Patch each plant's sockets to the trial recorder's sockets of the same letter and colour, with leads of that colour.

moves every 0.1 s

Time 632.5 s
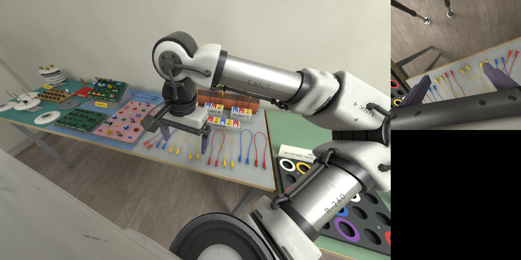C545 R493572315500600500409500541110e578535292

hold
R500498500
R500492500e500492500
R500484500e500483500
R500476500e500476500
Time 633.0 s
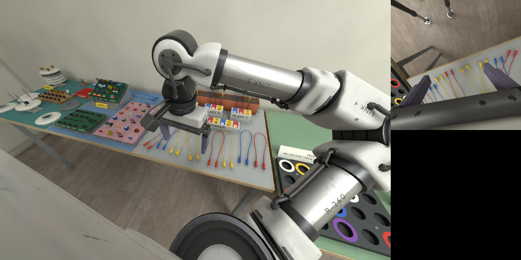C545 R493571315500600500409500541110e578535292

R500472500e499475500
R500472500e499476500
R500476500e499477500
R500479500e500478500
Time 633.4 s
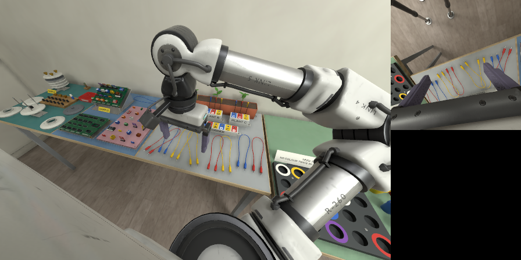C545 R493570315500600500409500541110e578534292

R500479500e500478500
R500479500e500478500
R500478500e500478500
R500480500e500479500
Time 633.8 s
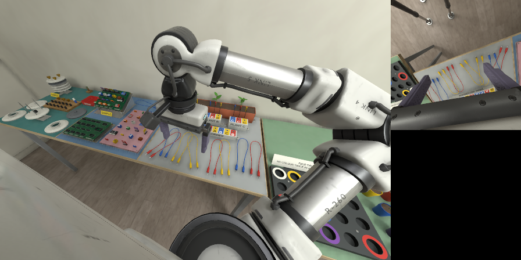C545 R493570315500600500409500541110e578534292

R500484500e501481500
R500492500e501488501
hold
hold
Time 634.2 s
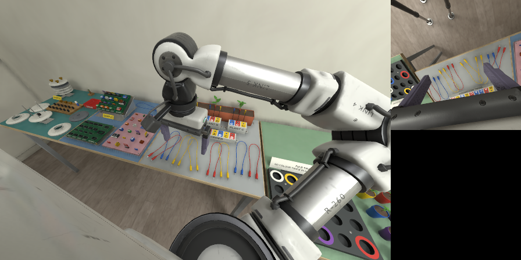C544 R493572315500600500409500541110e579535292

hold
hold
hold
R506505502498500501460
R513512504496500502500
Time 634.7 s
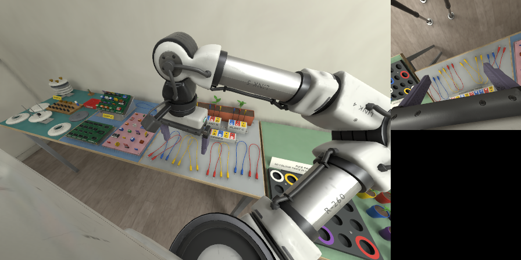C545 R493572316500600500409500541110e579536292

R522521507493499503500
R528526510491499504500e520532489
R532531512489499505500e520524479
R535534513489499505500e519520475
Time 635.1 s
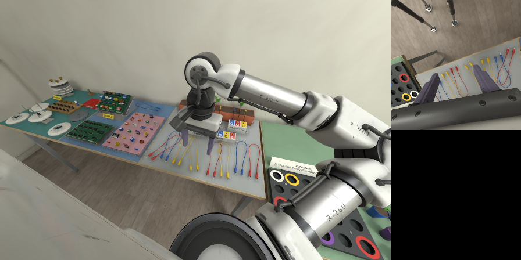C545 R504582319495599488408500540070e586547287

R537535512489499505500e515513475
R537535512488499505500e513515480
R537534513488499505500e508507484
R537535514488499505500e506511491
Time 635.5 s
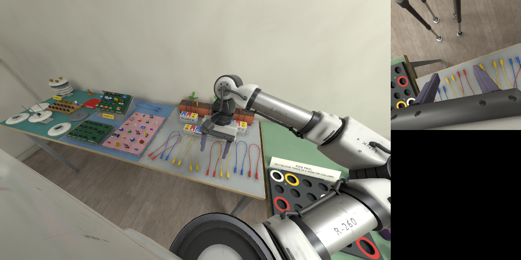C545 R518596324488595471408500538070e592552279

R537534514489499504500e503507496
R537535513489499504500e502508500
R537535513489499504500e499502504
R537535513488499505500e498505509
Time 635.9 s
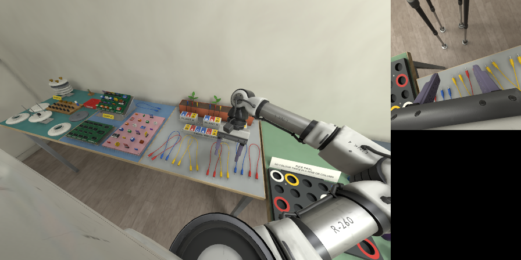C545 R533610330482588456407500537070e593556278

R536535514488498505500e495503515
R536535514488498505500e494507519
R536535513489499504500e492507523
R536534513489499504500e491511525
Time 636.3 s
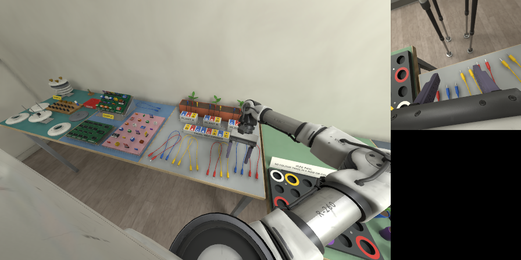C545 R548624336477578441407499536070e590558286

R532530512490499503500e491516525
R527526510491499503500
R520519507494499502500
R513513505496499501500
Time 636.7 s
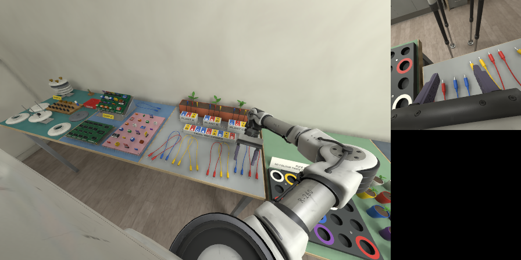C545 R560635340474568432406499535070e587566294

R506506503
hold
hold
hold
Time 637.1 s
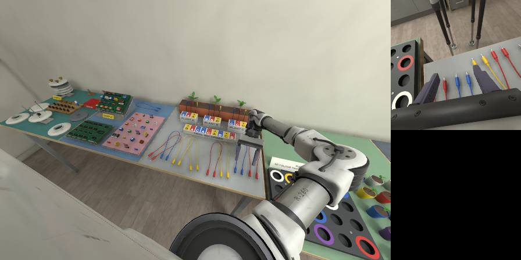C545 R561636340475567431406500534070e587568295

R501503500500500500460
R501508499500500500460
R501513498500500500460
R501515498
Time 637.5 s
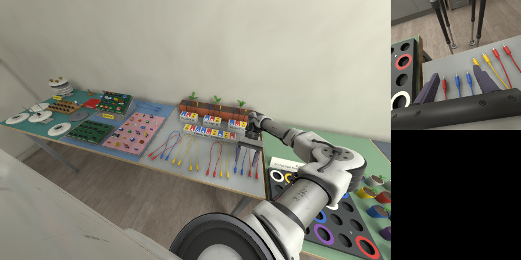C545 R562640340475567431406500534066e587569295

R502517498
R502520498500500500469
R502522497501499500500
R502523497
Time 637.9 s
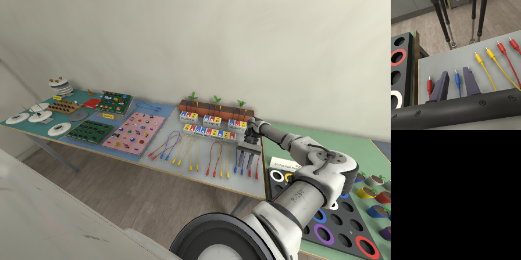C545 R562648339475568431406500534028e587574296

R502520498
R501518499
R501515499
R500512500
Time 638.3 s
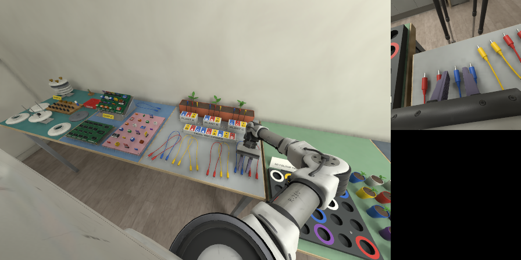C545 R563654339475568431406500534028e587578296

R500508500
R500506500
R500503500
hold
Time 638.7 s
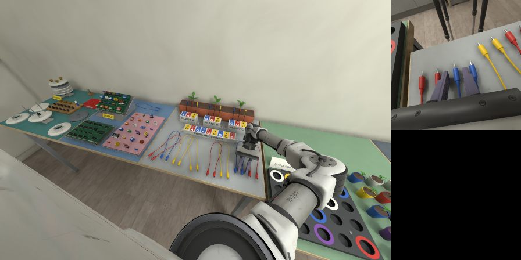C545 R563657339475568431406500534028e586580296

R500500500
hold
hold
R500500500500500500472
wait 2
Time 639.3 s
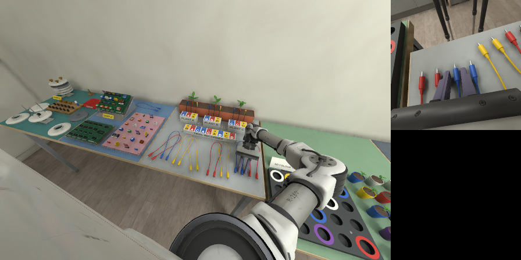C545 R563657339475568431406500534014e586580296

hold
hold
hold
R500496500502500499500
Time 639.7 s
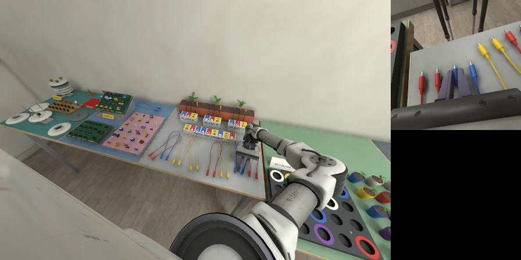C545 R563657339475568431406500534010e586580296

R500490500505500498500
R500481501509500497500
R500474501512500496500e510467480
R498470506515500494500e509464479
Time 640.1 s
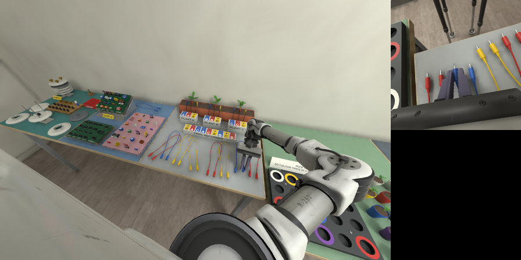C545 R563649339479578441406500533010e589572291

R496472514518500493500
R493478523519500494500
R492485531519500494500
R490490536519499494500
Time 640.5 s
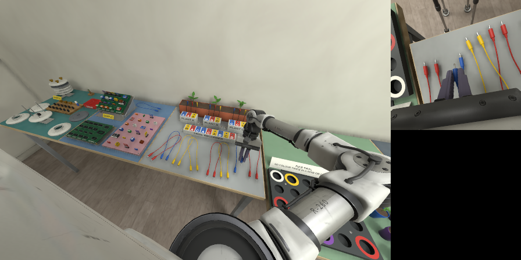C545 R560641349487592463406500533010e591562286

R489492539519499493500
R488493540519499493500
R488493541520499493500
R489493541520499494500
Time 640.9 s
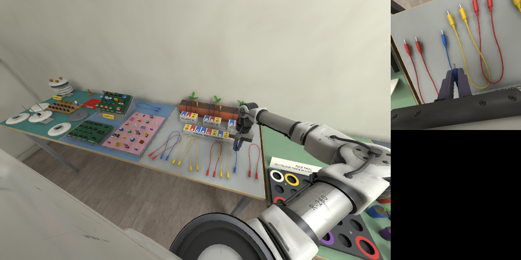C545 R555638365497599489405500531010e589558288

R489493541520499494500
R489493541520499494500
R488493541520499493500
R489493541519499494500
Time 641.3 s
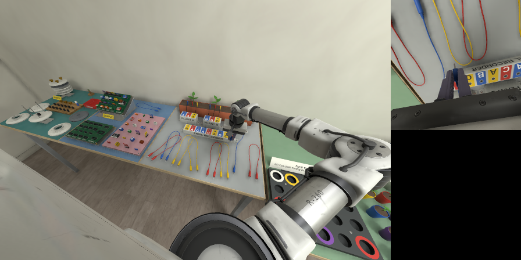C545 R550635381505599516405500530010e587556291

R489493541519499494500
R490493541520499494500
R489494541520499494500
R490497538520499494500
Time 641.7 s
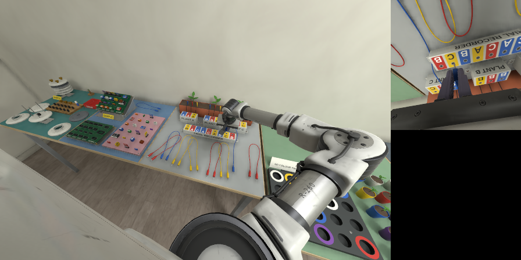C545 R546632397512590541404500528010e584555296

R491502534520500494500
R494508525518500494500
R497515515515500495500
R500517505511500497500
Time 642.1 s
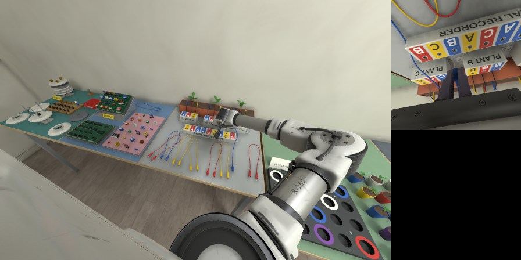C545 R544636406518578561404500528010e583559300

R500513501507500498500
R500507500504500499500
hold
hold
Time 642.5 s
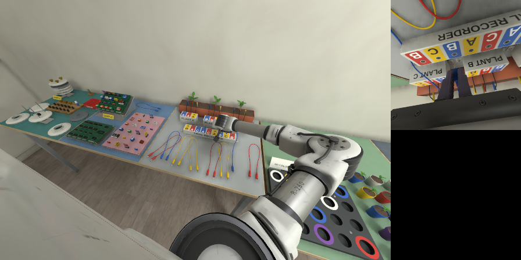C545 R543639406518574565404500528010e584564300

hold
R499504499
R498507498501500499500
R497510498
R497509498
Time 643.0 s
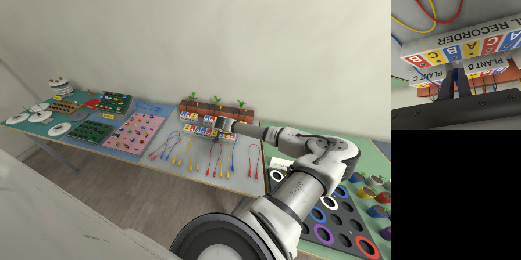C545 R543641406519574565404500528010e584565300

R498508499
R499506500
R500505500
R500504500
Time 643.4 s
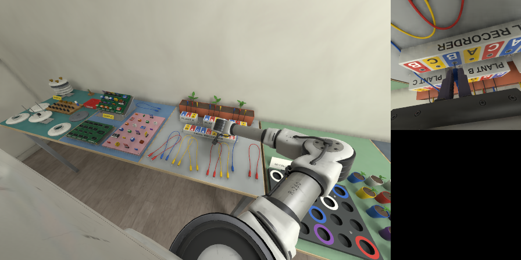C545 R542644406519574565404500528010e583567301

R500505500
R500505500
R500505500500500500500
hold
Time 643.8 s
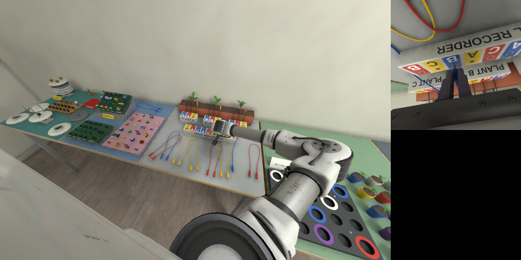C544 R542645406519573566404500528010e584568301

hold
hold
hold
hold
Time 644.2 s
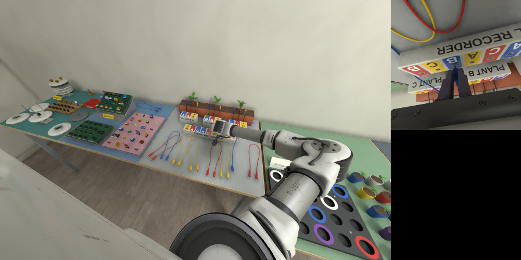C544 R542646406519573566404500528010e584569301

R501505500
R500510500
R501514500
R501516500
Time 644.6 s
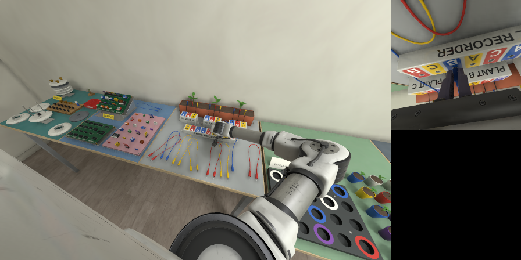C544 R542647406519573566404500528010e584570301

R501513500
hold
R501508500
R501504500
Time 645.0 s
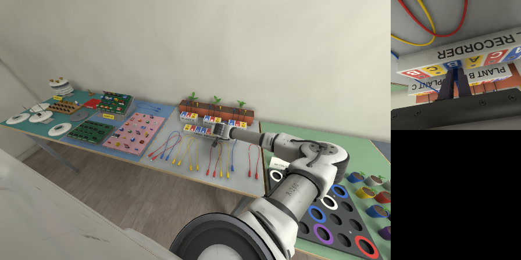C544 R542648406519572567404500527010e584571301

R500502500
R500500500
R500499500
hold
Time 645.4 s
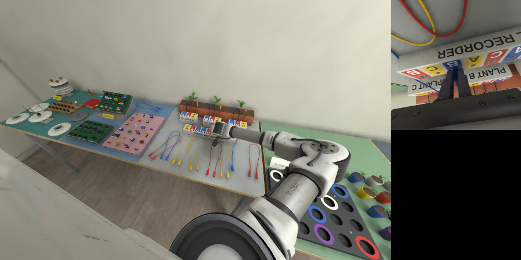C545 R542647406519573566404500527010e583570301

hold
R500501500
R500504500
R501509500
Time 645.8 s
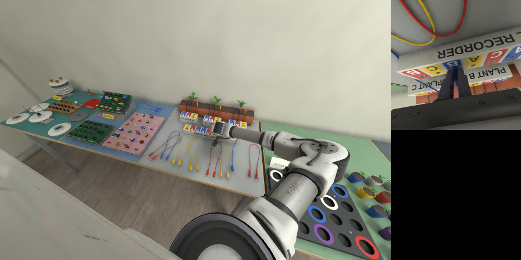C544 R542648406519573566404500528010e583570301

R501514500
R501515500
R501514500
R501510500
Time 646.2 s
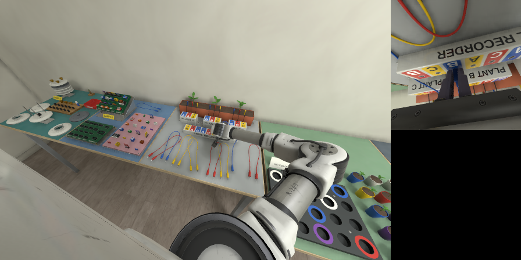C544 R542648406519571567404500527010e584571301

R501505500
R500502500
R500500500
R500499500
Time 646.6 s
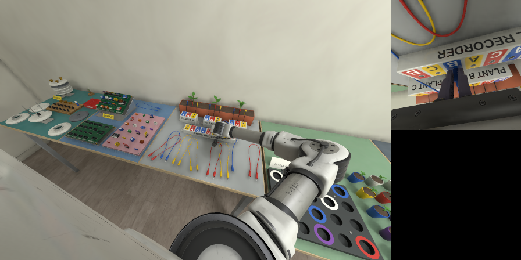C545 R542647406519573566404500527010e583570301

hold
hold
R500499499500500500518
hold
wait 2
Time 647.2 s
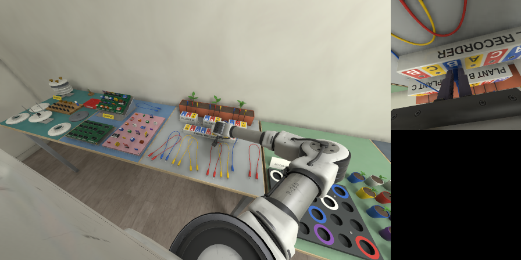C545 R542647406519573566404500527018e583570301

hold
hold
R500498498498500500500
R499492495495500501500
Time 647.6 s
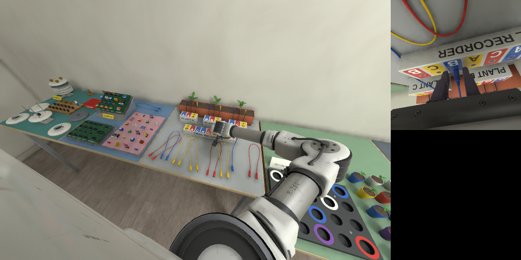C545 R542647405519574564404500527028e583569301

R497483490491500503500
R496476485488500504500
R497473482484500505500
R498474480482499505500
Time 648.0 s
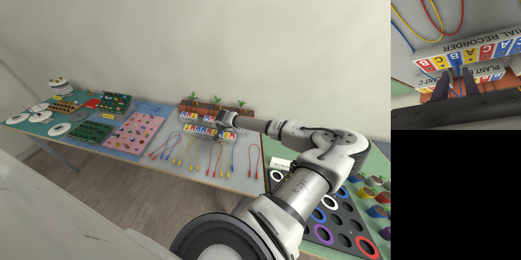C545 R541637399514585550404500528028e583558300

R499480478481498506500
R501489476480498506500
R503497475480498506500
R503502475480498505500
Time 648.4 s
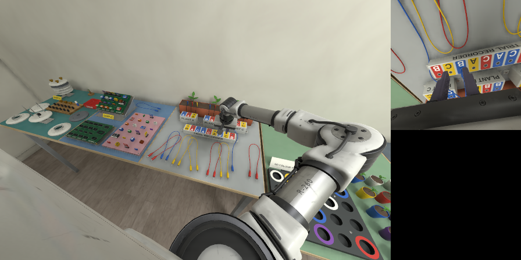C545 R542633390506596526403500525028e582552298

R504505474480498505500
R503506473480498505500
R504507473480498505500
R504507473480498505500
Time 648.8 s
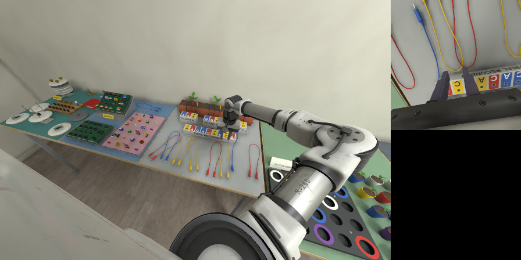C545 R543636379500600499402500522028e582555299

R504508474480498504500
R504508474480498504500
R504507474480497504500
R504506473481498504500
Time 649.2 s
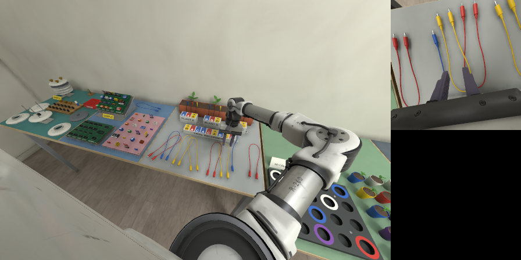C545 R545638368494596472402500519028e581559302

R504506473481498504500
R504507474480498504500
R504507475480497504500
R504507474480498503500
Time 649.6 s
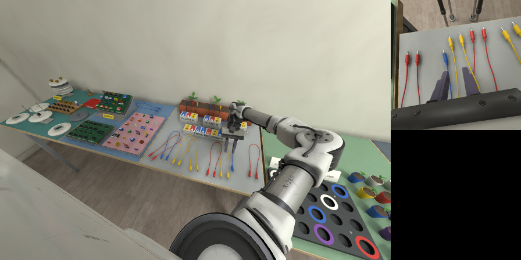C545 R547641358491584447401499516028e579564306

R504507474480498503500
R504507474480498503500
R504506476481498503500
R503505479483498502500
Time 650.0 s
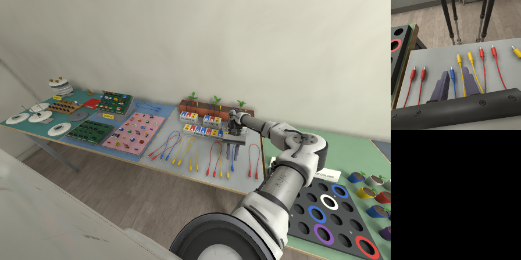C545 R548643349489569429401500514028e578571309

R502504484487498501500
R502503488491498501500
R502502493495499501500
hold
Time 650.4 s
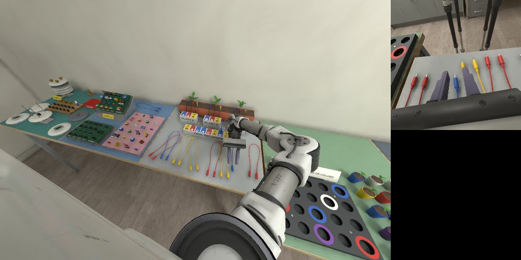C545 R549645344490558419401500512028e576575310

R500500500499500500500
hold
hold
R502506499
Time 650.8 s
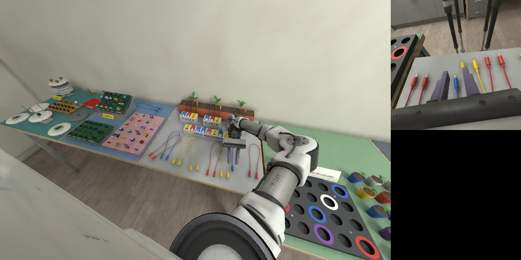C545 R549645344490558419401500512028e576575310

R504512499
R505519499501500500500
R505522500
R504521499501499500500
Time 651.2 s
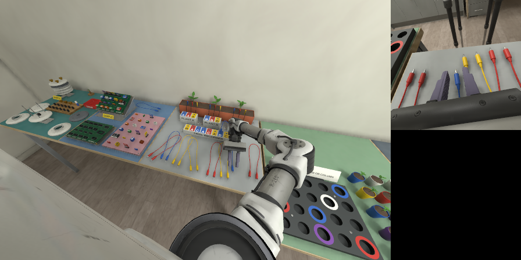C545 R551652344490558419401500512028e576579310

R502518500
R501511500
R500507500
hold
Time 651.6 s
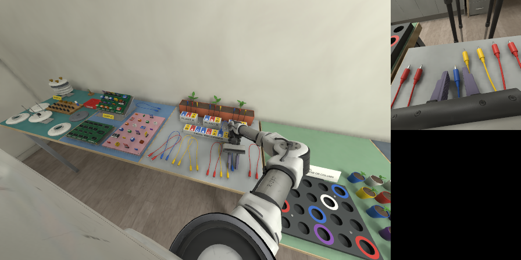C545 R551656343491558419401500511028e575582311

hold
hold
R500500500500500500472
hold
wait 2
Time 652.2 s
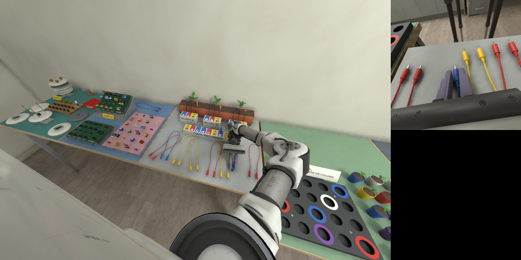C545 R551657343491558419401500511011e575583311

hold
hold
R500498500501500500500e501494499
R500493500504500499500
R500485500507500499500
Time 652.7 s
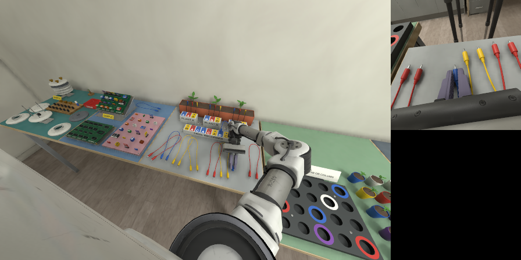C545 R551656343491560421401500511010e576580310

R500476501511500499500
R499469504515501498500
R495465514518501498500
R491464527519502498500
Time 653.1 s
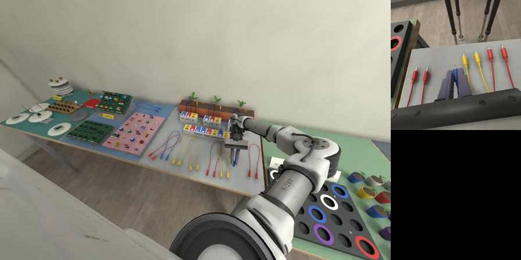C544 R551645346492574434401500512010e582569303

R486467540518502498500
R484471548516502497500e487479512
R482474551515502497500e482482518
R483474552515502498500e481484518
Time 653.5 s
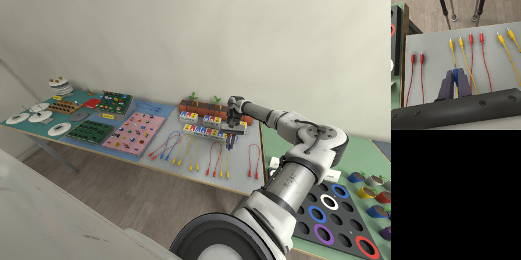C545 R544632363494588453401501514010e577560307

R483474552516502498500
R483474553516503497500
R482475553516503497500
R482475553516502497500
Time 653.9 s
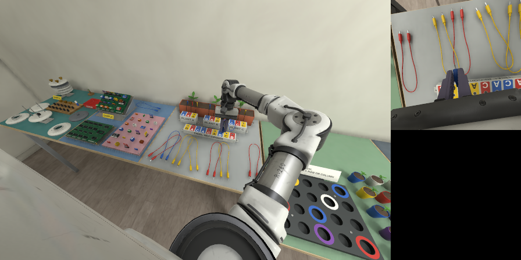C545 R537621384495596473402500518010e569555314

R483475553516502497500
R483475553516502497500
R483474553516502496500
R482474553516502496500
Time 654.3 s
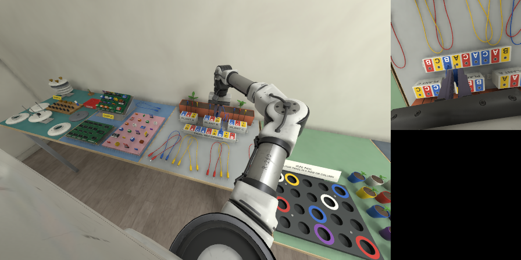C545 R531612402498600491402500520010e559551322

R483475554516503496500
R484478553516503496500
R486490551517502495500
R488506546519502495500
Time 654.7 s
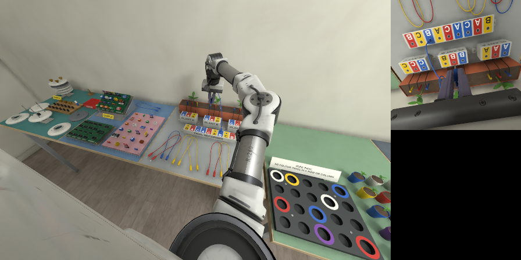C545 R524602423503599513403500523010e545551329

R494530534518503495500
R500548522517502495500
R504558513517502495500e520513494
R504557509517502496500
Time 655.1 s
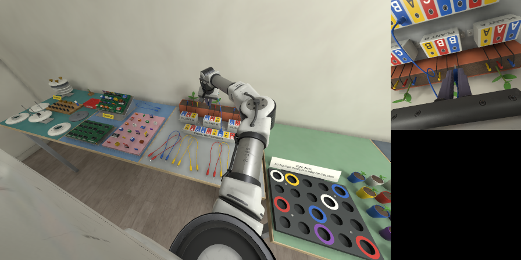C545 R521617437511592539404500527010e548556329

R502547504515501496500
R501535501512500497500
R500520500508500497500
R500512499505500499500
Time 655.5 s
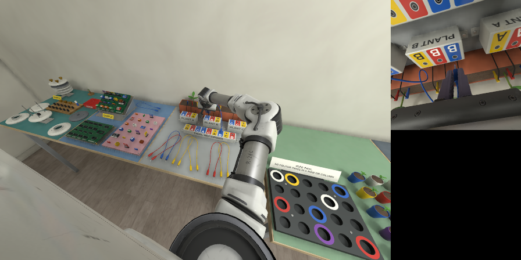C545 R522632438515583554404500528010e552559328

hold
hold
hold
hold
R499505500500500499500
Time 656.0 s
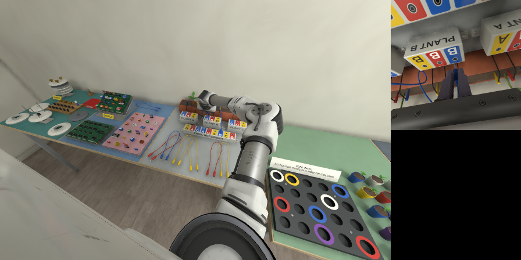C545 R522633438515582555404499528010e552559328

R498508500501500498500
R498509500
R499506500
R500504500
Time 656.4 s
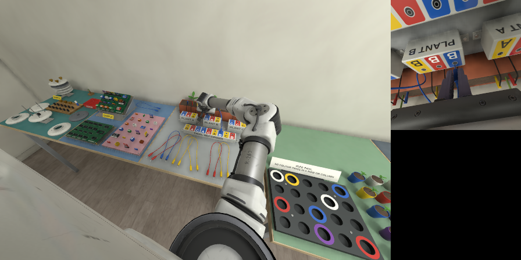C545 R521636438517581556404501528010e552560328

R500504500
R500505500
R499506500
hold
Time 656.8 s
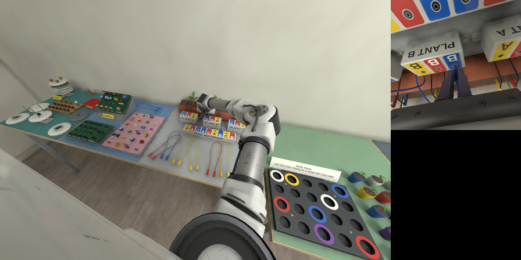C544 R521638438517581556404501528010e552561329

hold
hold
R501507500
R501512500
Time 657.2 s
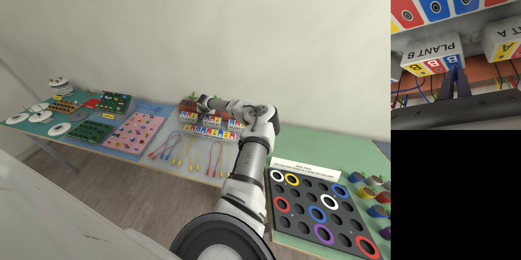C544 R521638438517581556404501527010e552561329

R501517500
R501518501
R501518501
R501515501
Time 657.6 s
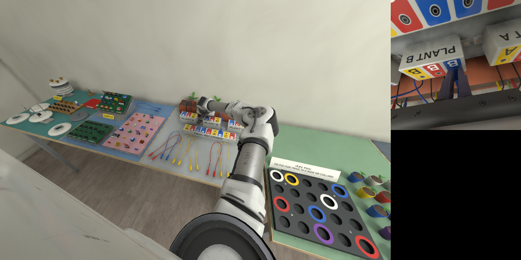C544 R521640439517580558404500528010e551563330

R501509500
R501504500
R501501500
R501499500
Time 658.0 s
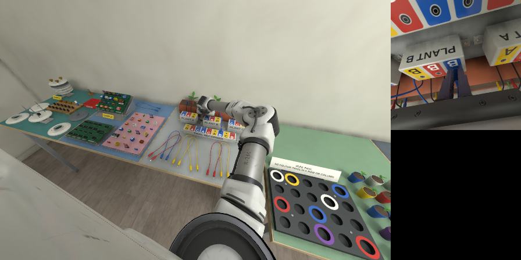C545 R521640438517581557404500527010e552562329

hold
hold
R500499500500500500518
hold
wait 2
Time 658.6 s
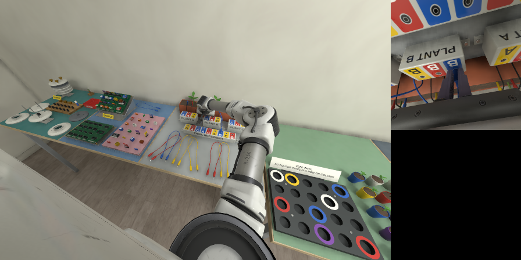C545 R521640438516581556404500527013e552562329

hold
R500500500
R499496498499500500500
R498488494496500501500
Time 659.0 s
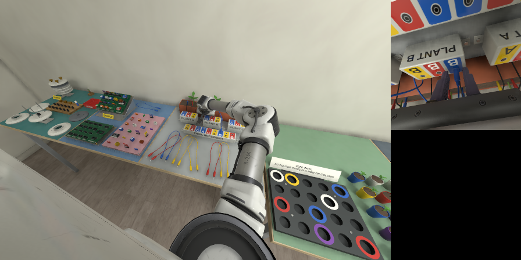C545 R521640438516581556404501527028e552562329

R496478487493500502500
R494471479490500504500
R491468470489500504500
R488471460490500503500
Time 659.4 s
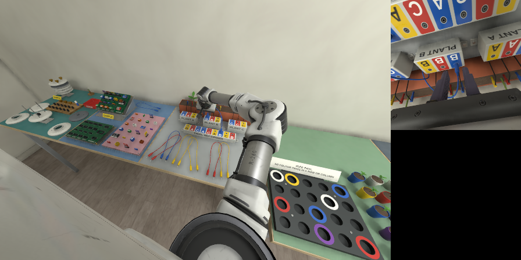C545 R519629430513588546404500527028e554555326

R486476452492500502500
R485481448493500502500e520479479
R485482447493500502500e522489480
R484483448494500502500e524499481
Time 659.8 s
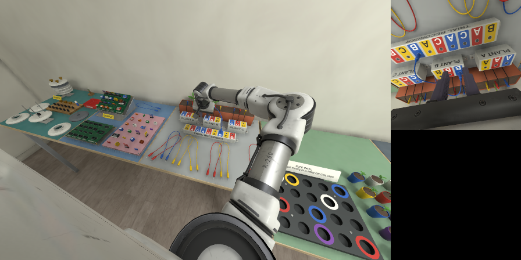C544 R513621410511592537404500527028e561546318

R484482448494500502500e521499482
R484482448494501502500e520505484
R485482447493501502500e517500484
R485483447493500502500e514496484
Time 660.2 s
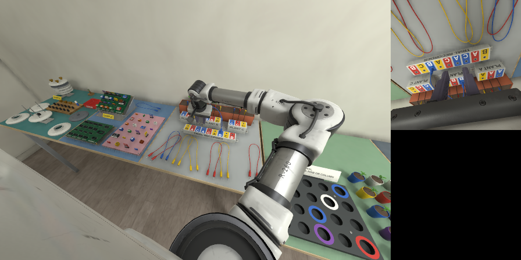C544 R508615392509595531404500528028e570547311

R485482448494500502500e513500486
R484482448494500502500e512503488
R486484453494500502500
R489487460495500501500
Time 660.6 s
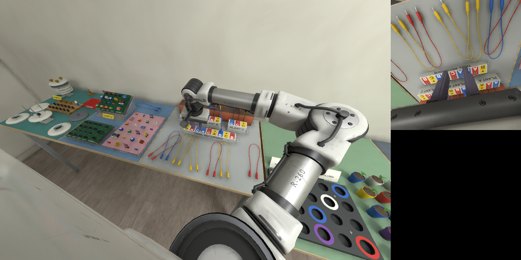C545 R502607369506597522404500527028e574546305

R491490471496500501500
R494494482
R497497491
hold
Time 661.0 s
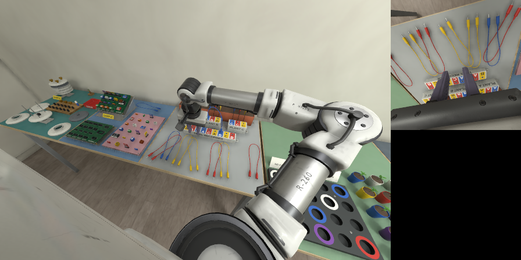C545 R499604361505598519404500527028e575543303

R500500499499500500500
hold
hold
hold
R499500500500501501500
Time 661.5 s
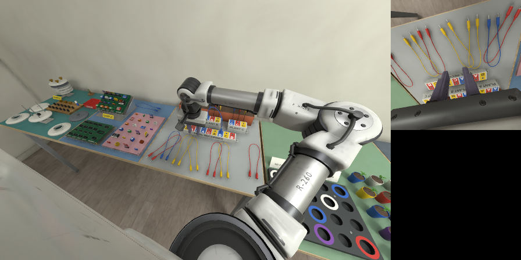C545 R499604360505598518404500527028e575543303

R498500499500502502500
R496500497499503505500
R494500496499505507500e505502495
R492500495498507510500e506500492
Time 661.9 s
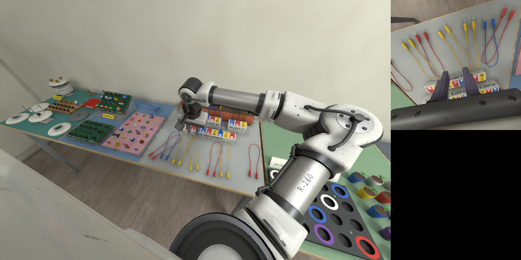C545 R498604359500599517405495531028e576545302

R489499493497509512500e507500491
R487498492497510515500e509503489
R484495492496513518500e511504487
R483492492495515521500e512505485
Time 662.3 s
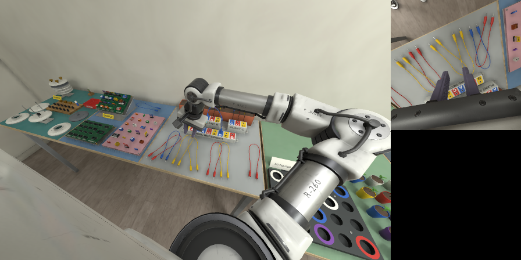C545 R493603356483598514413479545028e579545298

R481488492494517523500e513505483
R480484492493519525500e514506481
R480479493491522527500e514507479
R480472495489524530500e515509477
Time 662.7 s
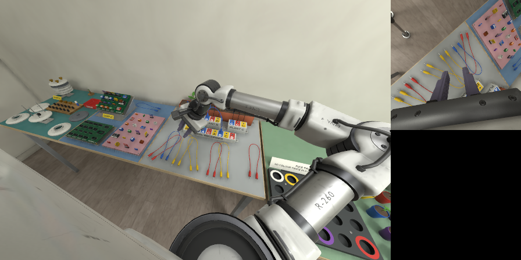C545 R485597353455588513439459568028e585547291

R479467496485526532500e514508477
R477466494480527533500e512508480
R474469490473526532500e507506487
R472472488466523531500e505508494
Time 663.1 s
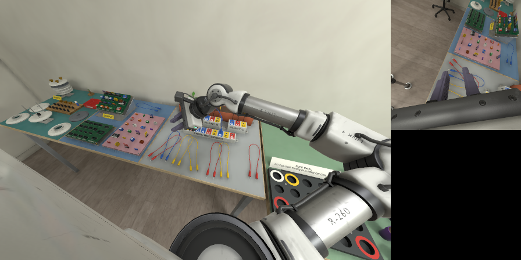C545 R477586351429569515481461590028e589550283

R472472488461522530500e503508498
R474471492458522529500e503509500
R478470496454522528500e503508500
R483470501450522529500e502510501
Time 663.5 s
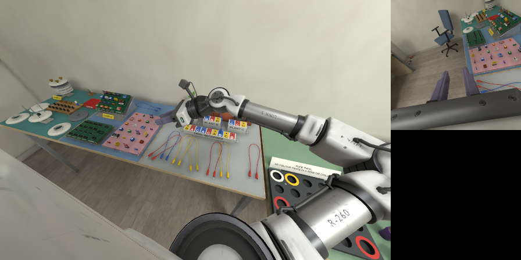C545 R465573347408539511521524595028e590552283

R488471506447522529500e502508499
R492474512444521529500e502508500
R497479517442521529500
R501485521439520529500
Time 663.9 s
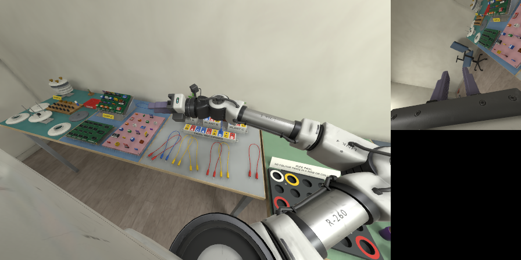C545 R462563351403512521520589541028e591555283

R506492524437520529500
R509501525435519529500
R511512525434519529500
R512521524432519528500
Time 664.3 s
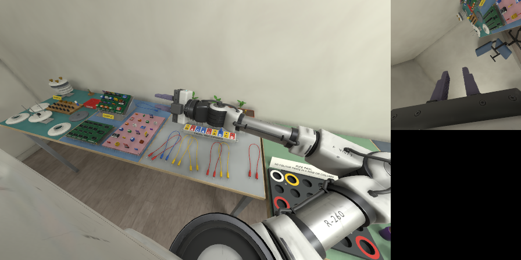C545 R465563361409503542482587455028e592559282

R510530526435521524500
R505532530446525516500e492492516
R502528533459527507500e486487525
R503520534469529502500e482481529
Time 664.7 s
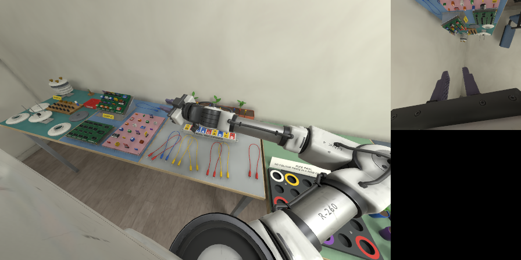C545 R467574373425522562444527422028e589556288

R507515531475530502500e479478528
R510509526479532503500e476478528
R513503522483534505500e475478526
R514497517487535507500e474479525
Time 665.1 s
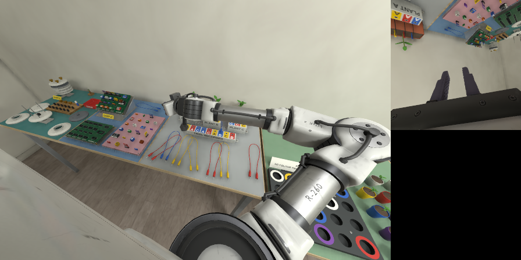C545 R471578383454541579414503449028e580548298

R516492513491535508500e474480523
R518487509494535509500e474481521
R522484506497535509500e474483519
R525484502499535508500e476486517
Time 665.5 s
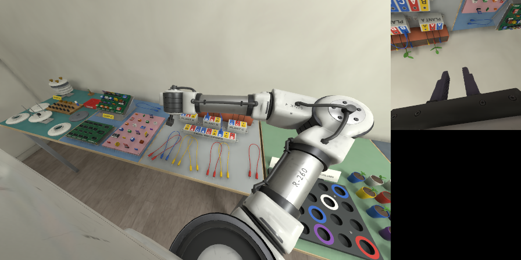C545 R478574387490546588401488494028e571541307

R527482499501534507500e477488516
R530483494501533506500e480490513
R547499490492531500500e491495505
R567525487478524494500e510504492
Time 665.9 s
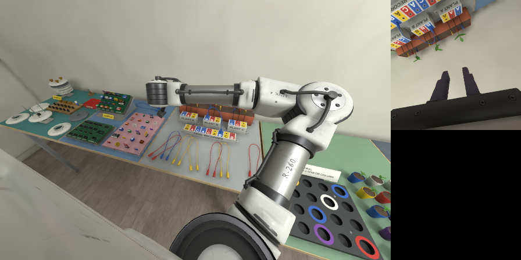C545 R491569386526548584409482538028e564537311

R577545484466514492500e525512482
R573550478462506495500e531515476
R562545472463502499500e530514474
R552539468466500504500e527514474
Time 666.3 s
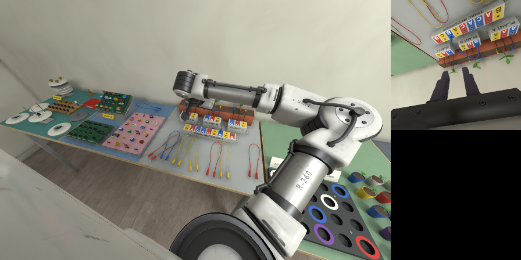C545 R516584379540574553415509552028e575542302

R543533467469498507500e524512474
R536528467472497509500e522512475
R529522468475496511500e519511476
R524517469479496512500e517512477
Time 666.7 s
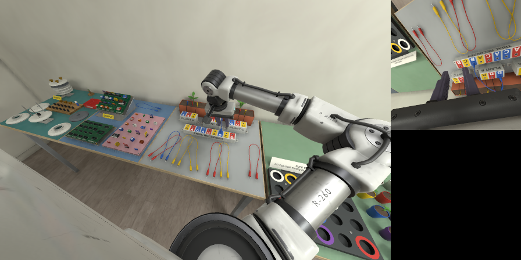C545 R535598364529595515411521541028e584547292

R519513472482496513500e514509478
R515511475485497513500e512508480
R512508478487497513500e510507482
R510505480490497512500e509508484
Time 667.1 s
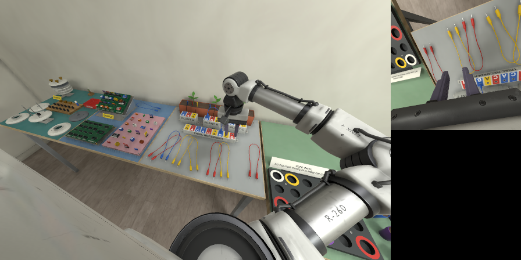C545 R541603354511599495406512533028e589551284

R508503484492497511500e507505486
R505502487494497509500e506504488
R503502490495498507500e504504492
R503501492497499505500e503503493
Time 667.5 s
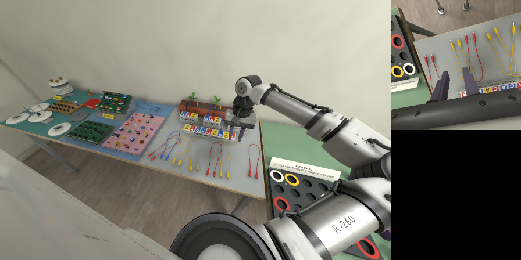C545 R544604348498599485404503528028e592553279

R502501495498499504500e502502495
R501500497
hold
hold
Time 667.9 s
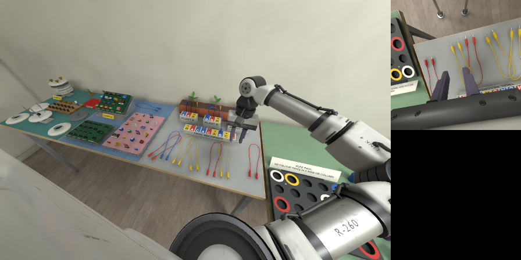C545 R544604347495599484404500527028e592553277

hold
R505506498499501500500
R511514496497501501500
R519524493495501501500
R524530491494501502500
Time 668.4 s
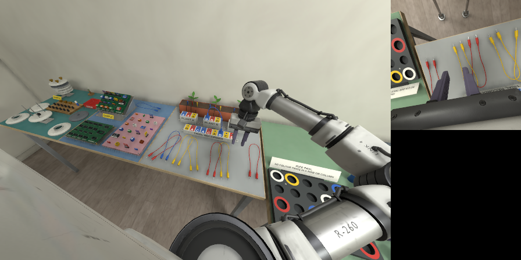C545 R548609346494598480404500528028e594556276

R528535489493502502500
R530538488493503502500e506519489
R531540487493502502500e505518490
R532540487493502502500e504518492
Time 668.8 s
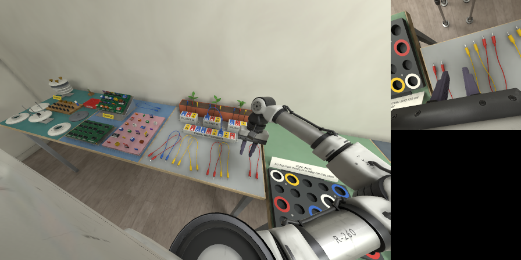C545 R560623341490595471405500531028e596564272

R532540487492502502500e503520495
R531540488492502502500e502520497
R528536489493502502500
R524530490495502502500
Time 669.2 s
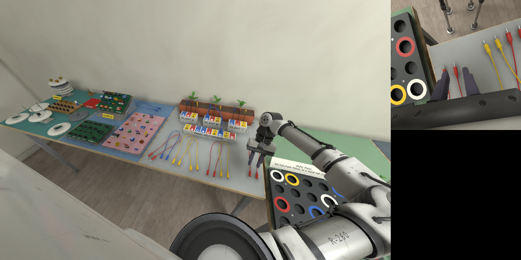C545 R573639336486591461406500534028e597572270

R517521493496501501500
R512515495498501501500
hold
hold
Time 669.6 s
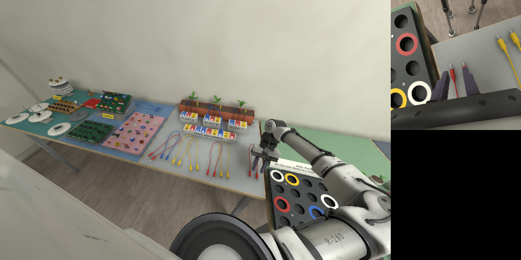C545 R578645334484589458407500536028e597576269

R500500500
hold
hold
R502505499
R505511499500499499500
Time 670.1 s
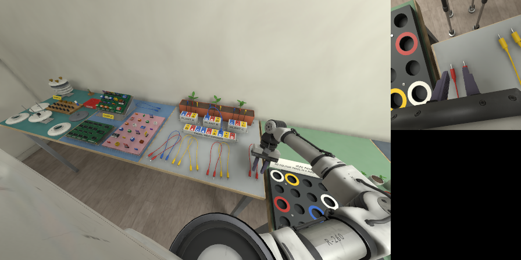C545 R579647334484589458407500536028e597577269

R508519498501498499500
R508522498e500507498
R506521498
R502517499
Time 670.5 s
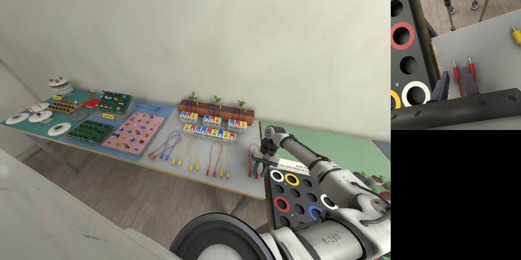C545 R581655333485590459406500534028e597580269

R500512500
R500507500
R500503500501500500500
R500501500
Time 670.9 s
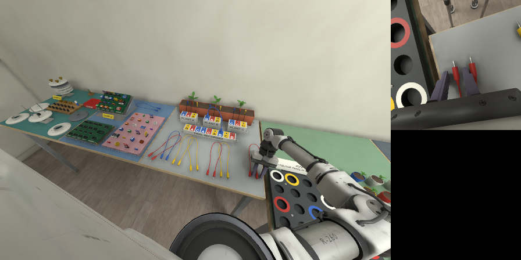C545 R581657333485590459406500534028e597582269

R500500500
hold
hold
R500500500500500500472
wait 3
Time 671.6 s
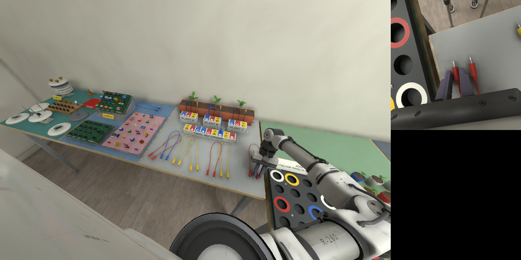C545 R581657333485590459406500534011e597582269

hold
hold
R500496500502500499500
R500489500504500498500
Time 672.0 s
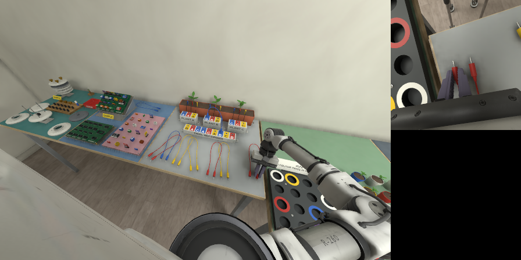C545 R581657333486591461406500534010e597582268

R500480501509500497500
R500473502513500495500
R499470507516500494500e505480474
R496471515517500494500
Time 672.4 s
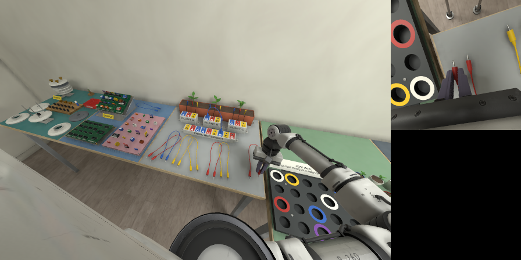C545 R581648334492597475406501534010e599576260

R493476524519499494500
R491482531519499493500
R489487537520499493500
R488489541520499493500
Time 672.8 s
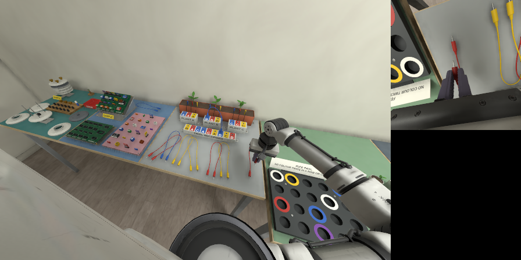C544 R578640346501600501406500533010e599573257

R487490541520499493500
R488490541520499493500e500501508
R488490541520499494500e500502510
R488490542520499494500
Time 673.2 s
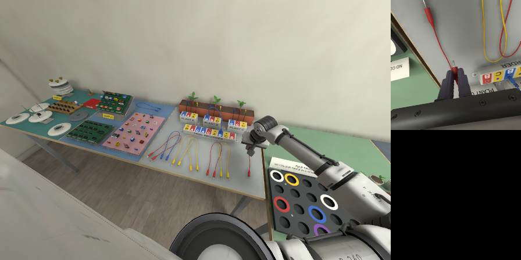C544 R572635364510594531405500531010e599574260

R488490542520499494500
R488490541520499493500
R488490541520499493500
R488490541520499494500e496515516
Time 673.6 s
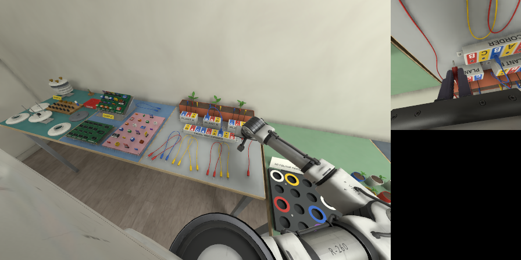C545 R567631381517581556405500530010e598579266

R488491541520499494500e495518517
R489492540520499494500e494521517
R490498538520499493500e493529515
R492506533520499494500e491537510
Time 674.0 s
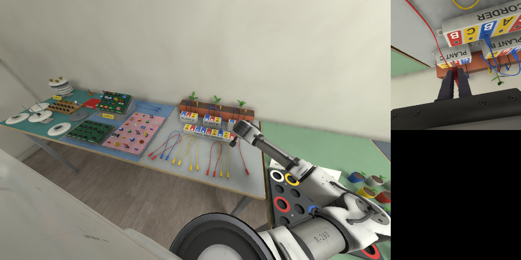C545 R562629397522562576404500528010e596587272

R493517523518500495500e490544503
R496526512515500496500e489545495
R499526503510500496500
R501519500506500498500
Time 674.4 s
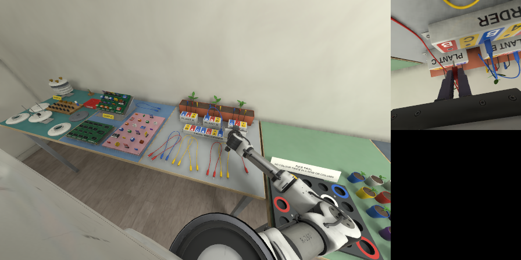C545 R561638401525545586404500528010e591604272

R501510499503500499500
hold
R500501500
hold
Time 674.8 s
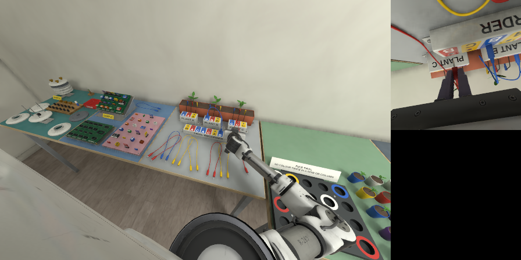C545 R561640401525544586404500528010e590608271

hold
hold
R501504499
R502508499
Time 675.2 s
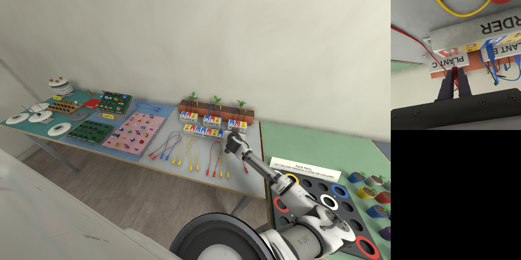C545 R561640401525544586404500528010e590608271

R501510499
R501508500
R500508500
R500508500499500500500
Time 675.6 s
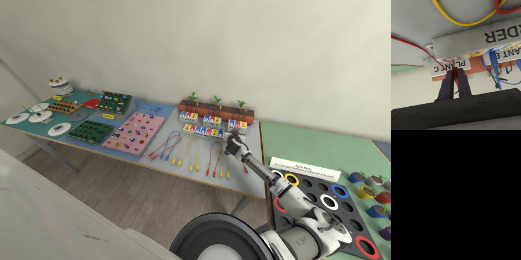C545 R561644401525543587404500527010e590610270

R499511500
R500515500
R500516500e498505501
R501517500e498505501
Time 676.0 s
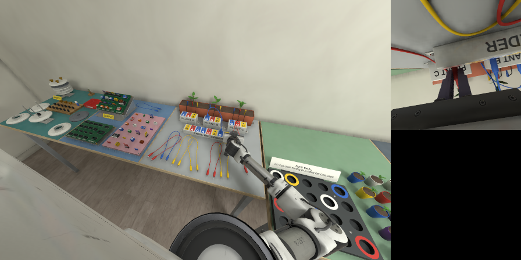C544 R561647401525544587404500527010e589612270

R501514500
R501513500
R501509500
R501504500
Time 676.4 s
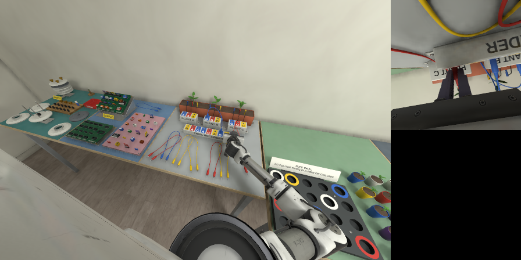C544 R561647401525542587404500527010e589613270

R501501500
R501499500
hold
hold
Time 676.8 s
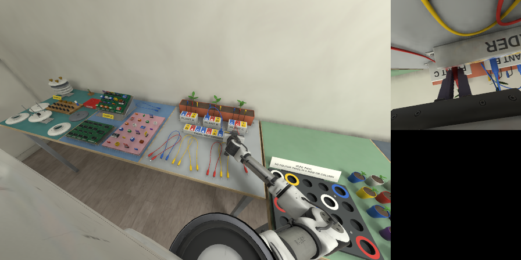C545 R561647401525545586404500528010e589611270

R501499500500500500518
hold
hold
R500499499
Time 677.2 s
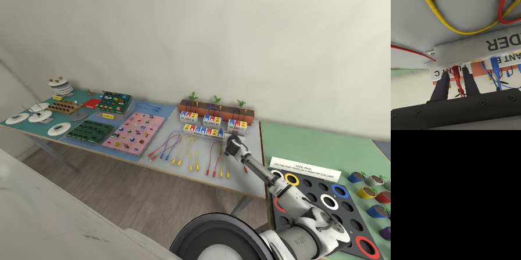C545 R561646401525545586404500528028e589611270

hold
hold
hold
R498496496497500501500
R497491490494500502500
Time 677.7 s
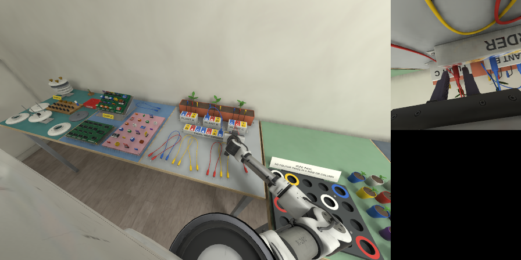C545 R561645400524547585404500528028e589610270

R496484484490500503500e512468501
R495482481486500504500
R494478481483499505500
R494477483481498505500
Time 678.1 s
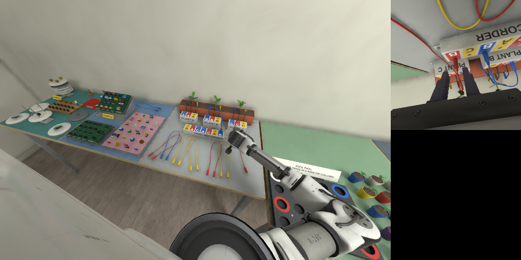C545 R559638392521564574404500527028e594596271

R496477486480497505500
R497478488480496505500e503453511
R498481488481496505500e500458511
R499484487481496505500
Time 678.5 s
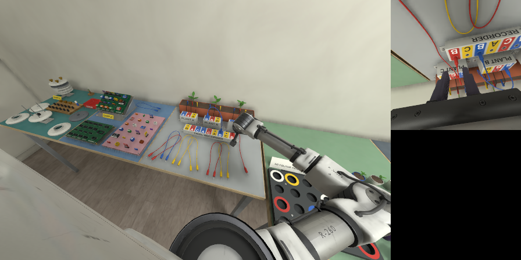C545 R558629387513582556402501522028e596578275

R500490486481496505500
R501495484480496505500
R501499483480496504500
R502502481481496503500
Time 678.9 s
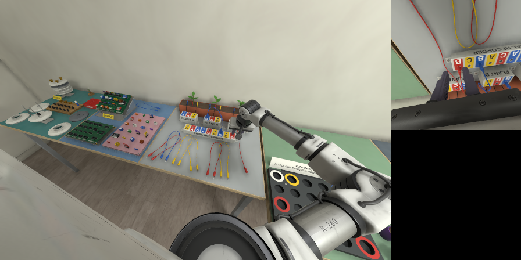C545 R558627381506595532401500517028e594570279

R503505480481496503500e496492510
R504508479480496503500e495493512
R504510479480496503500e495495512
R504510479481496502500
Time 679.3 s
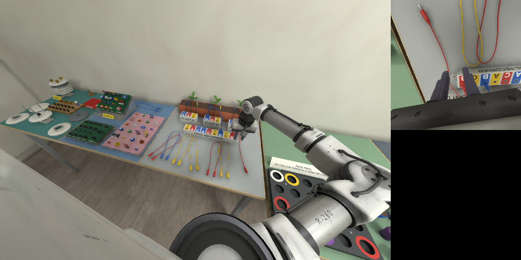C545 R560630373501600506401500511028e593568283

R505510478481496502500
R505510478480496502500
R504511479480496502500
R504511479480496501500
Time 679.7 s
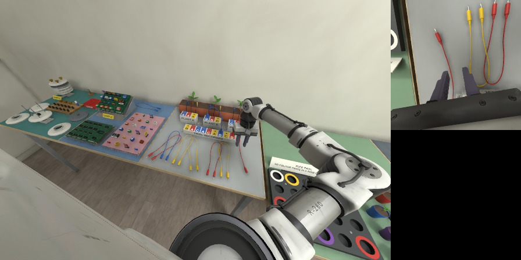C545 R562634365499598482400500506028e590569289

R505510479480496501500
R505510478480496500500e491501517
R504510479480496500500e490497517
R504510479481496500500e488491520
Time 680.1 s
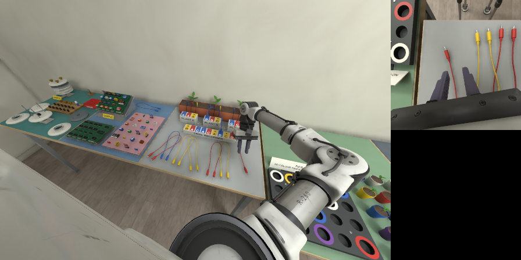C545 R563638357500590456400500501028e587570295

R504509479481496500500e487491520
R505509479481496499500e486492520
R505510479480495499500e485498521
R505510480481496499500e485501521
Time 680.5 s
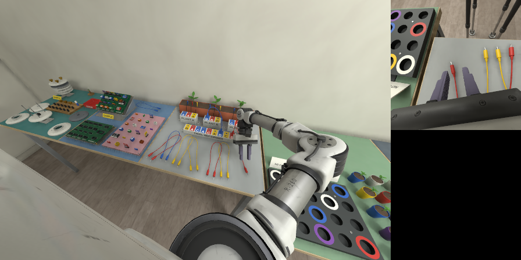C545 R566642347504573432400500494028e582567303

R504509482483496499500e485499519
R504507485485497499500e486499516
R503505489489498499500e490502512
R502504493493499499500e495505506
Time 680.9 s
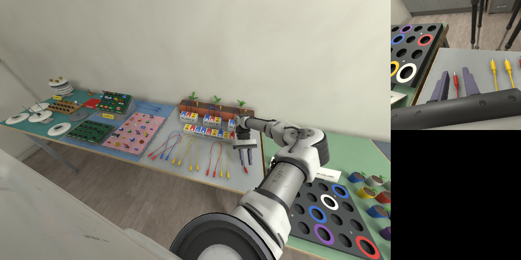C545 R567645342508559420400500491028e577567310

R500502496497499500500e498504504
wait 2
R500500500500500500500
hold
R502503500
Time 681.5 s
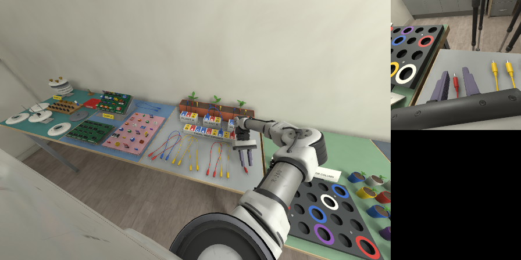C545 R567645341508557418400500490028e576568310

R504508500500499500500
R505514500
R505520500
R505521500501499500500
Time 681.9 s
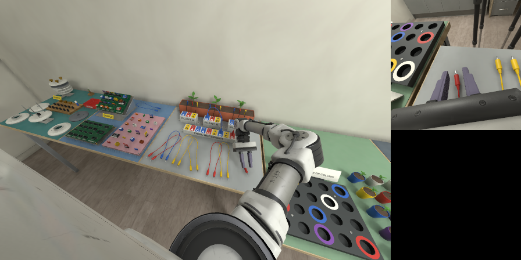C545 R568649341509557418401500489028e576572311

R503519500
R501513500
R499509500
hold
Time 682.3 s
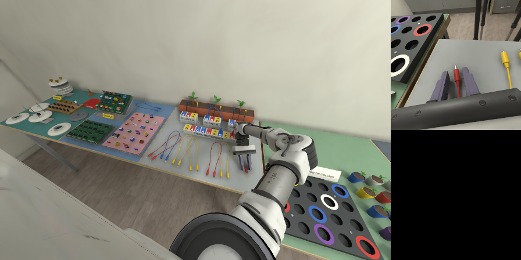C545 R569656341509558419401500489028e575576311

R500501500
hold
hold
R500500500
R500500500500500500472
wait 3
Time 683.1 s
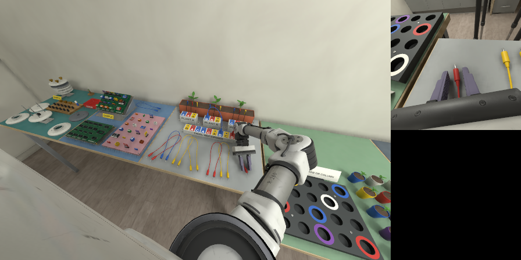C545 R569656341509558419401500489028e575576311

hold
hold
R500499500e499496501
R500493500503500500500e503489497
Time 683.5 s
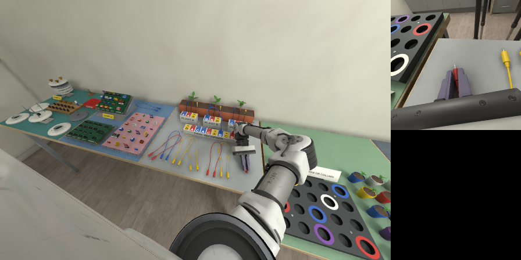C545 R569656341509558419401500489010e575575311

R500486500507500501500e509479489
R500476501512500501500
R499469504515501502500
R494463515518502502500
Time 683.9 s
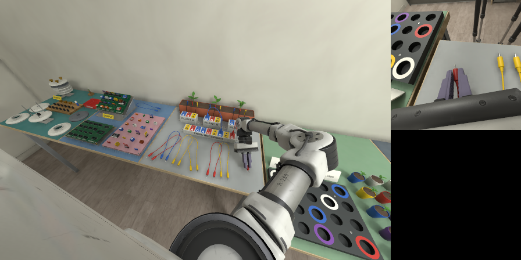C545 R569648342509569428401501488010e580565305

R489464526519503502500e505468485
R483468538518504501500e496475498
R480472547517505501500e491483506
R478474551516506501500e489489510
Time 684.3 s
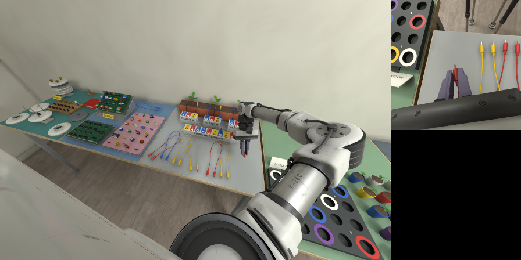C545 R563635355504585447400501494010e580555302

R478474552516506501500e487491513
R478474552517506500500e486490514
R477475553517505500500e485491514
R478475553517505500500e484492515
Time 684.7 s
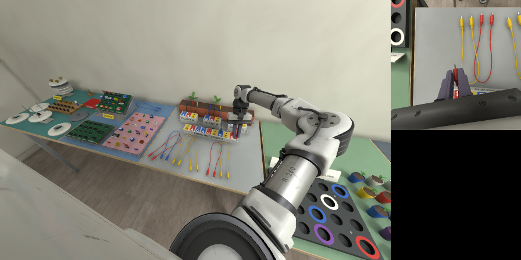C545 R555625373500594465400501501010e574551308

R478475552516505499500e482493515
R478475552517506499500e481492516
R477475552517506498500e479491516
R478475552517506498500
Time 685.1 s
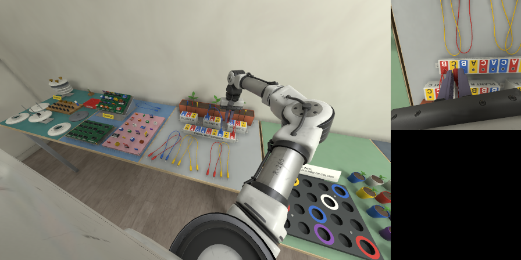C545 R545614397499599490400500509010e566548314

R478474553516505498500
R478475553516505498500
R478477553517505497500e472496518
R481486550518506496500e475497515
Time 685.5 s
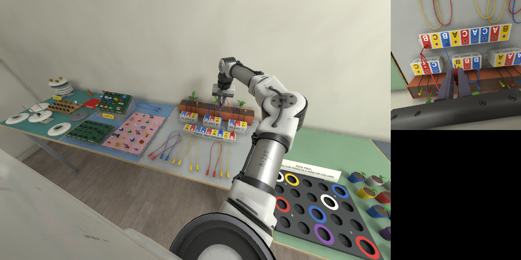C545 R536604418502599512401500517010e556547322

R484499546519506496500e483501511
R491523536519506496500e497507505
R498543525518506496500e507511501
R502556515516505496500e513515497
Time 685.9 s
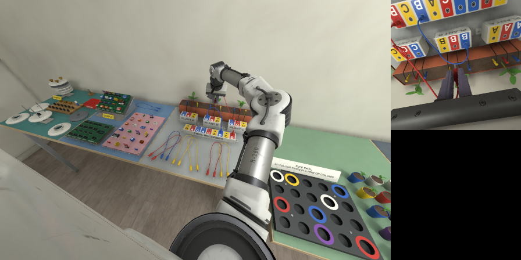C545 R531610433509593535403500525010e552549325

R502557509515503496500e512516498
R501550504513501496500e510512497
R501539501511500497500e507508498
R500525499507500498500
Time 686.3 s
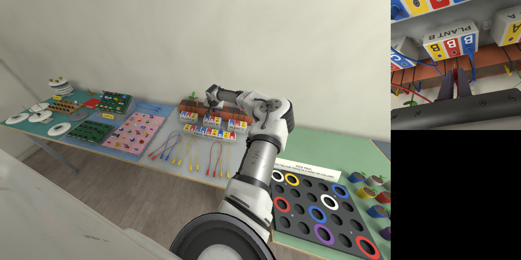C545 R532629436515584552404500528010e556554324

R500516499504500499500
R500507500502500499500
hold
hold
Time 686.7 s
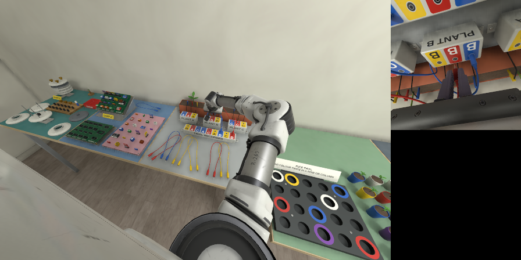C545 R532634436516582555404500528010e556555324

hold
R498503499501500500500
R496506498502500499500
R497507498
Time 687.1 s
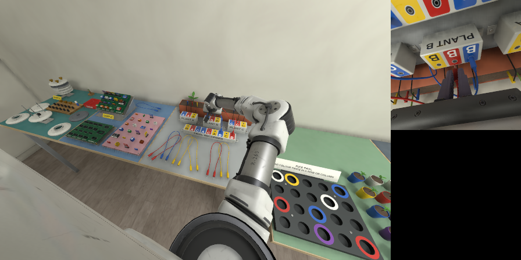C545 R531635435516581556404500528010e556555325

R499505499
R500505500
R500505500
R500505500
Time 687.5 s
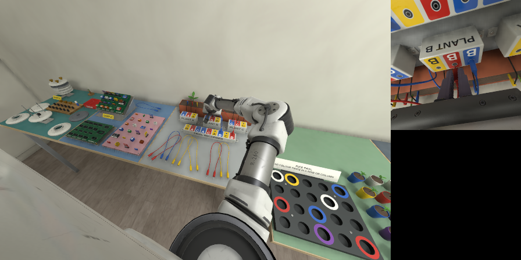C545 R531637435517581556404500528010e556556325

R500506500
R500509500
R500513500
R500517500e497508504
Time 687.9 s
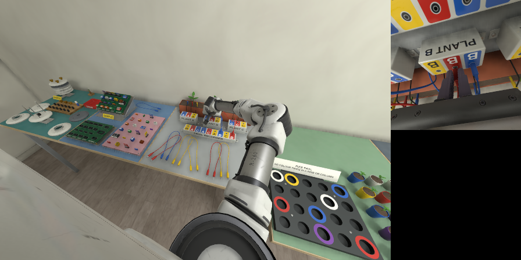C544 R531639436517580557404500528010e556558326

R500517500e497508504
R500517500e497506503
Re499507502
R500508500
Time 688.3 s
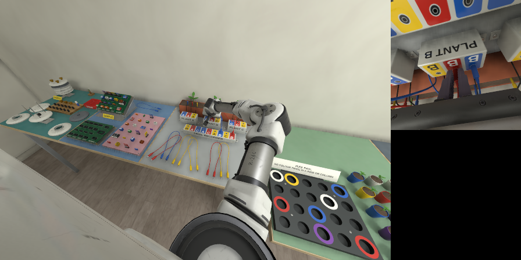C544 R531641436517580558404500528010e556558326

R500503499
R500500499
R500498499
hold
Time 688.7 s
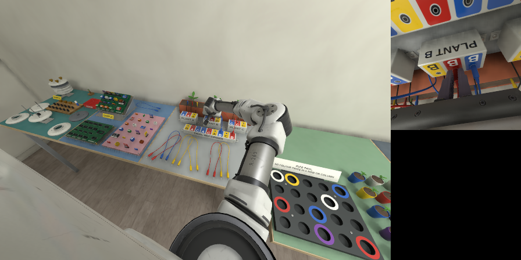C545 R531640435517580557404500528010e556558325

hold
R500498499500500500518
hold
hold
hold
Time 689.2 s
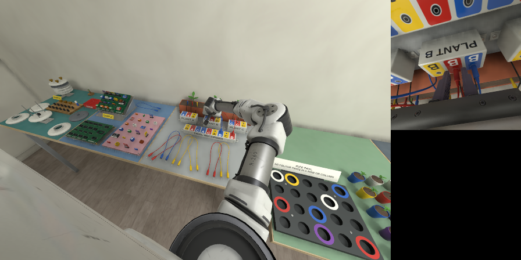C545 R531640435517580557404500528023e556558325

hold
hold
R499496499498500501500
R498490495495500502500
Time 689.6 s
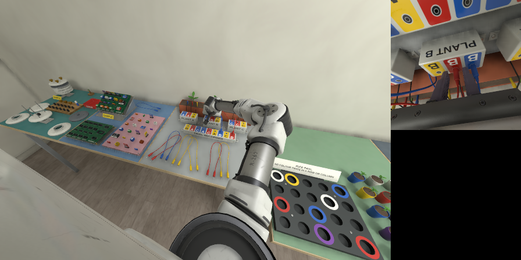C545 R531639435516582555404500528028e556558325

R498481491491500503500
R497473487487500504500e498486498
R496463484484500504500
R494455482481499505500
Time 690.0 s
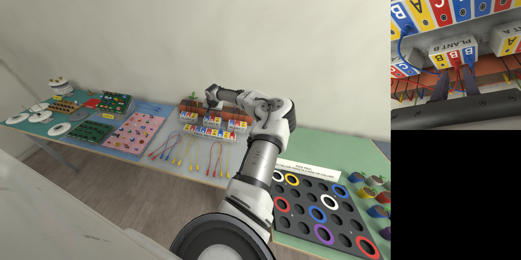C545 R529627429512591540404500528028e556553324

R495454478480499506500
R496458472480498506500e495487499
R498469463480498506500e499487497
R500482453479498505500e506489492
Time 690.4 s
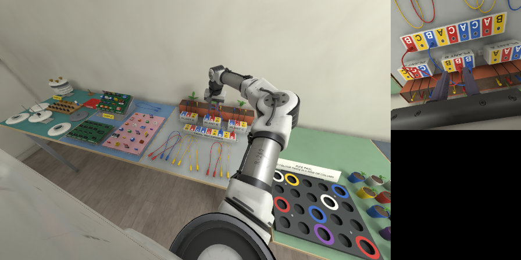C545 R528612417503599514403500525028e555547323

R503494446479499505500e513494489
R504503443479498505500e517498488
R503511443479498505500e517503489
R503518445479498505500e516507491
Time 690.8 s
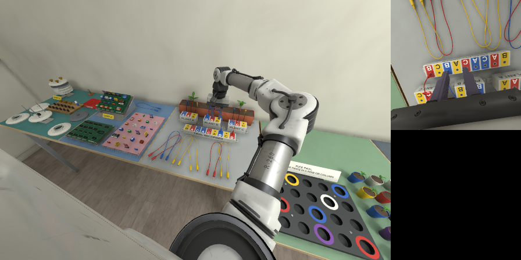C544 R529613395497599486403500522028e561546318

R503525446479499505500e515512493
R503527447479499505500e515516494
R503529447479498504500e514518495
R503528448479498504500e513520496
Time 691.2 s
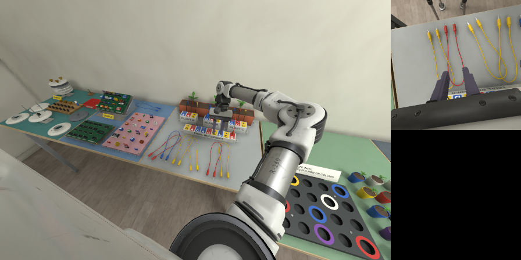C545 R530624374492591459402500520028e567551315

R503529448479498504500e512521496
R502528449479498504500e511522496
R503527449479498504500e510523497
R503527449479498504500e510525496
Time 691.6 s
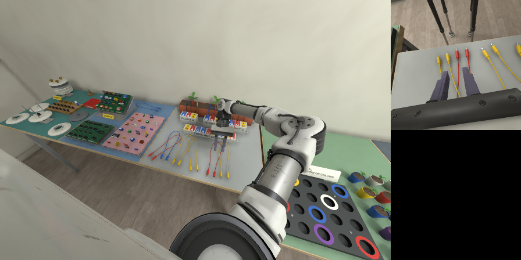C545 R532635353489575434402500517028e572559313

R502526452480498504500e509524495
R502523458483498503500
R501517467487499502500
R501512477491499501500
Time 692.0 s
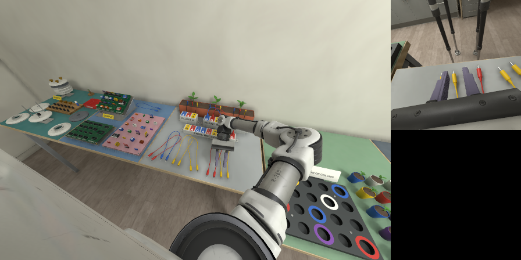C545 R532643339488559421401500516028e575568311

R501507486494499501500
hold
hold
hold
hold
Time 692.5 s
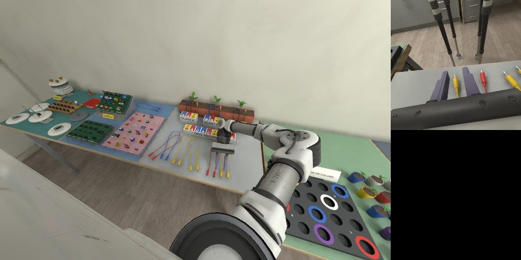C545 R533645335488555417401500515028e575571311

R502506500
R504512499501500500500
R506519498502499499500e500505500
R506521499503499499500
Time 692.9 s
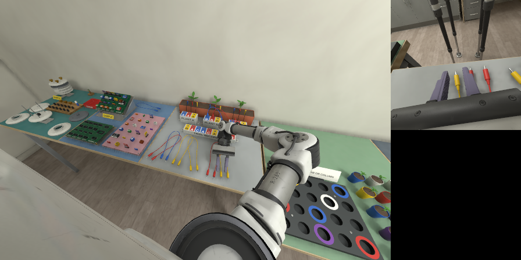C545 R534649335488556418401500514028e576572311

R504520499
R502517499
R500512500501500500500
R500507501
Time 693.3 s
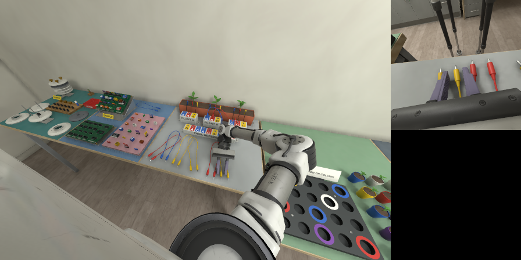C545 R535656335489558419401500514028e575576311

hold
hold
hold
R500500500500500500472
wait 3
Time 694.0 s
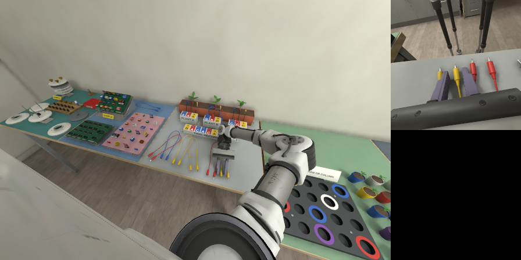C545 R535656335489558419401500514020e575576311

hold
hold
R500496500502500500500
R500489499505500499500
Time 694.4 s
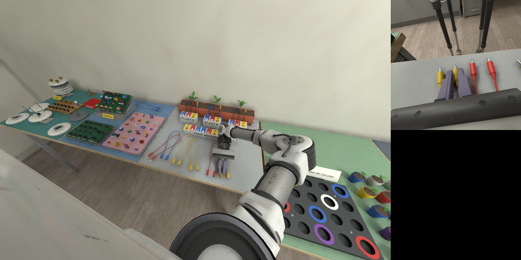C545 R535656335489559420401500514010e576576311

R500480500509500499500
R500471500513500498500e512465483
R500462503517500498500e513455477
R499455507519501497500e511451474
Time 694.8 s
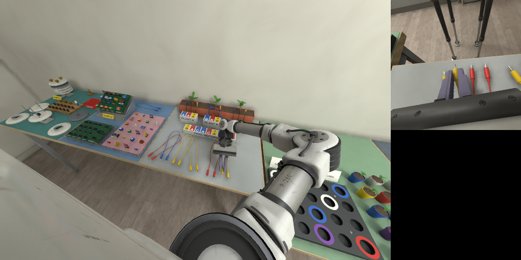C545 R535646335491572431401500514010e580563304

R498450511520502497500e508452472
R497448514520502497500e509462469
R496446517520502497500e510475470
R496445518520503497500e511487472
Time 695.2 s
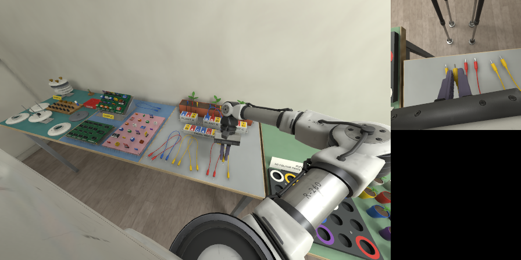C545 R534625340493589454401500516010e584548293

R497445518520503496500e510493476
R497445518520503496500e508493478
R497445519520503496500e503487482
R497445519520503496500e502490486
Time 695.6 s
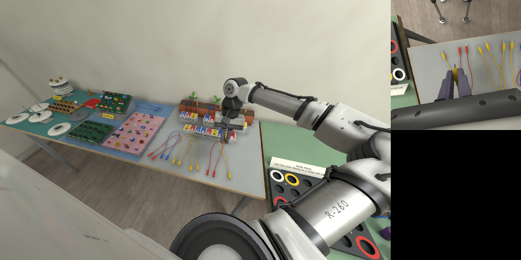C545 R532603348497598481402500520010e587543284

R497446519520503496500e500488488
R496446519520502495500e500492492
R497445520521502495500e498492496
R497445519521503495500
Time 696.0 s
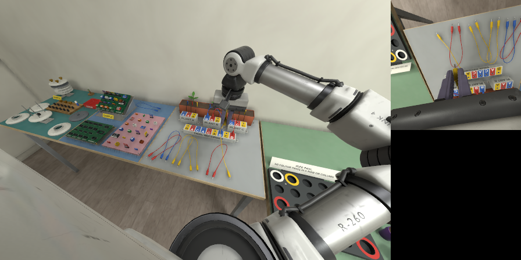C545 R531581355503600509403500523010e587539280

R498445519520503495500e496489498
R497445517520503494500e495492502
R502449506518502495500e499493493
R512457487515502496500
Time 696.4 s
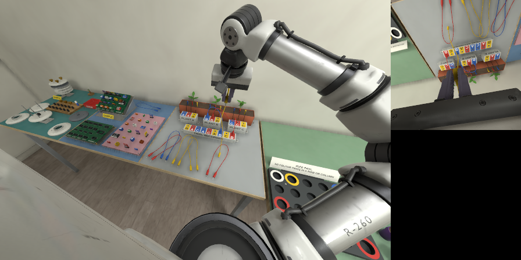C545 R530562361509594533404500527010e585536279

R520476471510501497500
R523503465
R519530476
R512548493e514527484
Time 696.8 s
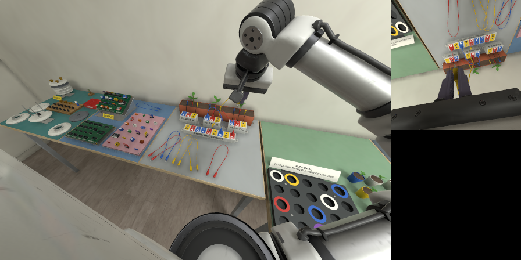C544 R538558350513589544404500528010e591541265

R506557507e510525496
R503559513e508525502
R503557518e507526507
R505555524e505526512
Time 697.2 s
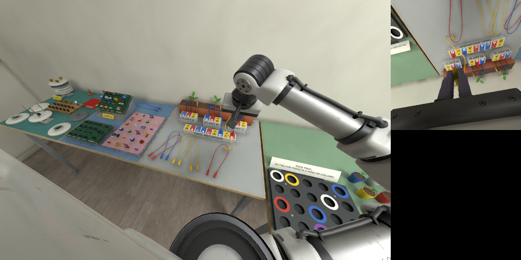C545 R540580354513589543404500528010e595551265

R508550531e502522517
R509544538
R510540543
R511538546
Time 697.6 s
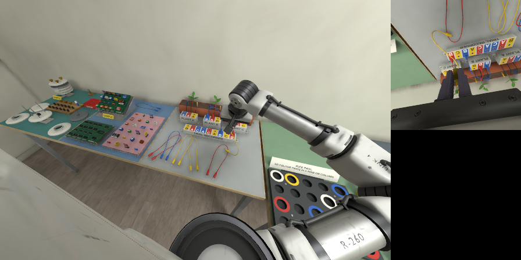C545 R543599368512590543404500528010e595560274

R512538547e494519528
R512537547e493518527
R512537546e490518529
R512538546e489522529
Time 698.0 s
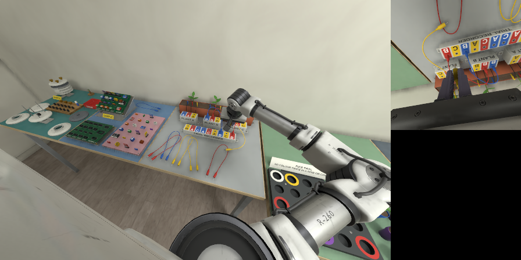C545 R547612384512590543404500527010e592568286

R511541543502500499500e489524526
R509544538505500499500
R506544527508501498500
R504539514509501497500e499525500
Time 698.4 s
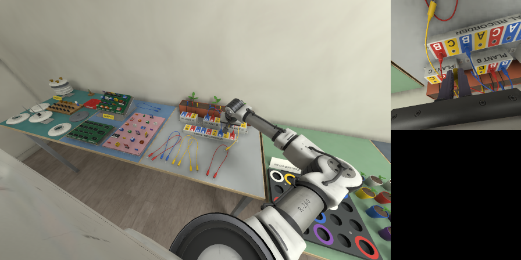C545 R551632401514587547404500528010e588579294

R502529505508500497500e502518494
R501518501506500499500e502513494
R500509500503500500500e501506497
hold
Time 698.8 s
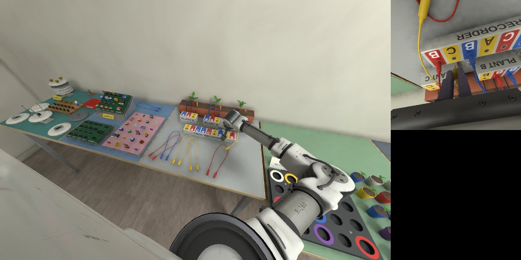C545 R552640403516582555404500528010e589584292

R500501500
hold
hold
hold
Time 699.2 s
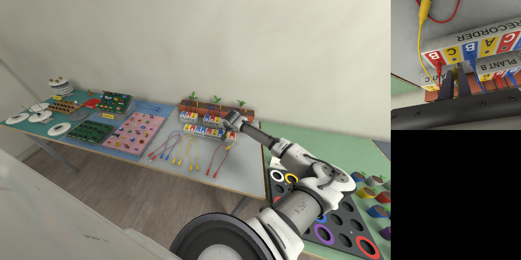C545 R552640403516582555404500528010e589584292

hold
hold
hold
hold
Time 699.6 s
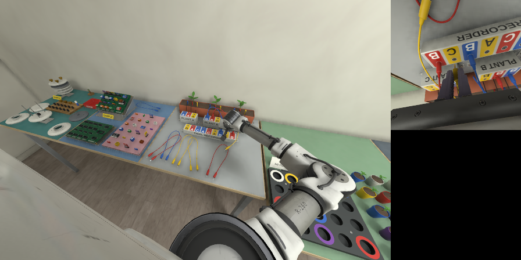C545 R552640403516582555404500528010e589584292

hold
hold
hold
hold
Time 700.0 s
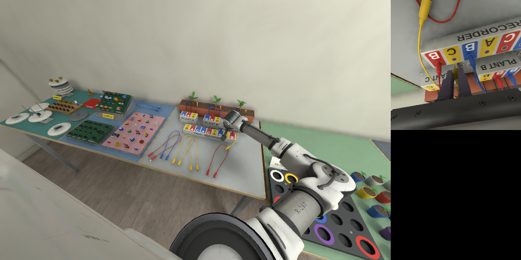C545 R552640403516582554404500528010e589583292

hold
hold
hold
hold
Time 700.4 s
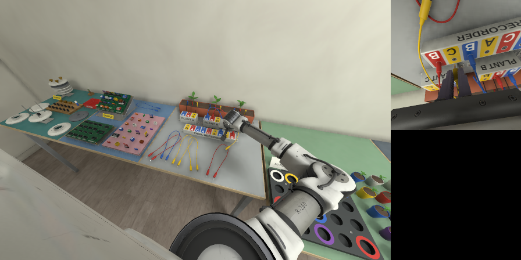C545 R552640403516582555404500528010e589583292

hold
hold
hold
R499504500502500499500
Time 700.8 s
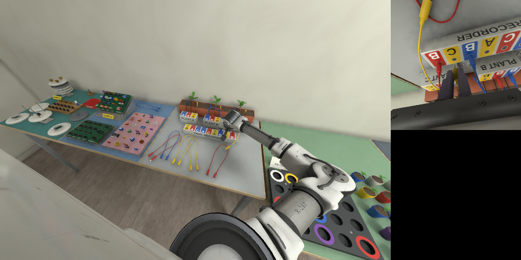C545 R552640403516582554404500528010e589583292

R499507500503500499500
R499509500
R500507500
R501507500
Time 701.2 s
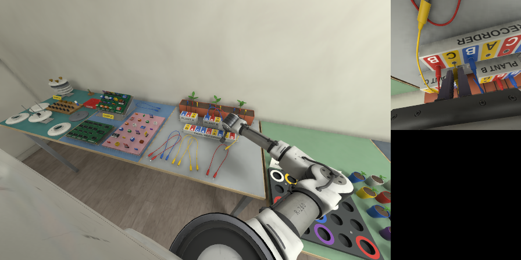C545 R551643403516581557404500528010e589586291

R500508500
R500511500
R500513500
R500515501
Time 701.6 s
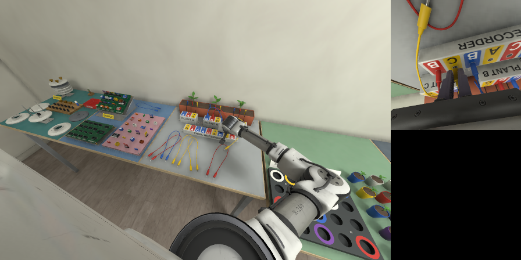C544 R552646403517581557404500528010e588588291

R500516501
R500513501
hold
R500509500
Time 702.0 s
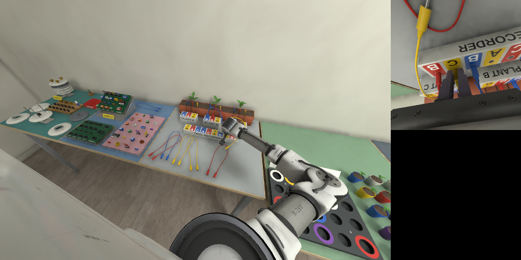C544 R552647403517579558404500528010e588590291

R500504500e500497501
R500501500e500494502
R500499500
hold
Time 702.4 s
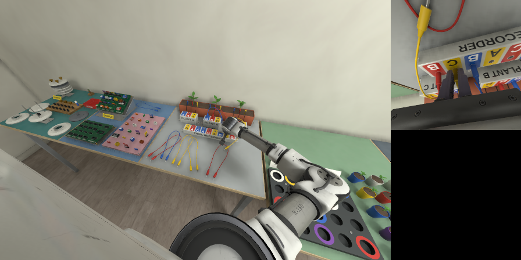C545 R552647403517580557404500528010e588588291

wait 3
R500498500
hold
hold
R500498499500500500518
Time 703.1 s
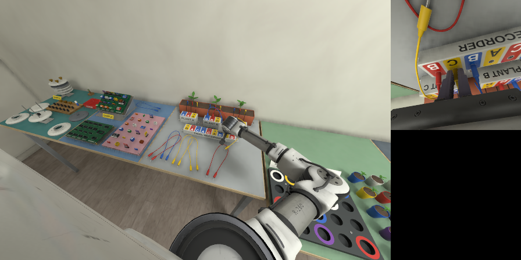C545 R552647403516581556404500528010e588588291

hold
hold
hold
hold
hold
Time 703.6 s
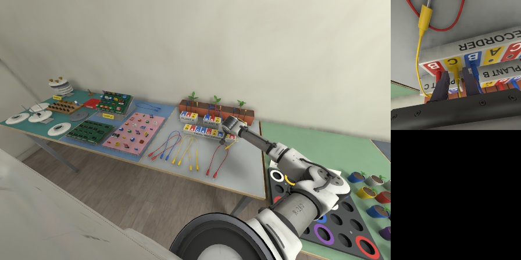C545 R552646403516581557404500528028e588588291

R499497499499500500500
R498491496496500501500
R497483492492500503500
R497476487488501504500
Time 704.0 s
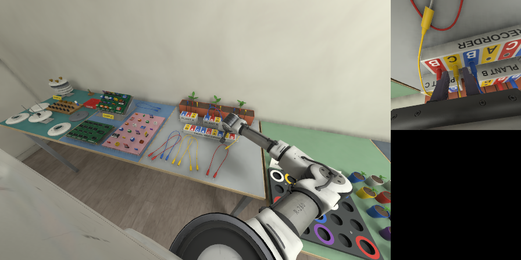C545 R551643401515584552404500528028e588585292

R496472486485504505500e497473510
R496472486484507505500
R496474487485511505500
R496478488487513505500
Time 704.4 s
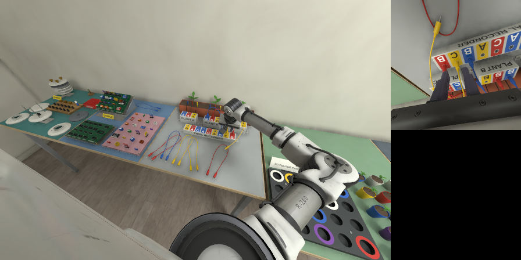C545 R550632395513594533407500536028e587576296

R496483490488515505500
R497489491489515506500
R498495490490515506500
R498500490490515507500
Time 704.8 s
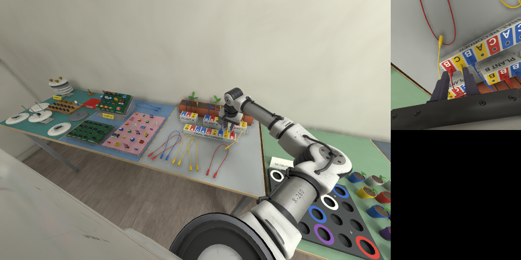C545 R548627391510598516416500555028e584573300

R498505490490516507500
R499508490491516508500e498504504
R499511489491515508500
R499513489492515509500
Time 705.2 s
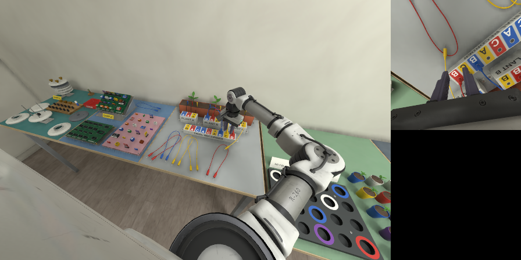C545 R548630387502600502430500572028e583575302

R499515489492515509500
R500516490493516509500
R500516490493516510500
R499516489494515511500
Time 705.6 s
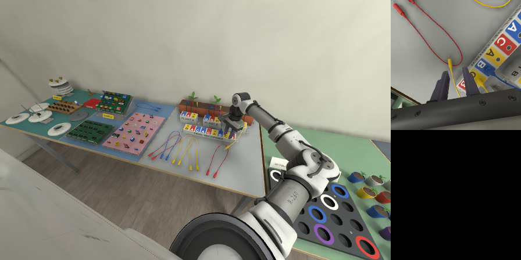C545 R547636383488599492447500585028e584582301

R500515490495514510500e505515490
R500514491496513509500e505512490
R500510493496510507500e503511492
R500507495498507505500e502509495
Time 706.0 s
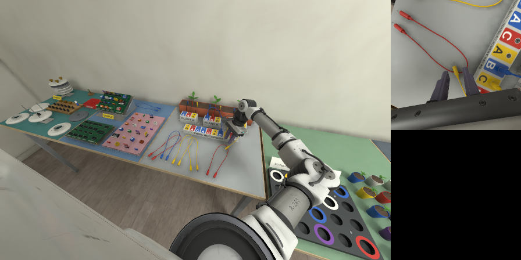C545 R547641379474596489463500593028e585587297

R499504498499504503500
hold
R500501500
hold
hold
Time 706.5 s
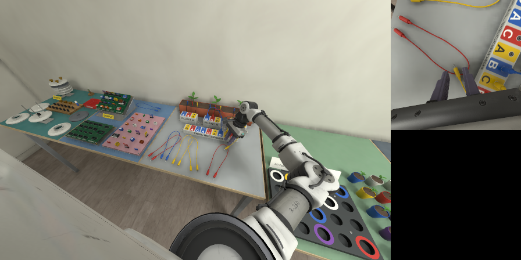C545 R547642379471595490467500594028e586589296

hold
hold
hold
R500501500
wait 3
R501503500500498500500
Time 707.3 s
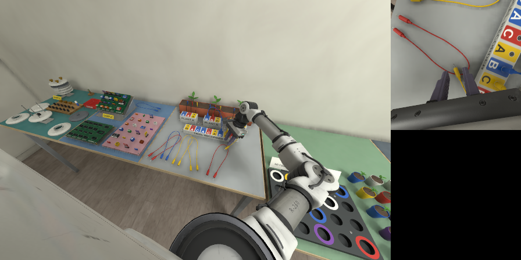C545 R547643379471595490466500594028e586589296

R502507500500495501500
R502512500499492502500
R503515499499490503500
R503518499498489503500
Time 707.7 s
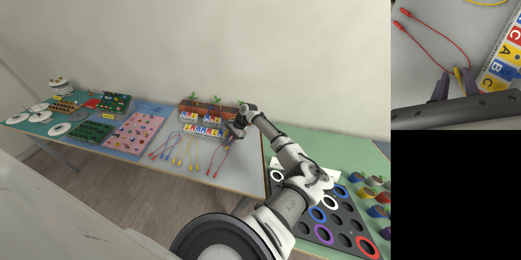C545 R548647379470594486458500591028e584591297

R503519499498490503500
R502519500499493503500
R501518500499496502500
R500514500
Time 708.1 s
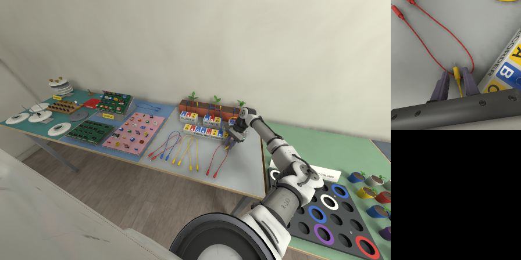C545 R549654378468593481448500586028e582595299

R500509500
R500504500500500500500
hold
hold
R500499500500500500472
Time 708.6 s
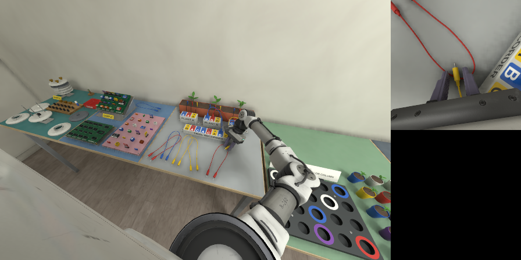C545 R549657378468593480448500585028e581597300

hold
hold
hold
hold
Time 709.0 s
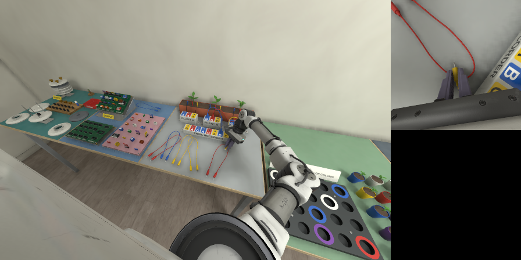C545 R549656378468593480448500585010e581596300

hold
R500499500
R500494500502500498500e504492498
R500486500503500495500
R501476500506500490500
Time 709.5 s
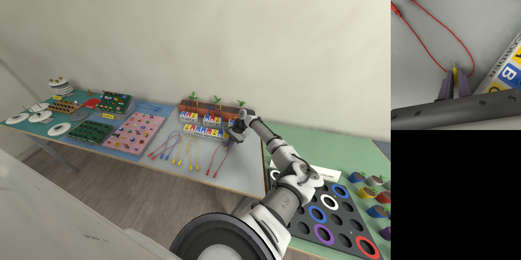C545 R549654378471594482448500585010e582594299

R501468501507499488500
R504460505509497486500
R508454509509495485500e505466499
R513452514510492486500e503462501
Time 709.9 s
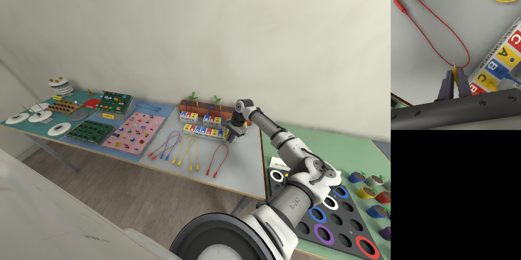C545 R551639380489599493445500583010e585583297

R517452519509489487500
R522456525509487488500
R526460530510487488500
R530465533511487489500e495477506
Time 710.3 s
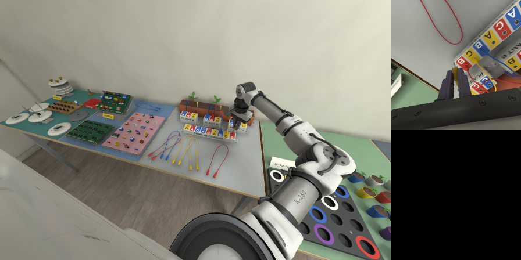C545 R559621389506600506432500573010e584571300

R531467535511487489500e494479507
R532468536511487490500e494482506
R532469537512487490500e495487504
R531472536513487491500e497491502
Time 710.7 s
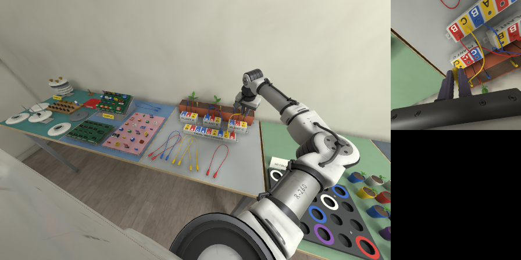C545 R571608404517596523420500560010e582563302

R529477534513487491500e499496500
R524494529514487492500e505506494
R518513524514487493500e509517491
R511534517514488494500e514529483
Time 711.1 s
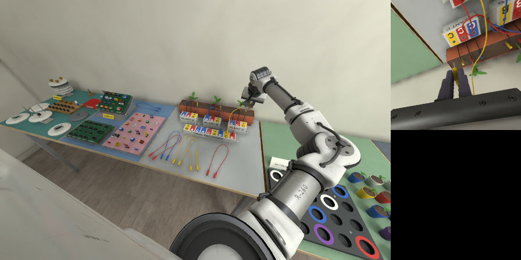C545 R581605416522588543410500544010e583565301

R506546513514488494500e514535482
R503553509515489494500
R502553507515491495500e511541479
R501542505514494496500e508534480
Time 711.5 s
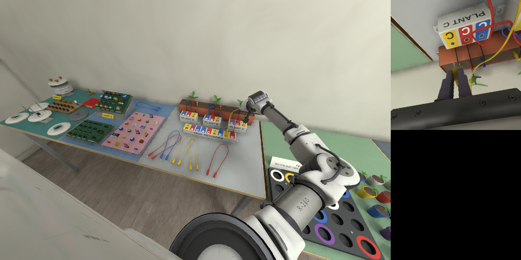C545 R583623420520576562405501530010e588579294

R500531502512497497500e505527484
R499519501509499498500
R499510500505500499500
R499504500
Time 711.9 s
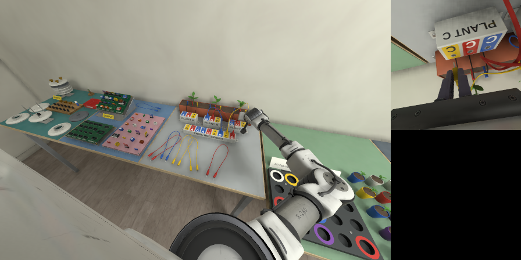C545 R583633421521566572404500528010e589589289

hold
hold
R500505501501500499500
R500509502503500499500
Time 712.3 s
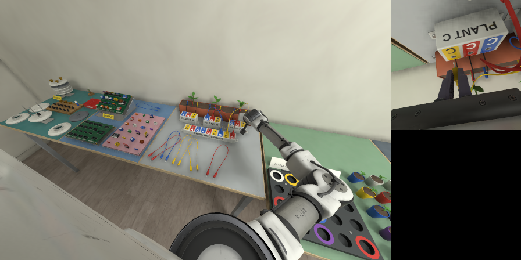C545 R583634421521566573404500528010e589589289

R500510502
R500506501
R500504500
R500504500
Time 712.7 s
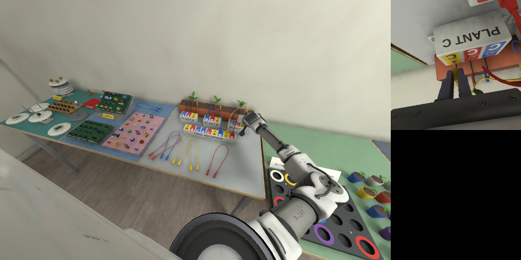C545 R583637422521564574404500528010e589592289

R500505500
R500506500
R500509500
R500513500
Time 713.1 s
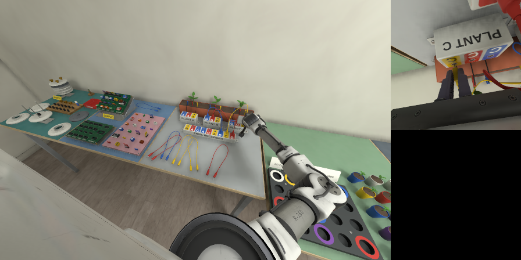C544 R583639422521563574404500528010e588594289

R501517500
R501518500e498505502
R501518501498500500500
hold
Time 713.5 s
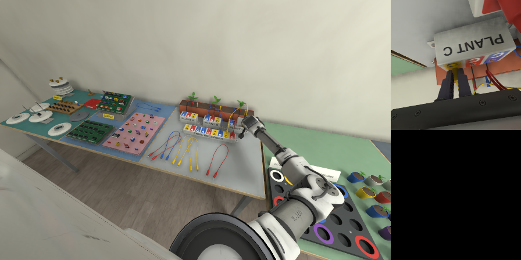C544 R583641422521562576404500527010e588595289

R501509500
R501505500
R501502500
R500500500
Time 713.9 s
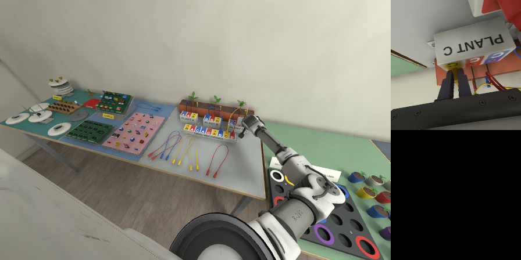C545 R583640422521563574404500527010e588595289

R500499500
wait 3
R501499500500500500518
hold
hold
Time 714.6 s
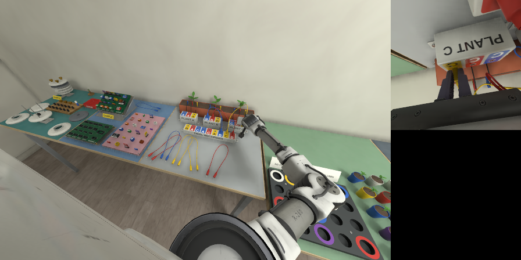C545 R582640422521564574404500527010e588594289

hold
hold
hold
R499500499
R498495496497500501500
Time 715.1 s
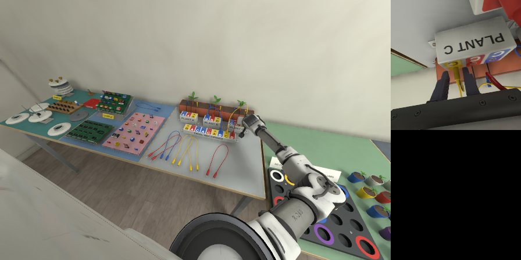C545 R583640421521564574404500528028e588594289

R497489491493500502500
R496479486489500503500
R495473482486501504500e504467502
R495465481483501505500e501461507
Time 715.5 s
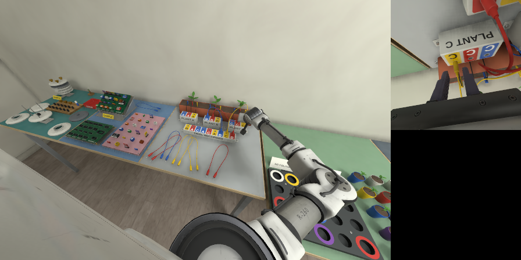C545 R581635417519572567404500528028e590585289

R494460481481500506500e498459510
R492458481480500506500
R489461479480501506500
R483469475480501507500
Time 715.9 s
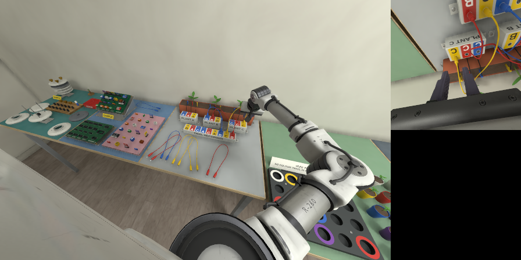C545 R578617408513589543404500529028e588570293

R477479470480501507500
R471490466480501506500e493482509
R467497464480501506500
R466504462480501506500
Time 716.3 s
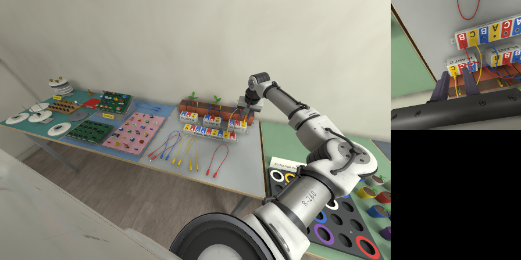C545 R567611395506598518405500530028e586563296

R466509463480501507500
R466515464479501507500e495503508
R467519465479501507500
R468522465480501506500
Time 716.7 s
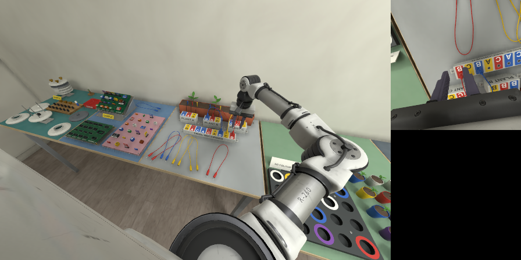C545 R554616381497600490405500531028e584565299

R468524465480501507500e495508509
R468524466480501507500e495504507
R469522467480501507500e493498509
R468523466481501507500e494504509
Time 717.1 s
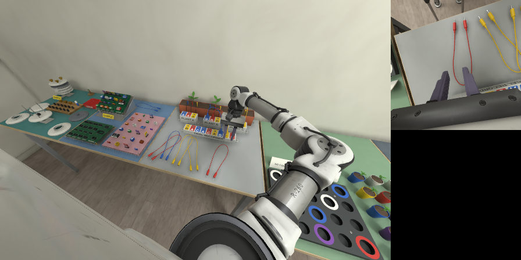C545 R542625367488593464405500532028e582567303

R469522466481501507500e495511508
R469523466481501507500e494511509
R469523467480501507500e492512511
R469523467481501507500e492516511
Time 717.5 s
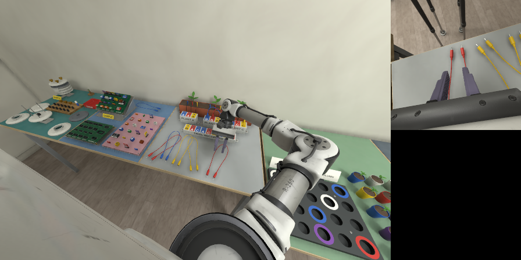C545 R529635353480579442406501534028e579571306

R469522468481501507500e493525509
R473520471483501507500e495527505
R477516475486501506500e496525503
R483512481490500504500e496518503
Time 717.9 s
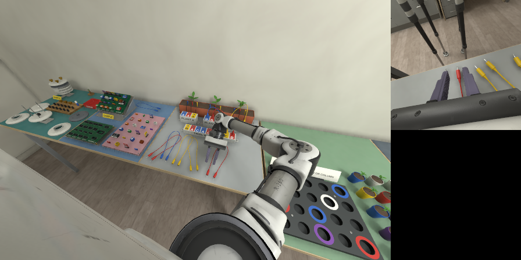C545 R519643341473561425406500535028e577581309

R488509488493500503500
R494504494
hold
R500500500500500500500
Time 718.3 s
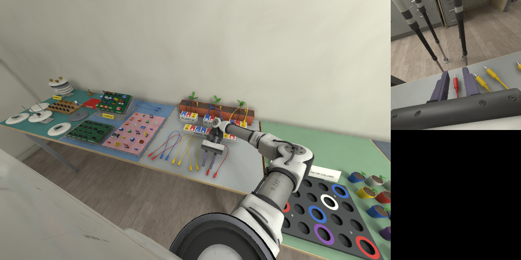C545 R515645338471555422406500535028e576584309

hold
hold
R502505499
R504511498501500500500
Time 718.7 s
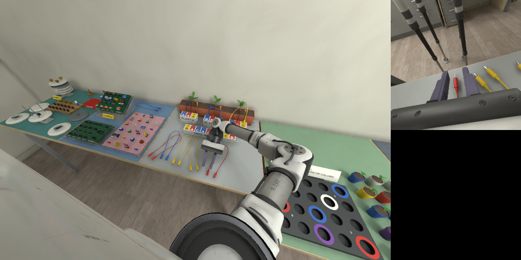C545 R515645338471555422406500535028e576584309

R506518497502500499500
R506522498
R503521498501500499500
R501517499501500500500
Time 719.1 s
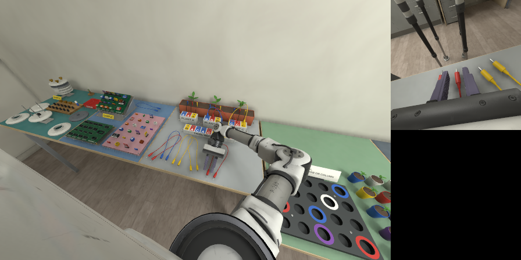C545 R518653337472557423406500535028e577588308

R500511500e498502502
R500507500
hold
hold
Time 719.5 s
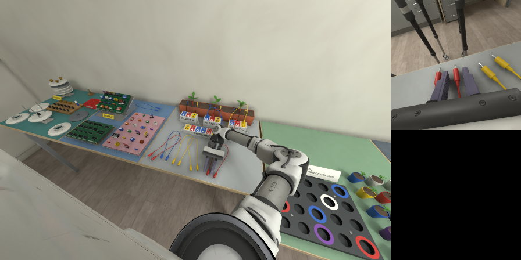C545 R518657337472557423406500535028e576589309

hold
R500500500500500500472
hold
hold
hold
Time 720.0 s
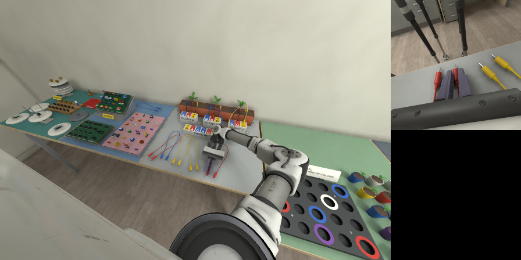C545 R518657337472557423406500535010e576589309

hold
hold
R500499500501500499500
R500493500503500498500
R500485500507500497500
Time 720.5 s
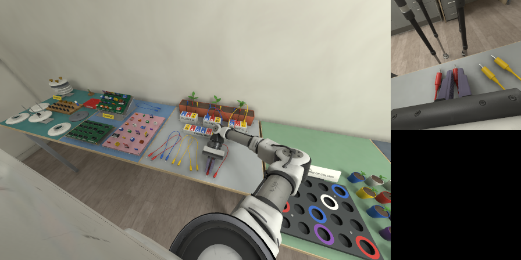C545 R518655337473560425406501535010e577588308

R501476501511501496500
R503469504514500495500
R509468512517500494500e512464488
R515470523519499493500e508464490
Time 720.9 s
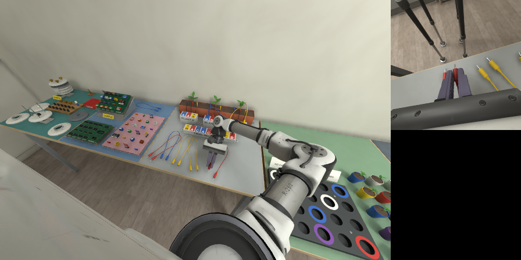C545 R520644340478576439406500535010e582577304

R523475535519499493500e504467493
R529479544519499493500e501474496
R533482550519499493500e499478498
R534483552520499493500e498480499
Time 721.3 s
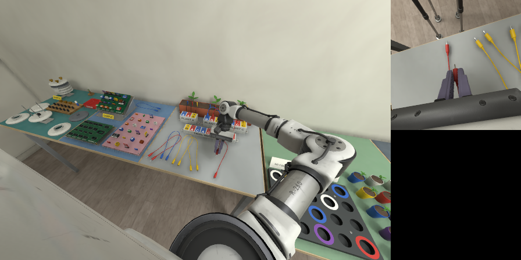C545 R531635358486591461406500533010e582566302

R535484552520499493500e498483499
R535484551520499492500e498486499
R535484552520499492500e498488499
R534484552520498493500e497490501
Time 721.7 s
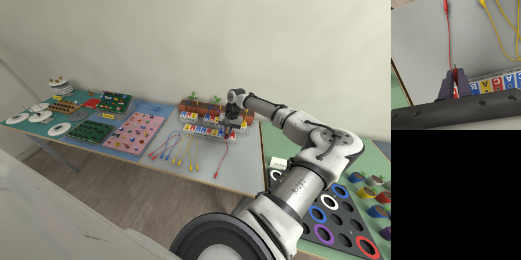C545 R543629376495598483405500532010e581559302

R535485553520498493500e498495501
R535487553520499493500e498497501
R535488554521499493500e498499502
R535489553521499493500e497501505
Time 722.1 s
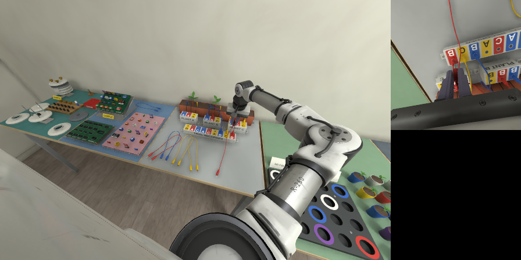C545 R558623400505599514405500530010e580558303

R535490554521499494500e497505506
R535494553520499494500e496509508
R531507547520499494500e500516503
R524521537520499494500e504520499
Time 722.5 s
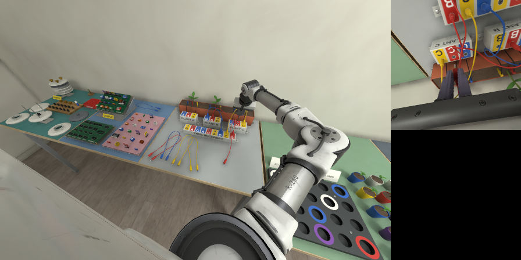C545 R571622419512591540404500528010e579561306

R513530522517499495500
R505532509513500496500
R500526501508500498500
R499517499504500499500
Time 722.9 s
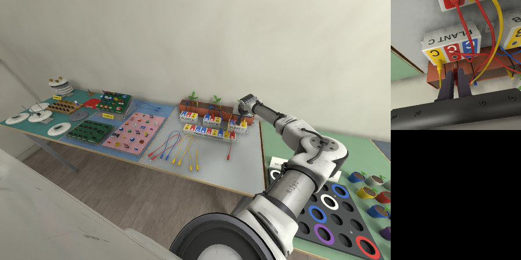C545 R574632423516583554404500528010e582568303

R499507500
R500503500
hold
hold
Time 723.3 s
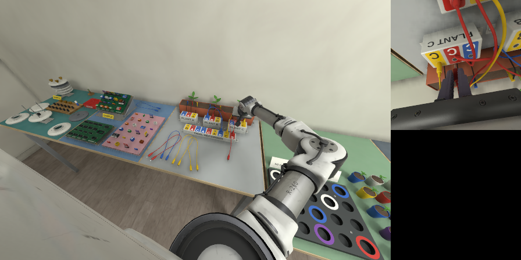C545 R573633423516582555404500528010e582569303

hold
R500500500501504500500
R500500500501509500500
R499500500500513500500e493493509
R498501500500516499500
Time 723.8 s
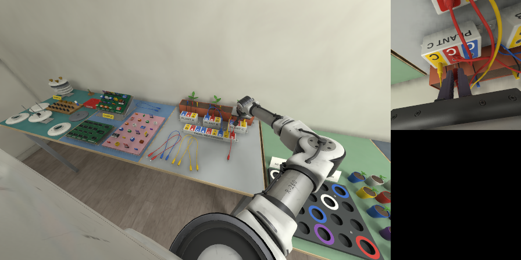C545 R574634423521582553407500538010e581568304

R498500501500518499500
R499501500500518500500
R499500500500518500500
R499501500500517499500
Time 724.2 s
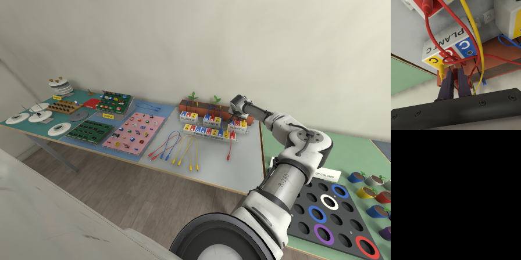C545 R573634423534582547419500559010e576568310

R499501500500515499500
R500501500500512500500e490498510
R500500500500507500500
hold
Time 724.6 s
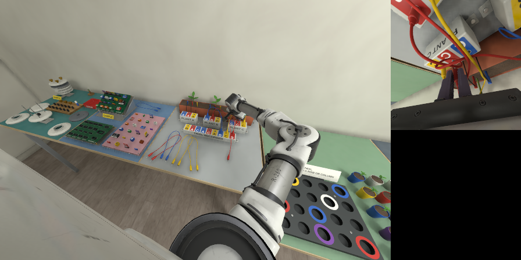C545 R573634423542581540430500572010e572567314

hold
hold
R500504500500500501500
R500507500
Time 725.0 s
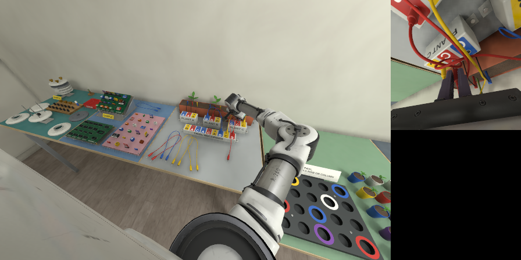C545 R573635424542582540431500572010e572567314

R499507498
R498504496
R498502495
R500501496
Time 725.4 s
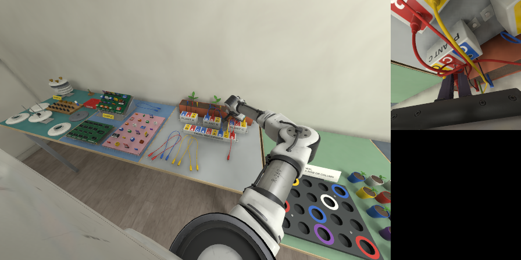C545 R572636422542582540431500572010e573568313

R503500498
R507500501
R507500505
R504500508
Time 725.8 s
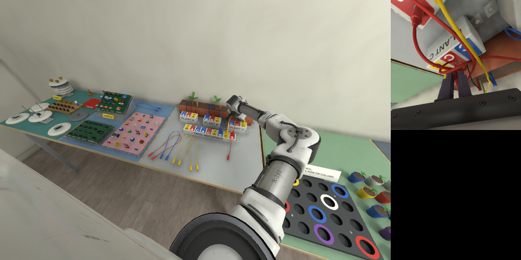C545 R574636423541582540431500572010e573569313

R498500509
R495500507
R492500504
R492500500
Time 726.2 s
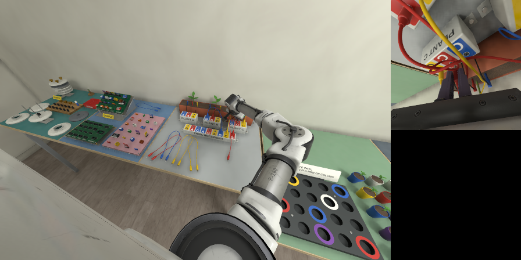C545 R572636425542582540431500572010e571570315

R493500495
R496499492e504494496
R501499491e505493495
R504500493
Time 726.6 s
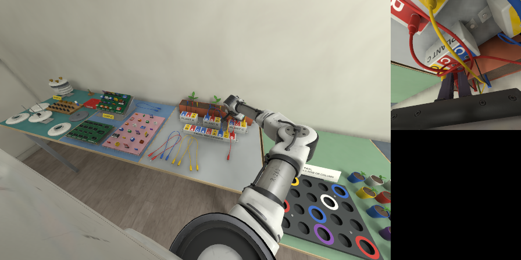C545 R571636422542582540431500572010e572568314

R505501498
R503500503
R502500505
R501500504
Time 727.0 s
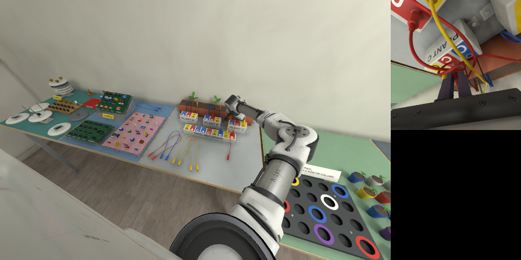C545 R573636423542582540431500572010e573568314

R501501502
R500503501
R500505500
R499506500
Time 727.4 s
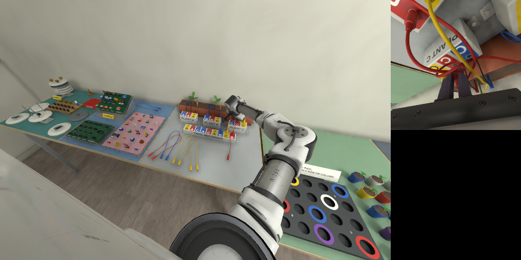C545 R573637424542582540431500572010e572569314

R500505500
hold
hold
R500507500
R500512500
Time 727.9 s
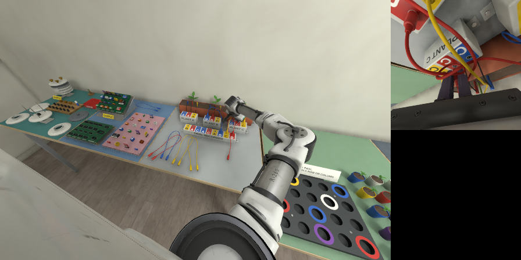C544 R573638424542581540431500572010e572570315

R500517500
R501518500
hold
R501513500498500501500
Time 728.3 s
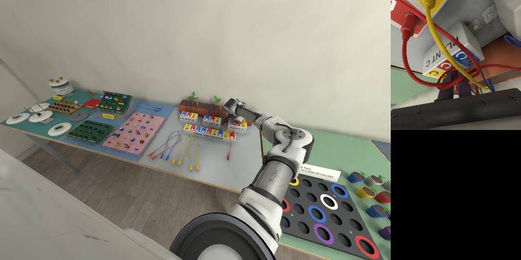C544 R573640424543581541431500572010e572572315

R500509500
R500504500
R500501500
R500499500e499495500
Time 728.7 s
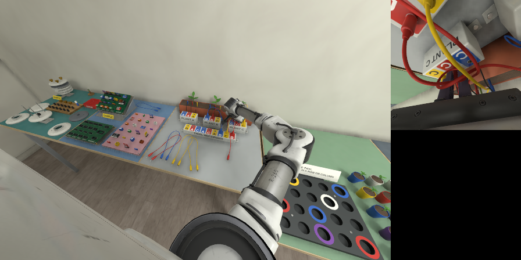C545 R573640424542581540431500572010e572571315

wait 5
R500498500
hold
hold
R500498500500500500518
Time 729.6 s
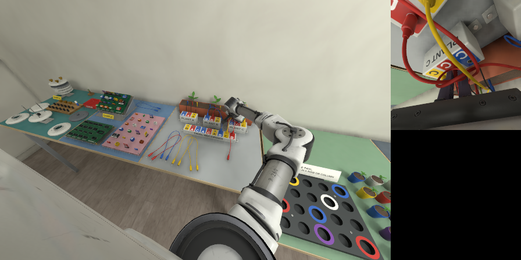C545 R573640424542582540431500572010e572570315

hold
hold
hold
hold
hold
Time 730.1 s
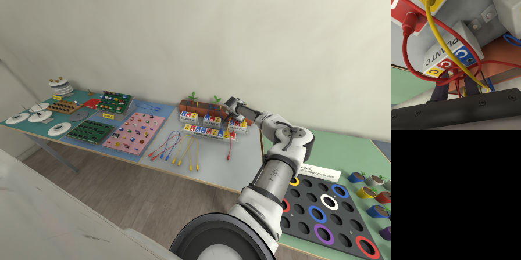C545 R573640424542582540431500572028e572570315

R499497498499500501500
R496491496497500504500
R494482494494500507500
R491474492491500509500
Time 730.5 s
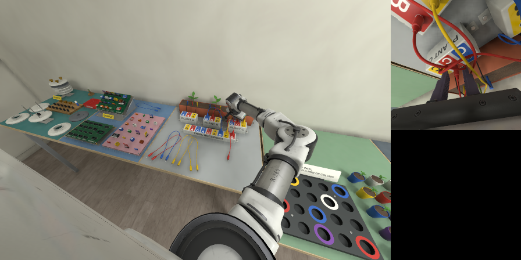C545 R571635422536586535431500572028e572569314

R490466489489499511500
R490459486487497513500e497481500
R492456483487495513500
R492458480487493513500
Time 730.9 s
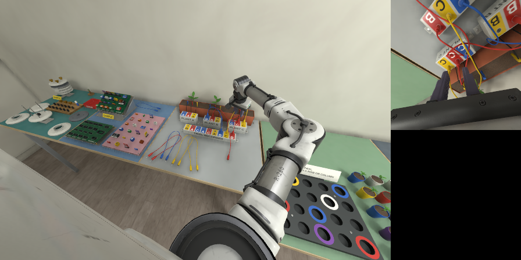C545 R567619416520596521427500569028e571562314

R490467474486492513500
R488477467486492512500
R485488460485493511500e509494488
R483497456485493511500e512499486
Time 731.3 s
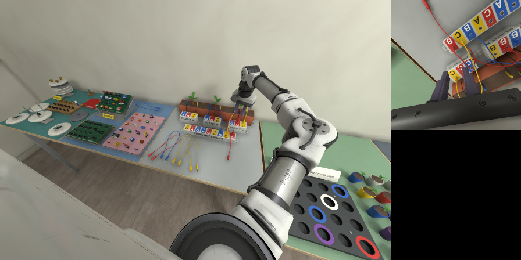C545 R562610402503600503420500560028e574559311

R482505455485493511500e512504489
R483514458485493511500e511510490
R485523461484492510500
R486531464483492510500
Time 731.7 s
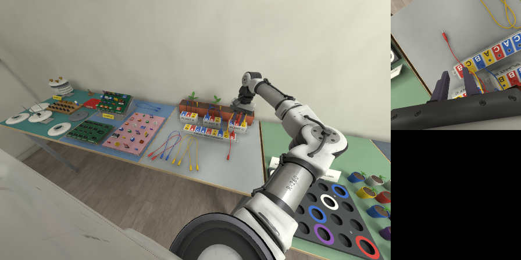C544 R556616386489598481414500551028e578562307

R487536466483492510500
R488538468484493509500
R487539468484493508500e499519503
R487539469483492508500
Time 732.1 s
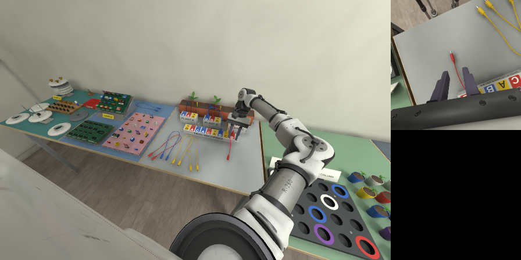C545 R551632373481589459409500542028e579572307

R488535471484493507500
R490532474486494506500e493505509
R492524480489495504500e493498508
R495516486492496502500e493497508
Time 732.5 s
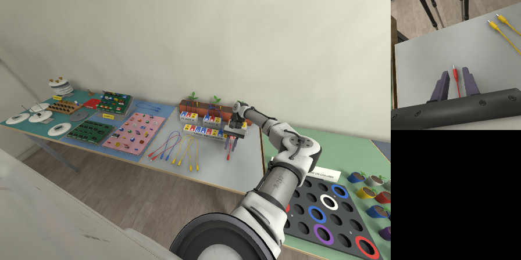C544 R547643363479578442406500535028e576575310

R496511491495498502500e498504505
hold
hold
hold
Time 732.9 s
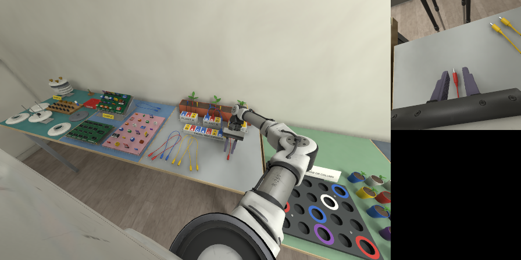C545 R547645362479576439406500534028e575576311

hold
hold
hold
R501501500
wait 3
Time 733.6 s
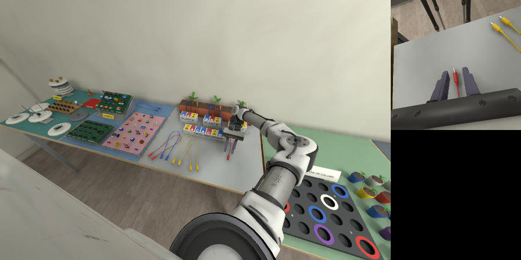C545 R547645362479576439406500534028e576576311

R502506500500499500500
R503512499501499500500
R504519498501499500500
R505522497501499499500
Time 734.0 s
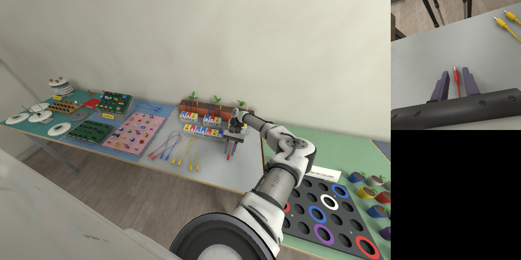C545 R548650361479577440405500532028e576578311

R503521498501499499500
R501517499
R500511500501500500500
R500506500
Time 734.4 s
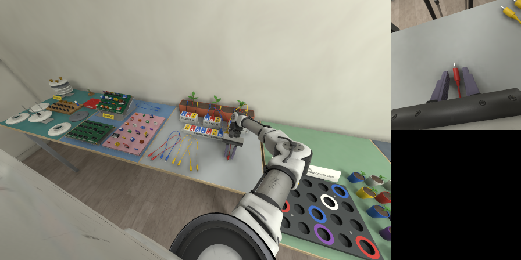C545 R549656361480578440405500532028e575582311

hold
R500501500
hold
hold
R500500500500500500472
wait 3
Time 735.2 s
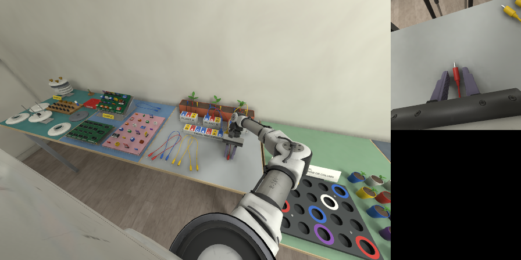C545 R549657361480578440405500532023e575583311

hold
hold
hold
hold
R500496500502500499500
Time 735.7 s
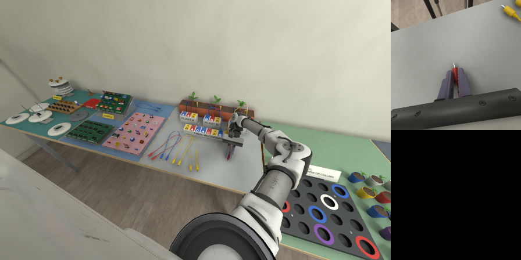C545 R549657361480578441405500532010e575583311

R500490500505500498500e508486492
R500481501509500497500e513477486
R500473501512500496500
R498468505515500495500
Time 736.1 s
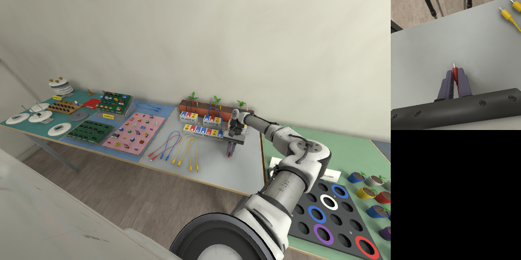C545 R549649361484586452405501532010e580575306

R494469511517500494500
R491471519519500494500e506472489
R488476525519499494500e502474492
R486479529519499494500
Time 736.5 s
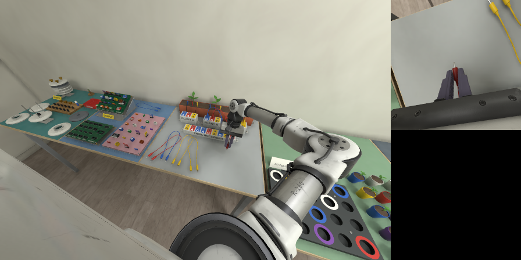C545 R545638369492597475405501531010e583564301

R484481532519499494500
R484481533520500494500
R484481534520500494500
R484482533520499494500e493485505
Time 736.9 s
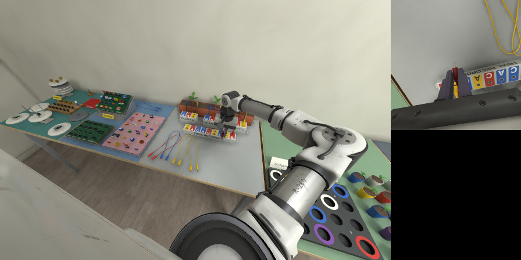C545 R538630382501600502405500531010e581558302

R484483534520499494500e492483505
R484485534520499494500
R484486535519499494500
R483488535519499494500
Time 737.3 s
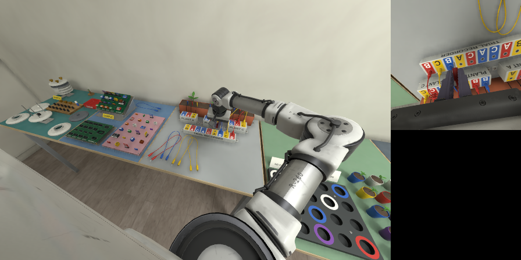C545 R532625396509596528404500529010e578553304

R484489536520500494500
R484493534520500494500e489495511
R486498530520499494500
R490511522520499494500
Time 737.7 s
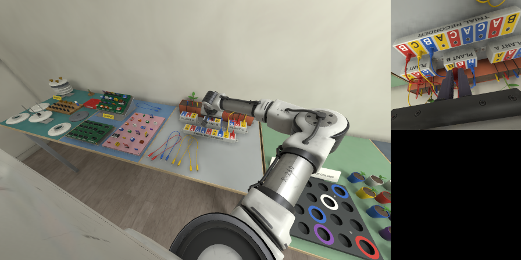C545 R526622409516583553404500528010e573551309

R495529512519499494500
R498540505517500495500e503528505
R499539501513500496500
R499529500509500497500
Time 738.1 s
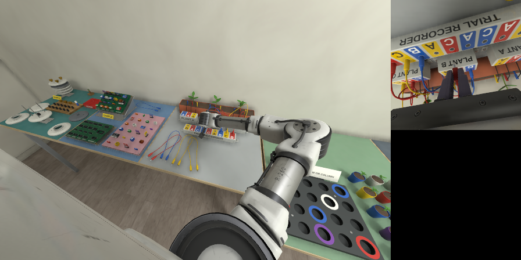C545 R524636411520569570404500528010e574561311

R500518500506500498500
R500510500
hold
hold
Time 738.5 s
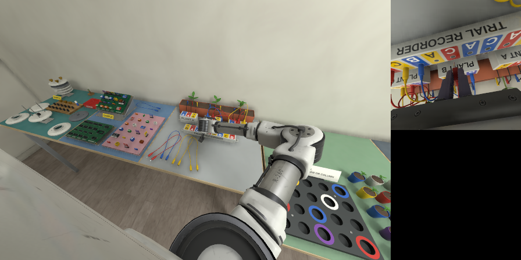C545 R524640411521566572404500528010e574566312

hold
R500503500502500499500
R500507500504500499500
R500509499503500499500e500507501
R500507499e498503502
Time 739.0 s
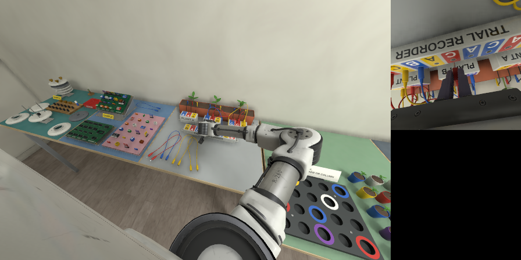C545 R524642411522563574404500528010e575569312

R500506500
R500509500
R501510501
R500513500
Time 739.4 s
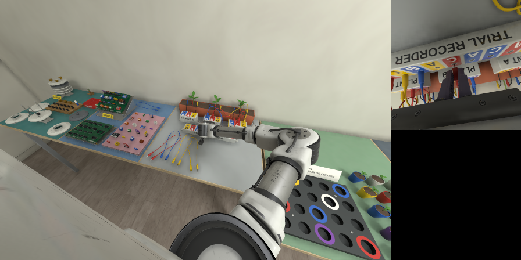C544 R524644411522563575404500528010e574570312

R500515500
R501517501
R501517501
R501513501
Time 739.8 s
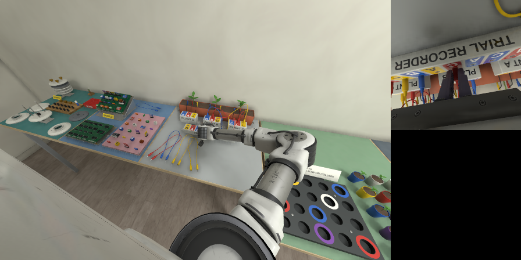C544 R524646412522561576404500528010e574573313

R501508500e498498502
R501504500e500494500
R500501500e500494500
R500499500e501496499
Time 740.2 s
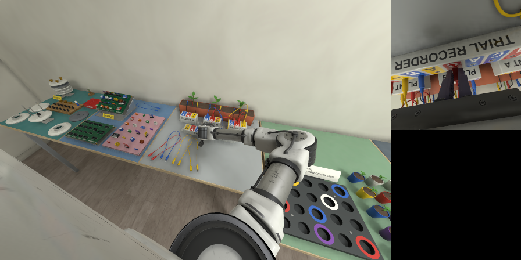C544 R524647411522562575404500528010e574572313

Re500497500
hold
hold
R500499500500500500518
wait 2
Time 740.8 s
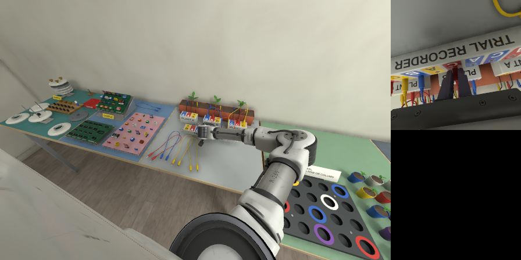C545 R524647411522563575404500528010e574572313

hold
hold
hold
R500497497498500500500
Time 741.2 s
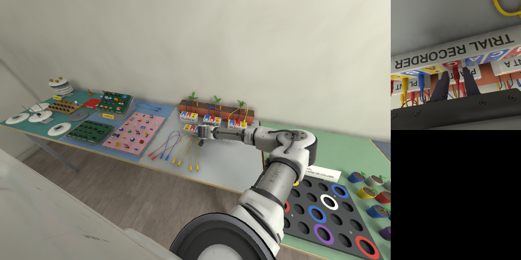C545 R524647411522563575404500528028e574572313

R498492493495500501500
R497484488491500503500
R495478484487500504500e501470495
R495473482484499505500e500463493
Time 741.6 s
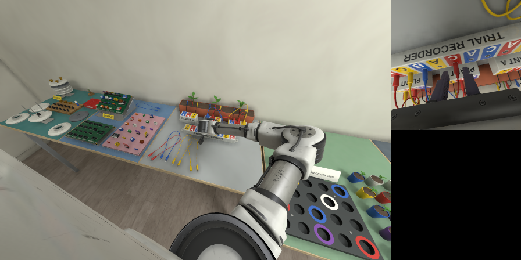C545 R523641407520571567404500528028e575564311

R495471482482498505500e498463493
R495471483481497505500
R495473484480496505500
R494480483480496506500
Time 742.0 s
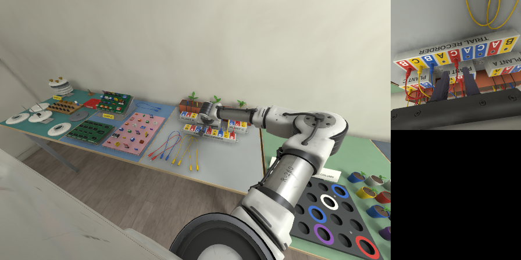C545 R521631401514585550403501525028e574552308

R494487480480496505500
R493495478480496505500
R491501476480496504500e495502506
R490507474480496504500e494505508
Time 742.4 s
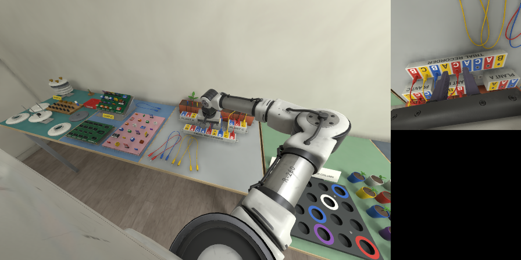C545 R519627391504597522402500519028e573551309

R490510473480496503500e494508509
R491511472480496503500e495513510
R490511472480495503500e493512511
R490511472480495503500e492513512
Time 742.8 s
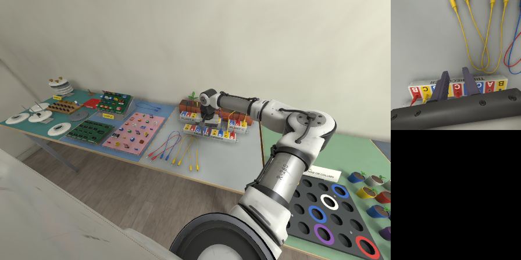C545 R514630380500600495401500513028e571555313

R491511472479496502500e491513512
R490511473480496502500e490514513
R490511473480496502500e489515513
R490511473480496501500e488515513
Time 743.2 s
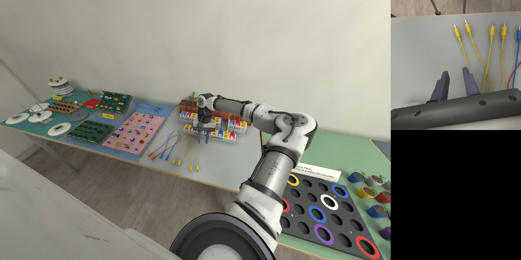C545 R511635369498595468400500507028e567560318

R491511472479496501500
R490511473480496501500
R490512473480495501500
R490511473480495500500
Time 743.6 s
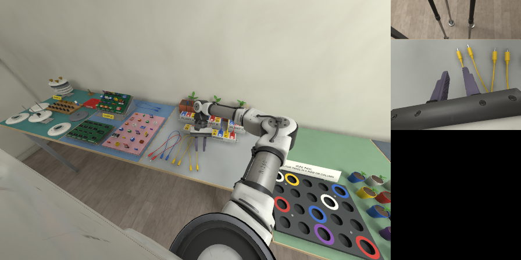C545 R507639358499582443400500501028e562568323

R491511473480496499500e485520512
R491510475481496499500e484515512
R492509477483496500500e483507512
R493508482487497500500e485505510
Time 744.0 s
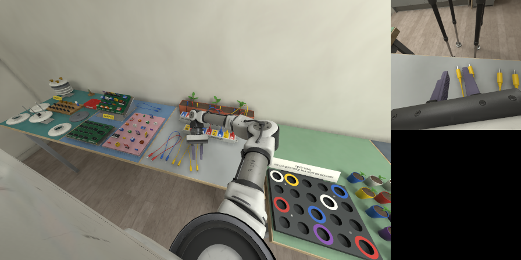C544 R504644349504566425400501496028e556575327

R495504488491498499500e490502506
R498502493494499499500
hold
hold
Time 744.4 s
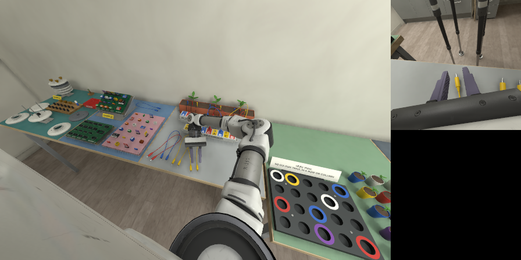C545 R502644345506557418400501493028e553575329

hold
R501506500
R503513499501500500500
R504520499501499500500
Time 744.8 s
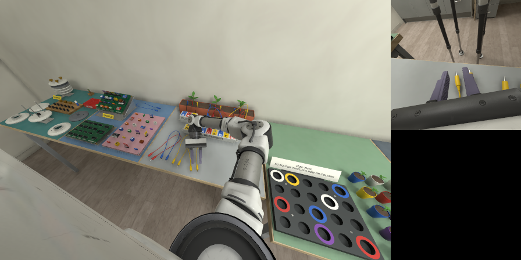C545 R503647344506557418400501493028e553577329

R504522499
R502520500501499500500
R501517500
R501511500e498504501
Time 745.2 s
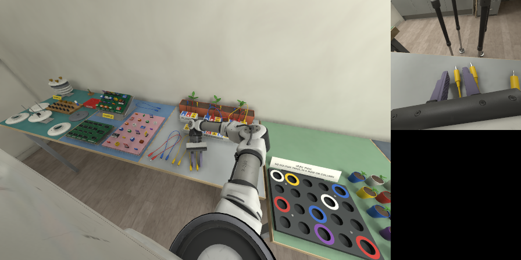C545 R504655344507558419400501492028e553581329

R500507499e499501500
Re499497500
hold
hold
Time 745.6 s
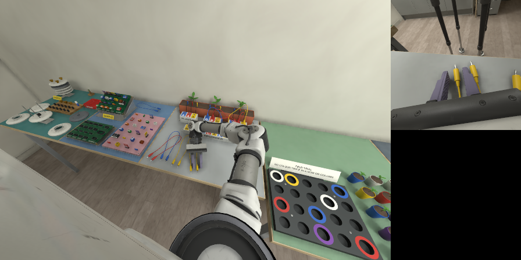C544 R504657344507558419400501492028e552582329

hold
hold
R500500501500500500472
hold
R500500500
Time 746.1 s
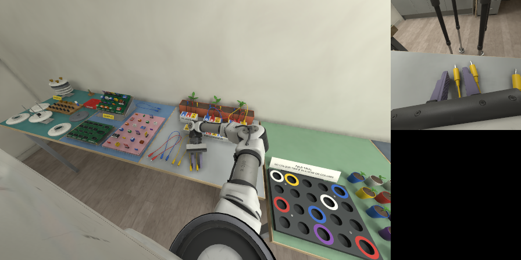C545 R504657344507558419400501492028e552582329

hold
hold
hold
hold
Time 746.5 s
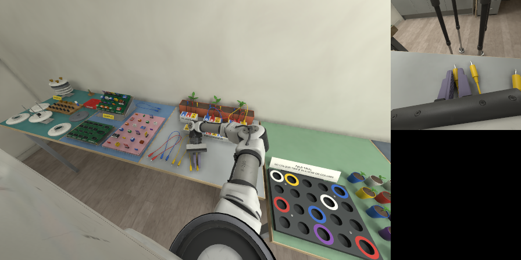C545 R504657344507558419400501492010e552582329

hold
R500496500502500500500
R500490500505500501500
R500480500510500501500
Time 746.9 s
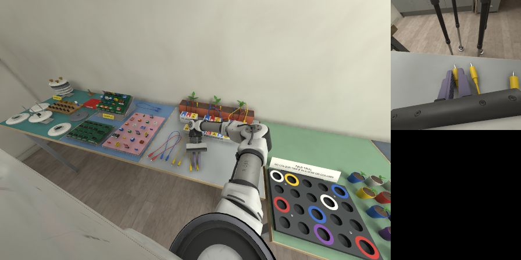C545 R504654344507562421400500492010e553580328

R500471501514501501500
R498462503517502501500
R495456507518503501500e519456483
R492452511519503501500e514453483
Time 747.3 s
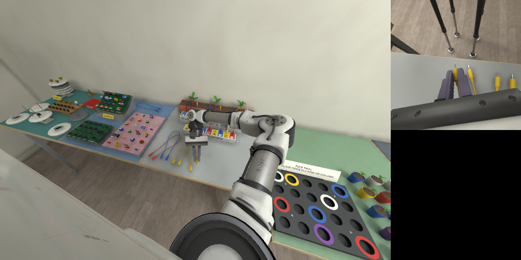C545 R503639346504579438400501495010e562565323

R490449516520504501500e509453483
R488447518520506501500
R487448519520506500500
R486448520519506500500e505475486
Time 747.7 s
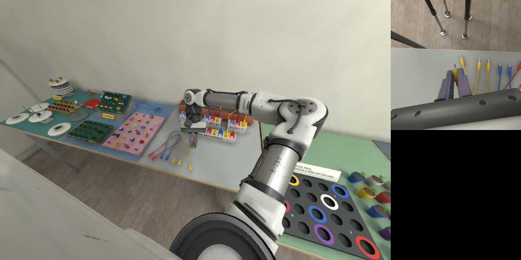C545 R498618353500593463400501502010e565548316

R487448520519506499500e505487490
R487448520519506499500e505492492
R487448520520506498500e501494496
R487447520520506498500e497489497
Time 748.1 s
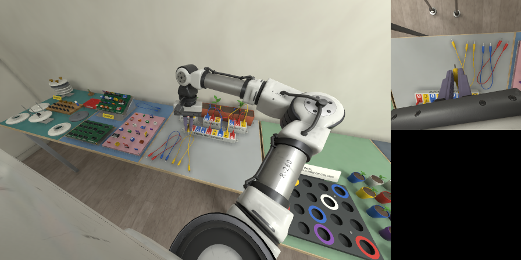C545 R493599360499599485400501509010e566543313

R487448520520506498500e494490500
R487448520519506497500e490485501
R487448520519506497500e487488505
R487447521520506496500e484482503
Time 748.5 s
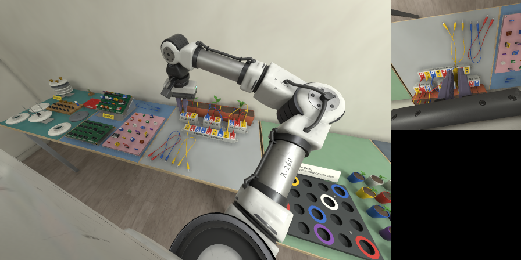C545 R488578368503599512402500518010e563538313

R488448521520506496500e482483504
R492449515519506495500e485483501
R500450504518506495500
R513460487514505496500
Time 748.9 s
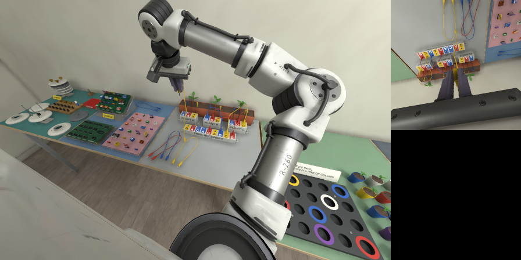C545 R484558373510592537403500526010e557531313

R526476470508502498500
R533501465
R531526474500500500500
R523546489e528523486
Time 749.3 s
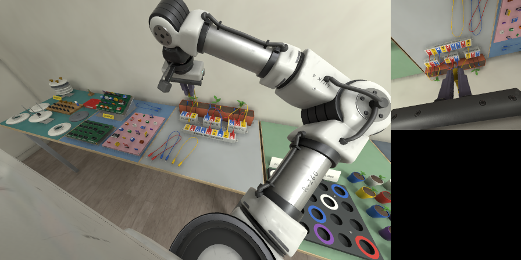C544 R496558362512589544404500528010e569532303

R515556501
R511558509
R510558513
R513555517e511527502
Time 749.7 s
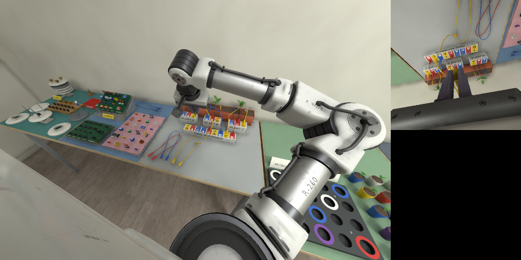C545 R501581365513589543404500528010e576543302

R517550523e511525500
R523544529e510525499
R526540534e508525500
R529538537e507524500
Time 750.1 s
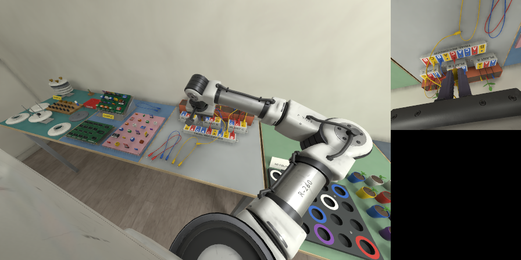C545 R511598377513589543404500528010e579553302

R529536538e504522502
R529535538e503523503
R529535538e501522504
R529536538e499523506
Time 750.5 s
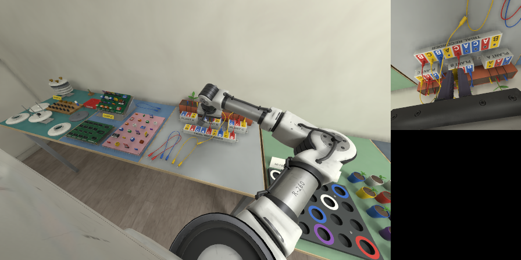C545 R522613393513589543404500528010e581562304

R529536538e498521506
R527538535502500499500
R524543531505500498500
R517543522507500498500
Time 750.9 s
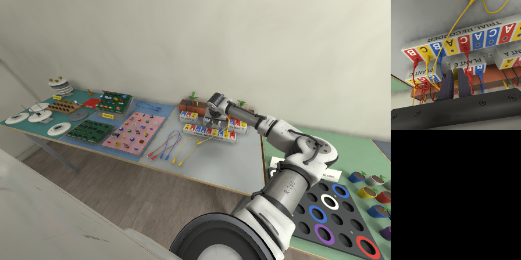C545 R532629406514588546404501527010e580572306

R508539512509500498500e503522496
R502528504509500498500
R499518500506500498500
R500509500503501499500
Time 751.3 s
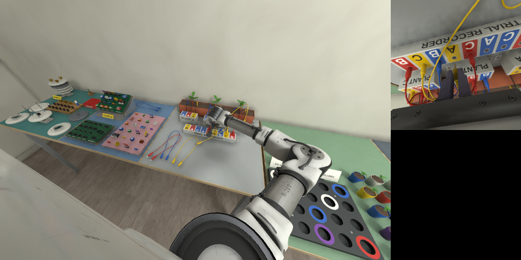C545 R534639408516582554404500528010e581579305

hold
hold
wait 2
R500500500
R500502500
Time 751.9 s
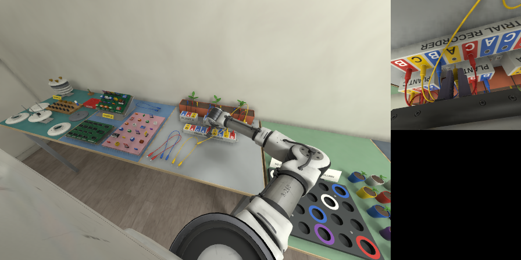C545 R534640408516582555404500528010e581580305

R499506499501500500500
R499509499
R499508500
R500507500
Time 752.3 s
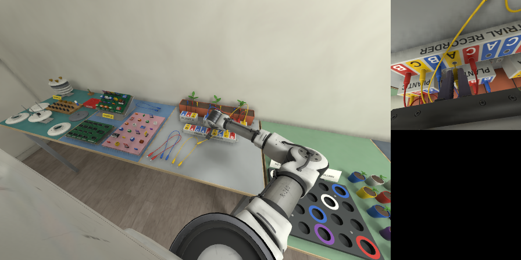C545 R533643408516582556404500528010e581582305

R500508500
R500510500
R500511500
R500514500
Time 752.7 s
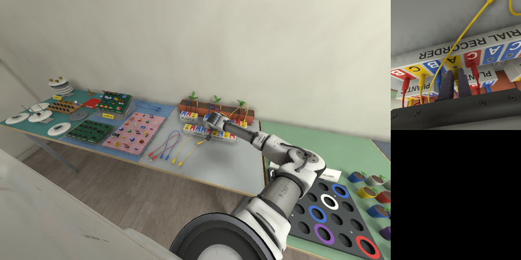C544 R533645408516581556404500528010e580584305

R500516501e499505500
R500517501
hold
R500511501
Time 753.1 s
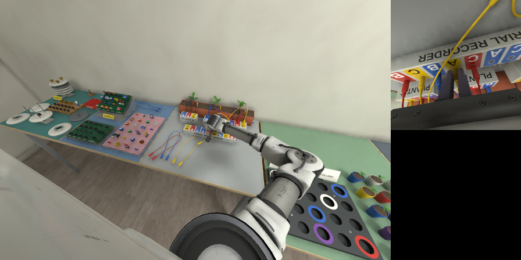C544 R533647409517580557404500528010e580585305

R500506500
R500502500
R500500500
R500499500
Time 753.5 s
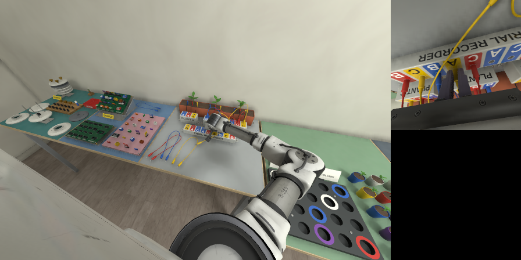C545 R533647408516581556404500528010e580585304

hold
hold
hold
R500499500500500500518
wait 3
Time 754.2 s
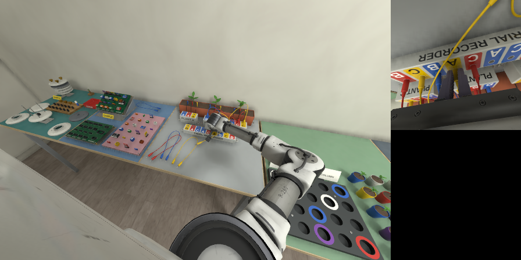C545 R533647408516581556404500528012e580585305

hold
hold
R500499499
R499494496497500501500
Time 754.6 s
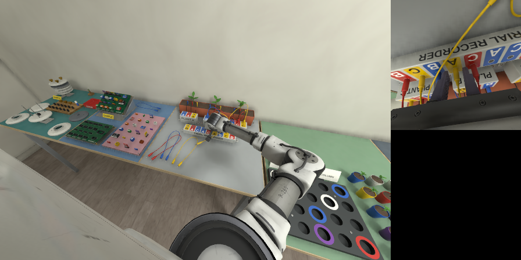C545 R533647408516582556404500528028e580585305

R498487493494500502500
R497478490489500503500e499479504
R496473487486501504500
R496470486484505505500
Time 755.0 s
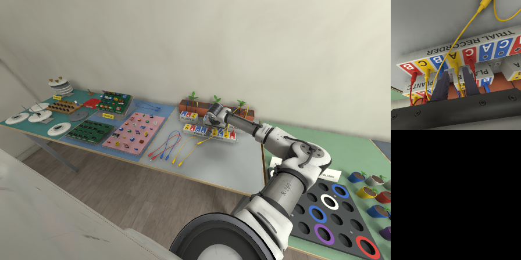C545 R532639404514588545404500529028e580578306

R496472486484509506500
R495475488485511506500
R495479489486512506500
R493485491486513506500e488491513
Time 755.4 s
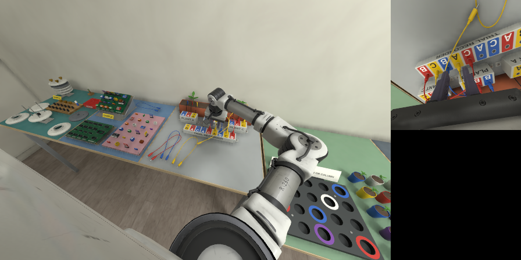C545 R530628398510597521410500544028e577572310

R492492492487514507500e488495513
R489498493487514507500e488500512
R488504493488514508500e489505511
R485507494488514508500
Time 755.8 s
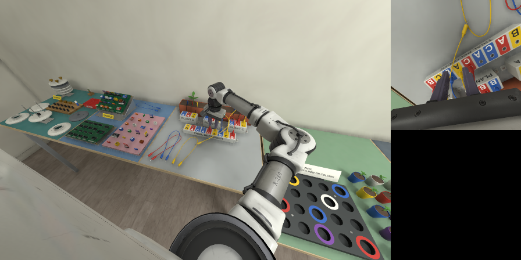C545 R526627395502600503420500560028e572572315

R485510494489514509500
R484512494489514510500
R484514495490514510500
R483515496490514510500
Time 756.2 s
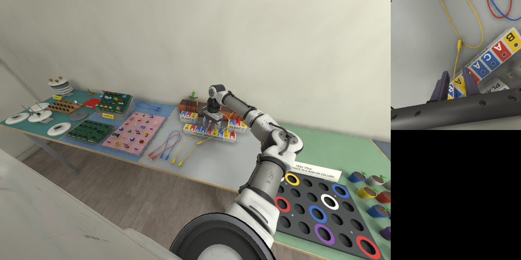C545 R519632393488599489434500575028e568577318

R483515496491514511500
R483515495492514512500
R483515495493514512500
R483514496493514512500
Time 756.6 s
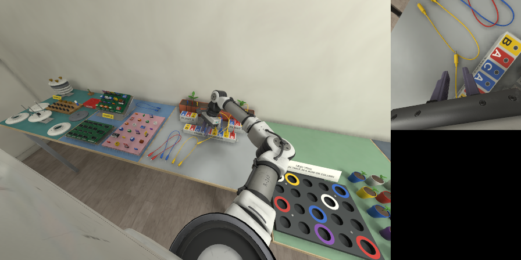C545 R512638391470594482449500586028e567585318

R484514496493513512500e501520494
R486513496494512512500e503518492
R488511497496510510500
R491508497497508507500
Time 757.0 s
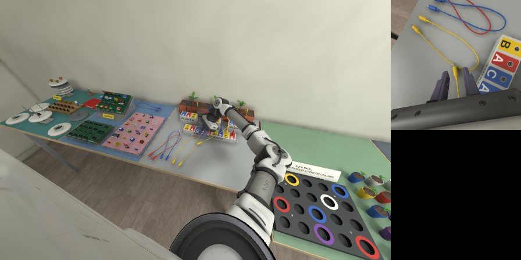C545 R507643390455587481462501593028e568594316

R494505498498505505500
R497502499499503503500
hold
hold
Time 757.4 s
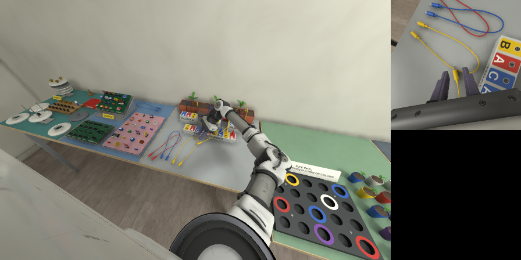C545 R506644389450584482467501594028e568596315

R500506499500498501500
R500513497500497502500
R500520495499496503500
R501523495499497503500
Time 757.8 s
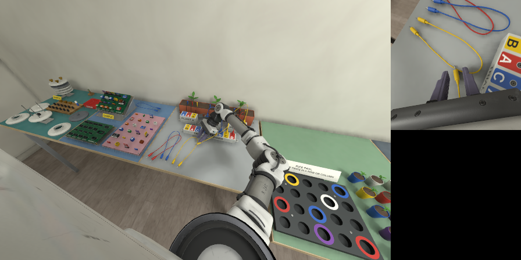C545 R506650388448583479463500593028e568599314

R500522496499498502500
R500518499499499502500
R499511500
R500506500
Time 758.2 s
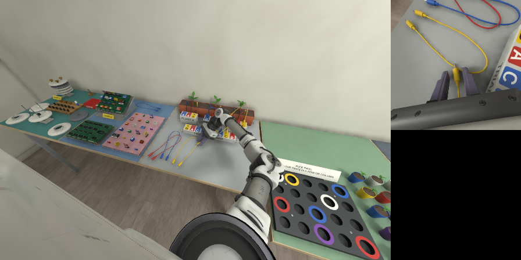C545 R506656388446581477462501592028e566604314

R500502500
hold
hold
R500500500500500500472
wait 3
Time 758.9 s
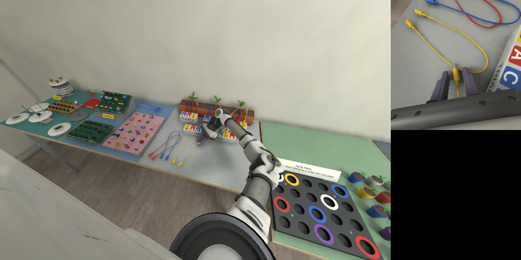C545 R506656388446581477462500592026e566604314

hold
hold
hold
hold
R500497500501500498500
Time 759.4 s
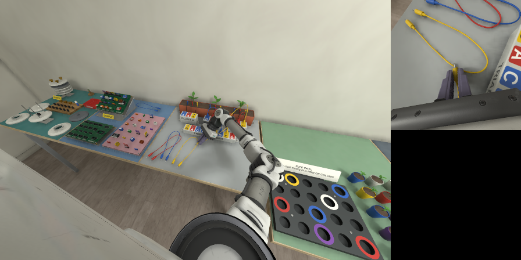C545 R506656388446581477462501592010e566604314

R500490500502500495500e505489500
R500481500504500492500e507481503
R500472501505499488500e507473504
R499466506506498485500e502467509
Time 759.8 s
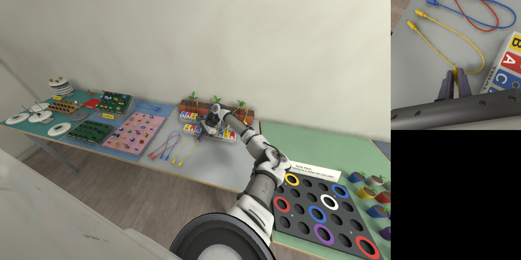C545 R506648388457589482461500592010e568597314

R498462514507495484500e492461518
R496463523507492484500
R495464531507489485500
R494466535507487486500
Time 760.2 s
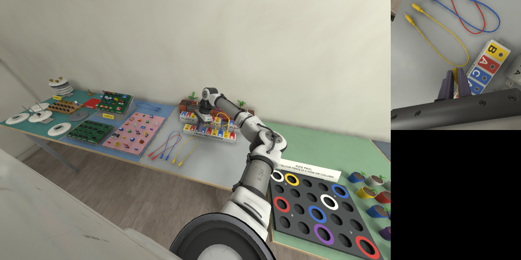C545 R504633398479597488451501587010e562582323

R494467538508486487500
R494468539509486488500
R494468539510486488500
R494468539510486488500e459471517
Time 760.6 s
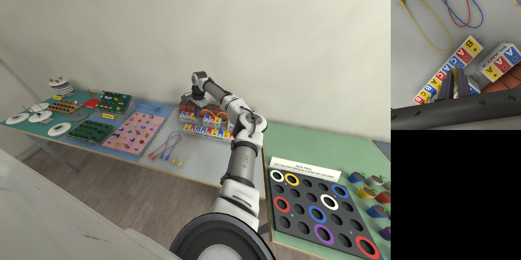C545 R501620413497600497435500576010e546571332

R494468539510486488500
R494467539511487489500
R494468539512487490500
R495471538512486490500
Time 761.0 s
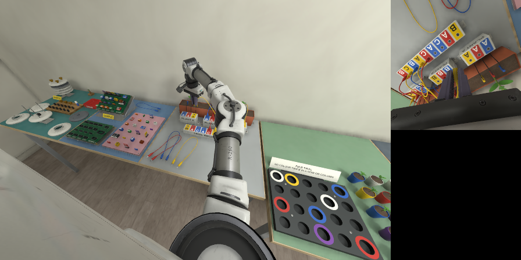C545 R499607428510599513422500563010e529562337

R495478536512486491500
R496491532513486492500
R498508526514486492500
R501526520514486493500e524511498
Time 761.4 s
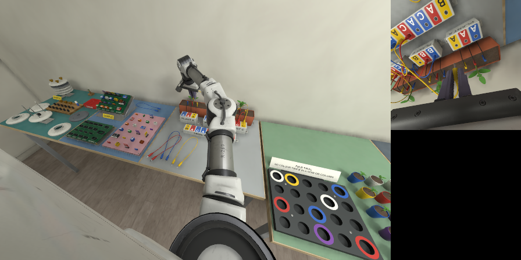C545 R497604439517594530413500549010e522561338

R503541514514486494500e534516496
R504549510514487494500e536521494
R503551508515488495500e533523494
R501546506515491495500e526520493
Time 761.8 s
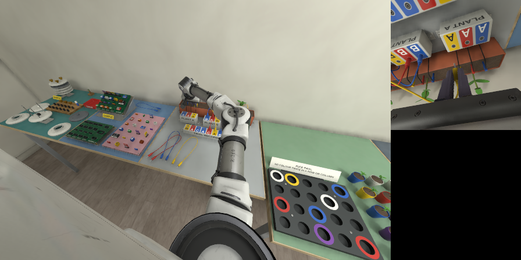C545 R499624444517583553405500531010e535568336

R501537503513495496500e518517495
R499524501510498497500e511512496
R500514500507500499500e506505498
R500507500504500499500e503503499
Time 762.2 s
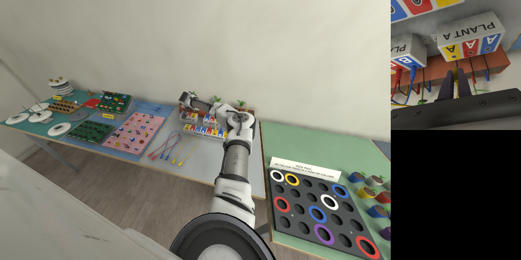C545 R499633445518575564404500528010e540573335

Re502501501
hold
hold
hold
R498503500
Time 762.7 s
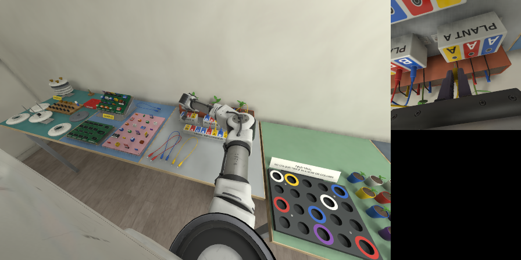C545 R499634445519574564404500528010e541574335

R497506499501500500500
R497508499
R500506500
R500504500
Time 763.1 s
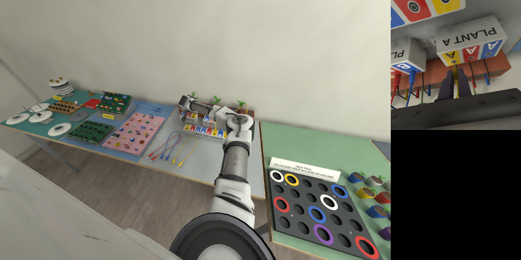C545 R498636445519574565404500528010e540575335

R500504500
R500505500
R501506500
R500509500
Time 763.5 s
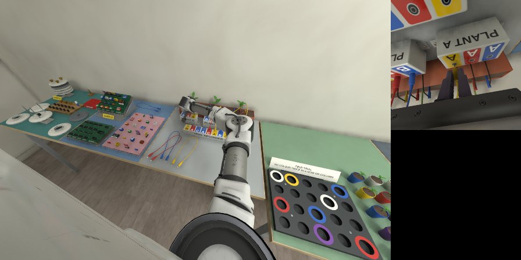C545 R498638445519574565404500528010e540576335

R500513500
R500516501
R500517501
R500517501
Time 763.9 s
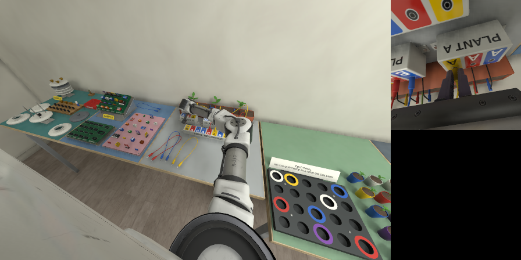C544 R498641445519573566404500528010e540579336

R500513501
R500509500
R500504500e499497501
R500501500
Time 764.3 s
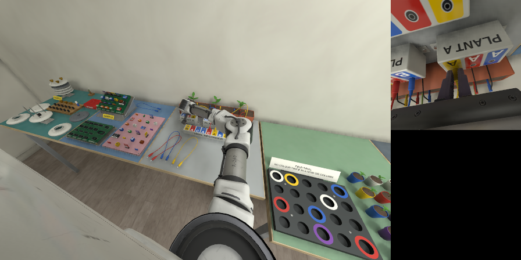C544 R498640445519573566404500528010e540578335

R500499500
hold
hold
hold
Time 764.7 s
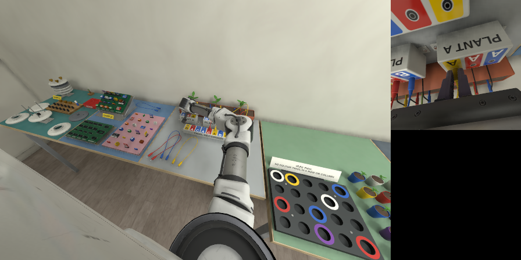C545 R498640445519574565404500528010e540577335

R500499500500500500518
hold
hold
hold
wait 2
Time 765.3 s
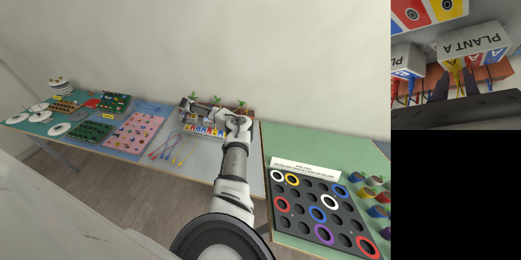C545 R498639445519574565404500528028e540576335

R500499499499500500500
R499494496497500501500
R497487493494500502500
R496479488489500503500
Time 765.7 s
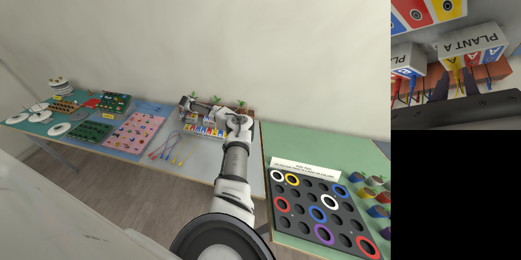C545 R497637443518576562404500528028e540575335

R495471484486500504500
R495464482483500505500e495477501
R495459482481500505500
R494458480480501506500
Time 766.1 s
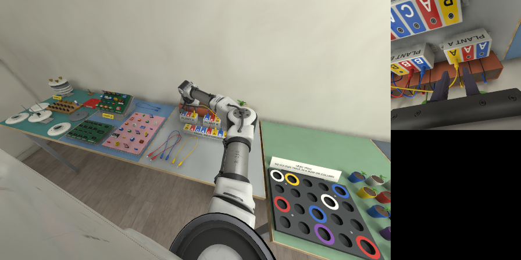C545 R496623437513589544404500528028e539567335

R492462477480501506500
R490471470481500506500
R487481463481500506500e495490501
R486492457480500506500e500495500
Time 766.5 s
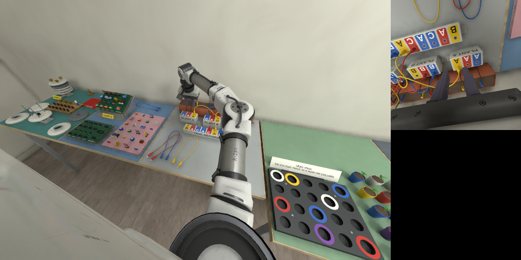C545 R492612427506597522404500528028e535562336

R484500455480501505500e501501500
R484509454480501505500e504508499
R484514454480501506500e505511500
R486520455480501506500
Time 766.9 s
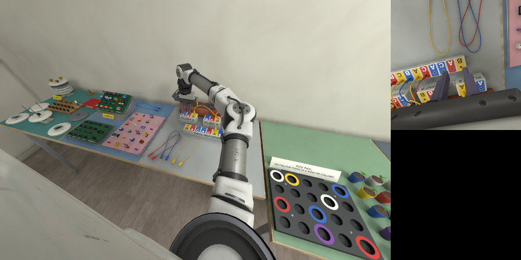C545 R485613407498600492404500529028e537564335

R486524457480500506500
R486527458481500506500
R485526458481501506500
R485525458480501506500e504527498
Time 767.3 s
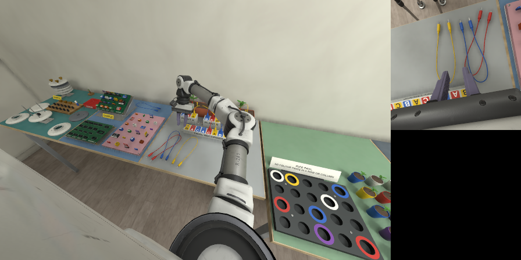C545 R480623390490594466404500529028e539574335

R486525458480500506500e502525499
R486526459480500506500e503517498
R486526459481500506500e504519497
R486524459481501506500e503527496
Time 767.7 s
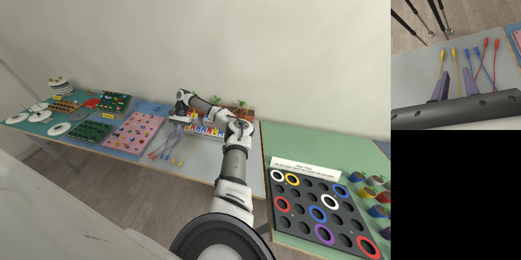C545 R474633373483580442404501529028e540581335

R486523460481501506500e502531495
R487523463482501506500
R489519470485500505500
R492513478489500504500
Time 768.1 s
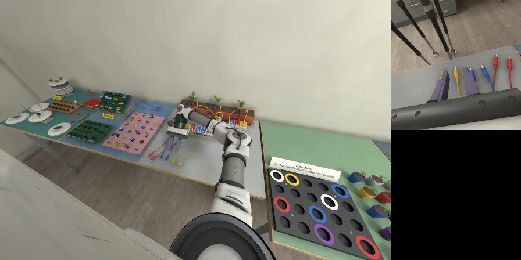C545 R470642358477562425405500530028e541594332

R495508485493500502500
R498505492
hold
hold
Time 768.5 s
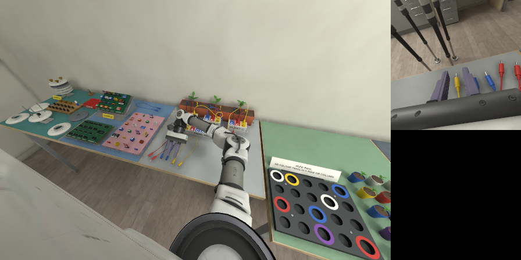C545 R468645354476557422405501530028e541598331

hold
R501505500
R503512499501501500500
R504519498
R504522498501501500500e502507497
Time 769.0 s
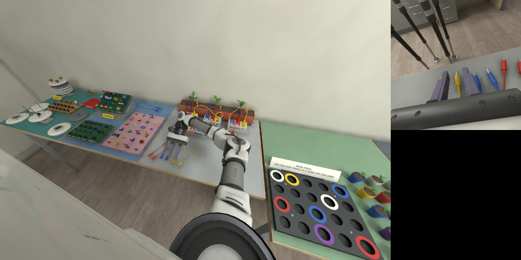C545 R469649354475558422405500531028e542600330

R502521498
R501517499501500499500
R500511500
R500506500501500500500
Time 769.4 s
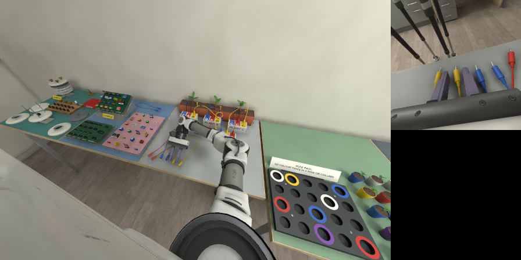C545 R470656354475558423405501531028e541602330

R500503500
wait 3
R500500500500500500472
hold
hold
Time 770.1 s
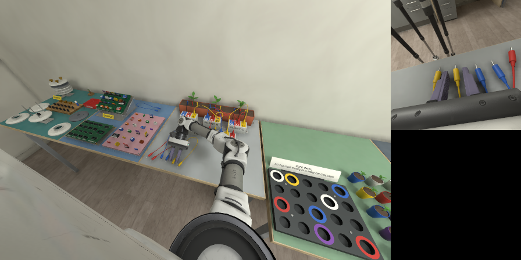C545 R470656354475559423405500531028e541603330

hold
hold
hold
R500496500502500499500
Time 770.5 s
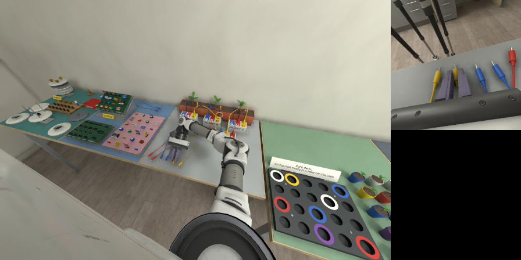C545 R470656354475559423405500531010e541603330

R500490500504500498500
R500481500508500497500
R501474501512500496500
R505470506515500495500e519470499
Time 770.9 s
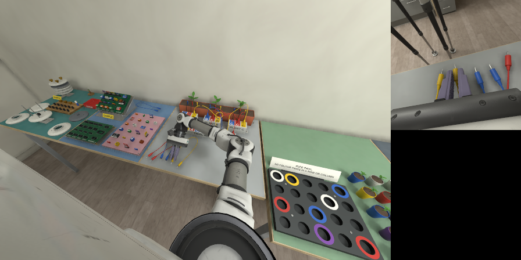C545 R470650354477567430405501531010e546597329

R511469513517500495500e519464499
R520472522517500494500
R530478532518500494500
R536482538518500494500
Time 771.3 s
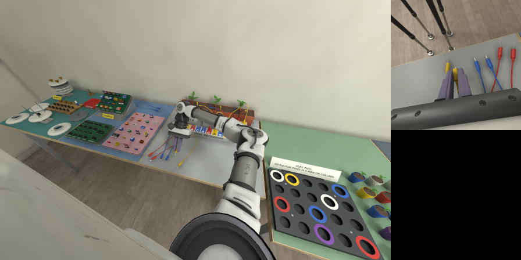C545 R477639362483584448405501531010e552584329

R538484541518499494500e512475495
R538484542517499494500e510473496
R539485543517499494500
R539486543518499494500
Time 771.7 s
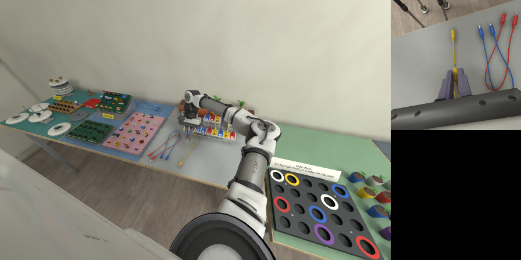C544 R492632378490595469405500530010e557574327

R539484543518499494500
R539484542518500494500e510481492
R539485542518500494500e509483493
R540485543519500494500e508485494
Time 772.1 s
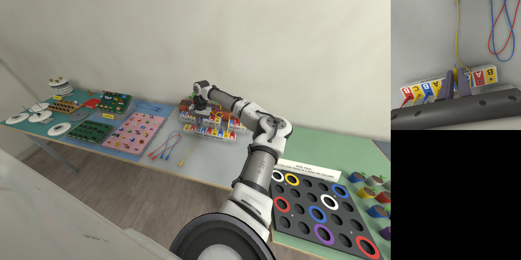C545 R508626396498600493405500530010e560568324

R540486543518499494500e507490494
R540486544518499494500e507491493
R539488544518499494500e506494494
R540491544519500495500e506498496
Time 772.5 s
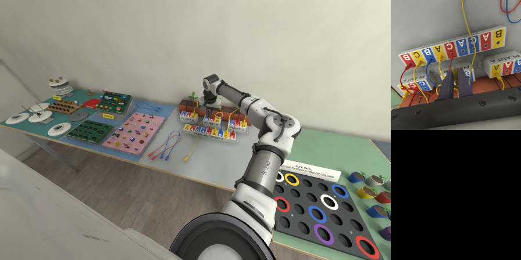C545 R523621413506598518404501529010e563564322

R539496544518500495500e505503496
R537505540518499495500e507509496
R530518534519499494500e509514495
R521527524517500495500
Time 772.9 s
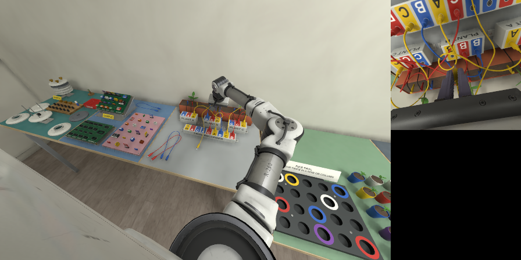C545 R538622429512590541404500528010e565567320

R509532512514500496500
R502528503509500498500
R499520499506500499500
R499510500
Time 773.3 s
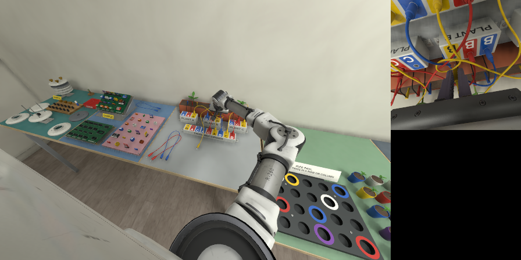C545 R540632432516583554404500528010e569573318

hold
R500501500500500500500
hold
hold
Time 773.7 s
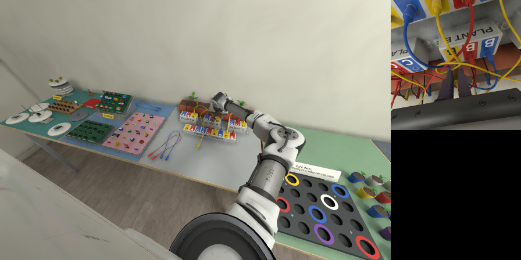C545 R540633432516582555404500528010e569574318

R499502500502500499500
R499504500503500498500
R499505500504500498500e502498498
R500505500503500498500e502500499
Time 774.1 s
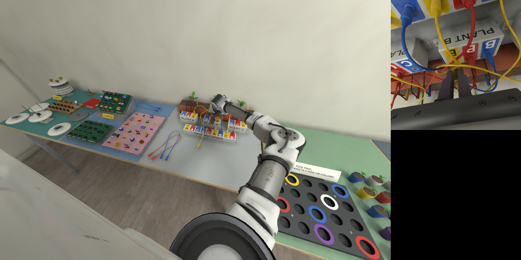C545 R540635432517580558404501528010e569574317

R500505500502500499500e501501499
R499507500
R500507500
R500508500
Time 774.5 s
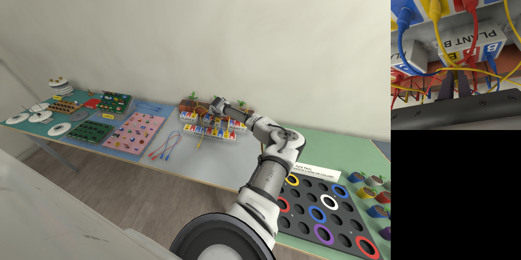C545 R540637432518579559404501528010e570575317

R500506500
R500503500
hold
hold
hold
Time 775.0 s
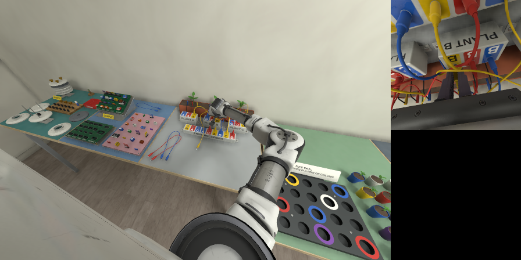C544 R540638433518579559404501528010e570576317

R500507500
R500512500
R500516501
R500517501
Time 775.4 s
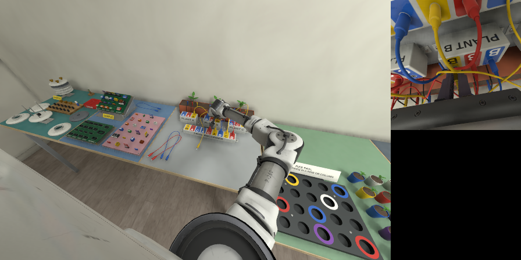C544 R540639433518578560404501528010e570578318

R501518501
R501515500
R500508500
R500504500
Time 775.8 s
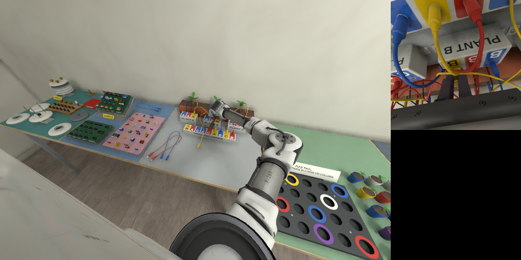C544 R540641433518577561404501528010e570579318

R500501499e499494501
R500499499e500494500
R500498499
hold
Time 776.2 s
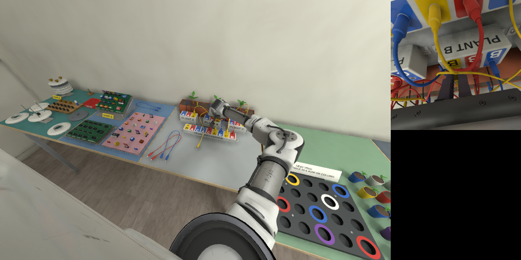C545 R540640433518578559404501528010e569576317

hold
R500498499500500500518
hold
hold
hold
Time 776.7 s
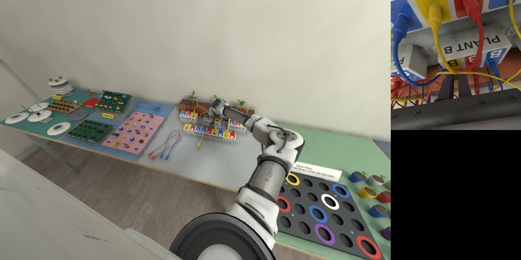C545 R540639432518579559404501528015e569576317

hold
hold
R500499500499500500500
R499494497497500501500
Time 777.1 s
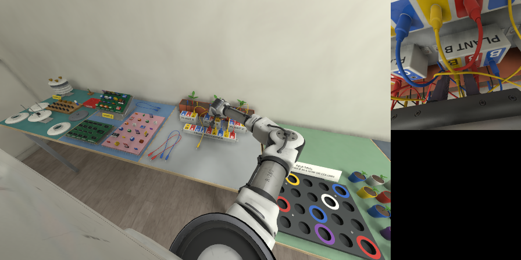C545 R540639432518579559404501528028e569576317

R498486493494500502500
R497477488489501504500
R496469485485501505500
R494459483483502506500e492473504
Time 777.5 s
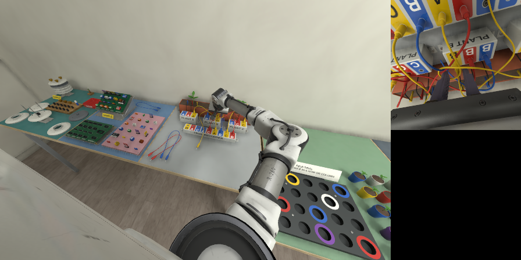C545 R539629427514588545404500529028e569571318

R492452480482503506500
R487453475481505506500
R480462469481505507500
R472477462481506507500e491485504
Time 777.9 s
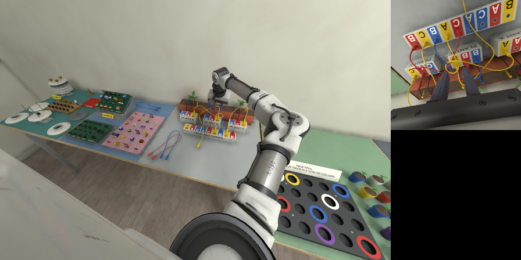C545 R534613418509597524406500534028e565560320

R466491456481506507500e495492502
R463506455481507507500e497501502
R465518457481507508500e498511504
R468532461481507509500e499522505
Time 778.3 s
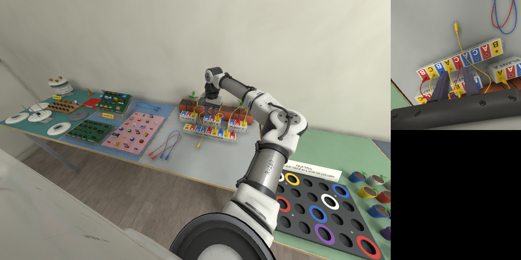C545 R519614399498600496410500543028e563560321

R471541465482506509500e500529504
R473547467482506509500e498534506
R474547469483506509500e498535504
R477542473485505509500e499533501
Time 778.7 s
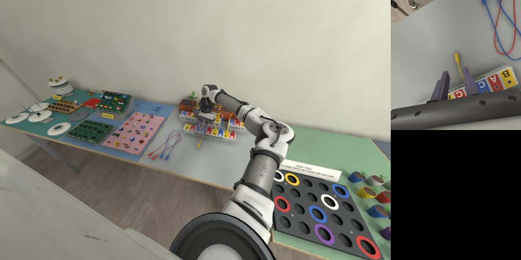C545 R508633386485595473413500550028e563572323

R481536477488504508500e498528502
R486525484491503506500e499521499
R491517489494503504500
R496509495
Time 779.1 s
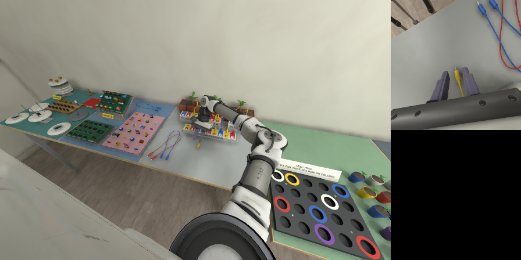C545 R503642380476590463416500554028e562582323

R499504498
hold
R500499500499500500500
hold
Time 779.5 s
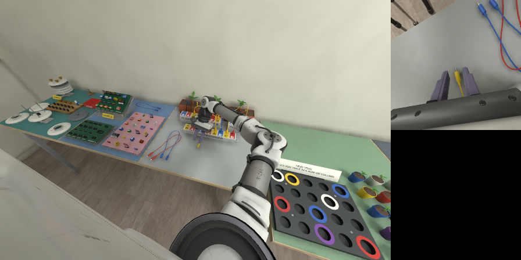C545 R503643380476590462416500554028e562583323

hold
hold
R501504501499499501500
R502508501497498502500
R503513502494497503500
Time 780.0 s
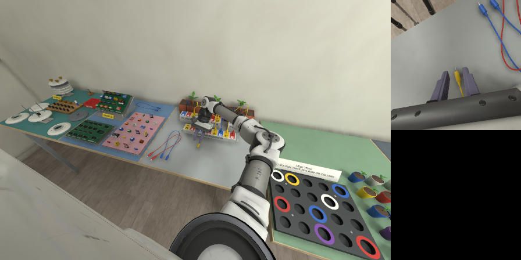C544 R504644380476589460415500553028e561584323

R503515502493496504500
R503517502492496505500
R503518502492497505500
R502518501493498504500
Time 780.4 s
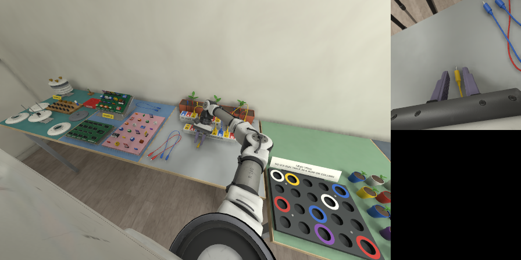C545 R505649381473583451413500549028e555590327

R501516500495499503500
R501511500496500502500
R500507500
hold
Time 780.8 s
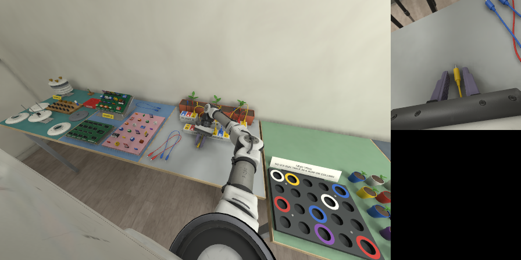C545 R505655381470578445412500548028e550594328

hold
hold
R500500500500500500472
hold
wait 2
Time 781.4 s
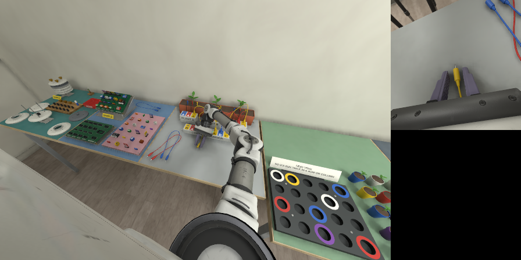C545 R505655381470578445412500548028e550594328

hold
hold
R500499500
R500493500503500498500
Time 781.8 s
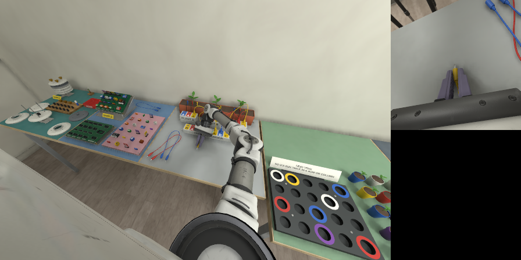C545 R505655381470578445412500548010e550594328

R500485501506500496500e514485495
R500475501511500494500e521475494
R499469503513499493500
R496467510516498492500
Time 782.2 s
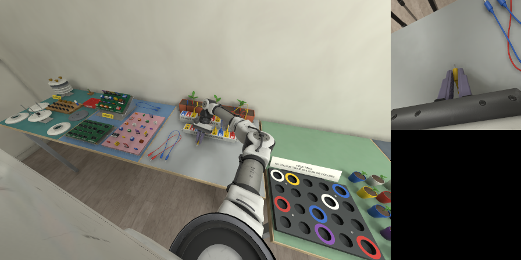C545 R505646382476586455412501548010e557585326

R492469518517498491500
R488473527518497491500
R485476533518496491500
R483478537519495491500
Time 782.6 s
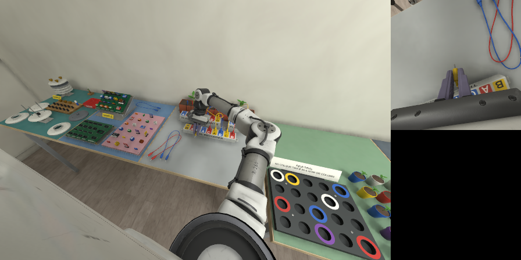C545 R501636389487596474410500545010e556575327

R483479538519495491500e480474510
R483479539519495491500e479476509
R484479539519495492500
R484481538519495492500
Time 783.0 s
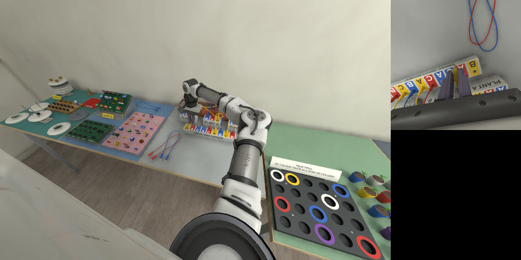C545 R494627406501600502407500538010e547566332

R485484536520495493500
R486493531520495493500
R489504525520496493500
R494522515520496494500e506503498
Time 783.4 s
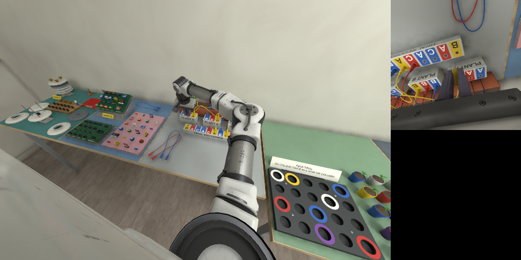C544 R488623419510595529405500531010e542563333

R498535507519496494500e511507496
R501538501516497495500e510510497
R500530500513499496500e505510499
R501520500509500498500
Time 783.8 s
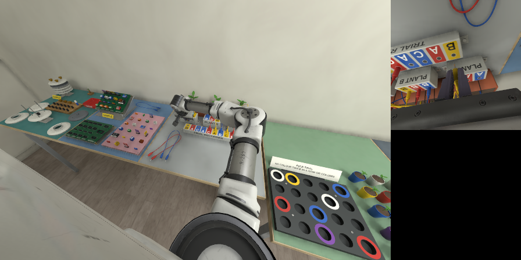C545 R487636421515585551404500528010e546566332

R500511499505500499500
R500504500
hold
R500501500
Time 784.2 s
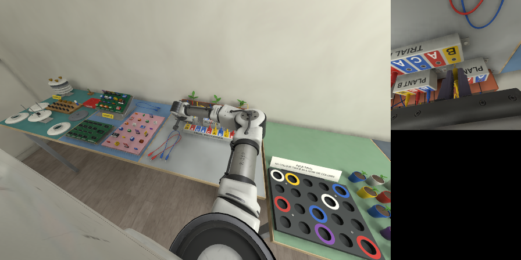C545 R487639421516582555404500528010e546568332

hold
hold
R500503499502500499500
R500506499504500498500
R500508499
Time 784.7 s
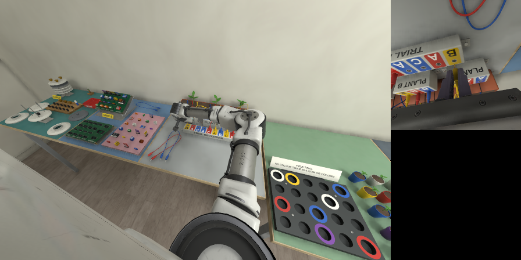C545 R488640421517581557404500528010e546569332

R500507500
R500508500
R500508500
hold
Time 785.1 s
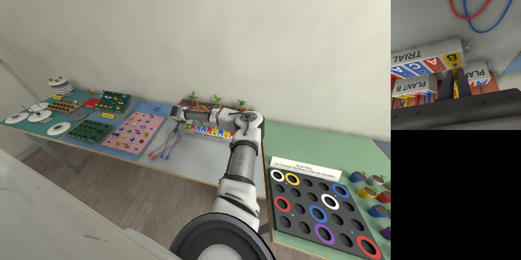C545 R487643421517580558404500528010e546570332

hold
hold
R500508500
R500513500e498505501
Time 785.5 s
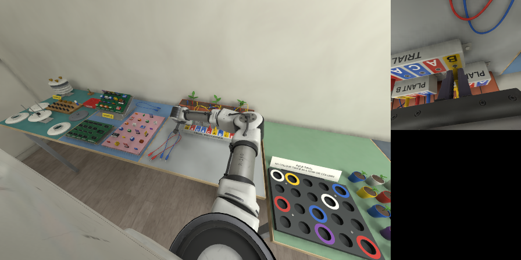C544 R487644421517580558404501528010e546571333

R501517500e498506503
R501518500
R501518500
hold
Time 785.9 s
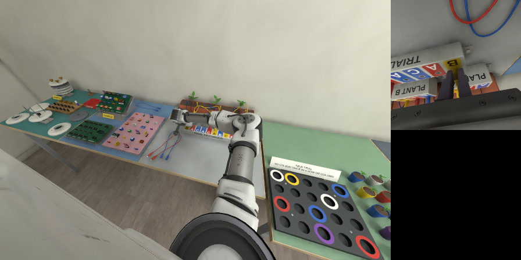C544 R487646422518579559404500528010e545573333

R500509500
R500504499
R500501499
R500499499
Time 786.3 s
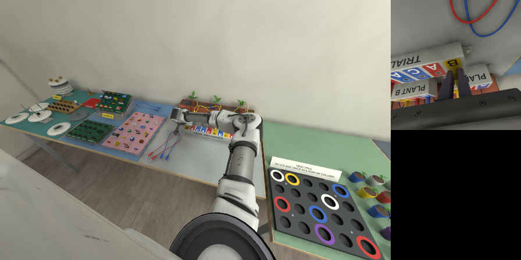C545 R487646421517580558404501528010e546572333

hold
hold
R500499499500500500518
hold
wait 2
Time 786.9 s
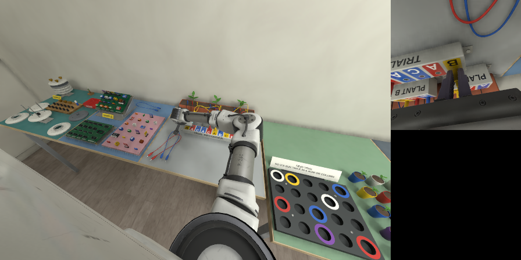C545 R487646421517580558404501528014e546572333

hold
hold
R500496499498500501500
R499490495495500502500
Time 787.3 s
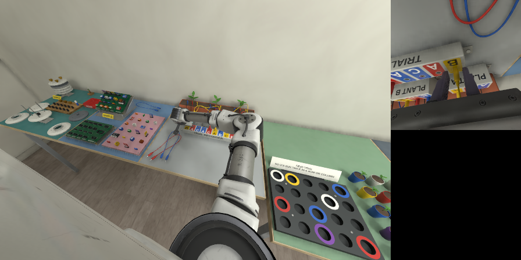C545 R487646420517580557404500528028e546572332

R498481491491500503500e501486499
R496474486487500504500
R495467485484500505500
R494464482481500505500
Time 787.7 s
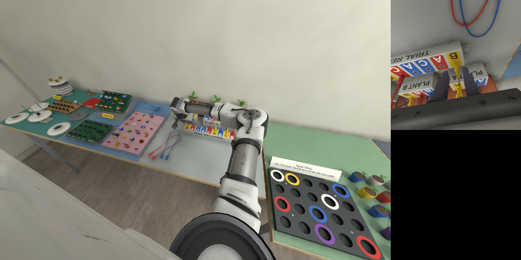C545 R486636416513589544404500528028e547566332

R493466480480499506500
R489474478480498506500e493492502
R486486476480498506500e490497504
R482498473480499505500e487504506
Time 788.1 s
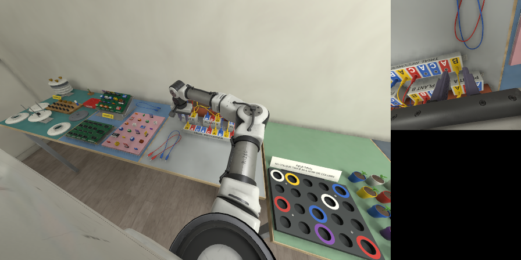C545 R482625407505598518403500526028e544563332

R480507470480499505500e487512507
R478513469480499505500e486516507
R477514468479499505500e484517507
R476515468479498505500e482517507
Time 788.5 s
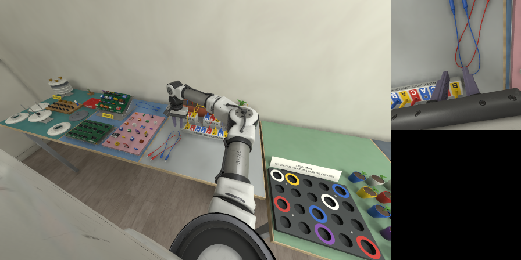C545 R475628396499600494403500525028e539568335

R476515468480498505500
R477515469480499505500
R477515469480499505500
R477515468480499505500
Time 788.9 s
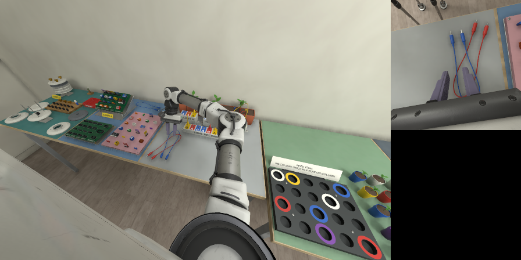C545 R464634382492592463403500522028e532576337

R476515468480498504500e480522503
R477515469479499504500e477523503
R478514471481499504500e480522501
R481513474483499504500
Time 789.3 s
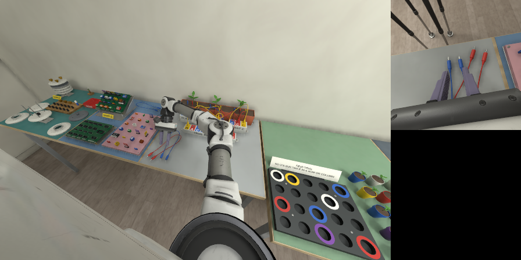C545 R455641370488578439402501521028e524586339

R485509480487499503500
R489506486490499502500
R493504491
R497502496498500501500
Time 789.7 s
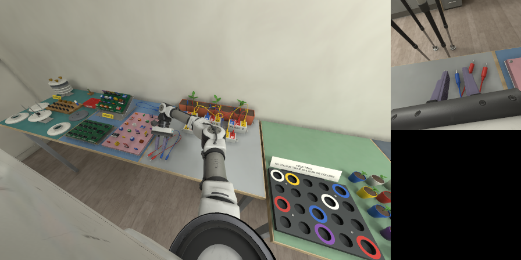C545 R450644363486568428402501519028e519592338

hold
hold
hold
R501506500
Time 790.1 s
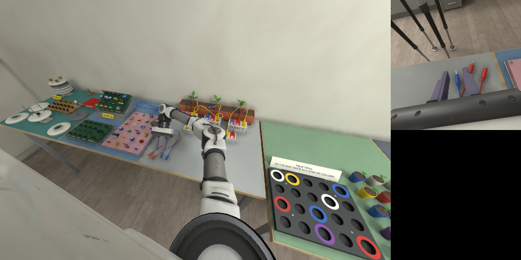C545 R450644363486568428402500519028e519592338

R502512499501500499500
R503519499502500499500
R503521499
R502521499502500500500
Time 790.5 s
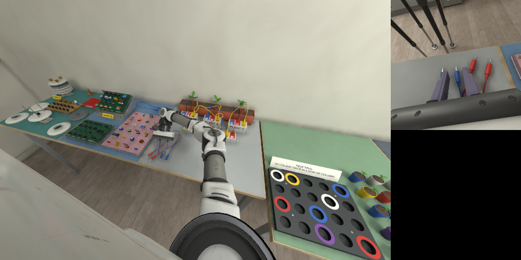C545 R451651363486569429402501519028e520595338

R501517499e500504499
R500511500
R500506501
hold
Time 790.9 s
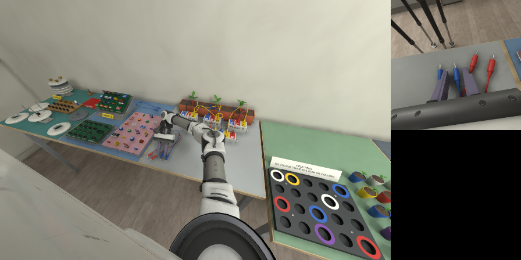C545 R452655362486570430402500519028e519596337

R500501500
hold
hold
hold
R500500500500501500472
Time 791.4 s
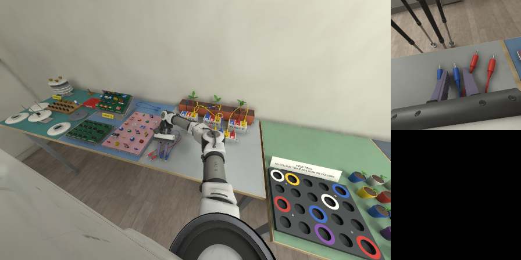C545 R452656362486570430402500519028e519596337

hold
hold
hold
hold
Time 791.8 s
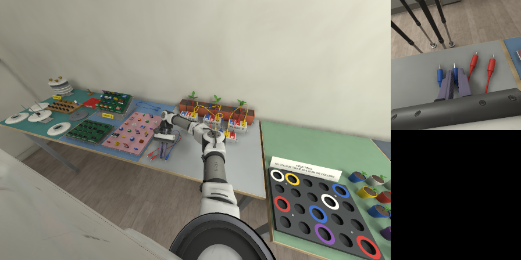C545 R452656362486570430402500520011e520597337

hold
R500496500502500499500
R500489500505500499500
R500480500510500498500
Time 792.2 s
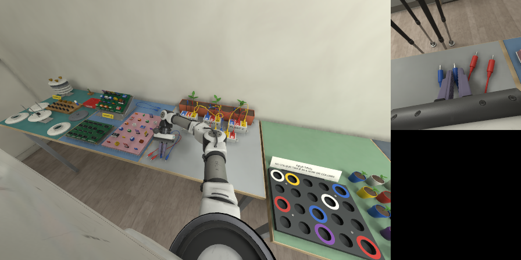C545 R452654362486572432402501520010e521595337

R500471500513500497500
R501462502516500497500e522466502
R503454505519500496500
R506449507520501496500
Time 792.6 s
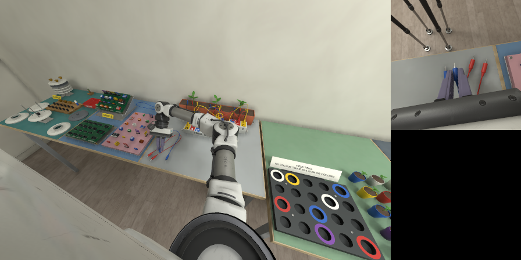C545 R452640363490586449402500520010e530583337

R508446510520501496500e521455495
R510444512520501496500e515453495
R510443513520501495500e513452492
R510443513520502495500e511453490
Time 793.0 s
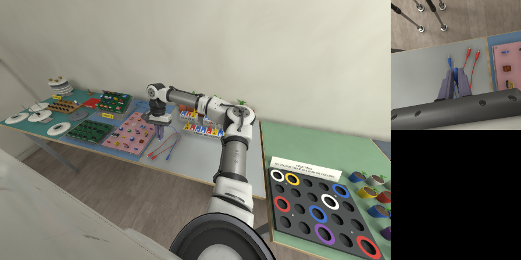C545 R456618367495597476402500522010e538564335

R510443513520502495500e508456489
R510443513520501495500e506456487
R510443513520501495500e505458485
R510443513520502495500e503459484
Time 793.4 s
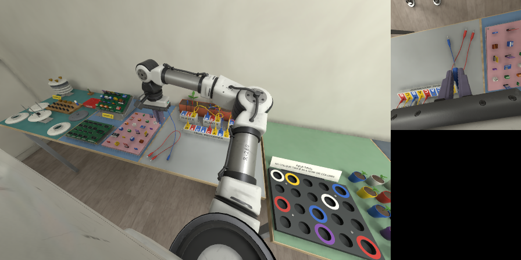C545 R459595372501600503403500524010e541547330

R510443513520502494500e502469487
R510443513520502494500e501477489
R510444513520501494500e501479489
R512444512520501494500e501482490
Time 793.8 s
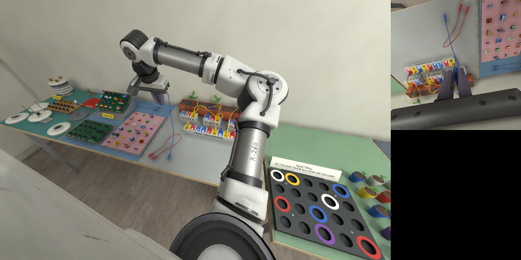C545 R463572377508595531403500526010e541536325

R514443508520501494500e503481488
R518450495517502495500
R524462477513501496500
R528485466507501498500
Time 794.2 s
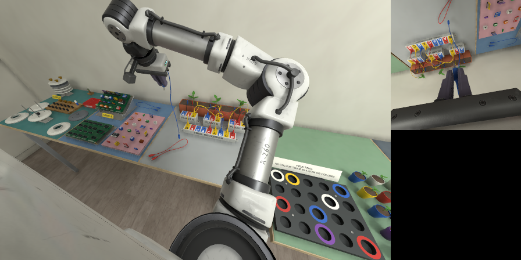C545 R469554377514585550404500528010e546528318

R529511465
R523535478e531514489
R515551494499500500500e523520497
R509558507e515524504
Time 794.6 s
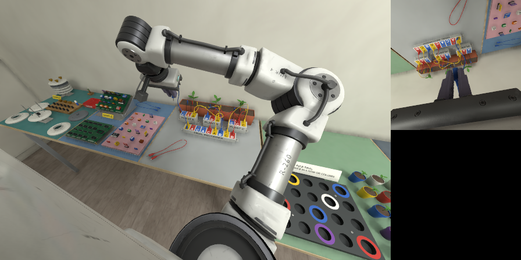C545 R480562367516583554404500528010e557532313

R507560512e512528508
R509558517e511527507
R512554522e510527506
R516549529e511527504
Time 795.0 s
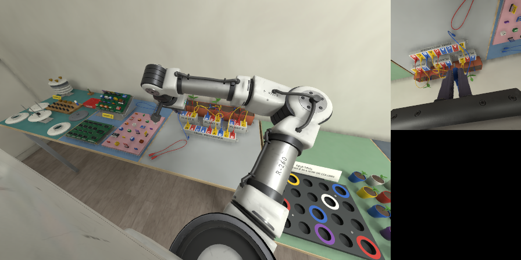C545 R483585373516583553404500528010e562543316

R519543536e509527504
R522539540e508524503
R522537541e506523503
R523537541e505523503
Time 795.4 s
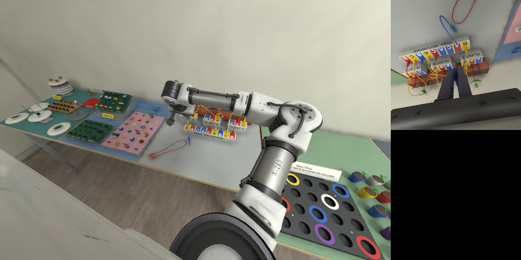C545 R491602389516583553404500528010e565553318

R523537542e503524504
R523537542e501524505
R522537542e497524507
R521540539502500499500e497524506
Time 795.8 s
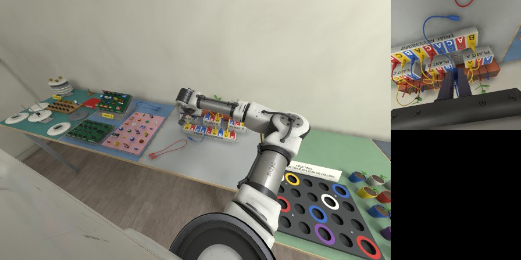C545 R500617405516583553404500528010e565563320

R518544534505500499500e498526505
R513544524507500498500e498526504
R506539512509500498500e501524501
R501530503508500498500e501519500
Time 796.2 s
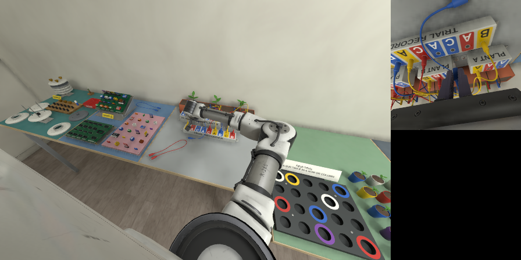C545 R506634416518578560404500528010e564573322

R499518500506500498500
R500510500503500499500
hold
hold
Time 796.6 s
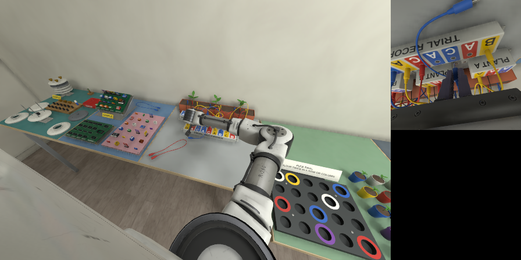C545 R506639416519575564404500528010e564576322

hold
R500504500502500499500
R501507501503500499500
R501509500
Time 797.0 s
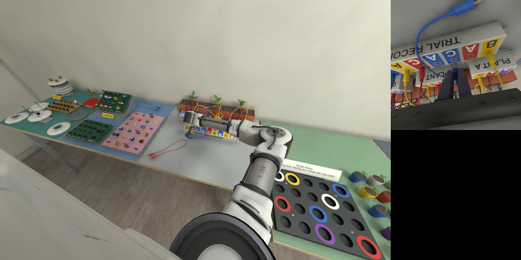C545 R506640416519573566404500528010e564577322

R501507500
R500507500
R500508500
R500510500
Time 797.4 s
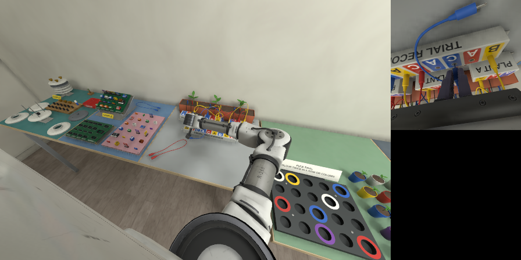C544 R506643416519572566404500528010e564579322

R500513500
R500517501e498506501
R501518501e498505501
R501517501
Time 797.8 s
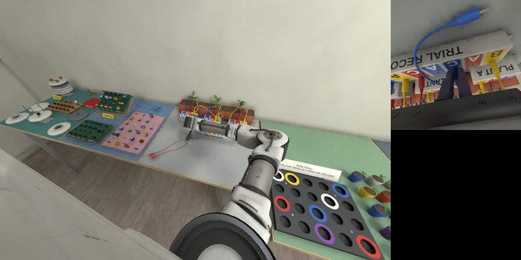C544 R506646417519571568404500528010e564581322

hold
R501509501
R500504500
R500501500
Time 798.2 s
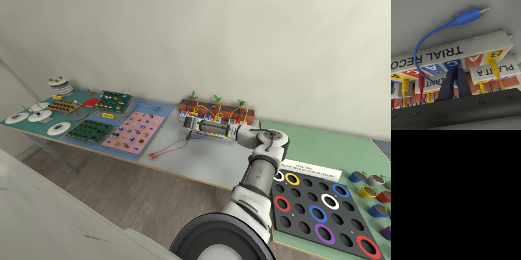C544 R506645416519572567404500528010e564581322

R500499500
hold
hold
R500499500500500500518
hold
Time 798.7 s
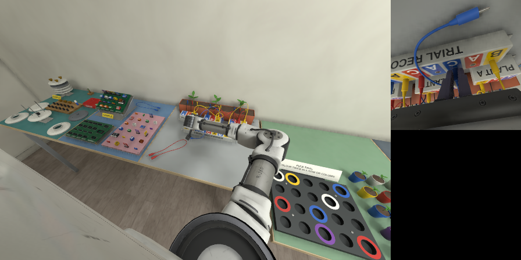C545 R506645416519573566404500528010e564580322

hold
hold
hold
hold
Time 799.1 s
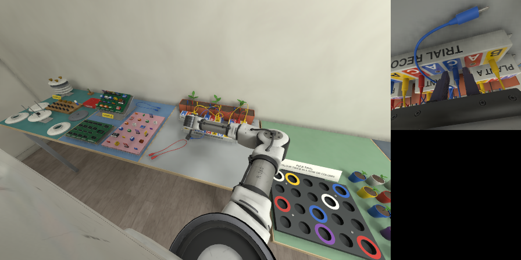C545 R506645416519573566404500528028e564580322

R500497498498500501500
R499491494495500501500
R497483490491501503500
R495477486487502504500e500480501
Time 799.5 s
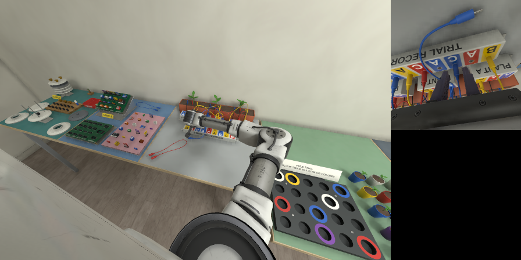C545 R505641413517578560404500529028e564578321

R496474485485505505500
R496475486484508505500
R496479489484512506500
R496482491485514506500
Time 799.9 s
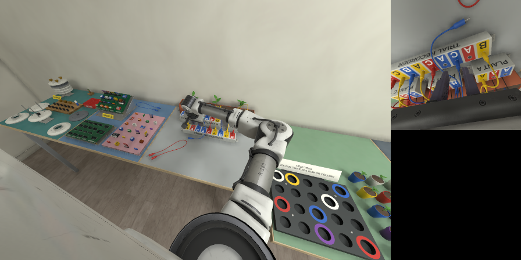C545 R503632408517590539409500540028e562572323

R497484492487515506500
R497486493488515507500e488495508
R497488494488516507500e488494507
R497490495489516508500
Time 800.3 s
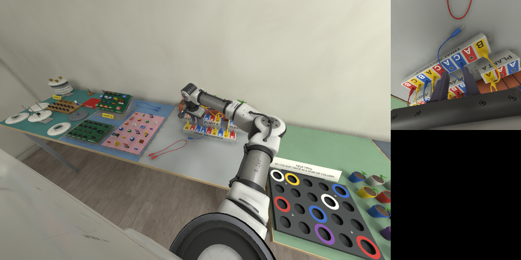C545 R502626405515597520419500559028e557569326

R496493495489516508500
R495496495490516509500
R494500496490516510500
R494503496491516510500
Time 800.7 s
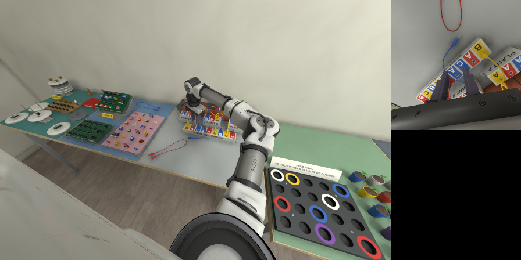C545 R500624403504600504434500575028e554571328

R494507497491515511500
R493511497492515511500
R493512498493516511500
R493513498494516512500e505514496
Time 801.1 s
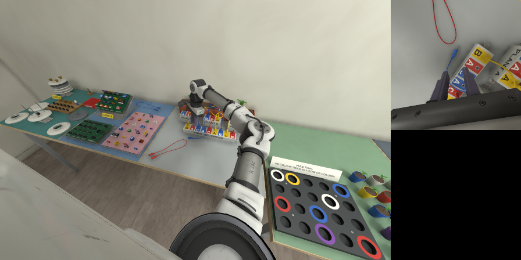C545 R498628402491599494450500586028e553577329

R494513498494516512500
R494512498495516513500
R494513498495516513500
R495513499496516513500
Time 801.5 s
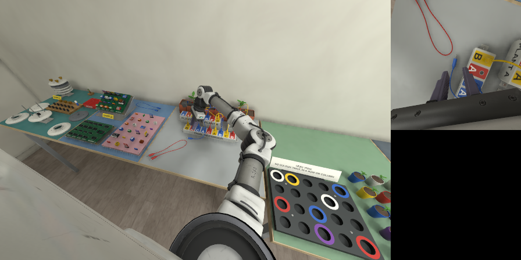C545 R495634401470595491473501596028e556585327

R495513499497516513500
R495513499498516514500
R495513499499516514500
R495513499499516514500e516525481
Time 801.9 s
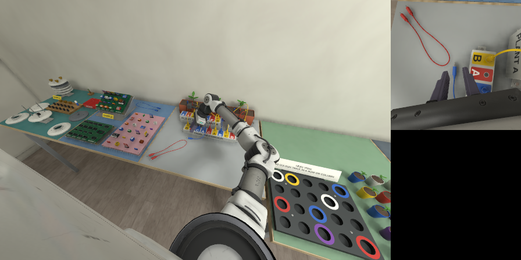C545 R493640401451587497495500600028e561595321

R495512498500514513500
R496510499500513511500
R497508499501510509500
R498506500501507506500
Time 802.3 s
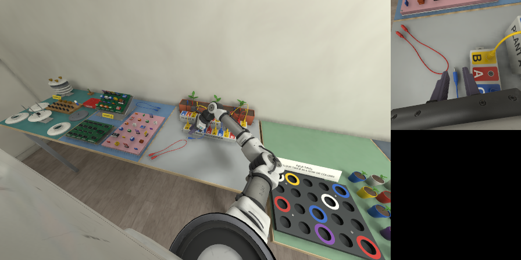C545 R492643400439579507511500599028e566603314

R499504500501504504500
R499501500500502502500
hold
hold
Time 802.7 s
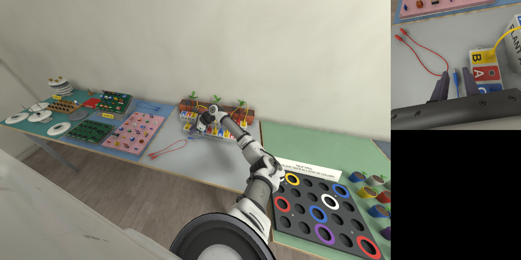C545 R491644400437578508514500599028e566606312

R500506498
R500513496500501500500
R500520495
R500523495
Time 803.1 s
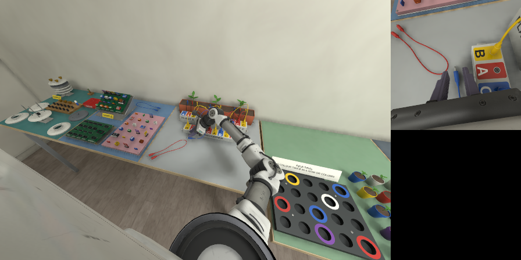C545 R491649399437578509515500599028e567609311

R499521496
R499517498e499505497
R500511500
R500507500
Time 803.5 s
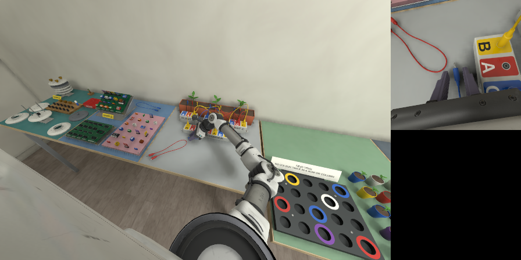C545 R491656398437577509515500599028e566612310

R500503500
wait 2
R500500500
hold
R500500500500501500472
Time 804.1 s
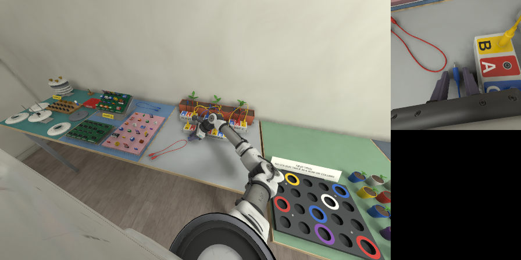C545 R491656398437578509515500599028e566612310

hold
hold
hold
hold
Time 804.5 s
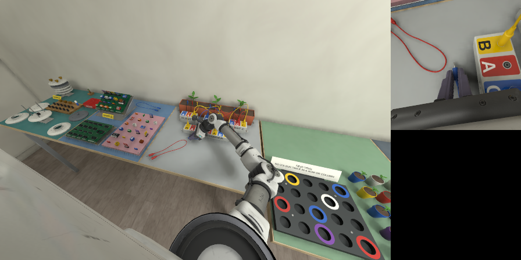C545 R491656398438578509516500599010e566612309

hold
R500497500500500498500
R500490500499500495500
R500481500498499491500
R500472500498499487500
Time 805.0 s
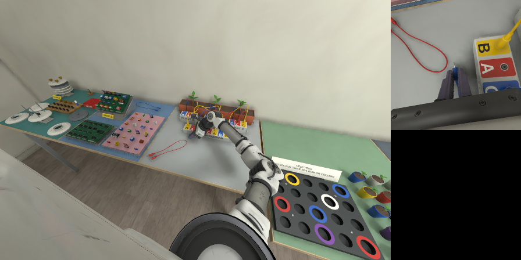C545 R491653398442581508515501599010e566608311

R503465501498497484500
R507460502498494483500e495453522
R512459504498491484500
R516460505499487485500
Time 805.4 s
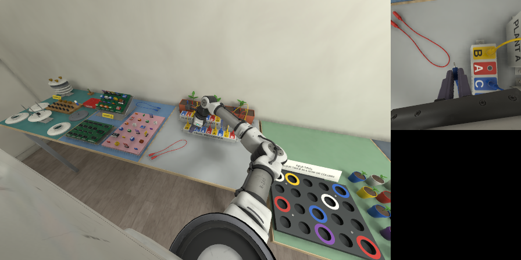C545 R494637399462592503508500600010e565591319

R520465506499485486500
R523470507500485487500
R528479508501485488500
R534487510502484488500e495477505
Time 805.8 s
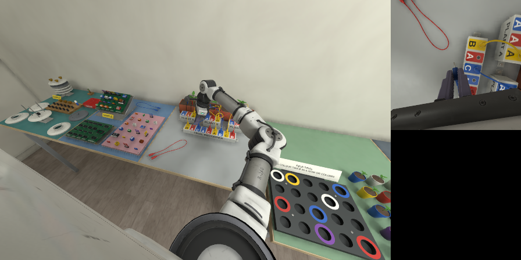C545 R503625402479598497488500599010e560579324

R538492511502484487500
R539492512503484487500
R539489511504484488500
R538485511505485488500
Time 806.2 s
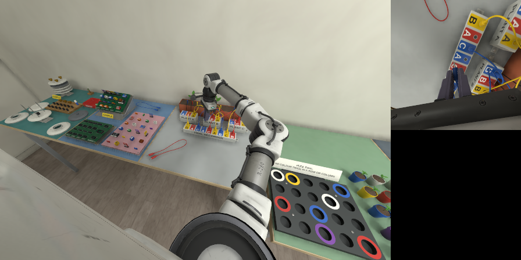C545 R518621406496600498466500594010e559571325

R538482511505485488500
R537480512506485488500e505481495
R537480512506484489500e507481493
R537479512507484490500e510481490
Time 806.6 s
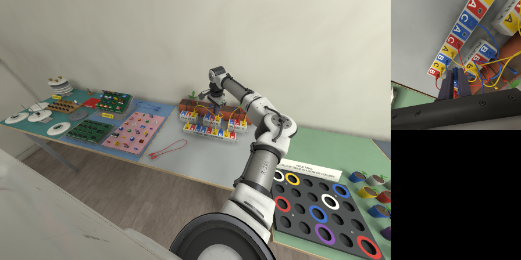C545 R533613411512599507447500585010e561565323

R537480511507484490500e512485488
R537478511508485490500e514488487
R536479512509485490500e515491486
R536479512510485491500e517492484
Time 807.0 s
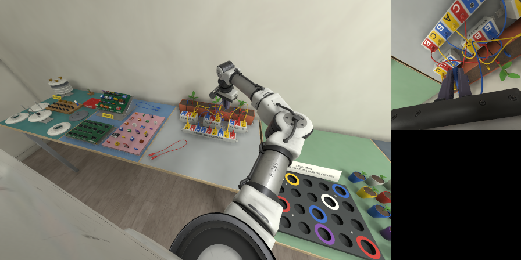C545 R547605416522595521430501571010e566560318

R534484512510484492500e518494482
R531490511510484492500
R526501511510484493500
R519512511511485494500
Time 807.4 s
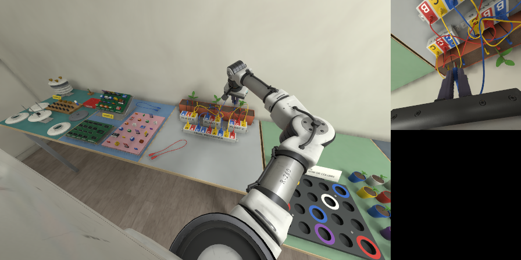C545 R560601420525589539416501554010e574559311

R513524510512485494500
R508535510512485494500
R504543509513486495500e517528483
R502549508513488495500
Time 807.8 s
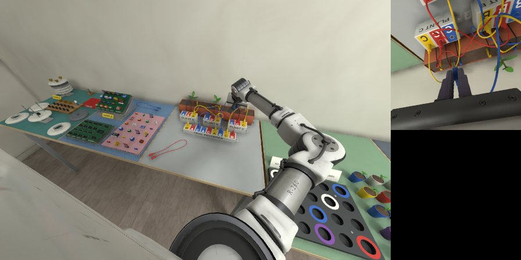C545 R564613425522579557407500536010e581569304

R501547505513491496500
R500540502511495497500
R499529501509498498500
R499518500506500498500e502514495
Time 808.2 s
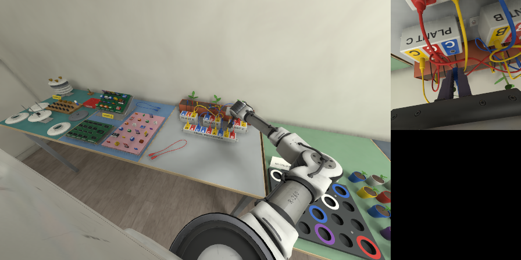C545 R564628426520569570404500528010e584581299

R500509500
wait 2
R500500500
hold
R500501500
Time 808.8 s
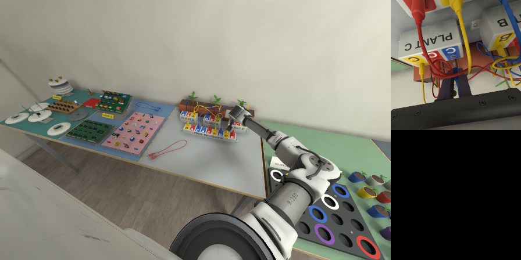C545 R564632426521566572404500528010e585583299

R500504501501500499500
R500508501502500499500
R499509501
R500508500
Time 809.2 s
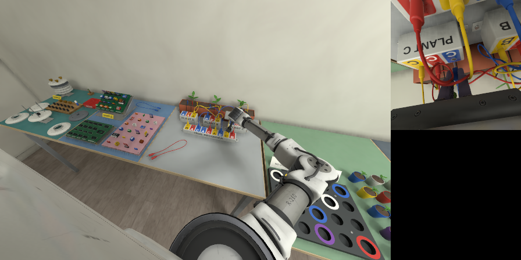C545 R564634426522565573404501528010e584585299

R500507500
R500509500
R500511500
R500513500
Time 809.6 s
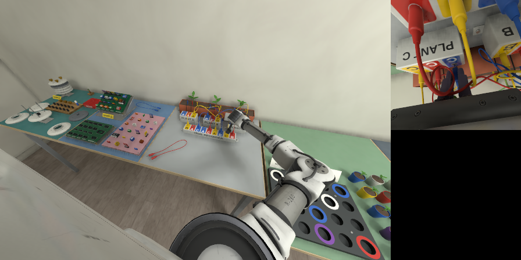C544 R564638426522564574404500528010e584588299

R500515500
R500517501e498505502
R500515501
R500513501
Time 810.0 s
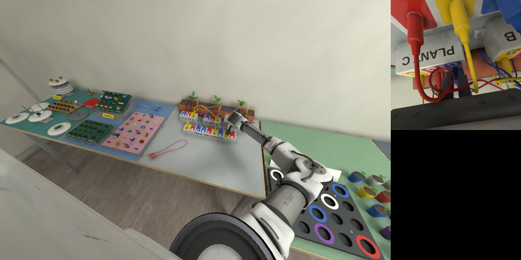C544 R564639427522563575404501528010e584589300

R500509500
R500504500
R500501500
R500499500
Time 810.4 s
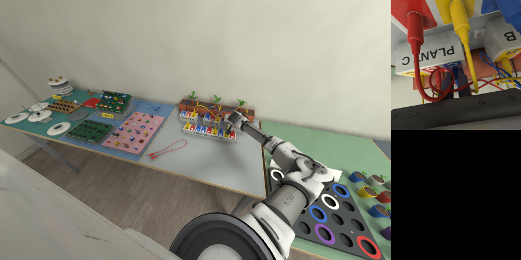C545 R564639426522564574404501528010e584588299

hold
hold
R500499500500500500518
hold
hold
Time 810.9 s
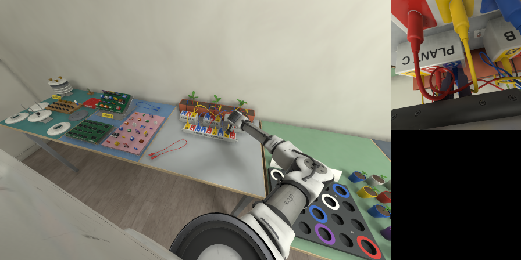C545 R564639426522564573404500528010e584587299

hold
hold
hold
R500497497498500500500
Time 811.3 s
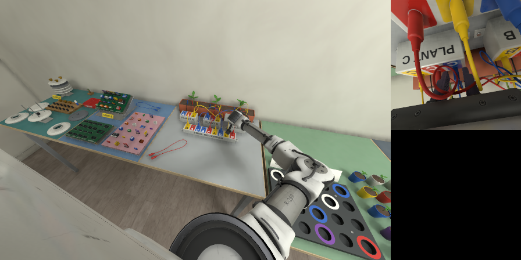C545 R564639426522564573404500528028e584587299

R499490492496500501500
R499480486493500503500
R498473481489500504500e505469497
R499469480485500505500
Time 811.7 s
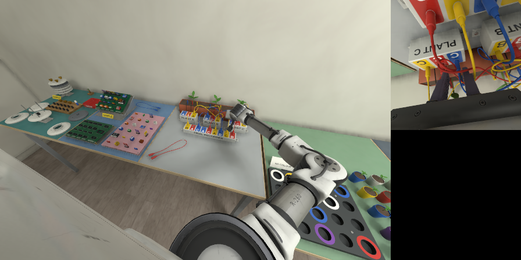C545 R564631420519573565404500528028e586581297

R500468483483500505500
R501470486481500506500
R501471488481500506500
R501473490481500505500
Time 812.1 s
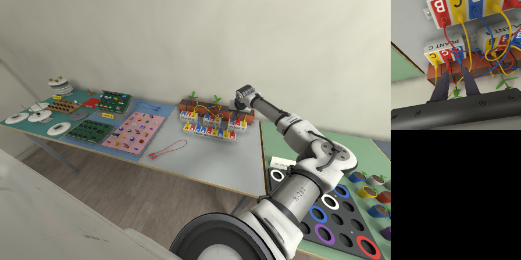C545 R564619415513588545404500528028e584569300

R502475491483500505500
R502479493486500504500e487482514
R502484494489500503500
R501489496493500502500
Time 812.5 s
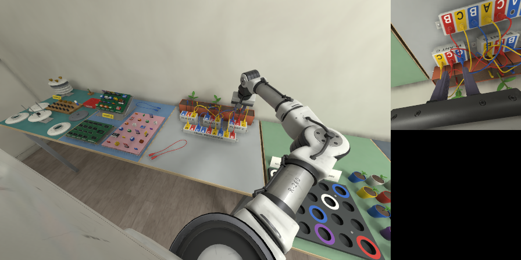C545 R564611412508596528404500528028e579562306

R501496498496500501500
hold
R500500500
hold
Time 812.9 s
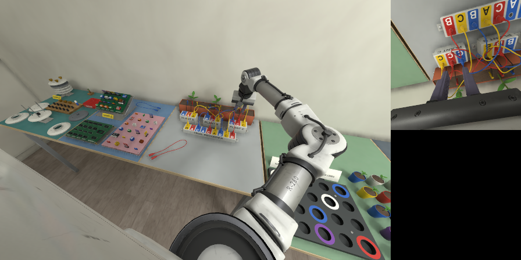C545 R564610412508596526404500528028e578562307

R500500500
hold
hold
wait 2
R491503496498501501500
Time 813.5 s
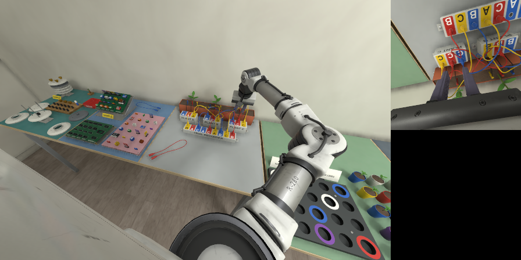C545 R564610412508596526404500528028e578562307

R481506492495503502500
R468509487492505503500
R459511484489507504500
R450513481487508505500e486502516
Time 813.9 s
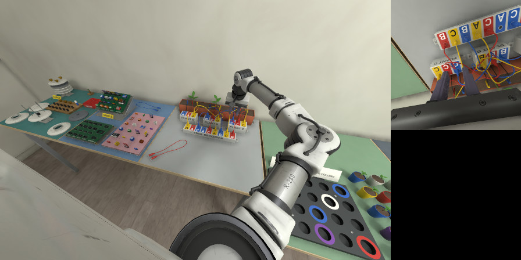C545 R554613407506599516406500534028e576563310

R446515479485508505500e484503516
R444515477485508506500e483505518
R444515477485509507500e484509516
R444515478486509508500e484511516
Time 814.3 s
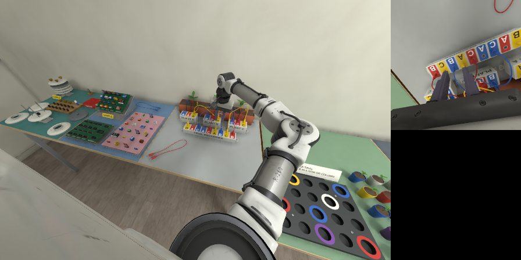C545 R532619398499600496411500545028e569565317

R444515478486509508500
R444515478486509509500
R444515478486509509500
R443515478487509510500e485519512
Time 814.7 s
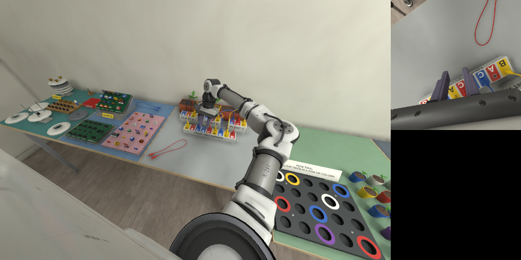C545 R510625389486597478417500556028e563571322

R443515478487509510500
R444515478487509510500
R444515478488508510500
R444514478488509511500e488524506
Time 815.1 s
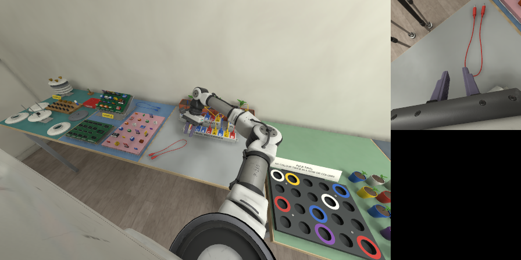C545 R490630381472590466424501564028e557580326

R444514478488509512500
R444515479489509512500
R444515479489509512500
R444515478490509512500
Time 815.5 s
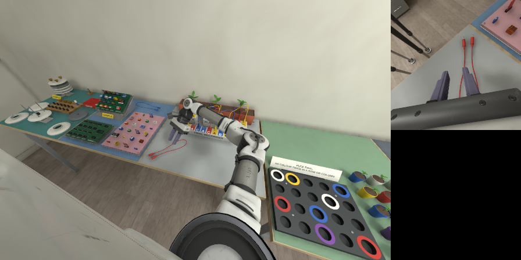C545 R465637371452576456433501574028e552591327

R446514479490509512500e488530498
R451512481491508512500e489527497
R459511485493507510500
R470509488495505507500
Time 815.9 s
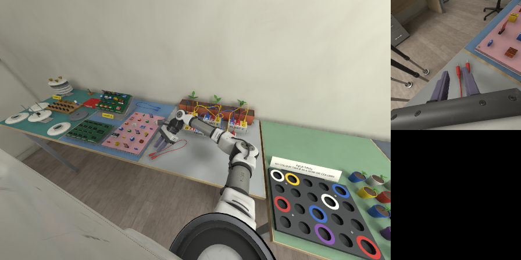C545 R447642364438563453440501580028e548603327

R480505492497504505500
R490502496
hold
hold
hold
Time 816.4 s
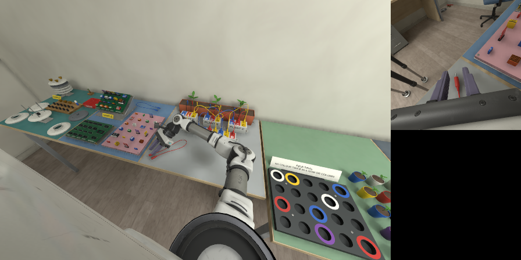C545 R439644361432557454444500583028e546607326

R501506498
R502512495500499500500
R503519493500498500500
R503522494
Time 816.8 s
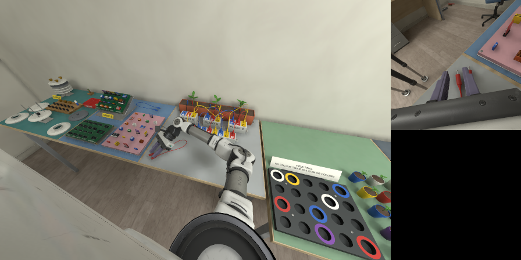C545 R440649359433557453443500582028e546609325

R502521496501499499500
R500517498
R500511499
R500507500
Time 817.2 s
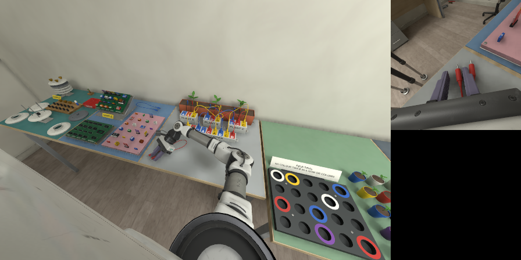C545 R441655358434558453442500582028e546612323

hold
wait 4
R500499500
hold
hold
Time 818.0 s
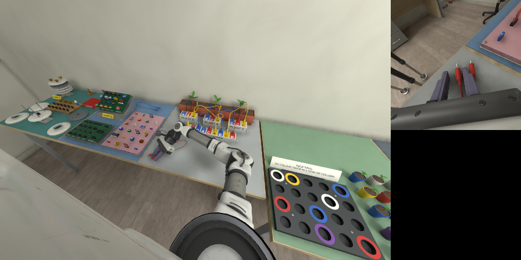C545 R441656358434558453442500582028e546613323

hold
R498500502e498496503
R497500503
R497500503
hold
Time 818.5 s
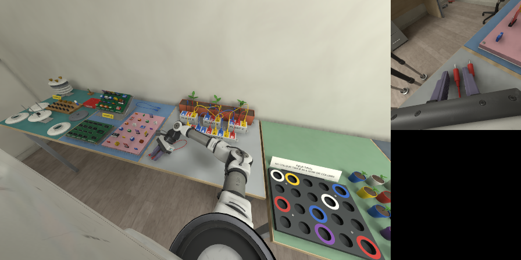C545 R440656359434558453442500582028e545612324

hold
hold
R500500500500500500472
hold
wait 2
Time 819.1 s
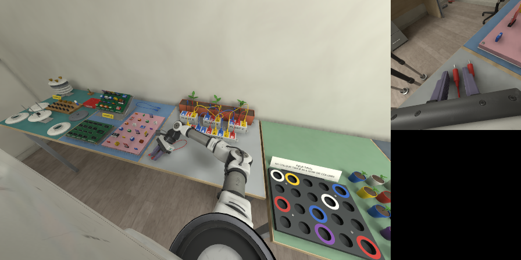C545 R440656359434558453442500582026e545612324

hold
hold
hold
hold
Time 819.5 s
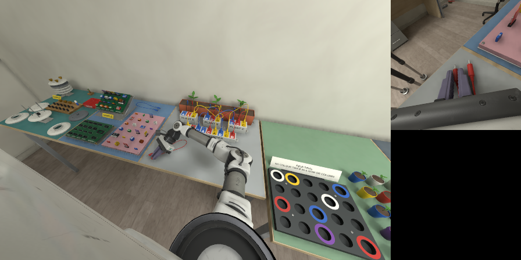C545 R440656359434558453442500582010e545612324

R500496500501500499500
R500490500503500496500
R500481500505500492500
R501472501507500489500
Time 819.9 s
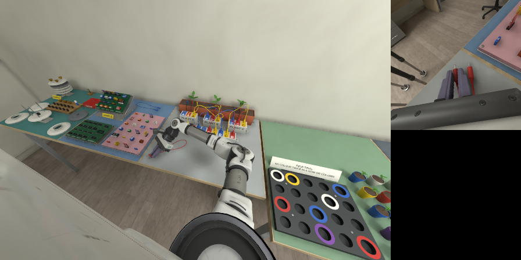C545 R440651359438565456442500582010e546607326

R504468507510498486500
R510469517511496485500e494452517
R516474528511493484500e487451517
R522480537511492485500
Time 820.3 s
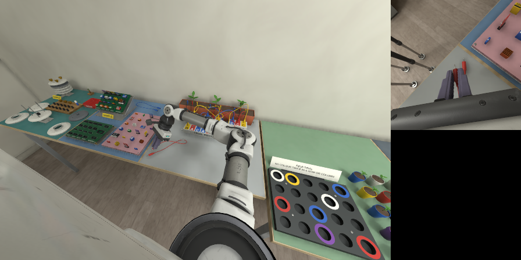C545 R444639367456582464437501578010e544590332

R525485543512490485500
R527486546513490486500
R527486547513489487500e476470510
R527487546513489487500e479472506
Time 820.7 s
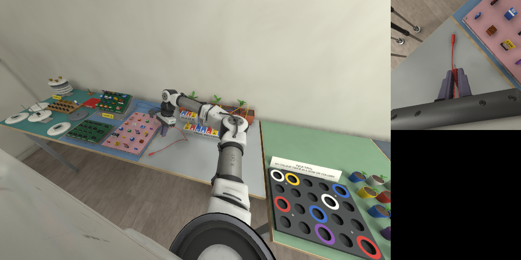C545 R455633386476594474427500568010e535578337

R527487546514489487500e478474506
R527487547515490488500e481478504
R527486548515490489500
R527487547515490489500
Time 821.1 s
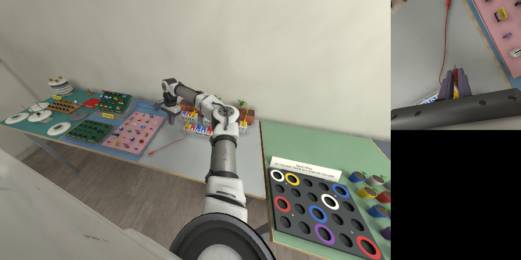C545 R465627404494599491418500557010e527568339

R527487547516489489500
R528487547516489490500e490489500
R528487547517489491500e492488501
R528487548517490492500
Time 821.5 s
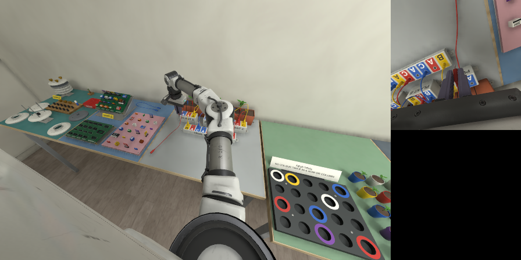C545 R476621423507599513410500545010e522564339

R527490549517489492500
R527493549517489493500
R526502546518490493500
R523515540519492494500e511507499
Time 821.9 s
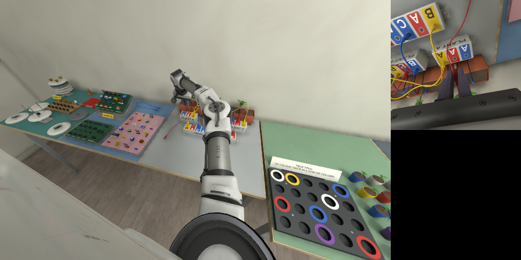C545 R485619440512593534406500533010e520565339

R516527528518494495500e517509499
R508533514514497496500e518513498
R501531504510498498500e515511498
R500522500506500499500e508509500
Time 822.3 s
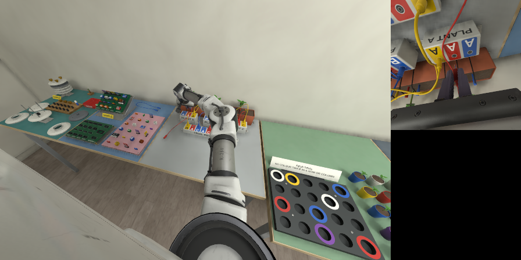C545 R489630447516584553404500528010e526569339

R500511500503500499500e504505499
Re501501499
hold
R499500500
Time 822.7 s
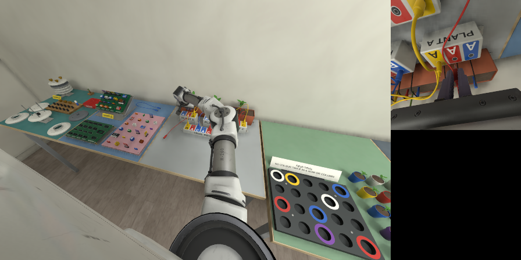C545 R489632447516582555404500528010e527570339

hold
hold
hold
hold
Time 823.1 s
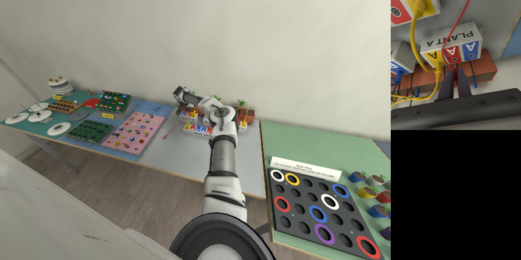C545 R489633447516582555404500528010e526570339

hold
R500500500501504500500
R500500500501509500500
R499500499501514500500
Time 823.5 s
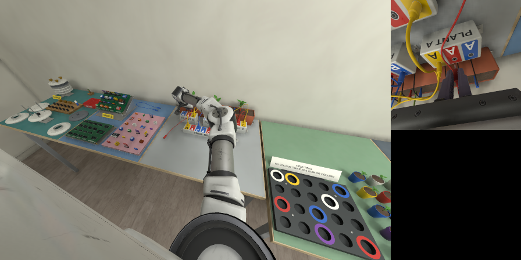C545 R489633447520582554406500535010e525570339

R499500499500516499500
R499500499500518499500
R499500500500518499500
R499501500501518499500
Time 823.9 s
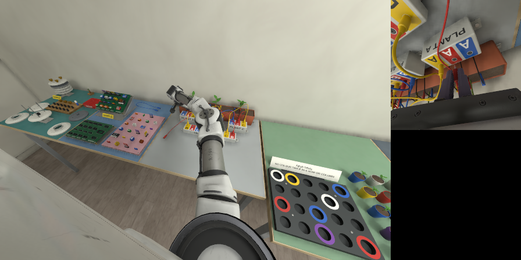C545 R489633447533581548418500557010e515572340

R499501500501517499500
R499501499501515499500
R499500499500512500500
R500500499500507500500
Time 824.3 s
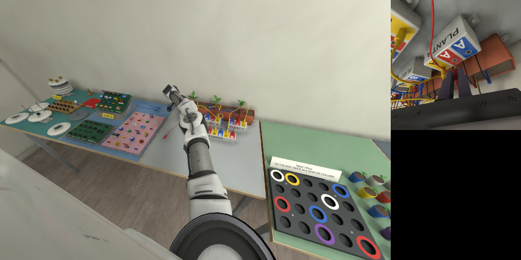C545 R488633447542581541430500572010e501576340

hold
hold
hold
hold
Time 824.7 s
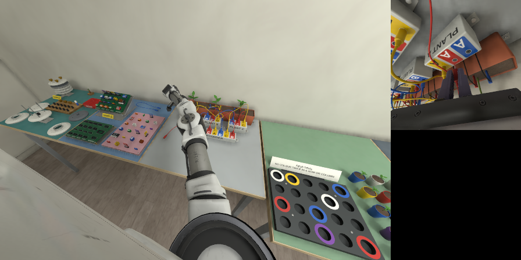C545 R488633447543581541431500572010e499577340

hold
hold
hold
R499503501
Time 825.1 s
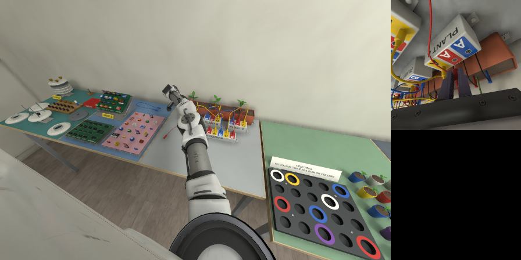C545 R488633447542581541431500572010e499577340

R499506501
R499507500
R500507500
R500507500
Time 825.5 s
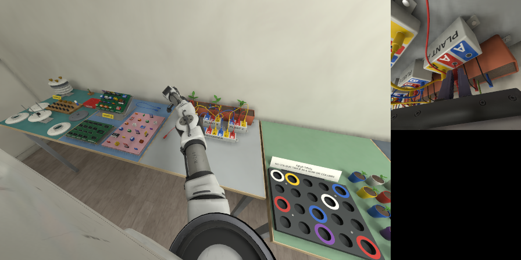C545 R488636447542581541431500572010e497578340

R500508500
R500510500
R500513500
R500515501
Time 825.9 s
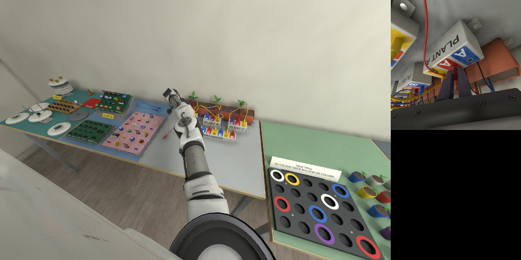C544 R488638447543580541431500572010e496581340

R501517501499500500500
R501515501
R501513500
R501509500
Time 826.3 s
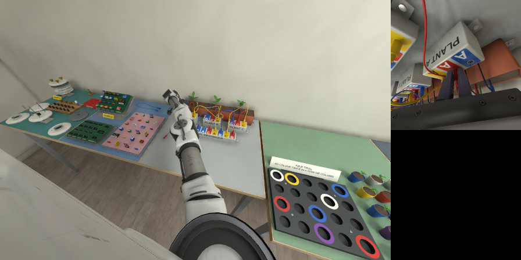C544 R488639448544580541431500572010e492583339

R500504500
R500501500
R500499500
hold
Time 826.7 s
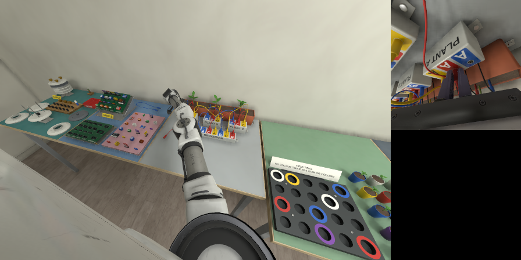C545 R488639447543581540431501572010e495581339

hold
R500499500500500500518
hold
hold
hold
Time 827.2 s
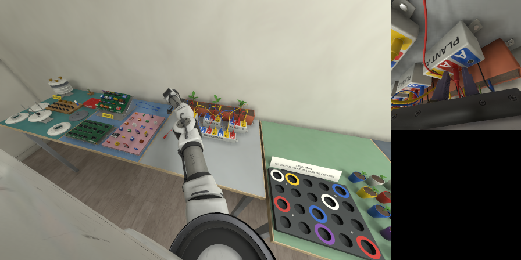C545 R488639447543581540431501572028e495581339

hold
hold
R499499500
R497492497499500501500
R494482494498500502500
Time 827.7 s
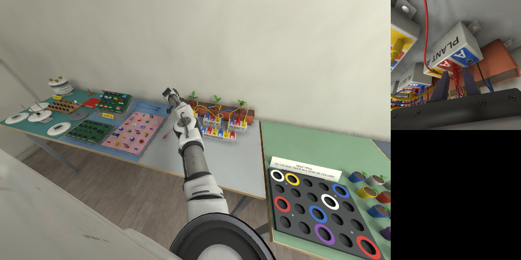C545 R487638447542581540431501572028e495581339

R491470489497500504500
R487463484496499506500e526467503
R488457477493498508500e531463502
R490457470489496510500e535463497
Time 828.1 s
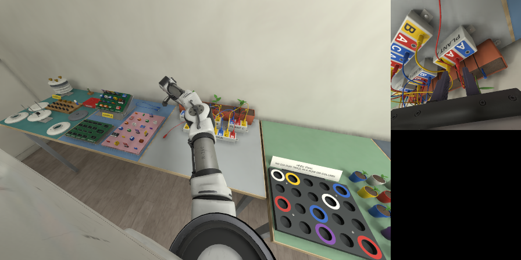C545 R483622439535587534429500571028e506568340

R495462460487495512500
R500474451487494513500
R506487445487493512500
R510496442488493510500e562491484
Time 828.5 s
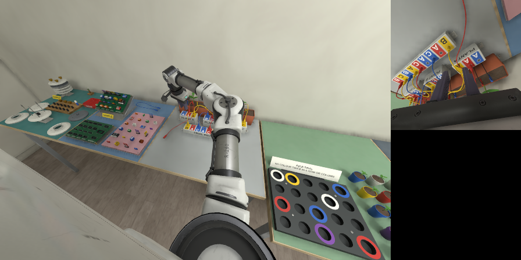C545 R483613420518596521423500564028e527558337

R511502441488493509500e556494482
R511502440488493509500e552498480
R511502440487493509500e548503479
R512502440487493509500e545505478
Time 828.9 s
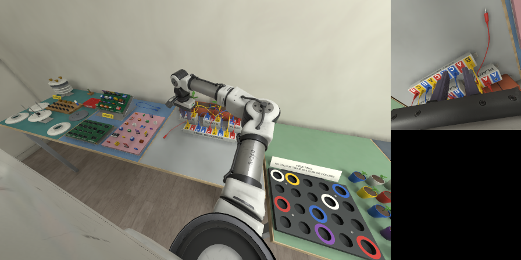C545 R488614396505600507417500556028e549557329

R512503441487493509500e541508478
R512503441487493508500e538510477
R510503446488494507500e531508479
R509502453490494506500
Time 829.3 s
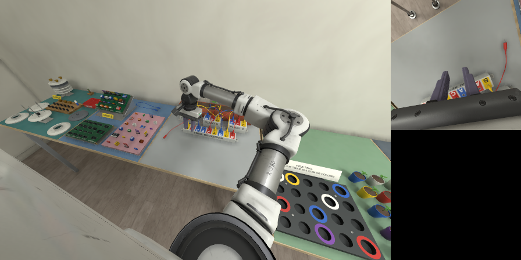C545 R493615374496600492412500548028e564559320

R507501464492496505500
R505501475494497503500
R502501487496498502500
hold
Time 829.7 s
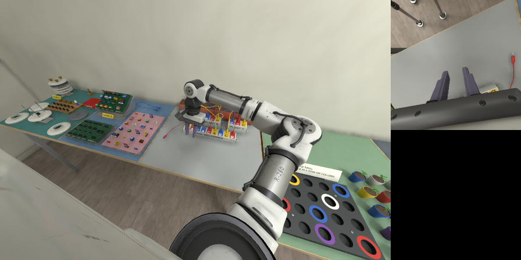C545 R495615365492599485410500545028e570562316

R500500499499500500500
hold
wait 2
B500503500
B501507500
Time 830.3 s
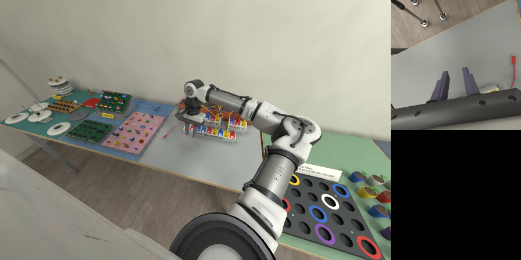C544 R495615365493598484411500545028e569562316

B502511500
B503514500
B503518500
B503521500
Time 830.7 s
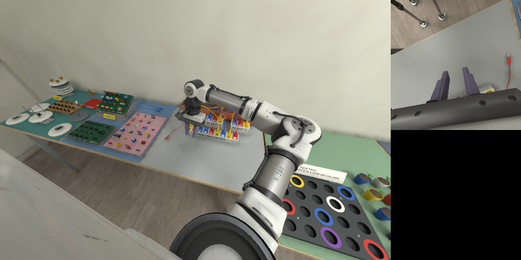C545 R495615365493598484411500545028e569562316

B503525500
B504528500
B505531500
B505533500
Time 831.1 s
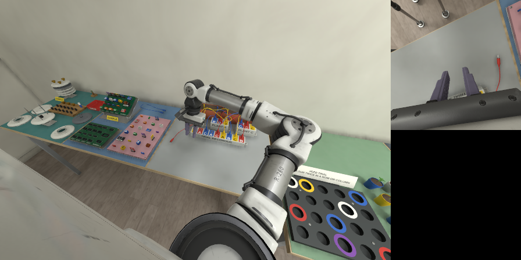C544 R495615365493598484411500545028e570562316

B506536500
B506539500
B506541501
B506543501
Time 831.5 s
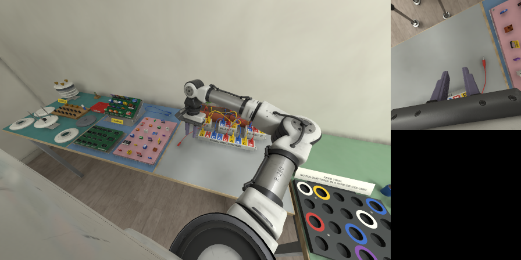C545 R495615365493598484411500545028e569562316

B507545500
B507546500
B507547500
B508548500
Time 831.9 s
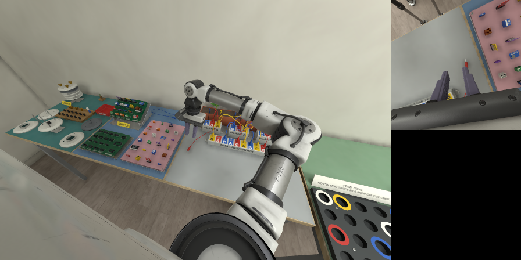C545 R495615365493598484411500545028e570562316

B508549500
B508549500
B507549501
B507549500
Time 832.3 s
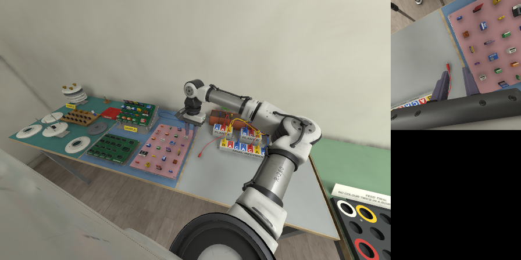C545 R495615365493598484411500545028e570562316

B507548500
B508547500
B507546501
B507545500
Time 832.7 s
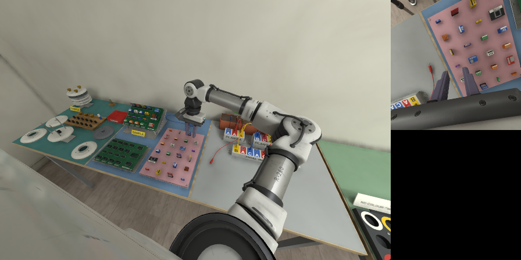C545 R495615365493598484411500545028e569562316

B506543500
B507541500
B506539500
B506537500
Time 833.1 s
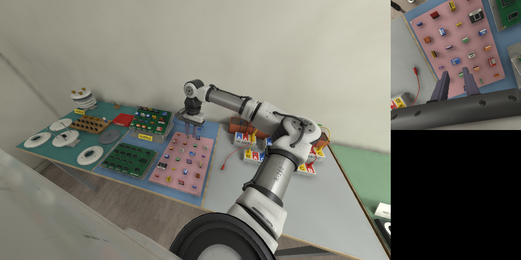C545 R495615365493598484411500545028e570562316

B505535500
B505532501
B504528500
B504525500
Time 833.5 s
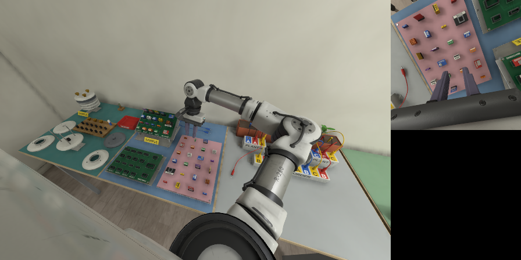C545 R495615365493598484411501545028e569562317

R500500500 B503522500
B503519500
B502515500
B502511500
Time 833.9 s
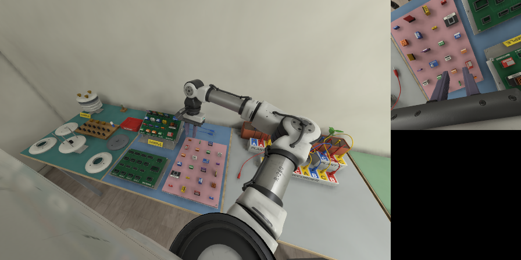C545 R495615365493598484411501545028e570562316

B501507500
hold
hold
hold
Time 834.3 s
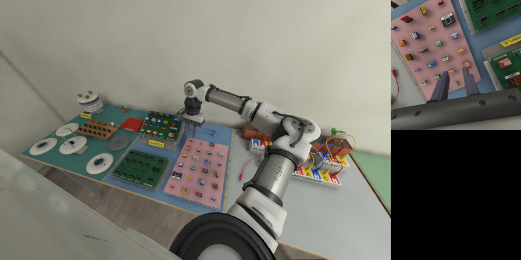C545 R495615365493598484411501545028e570562316

R507503496498500501500
R514507492495500503500
R524512486492501504500
R531515482490501506500
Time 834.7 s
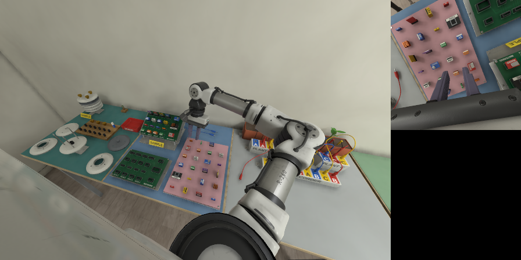C545 R500617362490597479411500545028e573565313

R538517478488501506500e524519475
R541519477486500507500e523520474
R542519476486500507500e520520475
R541519476486500508500e518516476
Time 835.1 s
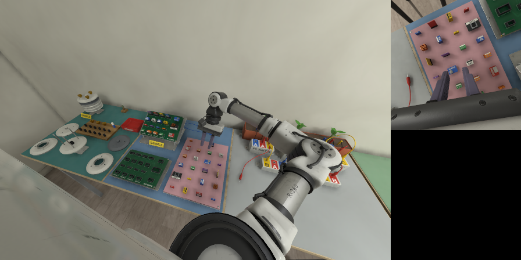C545 R515625354480590462411500546028e582574303

R542521475486501507500e517505475
R542520476486501507500e514500478
R542519476486501507500e511496482
R541520476486500507500
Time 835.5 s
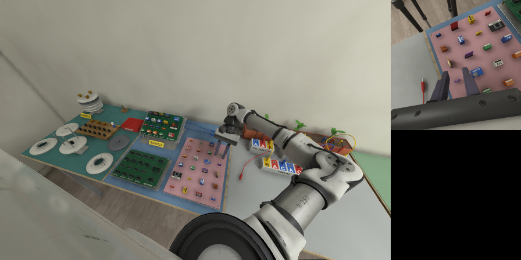C544 R532632344471579446412500547028e588575294

R542519477486500507500
R541520477487500507500
R537517479488500507500
R531514482490500505500
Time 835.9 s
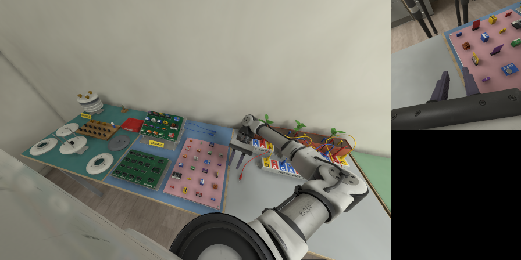C545 R549640335463564433412500547028e591582288

R523511487492500504500e498470508
R515507492495500502500e497464511
R509502497e497477508
Re500501501
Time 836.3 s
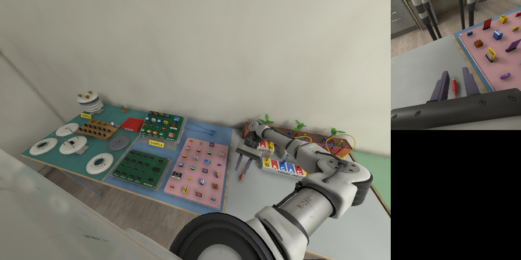C545 R556643331461557428412500548028e590575290

R501501500500500500500
hold
hold
hold
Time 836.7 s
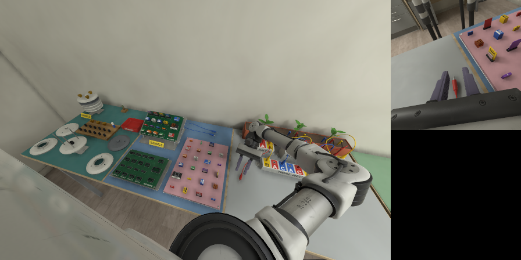C545 R556643331461557428412500548028e590575290

R503505499
R506511499500499500500
R508518498
R508522498501499499500e499509501
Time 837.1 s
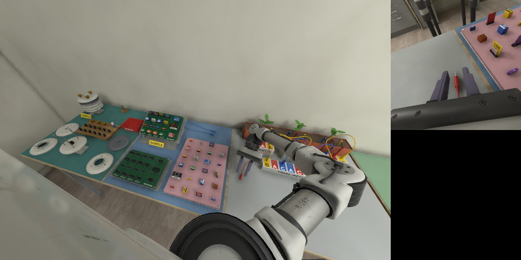C545 R558648331461557428412500547028e590577290

R506522499e498507503
R503518500e498508503
R500512500
R500507499
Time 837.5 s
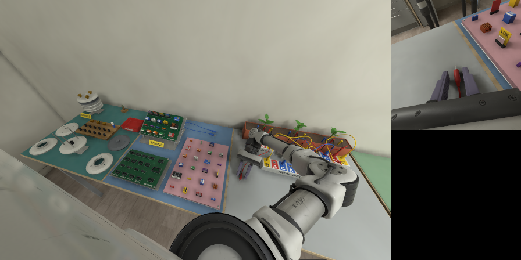C545 R559654330462558428412500547028e589580291

hold
R500501500
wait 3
R500500500500500500472
hold
hold
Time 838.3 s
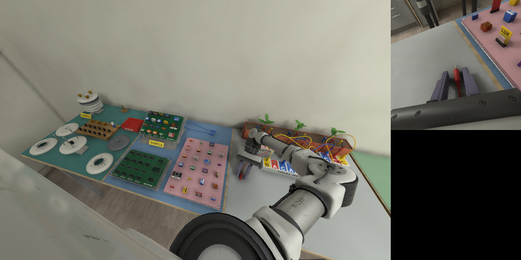C545 R559655331462558428412500547028e589581291

hold
hold
hold
R500496500502500499500
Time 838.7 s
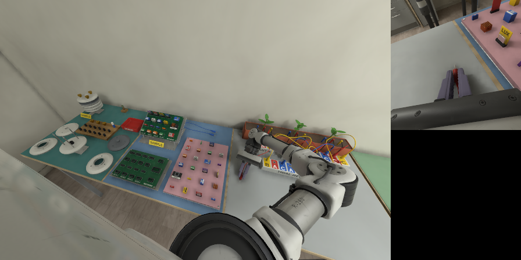C545 R559655331462558428412500547010e589581291

R500489500505500498500
R501480500508500496500
R502472500512500494500
R505468502515500492500e509461476
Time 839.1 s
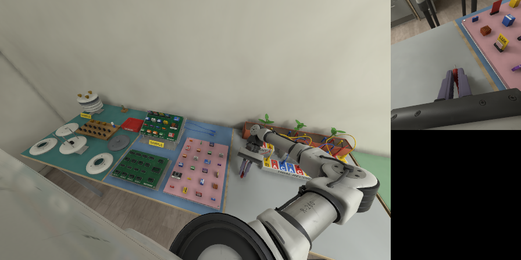C545 R559648330465567434412500547010e592574286

R510467504517499491500
R517470506518498491500
R522474507518497491500
R525476508518497491500
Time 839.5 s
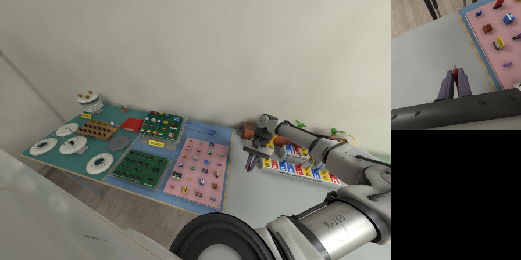C545 R565636332476585453410500544010e595559274

R527477510519497491500e501473472
R528479510519497491500
R529480510519497491500
R530482510519496492500
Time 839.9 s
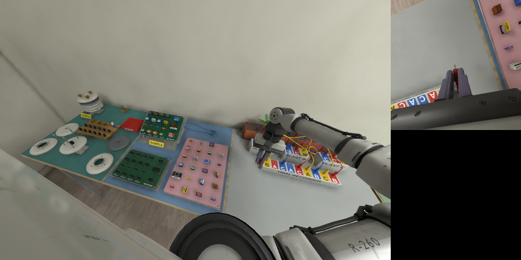C545 R576628336489596476408500540010e595550263

R531484511519496492500
R532487511519497492500
R533489512519497492500e500497469
R533491512519497492500e500501470
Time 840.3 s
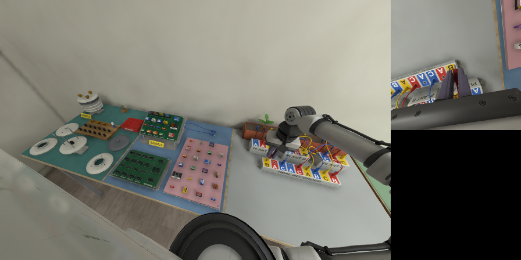C545 R589622341500600501406500535010e595548250

R533492512520496493500e500505470
R531496512520496493500
R529500511520497493500
R522512509520497493500
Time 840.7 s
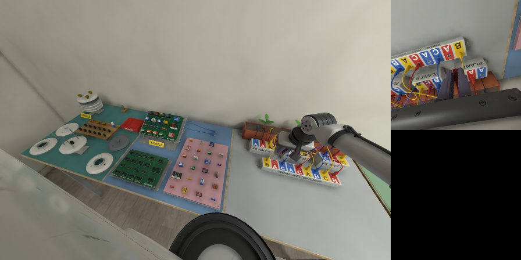C545 R601620346509596528405500530010e596552239

R513529505520498494500
R503539502518498495500e501536473
R499539501514499496500e500533480
R498530500509500497500e499524486
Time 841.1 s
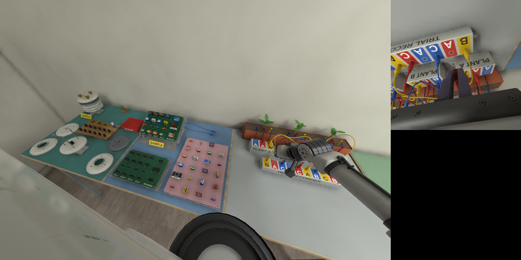C545 R605633347514585551404500528010e596565228

R499520500506500498500
R500510500
hold
hold
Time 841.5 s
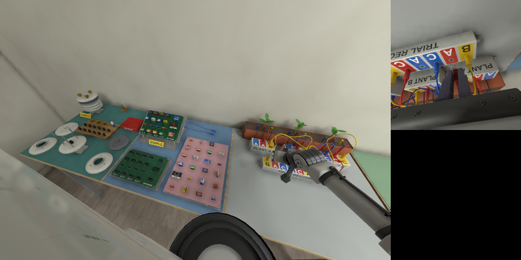C545 R604637347516582555404500528010e596569226

hold
R503502500502500500500
R505504501503500499500
R506505501504500499500
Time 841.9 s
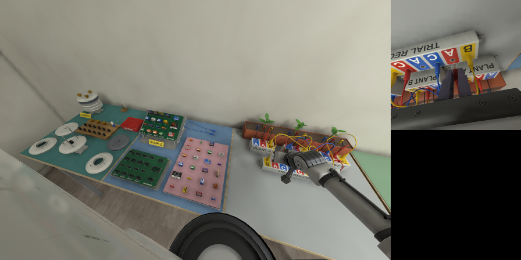C545 R605638347516581557404500527010e596571225

R504504501503500499500
R503503500
hold
hold
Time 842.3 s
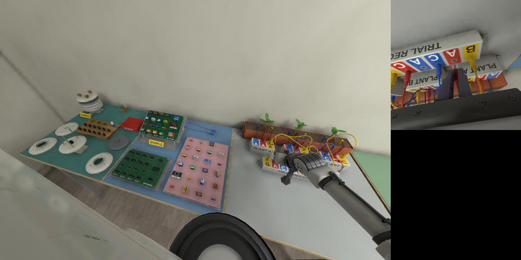C545 R606639348517579559404500527010e595573224

hold
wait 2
R500501500502500499500
R500502500504500499500
R500503500504500499500
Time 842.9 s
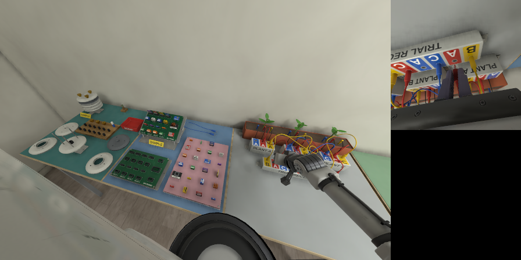C545 R607640348517578561404500527010e595574223

R499502501504500499500
R499504500
R500506500
R500507500
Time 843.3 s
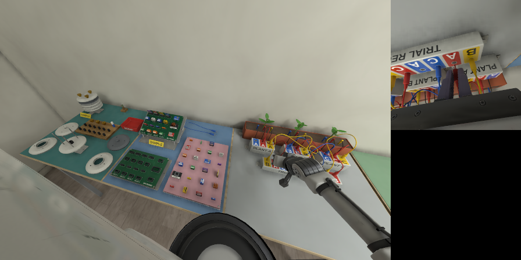C545 R606641348518575563404500527010e594578221

R500508501
R500510500
R500515500e500507503
R500520501e501507504
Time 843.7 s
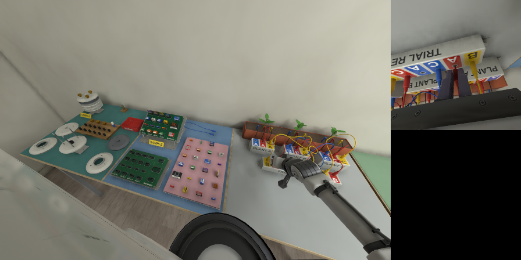C544 R607644348518575564404500527011e595580221

R500519502
hold
hold
R500507499
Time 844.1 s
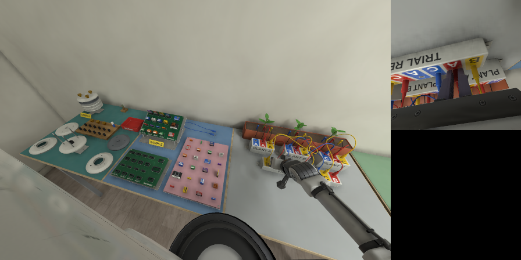C544 R607646349519574565404500527010e595582222

R500503499
R500500499
R500498499
R500497499
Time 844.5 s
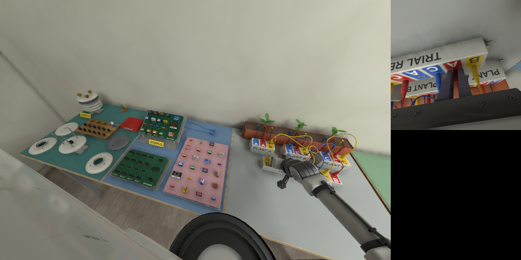C545 R606645348518575564404500527010e594580222

hold
hold
R499497498500500499518
hold
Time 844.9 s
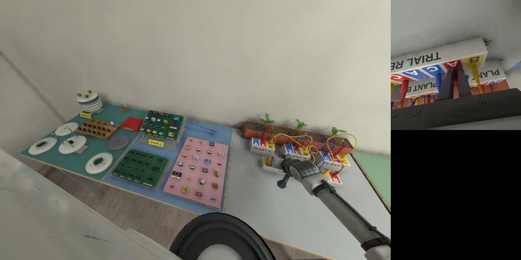C545 R606646348518575563404500527010e594580222

hold
hold
hold
R500499499
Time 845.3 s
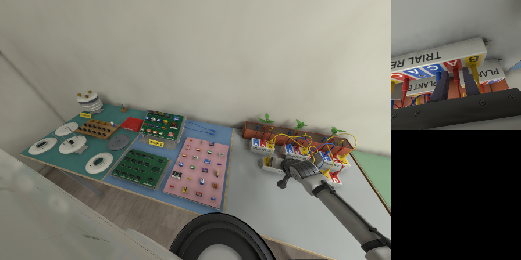C544 R606645348519575564404501527028e594580222

hold
hold
R500497498498500501500
R499491495495500502500
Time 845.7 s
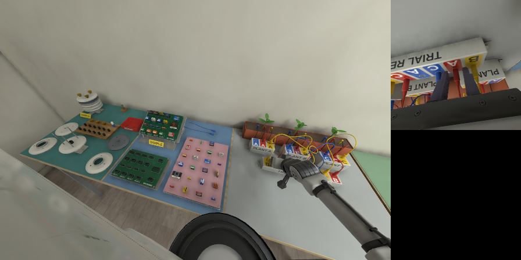C545 R606645347518576563404501527028e595579222

R498483491491500503500
R496475486488500504500
R495468482486497504500
R494463481484493504500
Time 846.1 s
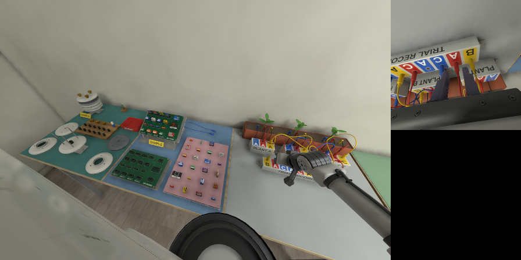C545 R605636342514585551404500526028e595565223

R492465485484489504500e497464508
R488471493486487503500e499473516
R484482503487485502500e502481524
R478493512487485501500
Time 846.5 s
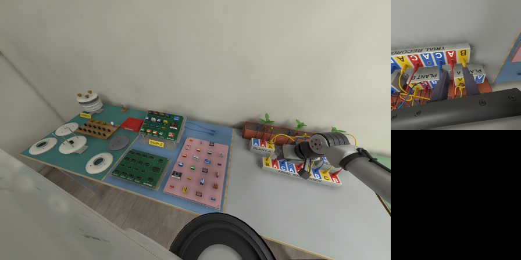C544 R600624339504594534400500510028e594554229

R474501520486485501500
R471507525486485500500
R471509527487485499500e503498556
R470510528487485498500e499497558
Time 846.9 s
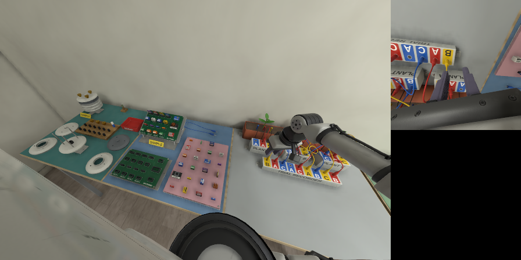C545 R589625348498599517401500489028e596552248

R470509528487485498500e495497560
R469509528487485497500
R470510528488485497500
R470510528488485496500
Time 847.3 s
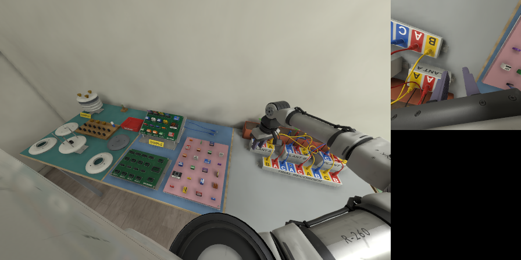C545 R579628358500600500404500471028e594552272

R470510528488486495500e480504559
R470509528488486494500e475501558
R470508528488485494500
R470508528489485493500
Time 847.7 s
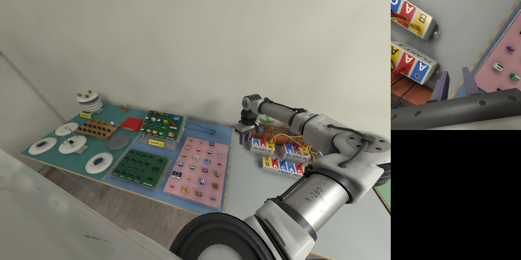C545 R565632370510598483413500450028e584554295

R470509529490485493500
R470510529490485492500
R470509529490485491500e457511547
R470510528490485491500e453510544
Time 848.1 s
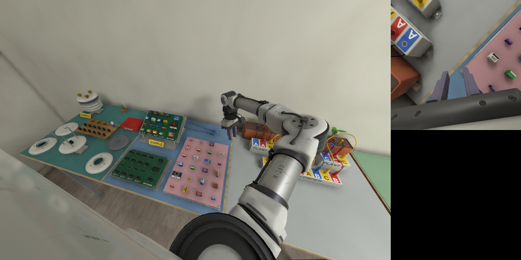C545 R553636382525593472425500433028e569559315

R471509529491485491500
R470509529492485490500
R470509529492485489500
R470510529493485489500
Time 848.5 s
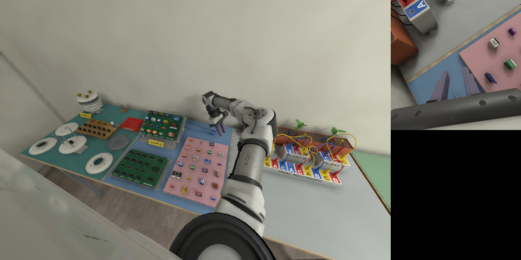C545 R541639393543585468441500420028e549565331

R472509527494486489500
R475507524495487490500
R481505519496490492500
R487504514497493495500
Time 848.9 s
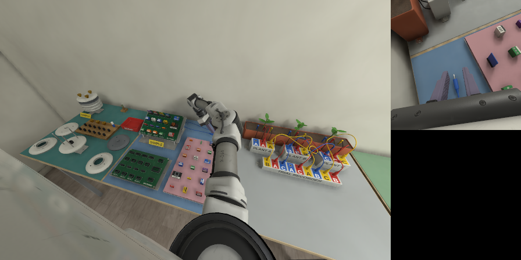C545 R531642402557576470454500411028e528574339

R493503508499496497500
hold
R499501501
R500500500500499500500
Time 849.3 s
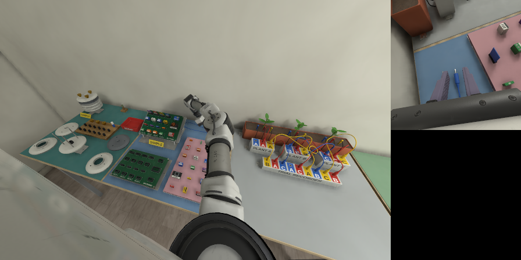C545 R529643405562573472458500409028e523576339

Re499496501
R500500500
hold
R500500500
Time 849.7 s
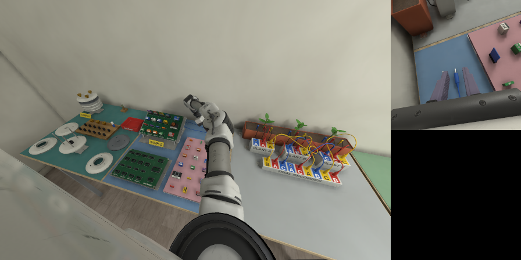C545 R528643405562573472459500409028e522575340

R501501500
R501505501500501500500
R501510502
R501517502500501499500
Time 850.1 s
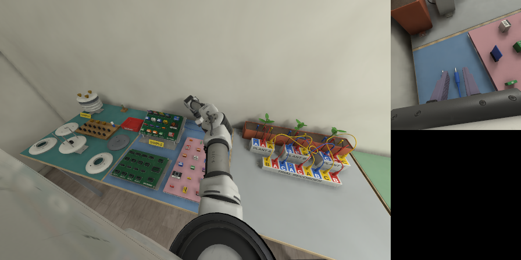C545 R529645405562573472458500409028e521577340

R501521502
R500520501
R500515501
R500510500
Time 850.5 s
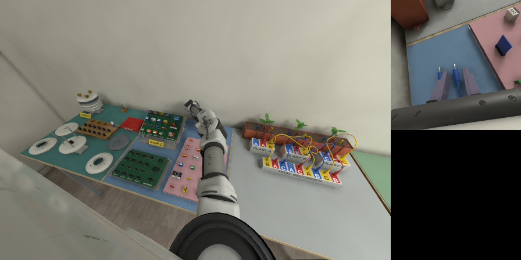C545 R529652406562573471458500409028e518583340

R500506500
hold
hold
R500500500
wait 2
R500500500500500500472
hold
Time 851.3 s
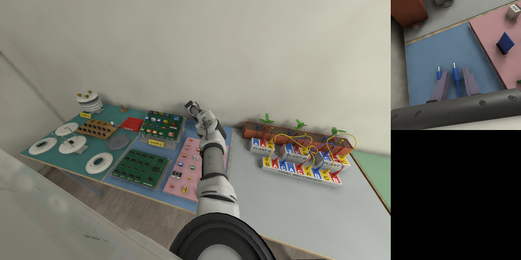C545 R529654406562573471458500409028e517584340

hold
hold
hold
hold
R500496500500500501500
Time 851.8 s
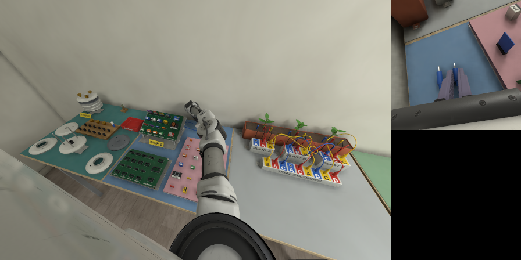C545 R529654406562573471458500409010e517584340

R500490500502500504500
R500480500504501509500
R501470500506501513500
R501461499507502516500e545458489
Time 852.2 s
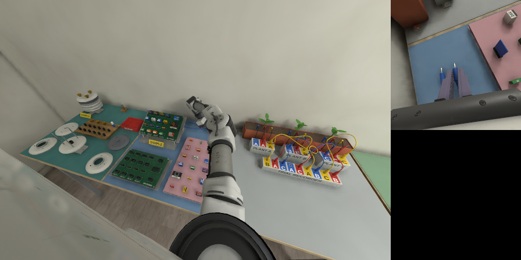C545 R529647406554580475458500409010e528576339

R501453497509503517500e547453484
R502447494509505518500
R502443492509507518500
R503442492509508518500e541466474
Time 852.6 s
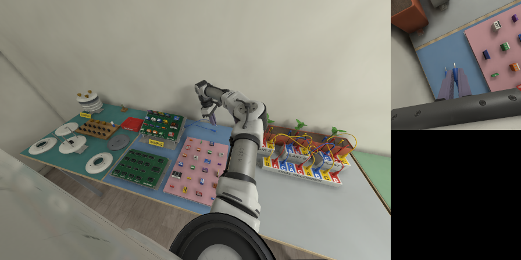C545 R530627404533593483453501412010e546559331

R503442491509509517500e537467471
R503441491510509516500e534470470
R503441491510509516500e531474469
R504441491511509516500e529476468
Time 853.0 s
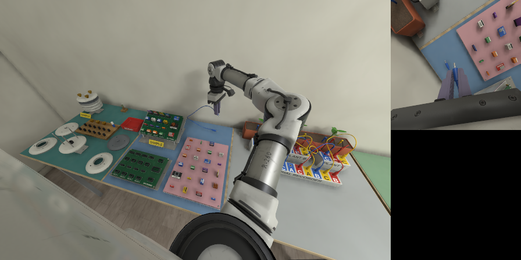C545 R531606400512599493444501417010e560547319

R503442491511508515500e529486469
R503441490512508515500e528492471
R503441491512509515500e526495471
R504440491513509515500e524500473
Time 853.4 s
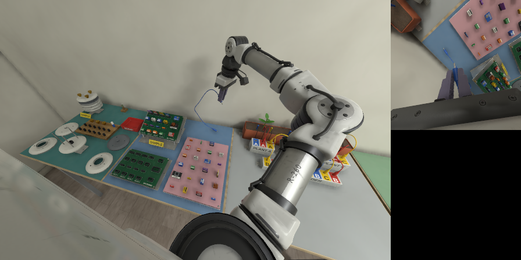C545 R532580396489599510433500426010e571542307

R504440491513509514500e521501475
R504441491514509513500e518497474
R503441491514508513500
R503442487514508512500e516502477
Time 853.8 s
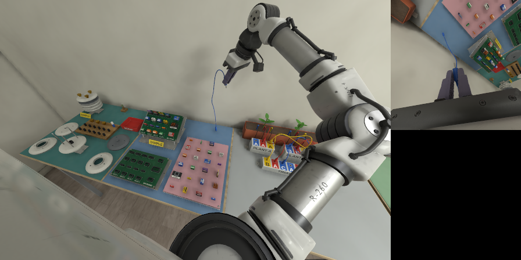C545 R533556392473591531425500434010e579540296

R506445481514508511500
R510457470511507509500
R513473456507505506500
R515488446504503503500
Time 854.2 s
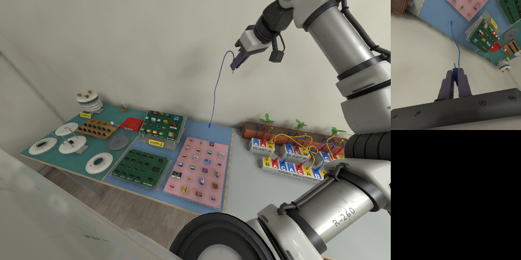C545 R537539381466581547419500442010e587542283

R516496443502502502500e521511450
R517500442500502501500e518512449
R517501442500501501500e514512450
R516501441500501500500e511513450
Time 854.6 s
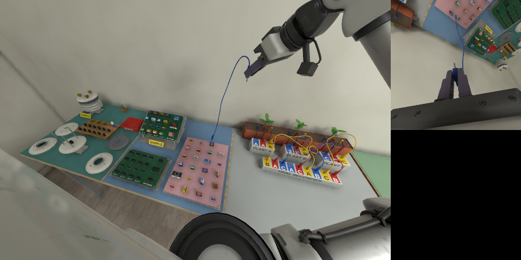C545 R543537358467579551417500445010e594547263

R516501442500501500500e507511446
R517501442500502500500e504512447
R519503442500502501500e502518449
R523506444500503501500e501525453
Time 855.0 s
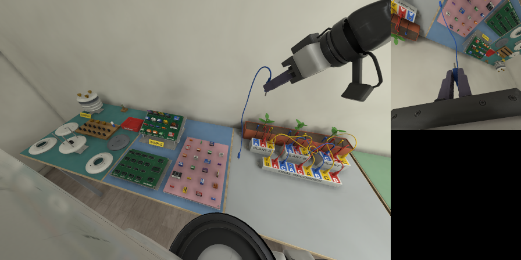C545 R549537338468579552415501447010e596553241

R528511448499505501500e498526453
R533514451499507500500e495527455
R536517454499508500500e492529455
R538519456499509500500e489530456
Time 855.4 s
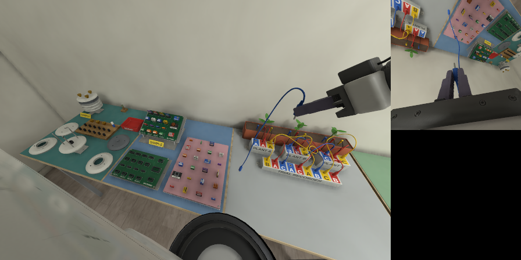C545 R563543315472578556411500455010e594565223

R538521457499510500500
R535528464499511499500
R528540475500512500500
R519551490499512500500e486543478
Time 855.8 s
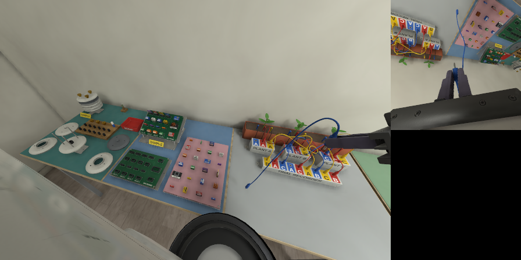C544 R577554301481579559405500469010e589579209

R510556504499511500500e487541485
R504557514499511500500e488537490
R502557519500511500500e489538496
R503552526500511500500e494532504
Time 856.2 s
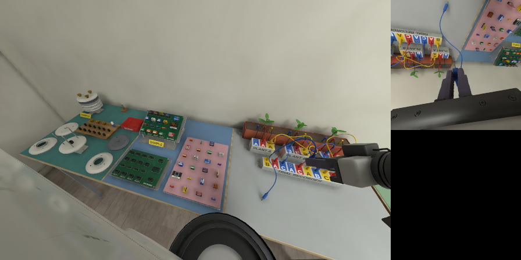C545 R580577305490579561401500484010e584595204

R505544537500510500500e502522514
R506536546500510500500e509510523
R507529552500509499500e515506534
R507525555500509499500e517507542
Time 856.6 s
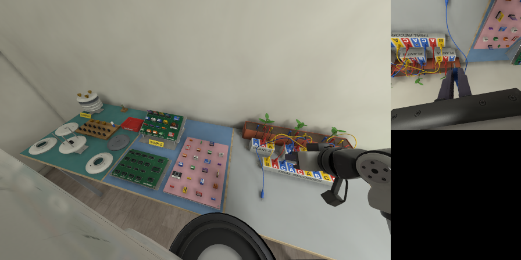C545 R582592321498579561400500498010e587601212

R508524556500509500500
R508523556500509500500
R508523556500508500500
R508523556500508500500e510499543
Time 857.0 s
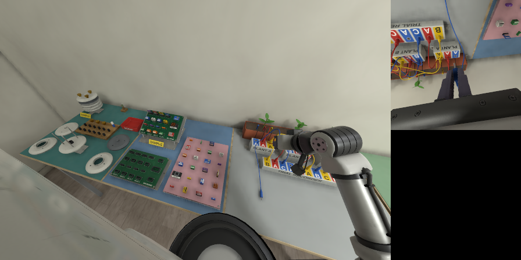C545 R585602343505579561400500509010e592603230

R508524556500508500500e508499543
R508523555501509499500e505499544
R508524556501509499500e503500545
R508527552502508499500
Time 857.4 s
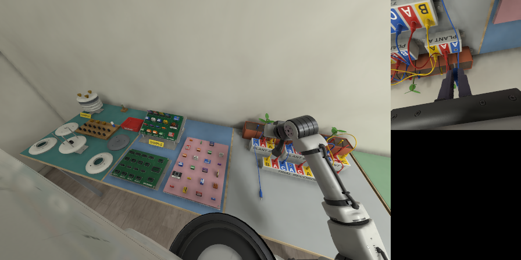C545 R587610363512579560402500519010e595603248

R507534547504507499500
R505537534507505498500
R503536519509503497500
R502528506508501498500e489527488
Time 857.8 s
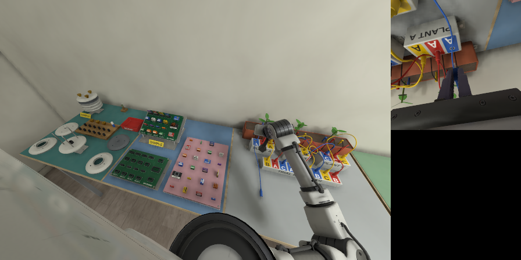C545 R589626379519574565404500527010e591612255

R501519501506501499500e492518488
R501510500503500499500
hold
hold
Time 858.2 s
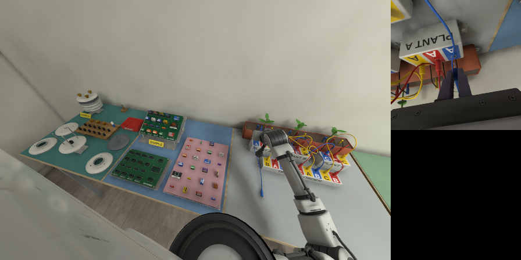C545 R590631380520570569404500527010e589617252

hold
hold
hold
hold
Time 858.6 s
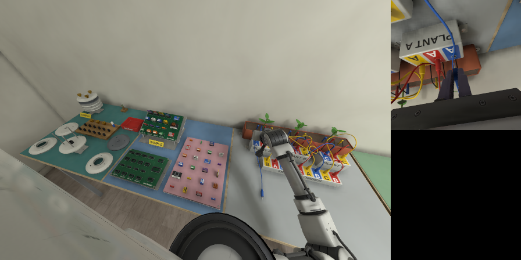C545 R590631380520570569404500527010e589617252

hold
hold
hold
hold
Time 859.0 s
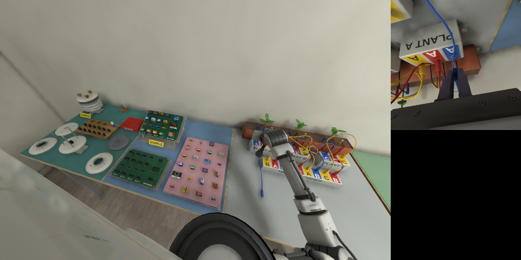C545 R590631380520570569404500527010e589617252

R500500500500505500500
R499501500501509500500
R499501500501514500500
R499501500501516499500
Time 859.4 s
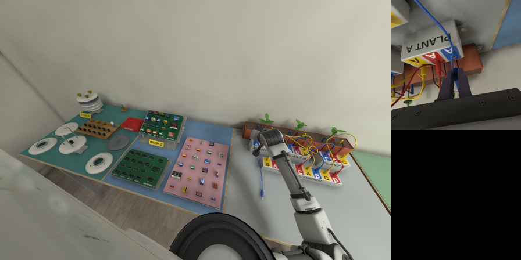C545 R589631380527569567407500537010e588618254

R500501500500518499500
R499502501500518499500
R499502501500518500500e497502519
R499502500501517499500
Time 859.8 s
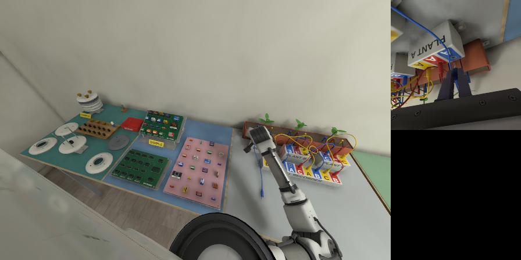C545 R589632380543568559419500559010e586621261

R499501500500515499500
R499501500500512499500
R500500501500507500500
hold
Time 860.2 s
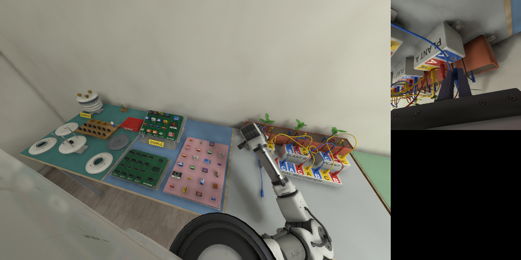C545 R589632380553567551430501572010e585621267

hold
hold
R500503500
R501506500
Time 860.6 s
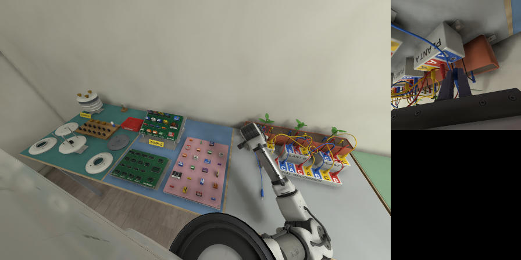C545 R589632380553568551430500572010e584621267

R501507500
R500507500
R499507500
R500507500
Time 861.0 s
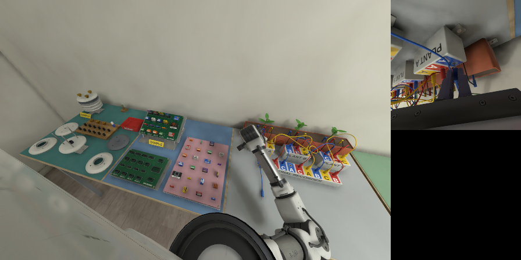C545 R589635380553567551431500572010e584623267

R500505500
R500504499499500501500
hold
hold
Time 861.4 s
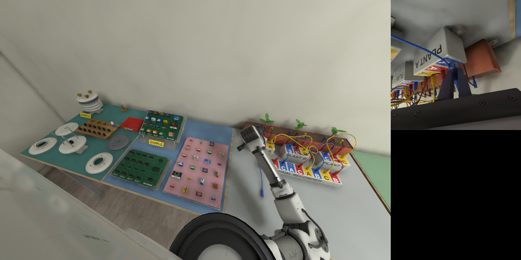C544 R589636380553567551430500572010e583623266

R500507500e501499500
R500512500e499501499
R500516500e498504498
R500518500e497506497
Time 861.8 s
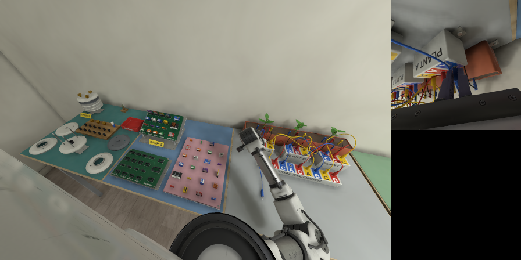C544 R590638381554566552430500572010e583624266

R500517500
R500513500
R500509500
R500504500
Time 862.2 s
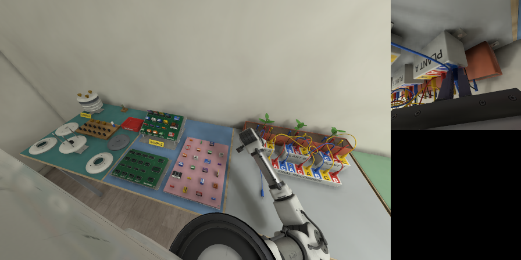C544 R590638380554566552430500572010e583624265

R500502500
R500499500
hold
hold
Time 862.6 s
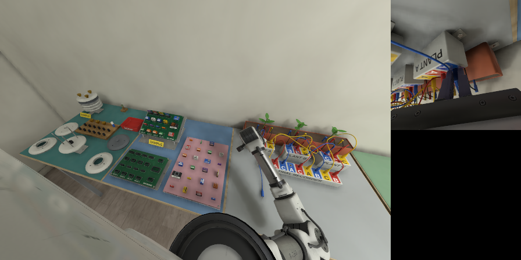C545 R589638380553568551430500572010e583623266

hold
hold
R500499499500500500518
hold
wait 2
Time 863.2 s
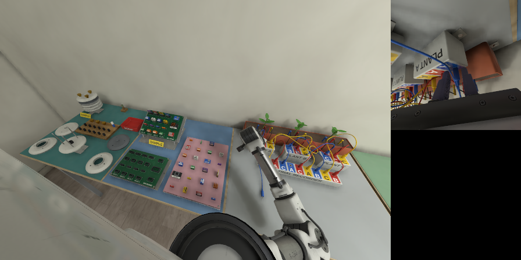C545 R589638380553568551430500572028e583623266

hold
hold
R498497499499500501500
R495492496497500503500
R492484492494500507500
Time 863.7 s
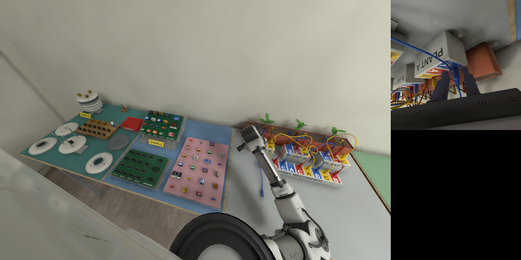C545 R589636379552570549431500572028e584623267

R488477489491500510500
R488470487489499512500e509477516
R489466486487497513500e510472517
R493464486486496514500e512466516
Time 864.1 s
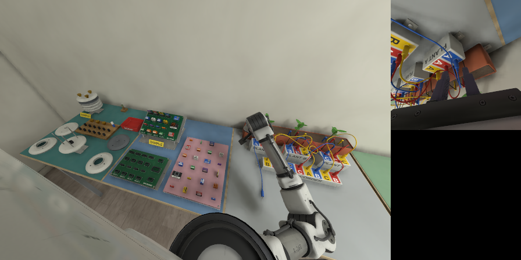C545 R585627375542581541430500571028e587615272

R494465486485495514500e516456511
R495468484485495514500e518449505
R495472480485494514500e516450499
R496480474486494514500e513456493
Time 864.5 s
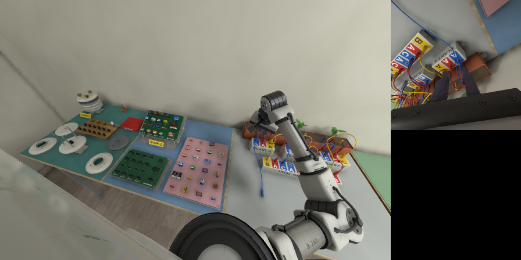C545 R582613368520595523424500566028e593597275

R497487469485494513500e512460485
R497493465485494512500e510464482
R496497463485494512500e508469480
R496503463484494512500e506472481
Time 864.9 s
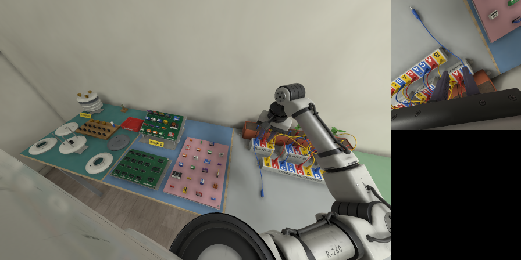C545 R581609354503600504419500559028e597582268

R496508464484495512500e505472483
R496513466483495511500
R497517468483494511500
R497521471483494511500e500474495
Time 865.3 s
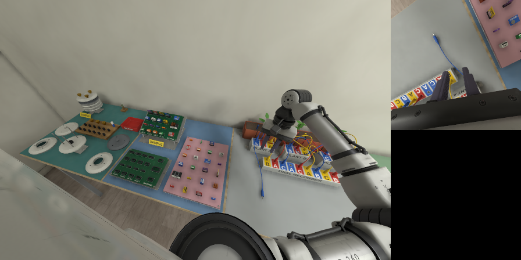C544 R579613341488597480415500553028e598576263

R498525472483494510500e499461497
R498525472483495509500e498467501
R497528473483494510500e497485510
R498527474483494509500e497488512
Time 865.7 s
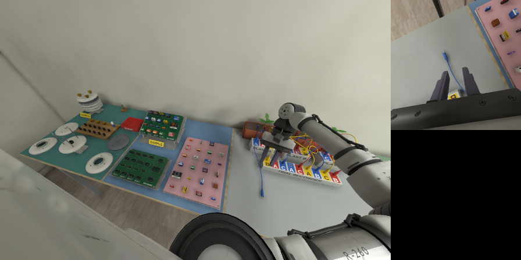C544 R579622331479589460412500547028e598565264

R498527473483494509500e496490516
R497527473482494508500e495493520
R498527474482494508500e494494522
R498525476483494507500e493496525
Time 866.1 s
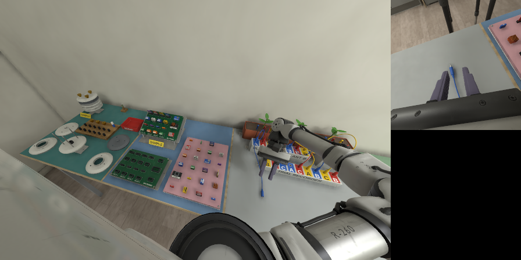C544 R578633320473573438408500539028e596562271

R499522478485495506500e494500521
R499518482488496504500e495503517
R499513488492497503500
R499508493495499501500
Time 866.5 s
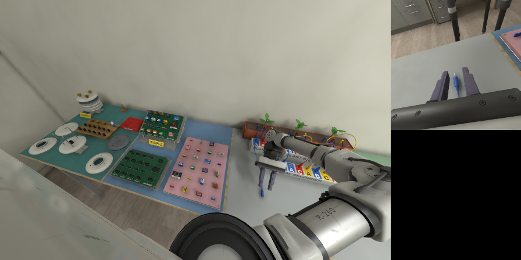C545 R577642311473557422406500533028e594563278

hold
R500500499500500500500
hold
hold
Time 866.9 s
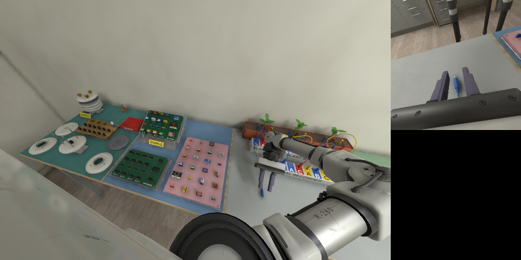C545 R577643311472556422406500533028e594564278

R502505500500499500500
R504511499501498500500
R505518498501498500500
R505521497502498499500
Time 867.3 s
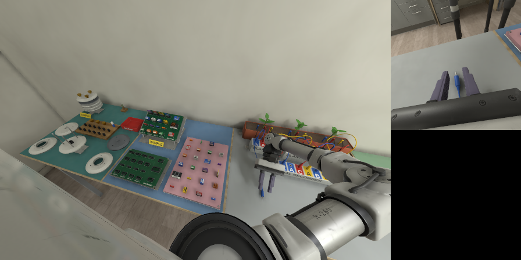C545 R579646310474556422405500531028e594566279

R503521498
R501516499e499506504
R500511500e499505504
R500506501
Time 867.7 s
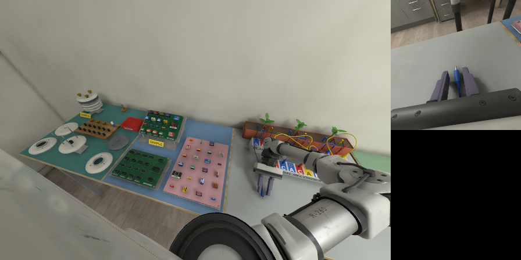C545 R579653310475557422405500530028e594569280

hold
hold
hold
R500500500500500500472
hold
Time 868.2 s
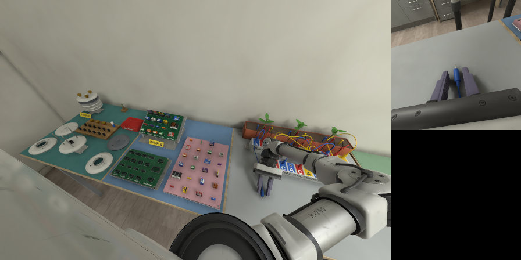C545 R579654310475557422405500530028e594570280

hold
hold
hold
hold
R500496500502500499500
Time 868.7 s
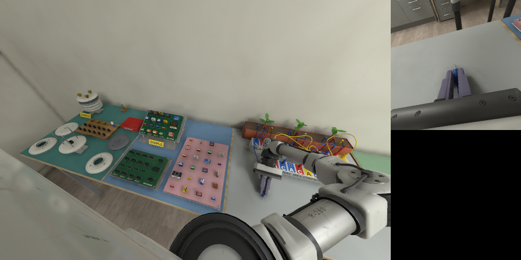C545 R579654310475557422405500530010e594570280

R500489500505500498500
R501480500509500497500
R501473500513500496500
R505469503516500495500e502462469
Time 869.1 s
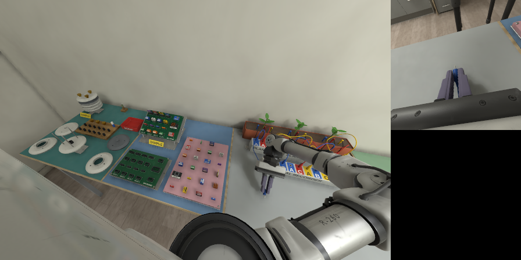C545 R580647310478567429405500530010e595562273

R511469507519500495500e500463468
R518472512519500494500e498468470
R523477516520500494500e498477472
R527480519520500494500e498482474
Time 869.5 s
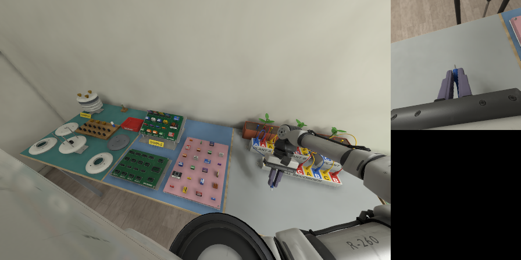C544 R584637313483582446405500530010e595549261

R529482520520500494500e501495471
R530483521520500493500e502502471
R530484521520500493500e502504472
R531483521520500493500e500499476
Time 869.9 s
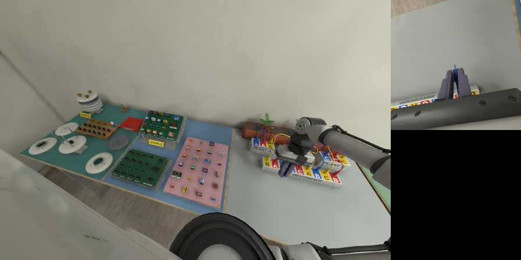C545 R597629322492596474404500529010e595548250

R531484521520500494500e499499477
R531485522520499494500e499501479
R531486522520499494500e500506480
R532488522520500493500e500507481
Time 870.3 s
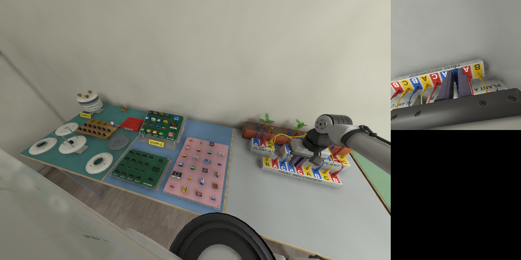C545 R609623331500600501404500528010e595549242

R532490522520500493500e501511482
R531493522521500494500e501514482
R528498520521500494500
R521511515520500494500
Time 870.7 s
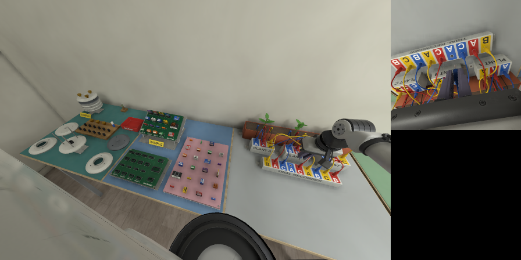C545 R622620340508595529404500528010e595554235

R512528509520500494500
R504540504518500495500e499535472
R500539501514500496500
R498530501509500497500
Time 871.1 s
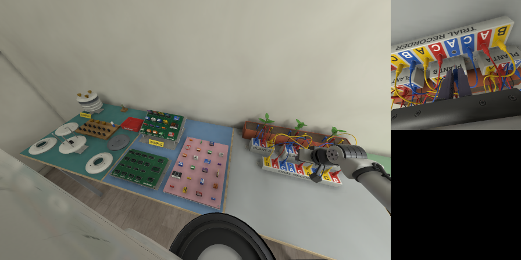C545 R625632342514585551404500528010e595567225

R499520500505500498500
R499511500503500499500
hold
hold
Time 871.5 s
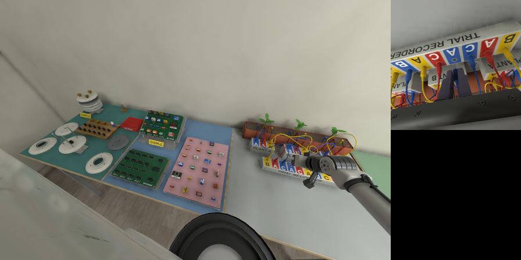C545 R624638342516582555404500528010e595572223

hold
R500504501
R501507501501500499500
R500509501
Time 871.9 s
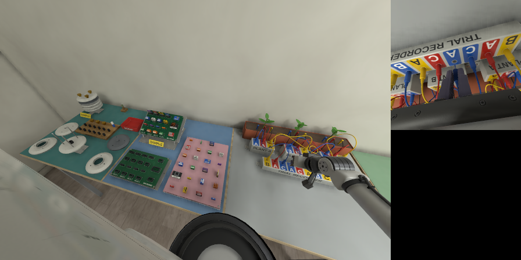C545 R625640343516581556404500528010e595573223

R500507500
R500507500
R500509500
R500511500
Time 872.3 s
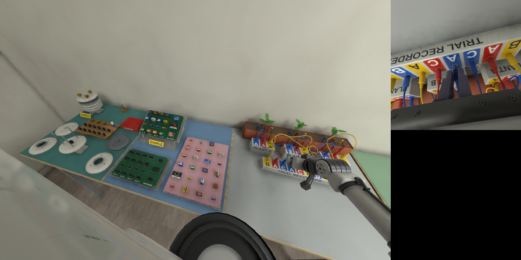C545 R625643343516581556404500528010e595575223

R501513500500500500500e502503502
R501515501e501504504
R500517501
R500516501
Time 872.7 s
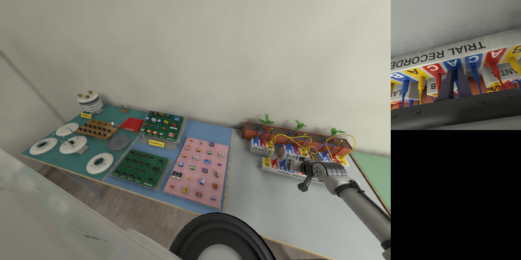C544 R625646343517580558404500528011e595577224

hold
R500508500
R500504500
R500501500
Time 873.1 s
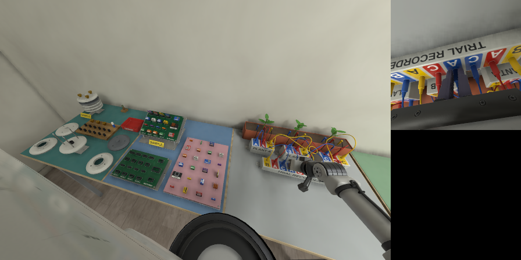C545 R625646343517580557404500528010e595577223

R500498500
hold
hold
R500498499500500500518
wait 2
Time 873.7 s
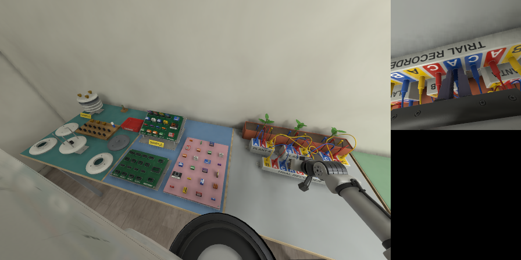C545 R625646343516581556404500528010e595577223

hold
hold
hold
hold
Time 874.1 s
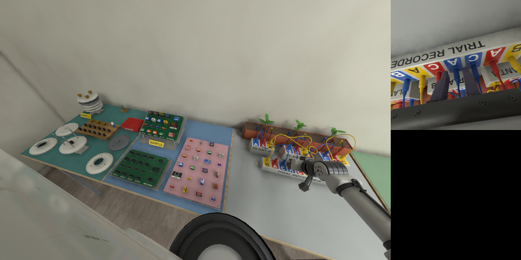C545 R625645343516581556404500528028e595576223

Re499515498
Re496533494
Re494544494
Re492544496
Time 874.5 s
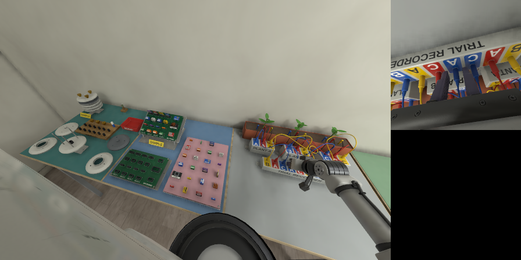C545 R624645343516581556404500528028e594586221

Re491545500
Re490543503
Re489542505
Re487543508
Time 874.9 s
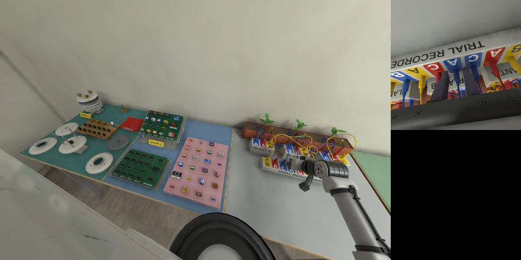C545 R625645343516581556404500528028e590603222

Re486541510
R500500501e485539513
Re485537515
R500498499e486531513
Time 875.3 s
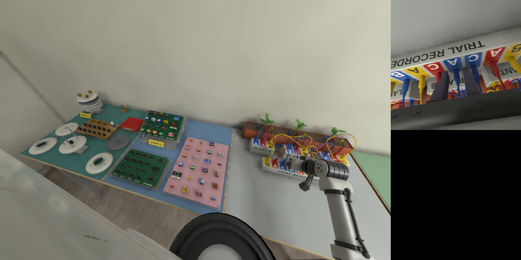C545 R624645343516581556404500527028e584619227

R499491495e491517505
R498480491501500499500e497502496
R496469485502500499500e501492488
R495462479e501490483
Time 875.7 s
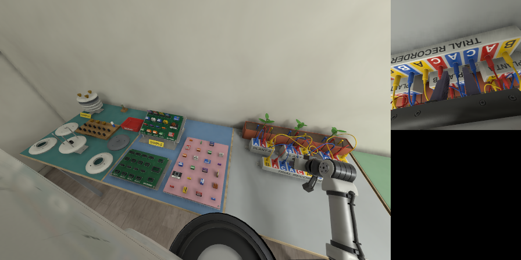C545 R624638339517580557404500527028e582622226

R492460473502500500500e499490479
R490467466502500500500e492496472
R487487458502500500500e480508466
R486506452502500499500e467520463
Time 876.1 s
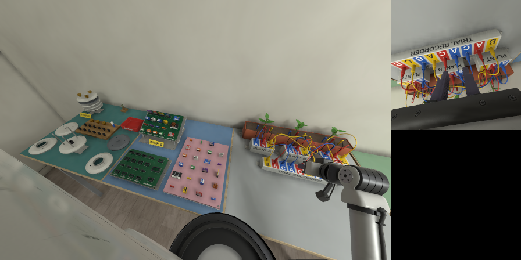C545 R620625326517579559404500528028e579621216

R485519451502500500500e458526463
R486521453502500500500e455525467
R488519461e460522476
R491515470501500500500e466523489
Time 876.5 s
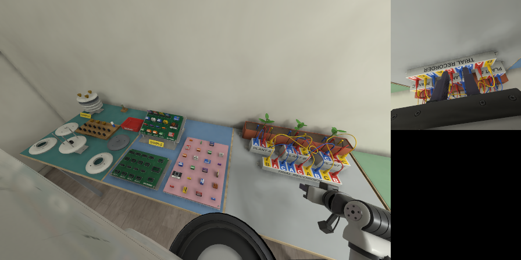C545 R615632309518577561404500528028e562631203

R494510481e476520500
R497506489e485515504
hold
hold
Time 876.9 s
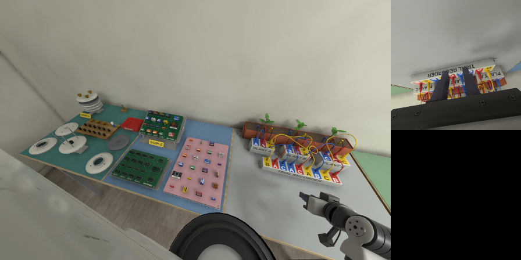C545 R613636302518577562404500528028e555637203

R500500500
hold
hold
hold
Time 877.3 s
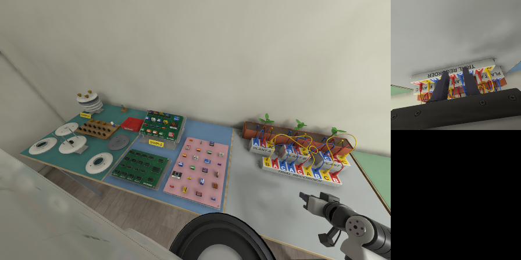C545 R613636302518577562404500528028e555637203

hold
hold
hold
hold
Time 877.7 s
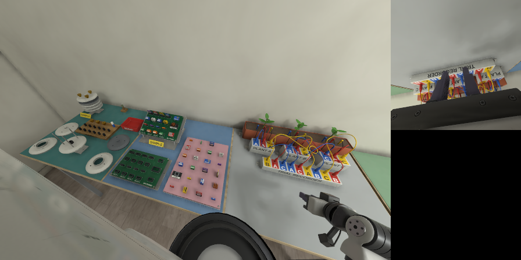C545 R613636302518577562404500528028e555637203

done
